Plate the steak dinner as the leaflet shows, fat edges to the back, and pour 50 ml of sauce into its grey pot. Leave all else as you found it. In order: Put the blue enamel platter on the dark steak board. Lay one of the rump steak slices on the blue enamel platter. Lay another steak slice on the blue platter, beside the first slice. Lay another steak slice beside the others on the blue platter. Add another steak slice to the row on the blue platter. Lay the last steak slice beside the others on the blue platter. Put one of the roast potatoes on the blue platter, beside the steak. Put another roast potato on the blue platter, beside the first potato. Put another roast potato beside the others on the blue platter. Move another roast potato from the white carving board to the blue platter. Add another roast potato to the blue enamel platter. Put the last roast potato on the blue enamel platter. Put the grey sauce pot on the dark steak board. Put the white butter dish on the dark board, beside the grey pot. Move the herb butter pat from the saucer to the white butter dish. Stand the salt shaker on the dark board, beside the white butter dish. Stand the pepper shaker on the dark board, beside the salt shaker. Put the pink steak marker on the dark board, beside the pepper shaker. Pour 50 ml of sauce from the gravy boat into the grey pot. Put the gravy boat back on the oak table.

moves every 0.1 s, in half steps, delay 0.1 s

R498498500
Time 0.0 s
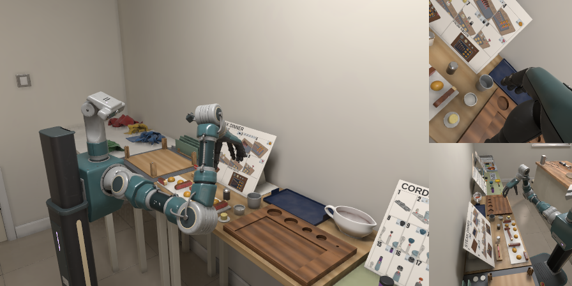C519 R508612529501600500564499577096t515488623i521606624m504606625r487607622l472604602e485633470

B500498499
B500492498
R498500500 B500484496
B499475494
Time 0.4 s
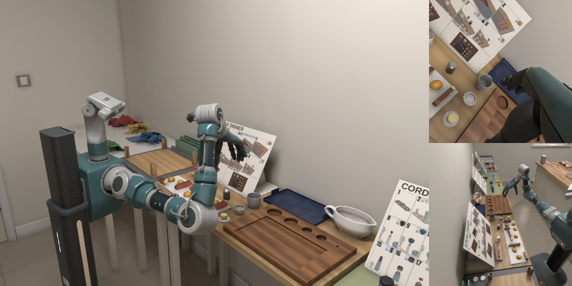C519 R511612526501600500564499577096t515488623i521606624m504606625r487607622l472604602e487633468

B499467491
B499460490
B499455488
B499452488
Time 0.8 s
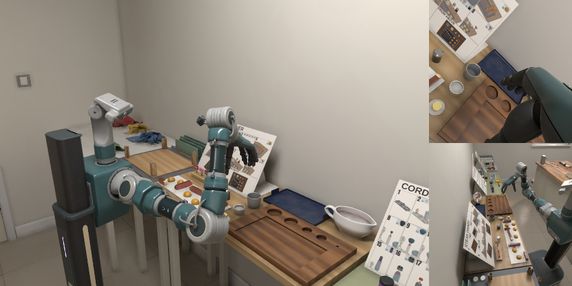C519 R522612513500600500566499575096t515488623i521606624m504606625r487607622l472604602e496633455

B499450487
B499449487
B498450487
B498452488
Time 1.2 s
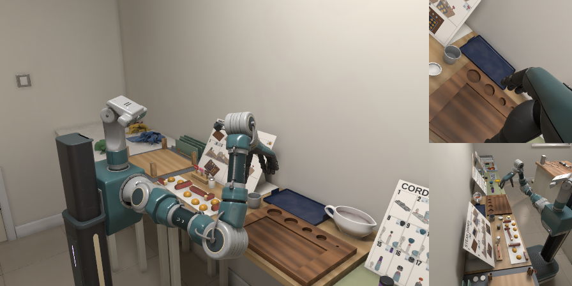C519 R536612494500600500569499572096t515488623i521606624m504606625r487607622l472604602e508633437

B499456489
B499460490
B499467491
B499474493
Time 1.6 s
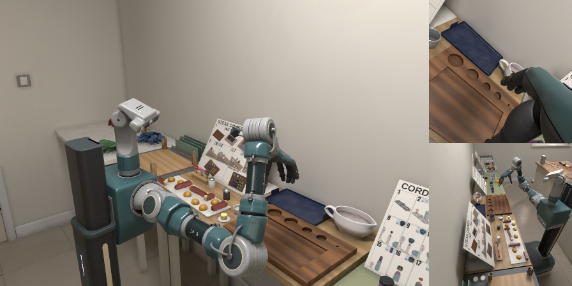C519 R547612479500600500571499570096t515488623i521606624m504606625r487607622l472604602e517633422

B500482495
B500491498
hold
hold
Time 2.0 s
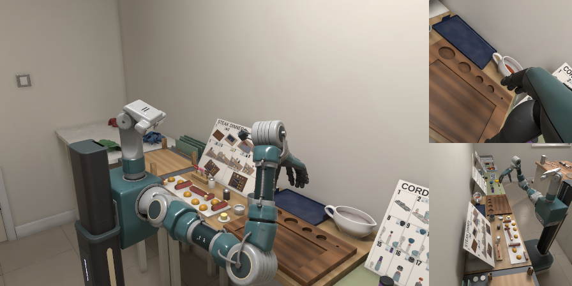C519 R550612474500600500572499570096t515488623i521606624m504606625r487607622l472604602e520633418

hold
hold
hold
hold
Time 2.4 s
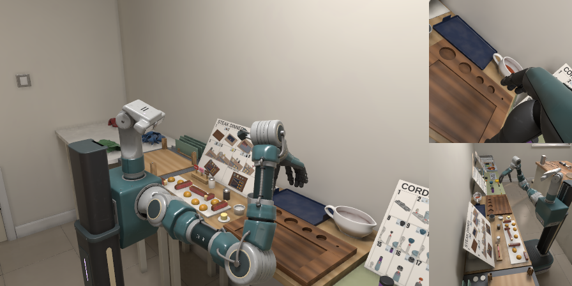C519 R550612474501600500572499570096t515488623i521606624m504606625r487607622l472604602e520633418

hold
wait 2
Ri501500500r500489501l500498501
Ri502500500m501500500r500458494l502476507
Rm502500500r502436467l506446496
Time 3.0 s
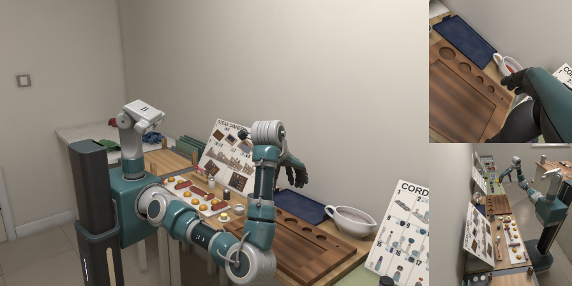C519 R550612474501600500572499570096t515488623i522605624m504606625r487592623l472598605e520633418

Ri502500500m502500500r503448447l507438468
Rr502477454l504461454
Rr501497475l502488462
Rr500500493
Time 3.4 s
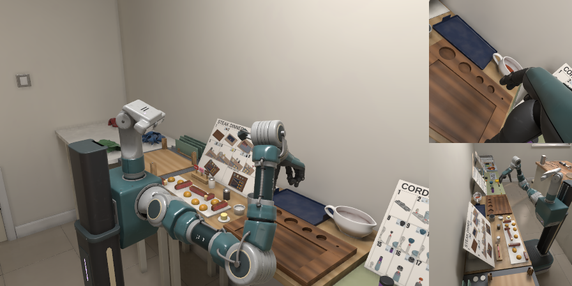C519 R550612474501600500572499570096t515488623i524605624m506606625r490541569l478539565e520633418

Rr500500498
Rr500500498l500500498
R498500500
R498502502
R499504504500498500500
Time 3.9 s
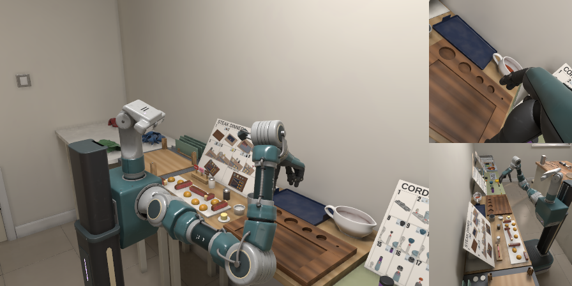C519 R550613475501600500572499570096t515488623i524605624m506606625r490540566l478539560e520633418

R500504508500496502500
R502506508
R502508510502496502500
R502510512502494500500
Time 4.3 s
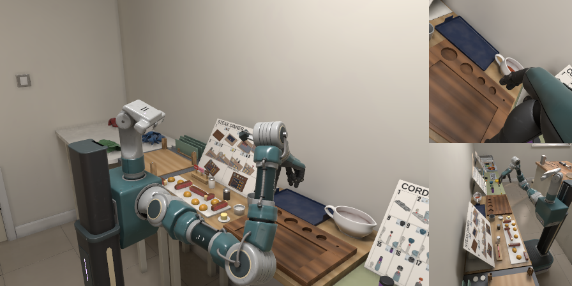C519 R550614476499600501570499572096t515488623i524605624m506606625r490540566l478539560e520634418

R503512516502492502500
R502512518500492502500
R502514520502492502500
R503514522502492502500
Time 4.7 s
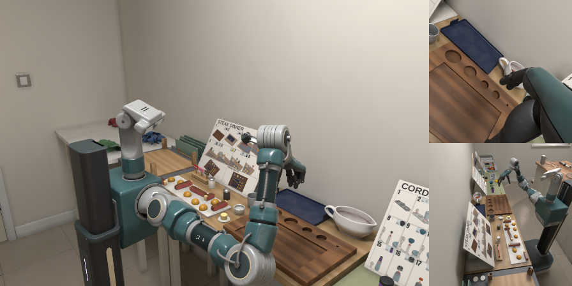C519 R551617480498600502565499576096t515488623i524605624m506606625r490540566l478539560e520635418

R505516525502490502500
R504516528502490502500
R502518530502488502500
R501518533504488501500
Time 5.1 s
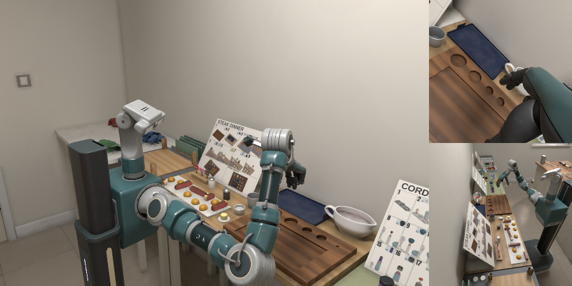C519 R552620485497600503560499580096t515488623i524605624m506606625r490540566l478539560e520635418

R501516535504486501500
R500516539502486502500
R498516541502486502500
R497516544502486502500
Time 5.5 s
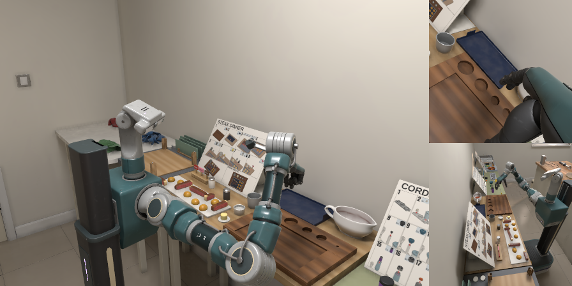C519 R553624493495600504552499585096t515488623i524605624m506606625r490540566l478539560e520634419

R496516542504484501500
R495514544502484500500
R493512544502484500500e508490509
R491510547502484500500e510486508
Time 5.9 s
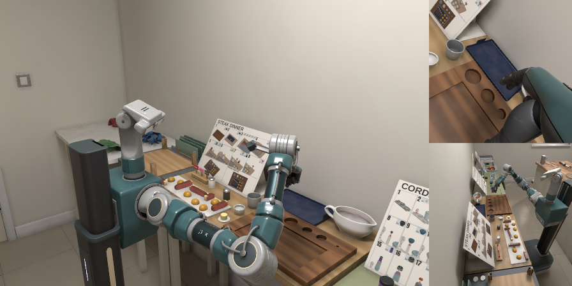C519 R552627503494600505541498591096t515488623i524605624m506606625r490540566l478539560e522631420

R491510545502484500500e506486511
R489508543502484498500
R488508541500486498500
R488508539500486498500
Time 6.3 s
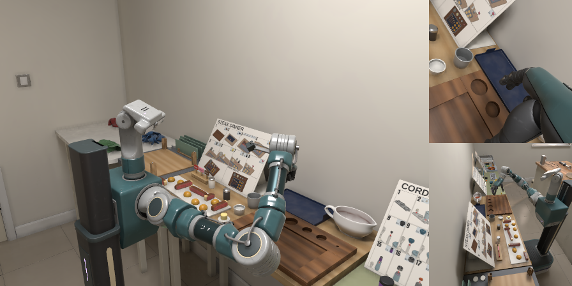C519 R551628510495600505532497595096t515488623i524605624m506606625r490540566l478539560e524627423

R487508537500488498500e502474510
R487506535499488496500e494460499
R489502533499488496500
R488504529499490496500
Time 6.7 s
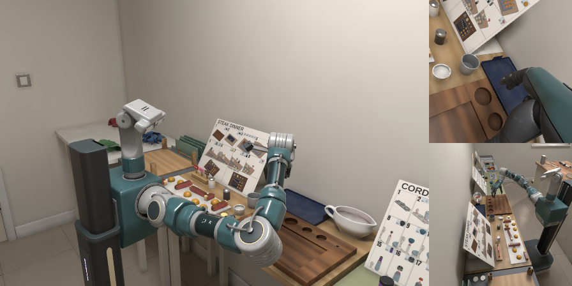C519 R549630518496600503523498597096t515488623i524605624m506606625r490540566l478539560e524620424

R489504527498492498500
R490506522498492498500
R492504520500492498500
R492504518499494496500
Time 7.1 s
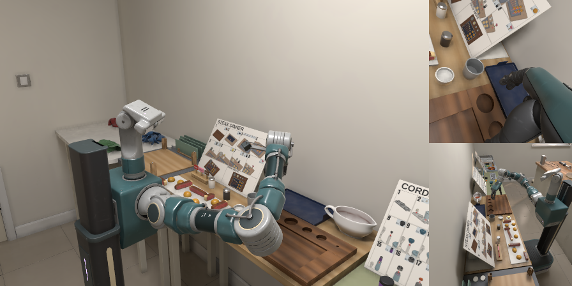C519 R548631522497600502517499598096t515488623i524605624m506606625r490540566l478539560e525615427

R491502516499494496500
R493502514
R494500509500496498500
R495500505
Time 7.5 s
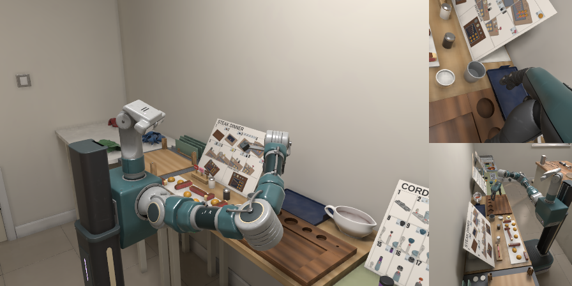C519 R547632525499600501514499599096t515488623i524605624m506606625r490540566l478539560e525612428

R495500505
hold
hold
hold
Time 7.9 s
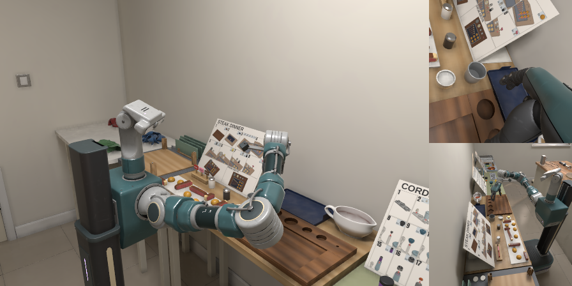C519 R547632526499600501514499599096t515488623i524605624m506606625r490540566l478539560e526612428

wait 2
R494496501
R493496504
R491496506
hold
R496498503
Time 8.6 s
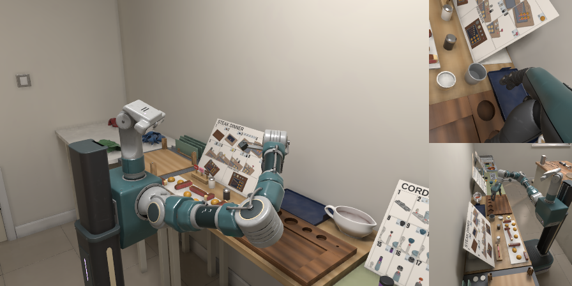C519 R546631527499600501514499599096t515488623i524605624m506606625r490540566l478539560e526611429

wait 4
R498498498
R501498494
R504498489500502500500
R507498484500504500500e494508489
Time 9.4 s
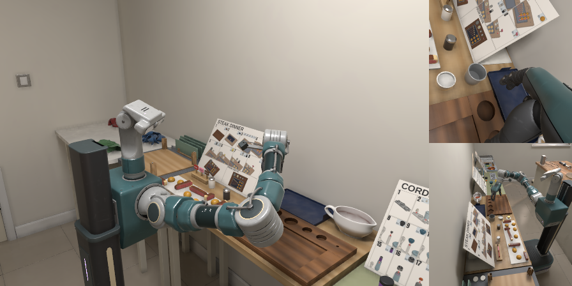C519 R546631526499600501514499599096t515488623i524605624m506606625r490540566l478539560e525612428

R508498482500506500500e491508486
R510498480502506500500e490512484
R512500477502506502500e492520483
R511500475502506502500e492522483
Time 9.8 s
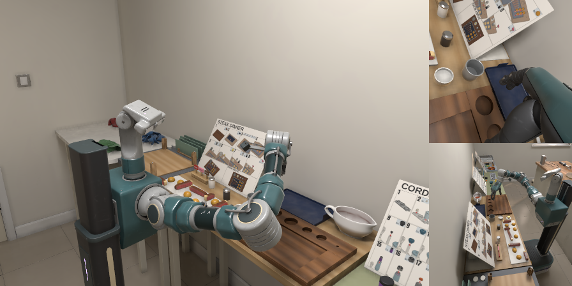C519 R549631522499600502517498598096t515488623i524605624m506606625r490540566l478539560e524614425

R513502473502506502500e492526483
R513502473504506501500e490528480
R513504473505506503500e492532483
R509504476505506503500e496532489
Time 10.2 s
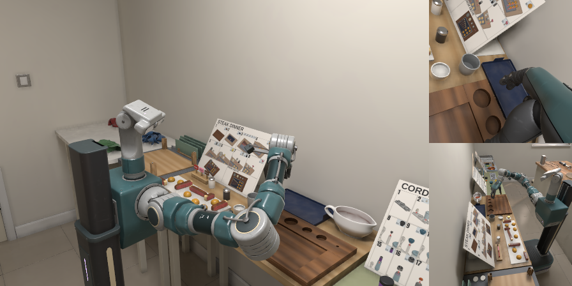C519 R552632517497600505522496598096t515488623i524605624m506606625r490540566l478539560e522619422

R508508480503504505500e498534490
R507508484505502505500e501538494
R506510489505500505500e504538497
R505510493505500503500e509540502
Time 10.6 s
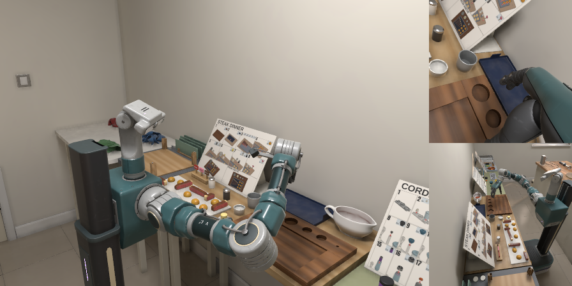C519 R554633513494599509524493597096t515488623i524605624m506606625r490540566l478539560e522625420

R502510500503498504500e510540508
R501510506503496505500e513540512
R499510513503494504500
R497506517503492504500
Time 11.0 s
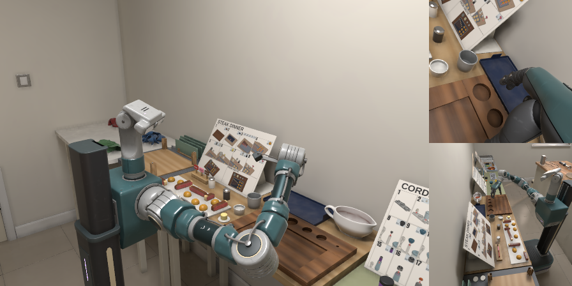C519 R554636513490599511522491597096t515488623i524605624m506606625r490540566l478539560e523630422

R492502522502490502500
R491500526500490500500
R492500530500490500500
R492498530500490498500
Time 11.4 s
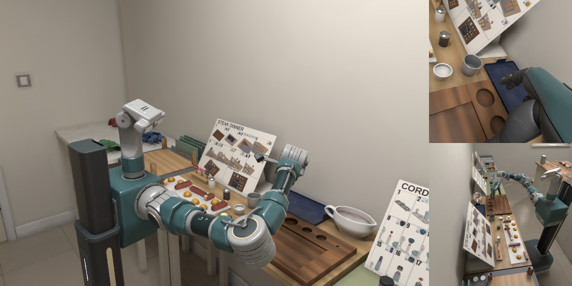C519 R553637518489599511516491598096t515488623i524605624m506606625r490540566l478539560e520614421

R488494529499488496500e492436520
R486492530497488495500
R486488530497488495500e515488523
R487490527497490495500
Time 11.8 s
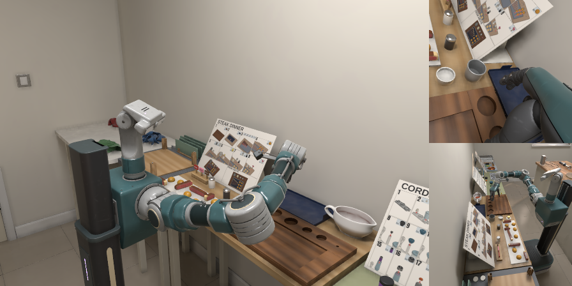C519 R551635524491599508506493600096t515488623i524605624m506606625r490540566l478539560e520604426

R491492524497492495500
R486486523496492493500
R486486521495492495500
R489488517495492495500
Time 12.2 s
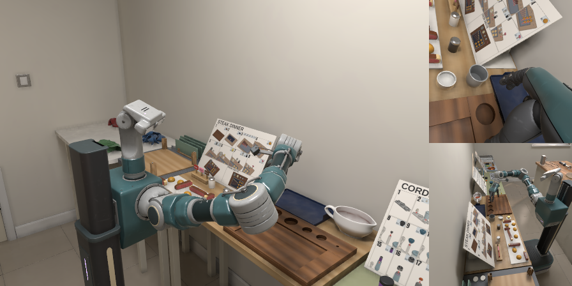C519 R550634528494600505501495600096t515488623i524605624m506606625r490540566l478539560e522599430

R493490514497494495500
R492490512497496495500
R492492510497496495500
R493492508
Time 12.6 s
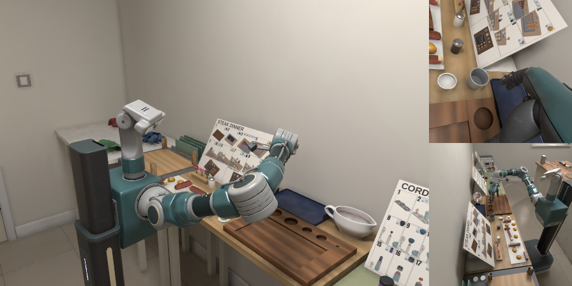C519 R549632531497600501497498600096t515488623i524605624m506606625r490540566l478539560e521595433

R495494505500498498500
R496496501500500498500
R496500501
hold
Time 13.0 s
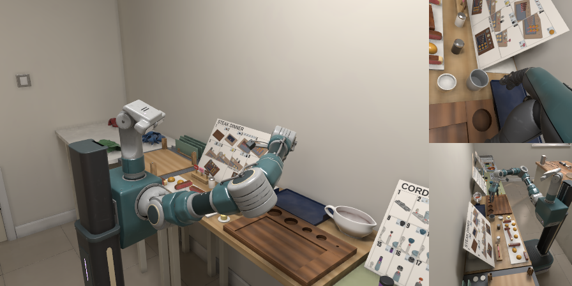C519 R548631532499600501496499600096t515488623i524605624m506606625r490540566l478539560e521594434

hold
hold
B500500504
B500500517
B500500535
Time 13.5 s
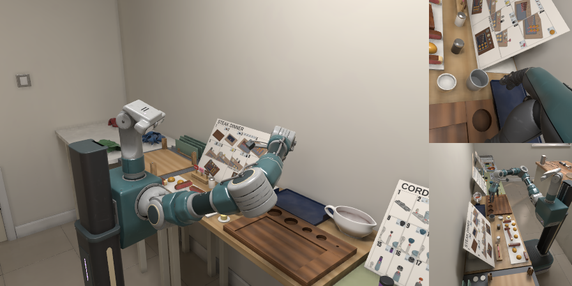C519 R547631535499600501493499600096t515488623i524605624m506606625r490540566l478539560e522594435

B500500548
B500500547
B500500533
hold
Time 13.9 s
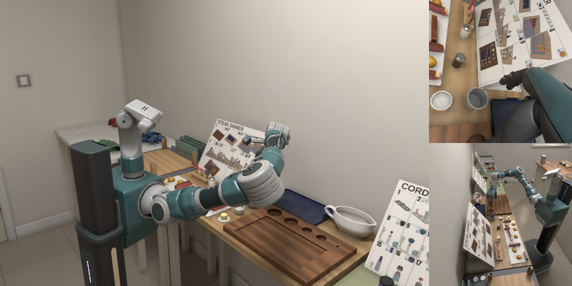C519 R542631550499600500482499598096t515488623i524605624m506606625r490540566l478539560e529594448

hold
hold
hold
hold
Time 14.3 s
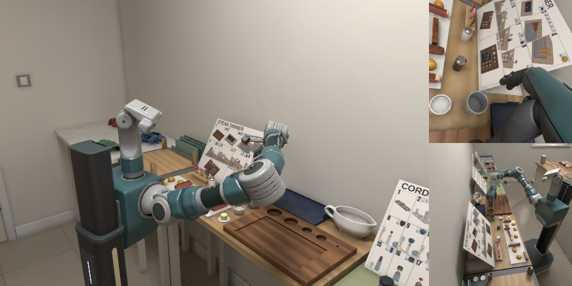C519 R543631549499600501482499598096t515488623i524605624m506606625r490540566l478539560e529594448

R513508511500490500500t500502500i500496501m500498500
R530516522500482500500t500507501i500490501m500493500
R544526533500474500500t500511501i500486501m500488500
R549528537500472498500t500515501i500488500m500488500
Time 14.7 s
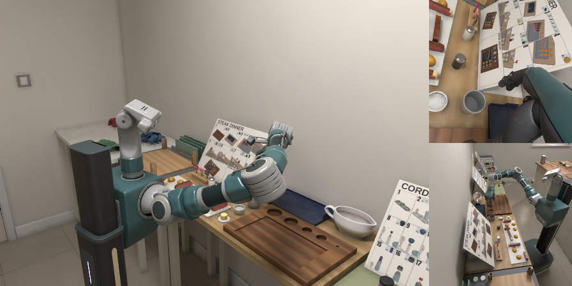C519 R549635553499600500469499595084t515496624i524593626m506597625r490540566l478539560e532594454

R551528537500470498500t500512500i500489500m500488500
R551528537500470498500t500512500i500489500m500488500
R549528537500472498500t500512500i500489500m500488500
R545528537500474500500t500513500i500489500m500488500e527524572
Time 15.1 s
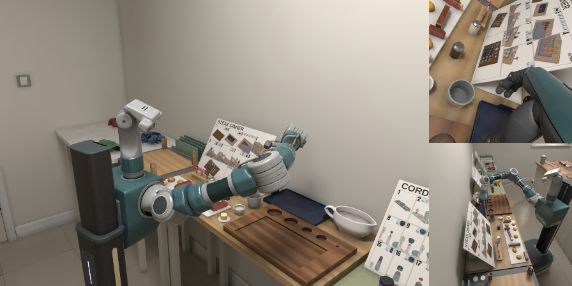C519 R559640560500600500453500588058t515510624i524581626m506584625r490540566l478539560e537595469

R541528537502478500500t500511500i500488500m500488500
R535530538502482500500t500510500i500487500m500488500
R527528540500486498500t500509500i500489500m500488500
R521526541500488498500t500509500i500494500m500495500
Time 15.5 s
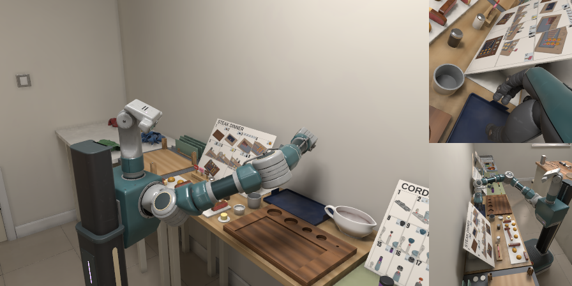C519 R567646568499600500441500581030t515523624i524567626m506570625r490540566l478539560e541599482

R517526539t500503500i500497500m500495500
R515526537500496498500t500504500m500496500
R508524534t500502499i500498499m500498499
R504520530t501510497i499495498m500496498r500500498l501500498
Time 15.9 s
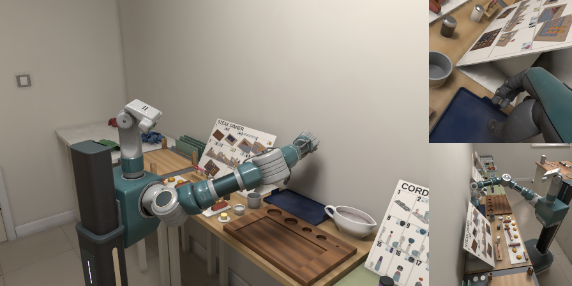C519 R571652576500600500438500579020t515529624i524563625m506564625r490540566l478539560e542602493

R501512518502500500500t500501500i500499500m500499500r500500501l501500500
Rt500506499i499498500m500496500r500500499l501500499
Rt500510498i499496499m500494499r500500497l500500498
R498498498t499498501i500502500m500501500r500500501l500500501
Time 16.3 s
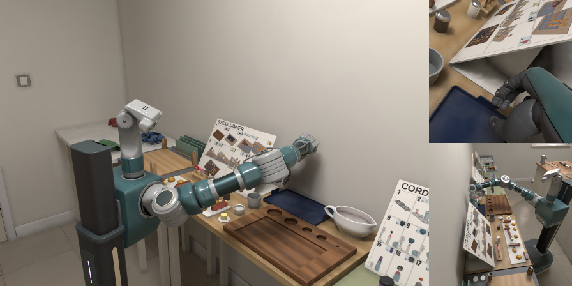C519 R571653578500600500438500578006t516538622i523559624m506559624r490540564l479539558e542603495

Rl500500501
R492506505r500500502
R483518515t500497501
R478530526
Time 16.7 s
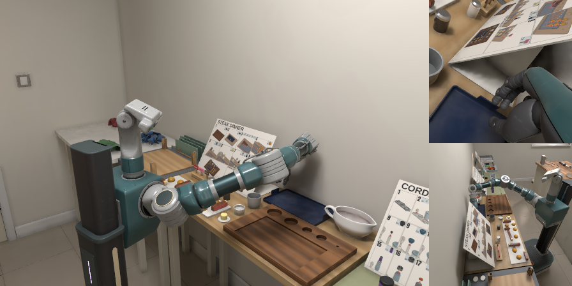C519 R570654579500600500438500579018t514530624i523563625m506563625r490540566l479539560e542603496

R474538530500502500500
R478540524
R485540513
R494538504
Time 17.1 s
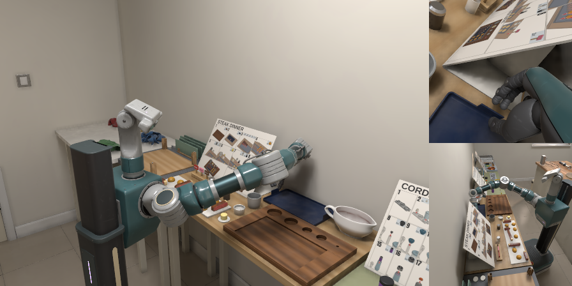C519 R566663584500600500439500579018t515530625i523563625m506563625r490540566l479539560e543606498

R496536500
R496526498
R498512498
hold
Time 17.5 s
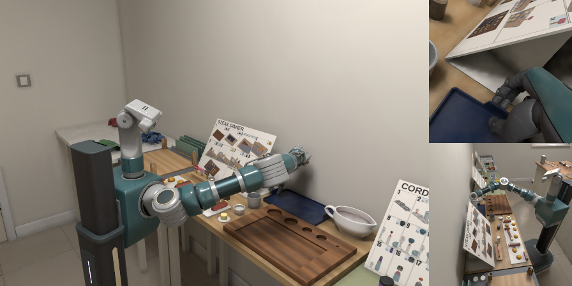C519 R566668584500600500439500579018t515530625i523563625m506563625r490540566l479539560e543608498

hold
Rt500507499i500496500m500496500
hold
Rt500506500i500496500m500496500
Rt500504500i500496500m500496500
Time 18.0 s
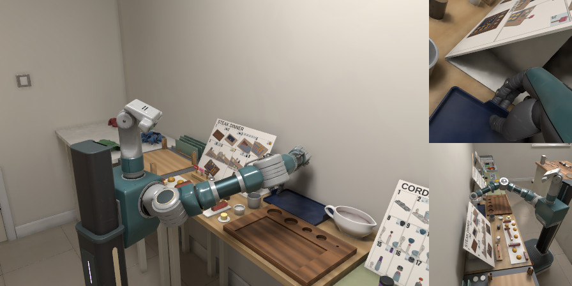C519 R566668584500600500439500579009t515536624i523560625m506560625r490540566l479539560e543608498

R496498500i500496500m500496500
Rt500504500i500496500m500496500
Rt500504500i500501500m500501500
Rt500504500
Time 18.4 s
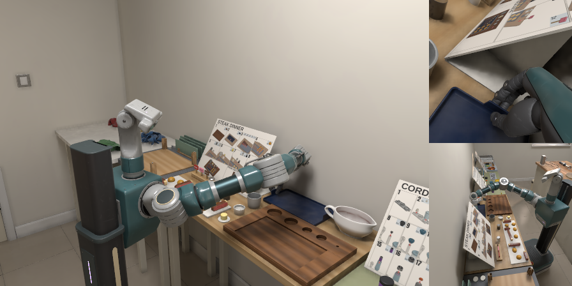C519 R566668584500600500439500579002t515540624i524557626m506557625r490540566l479539560e543608498

Rt501503499i500497499m500497499
Rt501510496i499493498m500493498r500500498l500500498
Rt502516493i498489497m500489496r500500497
Rt502517492l501500497
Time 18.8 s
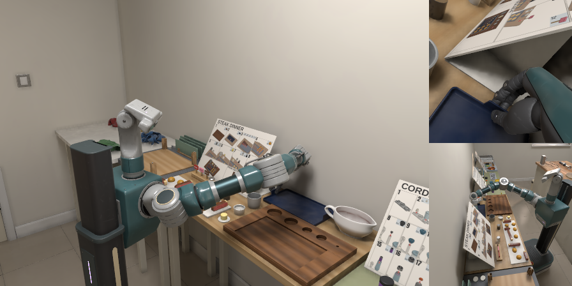C519 R566668584500600500439500579000t515542624i524556625m506556625r490540564l479539558e543608498

R498488498t502518492i498490496r500500497
R498468498504500504500r500500497l501501497
R498446500509500507500t502517493m499491496
R498436500513500509500i498491497r500500497l500500498
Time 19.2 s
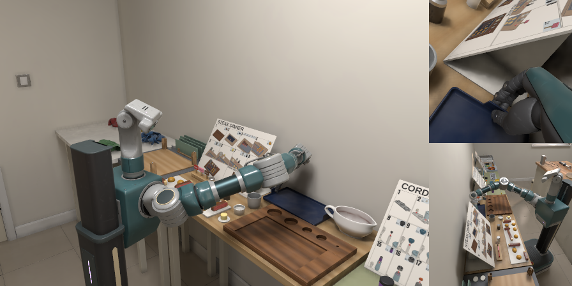C519 R566661584497600504439495579000t515542624i524555625m507555625r490540561l479540555e543607497

R496432500513500509500l500500498
R498428500515500511500r500501497l500500498
R498424498517500513500
R500420496519500515500l500501498
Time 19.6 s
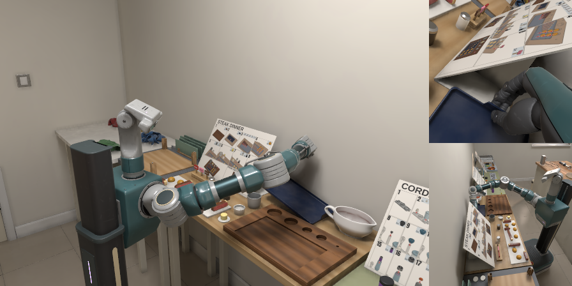C519 R566649585490599514440483578000t515542624i523555625m507555625r490541558l479540553e543606495

R502418494517500513500
R503416492513500511500t502519492r499501499
R505418490509500507500e499498508
R507418487
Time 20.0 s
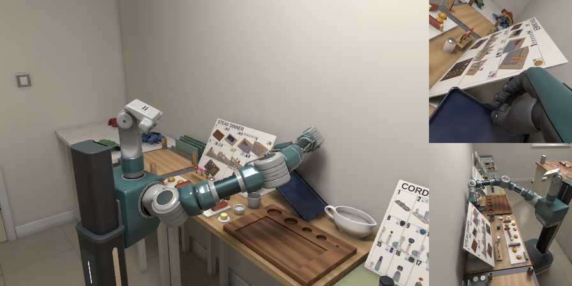C519 R567631583482595524441470575000t515541624i523554625m507555625r490542557l478541551e543605494

R507422483t502518492r500501499l500501499
R505420482500500500500e491486521
R490430473t502520492i499493497r500502499e496490494
R469450460
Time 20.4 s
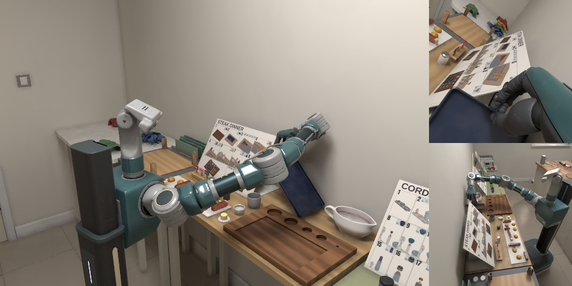C519 R568618579481595524442469575000t515539625i523553625m507555625r490543556l478542551e542602495

R448470449
R438486446i499495498
R434494448498500498500
R434498448
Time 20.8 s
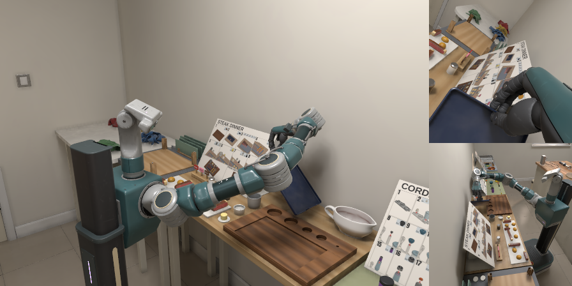C519 R557615569481595524442470575000t515539625i524554625m507555625r490543556l478542550e542602477

R438502444496500496500
R446510440491500493500
R453518435487500491500
R459524431483498489500
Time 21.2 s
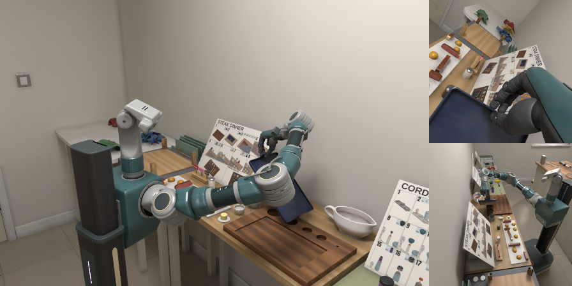C519 R547617557485597520441475577001t515539625i524554625m507555625r490543556l478542550e540605463

R465528428481498487500
R467530430479500485500
R467530430479500485500
R465532430479500485500
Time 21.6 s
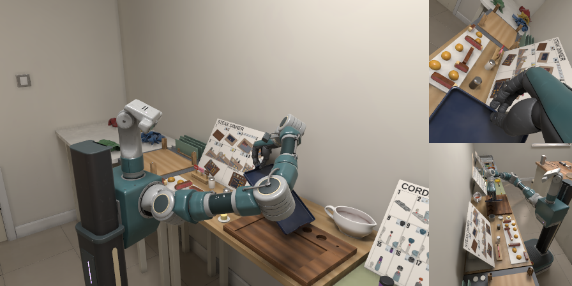C519 R541624543494599508439490579001t515539625i524554625m507555625r490543556l478542550e538610452

R467532430481500485500
R467532430481500483500
R470534436479498483500
R474540444477498484500
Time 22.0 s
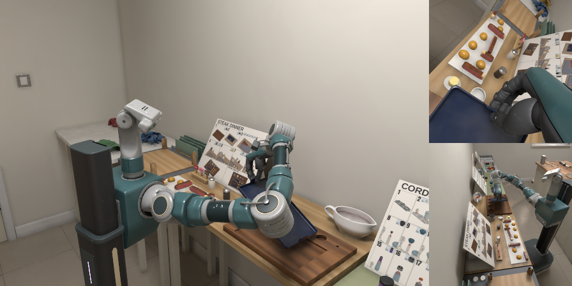C519 R535632528504600496439506579001t515538625i524554625m507555625r490543556l478542550e536618443

R481546457475500484500
R488546471477500484500t503522491
R491534483481500487500
R495516492
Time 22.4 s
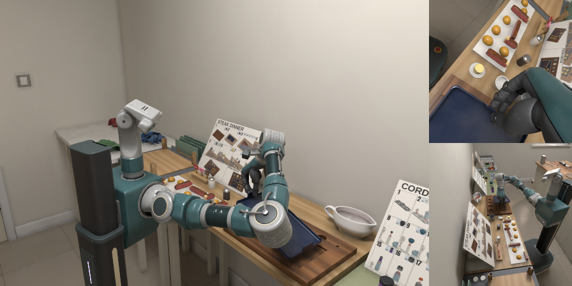C519 R533641521514597482440522577002t516538625i524554625m507556625r490543556l478542550e535621441

R496502498496500496500
hold
hold
hold
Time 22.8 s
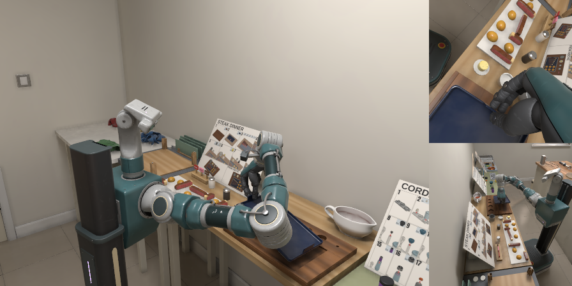C519 R533642521514597481441523577002t516538625i524554625m507556625r490543556l478542550e535621441

R498496500496500496500
R494502502
R488514505498500494500
R484522505
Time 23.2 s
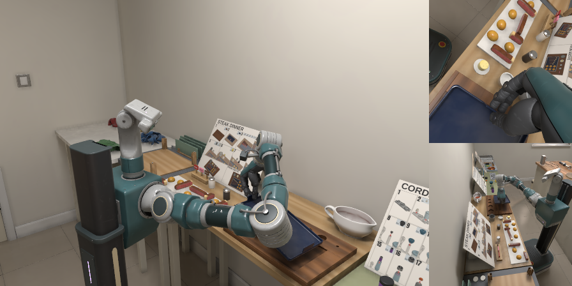C519 R532643522516597481441525577002t516538625i524554625m507556625r490543556l478542550e535621441

R490526503
R496524500500498498500
R498522498500496498500
R496516498500492496500
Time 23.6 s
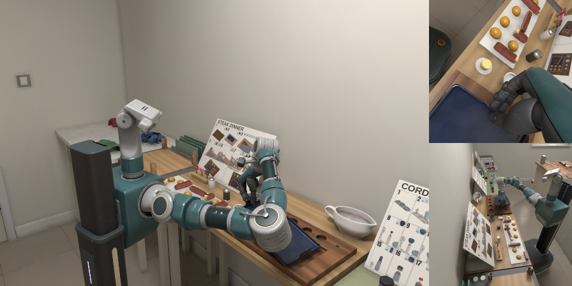C519 R532648522517597482440525576001t516539625i524555625m507555625r490543556l478542550e535624440

R498510498500490496500
R498504498500486496500
R498502496500486498500
R498504496500488496500
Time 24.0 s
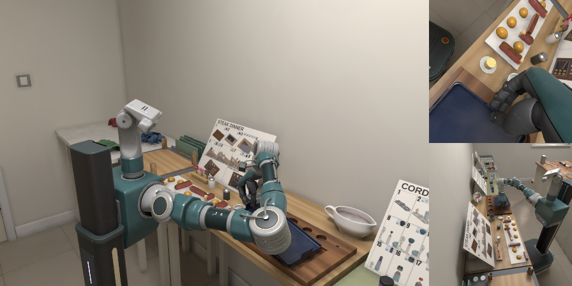C519 R532650522519597484434525571001t516539624i524555625m507555625r490543556l478542550e535625440

R500510496502492496500
R500518496
R500524494500500498500
R500526494
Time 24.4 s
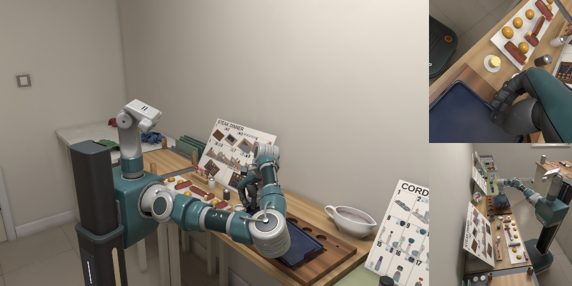C519 R532654521521597486432525569000t516540624i524555625m507555625r490543556l478542550e534627438

R502526494500504498500
R502526496
R502526496500504498500
R500522496500504498500
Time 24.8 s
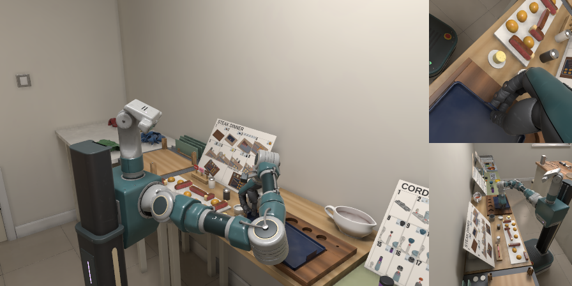C519 R533660520521597485434525571000t516541624i524556625m507555625r490543556l478542550e533631436

R498520498500506500500
R498518500500508500500
R498516500498508500500
R498510500
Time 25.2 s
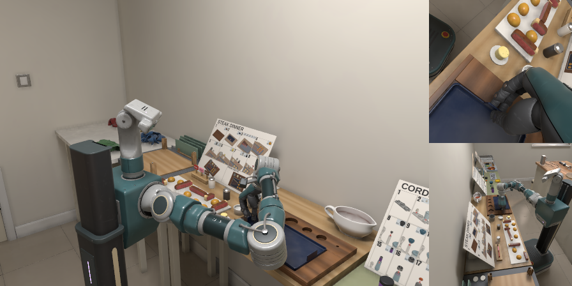C519 R533664520520597484438525574000t516541624i524556625m507555625r490543556l478542550e532633435

R498504500500502500500
hold
hold
Rt501519492i498492497
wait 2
R498500500t500510497i499496499m499496498
Rt501500500i501500500m500499500
Rt500499500i500501500m500501500
Rt500499500i500502500m500502500
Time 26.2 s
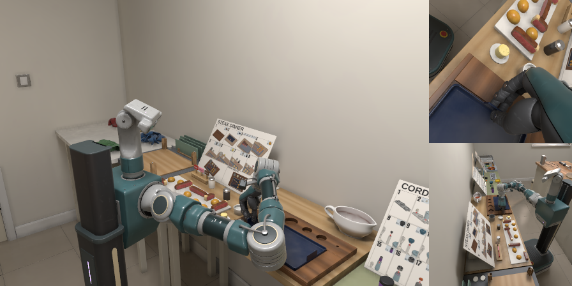C519 R533665520520597484438525575003t516539624i524558626m507557625r490543556l478542550e532634435

Rt500498500i499502500m500502500
Rt500498500i500503500m500503500
Rt500493500i500506500m500506500r500498503l500499503
Rt499493500i500504500m500505500r500499503
Rr500498507l501498506
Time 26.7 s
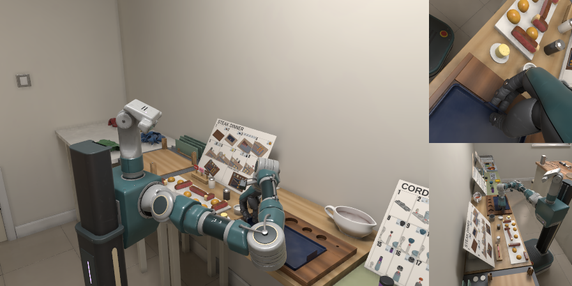C519 R533665520520597484438525575013t516534624i524562626m507562625r490542558l478541553e532634435

Rr500499504l501499503
R498486500m499500500l501498504
R498466500r500500502l501499503
R498452500
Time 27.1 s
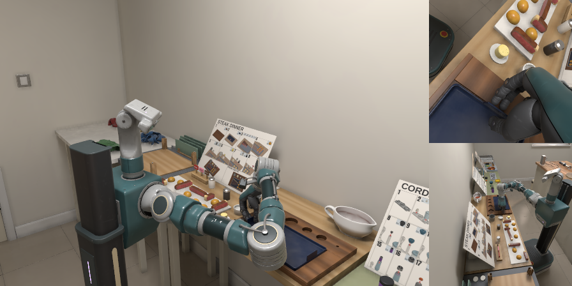C519 R533662520520597484438525575016t515532624i524563626m506563625r490541562l479539557e533633436

R498450500r500500502l500500502
R496462500r500500502
R496480500
Rr500499501
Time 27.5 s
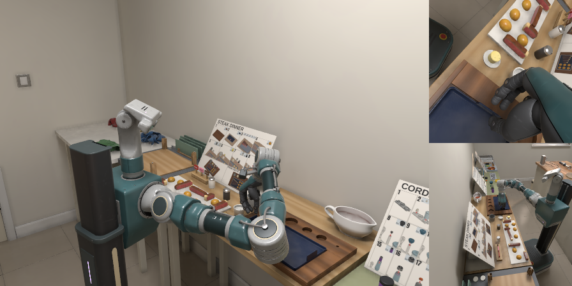C519 R533655520520597484438525575016t515532624i524563626m506563625r490541565l478539559e533629437

Rr500499501
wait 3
R500500498
R502500496
R502500494
R500500496
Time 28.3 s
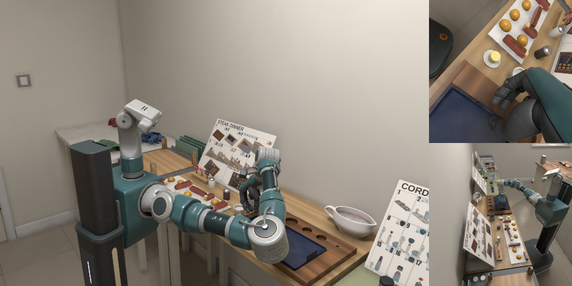C519 R534655519520597484438525575016t515532624i524563626m506563625r490540566l478539559e533630437

hold
hold
R498498500
R498490500e500496498
R498480500e498484498
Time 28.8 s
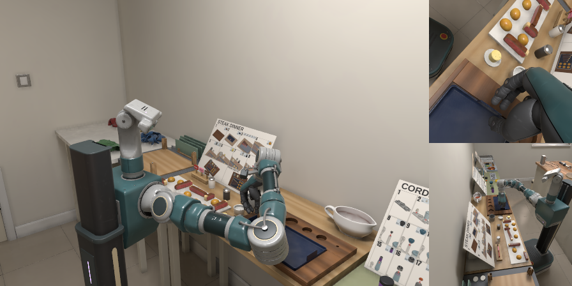C519 R534654519520597484438525575016t515532624i524563626m506563625r490540566l478539559e533630437

R496466500e498472498
R496458500e500464498
R496448500e500458500
R498446500e500458500
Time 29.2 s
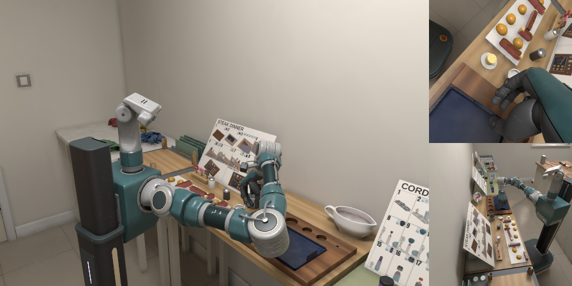C519 R534646519520597484438525575016t515532624i524563626m506563625r490540566l478539559e533622437

R498454500e500462498
R498460498e498464498
R498458498e498462496
R496454500e498460498
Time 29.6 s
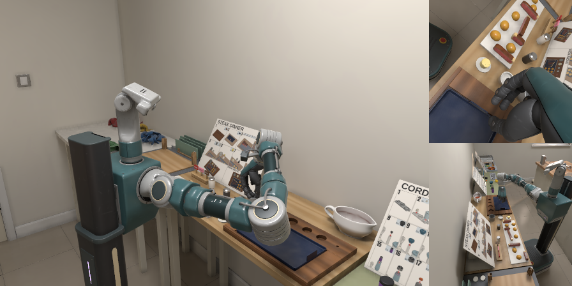C519 R534637519520597484438525575016t515532624i524563626m506563625r490540566l478539559e533614437

R496456500e500462498
R498458500e500464498
R498460500e498466498
R498464500e498468498
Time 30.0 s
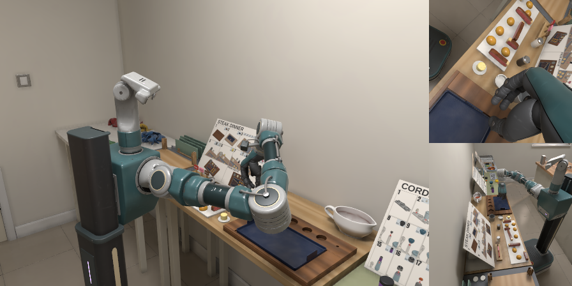C519 R534629519520597484438525575016t515532624i524563626m506563625r490540566l478539559e533605437

R496464500e498468498
R496462500e498468498
R496462500e500468498
R498464500e498470498
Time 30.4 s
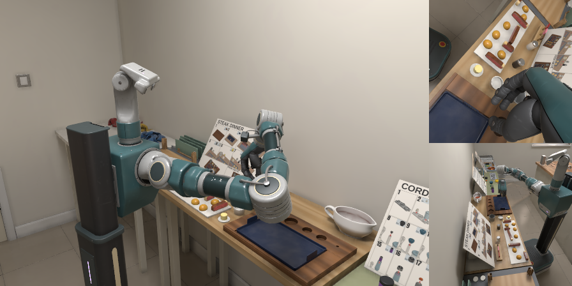C519 R534621519520597484438525575016t515532624i524563626m506563625r490540566l478539559e533598437

R498464498e498470498
R498462498e498468498
R496462500e498466498
R496464500e500466498
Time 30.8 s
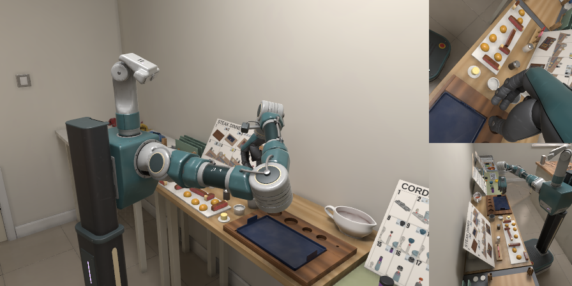C519 R534613519520597484438525575016t515532624i524563626m506563625r490540566l478539559e533590437

R496460500e500466498
R498460500e498468498
R498468500e498472496
R496480500e498478494
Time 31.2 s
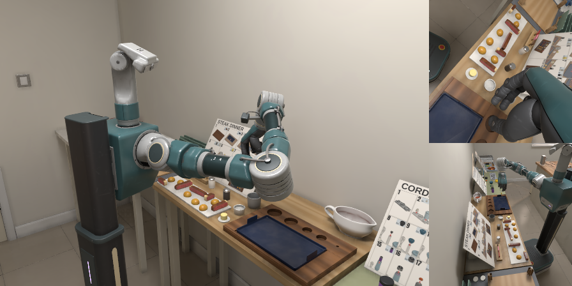C519 R534607519520597484438525575016t515532624i524563626m506563625r490540566l478539559e533583437

hold
hold
R498500500
hold
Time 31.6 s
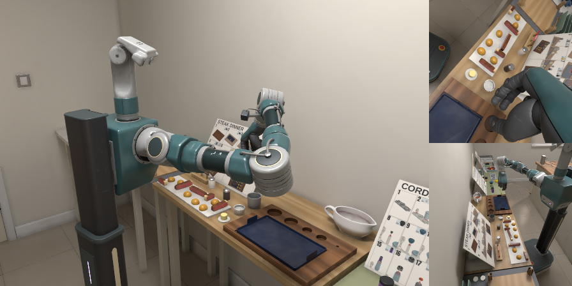C519 R534606519520597484438525575016t515532624i524563626m506563625r490540566l478539559e533581437

hold
E501501
E514514
E541541
E575575
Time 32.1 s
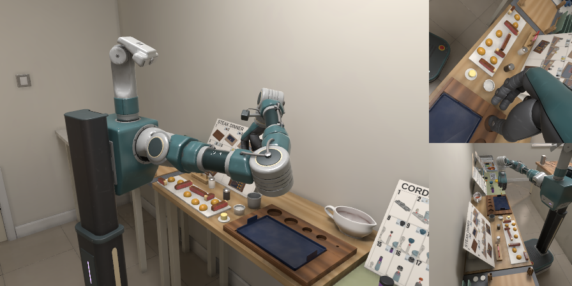C519 R534606519520597484438525575016t515532624i524563626m506563625r490540566l478539559e533581437

E601601
E608608
E594594
E562562
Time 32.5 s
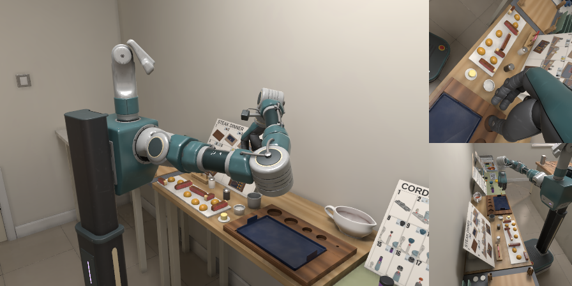C519 R534606519520597484438525575016t515532624i524563626m506563625r490540566l478539559e533581437

hold
hold
hold
hold
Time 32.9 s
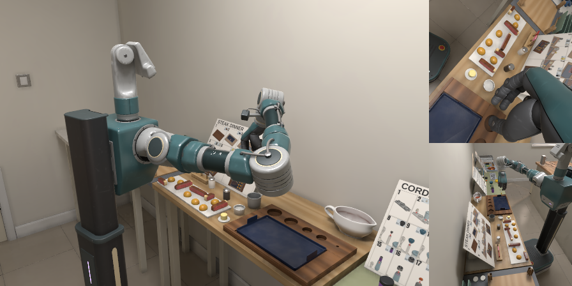C519 R534606519520597484438525575016t515532624i524563626m506563625r490540566l478539559e533581437

hold
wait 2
B497508500
B492521501
B486537502
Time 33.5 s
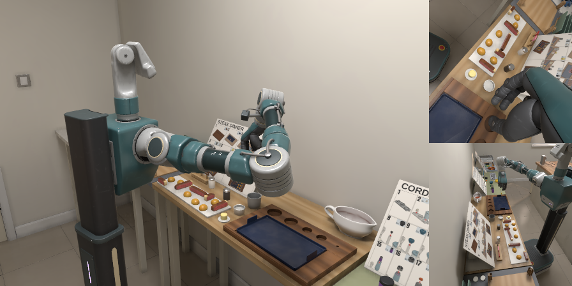C519 R532607520519597484438524575016t515532624i524563626m506563625r490540566l478539559e530581438

B482549503
B479557504
B478558504
B480554504
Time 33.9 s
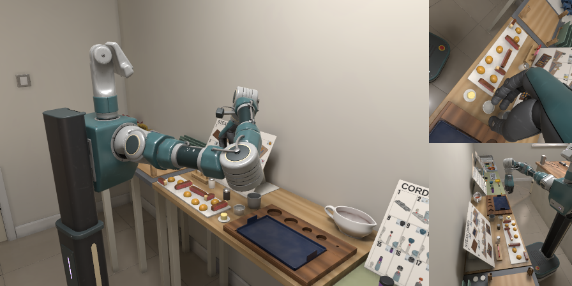C519 R508606528520597484437525574016t515532624i524563626m506563625r490540566l478539559e509581446

B483546502
B488533502
B493518501
hold
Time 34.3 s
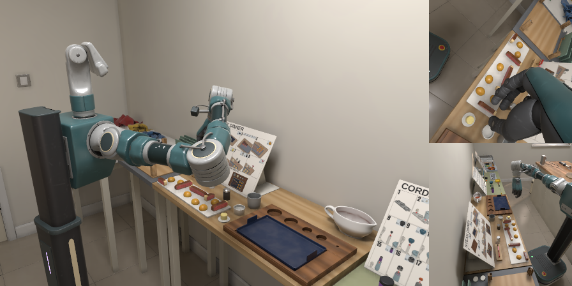C519 R493606533520597484437525573016t515532624i524563626m506563625r490540566l478539559e494582451

hold
hold
hold
hold
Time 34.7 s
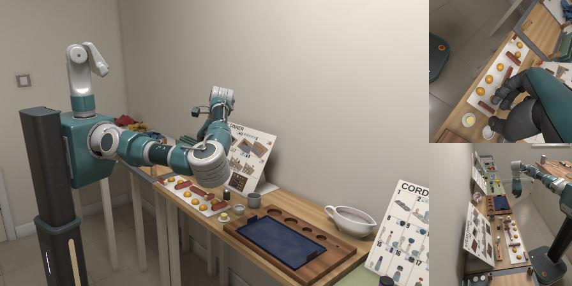C519 R495606533520597484437525574016t515532624i524563626m506563625r490540566l478539559e495581451

hold
hold
hold
R495508509502510501500t500497500i500502500m500502500
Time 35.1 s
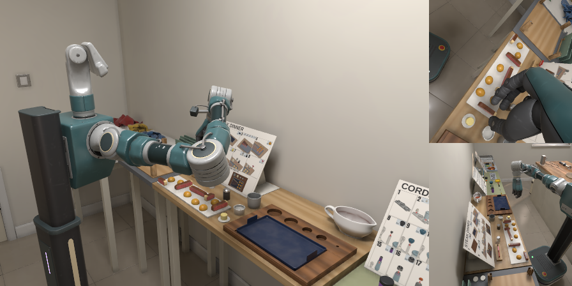C519 R494606533520597484437525573016t515532624i524563626m506563625r490540566l478539559e495581451

R490518517503520504500
R488528525504530505500
R489532528506536506500
R487536532509538505500
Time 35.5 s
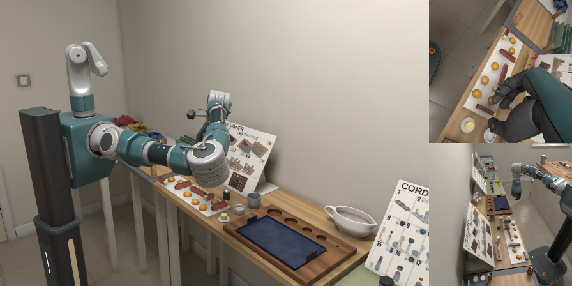C519 R492611538514598484451521585021t515529624i524564626m506565625r490540566l478539559e494583450

R487536532509538505500
R487536532507538504500
R487536532507538504500
R487536532510540503500
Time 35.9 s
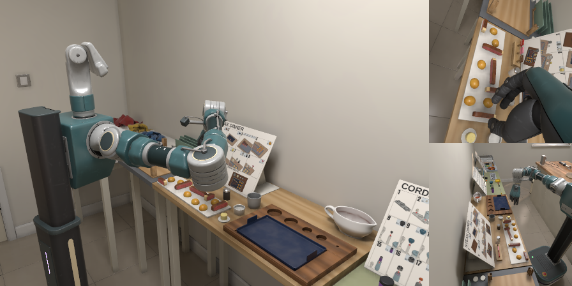C519 R490620545505599486478514596021t515529624i524564626m506565625r490540566l478539559e494584450

R487536532511540501500
R487534532509540500500
R488534534509538500500
R486532538509538500500
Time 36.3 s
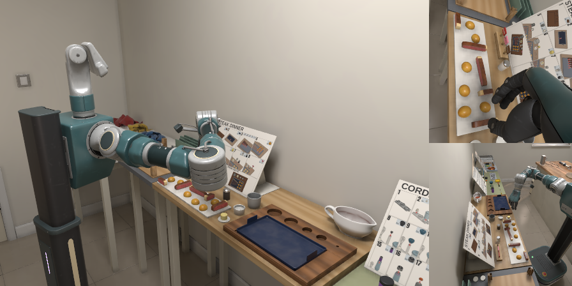C519 R488627552501600492505508600021t515529624i524564626m506565625r490540566l478539559e495583451

R485532540509538500500
R484530541507540499500
R483528543507540499500e522446551
R481526547505540498500
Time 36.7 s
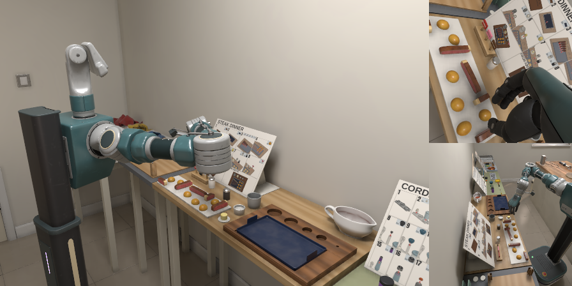C519 R486632560500600496529504596021t515529624i524564626m506565625r490540566l478539559e499573459

R481522551505540498500
R480516560505540498500
R480512569505540498500
R477516577503540499500e505438650
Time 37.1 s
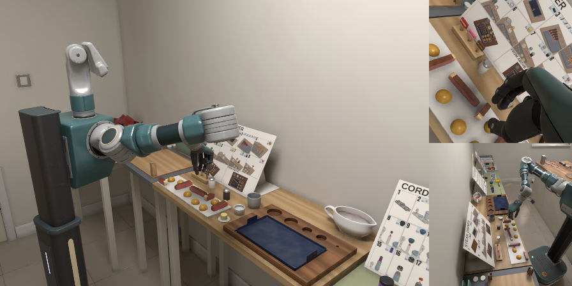C519 R482636572500600499554501584021t515529624i524564626m506565625r490540566l478539559e503559481

R478524580500538500500e495450656
R479552566500532500500
R483578546500524500500
R491582520
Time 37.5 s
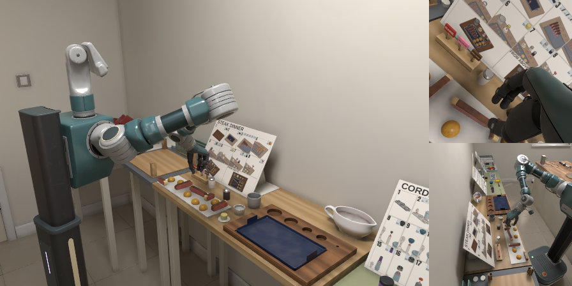C519 R479646585500600499571501570021t515529624i524564626m506565625r490540566l478539559e503555510

R497562505
R497534496
hold
R497500501
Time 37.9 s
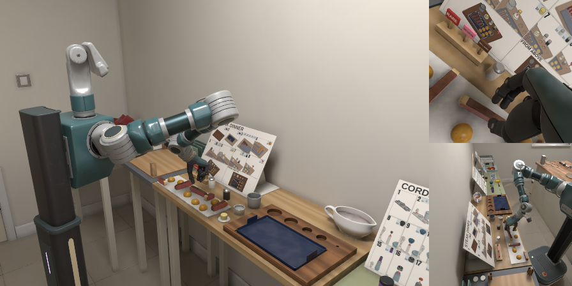C519 R479654586500600499572501569021t515529624i524564626m506565625r490540566l478539559e504560515

hold
hold
hold
R508522498
R516546495
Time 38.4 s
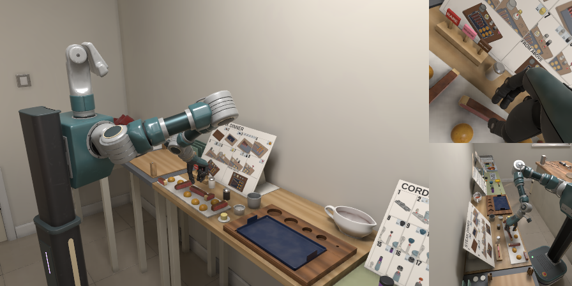C519 R479654586500600500572500569021t515529624i524564626m506565625r490540566l478539559e504561515

R515560494
R506552497
R498532499
hold
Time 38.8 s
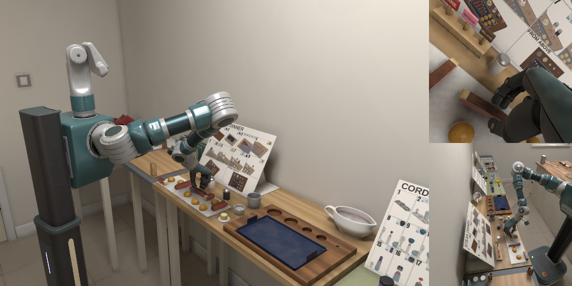C519 R482665586500600499572501569021t515529624i524564626m506565625r490540566l478539559e502561522

R498500499
Rt500503500i500496500m500497500
Rt500506500i500494500m500495500
Ri500494500m500495500
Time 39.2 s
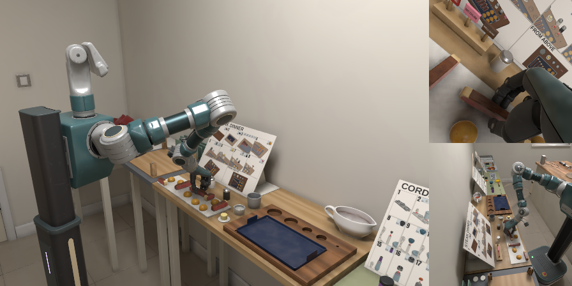C519 R482666586500600500572500569016t515531624i524562626m506562626r490540566l478539559e502561522

Rt500505500i499494500m500495500
Rt500499500i499499500m500494500
Rt501506498i499496498m500498498
Rt501512496i499494497m500496497r500500497l501501498
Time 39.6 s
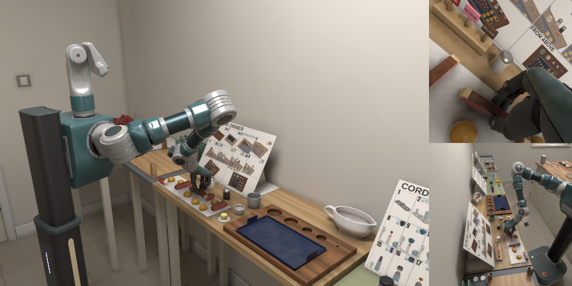C519 R482666586500600500572500569012t515531625i524559626m506558626r490540566l478539559e502561522

Rt502518494i499493497m500496496
R497496501t501516495r500500497l501500497
R497480501t501514496m500494498r500500497l500500498e496482495
R497460501r500500497l500500498e492466489
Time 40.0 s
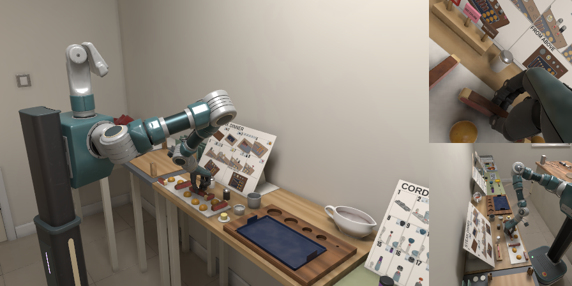C519 R482666586500600499572501569010t515534624i524559625m506559625r490540563l479539557e502560522

R498440499t502513496r500500497l500500498e489454478
R498432499r500500497l501501498e496462463
R497438501e503480458
R501454498500502500500r500501497l500501498e503490465
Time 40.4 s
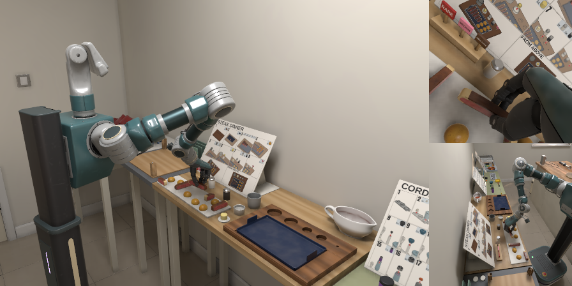C519 R482654586500600500572500569010t515534624i524559625m507559625r490540559l479540554e501553516

R511476485499510502500
R521490471499520502500
R533498454496530503500r500501499l500501498
R539500444495536504500
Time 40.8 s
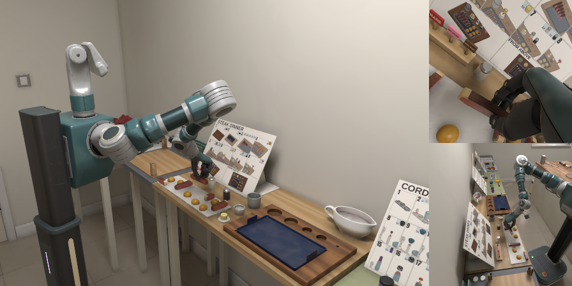C519 R485650582499600499578501563010t515534624i524559625m507559625r490541557l479541552e502552509

R543498439495540504500e502492455
R543498439497540505500r499501499e500490452
R543498439497540505500e502500448
R543498439496540507500
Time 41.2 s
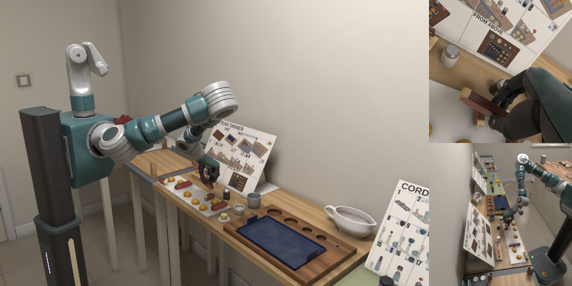C519 R494650570494600498592506539010t515534624i524559625m507559625r490542556l478542551e502551499

R543498439496538507500
R543498439497538505500
R543498439497540505500
R543498439497540505500
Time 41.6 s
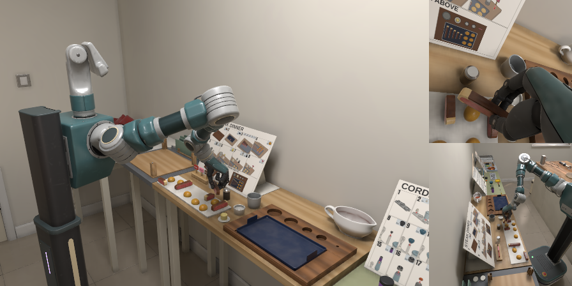C519 R504650556488599499599512509010t515534624i524559625m507559625r490542556l478542551e502554487

R543498439499540506500
R543498439500538504500
R544498438500538504500e493542427
R542498437500540504500e491552422
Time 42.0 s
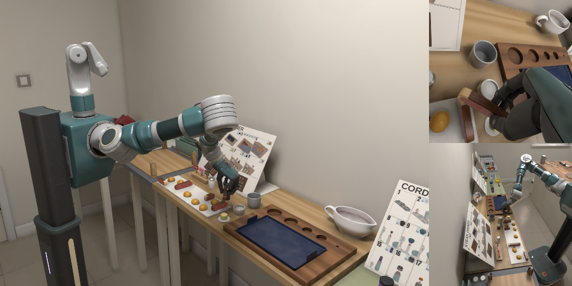C519 R512650545484599503598516486010t515534624i524559625m507559625r490542556l478542551e501559473

R542498437502540505500
R542498437502540505500
R544498438502538505500
R542498437502540505500
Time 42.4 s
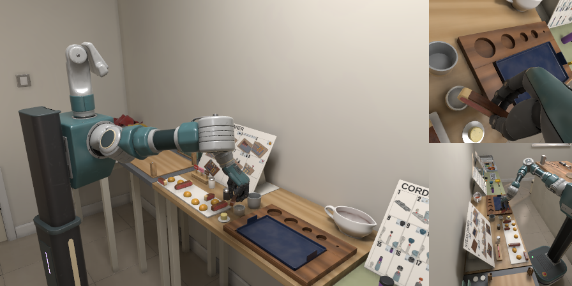C519 R522650531480598510588522457010t515534624i524559625m507559625r490542556l478542551e498571459

R542498437503540504500
R540500437503538504500m499493497r500501500
R540502437504538505500e468618459
R539504439504538505500e470592472
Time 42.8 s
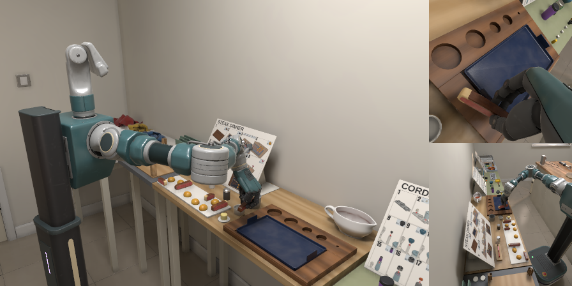C519 R529650521480596517574526438010t515534624i524559625m506559625r490542556l478542551e493592449

R532516447503532502500
R524526461502524501500
R513520477500514500500
hold
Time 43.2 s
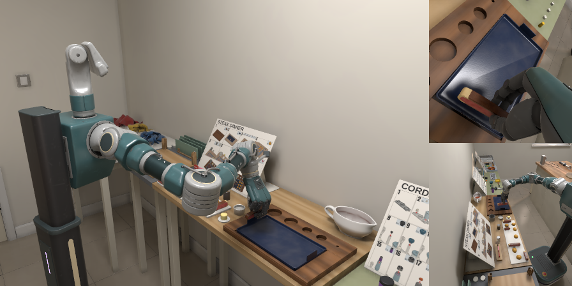C519 R536654511481595524559530425010t515534624i524559625m506559625r490543556l478542551e489601446

hold
hold
hold
R496522507
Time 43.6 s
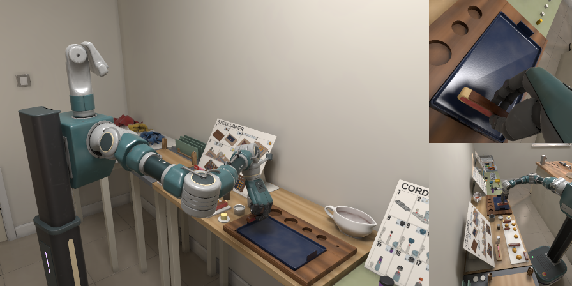C519 R536654511482595524559530425010t515534624i524559625m506559625r490543556l478542551e489601446

R495542513
R497550510497500501500e515472511
R498542503t501510497i499495499m500495498e511478509
R498524499t500504499i500498499m500498499e506490506
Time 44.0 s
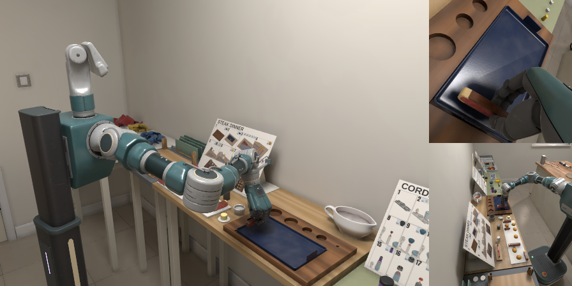C519 R536663513481596522559529424010t515534624i524559625m506559625r490543556l478542551e492596448

Rt500499500i500501500m500501500
R497500501t500499500m500501500
R497500501t500498500i500502500m500502500
Rt500498500i500502500m500502500
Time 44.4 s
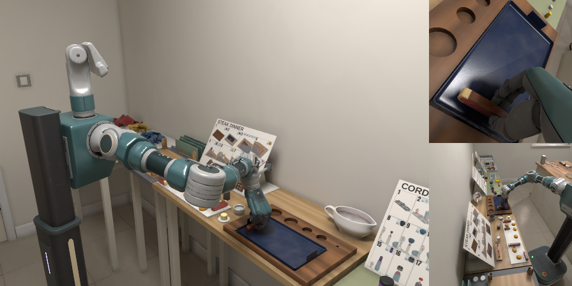C519 R536664513481596522559529424014t515532624i524560625m506561625r490543556l478542551e492596448

Rt500497500i500504500m500504500
hold
hold
hold
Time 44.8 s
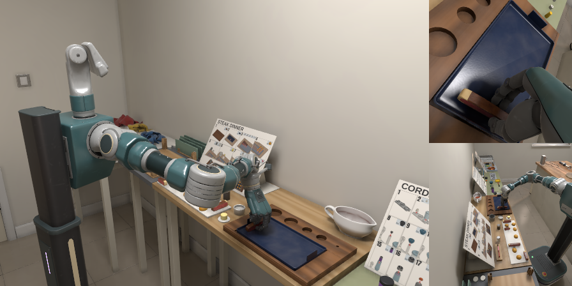C519 R536664513481596523559529424020t515529624i524564625m506564625r490543556l478542551e492596448

R497496501
R497482501
R497464501
R497446501
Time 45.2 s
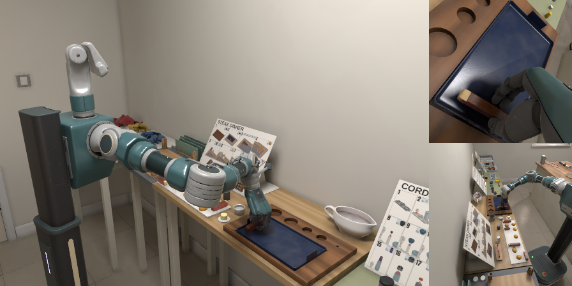C519 R536662513482596523559529424021t515529624i524564625m506565625r490543556l478542551e492596448

R497436501r500499502l500499503
R497442501r500498506
R497458501r500499505l501498506
R497478501r500499503l500499504
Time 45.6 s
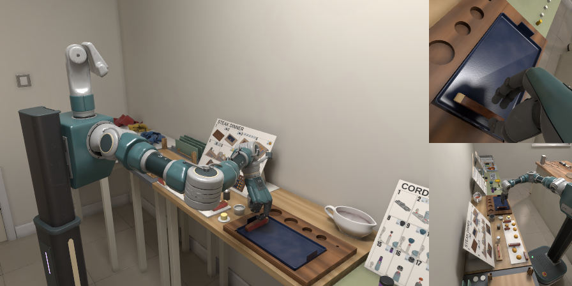C519 R536650513481596523559529424021t515529624i524564625m506565625r490541561l478540554e491597447

R497490501r500500502l500500503
Rr500500502l500500502
Rr500500502
Rr500500502
Rr500500502l501500501
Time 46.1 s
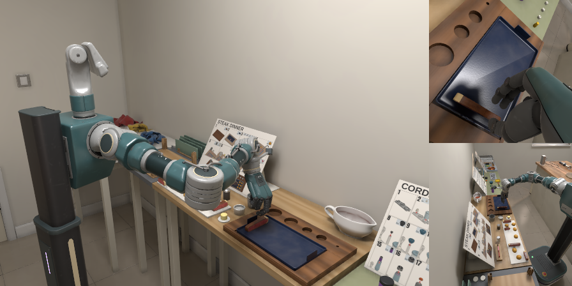C519 R536649513481596522559529424021t515529624i524564625m506565625r490541564l478540558e491597448

R498498499e496526503
Re492546502
Rr500499501l500499501e490558506
Re491556511
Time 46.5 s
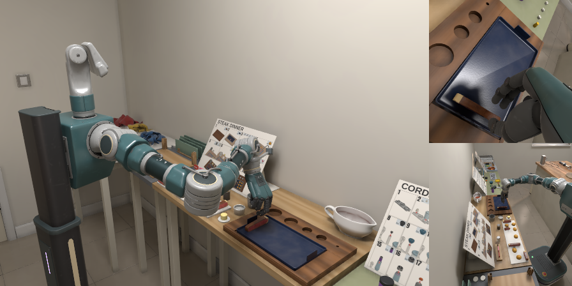C519 R536649513481596523559529424021t515529624i524564625m506565625r490541565l479539559e490604448

hold
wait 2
Ri500501500
Rt500495501i499508502m499496497
Rt500482502i498521502m499484484
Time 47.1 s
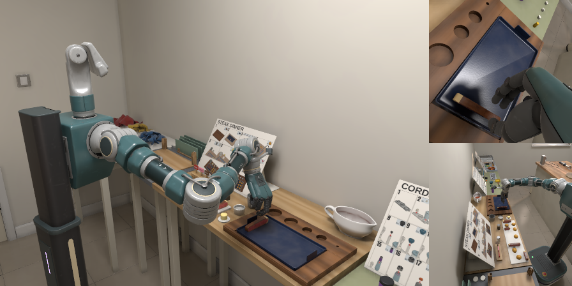C519 R536649513481596523559529424021t515529624i524565626m506565625r490540566l478539560e490608449

Rt500469501i495532501m499478465
Rt501466498i492532497m500483459
Rt500475496i494521495m500497469
Ri496509497m501501483
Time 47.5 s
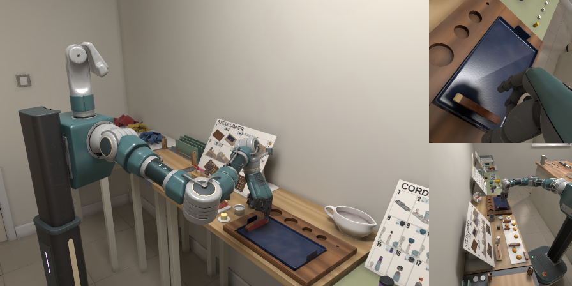C519 R536649513481596523559529424064t515493625i517601625m505543582r490540566l478539560e490608449

Rt500495498
Rm501499496
hold
Rm500500499
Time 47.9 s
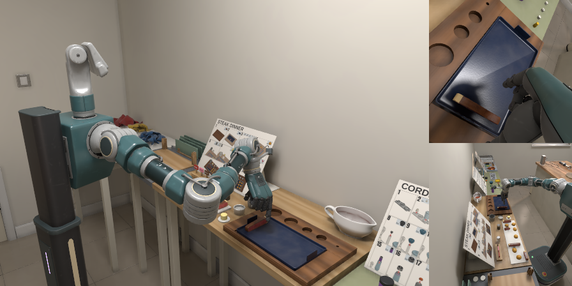C519 R536649513481596523559529424071t515488623i516605624m506544574r490540566l478539560e490608449

hold
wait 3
R481498521500490500500t500501501i500499500e507478499
R462498547499478497500t500500501i499500500e520440505
R445498565496470495500e526442515
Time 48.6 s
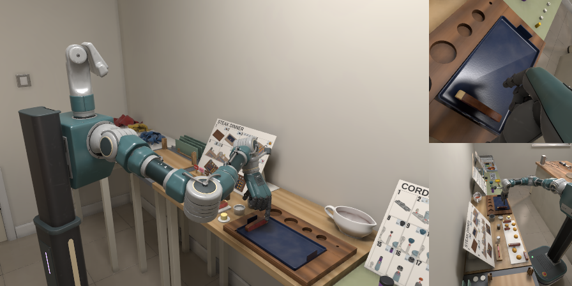C519 R533649517480596521564529429071t515488623i515604624m506544574r490540566l478539560e491603450

R437500570496466495500i500501500
R434500580496462495500e519534543
R432500584496460495500e521542553
R431498585497460494500e522532558
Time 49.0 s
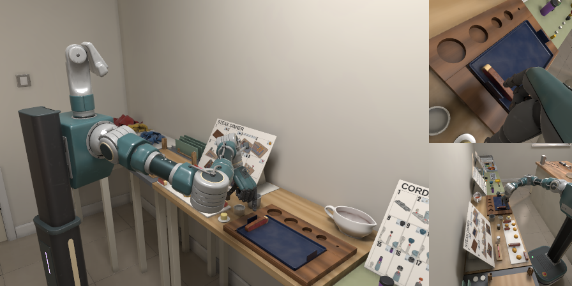C519 R520649532480597512581523446071t515488623i515605624m506544574r490540566l478539560e496605458

R431500583498460495500e521524560
R431500583498460495500e523516561
R431500583498458495500e523510570
R432500584498458495500e523504570
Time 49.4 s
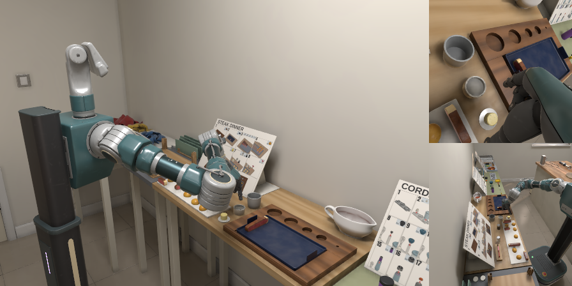C519 R507649549483598505594518471071t515488623i515605624m506544574r490540566l478539560e501610472

R431500583499460493500e522496575
R431500583501460494500e519494577
R431500583501460494500e514494581
R431500583501460494500e511494582
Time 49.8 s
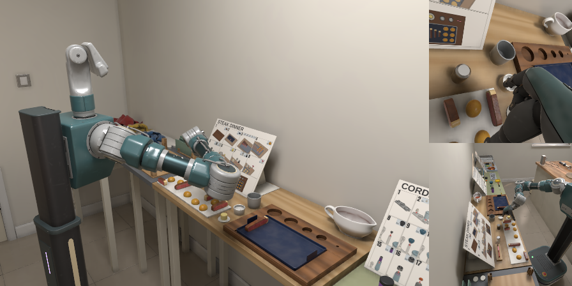C519 R494649565487599500599513499071t515488623i515605624m506544574r490540566l478539560e505609489

R431500583501460494500e508490585
R430500580501460494500e500500582
R430500580504460493500e492508580
R430500580504460493500
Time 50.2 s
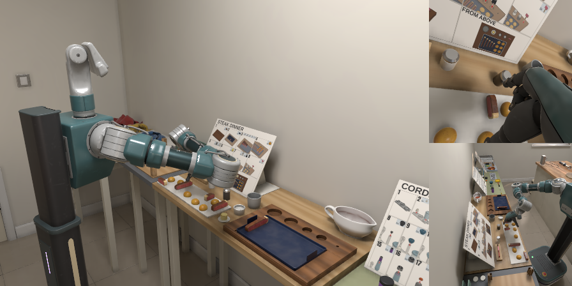C519 R479649584494600498595507530071t515488623i515605624m506544574r490540566l478539560e505609507

R432500581504458493500
R432502581504458493500
R433506579506460494500
R443520564505468496500e481508551
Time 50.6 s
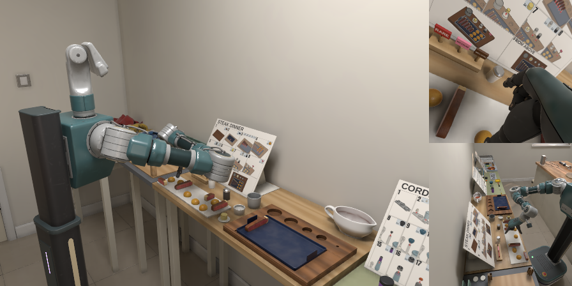C519 R466650600499600499583502555071t515488623i515605624m506544574r490540566l478539560e500612522

R458532545504478497500e484512532
R477526524503488499500e493508512
hold
R497500501
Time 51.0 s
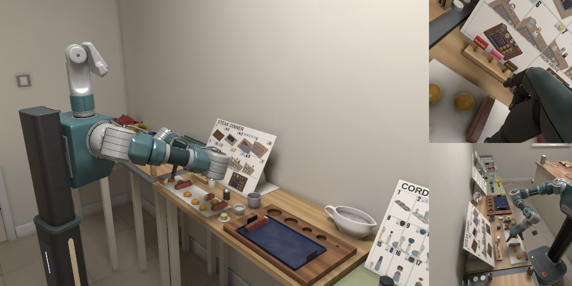C519 R462654605500600499579500562071t515488623i515605624m506544574r490540566l478539560e498613527

hold
hold
R497524498500502500500
R495548497501506498500
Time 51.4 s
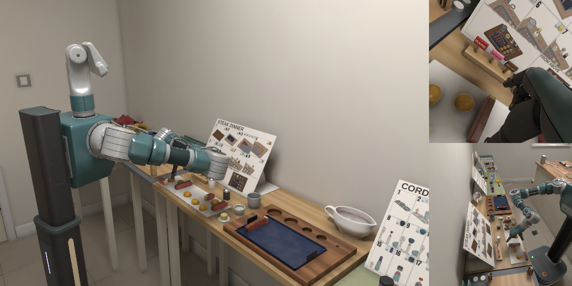C519 R462656605500600500579500561071t515488623i515605624m506544574r490540566l478539560e498614527

R495560497
R496552500
R496532500
hold
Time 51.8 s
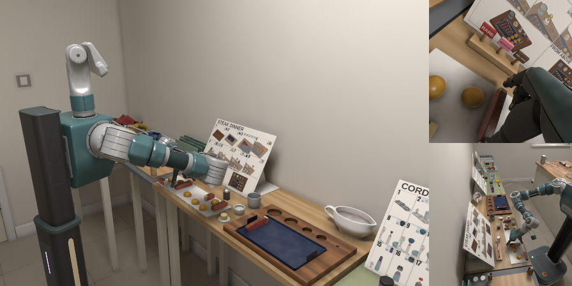C519 R461666605500600500580500560071t515488623i515605624m506544574r490540566l478539560e496619526

hold
Rt500506502i500498501
Rt500508501i500492501
Rt500507501i500489501
Ri500493501
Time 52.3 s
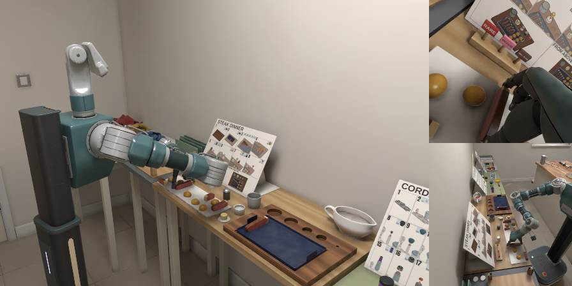C519 R461666605500600500580500560062t515494624i515599625m506544574r490540566l478539560e496619526

Rt500503501i500497501
Rt500509502i500494502m500500498r500500498l501501498
Rt500513503i500489503m500500497r500500497
Rm500500497l501501497
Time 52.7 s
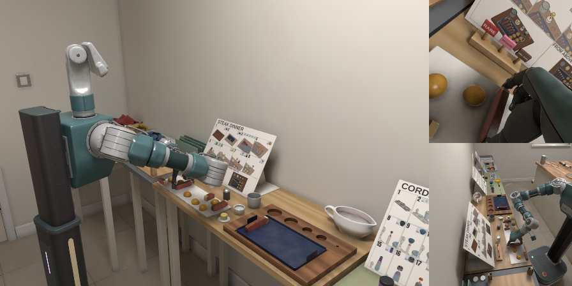C519 R461666605500600500580500560060t515496625i515598626m506544572r490540564l479540558e496619526

R498494499t500512502i500487502m500500497r500500497
R498472499m500500497r500500497l500500498
R501444498m500500497l500500498e511472504
R516424479i500490501m500500497r500500497l500500498e524456486
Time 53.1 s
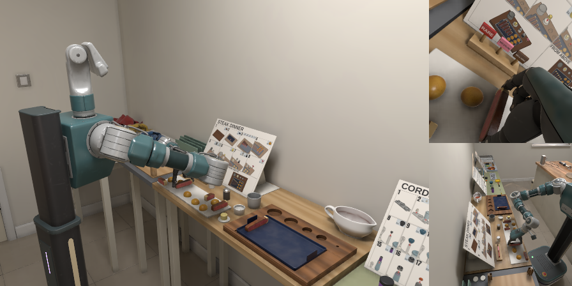C519 R462661604500600500580500560059t515496625i515596626m506544569r490540561l479540556e497617526

R535424458
R557448431m500500497r500501497l500501498
R569478415
R575496404m500500497r500501498l500501498
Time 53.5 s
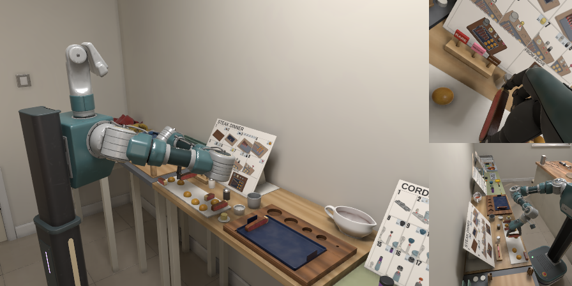C519 R472650592500600500580499560059t515496625i515597626m506544566r490541558l478541553e504610511

R576498405
R575498407e509452358
R575498407m500501499r500501499l500501499
R575498407499498502500
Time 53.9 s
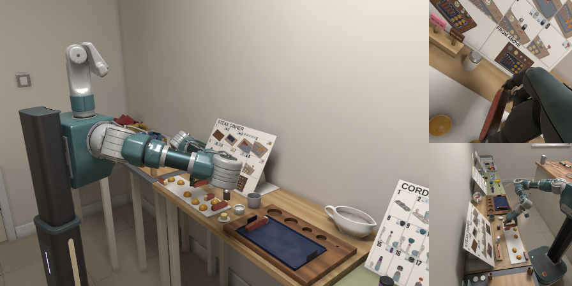C519 R488651573500600500580500560059t515496625i515596626m506544564r490541557l478541552e506601483

R575498407
R576498405r499501499
R576498405
R576498405501500498500
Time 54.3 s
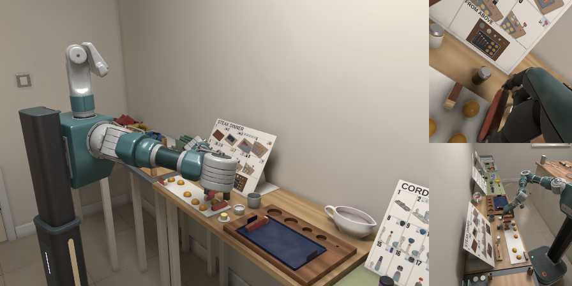C519 R504651554499600500580501561059t515496625i515596626m506545563r490542556l478542551e498590457

R577496408
R575496407
R577496408
R576498405
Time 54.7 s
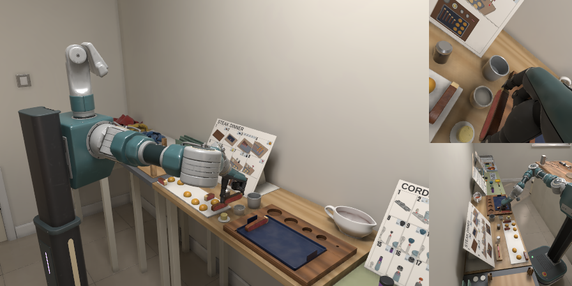C519 R522651534499600500579500561059t515496625i515596626m506545563r489542556l478542551e487578441

R576498405e450464454
R576498405499498497500
R573502410
R559516428
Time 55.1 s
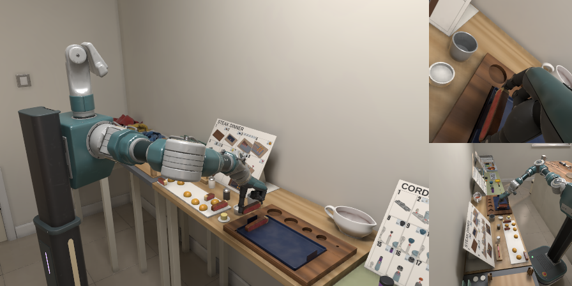C519 R535651517500600500579500562059t515496625i515596626m506545563r489542556l478542551e479572434

R539528451
R518524476
R505510491
R497500501
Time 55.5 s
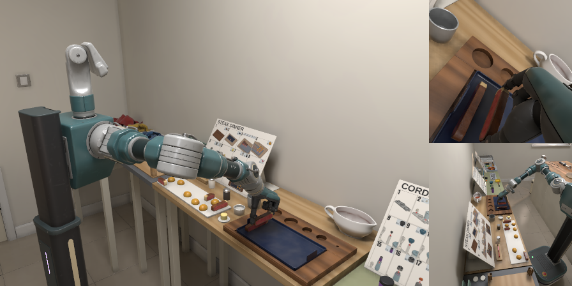C519 R541655510500600500579500562059t515496625i515596626m506545563r489542556l478542551e478571434

hold
hold
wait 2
R496498503
hold
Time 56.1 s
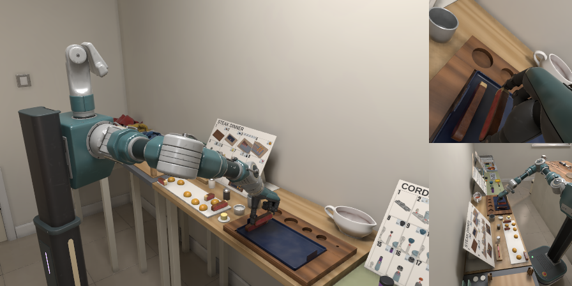C519 R541655510500600500579500561059t515496625i515596626m506545563r489542556l478542551e478571434

hold
hold
R495520504
R494542506500498500500
R494552506
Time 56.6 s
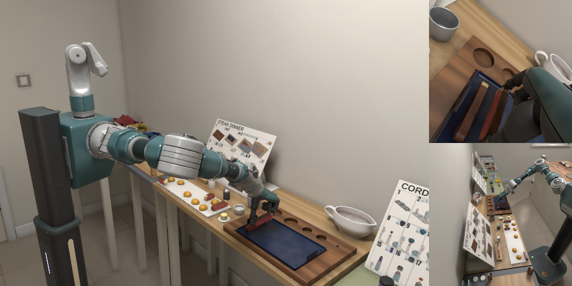C519 R541661511500600500578500562059t515496625i515596626m506545563r489542556l478542551e480572435

R496544503t500509501i501492501
R496526500t500503500i500497500
Rt500499500i500501500
Rt500499500
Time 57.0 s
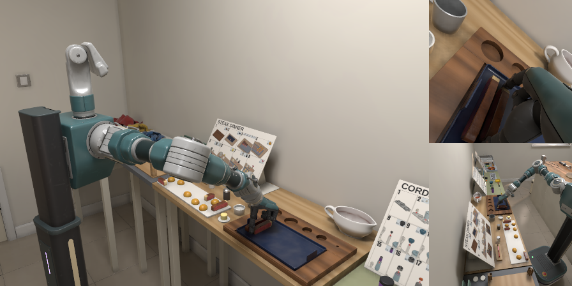C519 R540665512500600500578500562061t515496625i515598625m506545563r489542556l478542551e482574437

Rt500498500i500501501
Rt500498499i500501500
Rt500496499i500505499m500500502r500499501l500499501
Rt500495499i500506499m500499505r501497503l500500503
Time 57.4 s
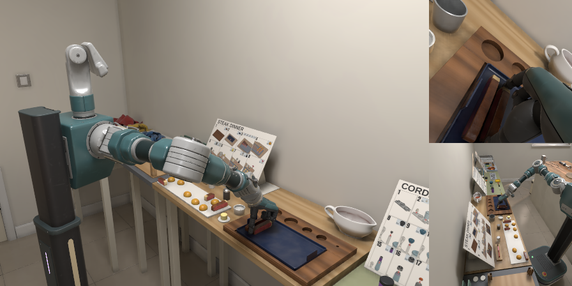C519 R540665512500600500578500562065t515493624i515601625m506545563r489542556l478542551e482574437

Rm500500506r500498506l500499504
Ri500501500m500500506r500499505l501498506
Rm500500506
Rr500500502l501500502
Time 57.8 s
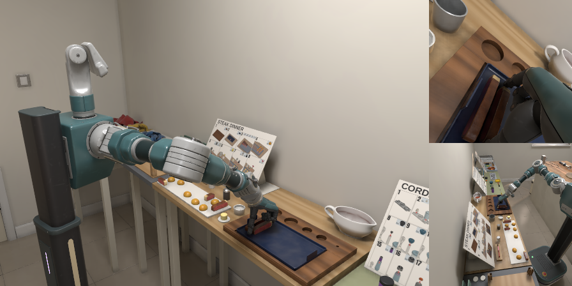C519 R540665512500600500578500562071t514489623i515605624m506544571r490540562l478540557e482574437

Rm500499503r500500502l500500502
Rr500500502
Rm500500501r500500502
Rr500500502l501499501
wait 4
R497496501
R499474502
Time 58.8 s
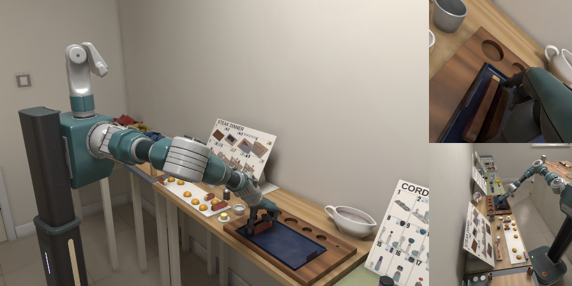C519 R540665512500600500578500562071t515489623i515605624m506544574r490540566l479539560e482574437

R495448504
R482428520
R467426539t500506501i500494501e486498488
R446450564500502500500t500508502i500492502l500500499
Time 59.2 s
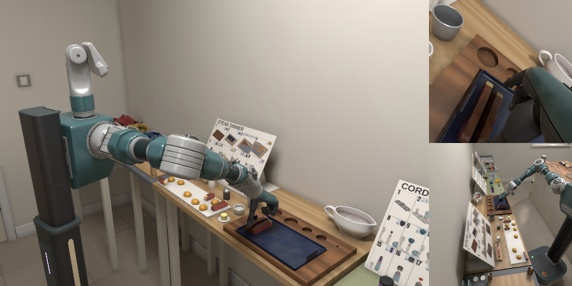C519 R539655514500600500578500562071t515489623i515605624m506544574r490540566l479539560e479571434

R433480579t500505501i500495501l500500499
R423500588l500501500
R424500590i500501500l500500501
R424500590500502500500
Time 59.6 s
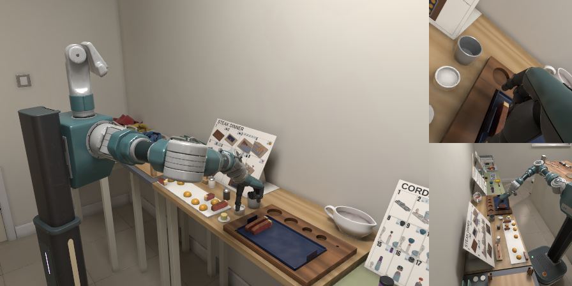C519 R526650529500600500579500561061t515495625i515598625m506544574r490540566l479539559e484576439

R424502590
R423504588l501500500
R425506584
R439516567
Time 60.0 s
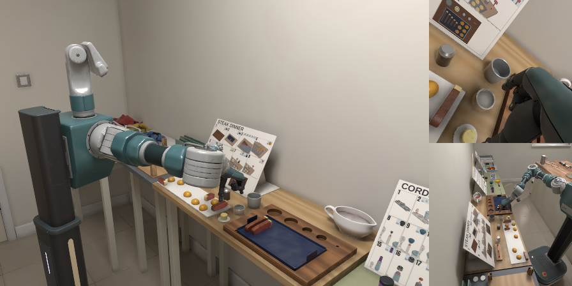C519 R511651547501600500580500560062t515495624i515599626m506544574r490540566l479539560e495586452

R457524547499502502500
R476520523
hold
R496500500
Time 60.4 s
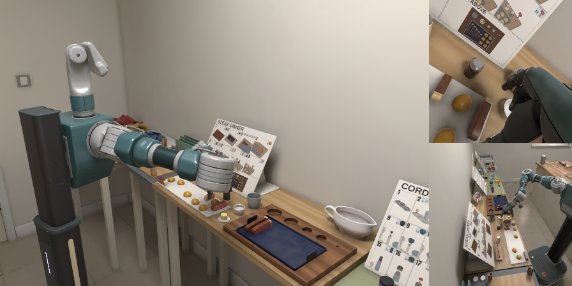C519 R503654555500600499580500560062t515495624i515599626m506544574r490540566l479539560e499592459

hold
R497500501
R497514501500498500500
R496540500
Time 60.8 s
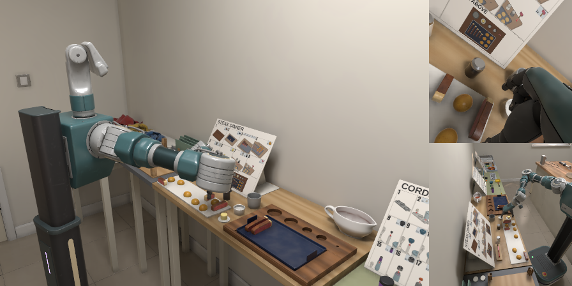C519 R503654555500600499580500560062t515495624i515599626m506544574r490540566l479539560e499592459

R497558498501496498500
R497558498
R496542500
R496520500
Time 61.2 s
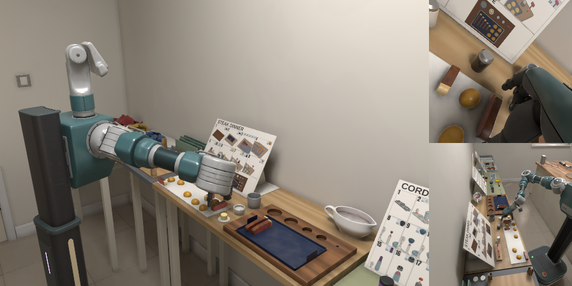C519 R503665555500600500579500561062t515495624i515599626m506544574r490540566l479539560e499595461

hold
R498498499500500500500
Rt500505500i500495500
Rt500511500i500489500
Rt500503500i500498500l500500499
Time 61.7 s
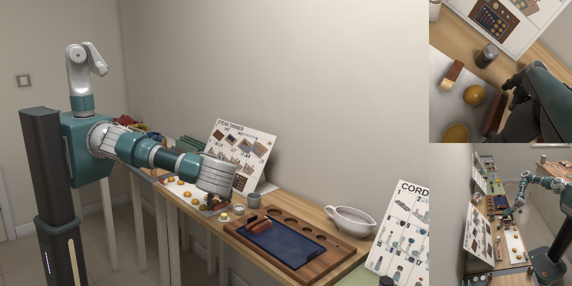C519 R503667555500600500579500561057t515497625i515596626m506544574r490540566l479539560e499595461

Rt500507501i500494501m500500498r500501498l500500498
Rt501510501i501490501m500500497r500500497l500500497
Rt501512501i501488501m500500497r500500497l501500497
R497486501m500500497r500500497
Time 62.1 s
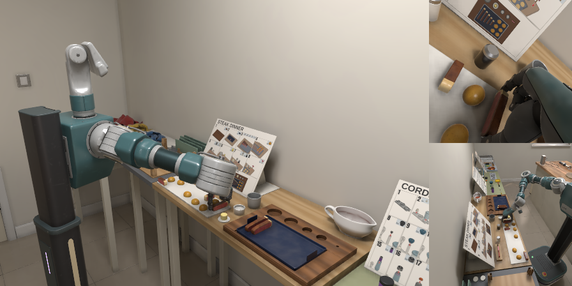C519 R503667555500600500579500561051t515502625i515591626m506544572r490540564l479539558e499595461

R497462501t500511500m500500497r500500497l501501497
R504436493m500500497
R516420479m500500497r500500497l500500498
R532428459t500509500m500500497r500501497l500500498
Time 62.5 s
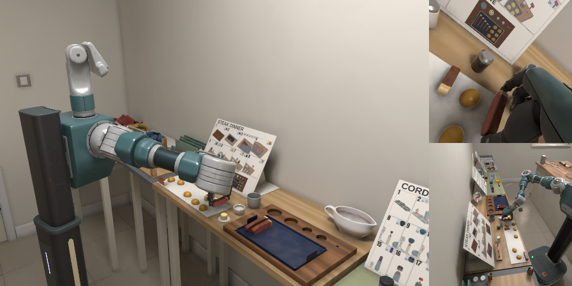C519 R504658554500600500579500561049t515504625i515591626m506544569r490540560l479540554e498591457

R551456437
R566482420i500490500m500500497r500501498l500501498
R571494414e446454428
R569498415e446460437
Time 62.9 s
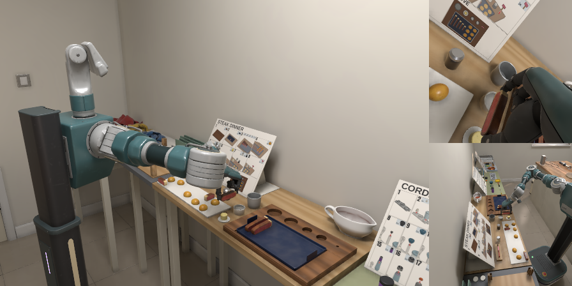C519 R517650539500600499579500562049t515503625i515590626m506544565r490541557l479540552e489580443

R569498415501500498500t500511500m500501498r500501499l500501499
R569498415
R570496416
R570498416t501510500r499501499
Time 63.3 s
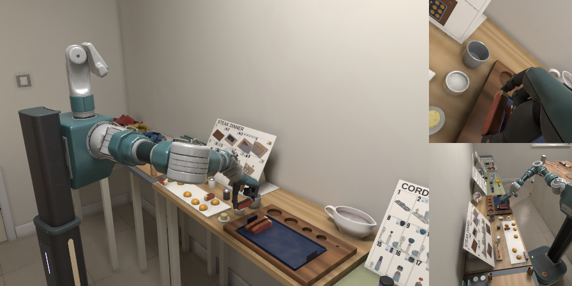C519 R530650524500600500579500562049t515504625i515591626m506545563r490542556l478541551e480573435

R569500415499498497500
R558508425
R542524446
R524528470
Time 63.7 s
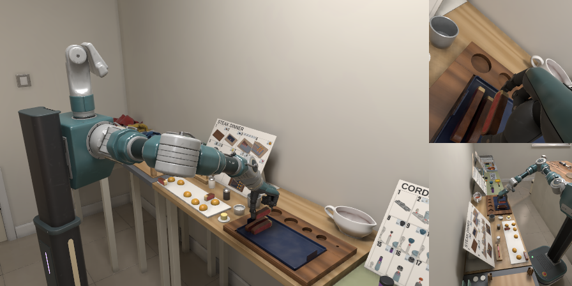C519 R543652508501600500578500562049t515504625i515591626m506545563r490542556l478542551e477569433

R509516489
hold
hold
hold
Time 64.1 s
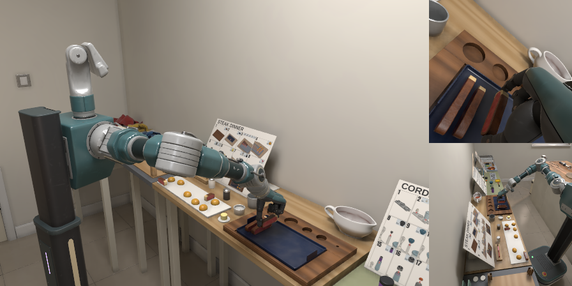C519 R545655506501600500578500562049t515504625i515591626m506545563r490542556l478542551e478569434

hold
R497522501
R496544500
R496552500
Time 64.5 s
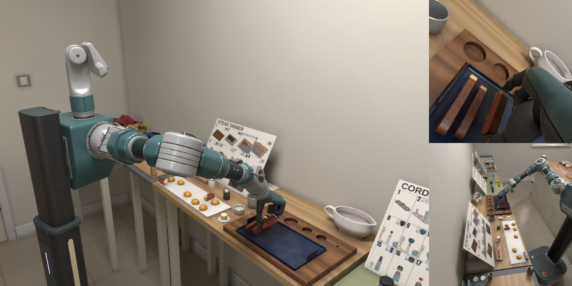C519 R545659506501600500578500563049t515504625i515591626m506545563r490542556l478542551e479570435

R497542498t500507500i500492500
R496526500t500502500i500497500
Rt500499500i500501500
Rt500499500i500502500
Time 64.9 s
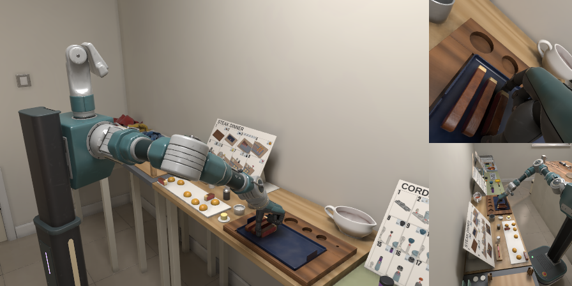C519 R545665506501600500578500562052t515502624i515592626m506545563r490542556l478542551e481572436

Rt500499500i500502500
Rt500498500i500502500
Rt500494500i500506500m500500502r500499501l500499501
Rt500493500m500499506r501497503l500499504
Rt500495500i500503500m500498507r500498506l500499503
Rm500499507l501498506
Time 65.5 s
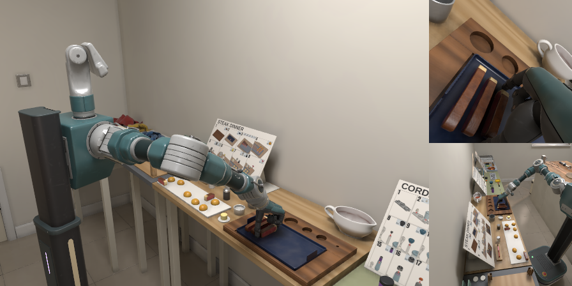C519 R545665506501600500578500562062t515494624i515599625m506544568r490540559l478540554e481572436

R497496501m500500506r500500503l501500503
R497482501r500500502l500500503
R497466501r500500502l500500502e491494492
R497446501m500500501r500500502l501499502e481488485
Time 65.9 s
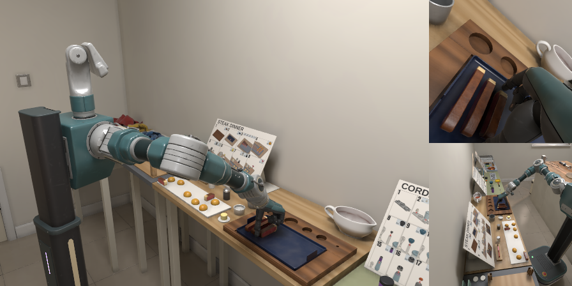C519 R545662505501600499578500562062t515494624i515599625m506544574r490540563l478540558e480571435

R496436503r500500502l501500501e482486487
R496442503r500500502l501500501e482486487
R496458503
R499478502
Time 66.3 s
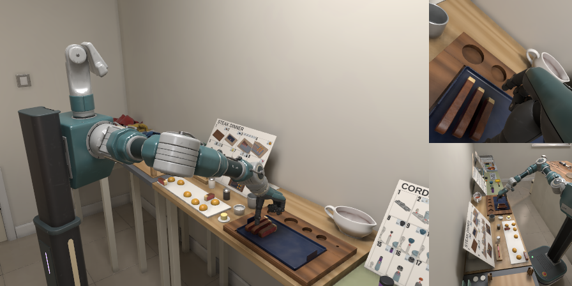C519 R545651506501600500578499562062t515494624i515599625m506543574r490540565l479539559e476569433

hold
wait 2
R497498501
Ri501501500m500500504
Rt500498500i504504500m499502521
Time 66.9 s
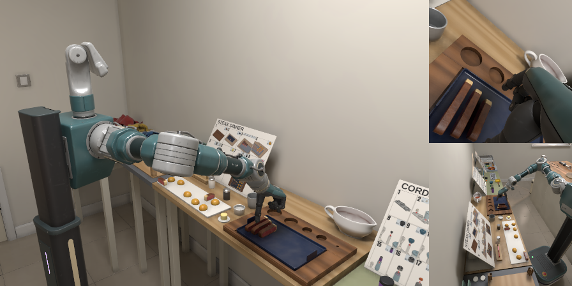C519 R545650506501600500578500562062t515494624i515599625m506543575r490540566l479539560e476568432

Rt500495499i507506499m499523542
Rt500494499i507506499m500555545
Ri505504499m501554529
Rm501537510
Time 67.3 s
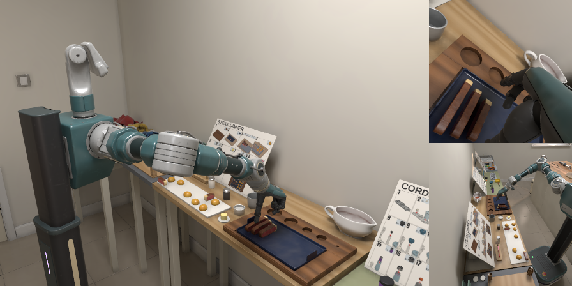C519 R545650506501600500578500562094t515488623i523606624m506588625r490540566l479539560e476568432

Ri501500500m501518500
hold
hold
Rm500502500
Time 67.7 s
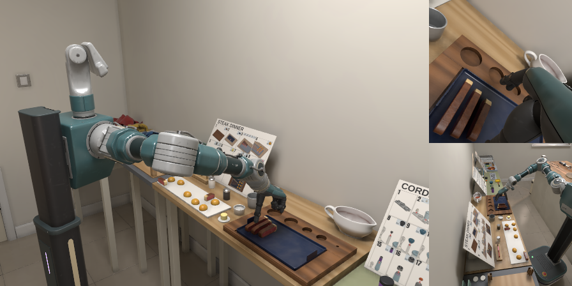C519 R545650506501600500578500562096t515488623i524606624m506606625r490540566l479539560e476568432

R494500503500498500500t500507501i500497501m500497500
R483500514500488500500t500513501i500492501m500491500
R471500527500478500500t500516501i500489501m500488500
R459498541500468500500t500513500i500488500m500488500
R451498550500462500500t500513500i500489500m500488500
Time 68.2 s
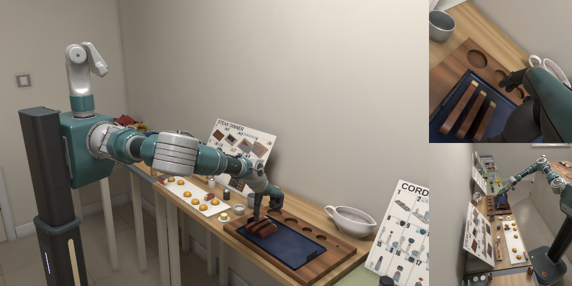C519 R540650510501600500569500572076t515504624i523594626m506594625r490540566l479539560e476569433

R447500553502458501500t500514500i500489500m500488500
R446500555502458501500t500516500i500488500m500488500
R447500553500458500500t500513500i500489500m500488500
R447500553500458500500t500510500i500488500m500488500
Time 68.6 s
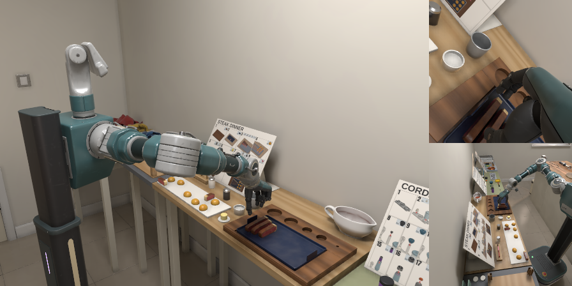C519 R530650521501600500545499589044t515521624i523580626m506579625r490540566l479539560e478570434

R446500552499458502500t500508500i500488500m500488500
R446500552501460503500t500502500i500488500m500489500
R446500552501460503500t500502500i500494500m500495500
R447500553500458500500i500499500m500499500
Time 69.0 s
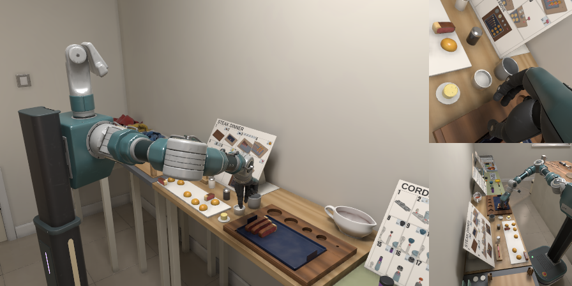C519 R521650529500600500521500598025t515527624i523567626m506567625r490540566l479539560e483574437

R446498555500458500500t501506499i500498499m500498499r500500499l500500499
R447500553500458500500t500499500i500499500m500499500r500500501l500499500
R446500552502458501500t500503499i500497499m500497499r500501500l500500499
R446500552500458500500t500499500i500499500m500499500r500500501l500500501
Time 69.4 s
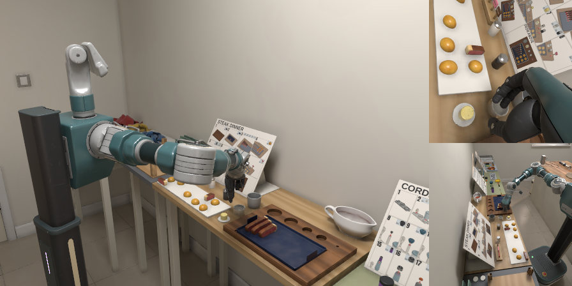C519 R511650540501600500492500600022t515529624i523565625m506565625r490540566l479539559e488580443

R446500552499460502500t500503500l500501500
R447500553499458502500t501506499i500498500m500498500r500500498l500500498
R447498553502458501500t501510498i499496499m500496499r500500497l501500497
R446498552502458501500t500498500i500501500m500501500r500500501l500500501
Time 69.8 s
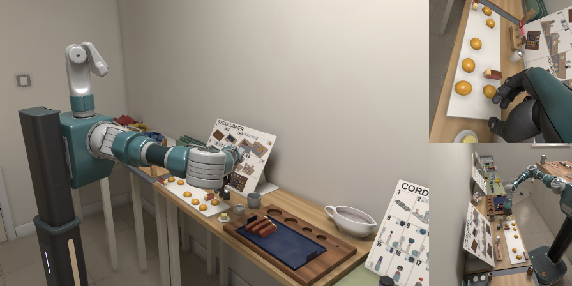C519 R499650552500600500460500591013t516534623i523563625m506563625r490540564l479539558e495586452

R447498550500460500500r500500502l500500502
R447500550500460500500t499493502m500503501l500500502
R446500552500458500500e529528567
R446500552499458502500e528526573
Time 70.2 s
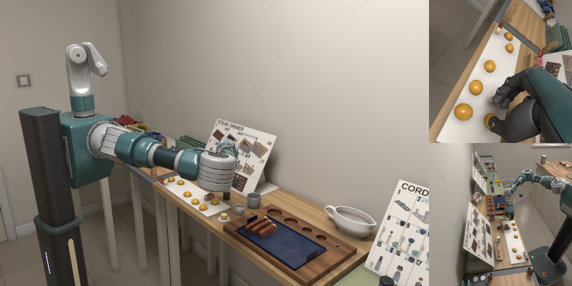C519 R490650561500600500438500579020t515529624i523565625m506565625r490540566l479539560e501593464

R446498552500458500500e524526575
R447500550500458500500e520526578
R447500550502458501500
R446500552501460503500
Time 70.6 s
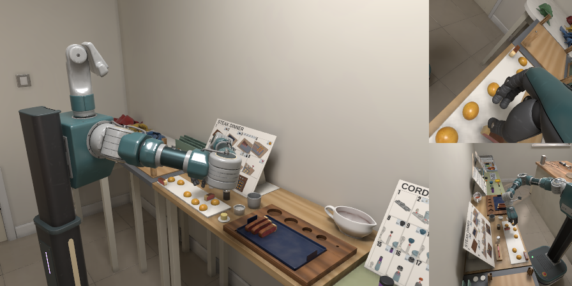C519 R480650571500600500418500557021t515529625i523565625m506565625r490540566l479539560e506598481

R446500552500460500500
R446498552500458500500
R447500550500458500500
R447498550500458500500
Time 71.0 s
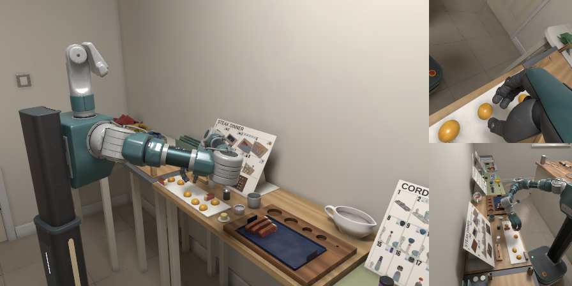C519 R469650582500600500405500531021t515529625i523565625m506565625r490540566l479539560e507603499

R447500550500458500500
R446500552502458501500e484508594
R446500552502460501500
R447498550500460500500
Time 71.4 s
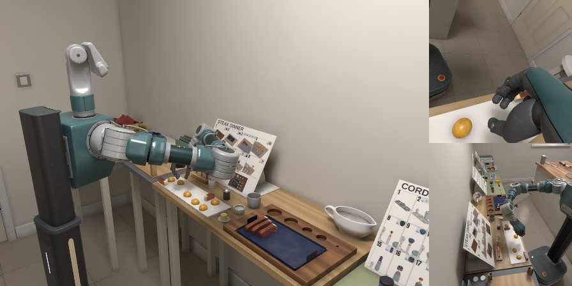C519 R459650592499600500400499502021t515529625i523565625m506565625r490540566l479539560e504605519

R447500550500458500500
R447498550501458498500
R447500550501458498500
R447500550500460500500e450494589
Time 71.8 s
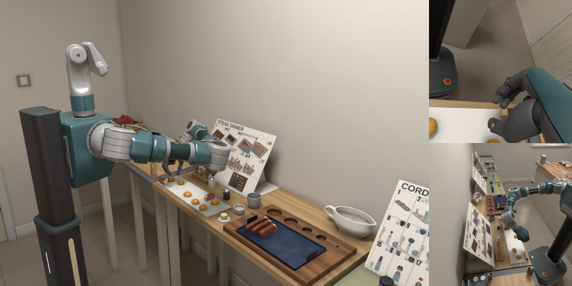C519 R449650602500600500404500473021t515529625i523565625m506565625r490540566l479539560e496606538

R447502550502460501500e446490589
R447506550502460501500
R454518541501464498500
R464524532501472498500
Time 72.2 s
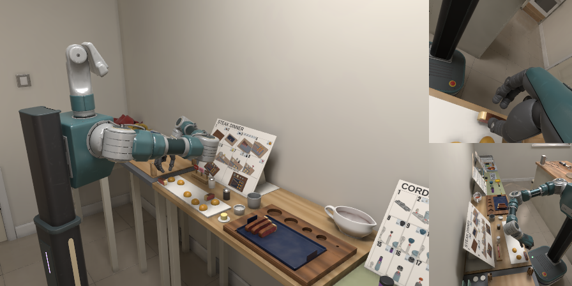C519 R437652613499600500417499445021t515529625i523565625m506565625r490540566l479539560e484605554

R480518516
hold
hold
hold
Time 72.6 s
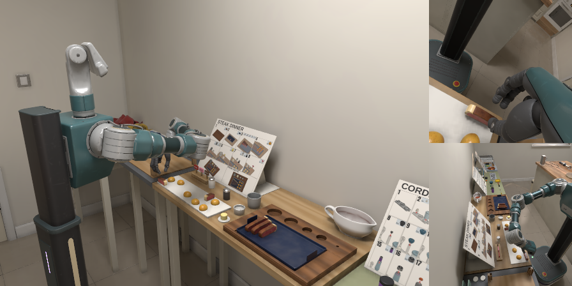C519 R435654615500600500420500440021t515529625i523565625m506565625r490540566l479539560e480606558

R498500499500498500500
R497500501
R497500501500500500500
hold
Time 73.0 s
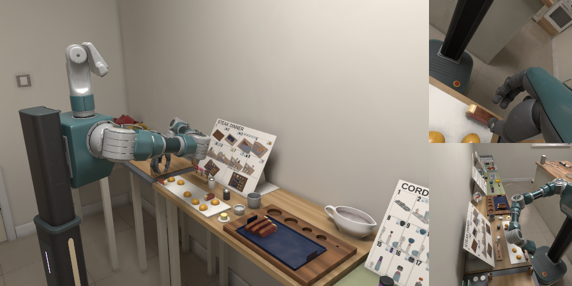C519 R435654616500600500421500439021t515529625i523565625m506565625r490540566l479539560e480606558

R498512499500500500500
R497536496500498500500
R497552496500496500500
R497554498
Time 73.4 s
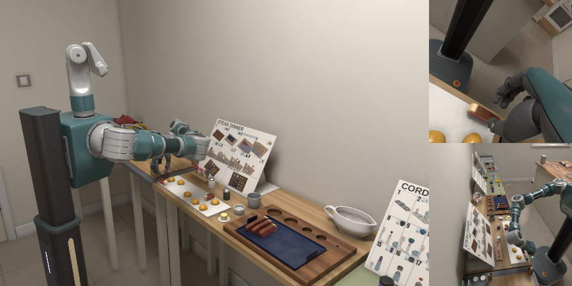C519 R435659615500600500421500439021t515529625i523565625m506565625r490540566l479539560e479609558

R497540498
R497522498
hold
hold
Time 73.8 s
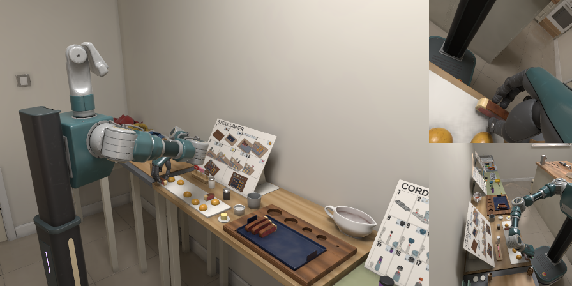C519 R435666615499600500422499438021t515529625i523565625m506565625r490540566l479539560e478612557

Rt500507500i500496501m500495500
hold
Rt500507500i500495500m500495500
Rt500502500i500493500m500499500
Rt500504499i500497499m500498499
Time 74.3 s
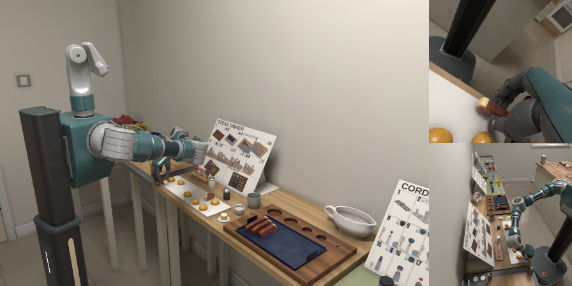C519 R435665615499600500422500438013t515534625i524561626m506561626r490540566l479539560e478612557

Rt501509497i499495498m500496498r500500499l500500499
Rt502515494i499494497m500494497r500500497l501500497
Rt502517494i499493497m499493497
R497484498t502515495r500500497
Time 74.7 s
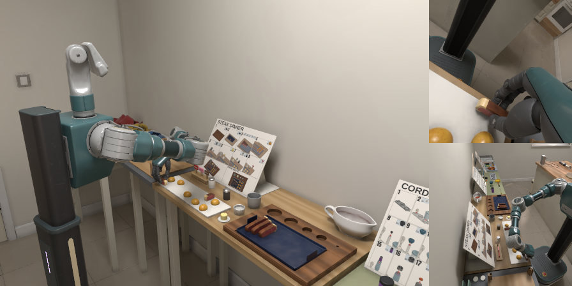C519 R435665615499600500422500438010t515535624i524560625m507560625r490540564l479539558e478612557

R497456501r500500497l501500498e507474504
R503432495501506498500l500500498
R513424485501518498500r500500497l500500498
R525438473501532498500r500500497l500500498
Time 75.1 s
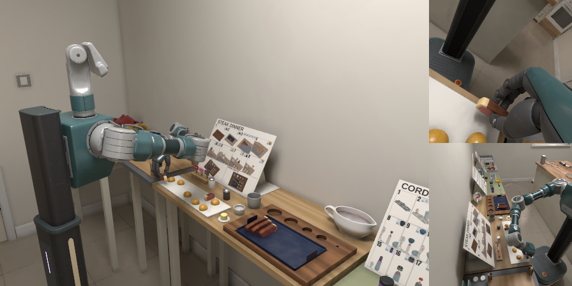C519 R436656615500600500420500440010t515536624i524560625m506560625r490540561l479539555e483606555

R532462468501538498500
R532484463499540497500t501514495r500501497l500501498
R532496463499542497500e548500431
R532500463499542497500e545500429
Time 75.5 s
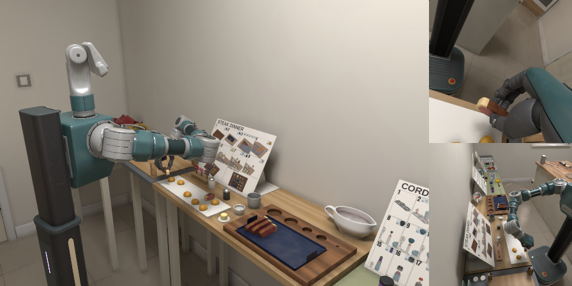C519 R443650607502600501406502466010t515536624i524560625m506560625r490541558l479540553e493605543

R532500463499542497500r500501499l500501499e540498429
R531500465499540497500e535500430
R531498465499542497500e533496429
R531498465499542497500m500493497r499501499l500501499
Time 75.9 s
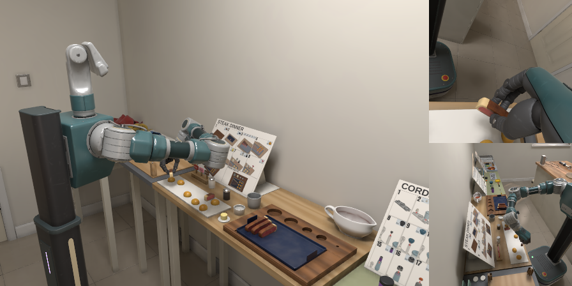C519 R450650601504600500400504491010t515536624i524560625m506560625r490541557l478541552e501605528

R532498463499542497500
R534500464499540497500
R532500463499540497500
R531500465499540497500
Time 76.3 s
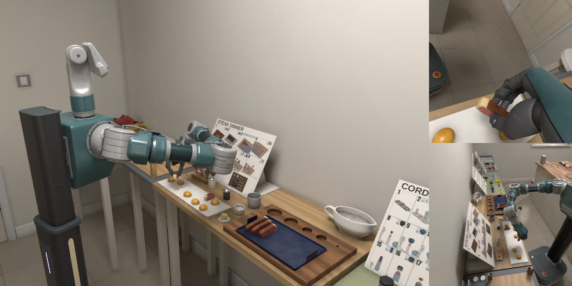C519 R457650593505600499402505520010t515536624i524560625m506560625r490542556l478542551e505604514

R531498465499542497500
R533498466499542497500
R533498466497542496500
R531500465497540496500
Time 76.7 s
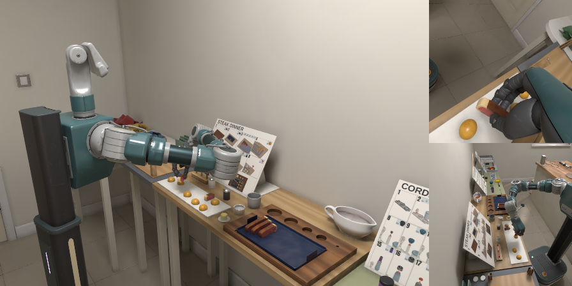C519 R464650586506600497412507548010t515536624i524560625m506560625r490542556l478542551e507602499

R532500463497540496500
R534498464499540497500e499478433
R534498464499542497500
R533498466497542498500
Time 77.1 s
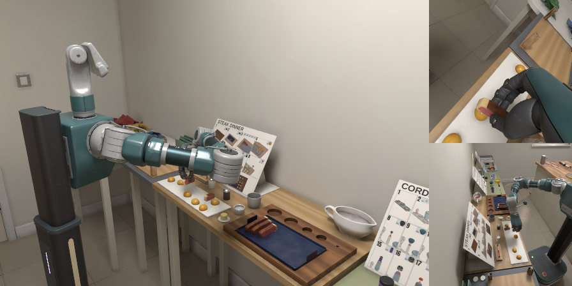C519 R471650579506600494429509570010t515536624i524560625m506560625r490542556l478542551e507598486

R531500465497542498500
R533498466497540498500
R532498463497540498500
R532500463497540498500
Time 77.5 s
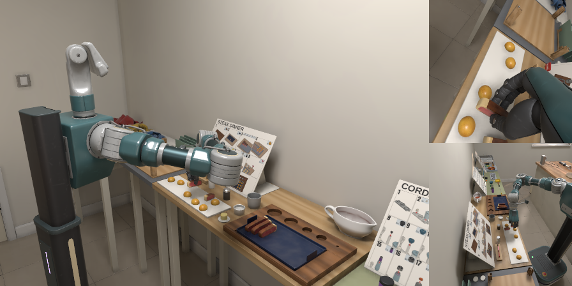C519 R478650572505599490453511587010t515536624i524560625m506560625r490542556l478542551e505595475

R533500466497542496500
R533498466497542498500
R533498466498542499500
R526498471498532499500
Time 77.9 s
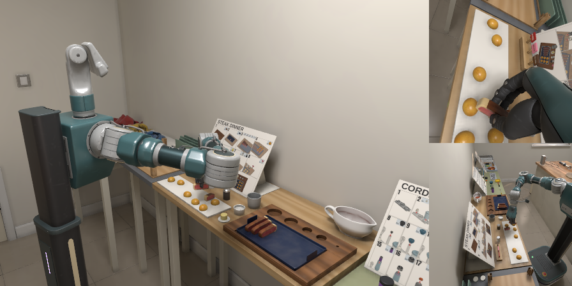C519 R485650565502599487480513597010t515536624i524560625m506560625r490542556l478542551e502592466

hold
hold
hold
hold
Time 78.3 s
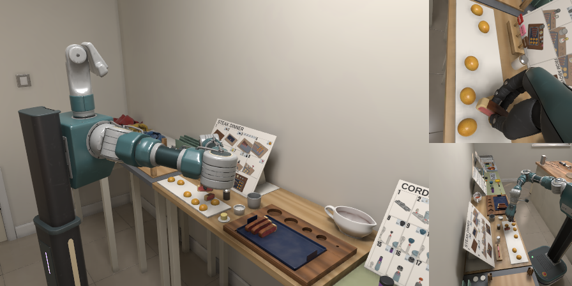C519 R488650562501599487491513599010t515536624i524560625m506560625r490542556l478542551e501591463

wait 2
R497500498
hold
R497498498500502500500
R498498499t503514496i498492498r500501500
hold
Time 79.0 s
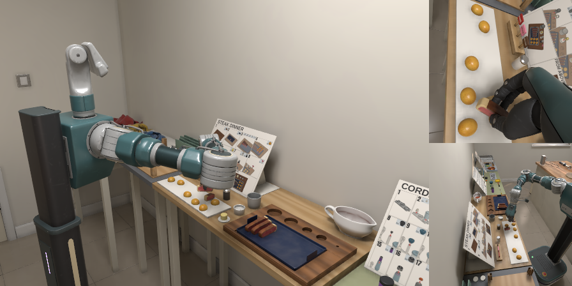C519 R488650562501599487491513599010t515536624i524560625m506560625r490542556l478542551e501591463

hold
R511500485498516499500
R526498471498532499500
R533498461498540499500
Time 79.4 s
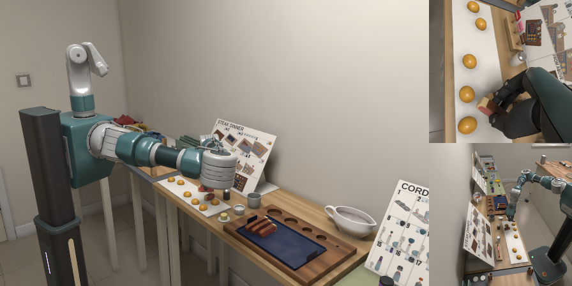C519 R491650559500599486502514599010t516535625i523560626m506560625r490543556l478542551e500590460

R532498463497542501500
R533500466496542500500
R533498466496542500500t501514495
R534498464497540501500
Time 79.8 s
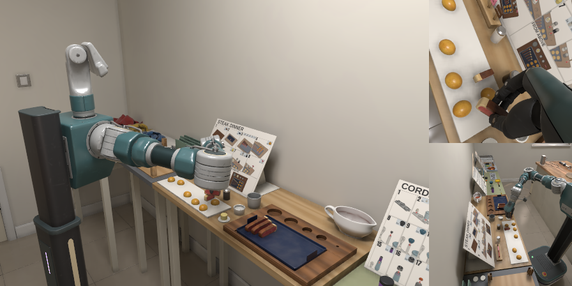C519 R498650552495599485530516594010t516535625i523560626m506560625r490543556l478542551e497587454

R534498464497540501500
R534500464497542501500
R534500464496542500500
R532500463496542500500
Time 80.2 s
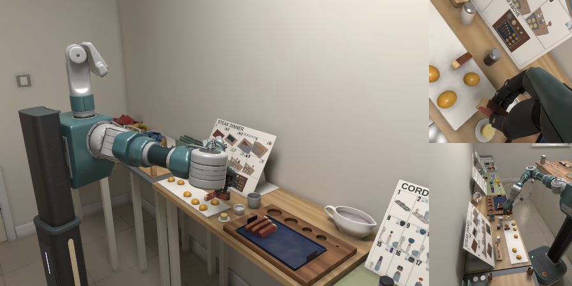C519 R505650545489598485556518581010t515535624i523560626m506560625r490543556l478542551e494584449

R532498463497540501500
R534498464497540501500
R535498462497542501500
R534498464497542501500
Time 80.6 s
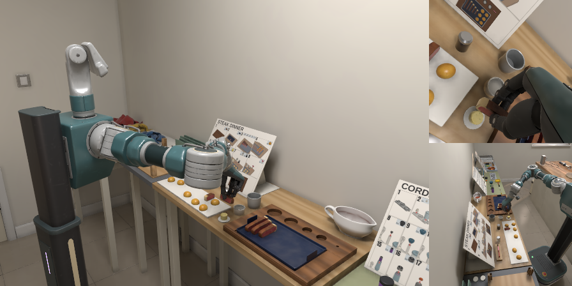C519 R512650537484598488576520561010t515535624i523560626m506560625r490543556l478542551e491582446

R532498463497542501500
R532498463499540502500
R533498461499540502500
R535498462499540502500
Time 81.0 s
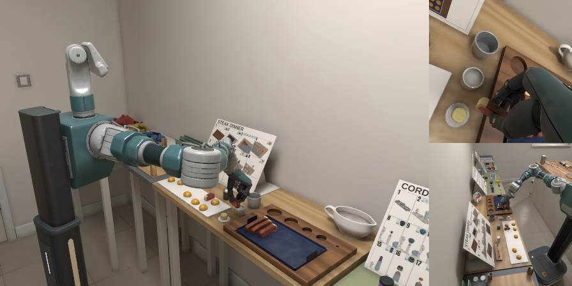C519 R520650529479598493591522534010t515535624i523560626m506560625r490543556l478542551e489581444

R534498464497542501500
R532500463497542501500
R532498463499542502500e496506491
R533498461499542502500e493504492
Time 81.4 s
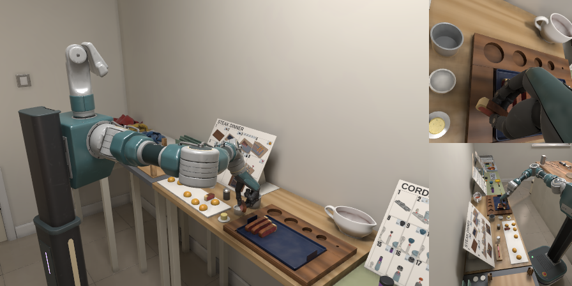C519 R526650523476597498597524509010t515535624i523560626m506560625r490543556l478542551e488581443

R535498462500542500500
R531500460499540502500
R532498463499540502500
R532498463499542502500
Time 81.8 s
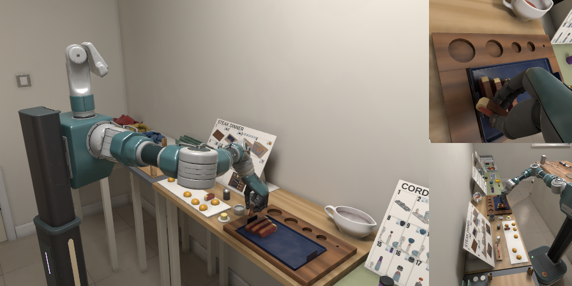C519 R534650516475597505595525481010t515535624i523560626m506560625r490543556l478542551e488581442

R532498463500542500500
R532498463502540501500
R531498460501540503500t500514495
R530498462501542503500
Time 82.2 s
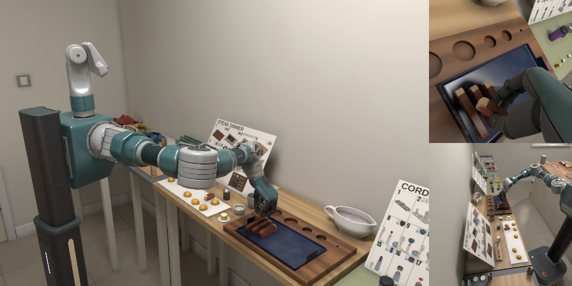C519 R542650507476596514583527452010t515535624i523560626m506560625r490543556l478542551e488581442

R530498462500542500500
R532502463500542500500
R530506462500540500500
R527516469502534501500
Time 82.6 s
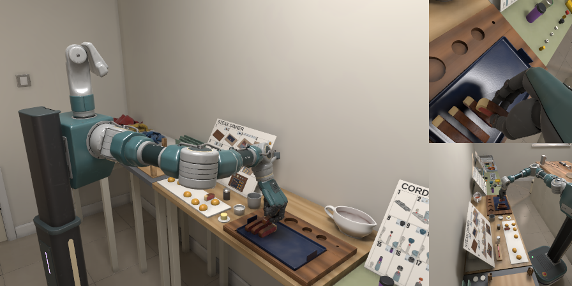C519 R548650501480596520568528433010t514535624i523560626m506560625r490543556l478542551e489581443

R518524476502526501500
R510520487500514500500
hold
hold
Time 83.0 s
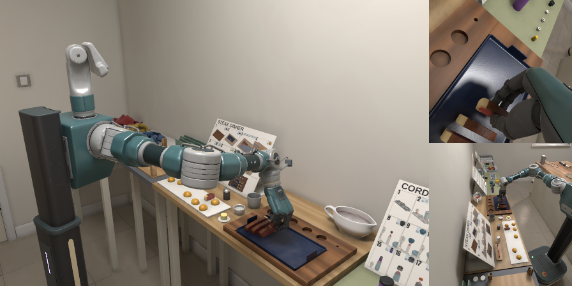C519 R551654498482596523560529425010t514535624i523560626m506560625r490543556l478542551e490582444

hold
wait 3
R497496501
hold
hold
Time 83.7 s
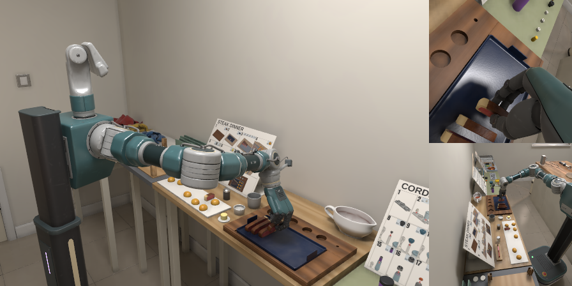C519 R551654498482596523560529425010t514535624i523560626m506560625r490543556l478542551e490582444

hold
R499520497502500501500
R502542497
R500552496
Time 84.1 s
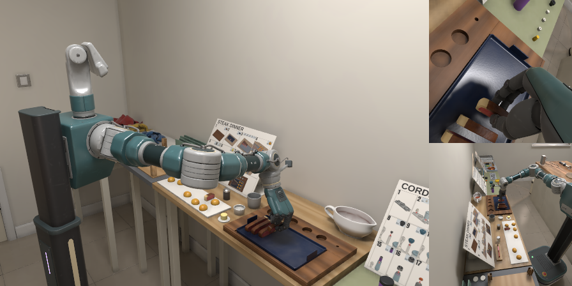C519 R551658498481595523560530425010t514535624i523560626m506560625r490543556l478542551e490582445

R498542499t501511497i499494498m500495498
R498524499t500504499i500498499m500498499
Rt500499500i500501500m500501500
Rt500499500i500502500m500502500
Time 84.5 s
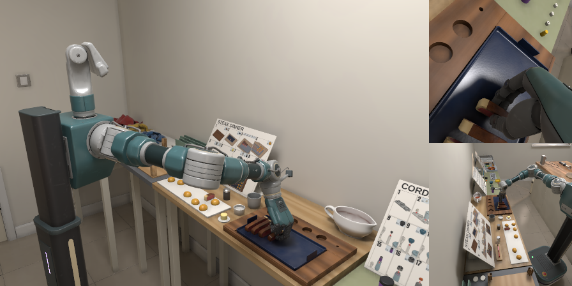C519 R552664498481595523560530425012t514533625i523561626m506561625r490543556l478542551e491583446

R496500500t500499500i500502500m500502500
Rt500498500i500503500m500503500
Rt500496499i500504500m500504500
Rm500503500
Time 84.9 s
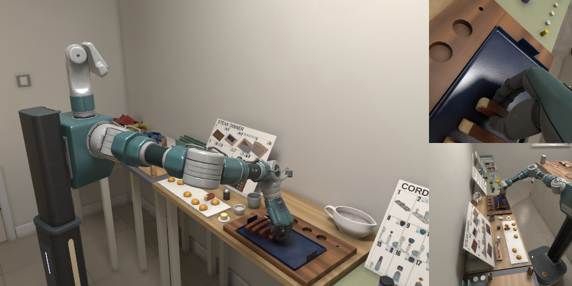C519 R551664498481595523560530425019t514531624i523564626m506565625r490543556l478542551e491583446

Rm500501500r500499502l500499503
Rt501499500r500498506
R498494499r500499505l501498506
R498480499r500499503l500499503
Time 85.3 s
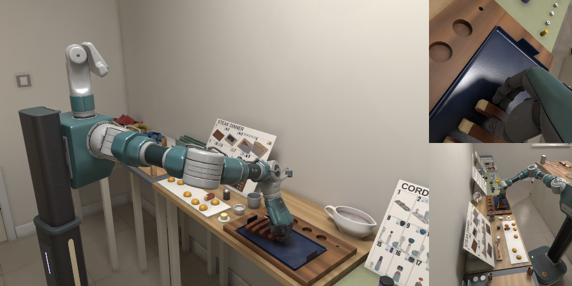C519 R551664498481595523560530425021t515529624i523565626m506565625r490541561l478540555e491583446

R497464501i500499500r500500502l500500503
R497446501r500500502l500500502
R497436501r500500503
R497442501
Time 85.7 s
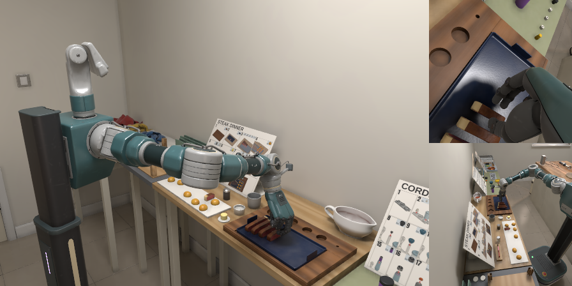C519 R551655498482596523560530425021t515529624i523565626m506565625r490541563l478540558e490581444

R497458501r500500502l501500501
R497476501
Rr500499501
R497498501r500499501l500499501
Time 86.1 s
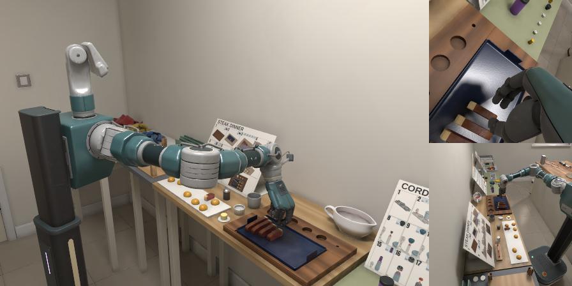C519 R551649498482595523560530425021t515529624i523564626m506565625r490540566l479539559e489581443

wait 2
Rt500499501i500502501m500499500
Rt500490502i500512502m499493496
Rt499476502i497527502m499480476
Rt500466500i494534499m500478459
Rt500468497i494529496m501487461
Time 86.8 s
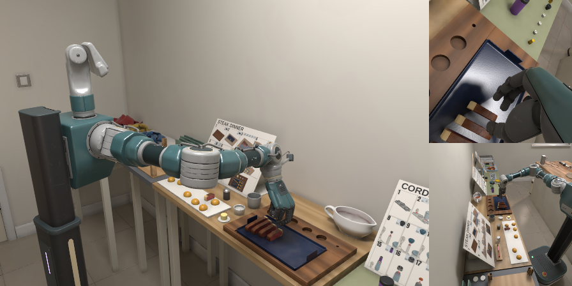C519 R551649498481595523560530425038t514514626i522584628m505550611r490540566l478539559e489581444

Ri495516496m501499475
Ri497506498m500501488
Rm500501494
hold
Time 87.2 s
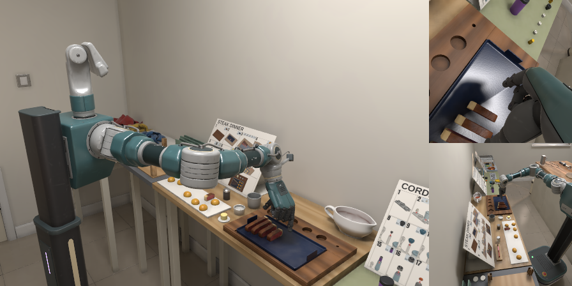C519 R551649498481595523560530425071t515488623i516605624m506544576r490540566l478539559e489581444

R495498504500494500500t500505501i499495501m500500499
R492498509498484499500t500511501i499490501
R487498515498474499500t500513501i500489501
R482498520498466499500t500513500i500487500
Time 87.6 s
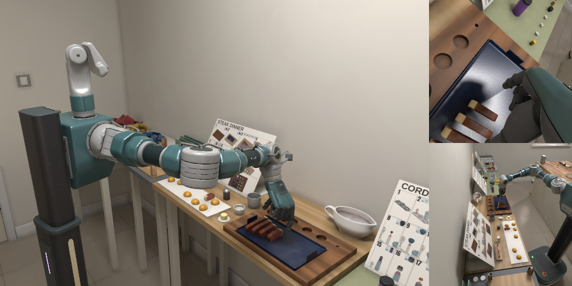C519 R551649499480596521565529429060t515495624i515597625m506544574r490540566l478539559e489581443

R480498523498460499500t500506500i500496500
R481498526499458497500t500506501i500493501m500500499r500500499l501500499
R481498526499458497500t500504500i500497500m501500500r500501500l501500500
R479498525499458497500t500505500i500496500m501500500e495502493
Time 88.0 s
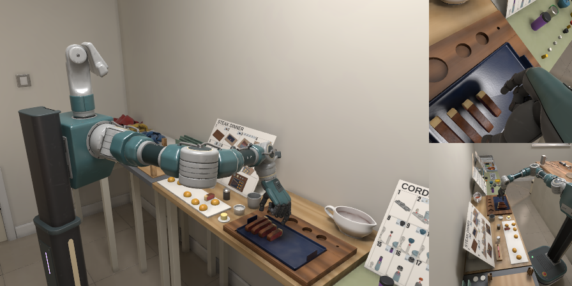C519 R547649504476596514582528450046t515505625i515588626m506544574r490540566l479539559e488580442

R480498523499458497500t501509500i501493500m500500498r500500499l500500499e495506493
R482498524501458498500t500500499i500499500m499500500r500500501l500500501e494502494
R479498525501460498500t500502500i500496500r500499500l500500501
R479500525499460497500t500497500i500502500r500500501l500500501
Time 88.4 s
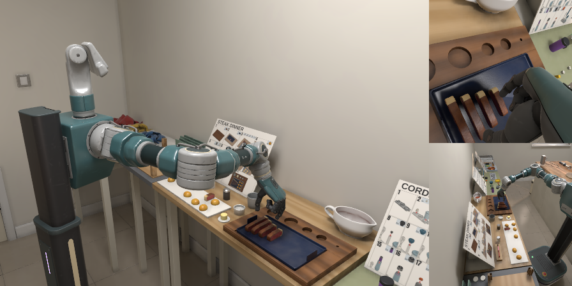C519 R543649509475597505594526479038t515510624i515583626m506544574r490540566l479539560e487580441

R479498525499458497500m500500501
R480498523501458498500i500502500
R479498525501458498500
R479498525501460498500
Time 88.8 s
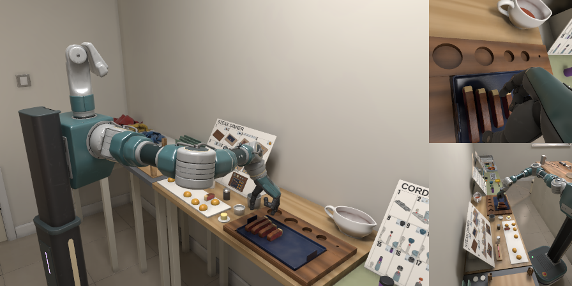C519 R540649513476597499597524503040t515509625i515584626m506544574r490540566l479539560e486580440

R479498525501460498500
R480500523502460497500
R480500523502458497500
R477498524501458498500
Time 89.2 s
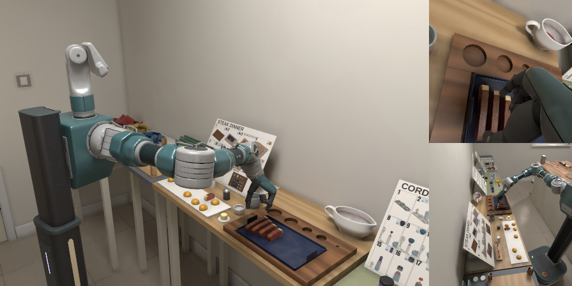C519 R536649518480598492591522534040t515509625i515585626m506544574r490540566l479539560e486579440

R477498524501458498500
R479498525503460499500
R480498523504460497500
R480498523504460497500
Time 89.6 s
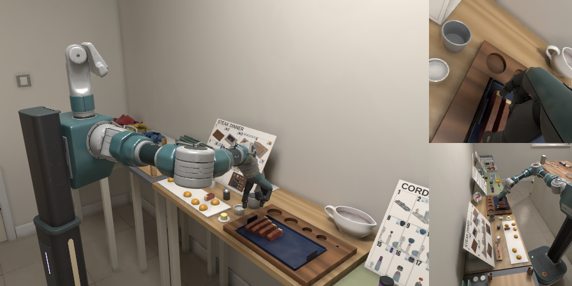C519 R533649522483598488580521556040t515509625i515585626m506544574r490540566l479539560e486579440

R478500522501458498500
R477500524501458498500
R477498524503458499500
R479498525503460499500
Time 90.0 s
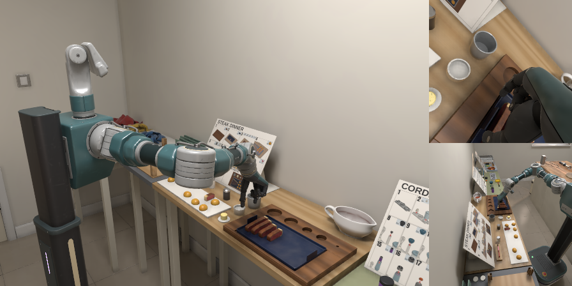C519 R529649527489598485561519577040t515509625i515585626m506544574r490540566l479539560e487580441

R480498523503460499500
R480500523503458499500
R478498522503458499500
R478498522503460499500
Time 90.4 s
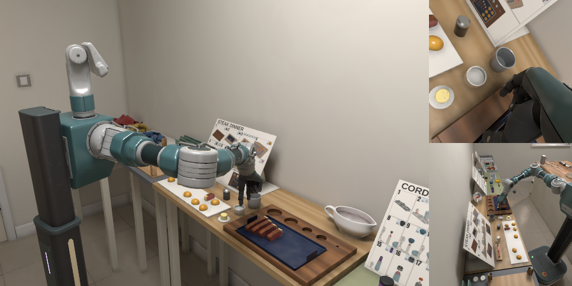C519 R525649532495599484533517593040t515509625i515585626m506544574r490540566l479539560e489581443

R478498522504460500500
R478500522504458500500
R483500518503468499500
R490498510500482500500
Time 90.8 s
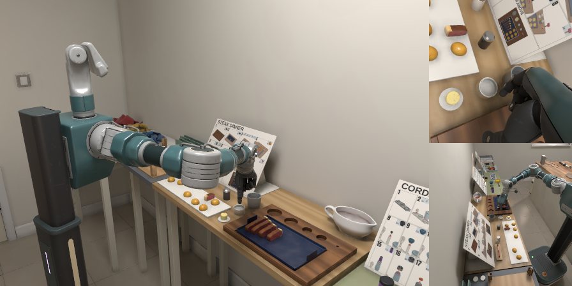C519 R522649536499599485507515599040t515509625i515585626m506544574r490540566l479539560e491582445

hold
R497498498500500500500
hold
hold
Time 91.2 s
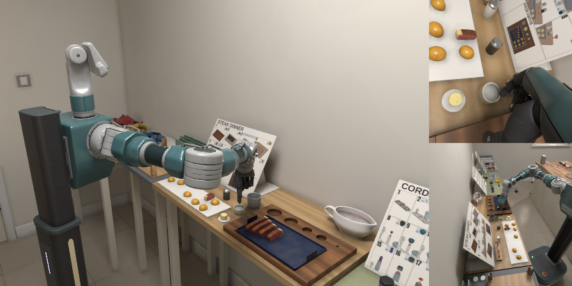C519 R522649537499599485504515599040t515509625i515585626m506544574r490540566l479539560e491582446

R490500510502484501500
R483500518503468499500
R479500525503458499500
R480498523503458499500
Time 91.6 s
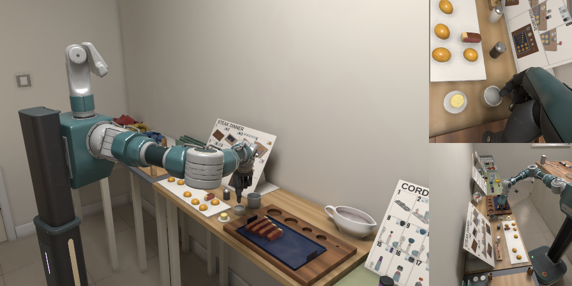C519 R520649539502599486491514599040t515509625i515585626m506544574r490540566l479539560e493584448

R478498522503458502500
R478498522503460502500
R478498522502460501500
R478498522502458501500
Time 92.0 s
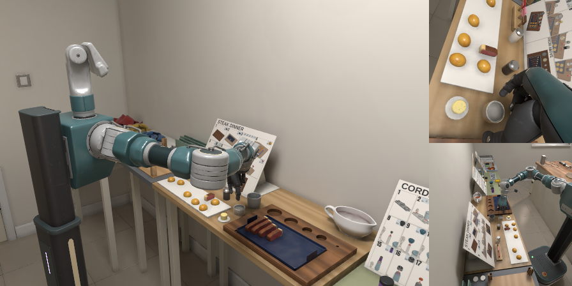C519 R516649544505599489459512591040t515509625i515585626m506544574r490540566l479539560e496587453

R478500522502458501500
R478500522503460502500e519508531
R478498522503460504500
R481498521501458503500
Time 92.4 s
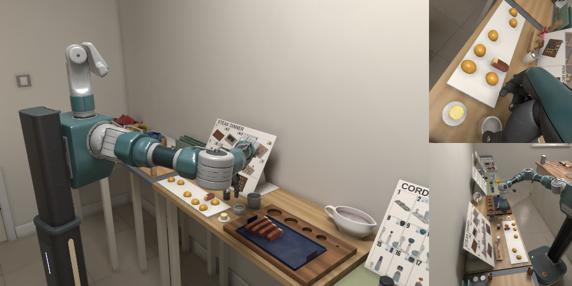C519 R513649548507599492438510578040t515509625i515585626m506544574r490540566l479539560e500589460

R478500522501458503500
R481500521502460501500
R480498523502460501500
R478498522501458503500
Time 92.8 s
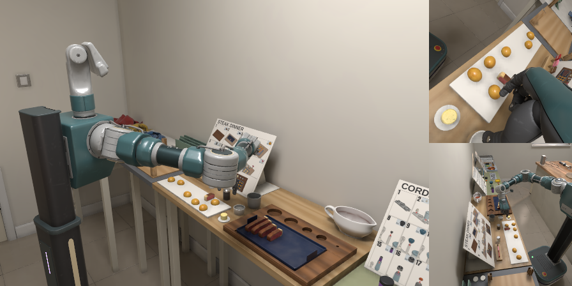C519 R509649553507600495418509556040t515509625i515585626m506544574r490540566l479539560e503592468

R478500522501458503500
R481500521501458503500
R481500521501460503500e511508545
R478498522501460503500e512502548
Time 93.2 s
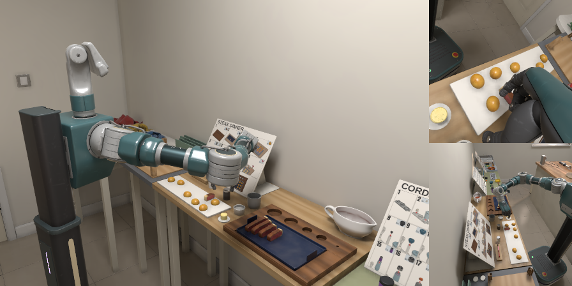C519 R506649557507600498405507530040t515509625i515585626m506544574r490540566l479539560e506594478

R478498522501460503500e509508549
R478498522501458503500e508508551
R481500521501458503500e506512551
R480500523501458503500e505510553
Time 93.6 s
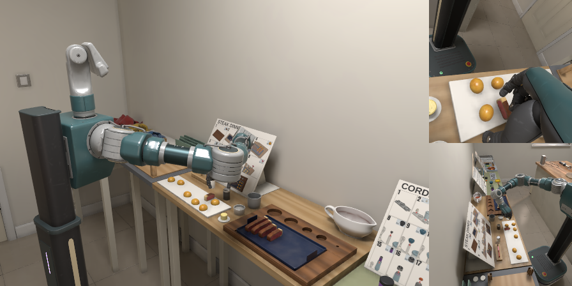C519 R502649562505600500400505498040t515509625i515585626m506544574r490540566l479539560e507595487

R480500523499460502500e504508555
R480500523499460502500
R481500521499458502500
R479502520499458502500
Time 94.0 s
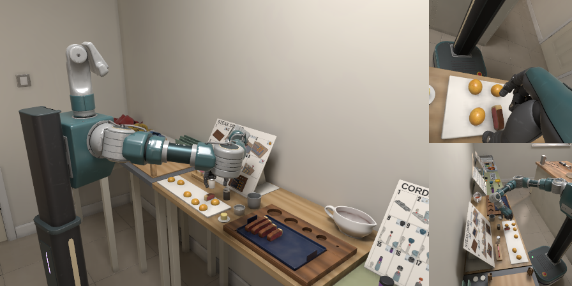C519 R499649567503600501404503473040t515509625i515585626m506544574r490540566l479539560e508597498

R478502522499458502500
R480504523499460502500
R480506523498460503500e495498550
R481510521499460502500e496486553
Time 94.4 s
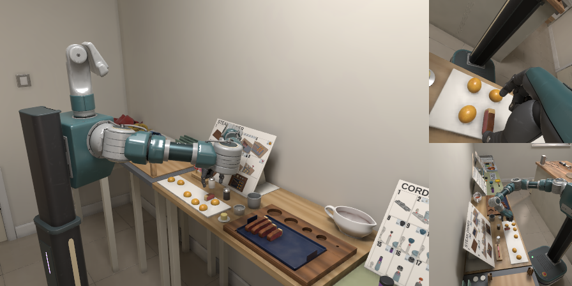C519 R495650571501600501415502447040t515509625i515585626m506544574r490540566l479539560e507598508

R482518520499464502500e495482545
R485524514499472502500e496482536
R491518509500484500500
hold
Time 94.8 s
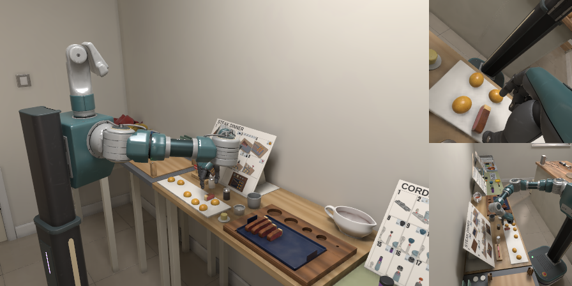C519 R492654575500600500430500428040t515509625i515585626m506544574r490540566l479539560e506595516

hold
hold
hold
R497526498500502500500
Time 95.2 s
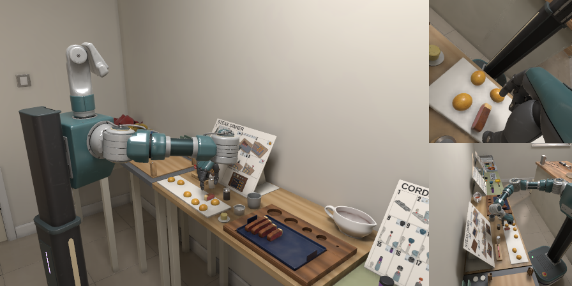C519 R492654575500600500431500428040t515509625i515585626m506544574r490540566l479539560e506595516

R497552496500504500500
R497564494
R497554496
R497532498
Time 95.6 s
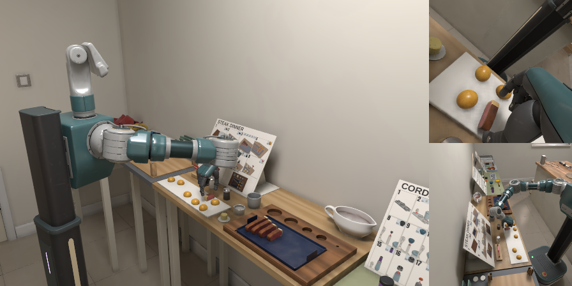C519 R492664574500600500429500429040t515509625i515585626m506544574r490540566l479539560e506600516

hold
hold
Rt500502500i500498500
Rt500508500i500492500
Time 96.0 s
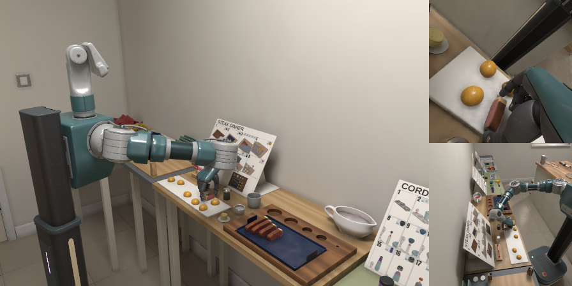C519 R492666574500600500429500429040t515509625i515584626m506544574r490540566l479539560e505600516

Rt500501500i500499500
Rt500505500i500495500m500500499r500500499l500500499
Rt499500500
Rt500503500i500495500m501500500r499500500l501500500
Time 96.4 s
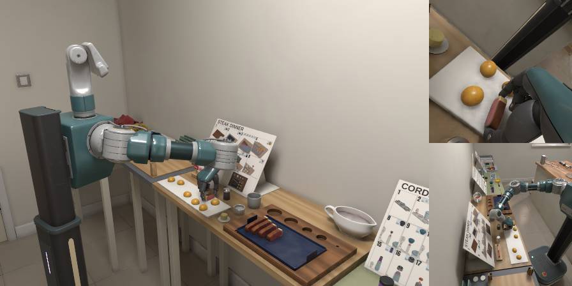C519 R492666574500600500429500429033t515514625i515579626m506544574r490540566l478539559e505600516

Rt500499500i500499500m500500501r500500501
Rt500504499i500496499m500500499r500501500
Rt501509499i501492499m500500497r500500497l500500498
Rt501512498i501489498
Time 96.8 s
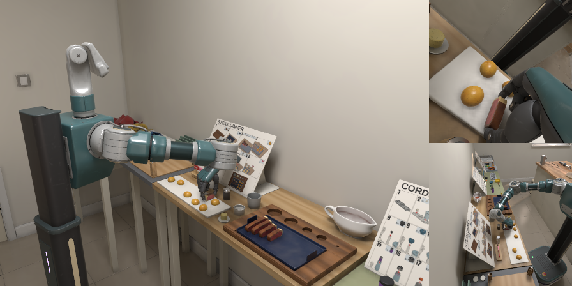C519 R492666574500600500429500429031t515514624i515577625m506544573r490541565l479539559e505600516

R497496501t501511499i501490499m500500497r500500497l501500497
R497472501t501512499i501488499m500500497r500500497l501501497
R498444499500502500500m500500497e506472494
R506424490500514500500i501488498m500500497r500500497l500500498e510466478
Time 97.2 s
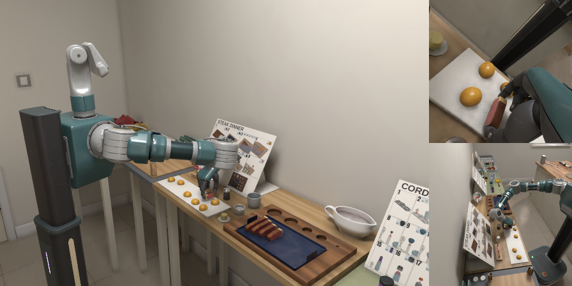C519 R492661574500600500429500430029t515516624i515576626m506544569r490540562l479540555e506598516

R514426478500526500500m500500497r500500497l500500498e512466458
R522448469500534500500
R524472465500538500500t500512498m500500497r500501497l500501498
R524490465498542499500
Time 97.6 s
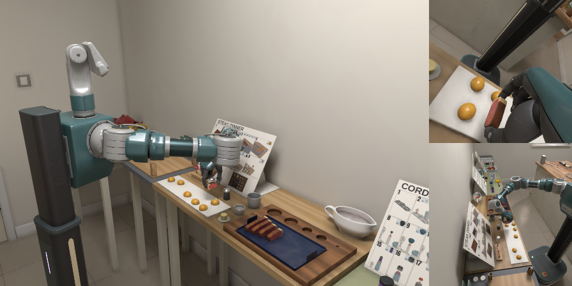C519 R497650568500600501414500449029t515516624i515575625m506544565r490540558l479540553e508593506

R525496464498542499500
R525498464500542500500m500501498r500501499l500501498
R525498464500542500500
R525498464500542500500
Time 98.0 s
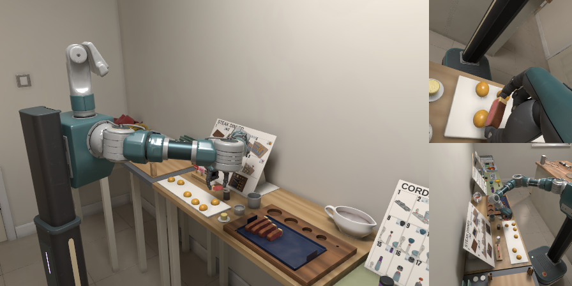C519 R502650562500600500404500473029t515516624i515576625m506545563r490541557l478541551e508593494

R523498463500540500500r499501499
R525500464500540500500
R525498464500542500500
R525498464500542500500
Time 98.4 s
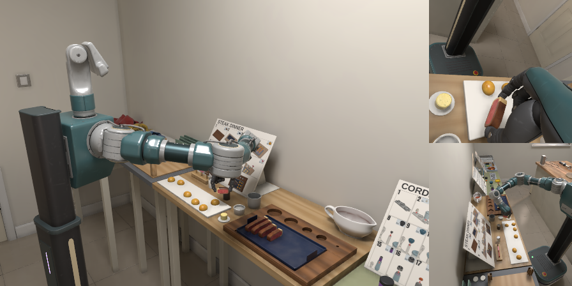C519 R507650555500600500400500502029t515516624i515576625m506545563r490542556l478542551e507592482

R525498464498540499500
R525498464498540499500
R524498465500542500500
R525498464501542498500
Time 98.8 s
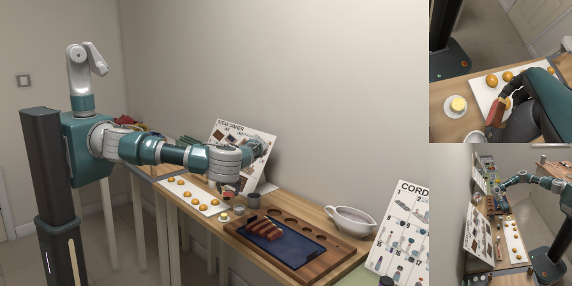C519 R513650547499600500405500530029t515516624i515576625m506545563r490542556l478542551e504590471

R525498464501542498500
R525498464501540498500
R523498463500540500500
R523498463500542500500
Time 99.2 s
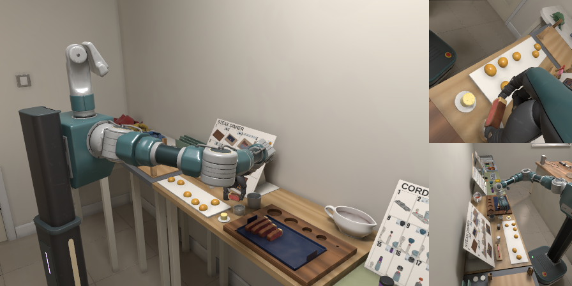C519 R518650540500600500417500556029t515516624i515576625m506545563r490542556l478542551e500588460

R525498464498542499500
R525498464498542499500
R525498464501540498500
R525498464501540498500
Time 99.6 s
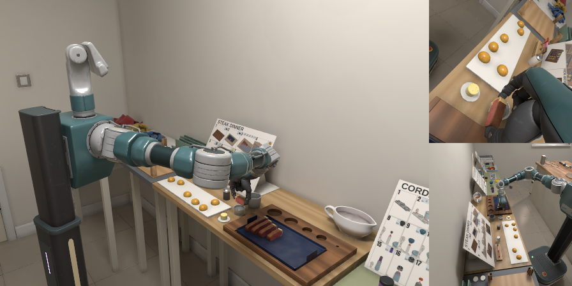C519 R525650532500600500440500580029t515516624i515576625m506545563r490542556l478542551e495585452

R525498464501542498500
R525498464500542500500
R523498463500542500500e474492465
R523498463498540499500e475494467
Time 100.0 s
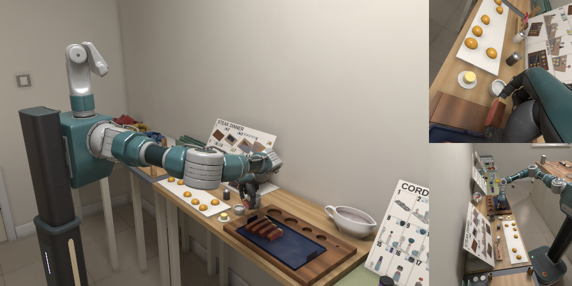C519 R530650526499600500462500593029t515516624i515576625m506545563r490542556l478542551e490583444

R525498464499540497500e475496467
R525498464501542498500
R524498465501542498500
R525498464500542500500
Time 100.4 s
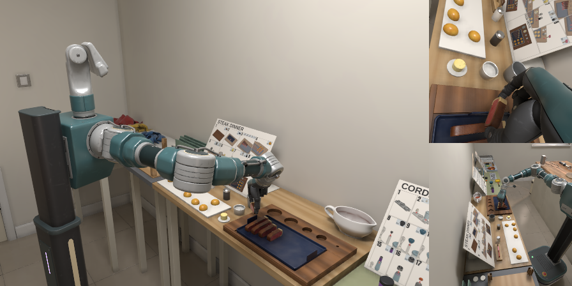C519 R535650518500600500491500600029t515516624i515576625m506545563r490542556l478542551e484581438

R524496465500540500500
R525498464498540499500t502512498r500501500
R525498464499540497500
R525498464501542498500
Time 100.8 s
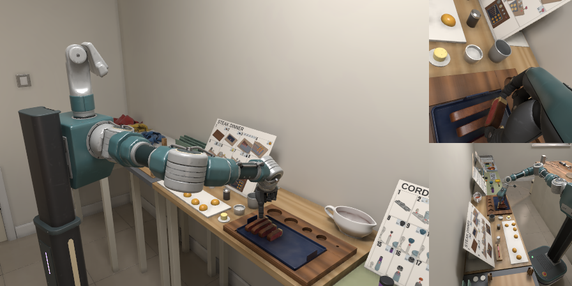C519 R541650511500600500519500598029t516516624i515576625m506545563r490543556l478542551e480579434

R524498465501542498500
R524498465498542499500
R524496465498540499500
R524498465500540500500
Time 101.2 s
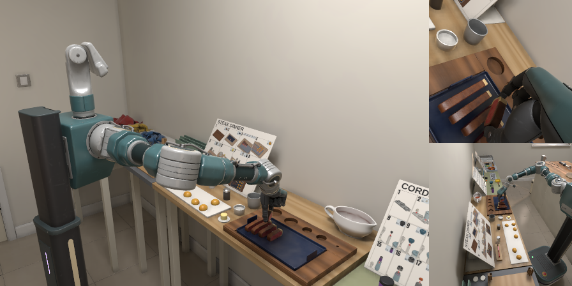C519 R547650503500600500549500587029t516516624i515576625m506545563r490543556l478542551e477576432

R524498465501542498500
R525502464499542497500
R524506465499540497500
R520516472500534500500t500512499
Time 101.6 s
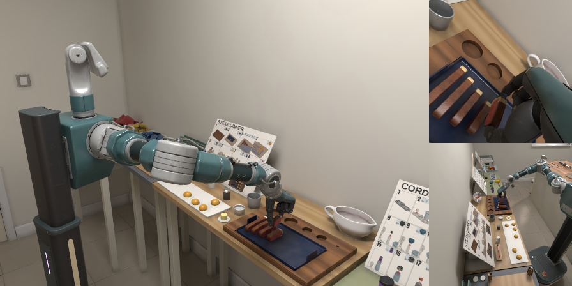C519 R552651497500600500570500572029t516516624i515576625m506545563r490543556l478542551e475572431

R514524478500526500500e507504504
R507520488500514500500e507508504
hold
hold
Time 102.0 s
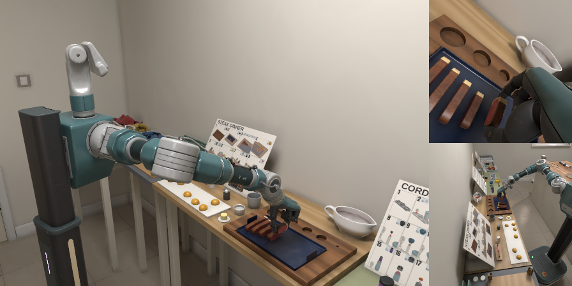C519 R554655494500600500578500563029t516516625i515576625m506545563r490543556l478542551e476572432

hold
hold
R496522503498502499500
R495544504499502497500
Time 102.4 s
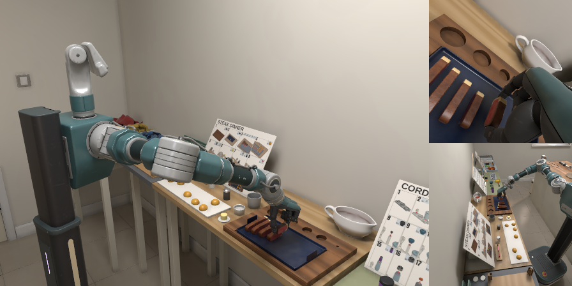C519 R554656494500600500578500562029t516516625i515576625m506545563r490543556l478542551e476572432

R495554504
R498544503t500509499i501492499
R497526501t500503500i500497500
Rt500499500i500501500
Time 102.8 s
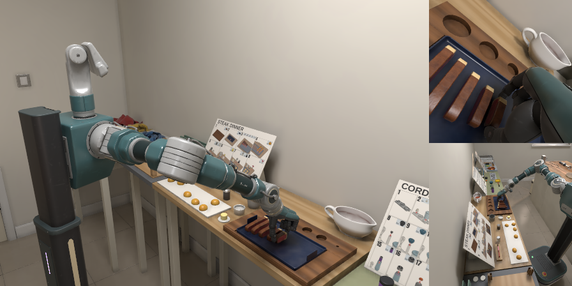C519 R554665494501600500578499562030t516516625i515576625m506545563r490543556l478542551e479573435

Rt500499500i500501500
Rt500498500i500502500
Rt500498500i500502500
Rt500495500i500505500m500500502r500499501l500499501
Rt500495500i500506500m500499506r500500503
Rr500499504l500499504
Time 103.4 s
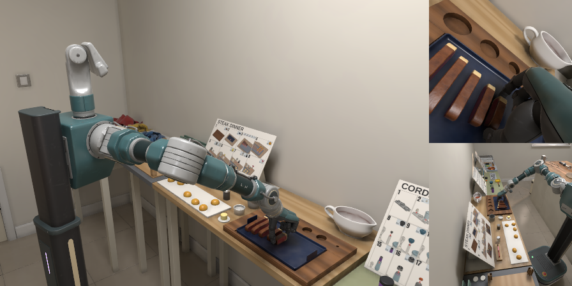C519 R554665494501600500578499562037t516511625i515581625m506545564r490542557l478541551e479573435

Rm500500506r500499503l501499503
R496496503m500500506r500497504l501499506
R496482503r500498504
R496464503t499500500
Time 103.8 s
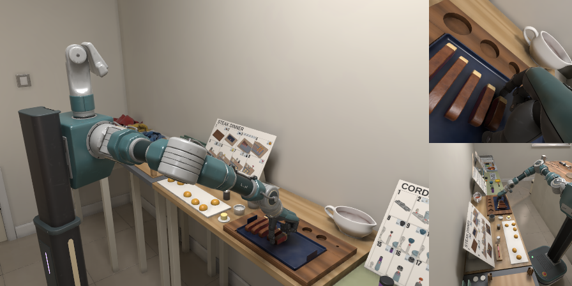C519 R554665494501600500578499562041t516508625i515585625m506544572r490540562l478539556e479573434

R496446503m500500501r500500502l500500502
R496436503m500500501r500500502
R496442503
R496458503
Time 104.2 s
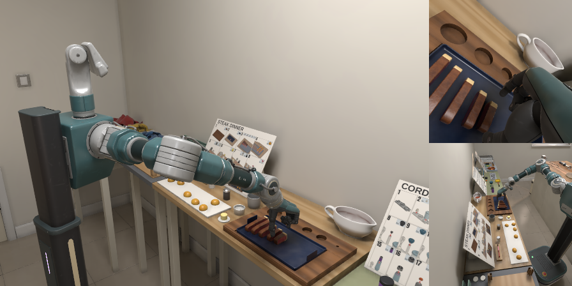C519 R554653494501600500578499562041t515508625i515585625m506544574r490540565l478539559e475570432

R498478503
hold
hold
R497500501
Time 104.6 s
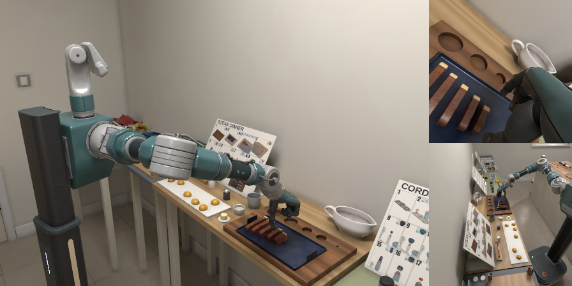C519 R554650494501600500578499562041t515508625i515585625m506544574r490540565l478539559e475570431

hold
Ri500501500
Rt500496500i500506500
Rt500488500i500514500
Rt500482499i500515500
Rt500484498i500515498
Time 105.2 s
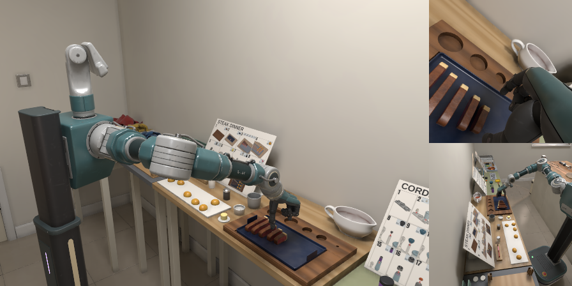C519 R554650494501600500578499562053t515501625i515595626m506544574r490540565l478539559e475570431

hold
hold
hold
hold
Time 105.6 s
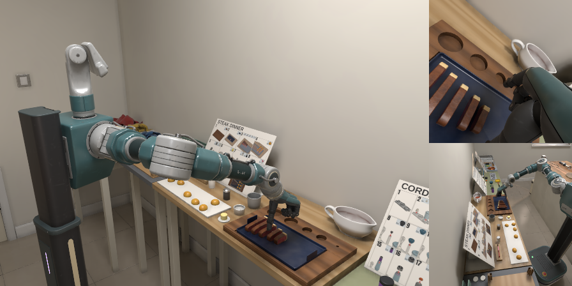C519 R554650494501600500578499562072t515488623i515606624m506544574r490540565l478539559e475570431

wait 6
R480498523t500508501i500497501
R462498547t500514502i500492502e503502502
R441500572500502500500t500515499i500489501e505504503
R429500586t500513493i500488501
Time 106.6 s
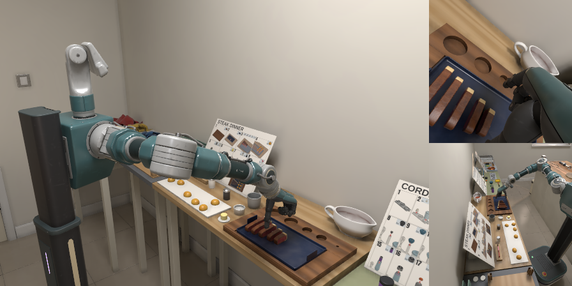C519 R549650500501600500579499562059t515498624i515600625m506544574r490540565l478539559e475570431

R422502594499502502500t500512487i500489494
R421500596501504503500t501511484i500488487
R424500595t501505491i501488483
R424500595500504500500t501506494i501490488
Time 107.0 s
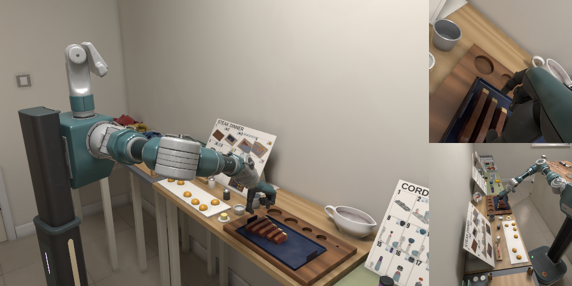C519 R533650520500600500580500560033t516515609i515581613m506544574r490540565l478539559e479573434

R422502594t500503498i500500503m500500499
R421502596500504500500t500501498i500501499m499500500
R422500594t500502499i500501499m499500500
R422500594499504502500t501504499i501496495m500500499r500501500
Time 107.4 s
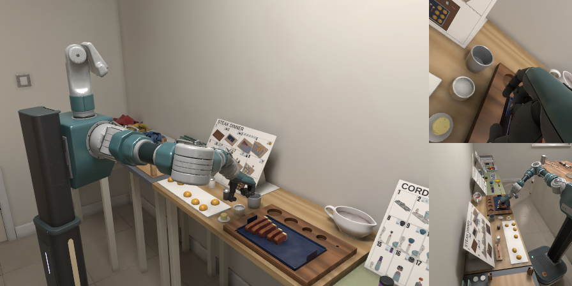C519 R519650537501600500582499558029t516517607i516579611m506544574r490540565l478539559e489581444

R422500594t500501500i500498498m501500500r500500501
R422502594500502500500t500501500i500500499
R422502594500502500500t500503499i500497498m500500499r500500499l501500499e551554605
R422500594500504500500t500499500i500499499m500500501r500501500l501500501
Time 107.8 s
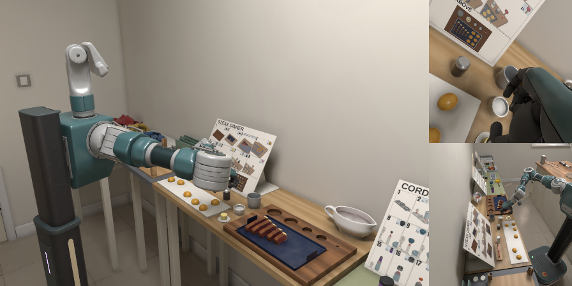C519 R504650556501600500583499556026t516519606i516577608m507544574r490540566l478539559e501593463

R422498594500504500500i500499500
R423500592m500500501r500500501l500500501
R421502591500502500500
R423500592500504500500e503536637
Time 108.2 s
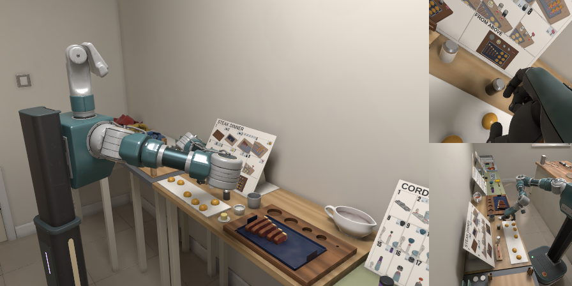C519 R489650574500600500584500554026t516518606i516576608m506544574r490540566l479539560e506603489

R420500593
R423500592500504500500
R421502591
R423502592500502500500
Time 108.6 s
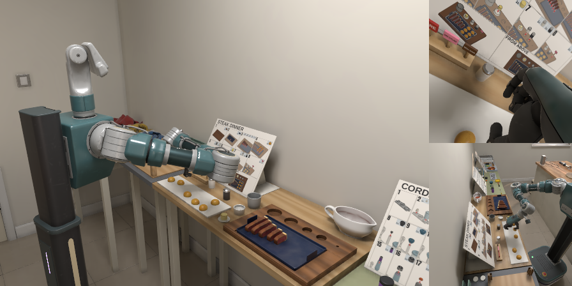C519 R474650593500600500585500552026t516518606i516576608m506544574r490540566l479539560e503610517

R424508590500502500500e453516616
R430520584500504500500e449514602
R447538562
R467550534
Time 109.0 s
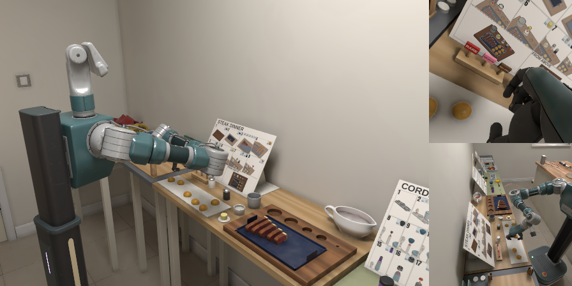C519 R459653611500600500586500550026t516518606i516576608m506544574r490540566l479539560e493613538

R487536511
R495514502
hold
R497500501
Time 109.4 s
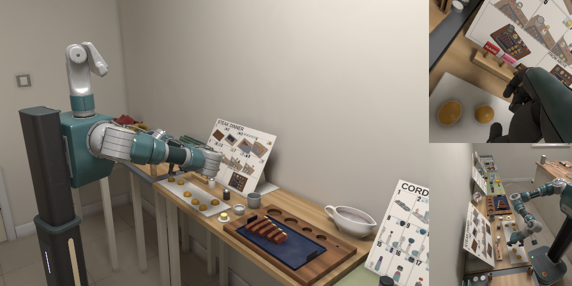C519 R457659614500600500586500550026t516518606i516576608m506544574r490540566l479539560e491616539

hold
R497502501500496500500
R497508501500490500500
R498516499500480500500
R499522502500474500500
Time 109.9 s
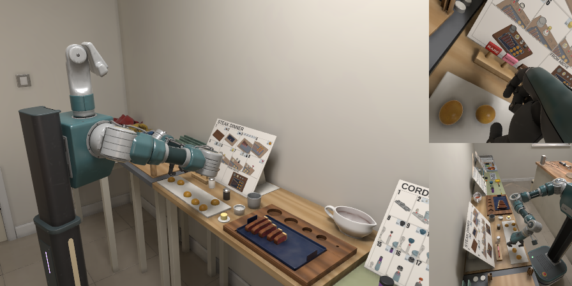C519 R457660614500600500584500554026t516518606i516576608m506544574r490540566l479539560e492616537

R499528502500470500500
R498536503500468500500
R497540501502474501500e511504476
R498540499502486501500
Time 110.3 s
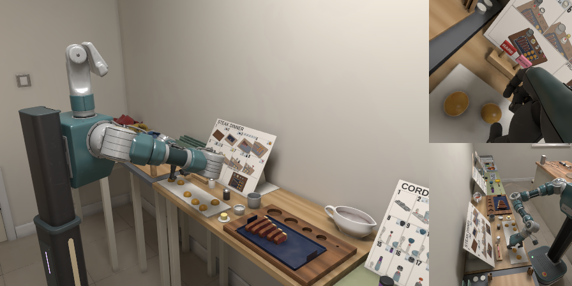C519 R457668615500600499570501572026t516518606i516576608m506544574r490540566l479539560e494617533

R498530499501494498500
hold
hold
hold
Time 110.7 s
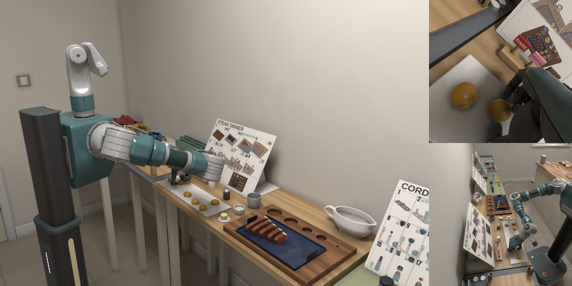C519 R457672615501600500568500574026t516518606i516576608m506544574r490540566l479539560e494618532

R498500499t501505500i501494500
Rt501511500i501489500
Rt501511500i501489500
Ri501495500
Rt499496500i500498499
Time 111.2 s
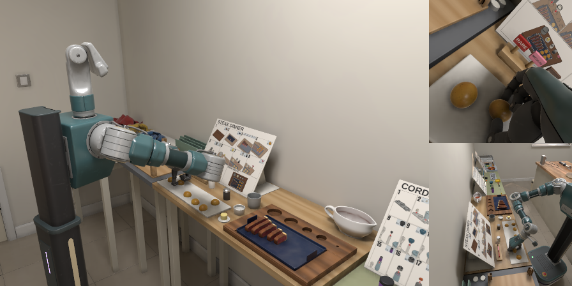C519 R457672615501600500568500574016t517525607i517568609m506544574r490540566l479539560e494618532

Rt500498498i501496497m500500498r500500498l500500498
Rt500501497i501493496m500500497r500500497
Rt501504498m500500497l501500497
R497484501t501507498i501494499m500500497r500500497
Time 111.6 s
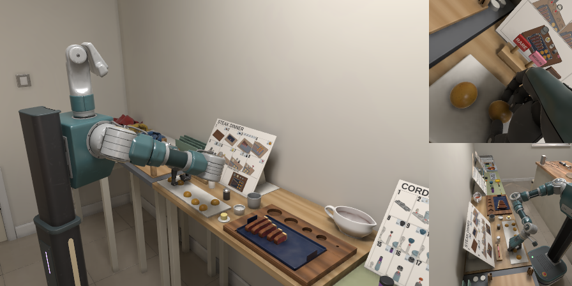C519 R457672615500600500568500574017t517523606i517566607m506544572r490540564l478539558e494618532

R497458501m500500497r500500497l501501497
R506434490i501492498m500500497
R521422471500502500500m500500497r500500497l500500498e529458473
R541434447m500500497l500500498e539460444
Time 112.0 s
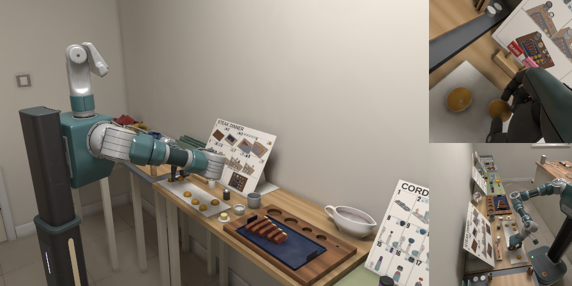C519 R458663613501600500568500573016t518524607i517567608m506544569r490540561l479540555e497613530

R557462427500502500500m500500497r500501497l500500498e542468413
R568488412500502500500e539478389
R571498407500504500500m500500497r500501498l500501498e534476379
R571498407
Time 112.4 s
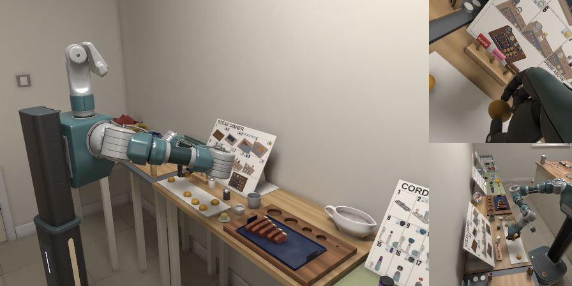C519 R470656598500600500569499572016t518524607i517567608m506544565r490541558l479540553e505608510

R570498408
R570498408500504500500t499505497m500501499r500501499l500501499
R570500408
R570500408498504499500
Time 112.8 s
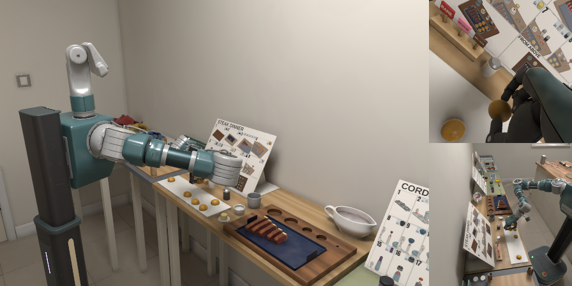C519 R487656577500600501571500570017t517524607i517567608m506545563r490542557l478542551e506602484

R572498409r499501499
R570498408500504500500
R571496407
R571498407500504500500
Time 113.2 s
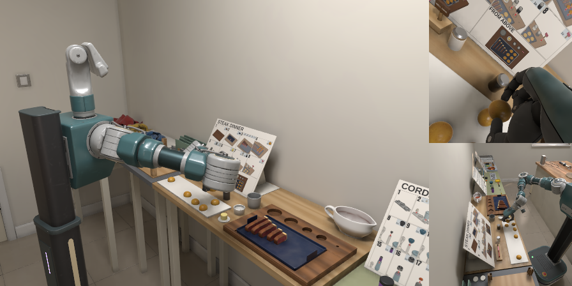C519 R500656561500600500572500569017t517524607i517567608m506545563r490542556l478542551e500592461

R573496408
R572498409500504500500
R572498409
R570498408501504498500
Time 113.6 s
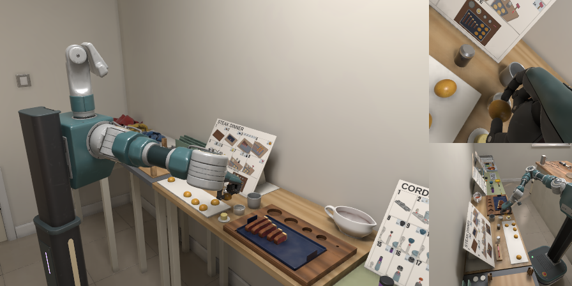C519 R515656543500600500574500567017t517524607i517567608m506545563r490542556l478542551e490582445

R571498407e452466450
R571496407499504497500e456472457
R572496409e463474468
R570498408500504500500e468474475
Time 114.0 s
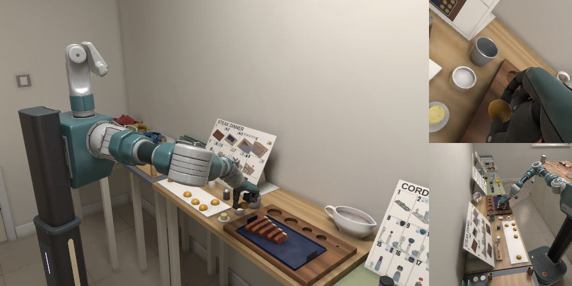C519 R529656524501600500575499566017t517524607i517567608m506545563r490542556l478542551e481575436

R572498409
R571496407501504498500
R571496407499504497500
R570498408
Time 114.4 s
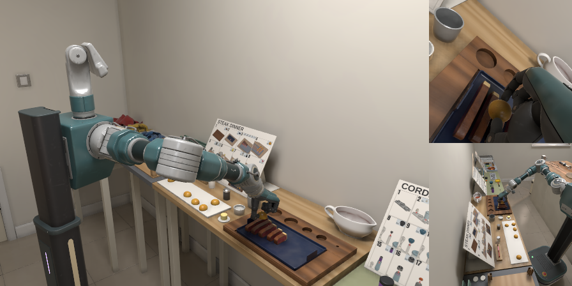C519 R546656503501600500577499564017t517524607i517567608m506545563r490542556l478542551e477571433

R571500411498502499500e501512498
R561510420e504526497
R544526442500502500500
R523528467
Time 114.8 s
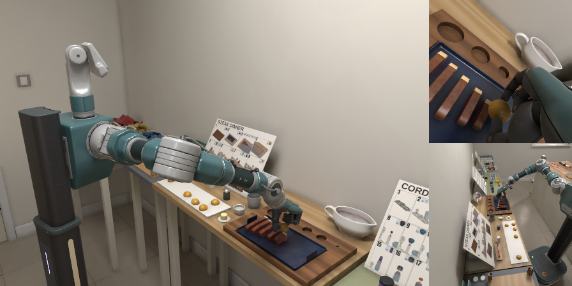C519 R558658489500600500578499563017t517524607i517567608m506545563r490542556l478542551e477574432

R508516486
R499502497
hold
hold
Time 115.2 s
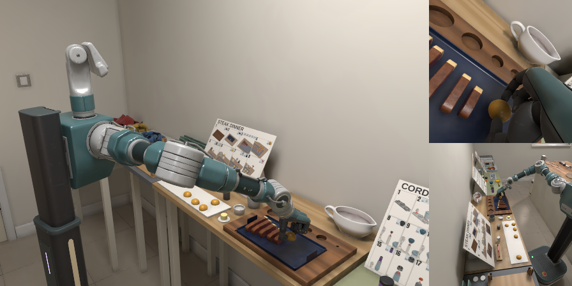C519 R560661486500600500578499563017t517524607i517567608m506545563r490542556l478542551e478575433

hold
hold
R497500505
hold
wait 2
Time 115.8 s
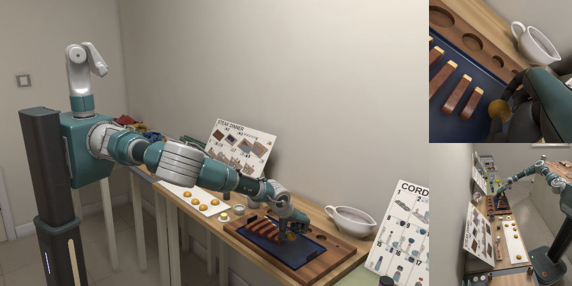C519 R560661486500600500578499563017t517524607i517567608m506545563r490542556l478542551e478575433

R497520501
R499542502
R499550502
R500542500t499503499i501493497
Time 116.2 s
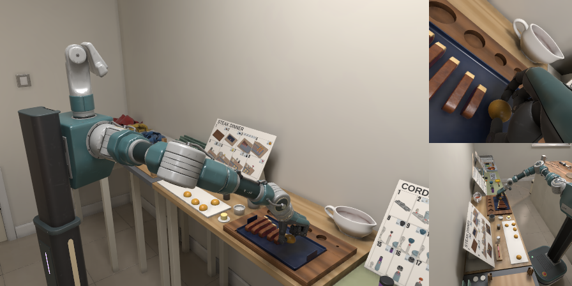C519 R561668486500600500578500563017t517524607i517567608m506545563r490542556l478542551e480577435

R497524501t500501499i501498499
Rt500499500i500501500
R495502502t500499500i500502500
Rt500497500i499502500
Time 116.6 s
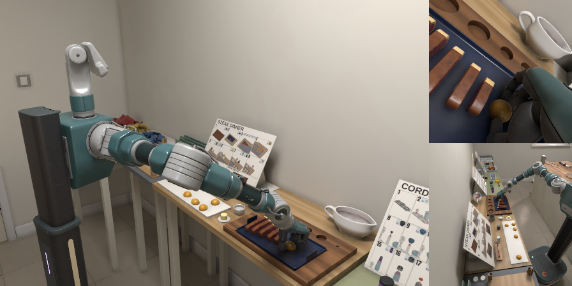C519 R561671486501600500578499563017t517524607i517568608m506545563r490542556l478542551e482578436

Rt500497500i500502500
Rt499496500i499504500
Rt500499500
R497494501i499504500
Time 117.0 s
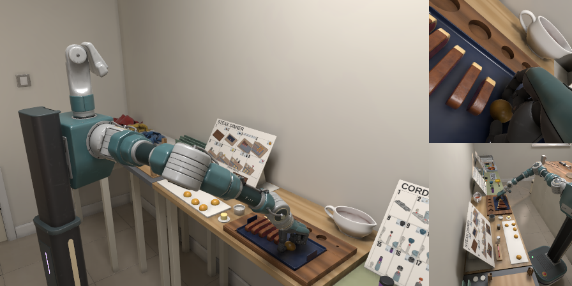C519 R561671486500600500578499563023t517520607i517571608m506545563r490542556l478542551e482578436

R496472503
R494444506m500499502r500499502l500499501
R482424524501502498500i500499500m500499506r500499504l501498503
R464424544501506498500t499497500i500502500m500498507l501498506
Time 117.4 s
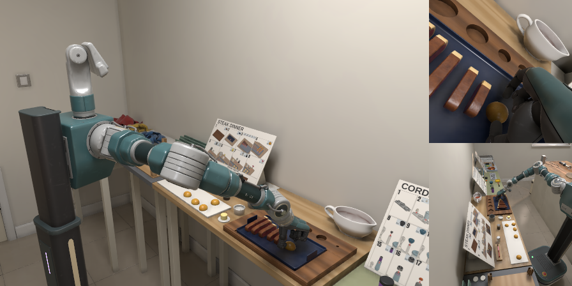C519 R560662488501600500578499562023t517521607i516574608m506544565r490541558l478541552e479574434

R443450569500510500500m500499507r500499506l500500504e487468495
R428480583499514502500m500500506l500499503e497484501
R420500593501514503500r500499505l500500502
R422502594502514501500r500500502
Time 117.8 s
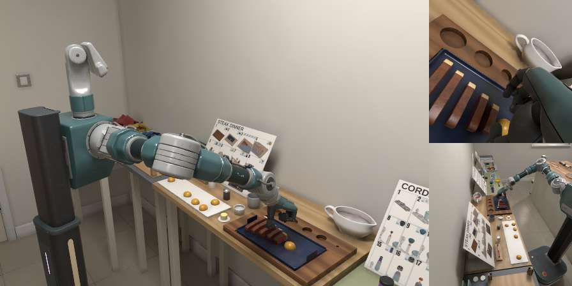C519 R549656500501600500582500557026t516518607i516576608m506543573r490540563l478540557e477570433

R422502594500514500500r500500502l501500502
R422500594500516500500
R420500593500516500500
R421500591500516500500l500500501
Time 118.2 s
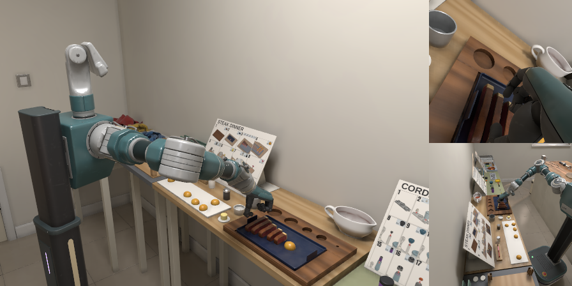C519 R531656521501600500588499547027t516518607i516576608m506543574r490540566l479539559e482575437

R421502591500514500500
R421502591499514502500
R421502591499514502500
R421502591499514502500
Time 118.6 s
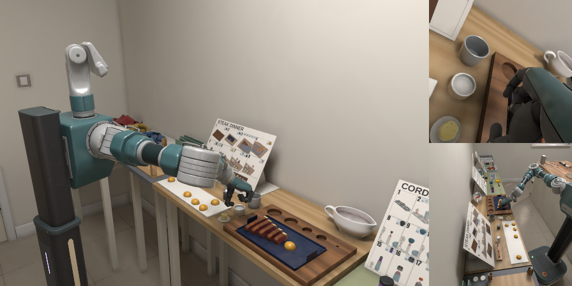C519 R516656539501600500593499537027t516518607i516576608m506543574r490540566l478539559e493585449

R421502591500514500500
R421500591500514500500e551558614
R421500591500516500500e544556626
R421500591500516500500e533554638
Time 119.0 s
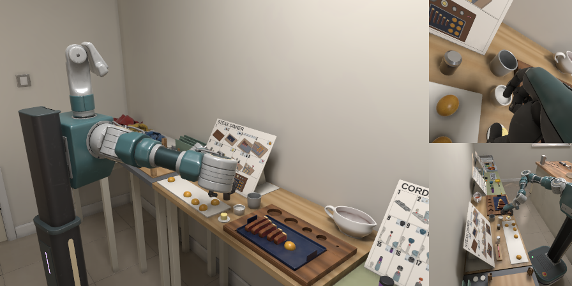C519 R502656555501600500596499529027t516518607i516576608m506543574r490540566l478539559e504597472

R420502590499514502500e519554642
R421500588497514501500e506550644
R420498588498514499500e493546643
R420500590500514500500e483528644
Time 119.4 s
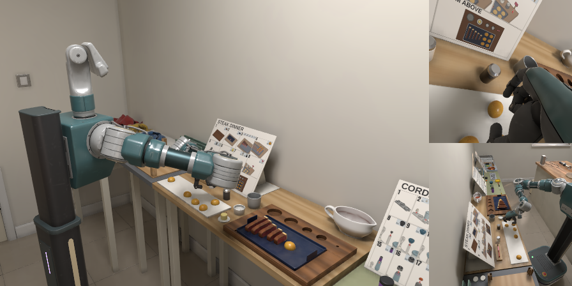C519 R485656575500600500598500518027t516518607i516576608m506543574r490540566l478539559e506607501

R420500590500514500500e479500644
R421500591500514500500e472474643
R422498589500514500500e463456640
R422500589500516500500e453450632
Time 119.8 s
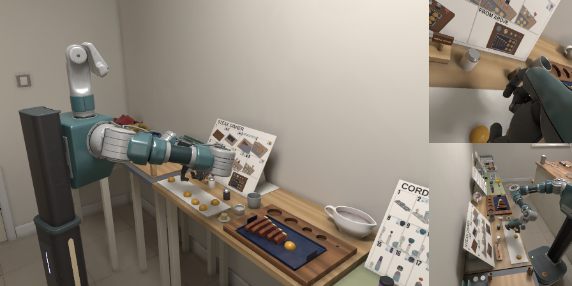C519 R471656591500600500600500509027t516518607i516576608m506543574r490540566l478539559e500604531

R420498588500516500500e440450627
R420498588500514500500e433446616
R422500589502514501500e419444611
R426502587502514501500e417454595
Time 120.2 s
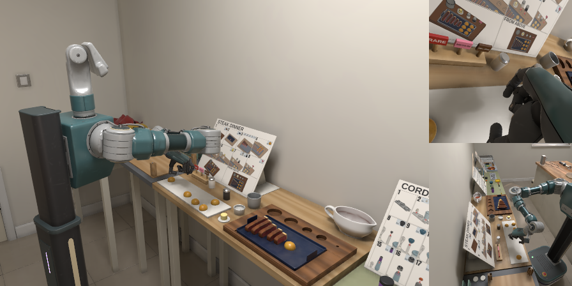C519 R456656609501600499600499498027t516518607i516576608m506543574r490540566l478539559e486594555

R437510572500512500500e426484571
R453518551500508500500
R475516525
hold
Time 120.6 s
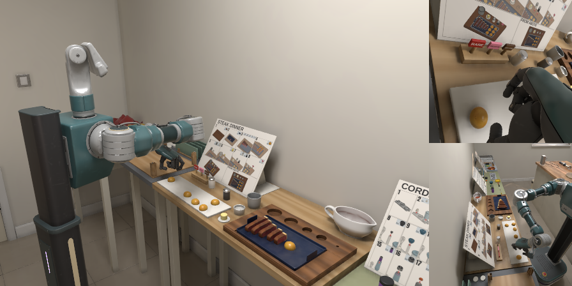C519 R444659623501600499600499491027t516518607i516576608m506543574r490540566l478539559e473593567

hold
hold
R498500499
hold
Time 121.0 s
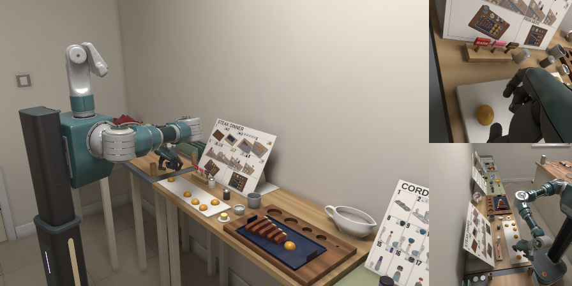C519 R444659623500600500600500491027t516518607i516576608m506543574r490540566l478539559e473593567

hold
R499500497
hold
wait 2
R498500499500488500500
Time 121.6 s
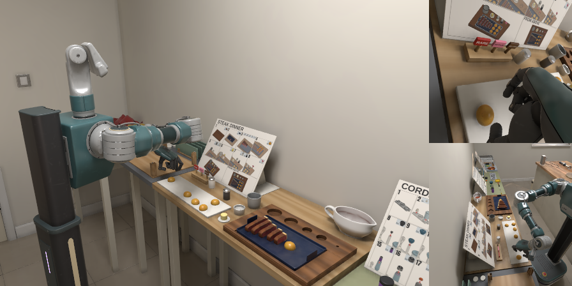C519 R444659623500600500600500491027t516518607i516576608m506543574r490540566l478539559e474593566

R498498499500474500500
R498498499500464500500
R498496499502462501500
R497496501502460501500
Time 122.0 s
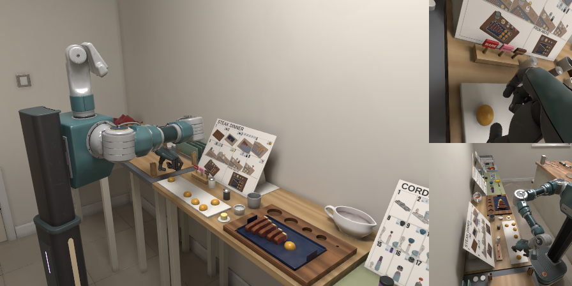C519 R444659623500600500599500516027t516518607i516576608m506543574r490540566l478539559e477591564

R497496501502460501500e520482484
R496498500500460500500
R498498499500460500500
R498498499500458500500
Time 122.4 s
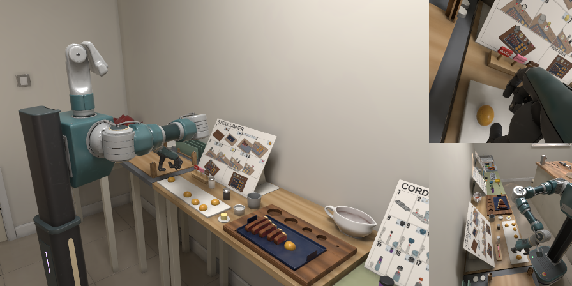C519 R444659623500600500592500539027t516518607i516576608m506543574r490540566l478539559e481588561

R498498499502458501500
R497496501502460501500e524480477
R497498501502460501500
R498496499500460500500
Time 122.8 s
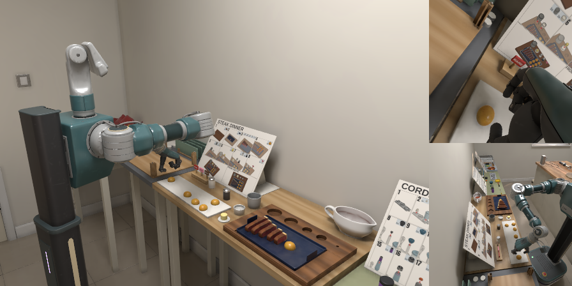C519 R444659623500600500577500564027t516518607i516576608m506543574r490540566l478539559e486584556

R497498498500460500500
R498498499500460500500
R497498501502460501500
R497498501502460501500e523486472
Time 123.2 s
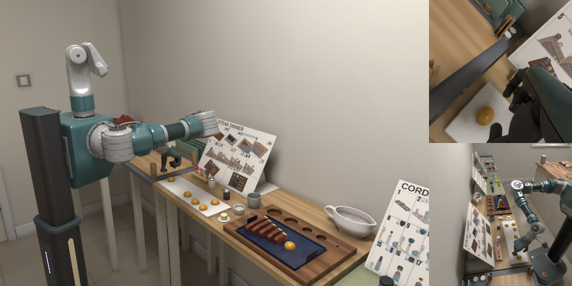C519 R444658623500600500556500583027t516518607i516576608m506543574r490540566l478539559e491583551

R497498501502458501500
R498498499500458500500
R498498499500460500500
R498496499502460501500
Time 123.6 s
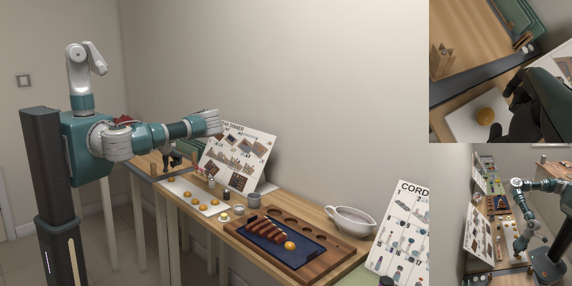C519 R444658623501600500530500595027t516518607i516576608m506543574r490540566l478539559e494581546

R497498501502460501500
R497498501502460501500e511484481
R497498501502460501500
R497498501502460501500
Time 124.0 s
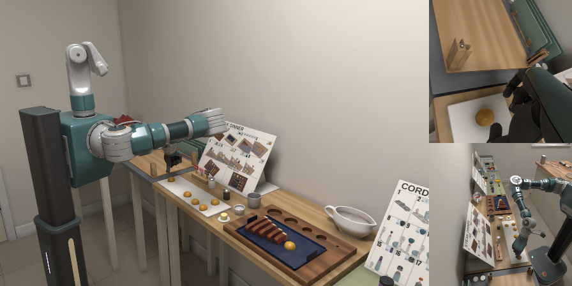C519 R444658623500600500502500600027t516518607i516576608m506543574r490540566l478539559e496578542

R498498499500460500500
R498498499500460500500
R498498499500460500500
R497500501502460501500e493468505
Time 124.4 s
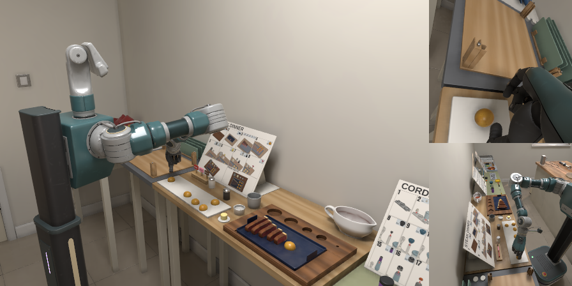C519 R444658623501600500474500597027t516518607i516576608m506543574r490540566l478539559e497574540

R497500501502460501500
R497500501502460501500
R499500502500460500500
R498502499500458500500
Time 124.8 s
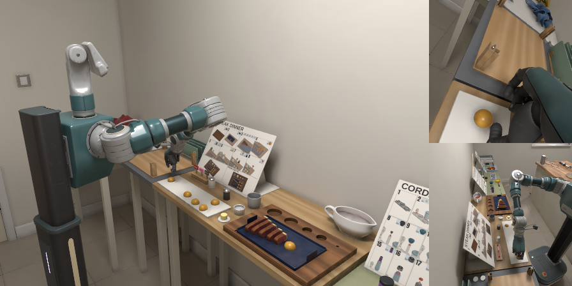C519 R444658623500600500448500586027t516518607i516576608m506543574r490540566l478539559e495570542

R498504499500460500500
R497506496500464500500
R497508498501472498500
R497506498500482500500
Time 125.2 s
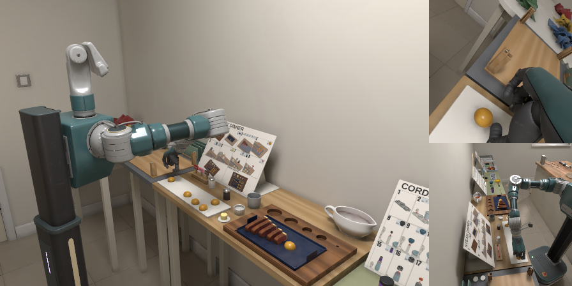C519 R444659623500600500428500569027t516518607i516576608m506543574r490540566l478539559e498581540

hold
hold
hold
R499528497501496498500
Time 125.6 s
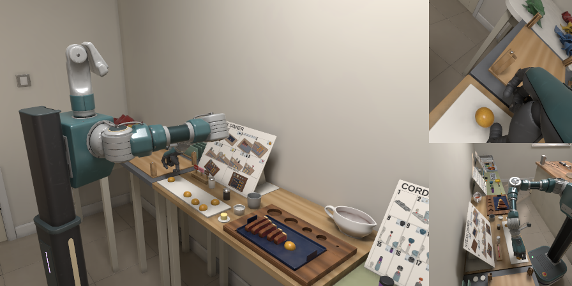C519 R444659623500600500427500568027t516518607i516576608m506543574r490540566l478539559e498583540

R500554496501492498500
R500568496500492500500
R499554497e493538508
R497534498
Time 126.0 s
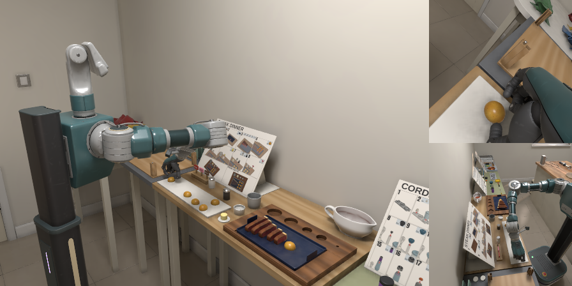C519 R445670623499600500424500564027t516518607i516576608m506543574r490540566l478539559e497591541

R497512498501500498500
hold
Rt500503500i500497500
Rt501509500i501491500
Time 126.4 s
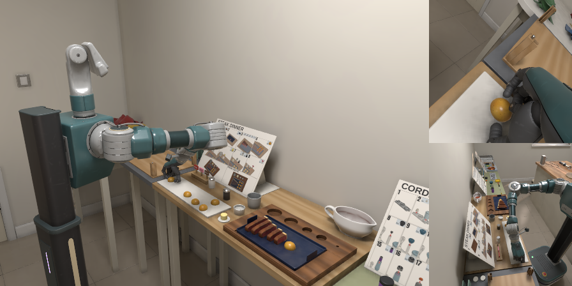C519 R445672622500600500423500564025t516519607i516574608m506543574r490540566l478539559e497591541

Rt501512500i501488500
Ri501495500
Rt500502500
Rt500497498i501497497l501500499
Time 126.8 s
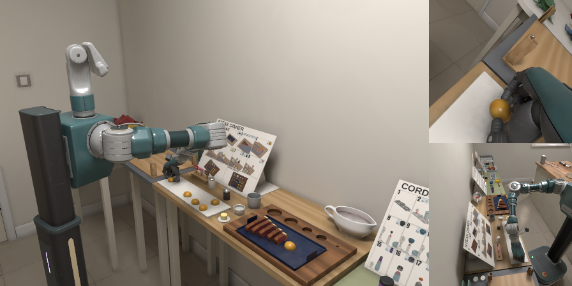C519 R445672622500600500424500564015t517526608i517569609m506543574r490540566l478539559e497591541

Rt500498498i501493497m500500497r500500497l501500497
Rt500501498i501492497
R497494501t500504499i500495499m500500497r500500497
R497472501t501507498i501493499m500500497r500500497l500500498
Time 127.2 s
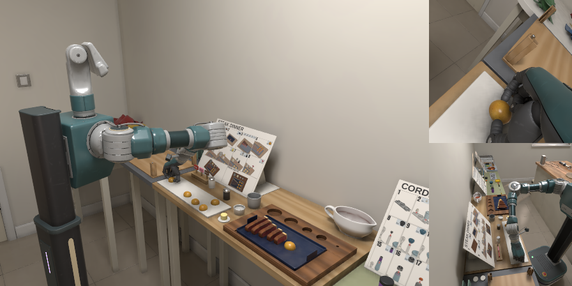C519 R445672623500600500424500564017t517523607i517566607m506543571r490540563l479540557e497591541

R501446498t500507497i501492498m500500497l501500498
R515426481500506500500t500507497m500500497r500500497l501501498
R532422459500512500500i501491496m500500497r500501497l500501498
R552446433500518500500e535450421
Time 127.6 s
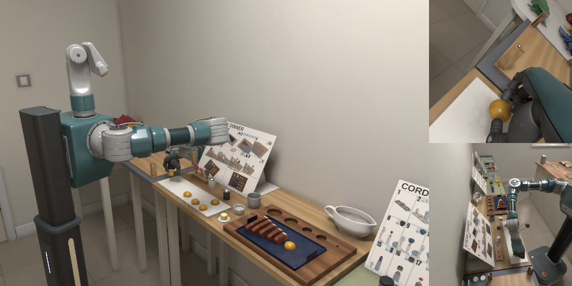C519 R448659619500600501426500567016t517524607i517567609m506543567r490540560l479540554e501584534

R566478415500524500500i502491496m500500497r500501497l500500498e535464405
R573498408497526501500e532478394
R574500409497526501500m500501498r500501498l500501498e526488388
R573498410498526499500e518492386
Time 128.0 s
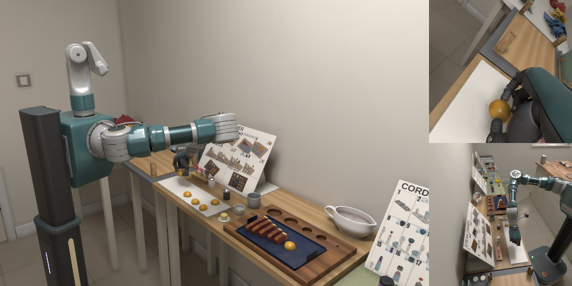C519 R463657601500600500439500579016t517524607i518567609m506544564r490541557l479541552e507577513

R572500409500526500500e511496378
R573500408500526500500m500501499r500501499
R573500408498528499500
R573500408498528499500e485524372
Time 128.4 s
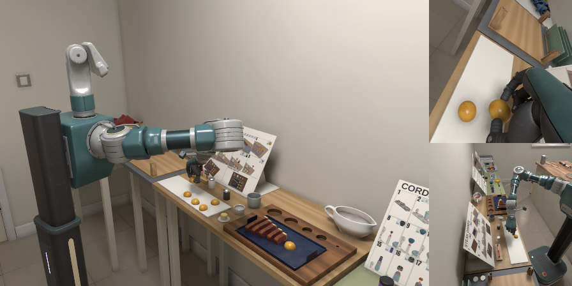C519 R478657583500600501455499589017t517524607i518567609m506545563r490542556l478542551e508578488

R572498409498526499500
R574500409498526499500
R574498409498526499500
R574500409498526499500
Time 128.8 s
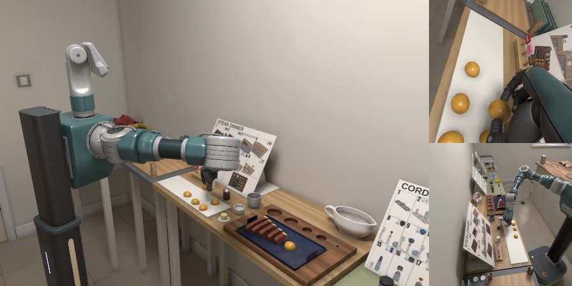C519 R493657565500600501472499596017t517524607i518567609m506545563r490542556l478542551e502583464

R574498409498526499500
R574500409498526499500
R574498409500528500500
R573500408498528499500
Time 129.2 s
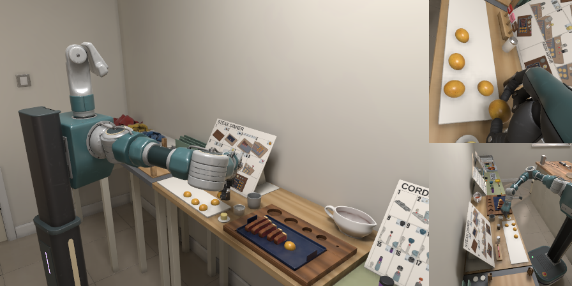C519 R509657547500600501491499600017t517524607i518567609m506545563r490542556l478542551e491587446

R573500408498526499500e446522440
R574500409499526497500
R573498410501526498500
R573498408498526499500
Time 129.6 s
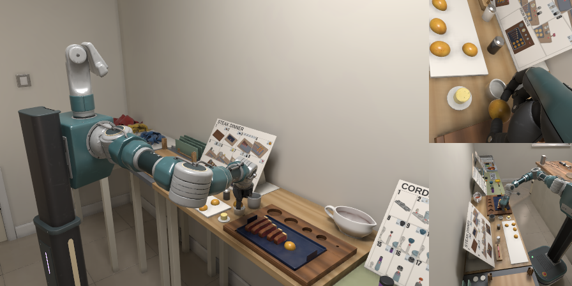C519 R525657528500600501509499600017t517524607i518567609m506545563r490542556l478542551e481591436

R573498408498526499500
R574498409498528499500e476514482
R573498410500528500500
R573498410498528499500
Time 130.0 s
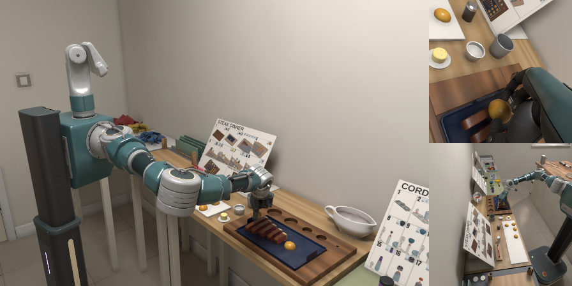C519 R540656510500600501528499596017t517524607i518567609m506545563r490542556l478542551e476593431

R574500409498526499500
R574498409498526499500
R573498410499526497500e503510504
R573500410499528497500
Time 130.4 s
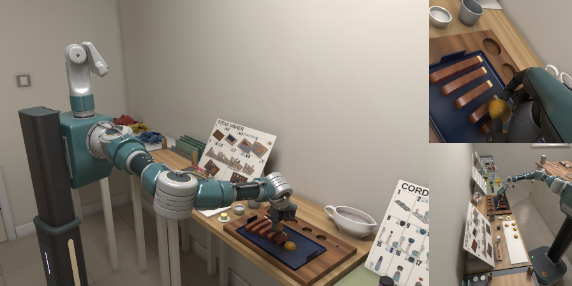C519 R556657491500600501545499589017t517524607i518567609m506545563r490542556l478542551e475594431

R570504413498526499500
R554518432498520499500
R536530456498514499500
R516524479
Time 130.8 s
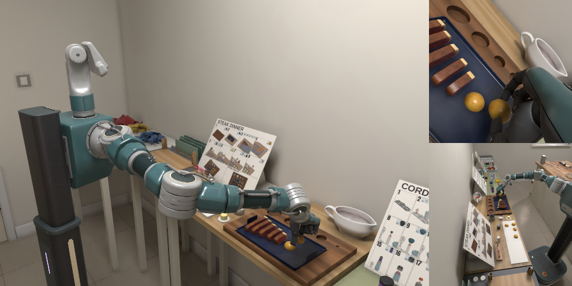C519 R568661477500600501558500581017t517524607i518567609m506545563r490542556l478542551e478594433

R504508493
hold
hold
hold
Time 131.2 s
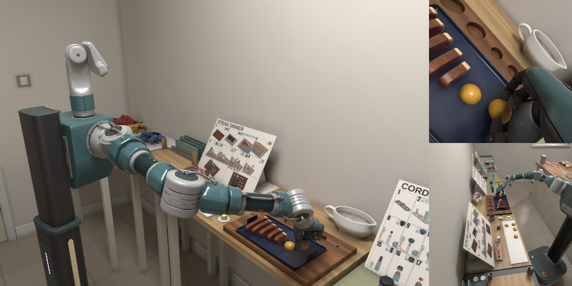C519 R568662476501600500558499581017t517524607i518567609m506545563r490542556l478542551e479594434

hold
R496498503
hold
R496496503
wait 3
R497518501
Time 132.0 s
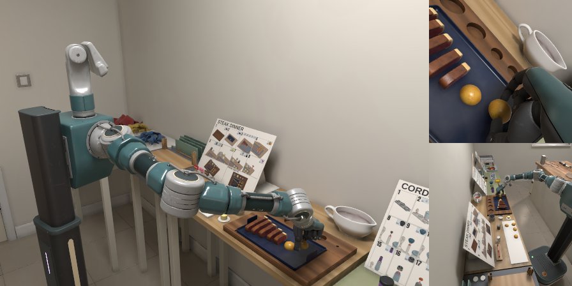C519 R568661477501600500558499581017t517524607i518567609m506545563r490542556l478542551e479594434

R500536500
R500542500
R499536502t501505498i501493497
R497520501t500502499i500497499
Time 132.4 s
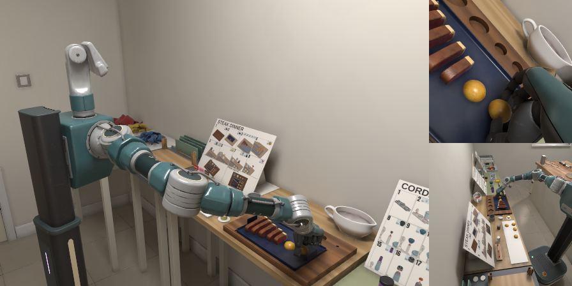C519 R569668477500600500558500581017t517524607i518567609m506545563r490542556l478542551e481594436

R496506500t500499500i500501500
Rt499498500
Rt499497500i500502500
Rt500497500i500503500
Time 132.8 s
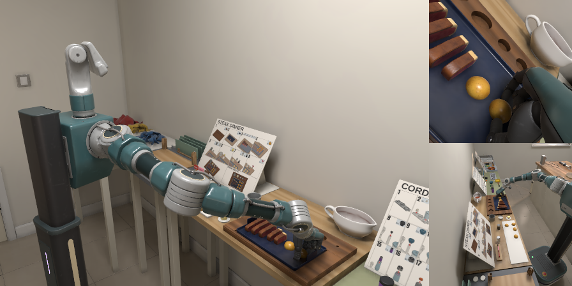C519 R569670476501600500558499581019t517523607i518568608m506545563r490542556l478542551e481594436

Rt500496500i500505500
Rt500498500
hold
Rt500501500
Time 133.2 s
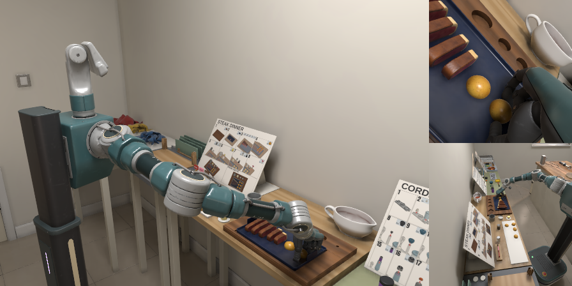C519 R569670476501600500558499581025t517519607i518573608m506545563r490542556l478542551e481594436

R496492503i500499500
R496470503
R494444506i499500500m500499504r500498502l500499502
R477426521500504500500i499501499m500498507r500498506l500499503
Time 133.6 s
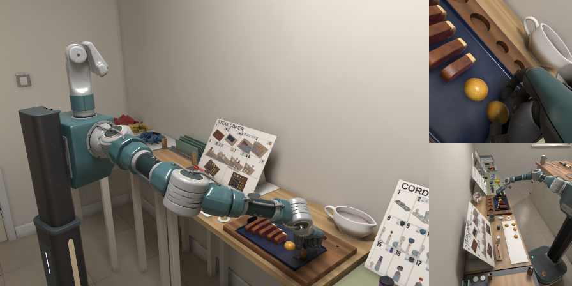C519 R569663477501600500559499581023t517520607i517572608m506544565r490541557l478541552e480594435

R458426543500510500500t499499499i499503499m500498508l501497504e462498470
R435448567500514500500t499496500i499505499m500500506l501499505
R423476583500516500500m500500504r500500502l500500503
R415496590500518500500r500500502l500500503
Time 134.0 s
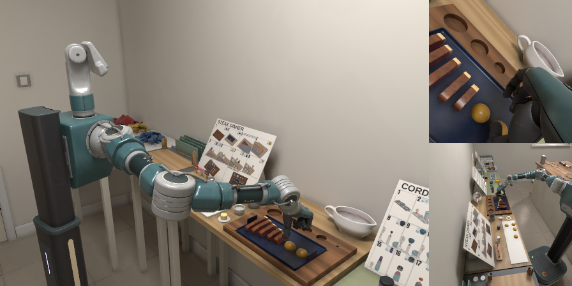C519 R556655490501600500566500575029t516517607i516577607m506543573r490540562l478540557e472592428

R414500592502518501500m500500502r500500502e487488490
R415500590502520501500r500500502e492492493
R415500590502520501500r500500502l500500502e503496502
R414500592499518502500r500500502e514498508
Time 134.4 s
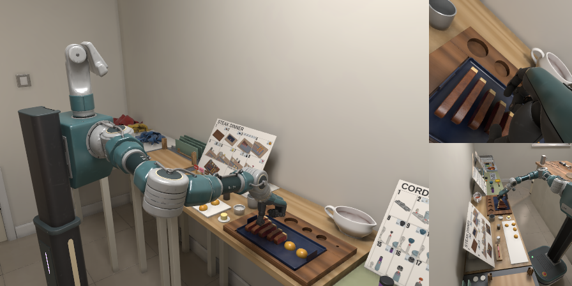C519 R541655506501600500575499566029t516516607i516578607m506543574r490540565l478539559e470589427

R414498592499518502500e528502520
R416500593500520500500e539502529
R415502590502520501500e547500535
R415500590502518501500e559494549
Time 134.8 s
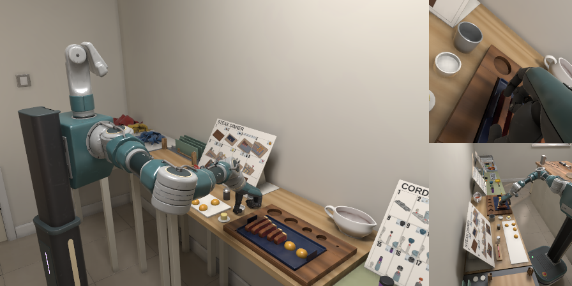C519 R524655524501600500583499556029t516516607i516578607m506543574r490540566l478539560e477590432

R415500590499518502500e574490569
R414500592499520502500
R414500592500520500500
R413502589499520502500
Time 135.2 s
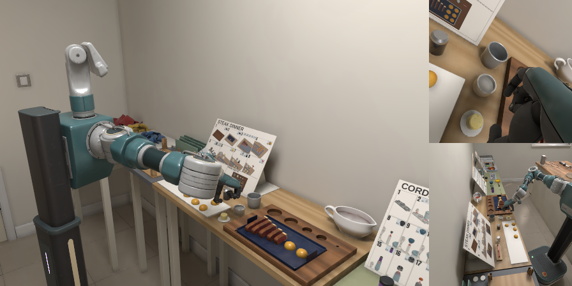C519 R507655542501600500590499545029t516516607i516578607m506543574r490540566l478539560e494586450

R415500590499518502500
R415498590500518500500
R413500589500518500500e546484680
R412500588500520500500
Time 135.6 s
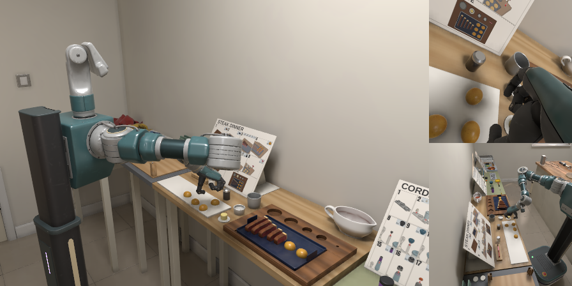C519 R490655559501600500594500533029t516516607i516578607m506543574r490540566l478539560e508582484

R413498589500520500500
R413500589499520502500
R418504585499518502500e474518653
R431518569500514500500e471518621
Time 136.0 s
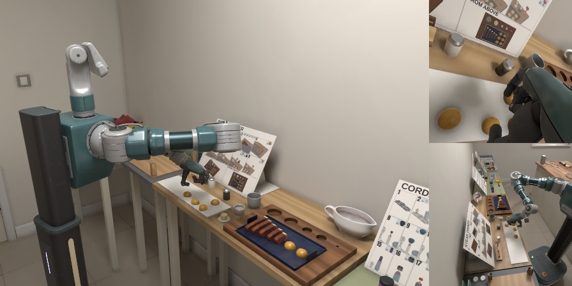C519 R473655577500600499598500519029t516516607i516578607m506543574r490540566l478539560e506584518

R450526548500510500500
R473520524
R489508508
hold
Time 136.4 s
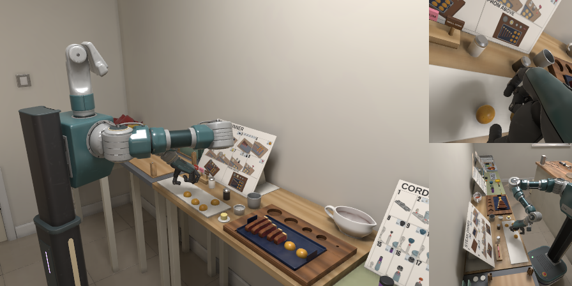C519 R467659584500600499599500515029t516516607i516578607m506543574r490540566l478539560e503587530

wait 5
R498500499
hold
hold
R498504499500508500500
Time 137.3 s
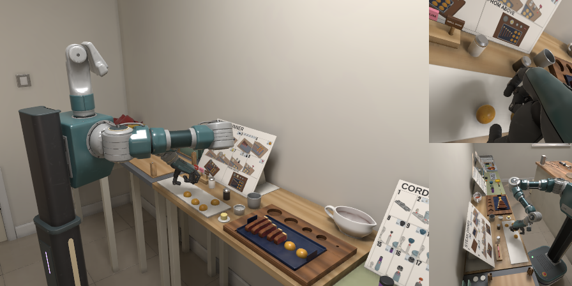C519 R467659583500600499599500515029t516516607i516578607m506543574r490540566l478539560e503588530

R498512499500516500500
R500520500500524500500
R501526498501530498500
R501534498501532498500
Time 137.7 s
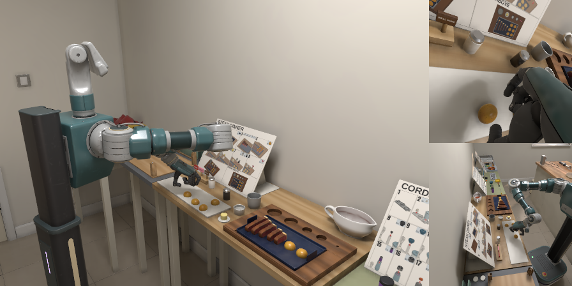C519 R468663583500600500600500500029t516516607i516578607m506543574r490540566l478539560e501592532

R501540498500528500500
R498542499500520500500e491526511
R498538499
R498522499
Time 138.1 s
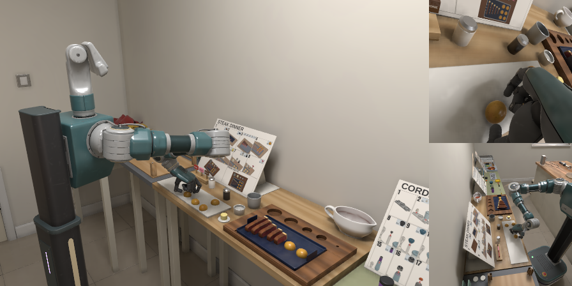C519 R468671583500600500599500485029t516516607i516578607m506543574r490540566l478539560e500597534

R498508499498500499500
hold
Rt500504499i500497500
Rt501510499i501492500
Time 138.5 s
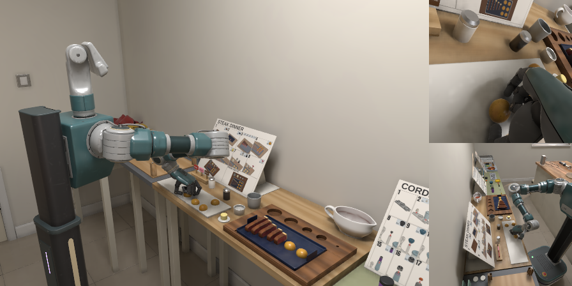C519 R468672583500600499599500485027t516518607i516576607m506543574r490540566l478539560e499598535

Rt501511499i501488500
Rt500501500i500499500l501500499
Rt500502499i500499499m500500498r500500498l501500498
Rt501505498i501497497m500500497r500500497l501500497
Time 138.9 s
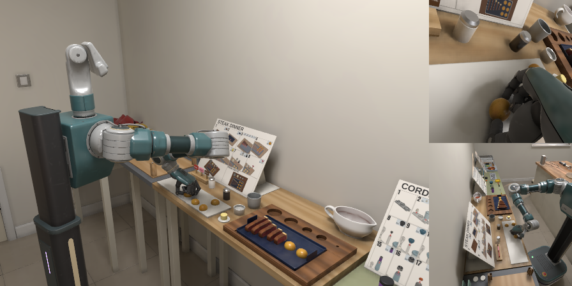C519 R468672583500600499599500485020t516523606i517572607m506543574r490540566l479539559e499598535

R498496499i501495498m500500497
R498472499t501506498i501494498m500500497r500500497l501500497
R499444497m500500497r500500497
R514424480500504500500m500500497l500500498e522450469
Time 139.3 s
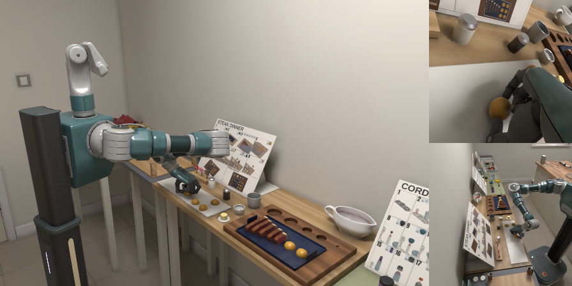C519 R468667583500600499599500485018t517524606i517571607m506544570r491540562l480539556e500595534

R531422458502506501500i501493499m500500497r500500497l500500498e526430450
R553446431500510500500m500500497l500500498e533436420
R564476414500512500500e533464397
R571496407498512499500t500507498m500500497r499501498l500501498e529486379
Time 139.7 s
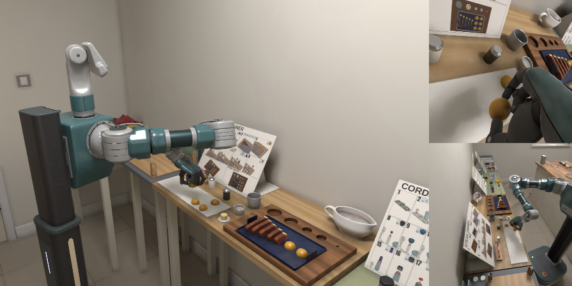C519 R480656569500600500598500478018t517524606i517571608m506544566r491540559l479539553e506584519

R572498405500512500500e521494369
R570500404498512499500e510496363
R570500404498512499500m500501498r500501499l500501499e499496362
R570500404499512497500
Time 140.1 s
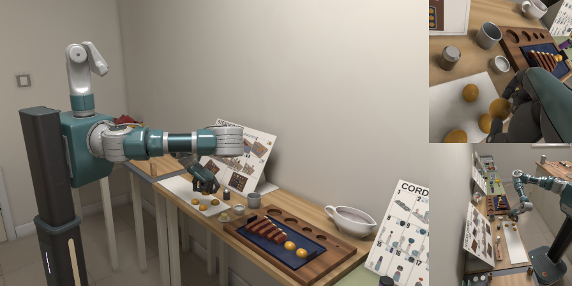C519 R493657552500600500596500471018t517524606i517571608m506544564r490541557l479541552e509583492

R572498405501512498500
R572498405501512498500t500507498m500501500r500501499l500501499
R572498405498512499500
R572498405498514499500
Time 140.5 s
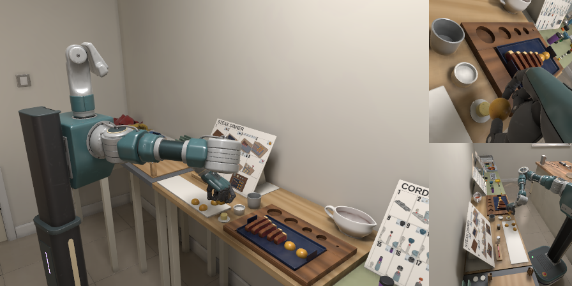C519 R508656533500600500593500463019t517524606i517571608m506545563r490542556l478542551e502585465

R572498405499514497500
R572498405499512497500
R570498404499512497500
R572498405501512498500
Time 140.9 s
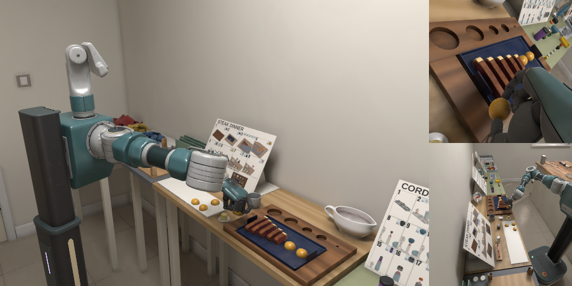C519 R523657514500600500589500455019t517524607i517571608m506545563r490542556l478542551e490587445

R572498405501512498500e441510437
R572498405499512497500e447514447
R570498404499514497500
R570498404498514499500
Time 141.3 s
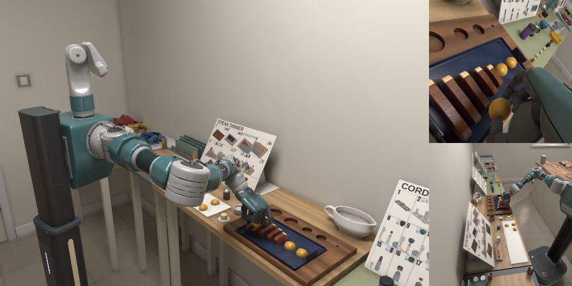C519 R538657494500600500585500448019t517524607i517571608m506545563r490542556l478542551e480589434

R568500407500512500500
R556512426501508498500
R539524446499506497500
R519520474
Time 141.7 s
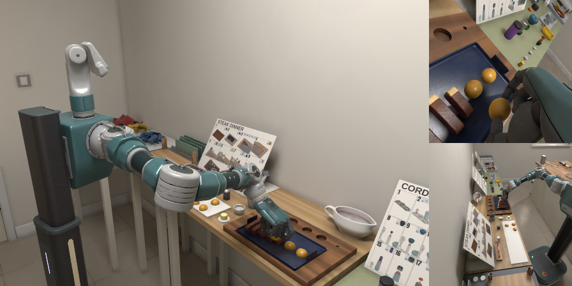C519 R550660478500600500581500442019t517524607i517571608m506545563r490542556l478542551e476589431

hold
hold
R497498501500502500500
hold
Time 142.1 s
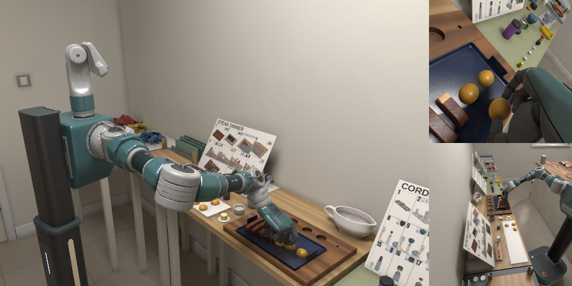C519 R551660478500600500581500441019t517524607i517571608m506545563r490542556l478542551e476588431

hold
R499522502e506506506
R501542503
R502552501
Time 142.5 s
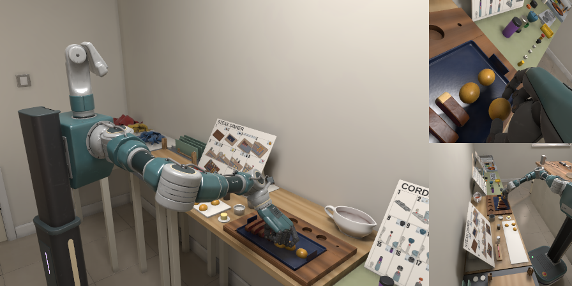C519 R551664478500600500581500441019t517524607i517571608m506545563r490542556l478542551e478589432

R500544500t500505498i501495498r500501500
R497526501t500502499i500498499
Rt500499500i500501500r500499500
Rt500499500r500499500
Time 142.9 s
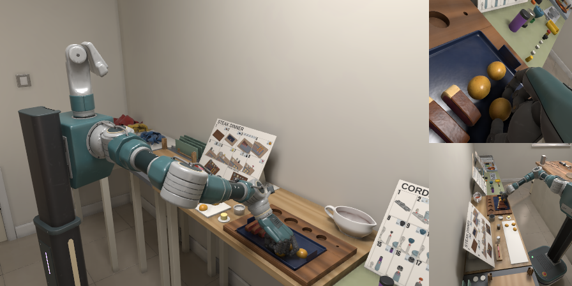C519 R551670478500600500581500441020t517523606i517572607m506545563r490542556l478542551e480589434

Rt500497500i500502500
Rt500497500i500503500
Rt500497500i500503500
Rm500499503r500499502l500499502
R497494501i499501500m500498507r500499503l500499503
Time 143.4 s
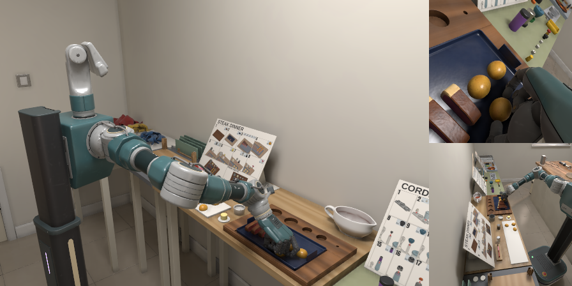C519 R551671478500600500581500441025t517520606i517575607m506545563r490542556l478542551e480589434

R499474502m500498507r500499507l501498506
R498450503m500499507r500499506l500499504
R487430518500498500500t499499500m500500505
R473426540500496500500t499497500i500502500r500500503l500500502
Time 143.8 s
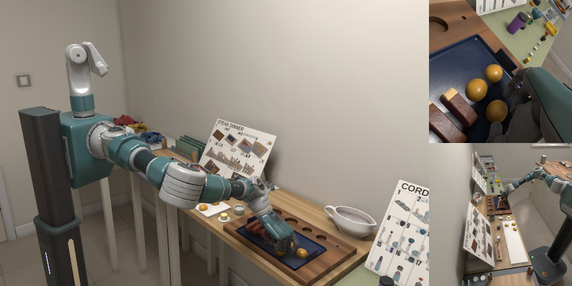C519 R551664478500600500581500441025t517520606i516575607m506543571r490540563l478540556e478589432

R459448569500492500500r500500503l501499503e508502507
R448478588500490500500e523502520
R441496597499488502500t500499500e535500531
R440500599499488502500m500500501
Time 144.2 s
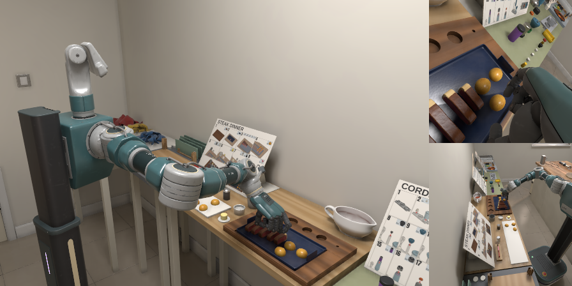C519 R541655495501600500585499447028t516517606i516577607m506543574r490540566l479539559e481589435

R439500596501488503500
R441500597502488501500
R441500597502488501500
R438502598500488500500
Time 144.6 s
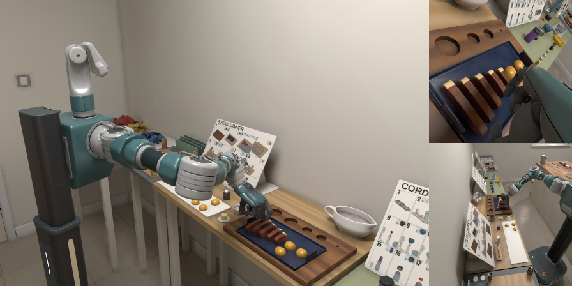C519 R529656514500600500589500454028t516517607i516577607m506543575r490540566l479539559e491586446

R439500596499490502500
R439498596499488502500
R439498596502488501500e548488594
R439500596502488501500e540488600
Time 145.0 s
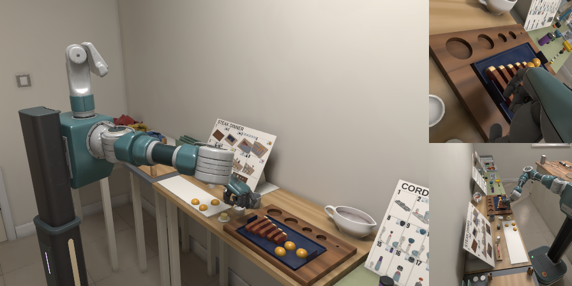C519 R519656531500600499592500460028t516517607i516577607m506543575r490540566l479539559e502585464

R439500596500488500500e536488607
R439500596500488500500e529496612
R439500596500488500500e521494613
R440504590501490503500
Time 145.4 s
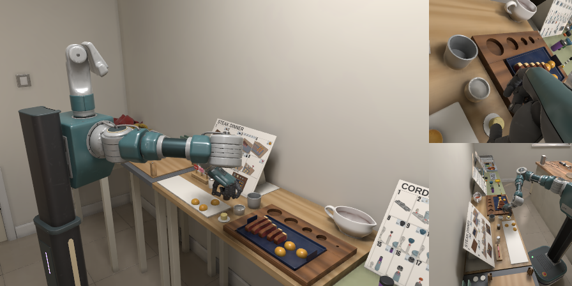C519 R505656553501600500595499469028t516517607i516577607m506543575r490540566l479539559e508583487

R452514574501492503500
R464522551500494500500
R481518526
hold
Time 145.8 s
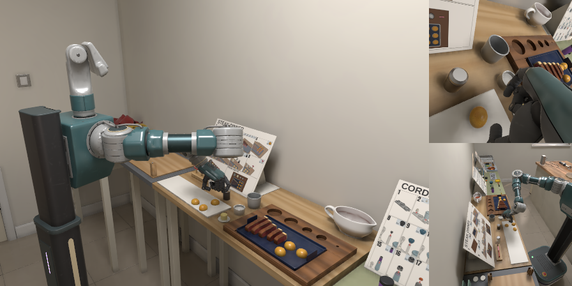C519 R498659565500600499596500473028t516517607i516577607m506543575r490540566l479539559e509585502

hold
hold
hold
R497504501500506500500
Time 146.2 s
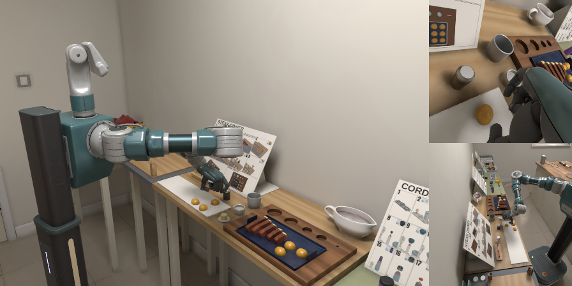C519 R498659565500600500596500473028t516517607i516577607m506543575r490540566l479539559e509585502

R497512501500516500500
R500520500500524500500
R500526500500528500500
R498534499500532500500
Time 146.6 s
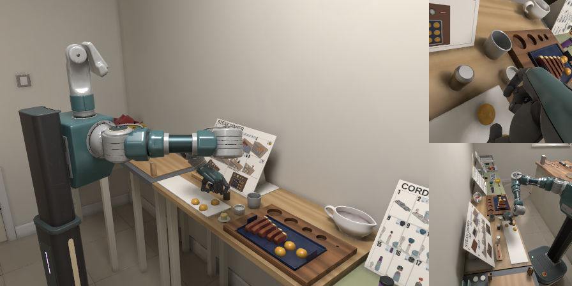C519 R498663565500600500592500460028t516517607i516577607m506543575r490540566l479539559e508587505

R497540501500530500500e496520528
R497540501498520499500
R498536499498510499500
R498522499
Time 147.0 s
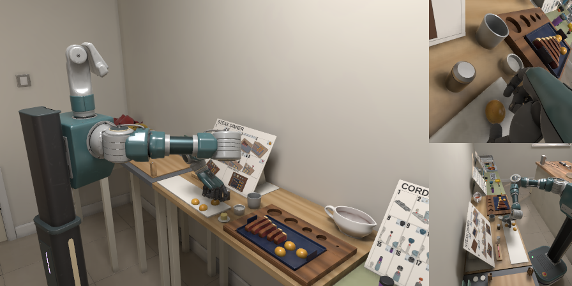C519 R498670565500600499585500447028t516517607i516577607m506543575r490540566l479539559e508591510

R498508499
hold
Rt500503500i500497500
Rt501508500i501492500
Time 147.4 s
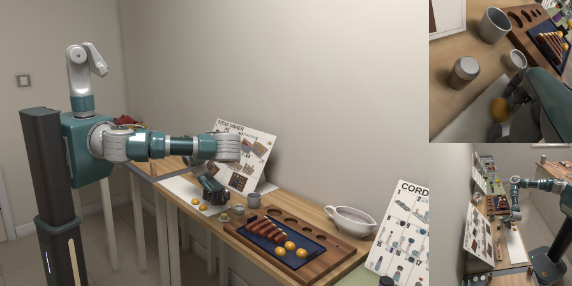C519 R499672565500600499584500446028t516517607i516577607m506543575r490540566l479539559e508592510

Rt501512500i501488500
Rt500501500i500499500m500500499
Rt500501499i500499499m500500498r500501498l500500499
Rt501504498i501497498m500500497r500500497l501500497
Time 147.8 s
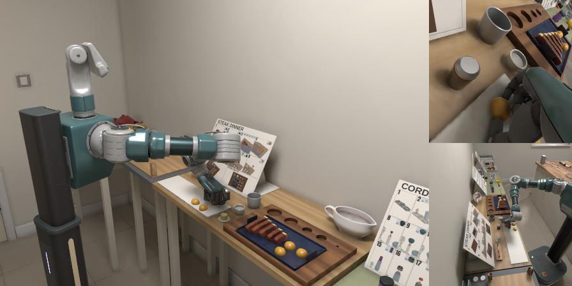C519 R499672565500600499584500446019t516523607i517571608m506543574r490540566l479539559e508592510

R498494499t501507498i501494498m500500497
R497474501t501507498i501494498m500500497r500500497
R499448497i501493498m500500497r500500497l500500497
R510426483501506498500m500500497
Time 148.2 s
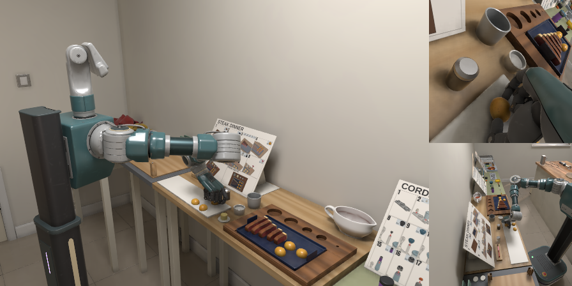C519 R498669565499600499584500446017t517524606i517570607m506543570r491540563l479539556e508590509

R522420462501514498500m500500497r499500497
R539444435500522500500t501507498m500500497r499500497l500501498e505472422
R551476414500528500500m500500497e501482409
R557496403500532500500m500500497r500501497l500501498
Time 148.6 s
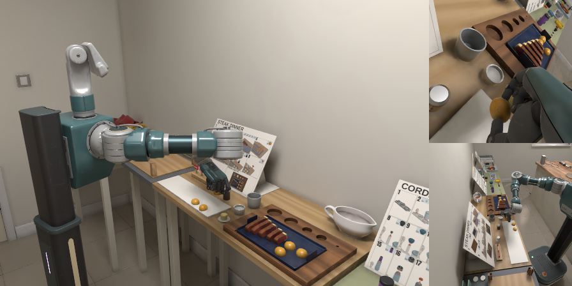C519 R506656553500600500576500435017t517524607i517569607m506543566r490540559l479540553e509585494

R558498402500532500500
R557498403498532499500
R557498403498532499500m500501498r500501499l500501499
R557500403498532499500
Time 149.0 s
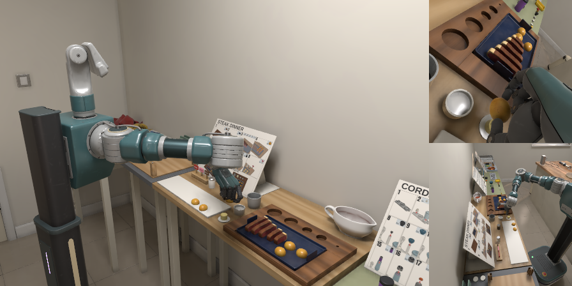C519 R517656536499600500562500422017t517524607i517569607m506543564r490541557l478540552e506585475

R558498402498532499500
R558498402499532497500m500501500r500502499l500501500
R558496402499532497500
R557498403501532498500
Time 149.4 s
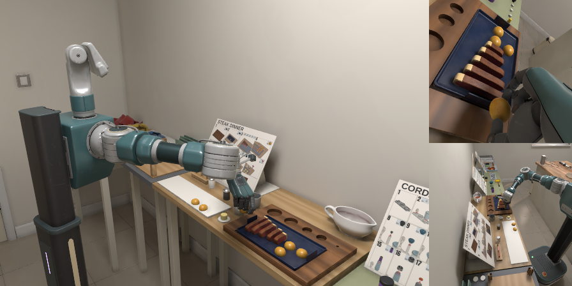C519 R529657516500600500543500410018t517524607i517569607m506545563r490542556l478542551e500586460

R557498403500532500500
R557498403498532499500
R555498402498532499500
R556498401499532497500
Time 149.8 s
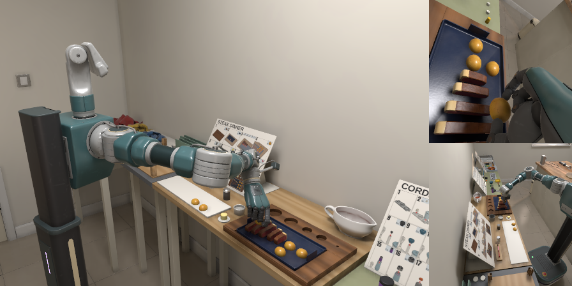C519 R541657497499600500522501402018t517524607i517569607m506545563r490543556l478542551e495586452

R558498402499532497500
R557498403499532497500
R552502408498530499500
R542514425498524499500
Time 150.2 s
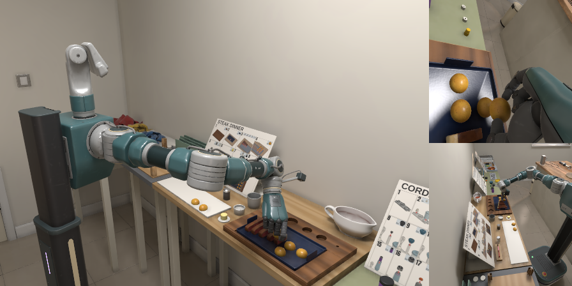C519 R554657475499600501497501400018t517524607i517569607m506545563r490543556l478542551e493586449

R528524449499516497500
R512520475
hold
hold
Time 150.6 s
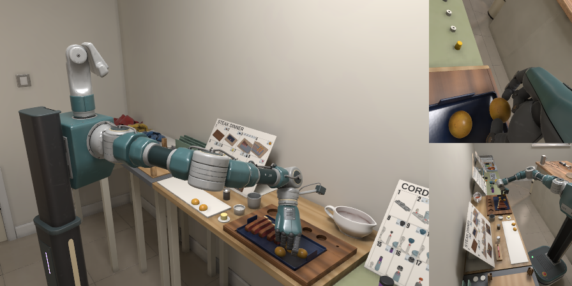C519 R559661468500600501490501401018t517524607i517569607m506545563r490543556l478542551e494586450

hold
hold
R500520504
R502540505499502502500
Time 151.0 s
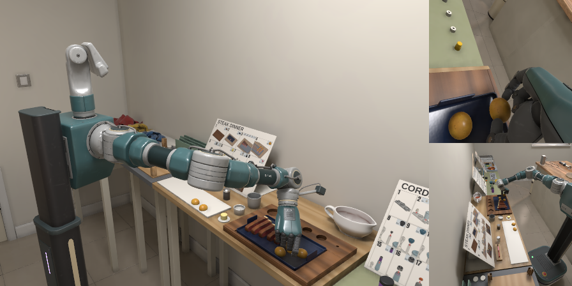C519 R558661468500600500490501401018t517524607i517569607m506545563r490543556l478542551e494586451

R500550504
R499542502500500500500t500506498i500496499
R496524500t500502500i500499500
R497506498t500499500i500501500
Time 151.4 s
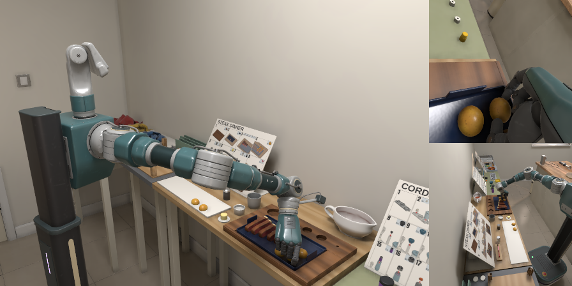C519 R559670469500600500489500401018t516524607i517569607m506545563r490543556l478542551e497587454

Rt500498500
Rt500498500i500503500
Rt500497500i500504500
Rt500497500
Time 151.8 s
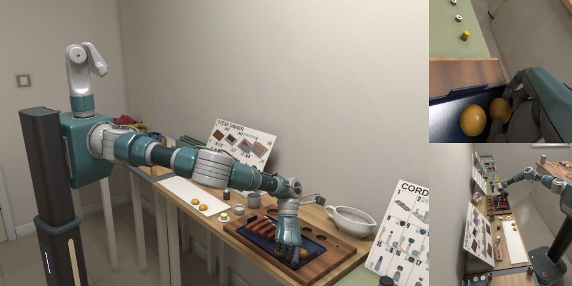C519 R559670469500600499489499401020t516522607i517569606m506545563r490543556l478542551e497588455

Ri499505501
R497498498
R497476498i499505502
R493450501i499505502
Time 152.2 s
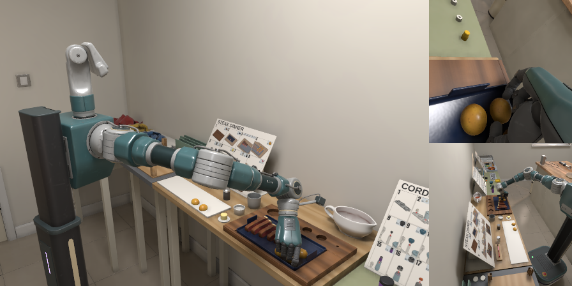C519 R559670469499600499489499401024t516519607i517572606m506545563r490543556l478542551e497587454

R480428519503492499500i500501501m500499503r500499502l500499501
R464424539500484500500t500497500i500502500m500499507r500497503l501498505
R446448564500474500500t499496500i499502499m500498507r500499505l500499503
R433478579500466500500m500499507r500499503l501499506
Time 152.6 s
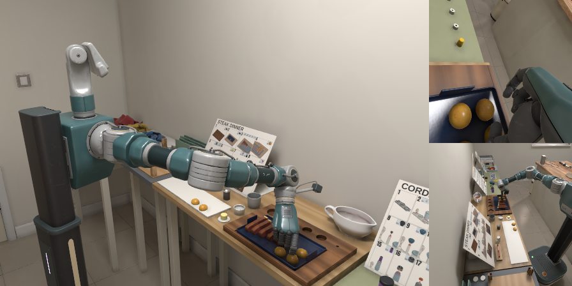C519 R555657474500600500496500400027t516518607i516576608m506544567r490541558l478540554e493585448

R425498589499462502500i500501500m500500505r500501505l501499504
R424500590501462503500r500499505
R424500590501462503500r500499505l500500502
R423500588502460501500m500500501l500500501
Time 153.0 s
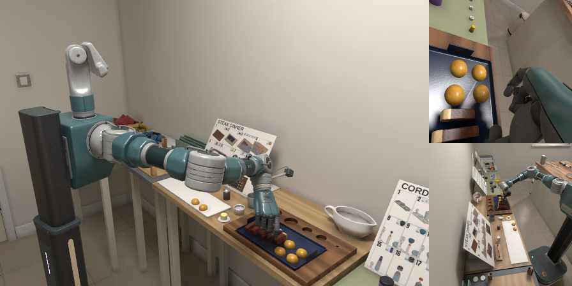C519 R540656491500600500522500403030t516516607i516578607m506544573r490541564l479539558e493585448

R423500588502460501500
R422500589502462501500
R424500590499462502500
R425500589499462502500e530504549
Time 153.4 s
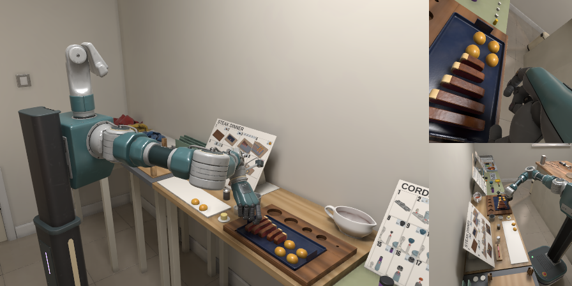C519 R525656509500600500548500412030t516516607i516578608m506544574r490540566l479539559e497587455

R425500589502462501500e530502556
R423498588502462501500e531502563
R423500588502462501500e531506572
R423498588501462503500
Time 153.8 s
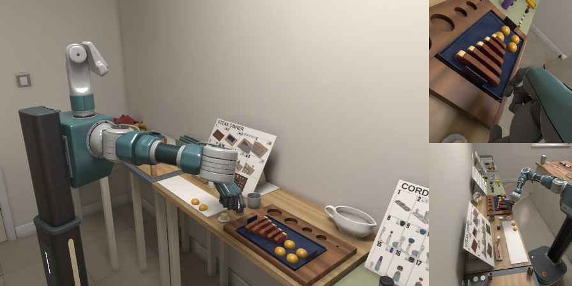C519 R508656529500600500572500431030t516516607i516578608m506544574r490540566l479539559e504588469

R423500588499460502500
R423500588500460500500
R423500588502462501500
R423500588502462501500e509506606
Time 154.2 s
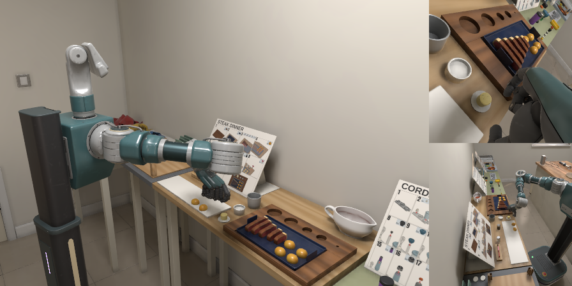C519 R495656544500600499587499450030t516516607i516578608m506544574r490540566l479539559e508590488

R423500588502462501500
R427504585502462501500
R439514567500470500500
R456522546500478500500
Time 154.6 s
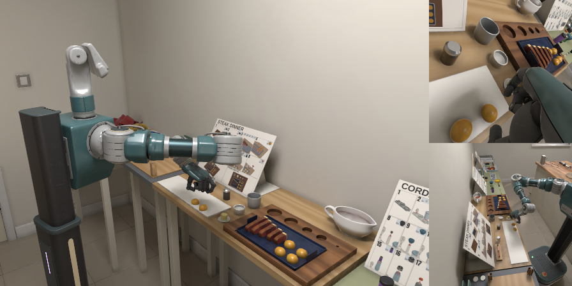C519 R481656562500600500597500474030t516516607i516578608m506544574r490540566l479539559e508592510

R476518523
R491508509502496501500
hold
R498498499
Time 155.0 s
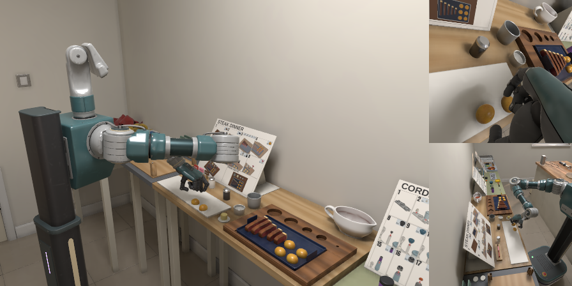C519 R477659566500600500598500481030t516516607i516578608m506544574r490540566l479539559e507594514

hold
R497502501500504500500
R498508499500512500500
R498516499500520500500
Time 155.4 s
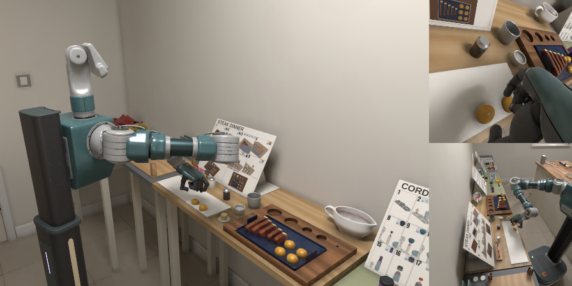C519 R477660566500600500598500479030t516516607i516578608m506544574r490540566l479539559e507595514

R500522500500526500500
R500530500498530499500e494518515
R501538498498532499500
R501542498500526500500
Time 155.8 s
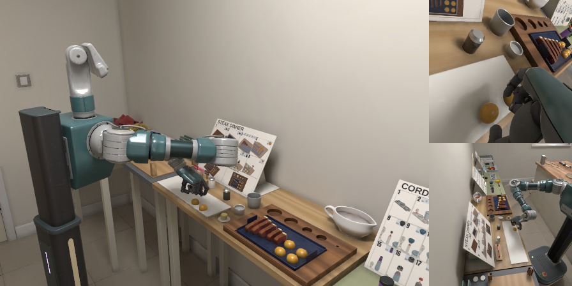C519 R477665566500600500592500461030t516516607i516578608m506544574r490540566l479539559e505599517

R499540497500514500500
R498528499501506498500
R496514500
hold
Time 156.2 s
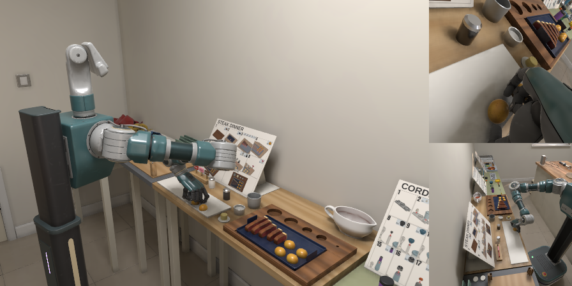C519 R477672566500600500588500452030t516516607i516578608m506544574r490540566l479539559e504603518

hold
Rt501505499i500494500
Rt502511499i501489500
Rt502512499i501489500
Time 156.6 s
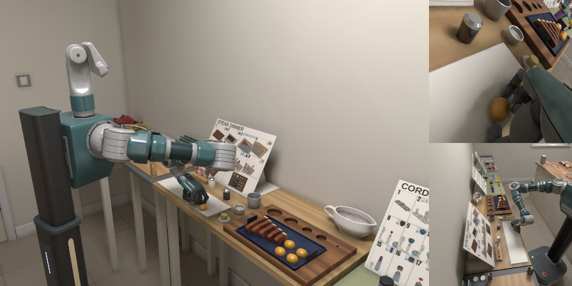C519 R477672566500600500588500452023t516520606i517572608m506544574r490540566l479539559e504603518

Rt500501500i500499500
R498500499t500502499i501498498m500500498r500500498l500500498
Rt500504498i501495497m500500497r500500497
R498486499m500500497l501500497
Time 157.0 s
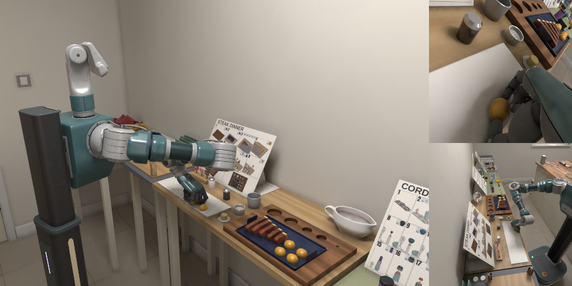C519 R478672566500600500588500453020t517522606i517570607m506544573r490540565l478539558e504603518

R497460501t500507498i501493498m500500497r500500497e507470499
R508434493t500507498m500500497r500500497l501501498e515436490
R525420480500504500500m500500497l500500498e517422470
R550432459500508500500m500500497r500500497l500500498e520434431
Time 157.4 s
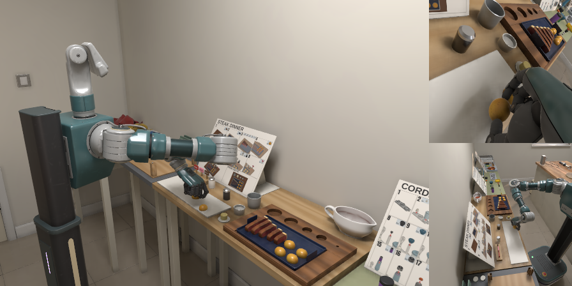C519 R480661565500600500588500452019t517523606i517570608m506544569r491540561l479540555e507593515

R571462439499510502500e515464400
R584490428499510502500m500500497r500500497l500501498e509480386
R590498426498510499500
R589500428499512497500m500500497r499501498l500501498
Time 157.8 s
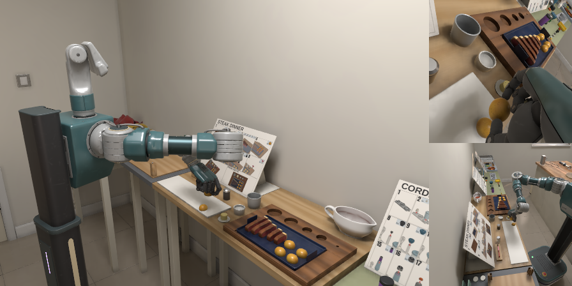C519 R496657551499600500584501446019t517523606i517570608m506544566r491540558l479540553e509587494

R590496426501512498500
R588498425501512498500
R588498425499510497500m500501499r500501499l500501499
R588498425499512497500e476492420
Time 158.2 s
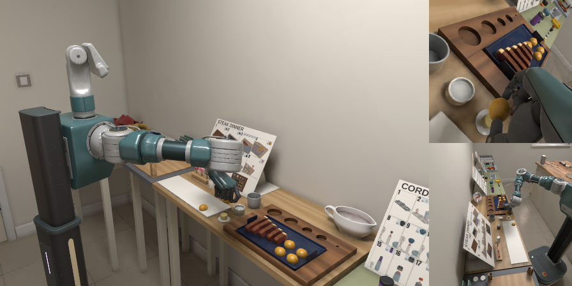C519 R515657537500600500579500439019t517523606i517570608m506544564r490541557l478541552e505586473

R590498426501512498500
R590498426501512498500r500502499
R588500425498510499500
R588498425498512499500
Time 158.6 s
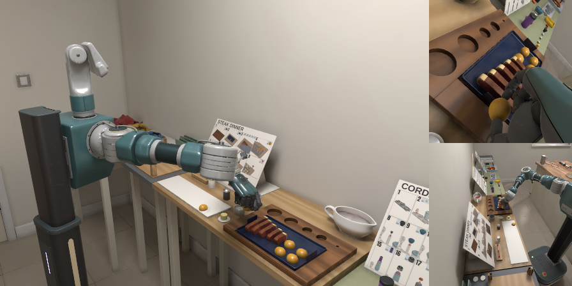C519 R533657522499600500574501433020t517523606i517570608m506545563r490543556l478542551e500586460

R589498428499512497500
R587498427501512498500
R588498425501510498500
R588496425501512498500
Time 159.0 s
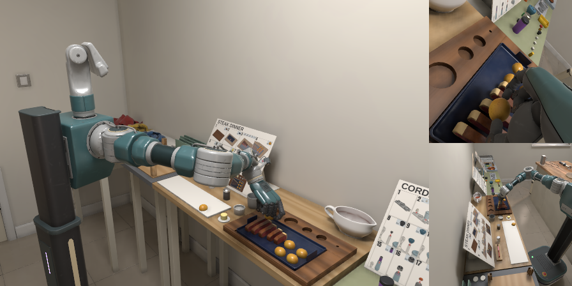C519 R552657507499600500569501427020t517523606i517570608m506545563r490543556l478542551e497586454

R588498425499512497500
R576508437499510497500
R557522452499508497500
R532524472
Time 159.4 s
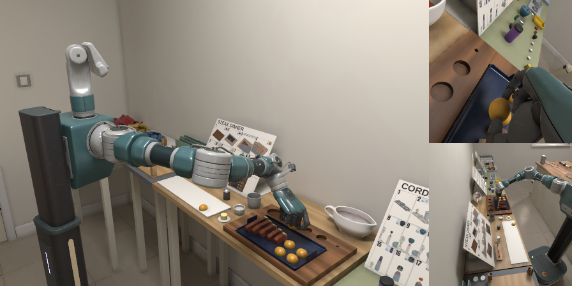C519 R568659495499600500563501423020t517523606i517570608m506545563r490543556l478542551e497586454

R511512488
hold
R497498501
hold
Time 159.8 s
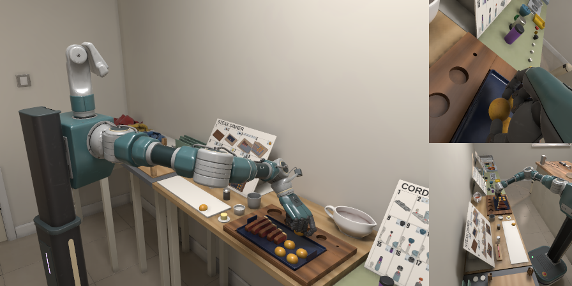C519 R569661493500600500563500422020t517523606i517570608m506545563r490543556l478542551e497586455

R497502501
R499520502
R502538501
R500546500
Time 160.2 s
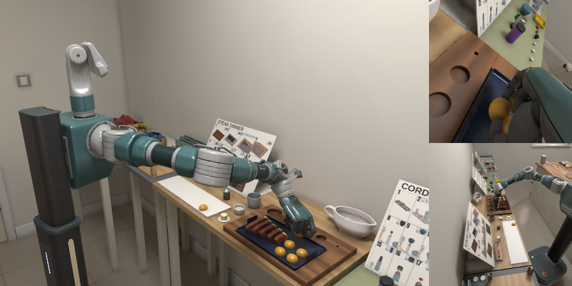C519 R570665493500600500563500422020t517523606i517570608m506545563r490543556l478542551e498587457

R498540499t499505498i501494498
R496524500t500502500i500498500
Rt500499500i500501500
Rt500498500i500501500
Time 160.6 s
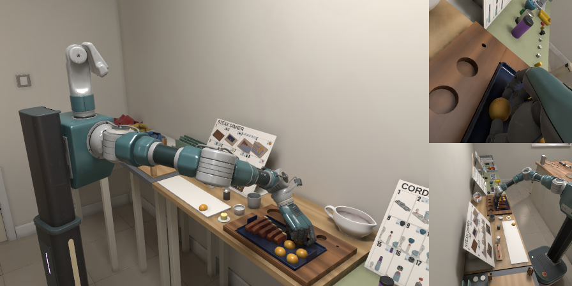C519 R570670493500600500563500422020t517523606i517571608m506545563r490543556l478542551e499588458

Rt500497500i500502500
Rt500497500i500503500
Rt500497500
R498498499i500503500
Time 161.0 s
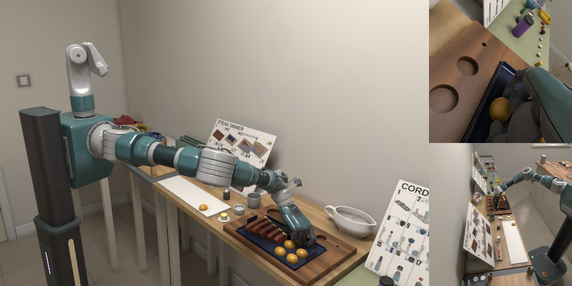C519 R570671493500600500563500422025t517519606i517574607m506545563r490543556l478542551e499588458

R498494499i499503500
R498472499
R495446502i499501500m500499502r500499502l500499501
R485428510500490500500t499500500i500499500m500499506r500498504l500498504
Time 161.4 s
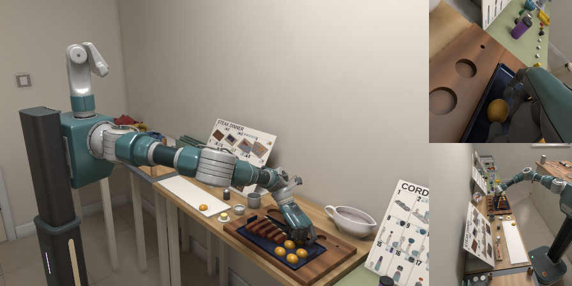C519 R570666493500600500563500422027t517518606i516576607m506544563r490543556l478542551e498587457

R472428521500478500500t499498501i500501500r500499503l501497504
R462450527500468500500m500500506r500499506l501499505
R456476530499462502500m500500506r500499505
R452494533499460502500r500500504l500500503
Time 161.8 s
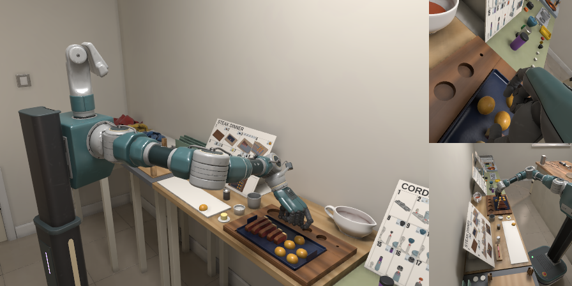C519 R562656499500600499579500439029t516516607i516577607m506543572r490540563l479540557e494586450

R451498534500460500500r500500502
R451500534502460501500r500500502l500500502
R452500533502460501500
R452500533502460501500
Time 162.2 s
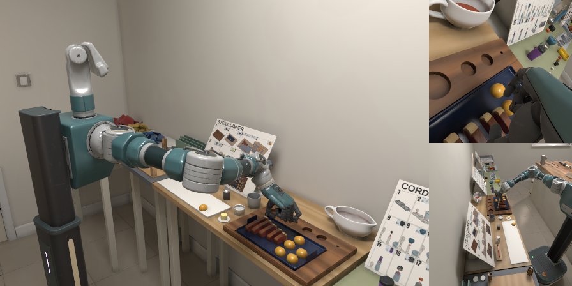C519 R554656505500600500592500460029t516516607i516577607m506543574r490541565l478539559e490585444

R453498531500460500500
R452498533500460500500
R452498533502458501500
R452498533502458501500
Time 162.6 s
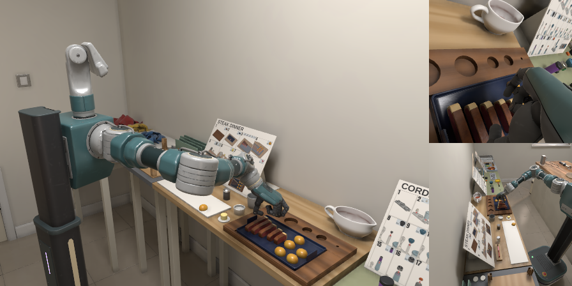C519 R545656511500600499599500487029t516516607i516577607m506543574r490541565l478539559e487584440

R453498531502460501500
R454498534502460501500
R454498534500460500500
R452498533500460500500
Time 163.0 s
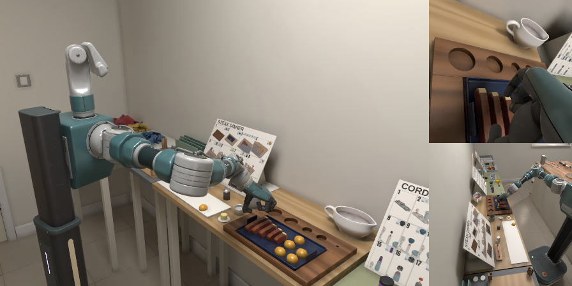C519 R536655518500600499599500516029t516516607i516577607m506543574r490541565l478539559e484583438

R452500533502460501500
R452500533502460501500
R452500533502460501500
R452498533500460500500
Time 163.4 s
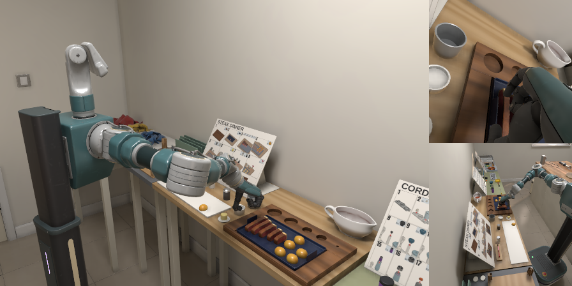C519 R525656525500600500589500546029t516516607i516577607m506543574r490541565l478539559e482582436

R454498534500460500500
R454498534502460501500
R454500534502460501500
R452500533502460501500
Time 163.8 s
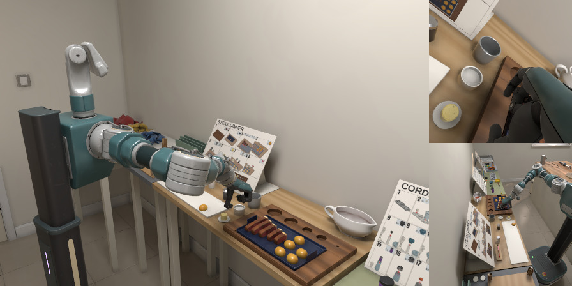C519 R516656532500600500573500569029t516516607i516577607m506543574r490541565l478539559e482582436

R452498533500460500500
R452498533500460500500
R454498534500460500500
R454500534502460501500
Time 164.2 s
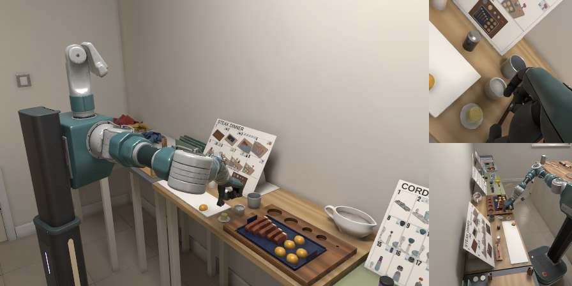C519 R508655537500600500554500584029t516516607i516577607m506543574r490541565l478539559e484582438

R454500534502460501500
R452500533502460501500
R452498533500462500500
R452500533500460500500
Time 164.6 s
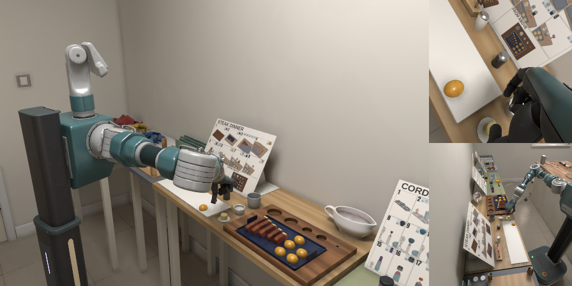C519 R499656544500600500528500596029t516516607i516577607m506543574r490541565l478539559e487582441

R451500534500460500500
R453502535502460501500
R454508534502462501500e523518529
R460516526502466501500
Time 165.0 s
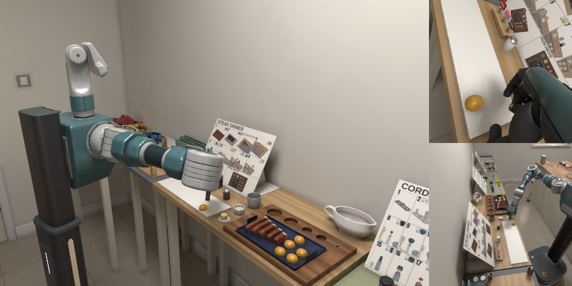C519 R490656551500600500501500600029t516516607i516577607m506543574r490541565l478539559e492585447

R469522519500474500500
R481516510500486500500
hold
hold
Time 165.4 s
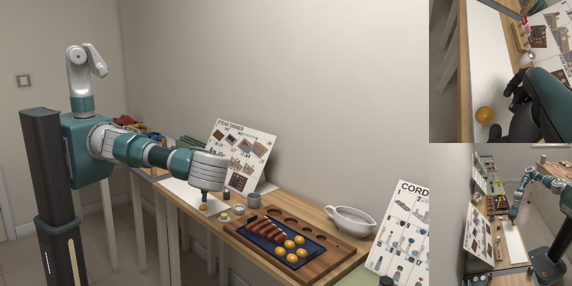C519 R486659553500600500488500599029t516516607i516577607m506543574r490541565l478539559e494587451

R497498501
hold
R497502501500504500500
R497510501500510500500
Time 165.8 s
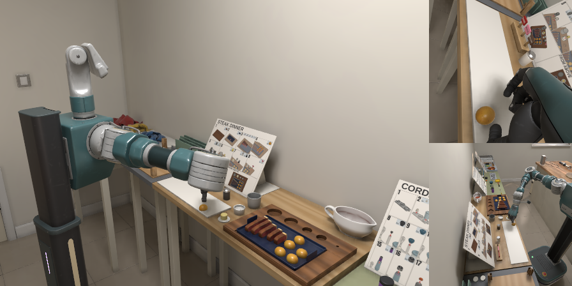C519 R486659553500600501490499599029t516516607i516577607m506543574r490541565l478539559e495587451

R497518501498520499500
R497526501498526499500
R497532501500530500500
R497540501500532500500
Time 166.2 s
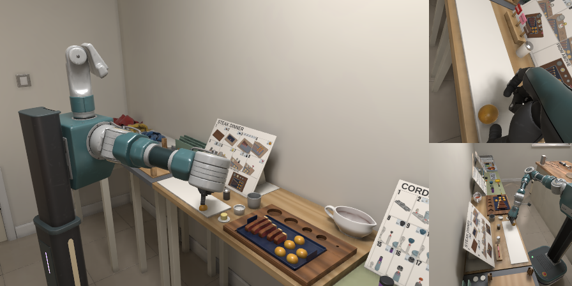C519 R486664554500600500506500600029t516516607i516577607m506543574r490541565l478539559e495588452

R497542501500526500500
R497542501
R497530501501506498500
hold
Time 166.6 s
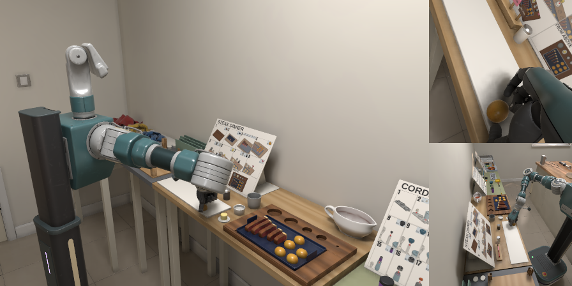C519 R487672554500600500518500598029t516516607i516577607m506543574r490541566l478539559e497591455

hold
hold
R498500499t501507499i501495500
Rt501512499i501489500
Rt501509500i501493501
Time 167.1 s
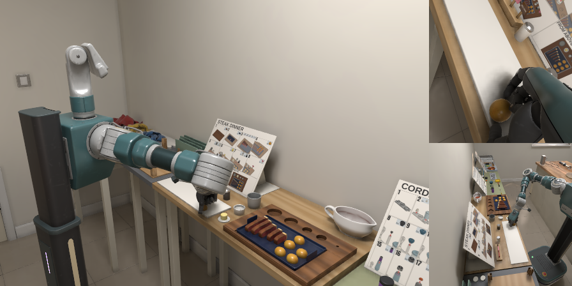C519 R487673554500600501519499598025t517519607i517575607m506543574r490541566l478539559e497591455

Rt500501499i500499499
Rt500502499i501498498m500500497r500500497l501500498
Rt500504498i501496497
R497484501m500500497l501500497
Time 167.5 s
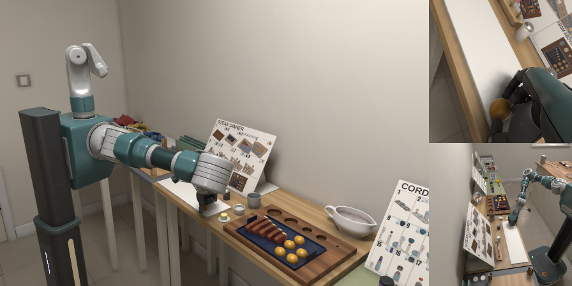C519 R487673554500600501519499598018t517524606i517571607m506544572r490541564l479539558e497591455

R497458501t500506498i500493498m500500497r500500497
R508432493500504500500m500500497l500500498
R524418481500514500500i501494499m500500497r500500497l500500498
R545430465500526500500t500507498m500500497r500500497l500500498
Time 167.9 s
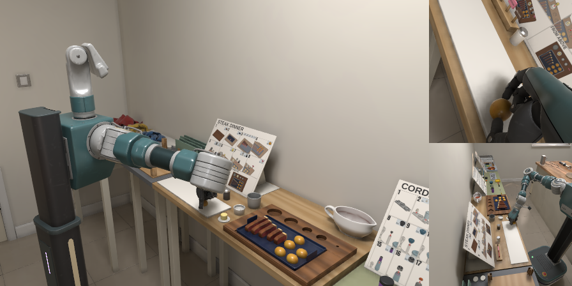C519 R488664553500600500520500598017t517525606i517570607m506544569r490540561l479540555e494587450

R557460452500534500500i501493498m500500497l500501498
R568488444498540499500m500500497r500501497l500501498
R573498440498542499500
R573500440498542499500m500501498l500501498e468484466
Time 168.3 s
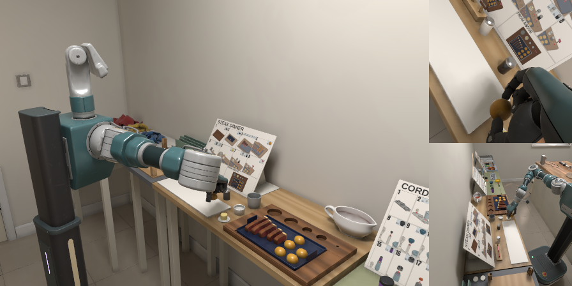C519 R500657543500600500544500590017t517525606i517570607m506544565r491541558l479540553e487582441

R572498442500540500500r499501499e469490469
R572498442501540498500e472492473
R572498442499542497500e479494481
R572498442498542499500m500501499r500501499e482496483
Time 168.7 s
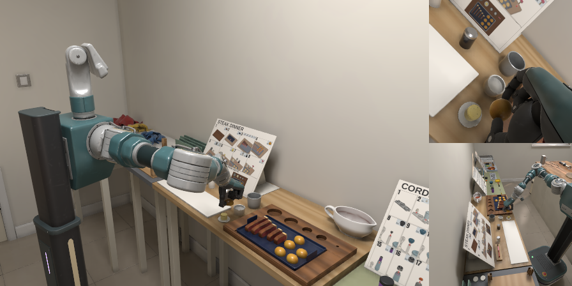C519 R515657531500600501567499574018t517525606i517570607m506545563r490542556l478541551e482580436

R571498443498542499500
R572500442500542500500
R572498442499540497500
R572498442499540497500
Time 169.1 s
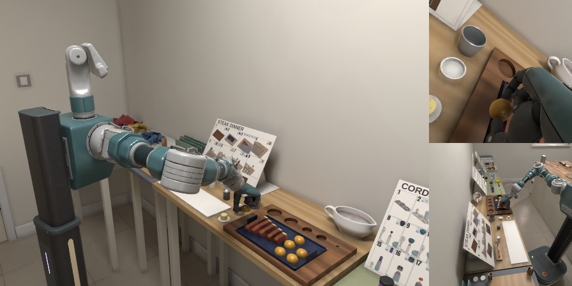C519 R530657520500600500586500551018t517525606i517570607m506546563r490543556l478541551e479579434

R571498443498542499500
R574498443498542499500
R574498443498540499500
R572500442499540497500
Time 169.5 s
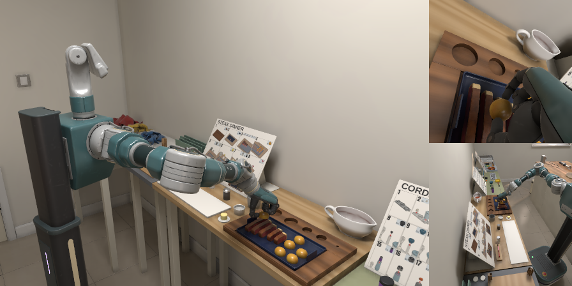C519 R546657508500600500597500525018t517525606i517570607m506546563r490543556l478541551e480580435

R569500442501542498500
R571498443499542497500
R572496442498542499500
R572498442498542499500
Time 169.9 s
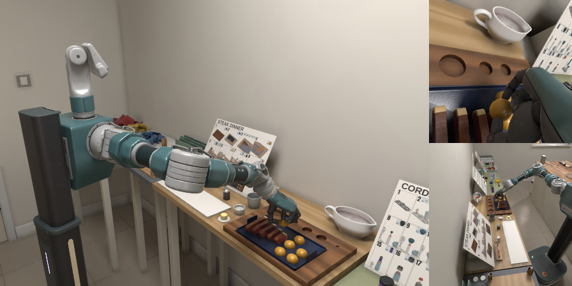C519 R561657497500600500600500496018t517525606i517570607m506546563r490543556l478541551e484581438

R572500442498542499500
R563508448499536497500
R550520459499528497500
R529524473498518499500
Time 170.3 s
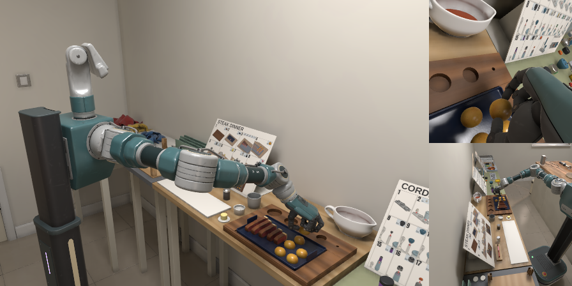C519 R575658486500600500595500470018t517525606i517570607m506546563r490543556l478541551e489583443

R512512486498510499500
R500502496
hold
hold
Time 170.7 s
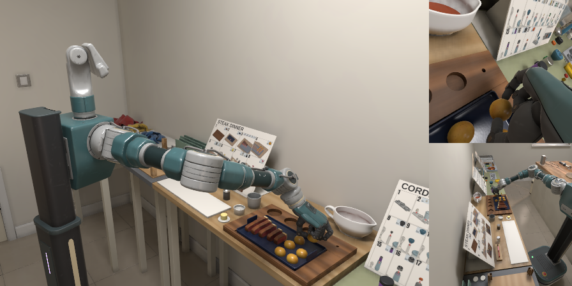C519 R578661483500600499593500463018t517525606i517570607m506546563r490543556l478541551e490584445

R497520501
R499542502
R497550501
R498542499t500505498i501495498
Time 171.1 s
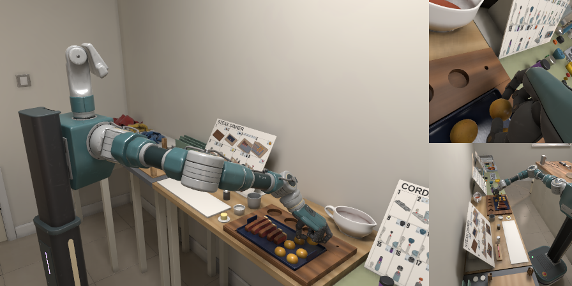C519 R578668483500600499593500463018t517525606i517570607m506546563r490543556l478541551e492585447

R496524500t500502500i500498500
Rt500499500i500501500
Rt500499500
Rt500497500i500502500
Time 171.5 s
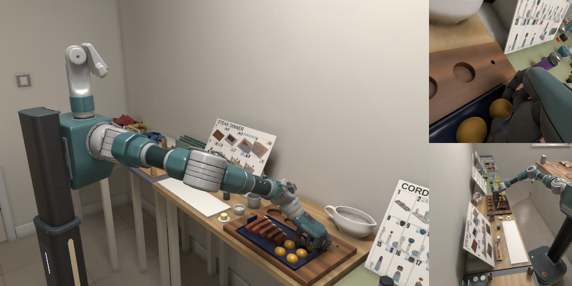C519 R578670483501600499593499463019t517524606i517571607m506546563r490543556l478541551e492586448

Rt500497500i500503500
Rt499497500i499504501
R498504499i499505501
R498500499t500499500
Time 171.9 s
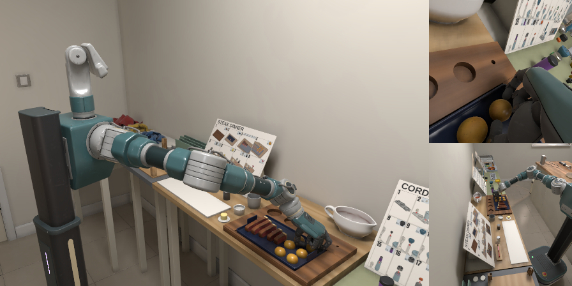C519 R578670484501600499593499464023t516521606i517572607m506546563r490543556l478541551e492586448

R498486499i499504501
R498468499i499504501
R498446499502500501500i500501501m500499502r500499501l500499501
R495434502t500499500i500499500m500498506r500497503l501498503
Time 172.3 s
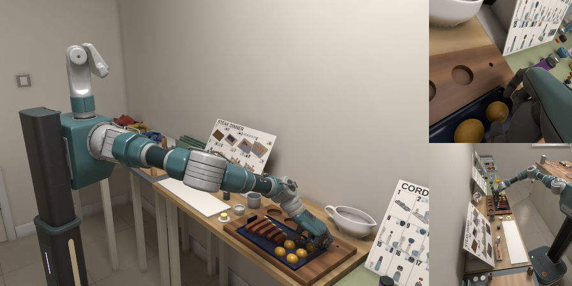C519 R578665483500600499593499463026t517520606i516576608m506545563r490542556l478541551e491585446

R496440503i500498500m500498507r500498506l501498505
R497456501m500499507
R497476501m500500506r500500503
Rr500500502l500500502
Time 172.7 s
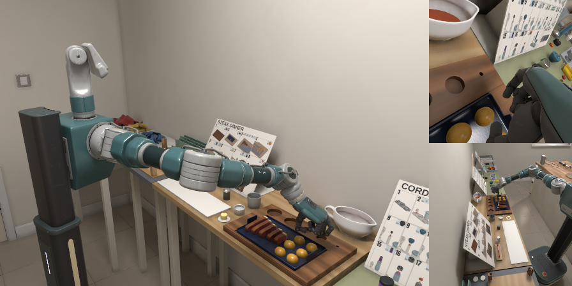C519 R578656483500600500593500464025t517519606i516575608m506543571r490540562l479539556e489583444

Rr500500502
Rm500500501r500500502l500500502
Rr500500502l500500502
Rt500499501i500501502m500500501
Rt501495508i500507510m499501512
Rt503486515i501519516m498510532r500500501
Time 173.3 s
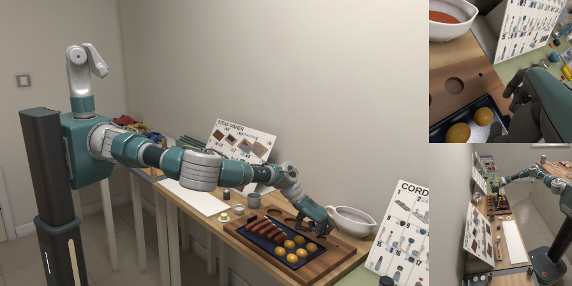C519 R578656483500600500593500464026t517519607i516575609m506543574r490540565l478539559e489583444

Rt499475515i505526513m499538547
Rt499474509i507522506m501559538r500500501
Rt500482502i506511501m502546519
Rt498493499i504504499m502527502
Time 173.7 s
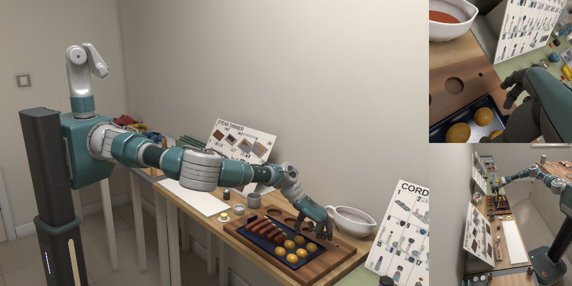C519 R578656483500600500593500464095t517490624i522605624m506595626r490540566l478539559e489583444

Rt498498500m500512500
Rt498499500
hold
Rm500501500
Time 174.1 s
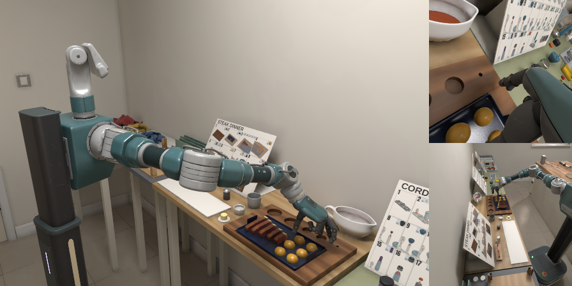C519 R578656483500600500593500464096t515488623i524602625m506606626r490540566l478539559e489583444

Ri500504499
R492498509t500505502i500497500m500495500
R483496530t500510501i500491500m500489499
R471494555t500511501i500488500m500489500
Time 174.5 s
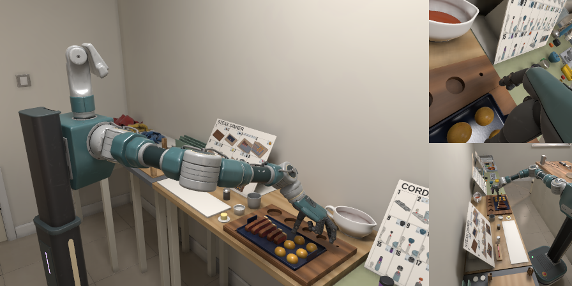C519 R577656486500600500593500463093t515492624i524599626m506602625r490540566l478539559e489583444

R459490580t500512500i500490500m500489500
R453490595t500503500i500499500m500498500
R450490601t500508501i500497501m500495500r500500498l501500499
R451490599t500503500i500498500r500500501l501500501
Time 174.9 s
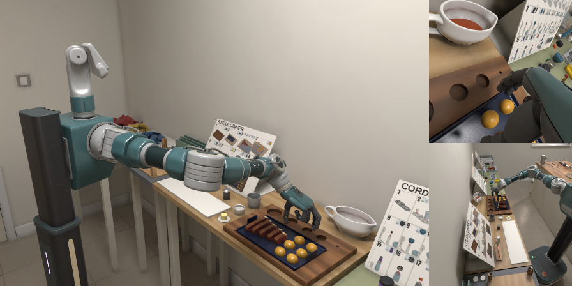C519 R568654503501600500593499464075t515502625i524591626m506593625r490540565l479539559e493585448

R450490598t500505500i500498500m500498500r500500501
R449490600t500507500i500498500m500498500r500501499l500500499
R449490600t500499500i500501500m500499500r500501500l499500500
R450490601i500500499r499500500l499500500e533510560
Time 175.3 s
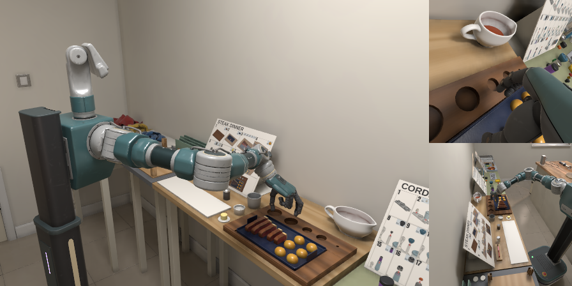C519 R557652525501600500593499463066t515508625i524589626m506590625r490541565l478539559e498589457

R451490599501502503500r500500501l500500501e532506566
R451488599e531506572
R450490598e527512575
R450490598e524512580
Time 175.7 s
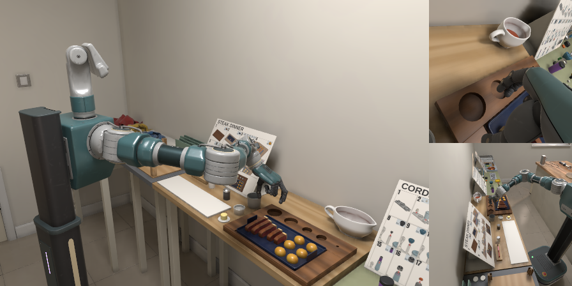C519 R549650543500600500593500463069t515505625i524589625m506590625r490541566l478539560e504590471

R450492598e521508581
R453498588i500500501e516512578
R464506569e510514560
R475512544e505510544
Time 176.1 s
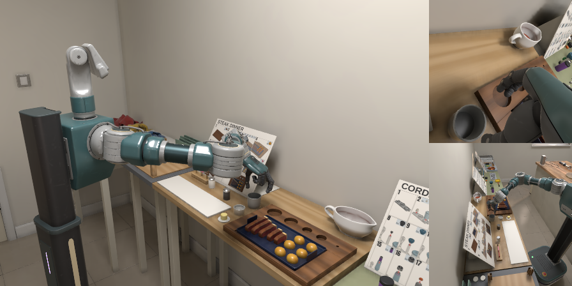C519 R540650562500600500593500463069t515505625i524589626m506589625r490541566l478539560e508593487

R486510520
hold
hold
hold
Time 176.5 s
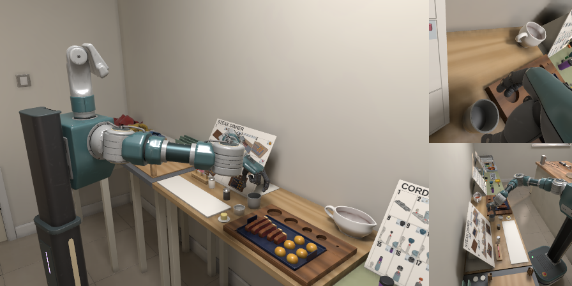C519 R539651563500600500593500463069t515505625i524589626m506589625r490541566l478539560e508593489

R500526500
R503552499
R501566498
R498554499
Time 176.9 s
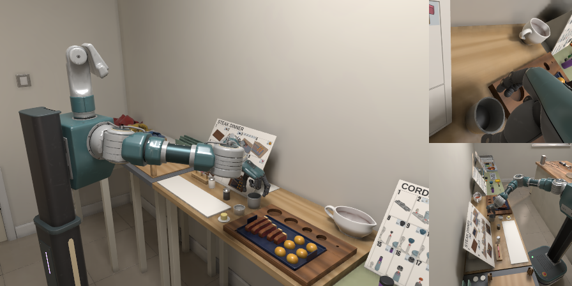C519 R540659563500600500593500463069t515505625i524589626m506589625r490541566l478539560e508596490

R496532500
hold
hold
R498498499t500501500i500499500m500497500
Rt500507500i500494500m500492500
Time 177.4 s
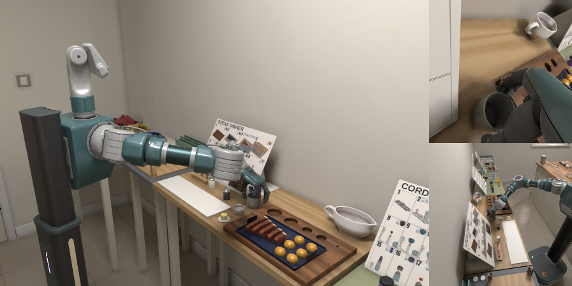C519 R539663563500600500593500463069t515505625i524589626m506589625r490541566l478539560e508598491

Rt500511500i500490500m500488500
Ri500490500m500490500
Rt500497500i500496500m500495500
Rt500501499i500500499m500499499
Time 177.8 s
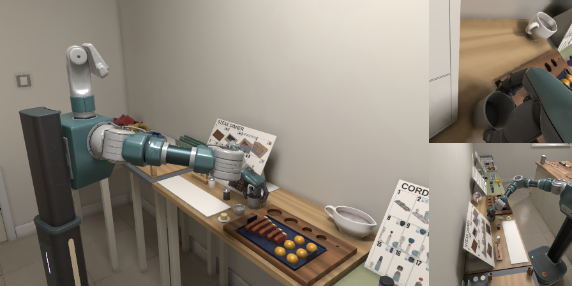C519 R540663563500600500593500463054t515511625i524580626m506579626r490541566l478539560e508598491

Rt500508499i500498499m500497499r500500498l500500499
Rt500516498i500495499m500496499r500500497l501500497
R496494500t500515499i499493500m500494499
R497474501t501515498i499491499m500492498r500500497l501501497
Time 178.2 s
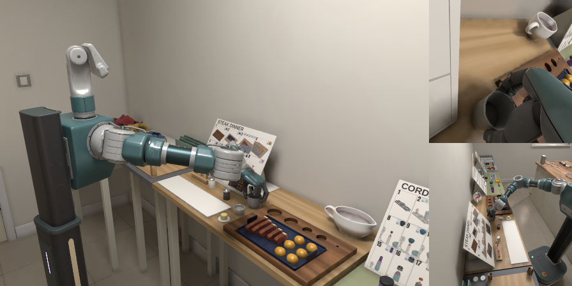C519 R539663563500600500593500463052t515513624i524580625m506580625r490541563l479539557e508598491

R498446499m500491498r500500497l501501497
R503416495
R511402485m500492499r500500497l500500498e502462480
R531422460
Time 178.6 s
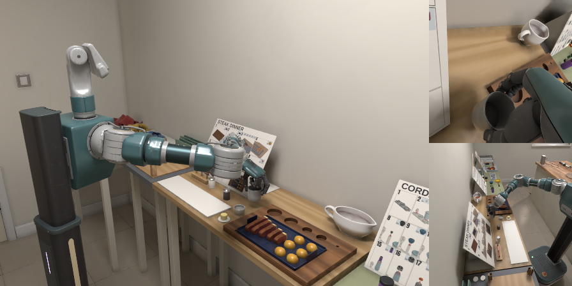C519 R541649562500600500593500463052t515512624i524579625m506578625r490541560l479540554e508593488

R552454433t501516499r500501497l500500498
R562490413500498500500
R560510417
R542536441t501516498r499501498l500501499
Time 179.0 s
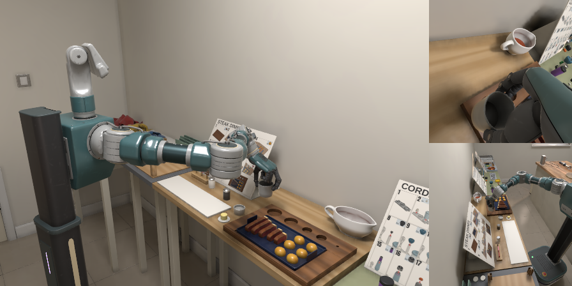C519 R552645547500600500593500464052t515512625i524579625m506578625r491541558l479540552e506590475

R522546469
R506536490
R500514496r500501499l500501499
hold
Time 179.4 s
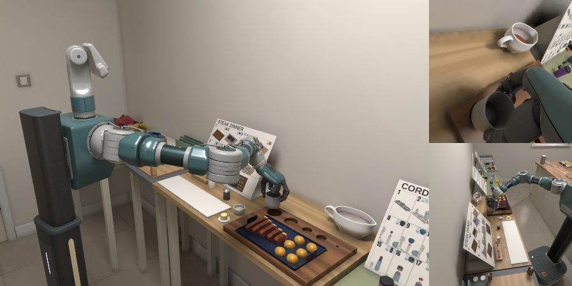C519 R556652543500600500593500464052t515512625i524579625m506579625r490542556l478541551e505591473

hold
hold
hold
R499506497
R501514494
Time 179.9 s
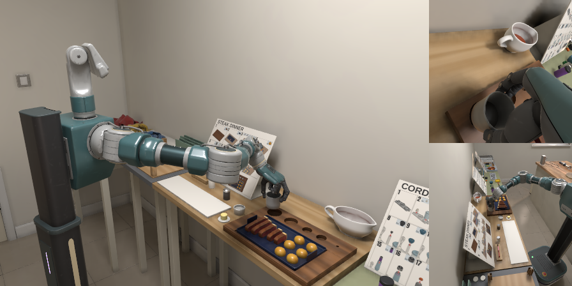C519 R556653543500600500593500464052t515512625i524579625m506579625r490543556l478542551e505592473

R503520490
R505518491
R502516492
R500516496
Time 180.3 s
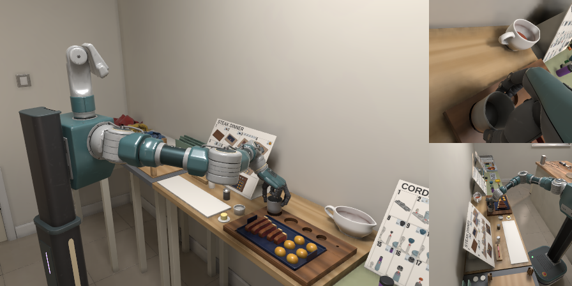C519 R557657541500600500593500464052t515512625i524579625m506579625r490543556l478542551e505592472

R497516498
R498516499
R498510499
hold
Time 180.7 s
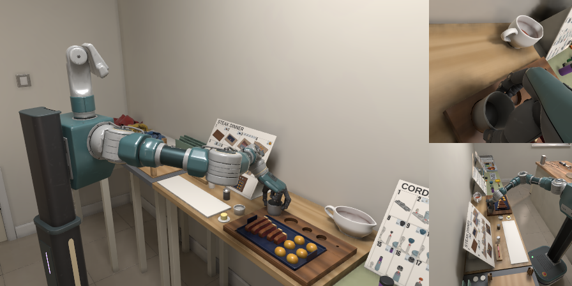C519 R557660541500600500593500464052t515512625i524579625m506579625r490543556l478542551e505593473

R496498500
hold
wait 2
R497502501
R497506501t501512499i500494500m500494499
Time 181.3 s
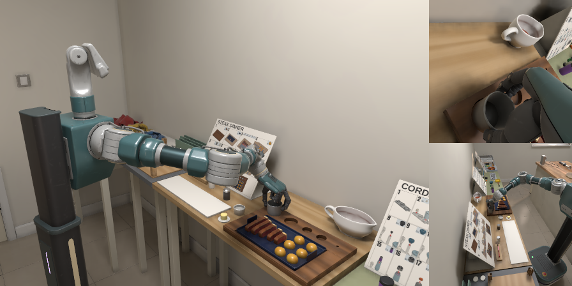C519 R557660541500600500593500464052t515512625i524579625m506579625r490543556l478542551e505593473

Rt500504500i500498500m500498500
Rt500499500i500501500m500501500
Rt500499500m500501500
Rt500498500i500502500m500502500
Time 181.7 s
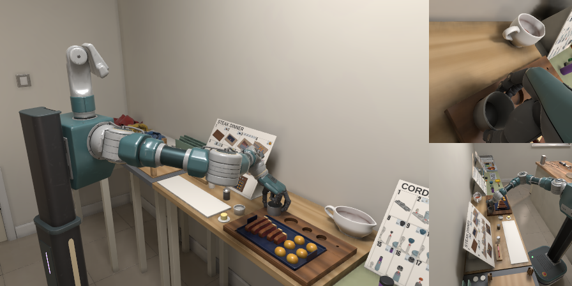C519 R557662541500600500593500464055t515510625i524581625m506580626r490543556l478542551e505594473

Rt500498500i500502500m500502500
Rt500495500i500505500m500506500r500499501l500499501
Rt500497500r500497503
Rr500498506l501498505
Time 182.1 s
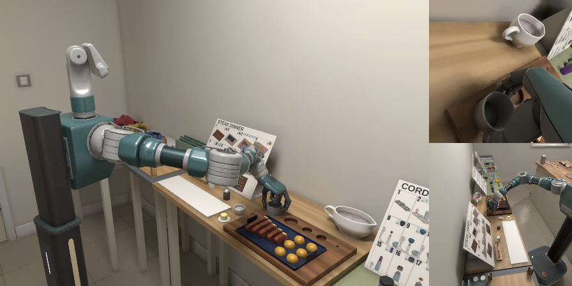C519 R557661541500600500593500464062t515507625i524584625m506584626r490542556l478541551e505594473

Rl501499504
R498494499t500501500r500500503l501498504
R498472499r500500502l501498503
R492444502r500500502l500499503e499482493
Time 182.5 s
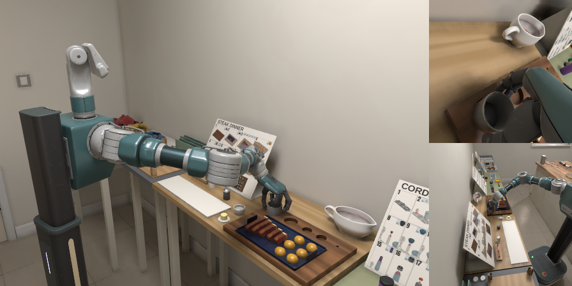C519 R557661541500600500593500464064t515507625i524586625m506586626r490540562l479539556e505593473

R467426509r500500502l500500502e498476487
R438426516t500502500i500497500m500497500r500500503l500501502
R408452524i500498500m500498499
R390482528498502499500t500507500i499496500m500496499r500501500l500501500
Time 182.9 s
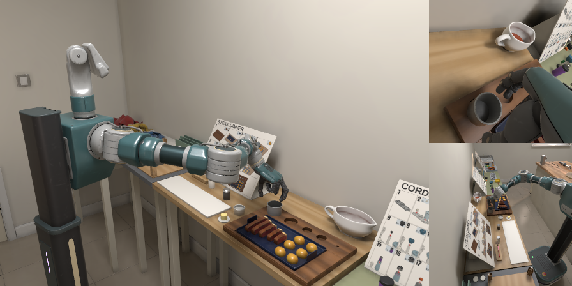C519 R549647543500600500593500464062t515508625i524585625m506585626r490540565l479539559e504590471

R379506531t500499500i500499500m500499500r500500501l500500501
R385518529t500505500i500497500m500497500r499500500l501500500
R412536522t500499499i500501500m500501500r500500501l500500501
R445552513
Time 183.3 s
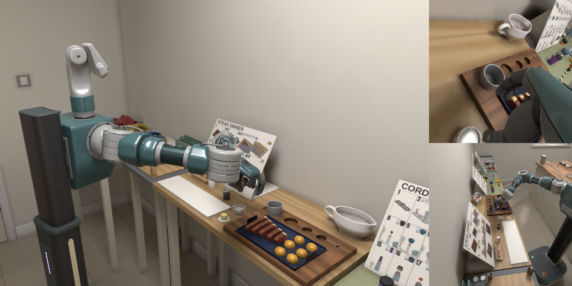C519 R527648549501600500593499463056t515511625i524582625m506582625r490540566l479539559e505592475

R475540504t500498500
R488516500e501500503
R496500500e501492498
hold
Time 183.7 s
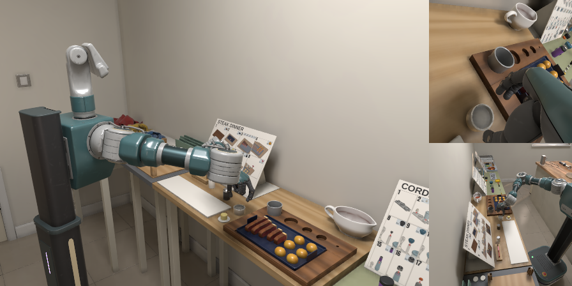C519 R523655549501600500593499463058t515510624i523583625m506584625r490541566l478539560e506593477

hold
hold
R497526501
R499554502
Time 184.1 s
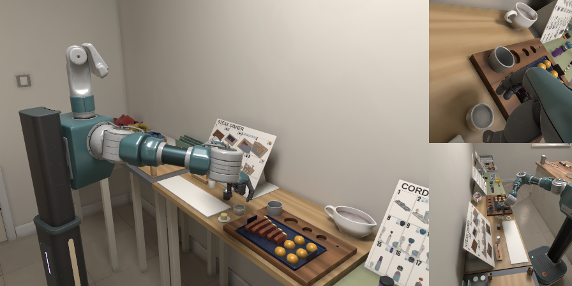C519 R523655550501600500593499463058t515510625i523583625m506584625r490541566l478539560e506594477

R499566502
R500554500
R498532499
hold
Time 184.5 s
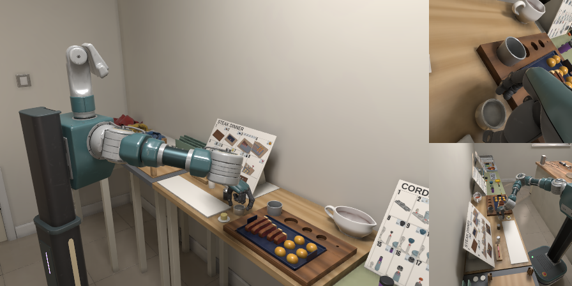C519 R523667550500600500593500463058t515510625i523583625m506584625r490541566l478539560e506597479

hold
Rt500503500i500497500m500498500
Rt500509500i500491500m500492500
Rt500512500i500488500m500488500
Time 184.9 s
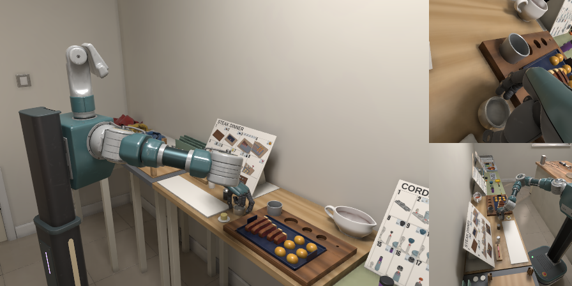C519 R523668550500600500593499463053t515513625i523580625m506581625r490541566l478539560e506597479

Rt500501500i500499500m500499500
Rt500505499i500499500m500499500r500500499l501500499
Rt501510498i500496499m500498499r500500497l501500497
R496494500t501515497i499492499m500493498
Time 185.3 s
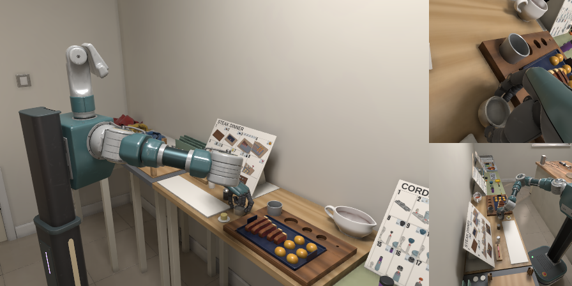C519 R523668550500600500593499463043t515519624i524577625m506577625r490541565l479539559e506597479

R497472501r500500497l501500497
R500444500t500513498i499491499m500493499r500500497l501500497
R506414497
R518402489r500500497l500500498
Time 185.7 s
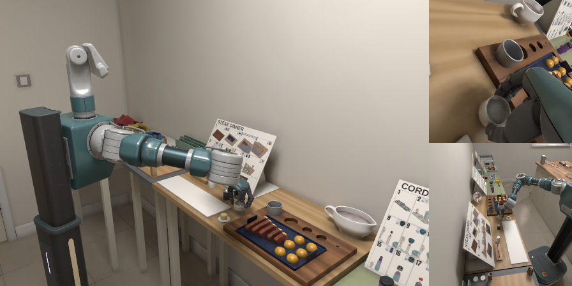C519 R524656549501600500593499463041t515519624i524575625m506575625r490540561l480539555e506595477

R549422475t501514498r500500497l500500498
R578456459
R598484447r500501497l500501498e486478451
R602494445
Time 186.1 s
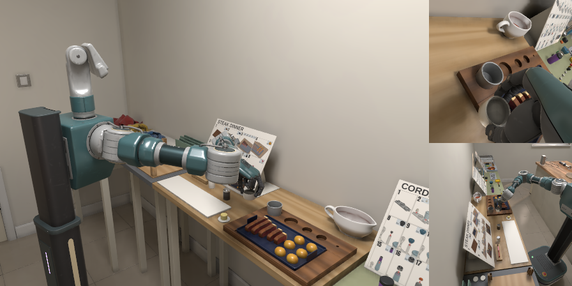C519 R540648541500600499593500463041t515519624i524575625m506575625r491541558l479540553e504590469

R602498445
R599500446
R599504446501498498500r499501499l500501499
R594512447
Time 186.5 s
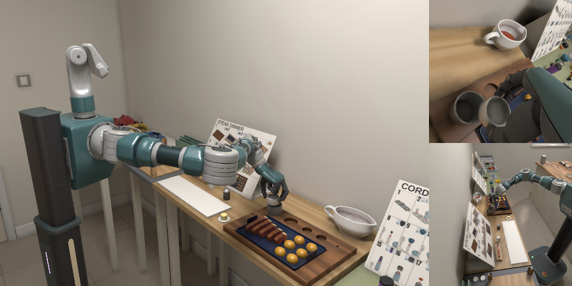C519 R559648532500600500593500463041t515519624i524575625m506575625r490541557l479540552e502589464

R568530460
R539544476
R514534492
R503514499
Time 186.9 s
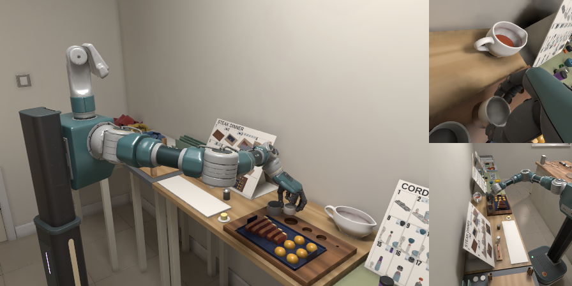C519 R569655526500600500593500464041t515519624i524575625m506575625r490542556l478541551e502590464

hold
R496498500
hold
hold
R498510499
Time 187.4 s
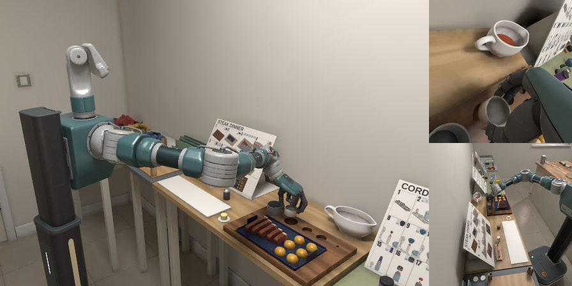C519 R569655526500600500593500464041t515519624i524575625m506575625r490542556l478541551e502590464

R497520496
R497526496
R500522496
R498520495t502514498r500501499l500501500
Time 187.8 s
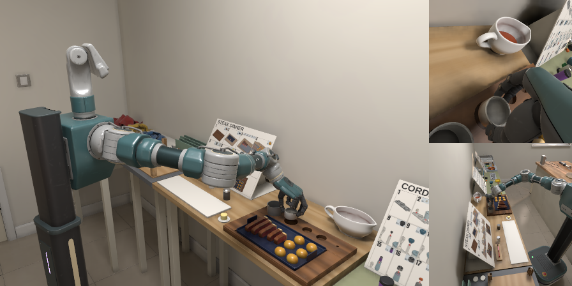C519 R569659526500600500593500464041t515519624i524575625m506575625r490542556l478541551e502591465

R498516495
R497516496
R498516499
R496512500
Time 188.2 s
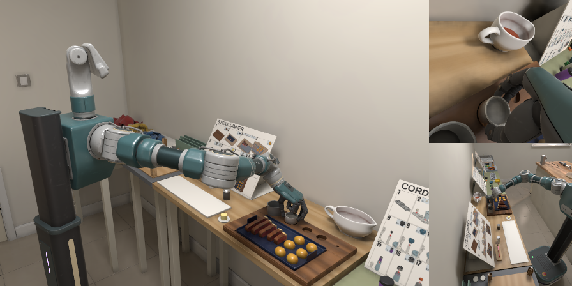C519 R570663525500600500593500464041t516519625i524575625m506575625r490543556l478542551e502592465

hold
hold
R498496499
hold
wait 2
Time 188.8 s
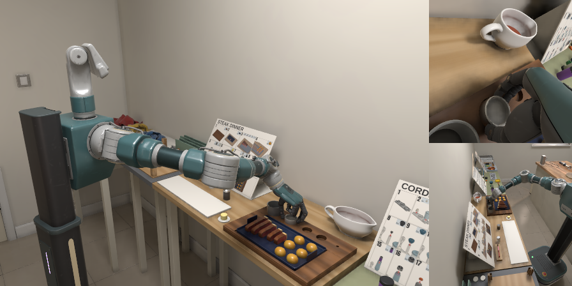C519 R570665525500600500593500464041t516519625i524575625m506575625r490543556l478542551e502592465

R497496501
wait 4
R497502501t501511498i499494499m500496499
Rt500504500i500498500m500499500
Rt500499500i500501500m500501500
Rt500499500i500501500m500501500
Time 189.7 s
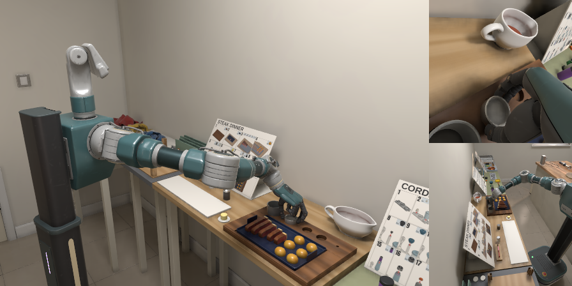C519 R570665525500600500593500464043t515518625i524576626m506576625r490543556l478542551e502592466

Rt500498500i500502500m500502500
Rt500498500i500502500m500502500
Rt500495500i500505500m500505500r500499501l500499501
Ri500503500m500503500r500499502l500500503
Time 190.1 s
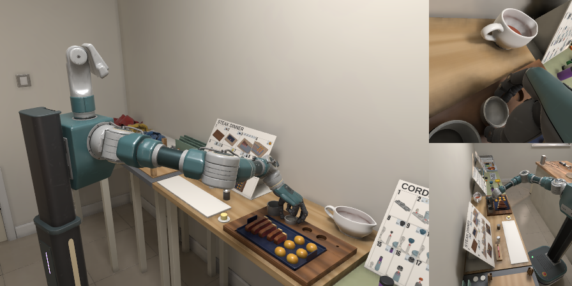C519 R570665525500600500593500464049t515515625i524579626m506579625r490543556l478542551e502592466

Rt500497500r500500505l500499504
Rr500499504l501498506
R497494498r500499507l501498503
R497474498l500499502
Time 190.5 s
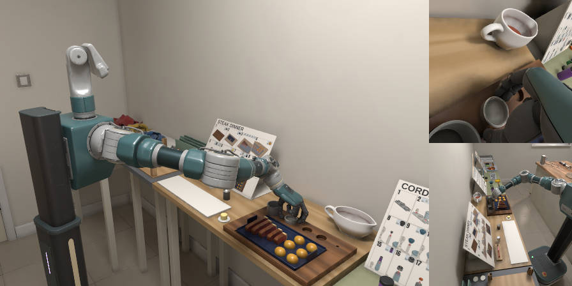C519 R570665525500600500593500464054t515512625i524581626m506581625r490541561l478540557e502592466

R495450502r500499504l500500502
R479430504500502500500r500500502
R458424509500504500500t500503500i500497500m500497500l501499502
R428446514500506500500t500505500i500495500m500495500r500500501
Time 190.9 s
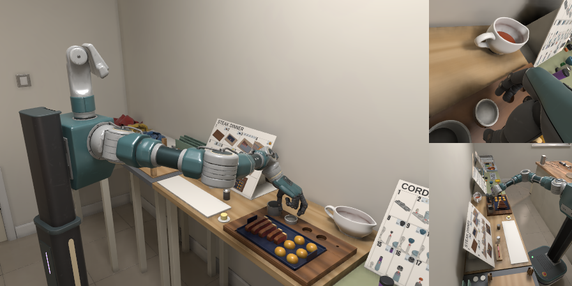C519 R566653526500600500593500463053t515512625i524580626m506580625r490540566l478540559e501590463

R404476520500508500500i500495500m500495500
R391496522499508502500t500505500i500495500m500495500
R390498521499510502500t500504500e500494496
R390500521499510502500t500504499i500497499r500500499
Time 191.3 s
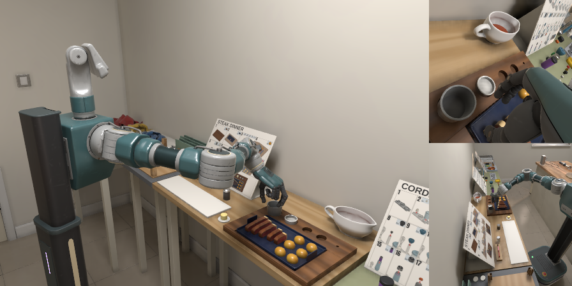C519 R546650530501600500590499457041t516518625i524574626m506574625r490540566l479539559e500589460

R389500522499510502500t499502500i500499500r500500499
R389502522499508502500r499500500
R389502522499508502500r500500501
R389504522499510502500
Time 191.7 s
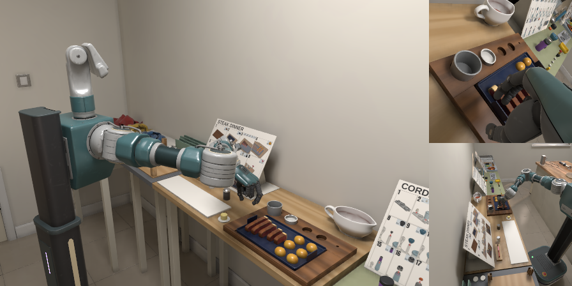C519 R525650534501600500588499452038t515520625i524573626m506573625r490540566l479539559e501590463

R394510521499510502500
R415520516e513510537
R441530511499504502500
R469524506
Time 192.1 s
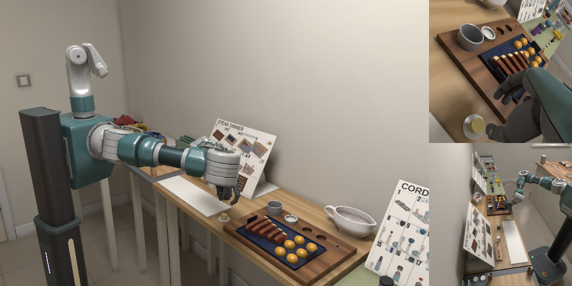C519 R508653537501600500585499448038t515520625i524573626m506573625r490540566l479539559e504592471

hold
hold
hold
R499514502
R499530502
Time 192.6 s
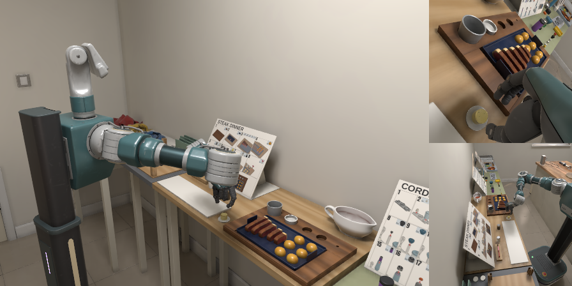C519 R507655537500600499585500447038t515520625i524573626m506573625r490540567l479539559e504593472

R500548500
R500552500
R498548499
R496534500
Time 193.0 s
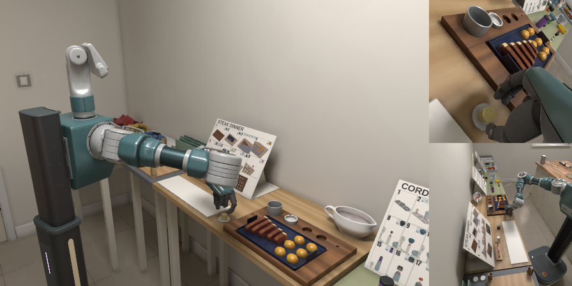C519 R507665537500600499585500447038t515520625i524573626m506573625r490540567l479539559e505596474

R496518500
hold
hold
R498498499t500504500i500497500m500497500
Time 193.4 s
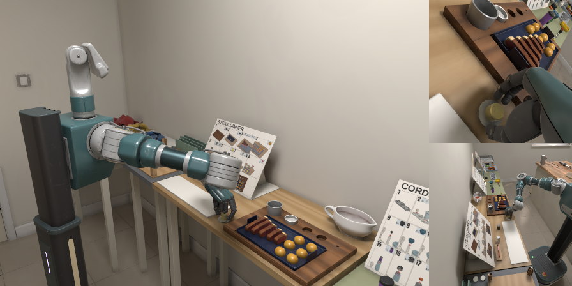C519 R507668538500600499585500447038t515520625i524573626m506573625r490540567l479539559e505597474

Rt500510500i500491500m500492500
Rt500507500i500493500m500494500
Rt501506498i500497499m500497499r500500499
Rt500502500i500497500m500498500
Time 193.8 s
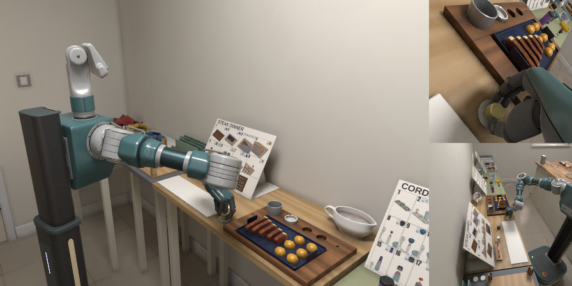C519 R507668537500600500585500447024t515528625i524566626m506567625r490540566l479539559e505597474

Rt500499500m500495500
Ri500501500m500496500
Rt500501500i500499500
Rt501509498i499496499m500500499
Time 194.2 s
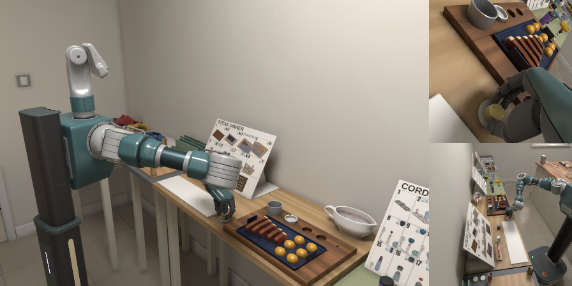C519 R507668537500600500585500447024t515526625i524566625m506564625r490540566l479539559e505597474

Rt501514497i499493499m500498499r500500497l501500497
R497494501t501508498i500496499m500499499
R497474501t500507498i500495499m500497499r500500497
R500448500t501508498i499494498m500496498r500500497l501500497
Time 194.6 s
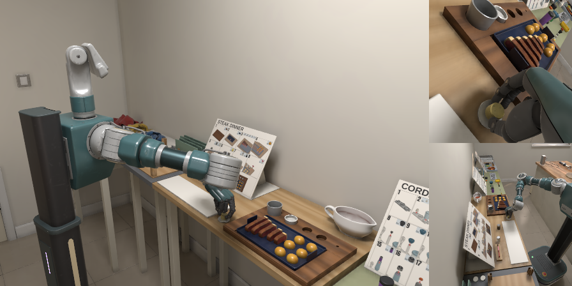C519 R507665538500600499585500447020t515530624i524565626m506565625r490540563l479539557e505597474

R507420499
R520408497500502500500t501510498m500495499r500500497
R552428490500506500500m500496499r500500497l500500498
R583460483500508500500t501511497i499494499
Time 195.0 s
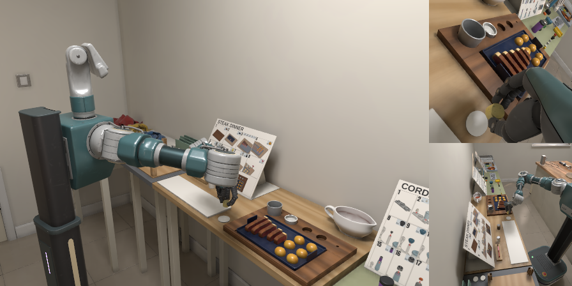C519 R514650536500600499584500445019t515530624i524564625m506564625r490540559l479539554e504592470

R604486478501508498500t501510498r500501497l500501498
R609494477501508498500t501510497
R607498477501508498500t501512497i499493498m500495498
R607498477501508498500t501513496i499492498m500494498r499501499l500501499e501488498
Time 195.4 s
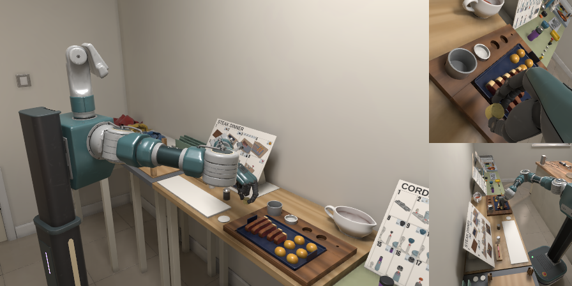C519 R537649532499600500580501441019t515530624i524564626m506564625r491541557l479540552e502590465

R607500477499508497500t501514496e503490506
R609498477499508497500r499501499e505496512
R608502476499508497500r500502499l500501499
R604502478501508498500i499492497
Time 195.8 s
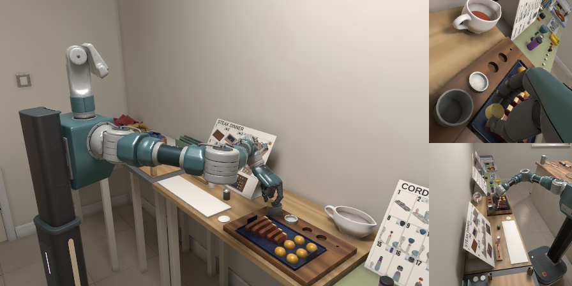C519 R556649528499600500577500437019t515530624i524564626m506564625r490542556l478541551e503589468

R581514483501506498500
R555522487499504497500
R526520494
R508508498
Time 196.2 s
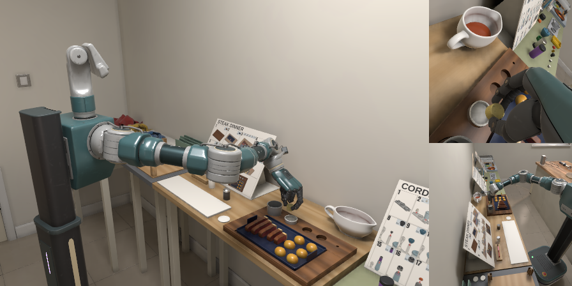C519 R569652525499600499575500434018t515530624i524563625m506564625r490543556l478541550e505591472

R497500501501500498500t501509498i499495499m500496499
hold
hold
hold
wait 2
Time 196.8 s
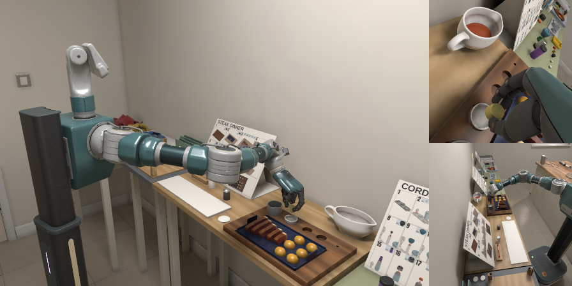C519 R569653525500600500575500434019t515530624i524564626m506564625r490543556l478541550e505591472

hold
R498520499
R500540500499500497500
R501550498
R498542499t501507498i499496499m500497499
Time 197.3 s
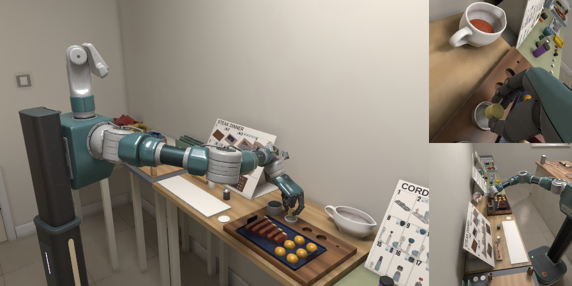C519 R570659526501600500575499434019t515530624i524564626m506564625r490543556l478541550e505593473

R497524498t500502500i500499500m500499500
Rt500499500i500501500m500501500
Rt500499500i500502500
Rt500498500i500502500m500502500
Rt500497500i500503500m500503500
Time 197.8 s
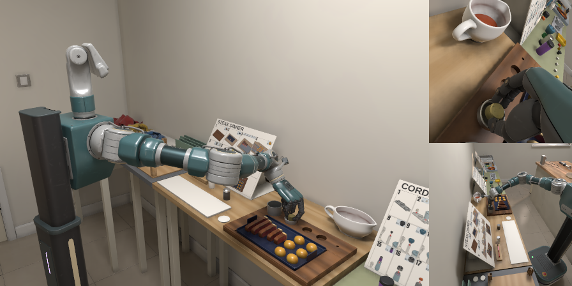C519 R570662525501600500575499434022t515529624i524565626m506565626r490543556l478541550e505594474

Rt500493500i500506500m500506500r500499501l500499501
Rt500492500i500506500m500506500r500499502l500499503
Rt500491500m500505500r500498506l501498506
Ri500501500r500499504
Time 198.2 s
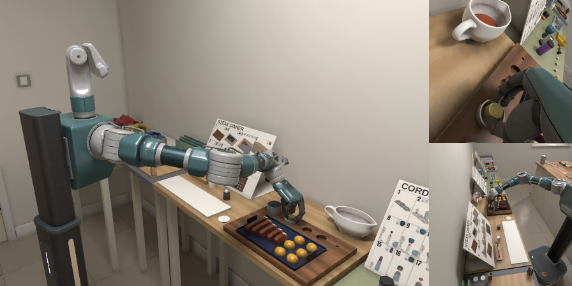C519 R570662525501600499575499434030t515527624i524571626m506571626r490542557l478540552e505594474

R496496500t500492501i500499500m500499500r500497504l500499503
R497474501t500493501r500498503l500500502
R496448503t500500501r500499503l500500502
R484426516500498500500t500503500r500500502
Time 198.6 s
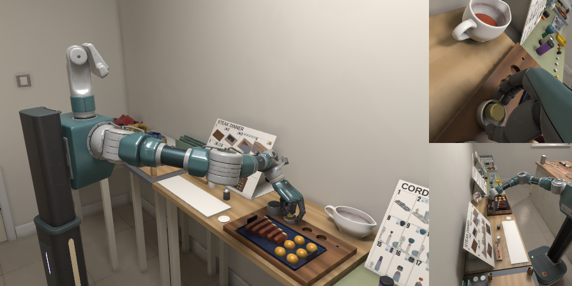C519 R570660526501600500575499434038t515519625i524571626m506571626r490539563l478539557e505593473

R467424534500494500500t501500500i500504500m500504500l500500502
R447448557500490500500t500498500i500505500m500505500r500501501
R431478574500488500500t500497500r500501501e509494528
R423498583499486502500r500501501l501500501
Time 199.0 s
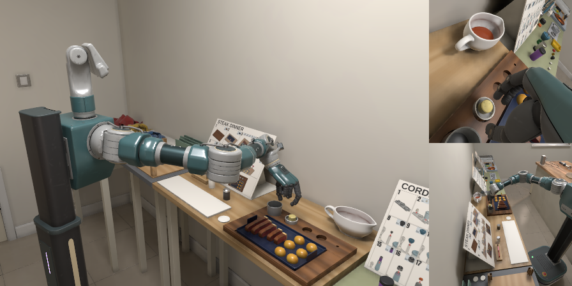C519 R562648533501600500578499438041t515519625i524575626m506575626r490540565l478539559e505591475

R422498585499486502500r500500501
R421500584499484502500
R421500584500484500500
R422500585502486501500
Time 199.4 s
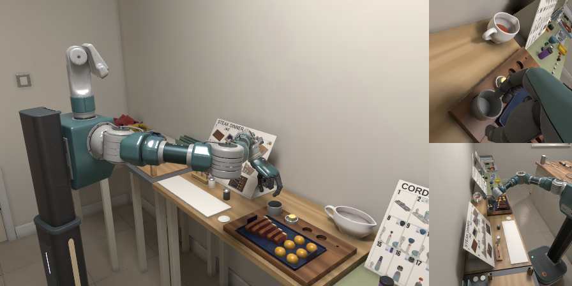C519 R545648552501600499585498448043t515518625i524576626m506576626r490540566l479539560e507592484

R422498585502486501500e507506561
R422500585501486503500e505504565
R423498583500484500500e502506570
R422500585500484500500e499510571
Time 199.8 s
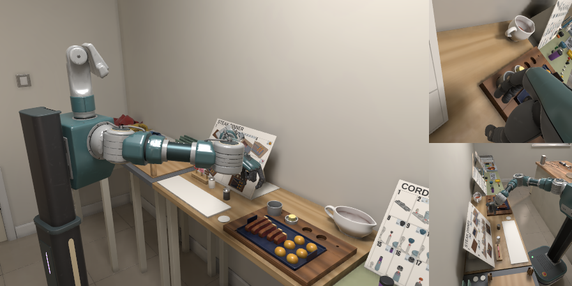C519 R530647569501600500590499456043t515518625i524576626m506576626r490540566l479539560e508593497

R422498582500486500500e495508578
R421500584501486503500
R422498585501486503500
R422500585502484501500e484486585
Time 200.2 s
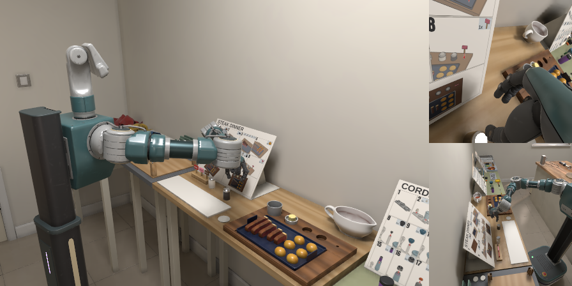C519 R516647584500600500593500465043t515518625i524576626m506576626r490540566l479539560e507595513

R423498583500486500500e482464586
R424498581500486500500e475466589
R424504579500486500500e470484582
R438512566502488501500e472488567
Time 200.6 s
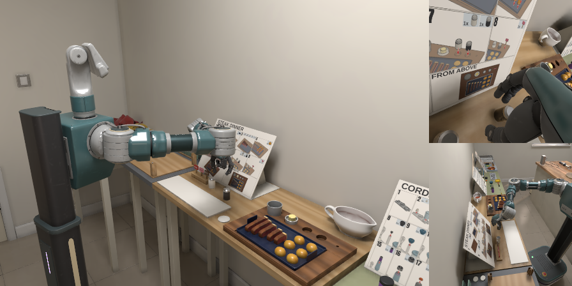C519 R500648603500600499597499475043t515518625i524576626m506576626r490540566l479539560e502590531

R453518547502492501500e477494549
R476514523500496500500e486498529
Re496504507
hold
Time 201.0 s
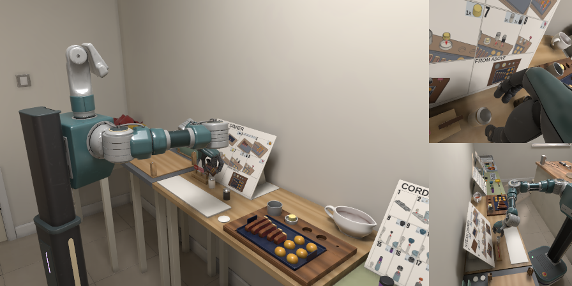C519 R494650610500600499598500479043t515518625i524576626m506576626r490540566l479539560e499589538

hold
R497500501
R497508501
R498524499
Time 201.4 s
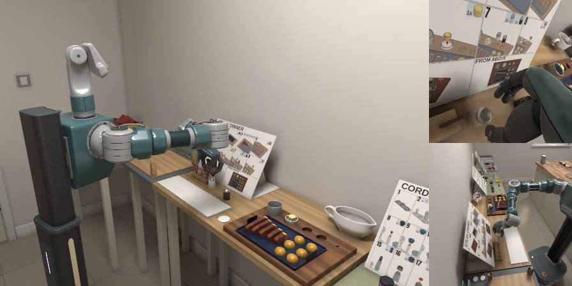C519 R494650609500600500598500479043t515518625i524576626m506576626r490540566l479539560e499589538

R499540497
R502552497
R499552497
R497544496e496518503
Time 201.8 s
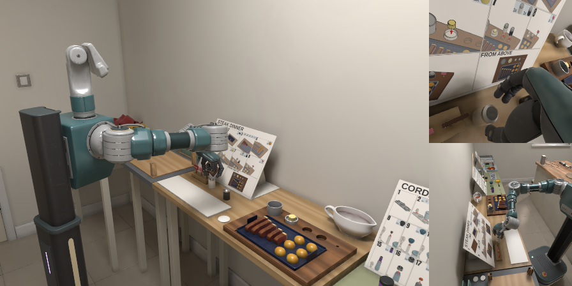C519 R494660609500600499598500479043t515518625i524576626m506576626r490540566l479539560e498595538

R497526501
R497510501
hold
hold
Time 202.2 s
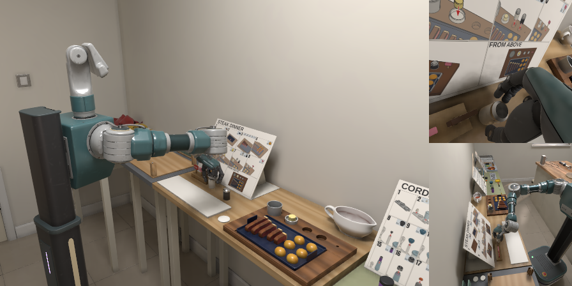C519 R494664609500600500598500479043t515518625i524576626m506576626r490540566l479539560e498596539

Rt500506500i500493500m500494500
R498500499t500512500i500488500m500488500
Rt500504499i499498499m500498499
Rt501509498i499496499m500496499r500501498l500500498
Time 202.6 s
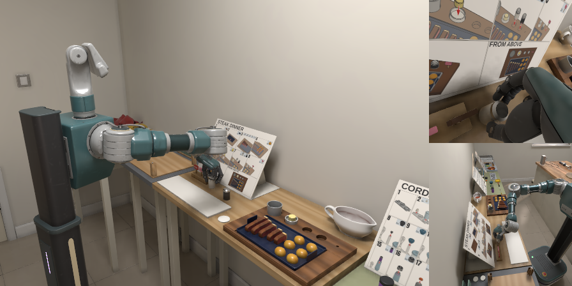C519 R494664609500600500598500479028t515525625i524568626m506568626r490540566l479539560e498596539

Rt501513497i499495498m500496498r500500497
Rt501514497i499492499m500493498l501500497
R497482501r500500497l501500497
R497456501t501512497i499492498m500493498r500500497
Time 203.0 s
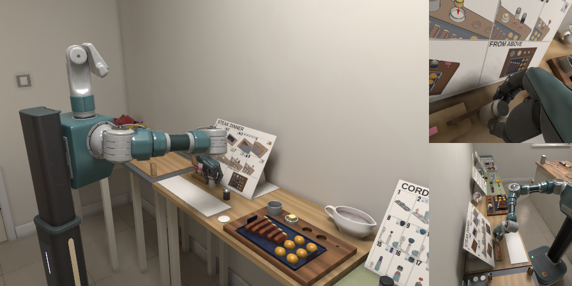C519 R494663609500600500598500479026t515528624i523568625m506568625r490540563l479539557e498595539

R502424497r500500497l500500498
R511402485t501513497r500500497l500500498e516452475
R530408464e524450456
R554442436500502500500r500501497l500501498e533464429
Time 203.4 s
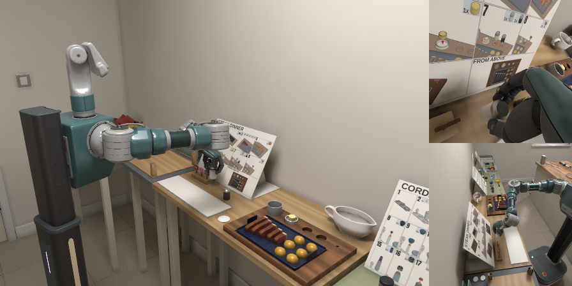C519 R497646606500600500598500479025t515527624i524567625m506568625r491540559l479539554e501587534

R571478414500504500500e536486408
R580492407500506500500e532494399
R577498408m500495498r499501499l500501498e525498399
R576498410498504499500e518498398
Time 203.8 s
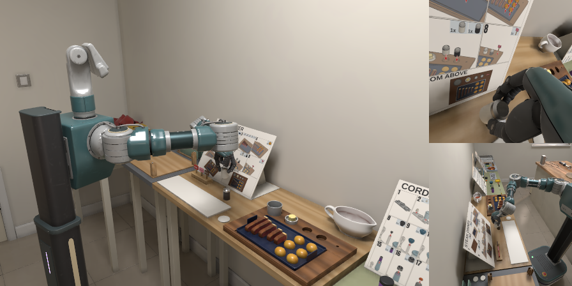C519 R513644588500600500597500476025t515527624i524567625m506568625r490541557l479540552e507585514

R577498408498504499500e511496403
R580498407498506499500r500501499l500501499e506496400
R578498406499506497500e500498406
R577498408e495500408
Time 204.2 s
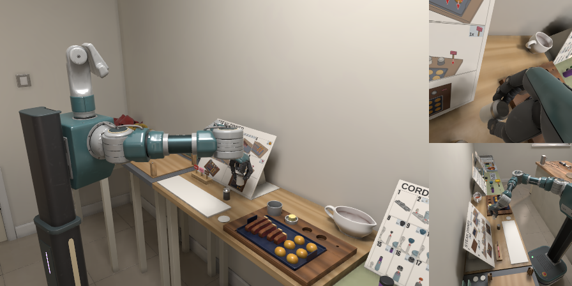C519 R529644570500600499596499473025t515527624i524567625m507568625r490542556l478542551e509584494

R577498408501504498500e490500412
R580498407500506500500
R580496407
R577498408498504499500
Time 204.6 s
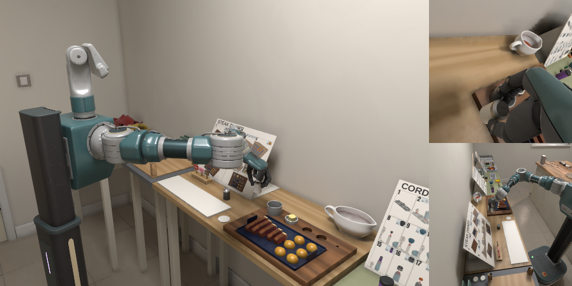C519 R546644552500600499595500470025t515527624i524567625m507568625r490542556l478542551e506584477

R577498408499504497500
R578498406499506497500
R578496406
R578496406501504498500
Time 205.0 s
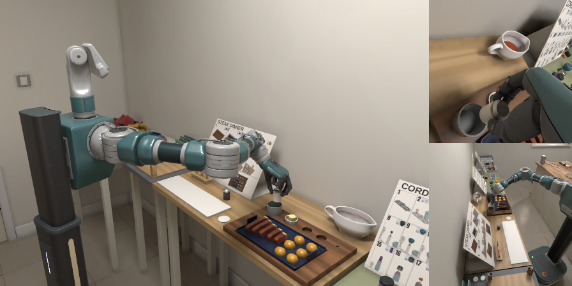C519 R562644533501600499594499467025t515527624i524567625m507568625r490542556l478542551e502585466

R577500408501504498500
R577506408499506497500
R564520423
R540540449
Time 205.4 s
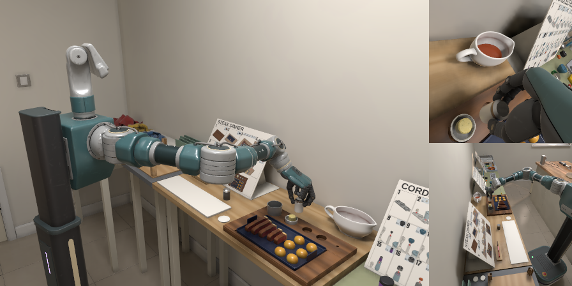C519 R578646515501600499593499464025t515527624i524567625m507568625r490542556l478542551e500586460

R516542475e503502504
R502524492e504498505
R498504499501502498500
Rt502514496i499494499r500501500
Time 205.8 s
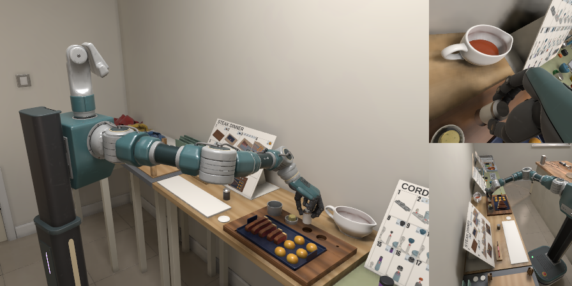C519 R580652512501600499593498464025t515527624i524567625m507568625r490542556l478542551e500586460

hold
R498500499
R497508498
R497518496
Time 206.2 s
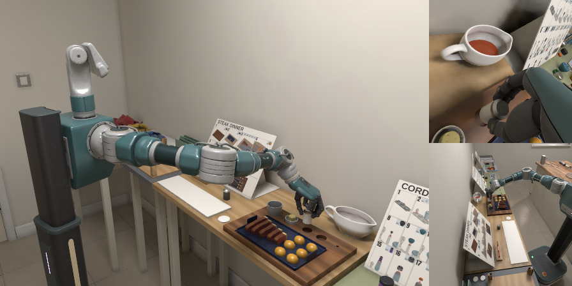C519 R581653512501600499593498463025t515528624i524568625m507568625r490543556l478542551e500586460

R497522496
R497522496
R497518496
R498516495
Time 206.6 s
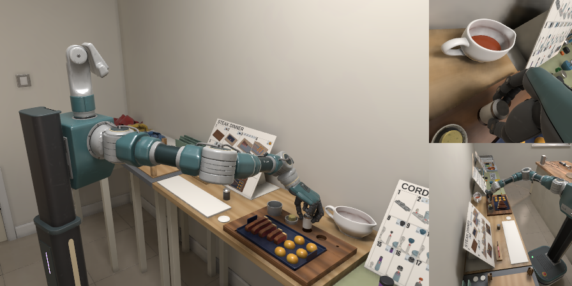C519 R581658511501600499593498463025t516528624i524568625m507568625r490543556l478542551e500587461

R497516496
R497518498
R498512499
hold
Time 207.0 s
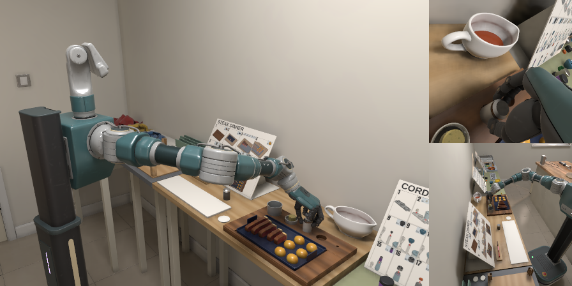C519 R581661511501600499593499463025t516528624i524568625m507568625r490543556l478542551e501588462

hold
R496496500
hold
R497500501
R498504499
R498506499t501506498i500496499m500497499
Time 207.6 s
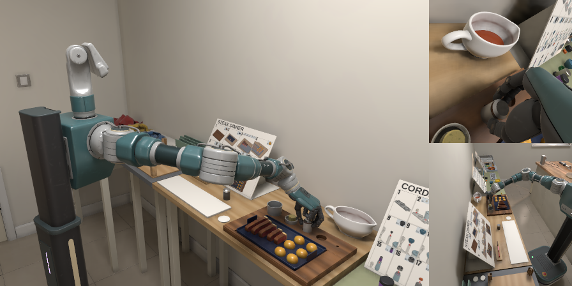C519 R581662511501600499593499463025t516528624i524568625m507568625r490543556l478542551e501588462

Rt499500500i500499500m500499500
Rt500499500i500501500m500501500
Rt500499500i500502500m500502500
Rt500499500i500503500m500503500
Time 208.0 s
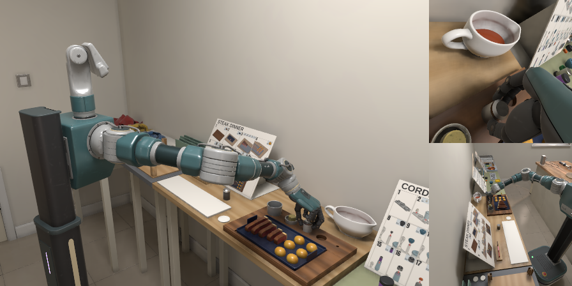C519 R581662511501600499593499463029t515526624i524570626m507570625r490543556l478542551e501588462

Rt500498500i500503500m500503500
Rt500497500i500503500m500503500
Rt500496500m500501500r500500501l500500501
Rr500500503l500498504
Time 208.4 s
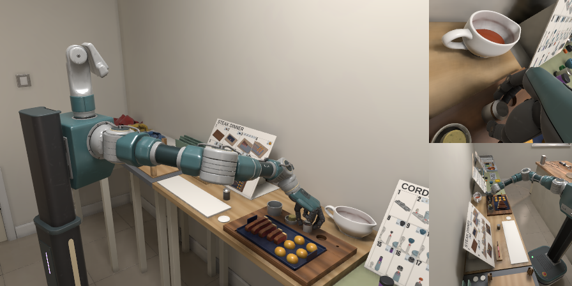C519 R581662511501600499593499463035t515523624i524573626m507573625r490543556l478542551e501588462

Rr500499504l500499503
R496484500m500501500r500498507l500499504
R497456501t500499500
R487432511r499500503l501498504
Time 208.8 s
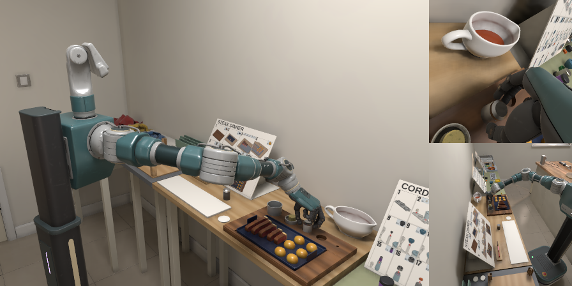C519 R581659511501600499593498463037t515521624i524573626m507573625r490541563l478540555e500587461

R467422530r500500502
R445438554t500497500i500503500m500502500r500500502l501499503
R427468573
R415492585499500502500i500502500r500499501
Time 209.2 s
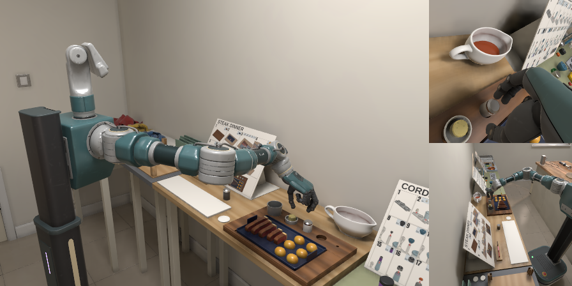C519 R570647522502600499593498463042t515519624i524576626m507575625r490541566l479539559e500586460

R410500587l500500501
R411500585501500503500
R411500585
R411500585
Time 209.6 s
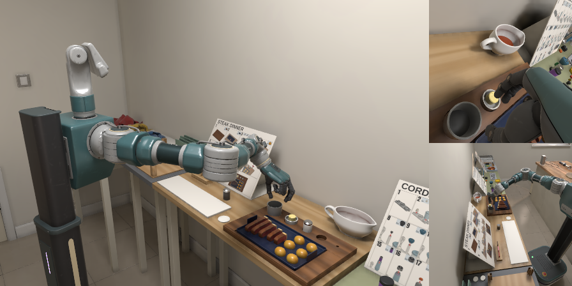C519 R554647537501600500593499463043t515518624i524576626m507575625r490540566l479539560e503587467

R412500588e524486564
R412500588e523484570
R413496586e519488577
R410500583e515502580
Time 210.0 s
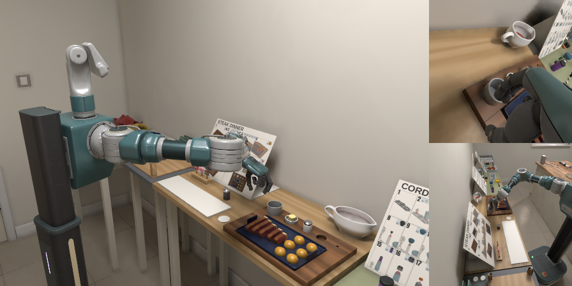C519 R537647554501600499593499463043t515518624i524576626m507575625r490540566l479539560e507585481

R411498585501500503500e513500587
R411500585e507502593
R413500586e502502598
R420508577
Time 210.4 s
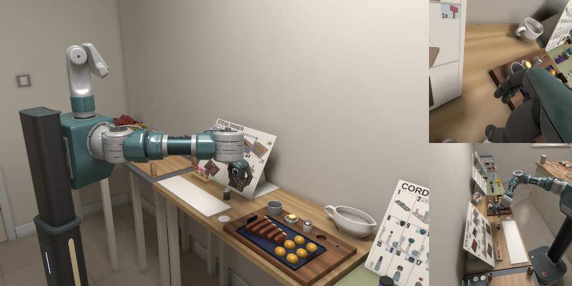C519 R519647572500600500593499463043t515518624i524576626m507575625r490540566l479539560e509585500

R436518560
R459520537500502500500
R481512514
hold
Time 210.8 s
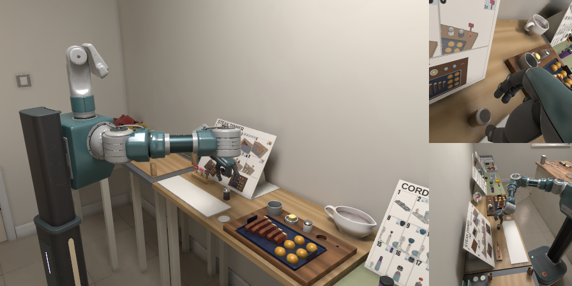C519 R510651580501600499593499462043t515518624i524576626m507575625r490540566l479539560e508588511

hold
hold
R498514499
R501530498
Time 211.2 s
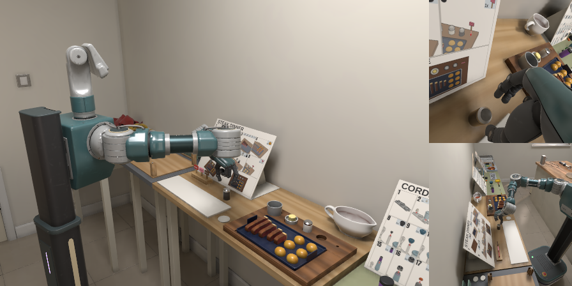C519 R511652580500600500593500462043t515518624i524576626m507575625r490540566l479539560e508588511

R501548498
R501552498
R497548496
R497534498
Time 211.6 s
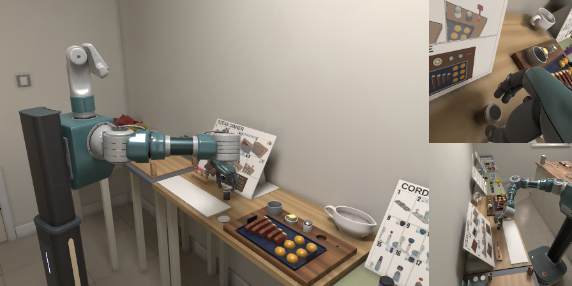C519 R511661580500600499593500462043t515518624i524576626m507575625r490540566l479539560e507593512

R496518500
hold
hold
R498498499t500502500i500497500m500498500
Rt500508500i500491500m500492500
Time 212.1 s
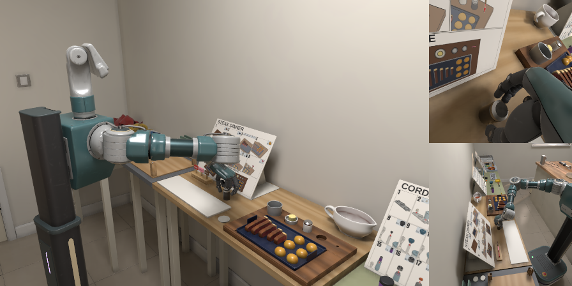C519 R511664580500600500593500463042t515518624i524575626m507575625r490540566l479539560e507594512

Rt500512500i500488500m500488500
Rt500502500i500498500m500499500
Rt501505499i499498499m499499499r500501499l500500499
Rt501511497i499496498m499497498r500500497l501500497
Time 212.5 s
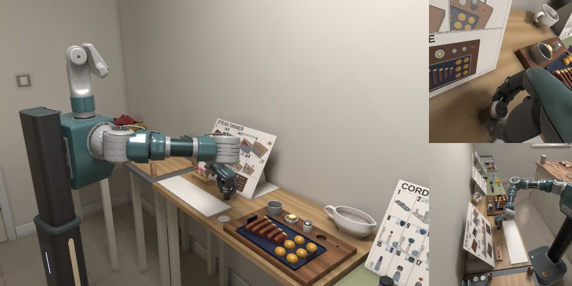C519 R511664580500600500593500463030t515525624i524569626m507569625r490540566l479539560e507594512

R498494499t501515497i499492498m499493498e501492498
R497472501r500500497e503480495
R498444499t501512497r500500497l501501497
R504416493i499492498
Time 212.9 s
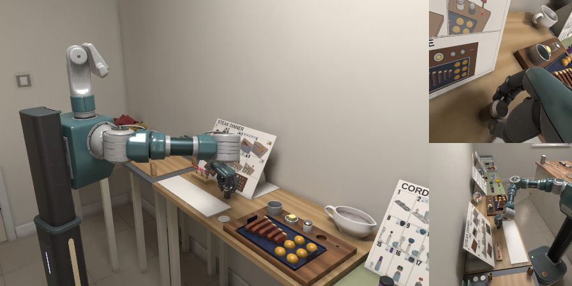C519 R511659580500600500593500463025t515527624i524568625m506567625r490540562l479539556e508591511

R516402484r500500497
R541424459r500500497l500500498
R562458434e506478416
R578488415r500501497l500500498e499490403
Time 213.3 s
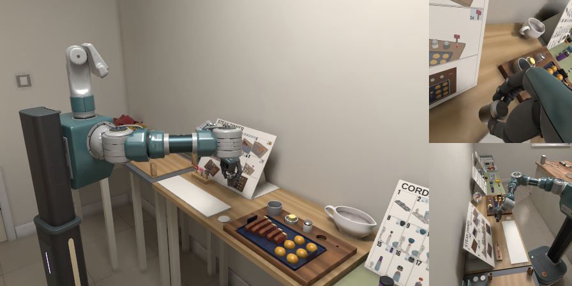C519 R519644572500600500593500462025t515527624i524568625m506567625r490540559l479540553e509585500

R580494414e496492406
R579498416e492502408
R579496416r499501499l500501499e486500414
R579498416e483500419
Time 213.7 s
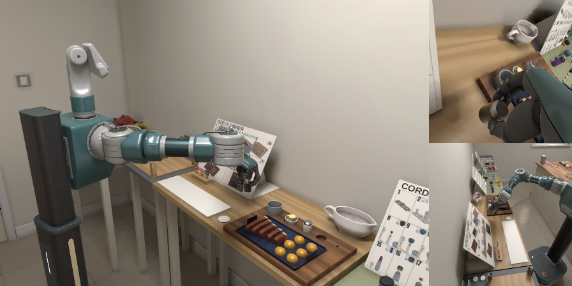C519 R536644555500600500593500462025t515527624i524568625m506567625r490541557l479540552e507584482

R579498416
R579498416r500502499l500501499
R579498413
R579498413
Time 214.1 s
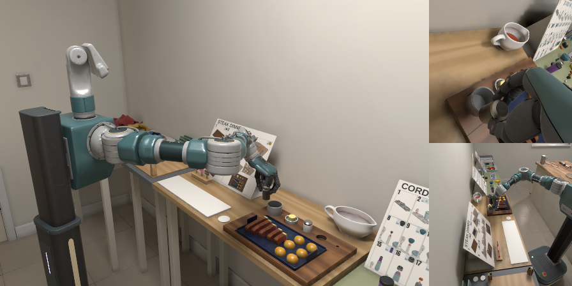C519 R552644538500600500593500462025t515527624i524568625m506567625r490543556l478542551e503585468

R579496416
R579496416
R579496416
R579498413
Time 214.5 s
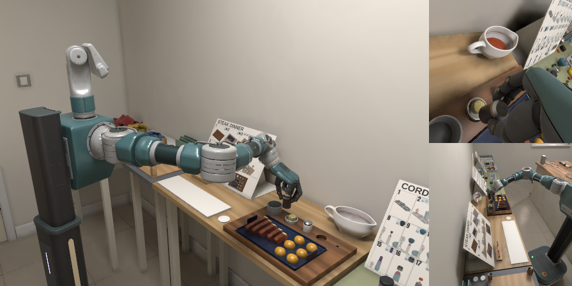C519 R569644522499600500593501462025t515527624i524568625m506567625r490543556l478542551e500586460

R578498415
R577502417
R574512422
R554530441
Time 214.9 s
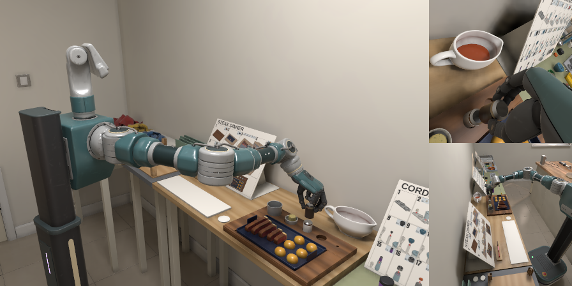C519 R587646503499600500593501462025t515527624i524568625m506567625r490543556l478542551e499586458

R529544466e508502511
R509534489e507498508
R499512497
hold
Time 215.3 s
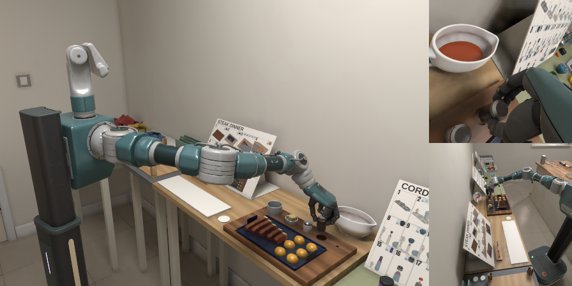C519 R590652500500600500593500462025t515527624i524568625m506567625r490543556l478542551e500586460

hold
R497498501
R497504501
R498514499
R498520495
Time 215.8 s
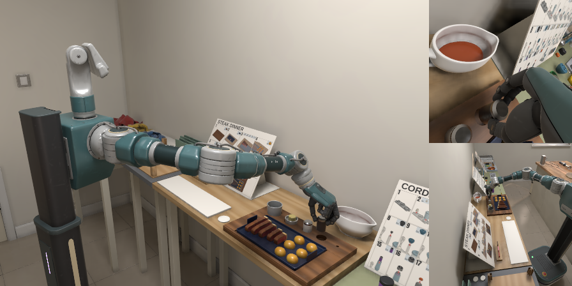C519 R590653500500600500593500462025t515527624i524568625m506567625r490543556l478542551e500586460

R499520493
R498518495
R497516496
R497516496
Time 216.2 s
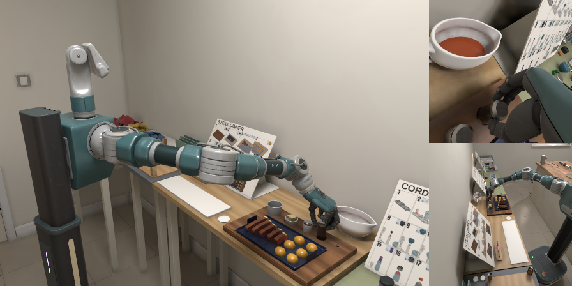C519 R590657499500600500593500462025t515527624i524568625m506567625r490543556l478542551e500587461

R497518496
R497516498
hold
R496498500501500498500
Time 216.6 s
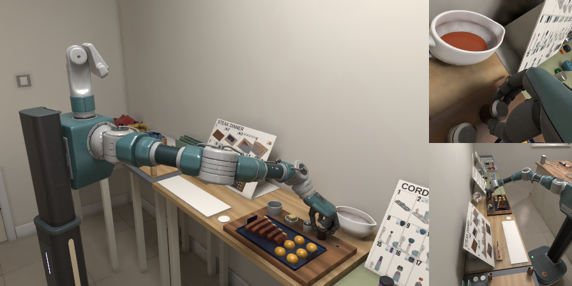C519 R590661499499600500593500462025t515527624i524568625m506567625r490543556l478542551e501588461

hold
hold
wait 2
R497502501
R497506501t500509498i499494499m501496499
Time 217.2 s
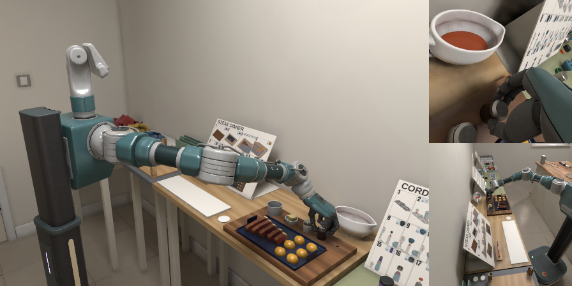C519 R590661499500600500593500462025t515527624i524568625m506567625r490543556l478542551e500588461

Rt500503500i500498500m500498500
Rt500499500i500501500m500501500
Rt500499500m499501500
Rt500499500i500502500m500502500
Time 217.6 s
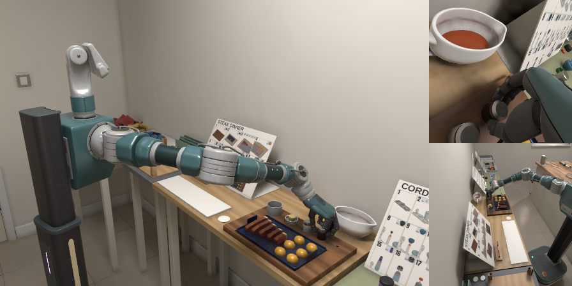C519 R590662499500600500593500462028t515526624i524569625m506568625r490543556l478542551e501588462

Rt500498500i500503500m500503500
Rt500497500i500503500m500503500
hold
Rt500497500i500502500r500498504l500499504
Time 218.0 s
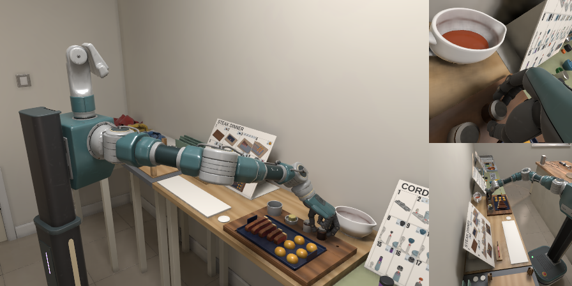C519 R590662499500600500593500462033t515523624i524572625m506571625r490543556l478542551e501588461

Rm500501500r500499504l500499503
R496494500m501501500r500498507l501498506
R497470501r500500504l500499503
R495444504r500500504
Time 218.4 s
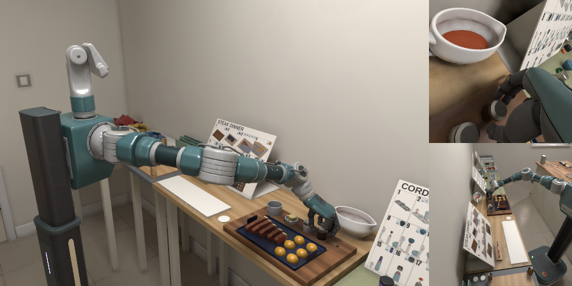C519 R590660499500600500593500462037t514521624i524573625m506573625r490541562l479540556e500588461

R478426522500494500500r500500502l500500502
R460428546500490500500t501503500i500497500m500498500r500499503l501499503
R440450570500484500500t501505500i500495500m500495500
R429478586499480502500i500495500
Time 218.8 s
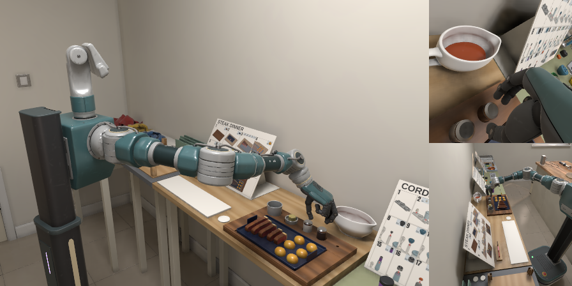C519 R585648505501600500594499466035t515522624i524572625m507572625r490541565l479539558e498586457

R422496594499478502500t500504500i500495500m500495500
R421500596500478500500t500503500i500495500m500495500
R419498595502478501500t500499500i500499500m499500500
R419496595501478503500t500504499i499497499m500498499l500501500
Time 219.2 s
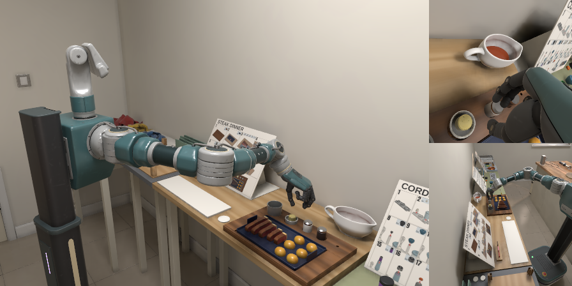C519 R570647523501600500598499481023t515527624i524565625m506565625r490540566l479539559e499586458

R420498593501478503500t500501500i500499500m500499500
R422498594500480500500t500503500i500498500
R422498594500478500500t500506498i500496499m500497499r500500498l500500499
R421496596500478500500t500501500i499500500m500500501r500500501l500500501
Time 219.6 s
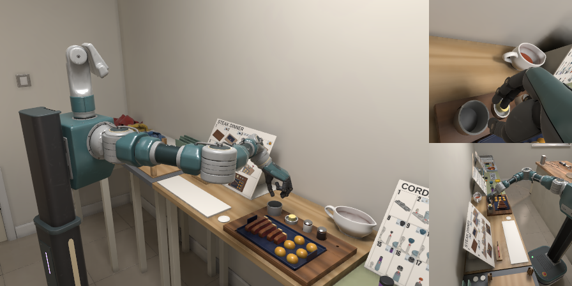C519 R555646542501600500600499496020t515529624i524564625m506565625r490540566l479539559e502587465

R420498593502478501500i500501500r500500501
R420496593502478501500m500501501
R420498593499478502500
R421498596499478502500
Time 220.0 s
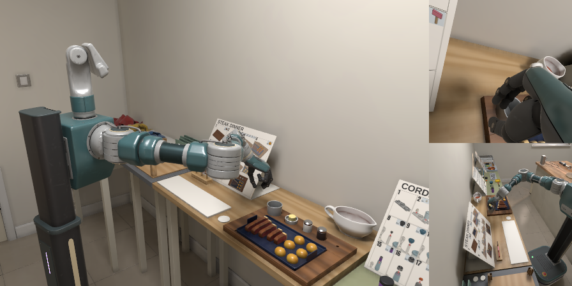C519 R537646563500600500599500513020t515530624i524564625m506564626r490540566l478539560e506588476

R422498594500480500500
R420496593502480501500
R420496593502478501500
R420496593502478501500
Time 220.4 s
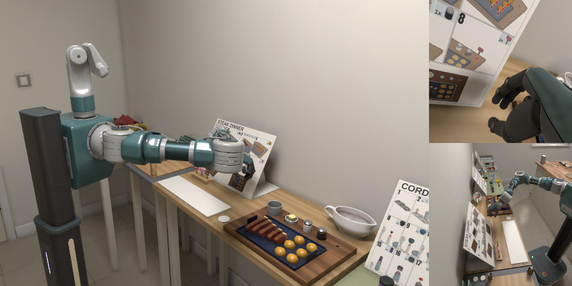C519 R521645582500600500596500527020t515530624i524564625m506564625r490540566l478539560e508590492

R422498594500478500500
R420498593500478500500
R420498593500478500500
R420496593500478500500
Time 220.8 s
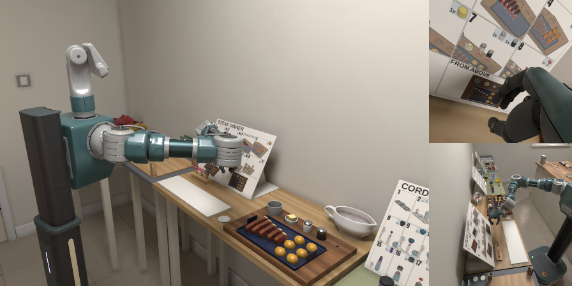C519 R508645599500600500592500540020t515530624i524564625m506564625r490540566l478539560e508592510

R420496593502478501500
R422498594502478501500e477432597
R423500592503480499500e470428598
R428494588501480498500e465460591
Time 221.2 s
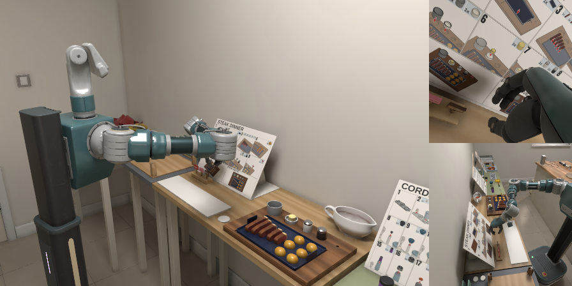C519 R491644620501600500583499555020t515530624i524564625m506564625r490540566l478539560e503584530

R433512570500482500500e468510569
R453516554502488501500e472510553
R474514529502494501500e484510528
hold
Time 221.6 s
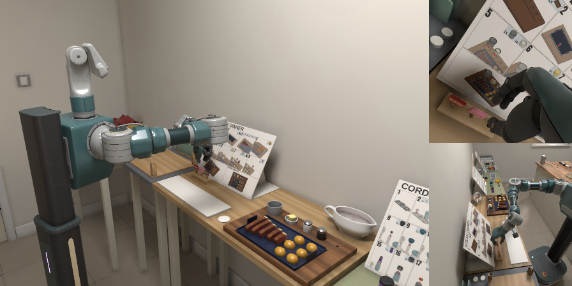C519 R481647631500600500578500562020t515530624i524564625m506564625r490540566l478539560e497586541

hold
hold
hold
hold
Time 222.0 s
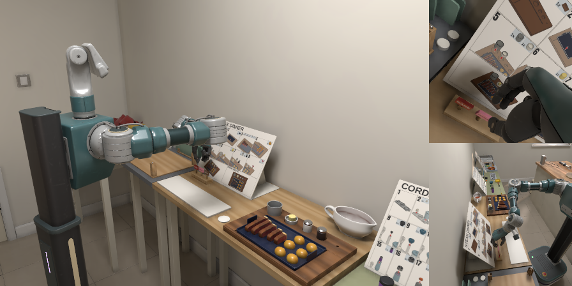C519 R481647632500600500578500563020t515530624i524564625m506564625r490540566l478539560e497586541

R500526500
R503554499
R501566498
R498554499
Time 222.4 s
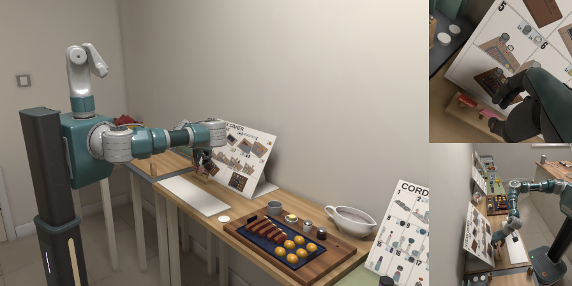C519 R481657632500600500578500563020t515530624i524564625m506564625r490540566l478539560e497591541

R497532498501500498500
hold
hold
Rt500502500i500498500m500497500
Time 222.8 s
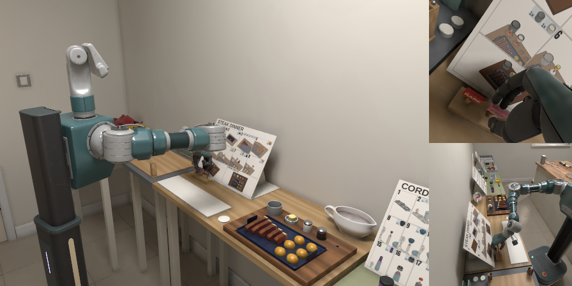C519 R481660632500600500578500563020t515530624i524564625m506564625r490540566l478539560e497593541

Rt500504500i500496500m500495500
Rm500495500
Rt500504500i500496500m500494499
Rt500503500i500496500m500494499
Rt500503500i500496500m500495500
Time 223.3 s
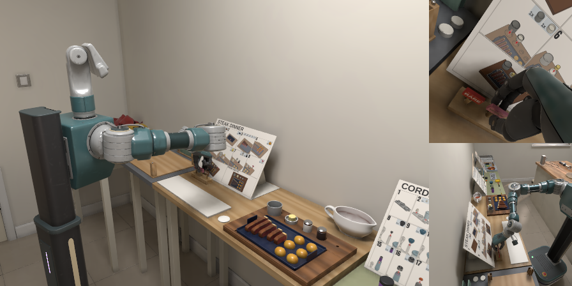C519 R481660632500600500578500563010t515534624i524560625m506558625r490540566l478539560e497593541

Rt500503500i500496500m500496500
Rt500503500i500495500m500496500
Rt500499500i500495500m500499500
Rt500504499i499499499m500498499r500500499l500500499
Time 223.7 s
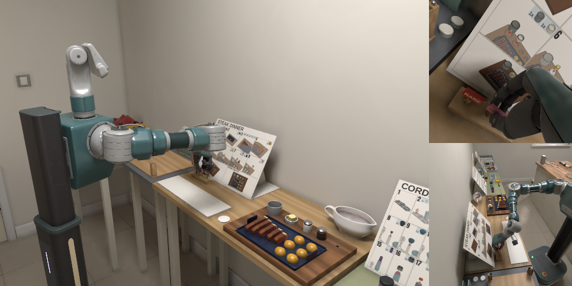C519 R481660632500600500578500563004t515536625i524555626m506553625r490540566l478539560e497593541

Rt501511496i499497498m499496497r500500497l500500498
Rt502518493i498496497m499493496l501500497
Ri498494498r500500497
Ri498493497r500500497l501501497
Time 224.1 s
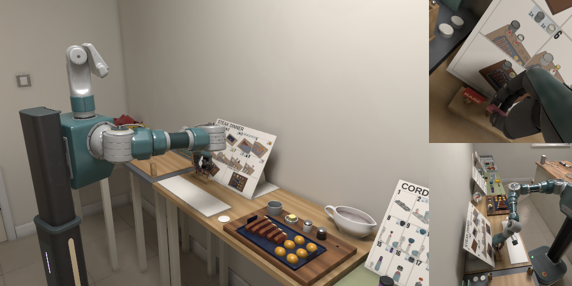C519 R481660632500600500578500563001t516538623i524555625m506553625r490540564l479539558e497593541

R497496501t501514495i499492497m500492496r500500497
R497480501r500500497l500500498e500484504
R497460501r500500497l500500498
R497436501
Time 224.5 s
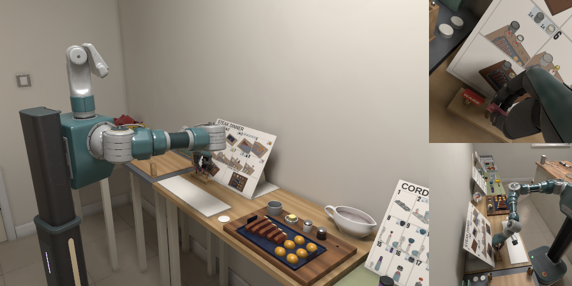C519 R481658632500600500578500563001t516538623i524555625m507553625r490540560l479540555e497590541

R500424500r500501497l500501498
R500432500
R498452499l500501498
R497476501
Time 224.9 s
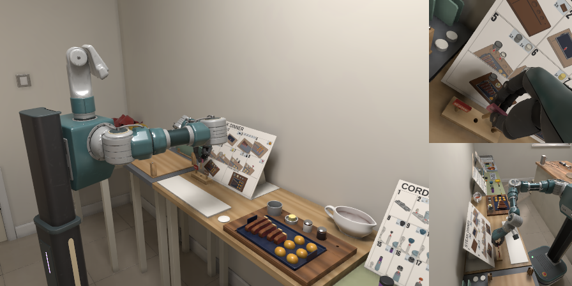C519 R481644632500600500578500563001t516538623i524555625m507553625r490541557l478541552e498585540

R497490501r499501499
hold
hold
Rr500501499l500501499 B500498499
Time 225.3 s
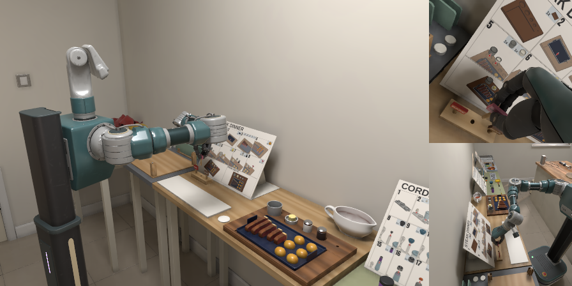C519 R481643632500600500578500563001t516538623i524555625m507553625r490542557l478541552e498584540

B501492495
B502482490
B503472485
B504464480
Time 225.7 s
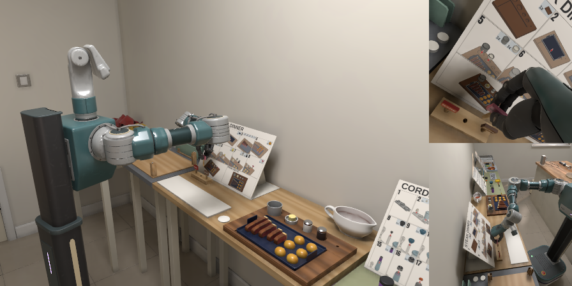C519 R489643627501600500579500561001t516538623i524555625m507553625r490543556l478542551e503584534

B505457475
B505451471
B505446469
B505443468
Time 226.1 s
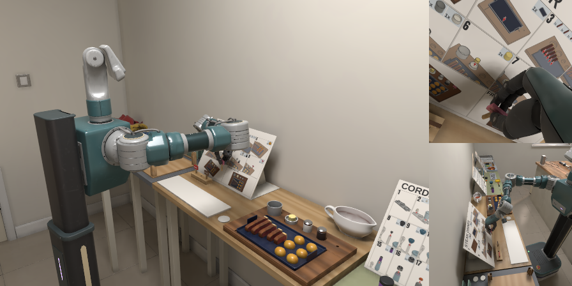C519 R518643605500600500584500554001t516538623i524555625m507553625r490543556l478542551e521584515

B506442467
B506443467
B506445468
B505448470
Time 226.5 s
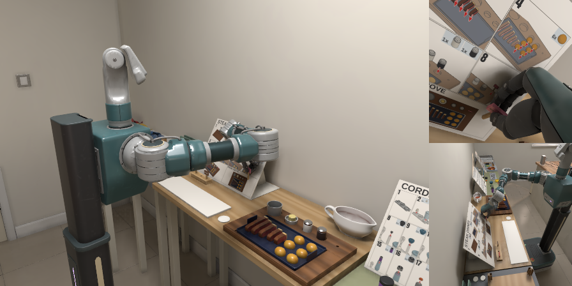C519 R542643583500600500588500547001t516538623i524555625m507553625r490543556l478542551e541584490

B504453473
B504459476
B504467481
B503475486
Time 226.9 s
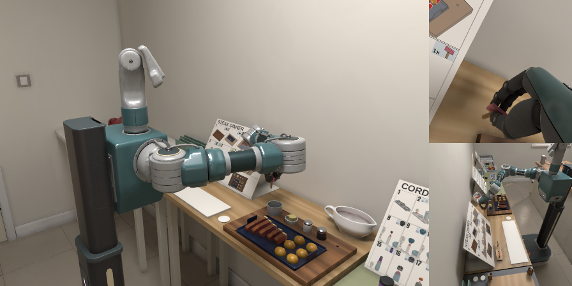C519 R561643562500600500591500540001t516538623i524555625m507553625r490543556l478542551e553584470

B502485491
hold
hold
hold
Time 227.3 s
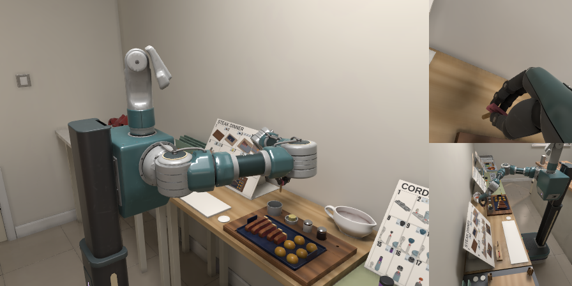C519 R565643558500600500592500539001t516538623i524555625m507553625r490543556l478542551e556584466

hold
hold
hold
hold
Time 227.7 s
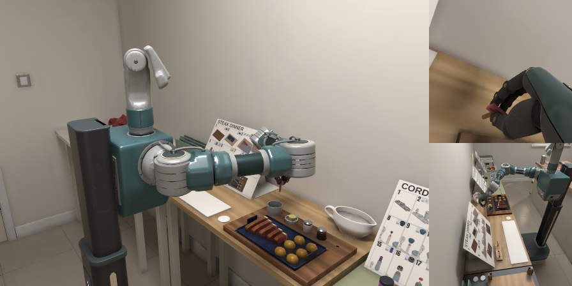C519 R566643558500600500592500539001t516538623i524555625m507553625r490543556l478542551e556584465

hold
R508500477498498500500e505492479
R522500452498494501500e512492451
R534500428498492501500
R536504420495490503500
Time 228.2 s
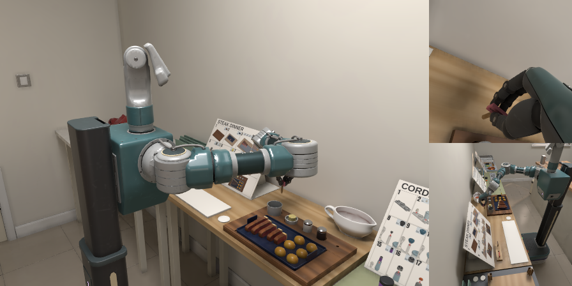C519 R569643552500600499591501541001t516538623i524555625m507553625r490543556l478542551e558583457

R538502419493490502500
R538500419493490502500
R538500417496490501500
R538500417496490501500
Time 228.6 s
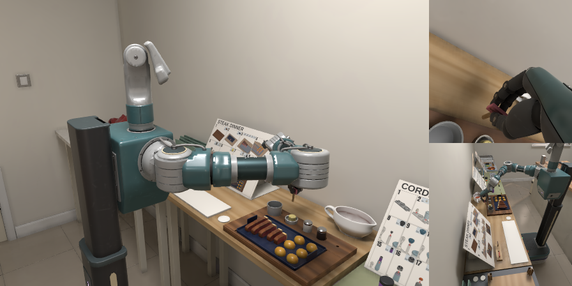C519 R577643535498600495588504547001t516538623i524555625m507553625r490543556l478542551e558583440

R538500417495490503500
R538500417493490502500
R538502417493490502500
R538502417494488501500
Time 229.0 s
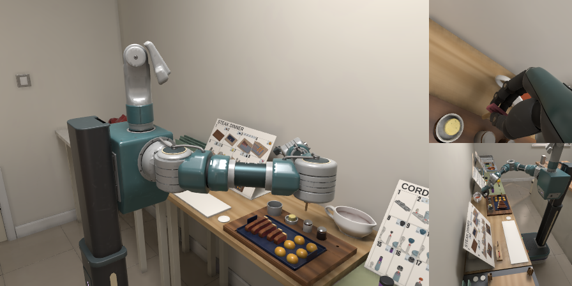C519 R585644518497600491584507553001t516538623i524555625m507553625r490543556l478542551e556584424

R538500417496490501500
R538500417496490501500
R538500417494490501500
R538504419494490501500
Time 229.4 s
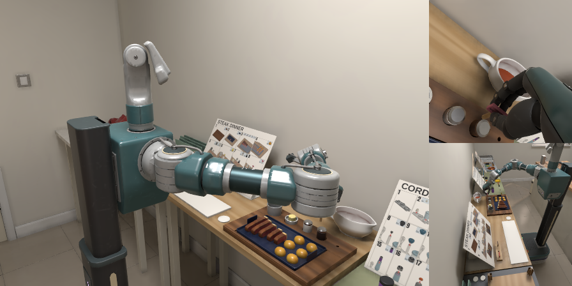C519 R594644501497599487580510559001t516538623i524555625m507553625r490543556l478542551e552584411

R534512426496490501500
R528522437496492501500
R516532459
R504538482498498500500e501496496
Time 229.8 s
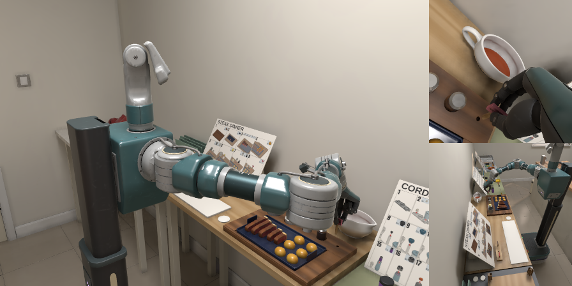C519 R601648487497599484576513564001t516538623i524555625m507553625r490543556l478542551e548585404

R499526498
R498508501
hold
hold
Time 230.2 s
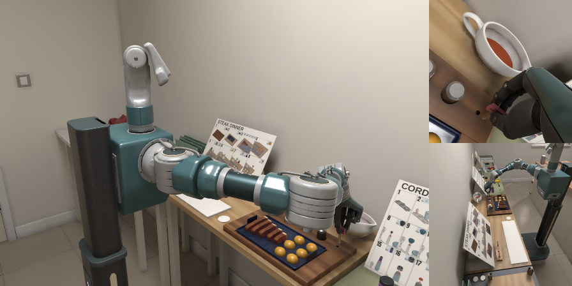C519 R601652486497599483576513564001t516538623i524555625m507553625r490543556l478542551e548584404

R498498500
R498500500504500499500
R496502499509500496500
R492504498515500495500
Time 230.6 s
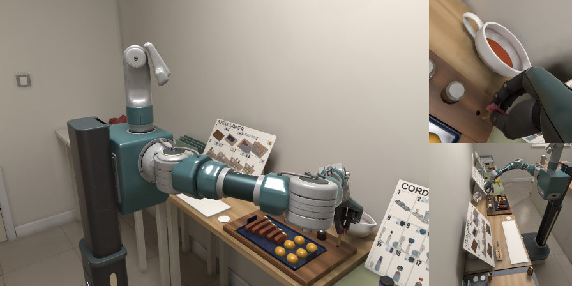C519 R601653486498599486576510564001t516538623i524555625m507553625r490543556l478542551e547585403

R490506498522500495500
R490508498524500493500
R493506496520500494500
R494506499513500497500
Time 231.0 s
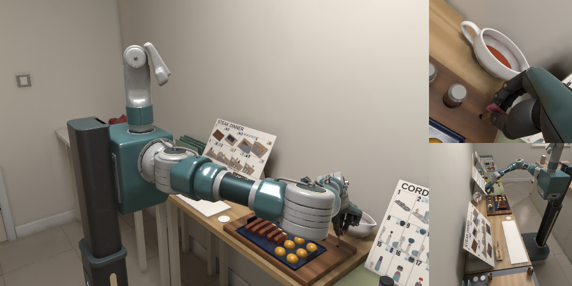C519 R600654486502600501576498565001t516538623i524555625m507553625r490543556l478542551e544586397

R498506500
R500508500
R502508499
R500510500
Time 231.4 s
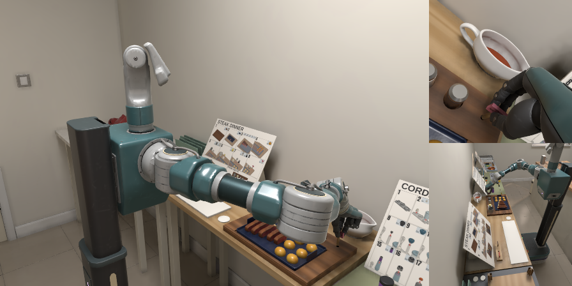C519 R601656486502600503576496565001t516538623i524555625m507553625r490543556l478542551e543587396

R498512500
R496514501
R496514501
R496510501
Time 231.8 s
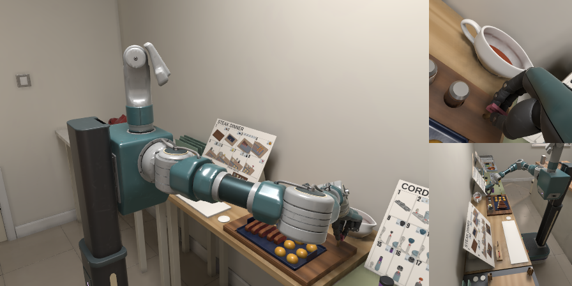C519 R601659486502600503576496565001t516538623i524555625m507553625r490543556l478542551e544588397

hold
R498500500
hold
hold
Rt501511496i499495498m499494497
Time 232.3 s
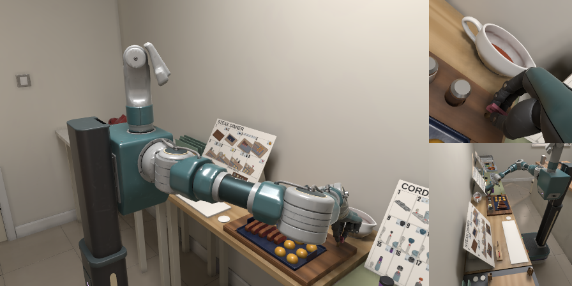C519 R601660485502600503576496565001t516538623i524555625m507553625r490543556l478542551e544588397

Rt500504499i500498499m500498499
R496498501t500499500i500501500m500501500
Rt500499500i500501500m500501500
Rt500498500i500502500m500502500
Rt500498500i500503500m500502500
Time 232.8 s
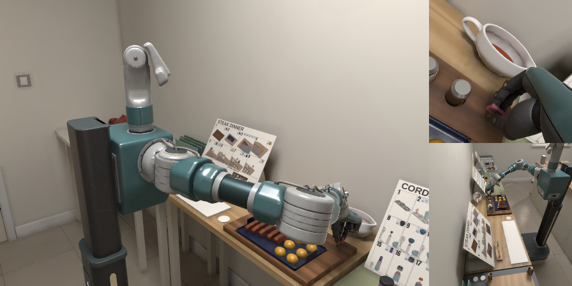C519 R601660486502600503576496565005t516536624i524557625m507555625r490543556l478542551e544588397

Rt500497500i500504500m500503500
Rm500506500r500499502l500499501
Ri500502500r500497503l501498505
Ri500502500r500498506l500498503
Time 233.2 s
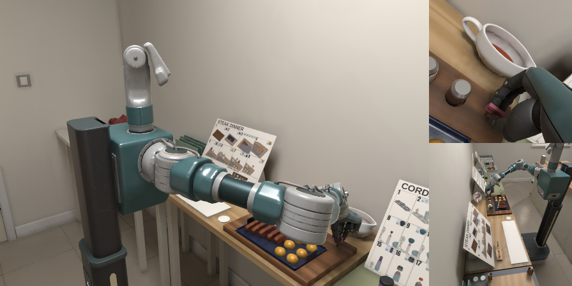C519 R601660486502600503576496565013t516533624i524560625m507560625r490541557l478541552e544588397

R498496501r500499504l501498505
R498482501m499501500r500500503l500500503
R498462501r500500502
R498440500r500500502l500500502
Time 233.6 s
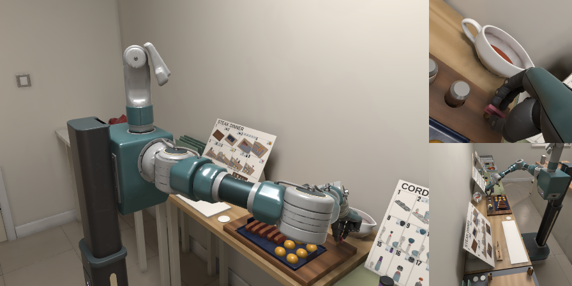C519 R601656486502600503576496565014t516533624i524562625m506562625r490540562l478540557e543587396

R498428501r500500502
R498432501r500500502
R498446501t499499500r500500502l501500501
R498470501r500500502
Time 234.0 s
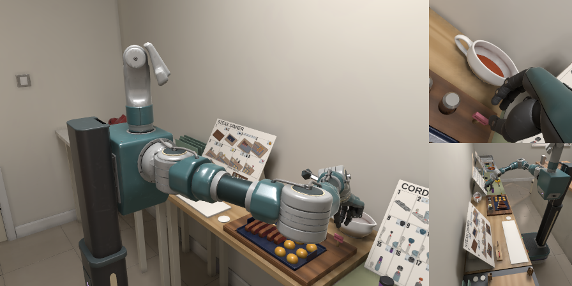C519 R601644485502600503576496565015t516533624i524562625m506562625r490540565l478540558e542585395

hold
Rl500499501
hold
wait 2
R496498499
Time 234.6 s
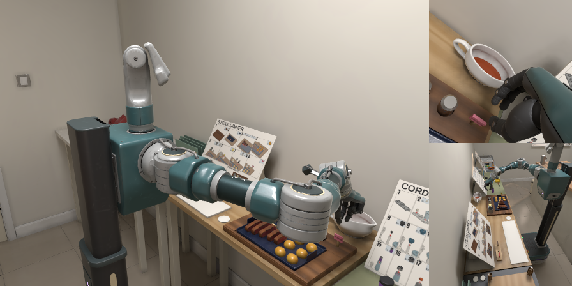C519 R601642486502600503576496565015t515532624i524562625m506562625r490540566l479539560e542585395

hold
hold
R496498501
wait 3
Rt500498501i500504501
Rt500483503i501522501m500512501r500500506l500500501
Rt500459499i500540497m500535499r498510529l501500515
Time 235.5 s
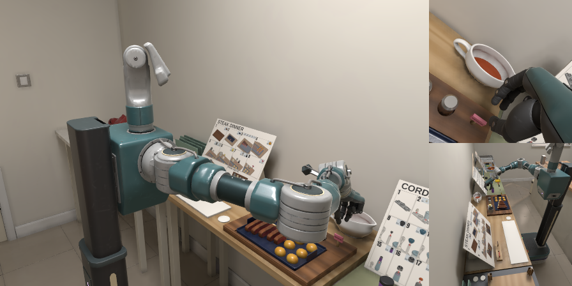C519 R600642486502600503576496565023t515528625i524568626m506564625r490540567l479539560e542585394

Rt500443488i498557485m499554491r496545548l497521540
Rt498451483i497547481m498554483r494580535l492563539
Rt499469483i497529485r498574513l490583510
Rt501487489i498511492r502545494l492563489
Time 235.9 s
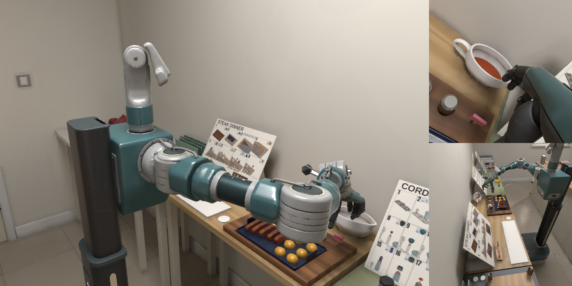C519 R600642485502600503576496565096t514472614i523624612m505620615r485596616l473576606e542585394

Rt501495495m499506496r503516494l499527483
Rr501511494l500509491
R506500510t500507506i500494506m500494505r500499503l503495504
R523502524500502500500t500512509i500488510m500488510r500492508l502495505e522494530
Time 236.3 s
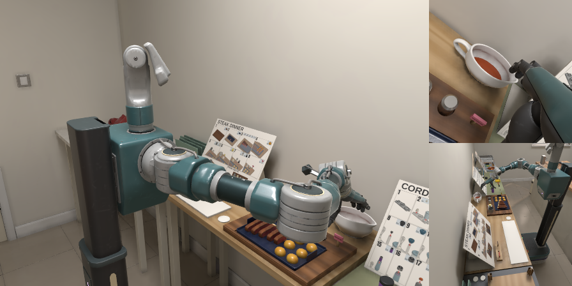C519 R600642486502600503576496565096t515464607i521629607m504630609r487628607l470621588e542585395

R545504546498504501500t500512509i500488510m500488510e538494556
R563504562498504501500t500503503i500499500m500500499r500496503l500500499e547496577
R572506571496504501500t500504502i500498500m500500498r500497501l500499501e548502592
R575502572498506500500t500496498i500498502m500498502e546504601
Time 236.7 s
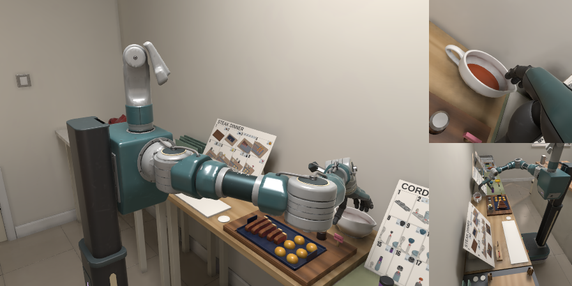C519 R611644495501600502577498563096t515475616i521620615m504621616r488619615l472615595e551584410

R565502565498506500500t500499499i500496503m500496503e535502593
R550502549498504500500t501500500m500496503
R530500530t500503502
R511498513t500503501i500497501m500498501
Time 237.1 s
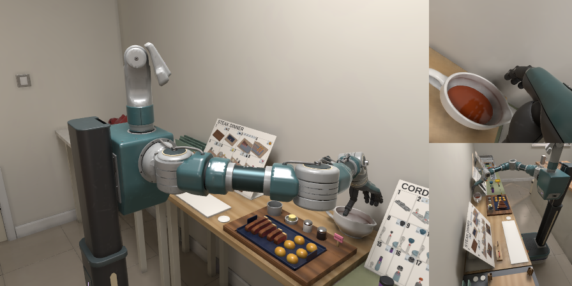C519 R624644507499600500579501561096t515476616i521616618m504617619r488617615l472614595e556584425

Rt499500500i500500501m500500501
Rt500502501m500501500
Rt500507503i500498501m500499500
R495500503t500500501i500500499m501500500
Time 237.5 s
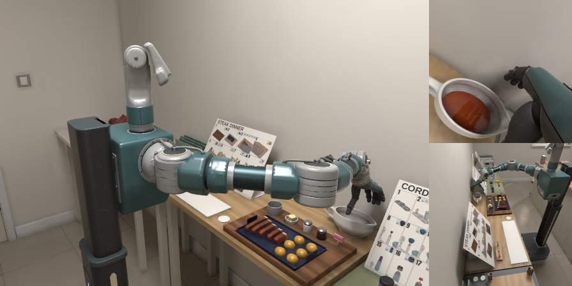C519 R624644508500600500579500561096t515477617i521616618m504617619r488617615l472614595e556584425

R490512514m501500500
R483526527500498500500i500502499m500501500
R482544533
R483552529500498500500
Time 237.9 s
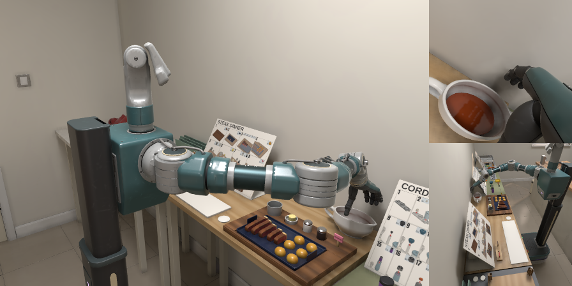C519 R622648511500600500579500561096t515477618i521616618m504617619r488617615l472614595e557586428

R488552518
R493540504
R496522499
hold
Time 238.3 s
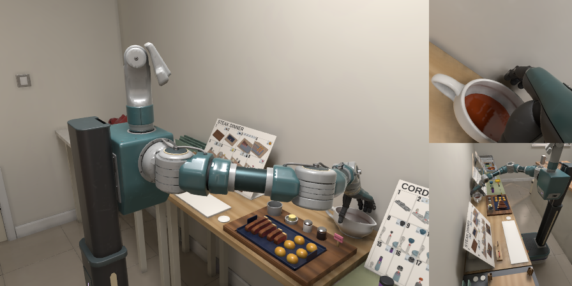C519 R621658514500600500579500562096t515477618i521616618m504617619r488617615l472614595e557590431

hold
Rt500503501i500497502m500497502r500498502l500497502
Rt500509504i500492505m500491505r500493505l500492506
Rt500512506i500488507m500488506r500489506l500490507
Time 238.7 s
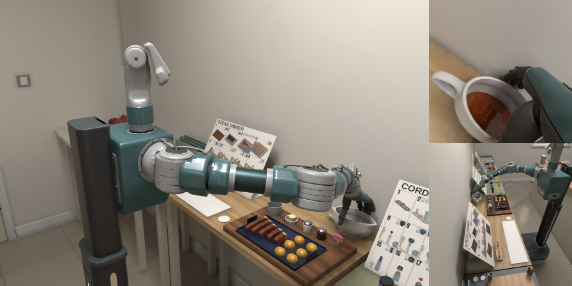C519 R621658514500600500579500562096t515482620i521612621m504612622r488613618l472609599e557590431

Ri500488506m500488504r500487504l500490506
Rt501508503i500487503m500489502r500488502l500490506
Rt501510501i500494501m500489500r500490501
Rt500509501i500503499m500489500l500497502
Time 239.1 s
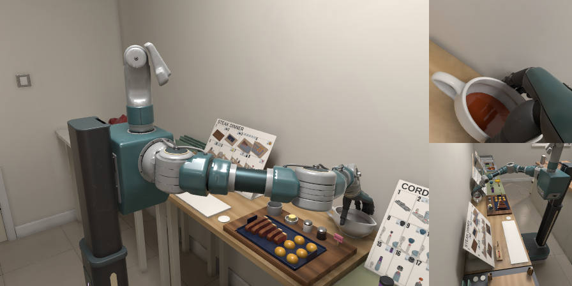C519 R621658514500600500579500562093t515492624i521600625m504599625r488600621l472598605e557590431

Rt500505500m499500500r500495500l501498501
Rt500506501i500494501m500498500r500495500l501497501
Rt500521502i500483503m500493500r500498500
Rt501535500i499477503m501488500r500496500l500498501
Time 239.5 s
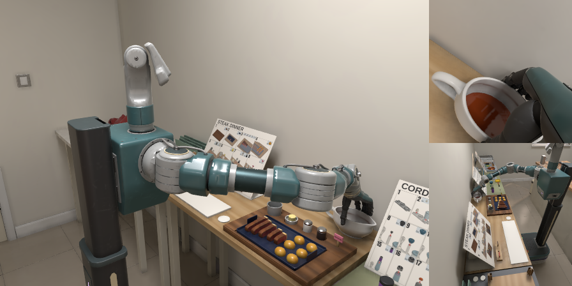C519 R621658514500600500579500562087t516497624i521599626m504599625r488596621l473595607e557590431

Rt501540498i499482502m501487500r500494501
R498494501t501540498m501486500
R498474501l500499501
R498450501t500539498i499482502e501478496
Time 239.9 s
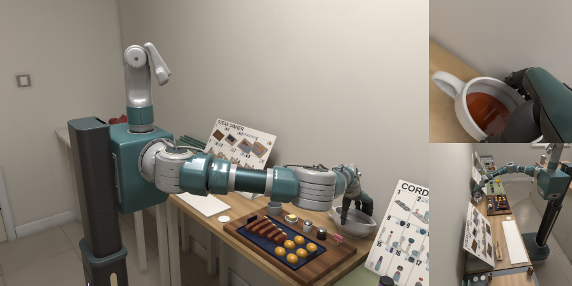C519 R621657514499600499579501562085t516498625i521598626m504598625r487596622l472594607e557590431

R495426505e501466494
R488416507
R469424519
R451436532
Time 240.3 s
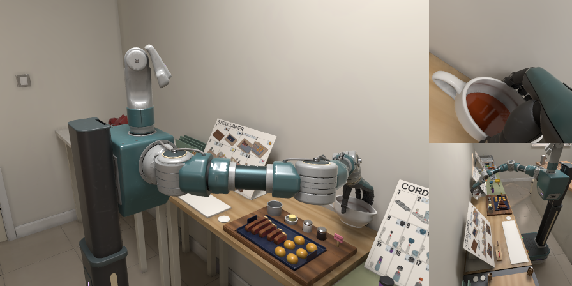C519 R619643515500600500579500562085t516498625i521598626m504598625r487596622l472593608e557583429

R432462545
R421478553
R415492556
R415492556e504490526
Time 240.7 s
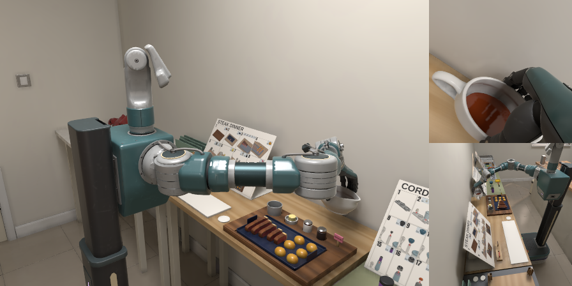C519 R602638526500600500579500562085t516498625i521598626m504598625r487596622l472593608e557581431

R413492555t499539498e505490532
R413492555e504494534
R413496553500498502500e504498542
R418494552501500502500e503494540
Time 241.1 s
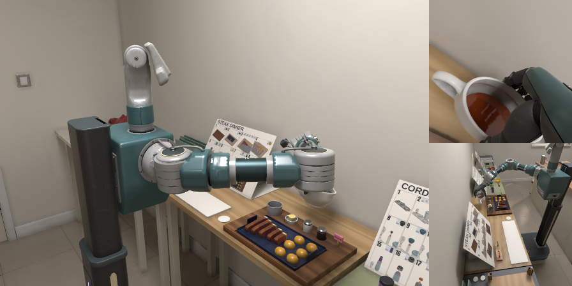C519 R588638536500600500579500562085t516498625i521598626m504598625r487596622l472593608e558580437

R418492550501500502500
R417494546503500503500
R420496543505500505500
R423498539507500506500
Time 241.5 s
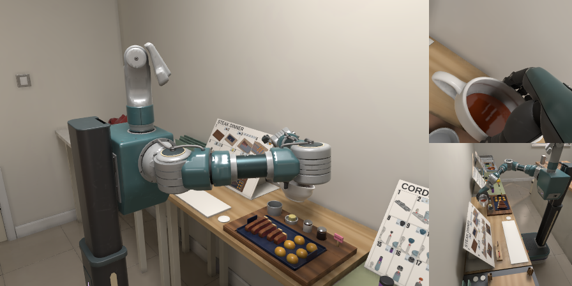C519 R572638545498600502579500562085t515498625i521598626m504598625r487596622l472593608e558579445

R424496535509500506500e499502529
R424498533509498506500i500483501r501494500e499504529
R427498532510500509500e498506526
R427500532510500509500e497508528
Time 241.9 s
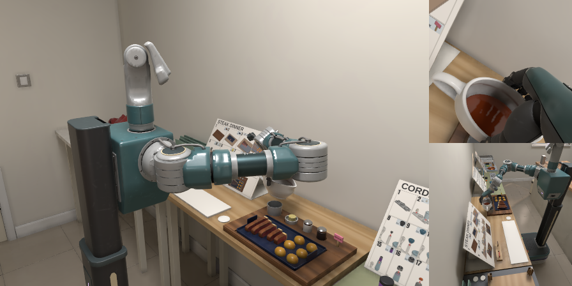C519 R555638553492599510579500562085t515498625i521598625m504598625r488596622l472593608e558580451

R427502530510500509500
R429496528512500509500
R444500519516500512500
R462504512519500515500
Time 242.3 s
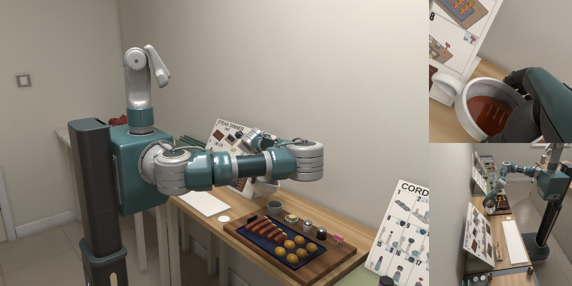C519 R542639559485597519579500562085t515498625i521598625m504598625r488596621l472593608e558583455

R485504501521500517500
R497506495522500518500
R504504491522500518500
R504506491522500518500e499526452
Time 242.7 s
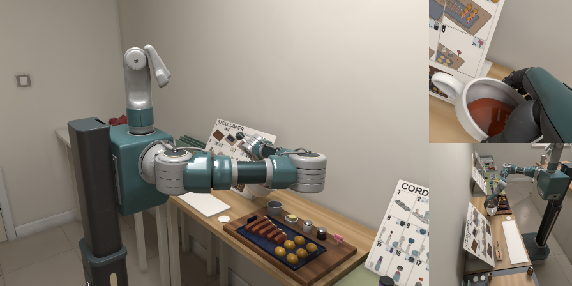C519 R542640558475592531578501562085t514498625i521597625m504598625r488597621l472593608e558590448

R504504493523502516500e498522458
R502504492519502515500
R501502494512500509500
hold
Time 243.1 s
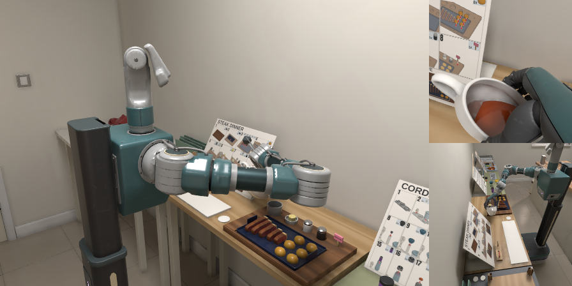C519 R542641557466584542579501562085t514498625i521597625m504598625r488597621l472593608e558594440

hold
R496498501t502539498i499484502r501492501
hold
hold
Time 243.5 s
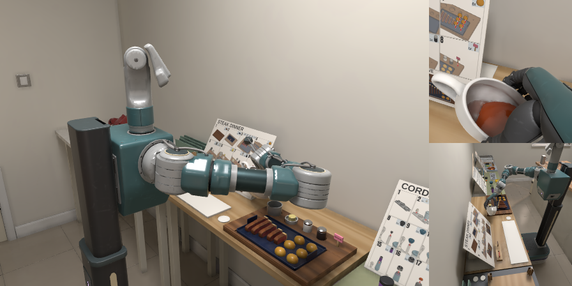C519 R542642558466584543578500562085t514498625i521598625m504598625r488597622l472593608e558594440

hold
Rt503538498r500493501
hold
hold
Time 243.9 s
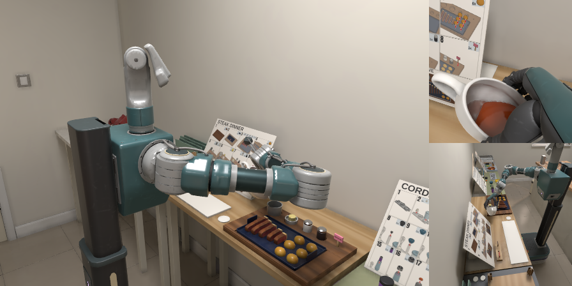C519 R542642558466584542578500562085t515498625i521598625m504598625r487597622l472593608e558594440

hold
hold
hold
hold
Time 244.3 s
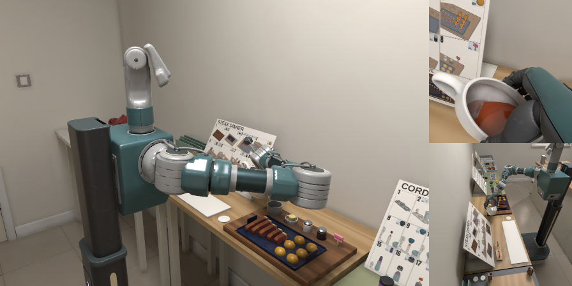C519 R542642558466584542578500562085t515498625i521598625m504598625r487596622l472593608e558594440

hold
hold
R499496496507500504500
R501496494512500509500
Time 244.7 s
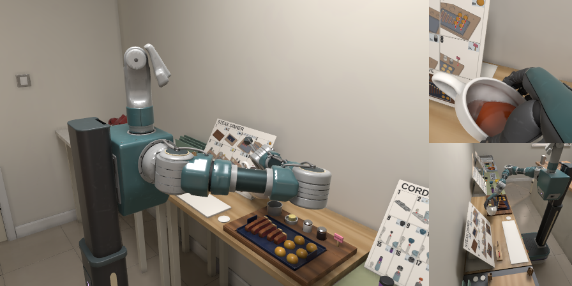C519 R542641558465583544578500562085t515498625i521598625m504598625r487596622l472593608e558594439

R504496491514502510500
R504494493512502509500
R501494494510500509500
R501494496508500508500
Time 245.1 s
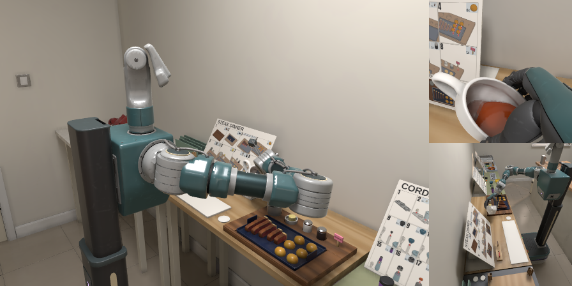C519 R543641556460576551579500562085t515498625i521598625m504598625r487596622l472593608e557597434

R501494496509500506500
R501494496509500504500
R501494494507500504500
R499494496507500506500
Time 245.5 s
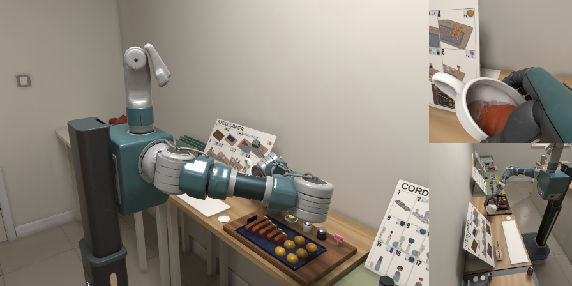C519 R544640556457572554579500562085t515498625i521598625m504598625r487596622l472593608e556598432

R499494496507500506500
R501496496507500506500
R501494496507500506500
R501494496507500506500
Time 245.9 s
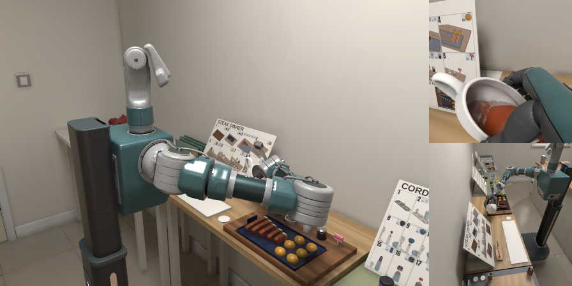C519 R544639555454567558579500562085t515498625i521598625m504598625r487596622l472593608e556599429

R499494496509500504500
R499496496507500504500t503538498i499485502r501493501
R499496498505500503500
hold
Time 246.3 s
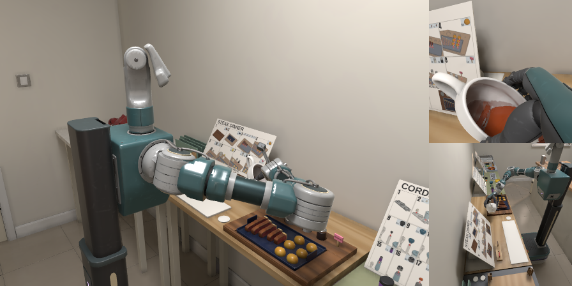C519 R545639555452563561578500562085t515498625i521598625m504598625r487596622l472593608e555601427

hold
hold
hold
hold
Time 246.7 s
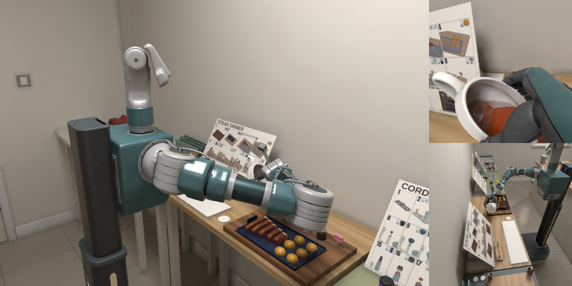C519 R545639555452563561579500562085t516498625i521598625m504598625r487596622l472593608e555601427

hold
hold
hold
hold
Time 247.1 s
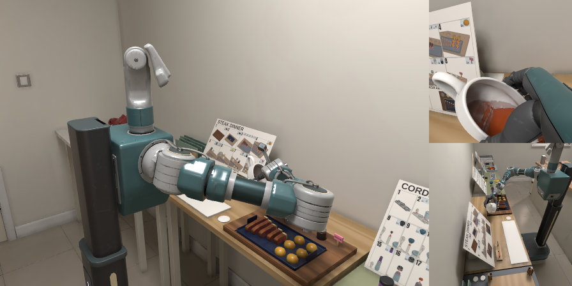C519 R545639555452563561579500562085t516498625i521598625m504598625r487596622l472593608e555601427

hold
hold
Rt501538497m501485500
hold
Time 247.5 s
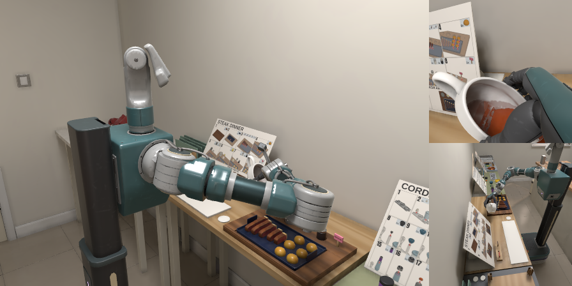C519 R545639555452563561579500562085t516498625i521598625m504598625r487596622l472593608e555601427

hold
hold
hold
hold
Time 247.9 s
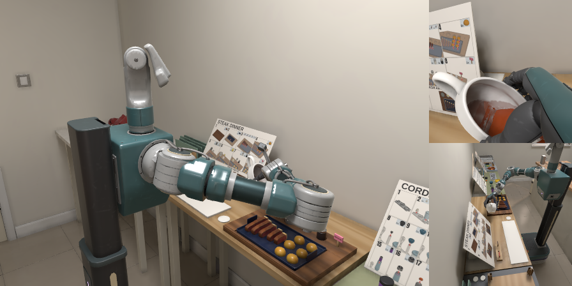C519 R545639555452563561579500562085t515499624i521598625m504598625r487597622l472593608e555601427

hold
hold
hold
hold
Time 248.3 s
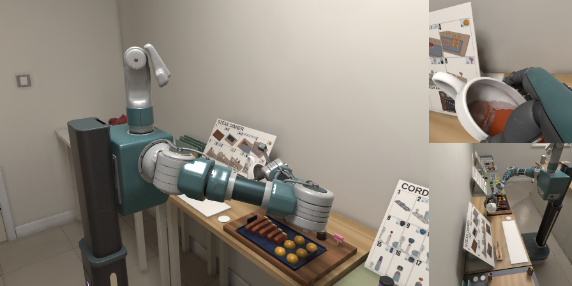C519 R545639555452563561579500562085t515499624i521598625m504598625r487597622l472593608e555601427

hold
hold
hold
hold
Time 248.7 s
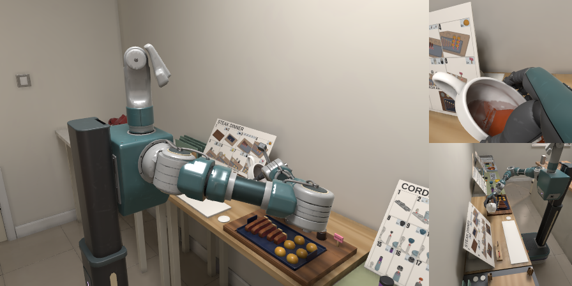C519 R545639555452563561579500562085t515499624i521598625m504598625r487597622l472593608e555601427

hold
hold
R493498502495500497500
R490500506488500491500
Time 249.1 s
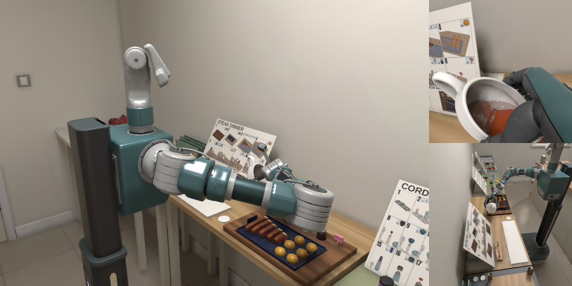C519 R545639555453564560579500562085t515499624i521598625m504598625r487597622l472593608e555600428

R487502511483500486500
R488504514479500483500e509476539
R489504510481500485500
R492500506486500488500
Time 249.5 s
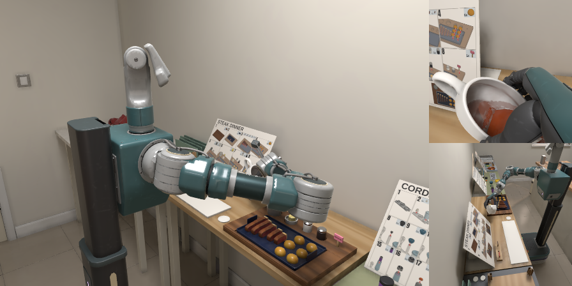C519 R543641557460576551579500562085t515499624i521598625m504598625r487597622l472593608e557597435

R493500502t500538498
hold
hold
hold
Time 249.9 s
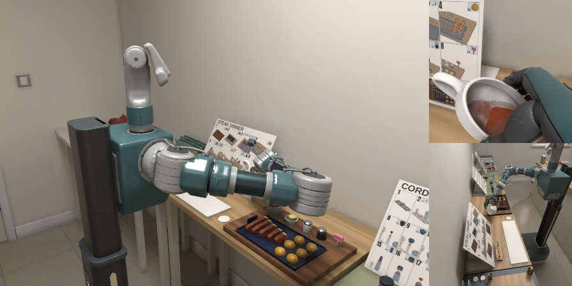C519 R543641557462579549579500562085t515498624i521598625m504598625r487597622l472593608e557596436

hold
hold
hold
hold
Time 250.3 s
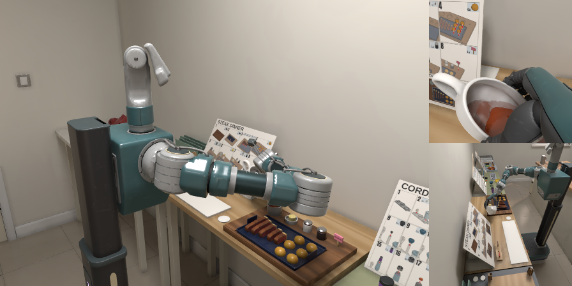C519 R543641557462579549579500562085t514498625i521598625m504598625r487597622l472593608e557596436

hold
hold
R501490502489500493500
R505482503481500485500
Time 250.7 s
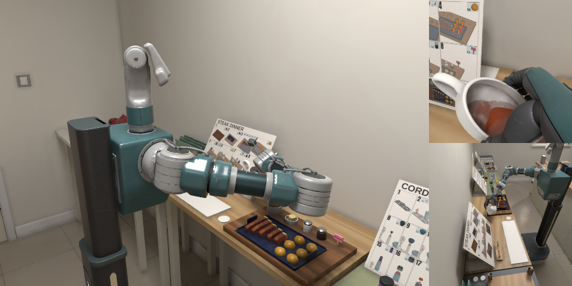C519 R544641557464582545579500561085t514498624i521598625m504598625r487597622l472593608e557595437

R509476506474498479500
R509478504473498477500
R514476503471500477500
R520476503471500477500
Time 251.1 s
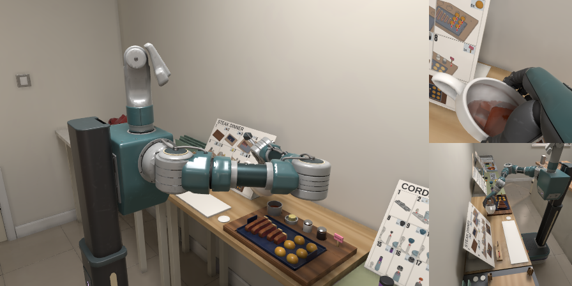C519 R546638557476592531579500562085t514498625i521598625m504598625r487597622l472593608e559587445

R527476500469500476500
R539480493471498477500e496452536
R560486480474498479500t502538498i499486501
R584494467479500485500
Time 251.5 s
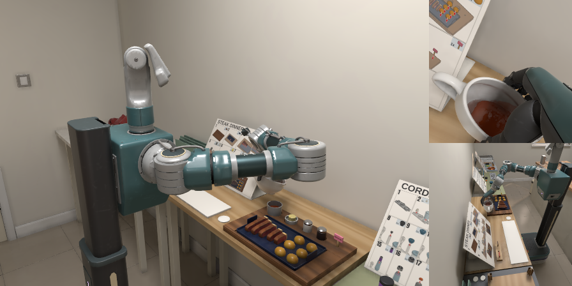C519 R555635555491599511578500562085t515498625i521598625m504598625r487597622l472593608e558579452

R599500458484500488500
R601504454490500489500e502496466
R598506451492500492500
R595508447494500492500
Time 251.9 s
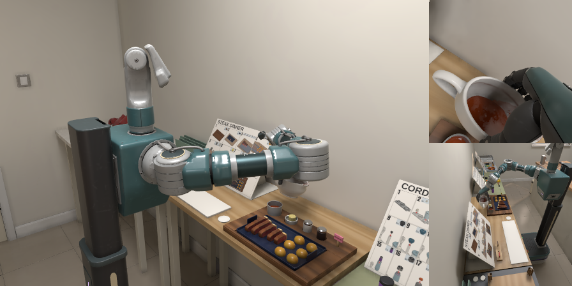C519 R576636546498600502578500562085t516499625i521598625m504599625r487597622l472593608e558578445

R592514442495500495500
R591516437e499514454
R588518433e498510458
R586518432t499538498i499485502e497510462
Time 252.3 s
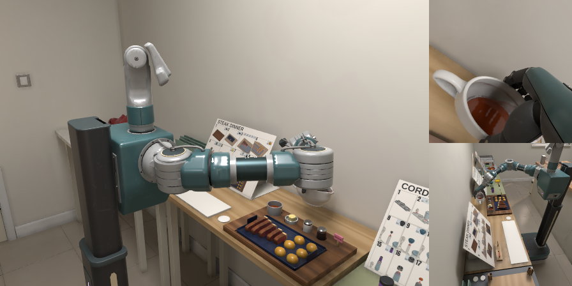C519 R598641532499600500578500562085t516499625i521598625m504599625r487596622l472593608e558580436

R586518432e497516468
R586518434e498520475
R581524435e498520483
R574530442t498537497e498518489
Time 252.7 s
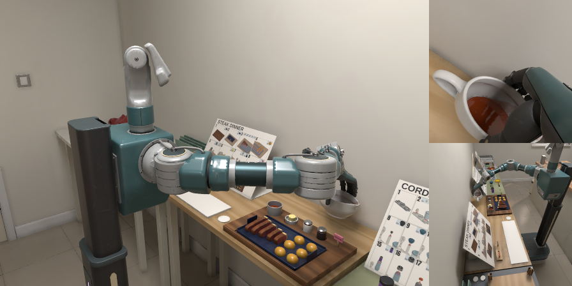C519 R613645520499600500578501562085t516499625i521599625m504599625r487597622l472593608e557583430

R551542459
R526552477
R504550493
R498538500t498528500i499489502m501488501r501495501
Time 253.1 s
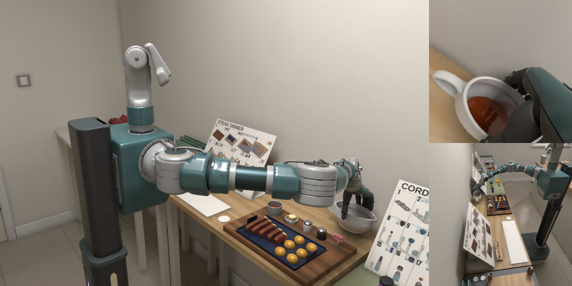C519 R621656514499600500578500562085t516499625i521599625m504599625r487597622l472593608e557588430

R496518501t499509501i500496501m500496500r500498500
Rt500499500i500501500m500501500r500501500
Rt500499500i500501500m500501500r500501500l500502499
Rt500499500i500502500m500502500r500502500
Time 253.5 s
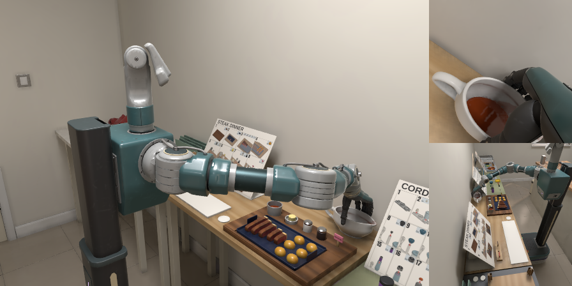C519 R621658515500600501578500562090t515496624i521601625m504601625r487598622l472594607e557589431

Rt500499500i500502500m500502500r500502500l500503499
Rt500494500i500504500m500506500r500506500l500504498
Rt500489497i500509497m500510497r500511498l500511494
Rt500490496i500509496l500511493
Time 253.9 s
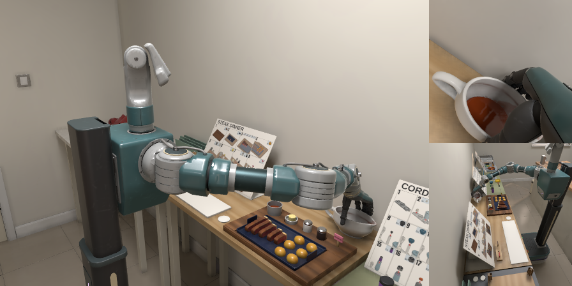C519 R621658514499600500578500562096t515488623i521608623m503608624r487607621l473600604e557589431

Rt500493497i500506497m500504498r500506498l499512493
Ri500501499
Rl499504498
Ri500498501
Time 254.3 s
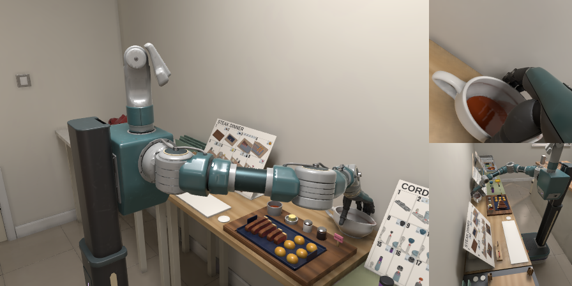C519 R621658514499600500578500562096t515483621i521611621m503610623r487610620l472609599e557589431

Rl500499500
Rt500501500
hold
hold
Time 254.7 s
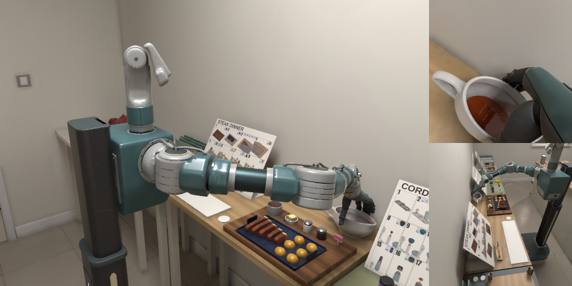C519 R621658514499600500578500562096t515484621i521610622m503610623r487610620l472608599e557589431

Rt500499500
Rt500499500
hold
hold
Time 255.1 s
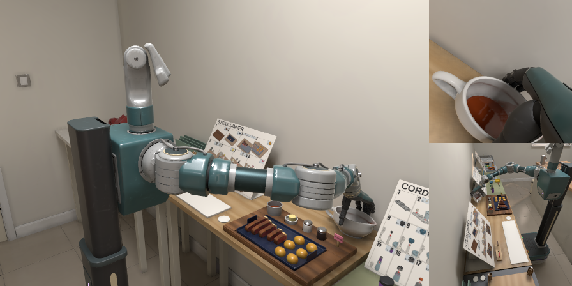C519 R621658514499600500578500562096t515483621i521610622m503610623r487610620l472608599e557589431

R498470501
R496440499
R487408493
R472402481
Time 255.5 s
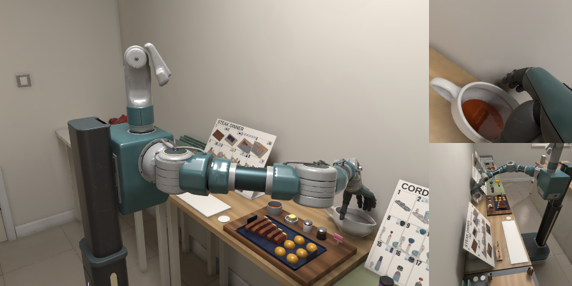C519 R620648514500600500578500562096t515483621i521610622m503610623r487610620l472608599e557586428

R447412463e484458439
R428436448
R428460448
R445474462
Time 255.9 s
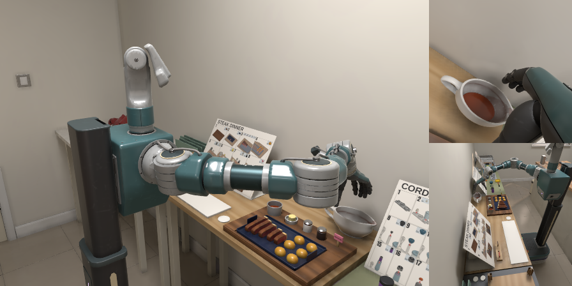C519 R609634505500600501579499562096t515483621i521610622m503610623r487610620l472608599e553580414

R469488482
R487496495
hold
hold
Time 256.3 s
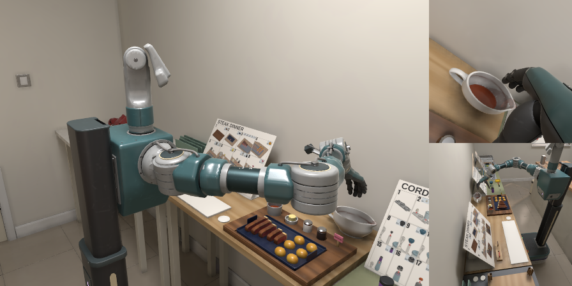C519 R605633502500600500578500562096t515483621i521610622m503610623r487610620l472608599e551580411

hold
hold
hold
hold
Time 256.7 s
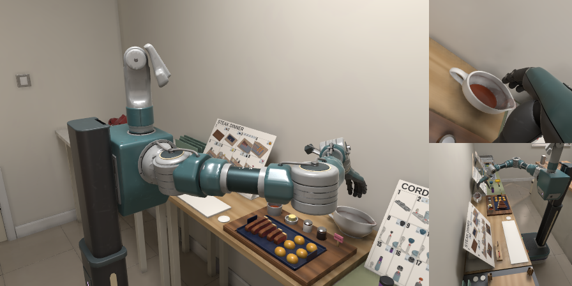C519 R605633502500600500578500562096t515483621i521610622m503610623r487610620l472608599e551580410

hold
hold
hold
hold
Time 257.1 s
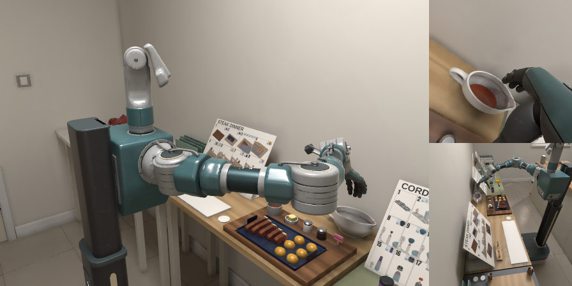C519 R605633502500600500578500562096t515483621i521610622m503610623r487610620l472608599e551580410

hold
hold
hold
hold
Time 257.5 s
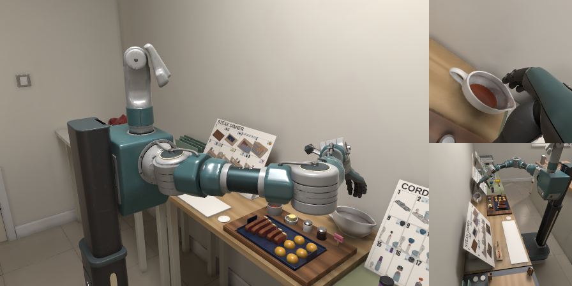C519 R605633502500600500578500562096t515483621i521610622m503610623r487610620l472608599e551580410

hold
hold
hold
hold
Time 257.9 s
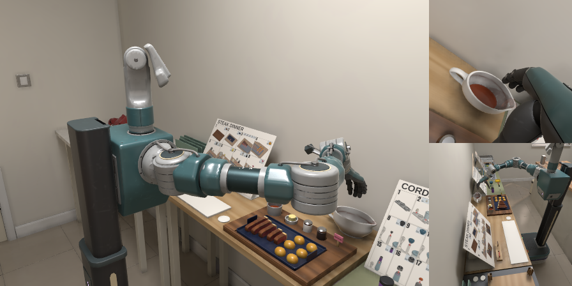C519 R605633502500600500578500562096t515483621i521610622m503610623r487610620l472608599e551580410

done
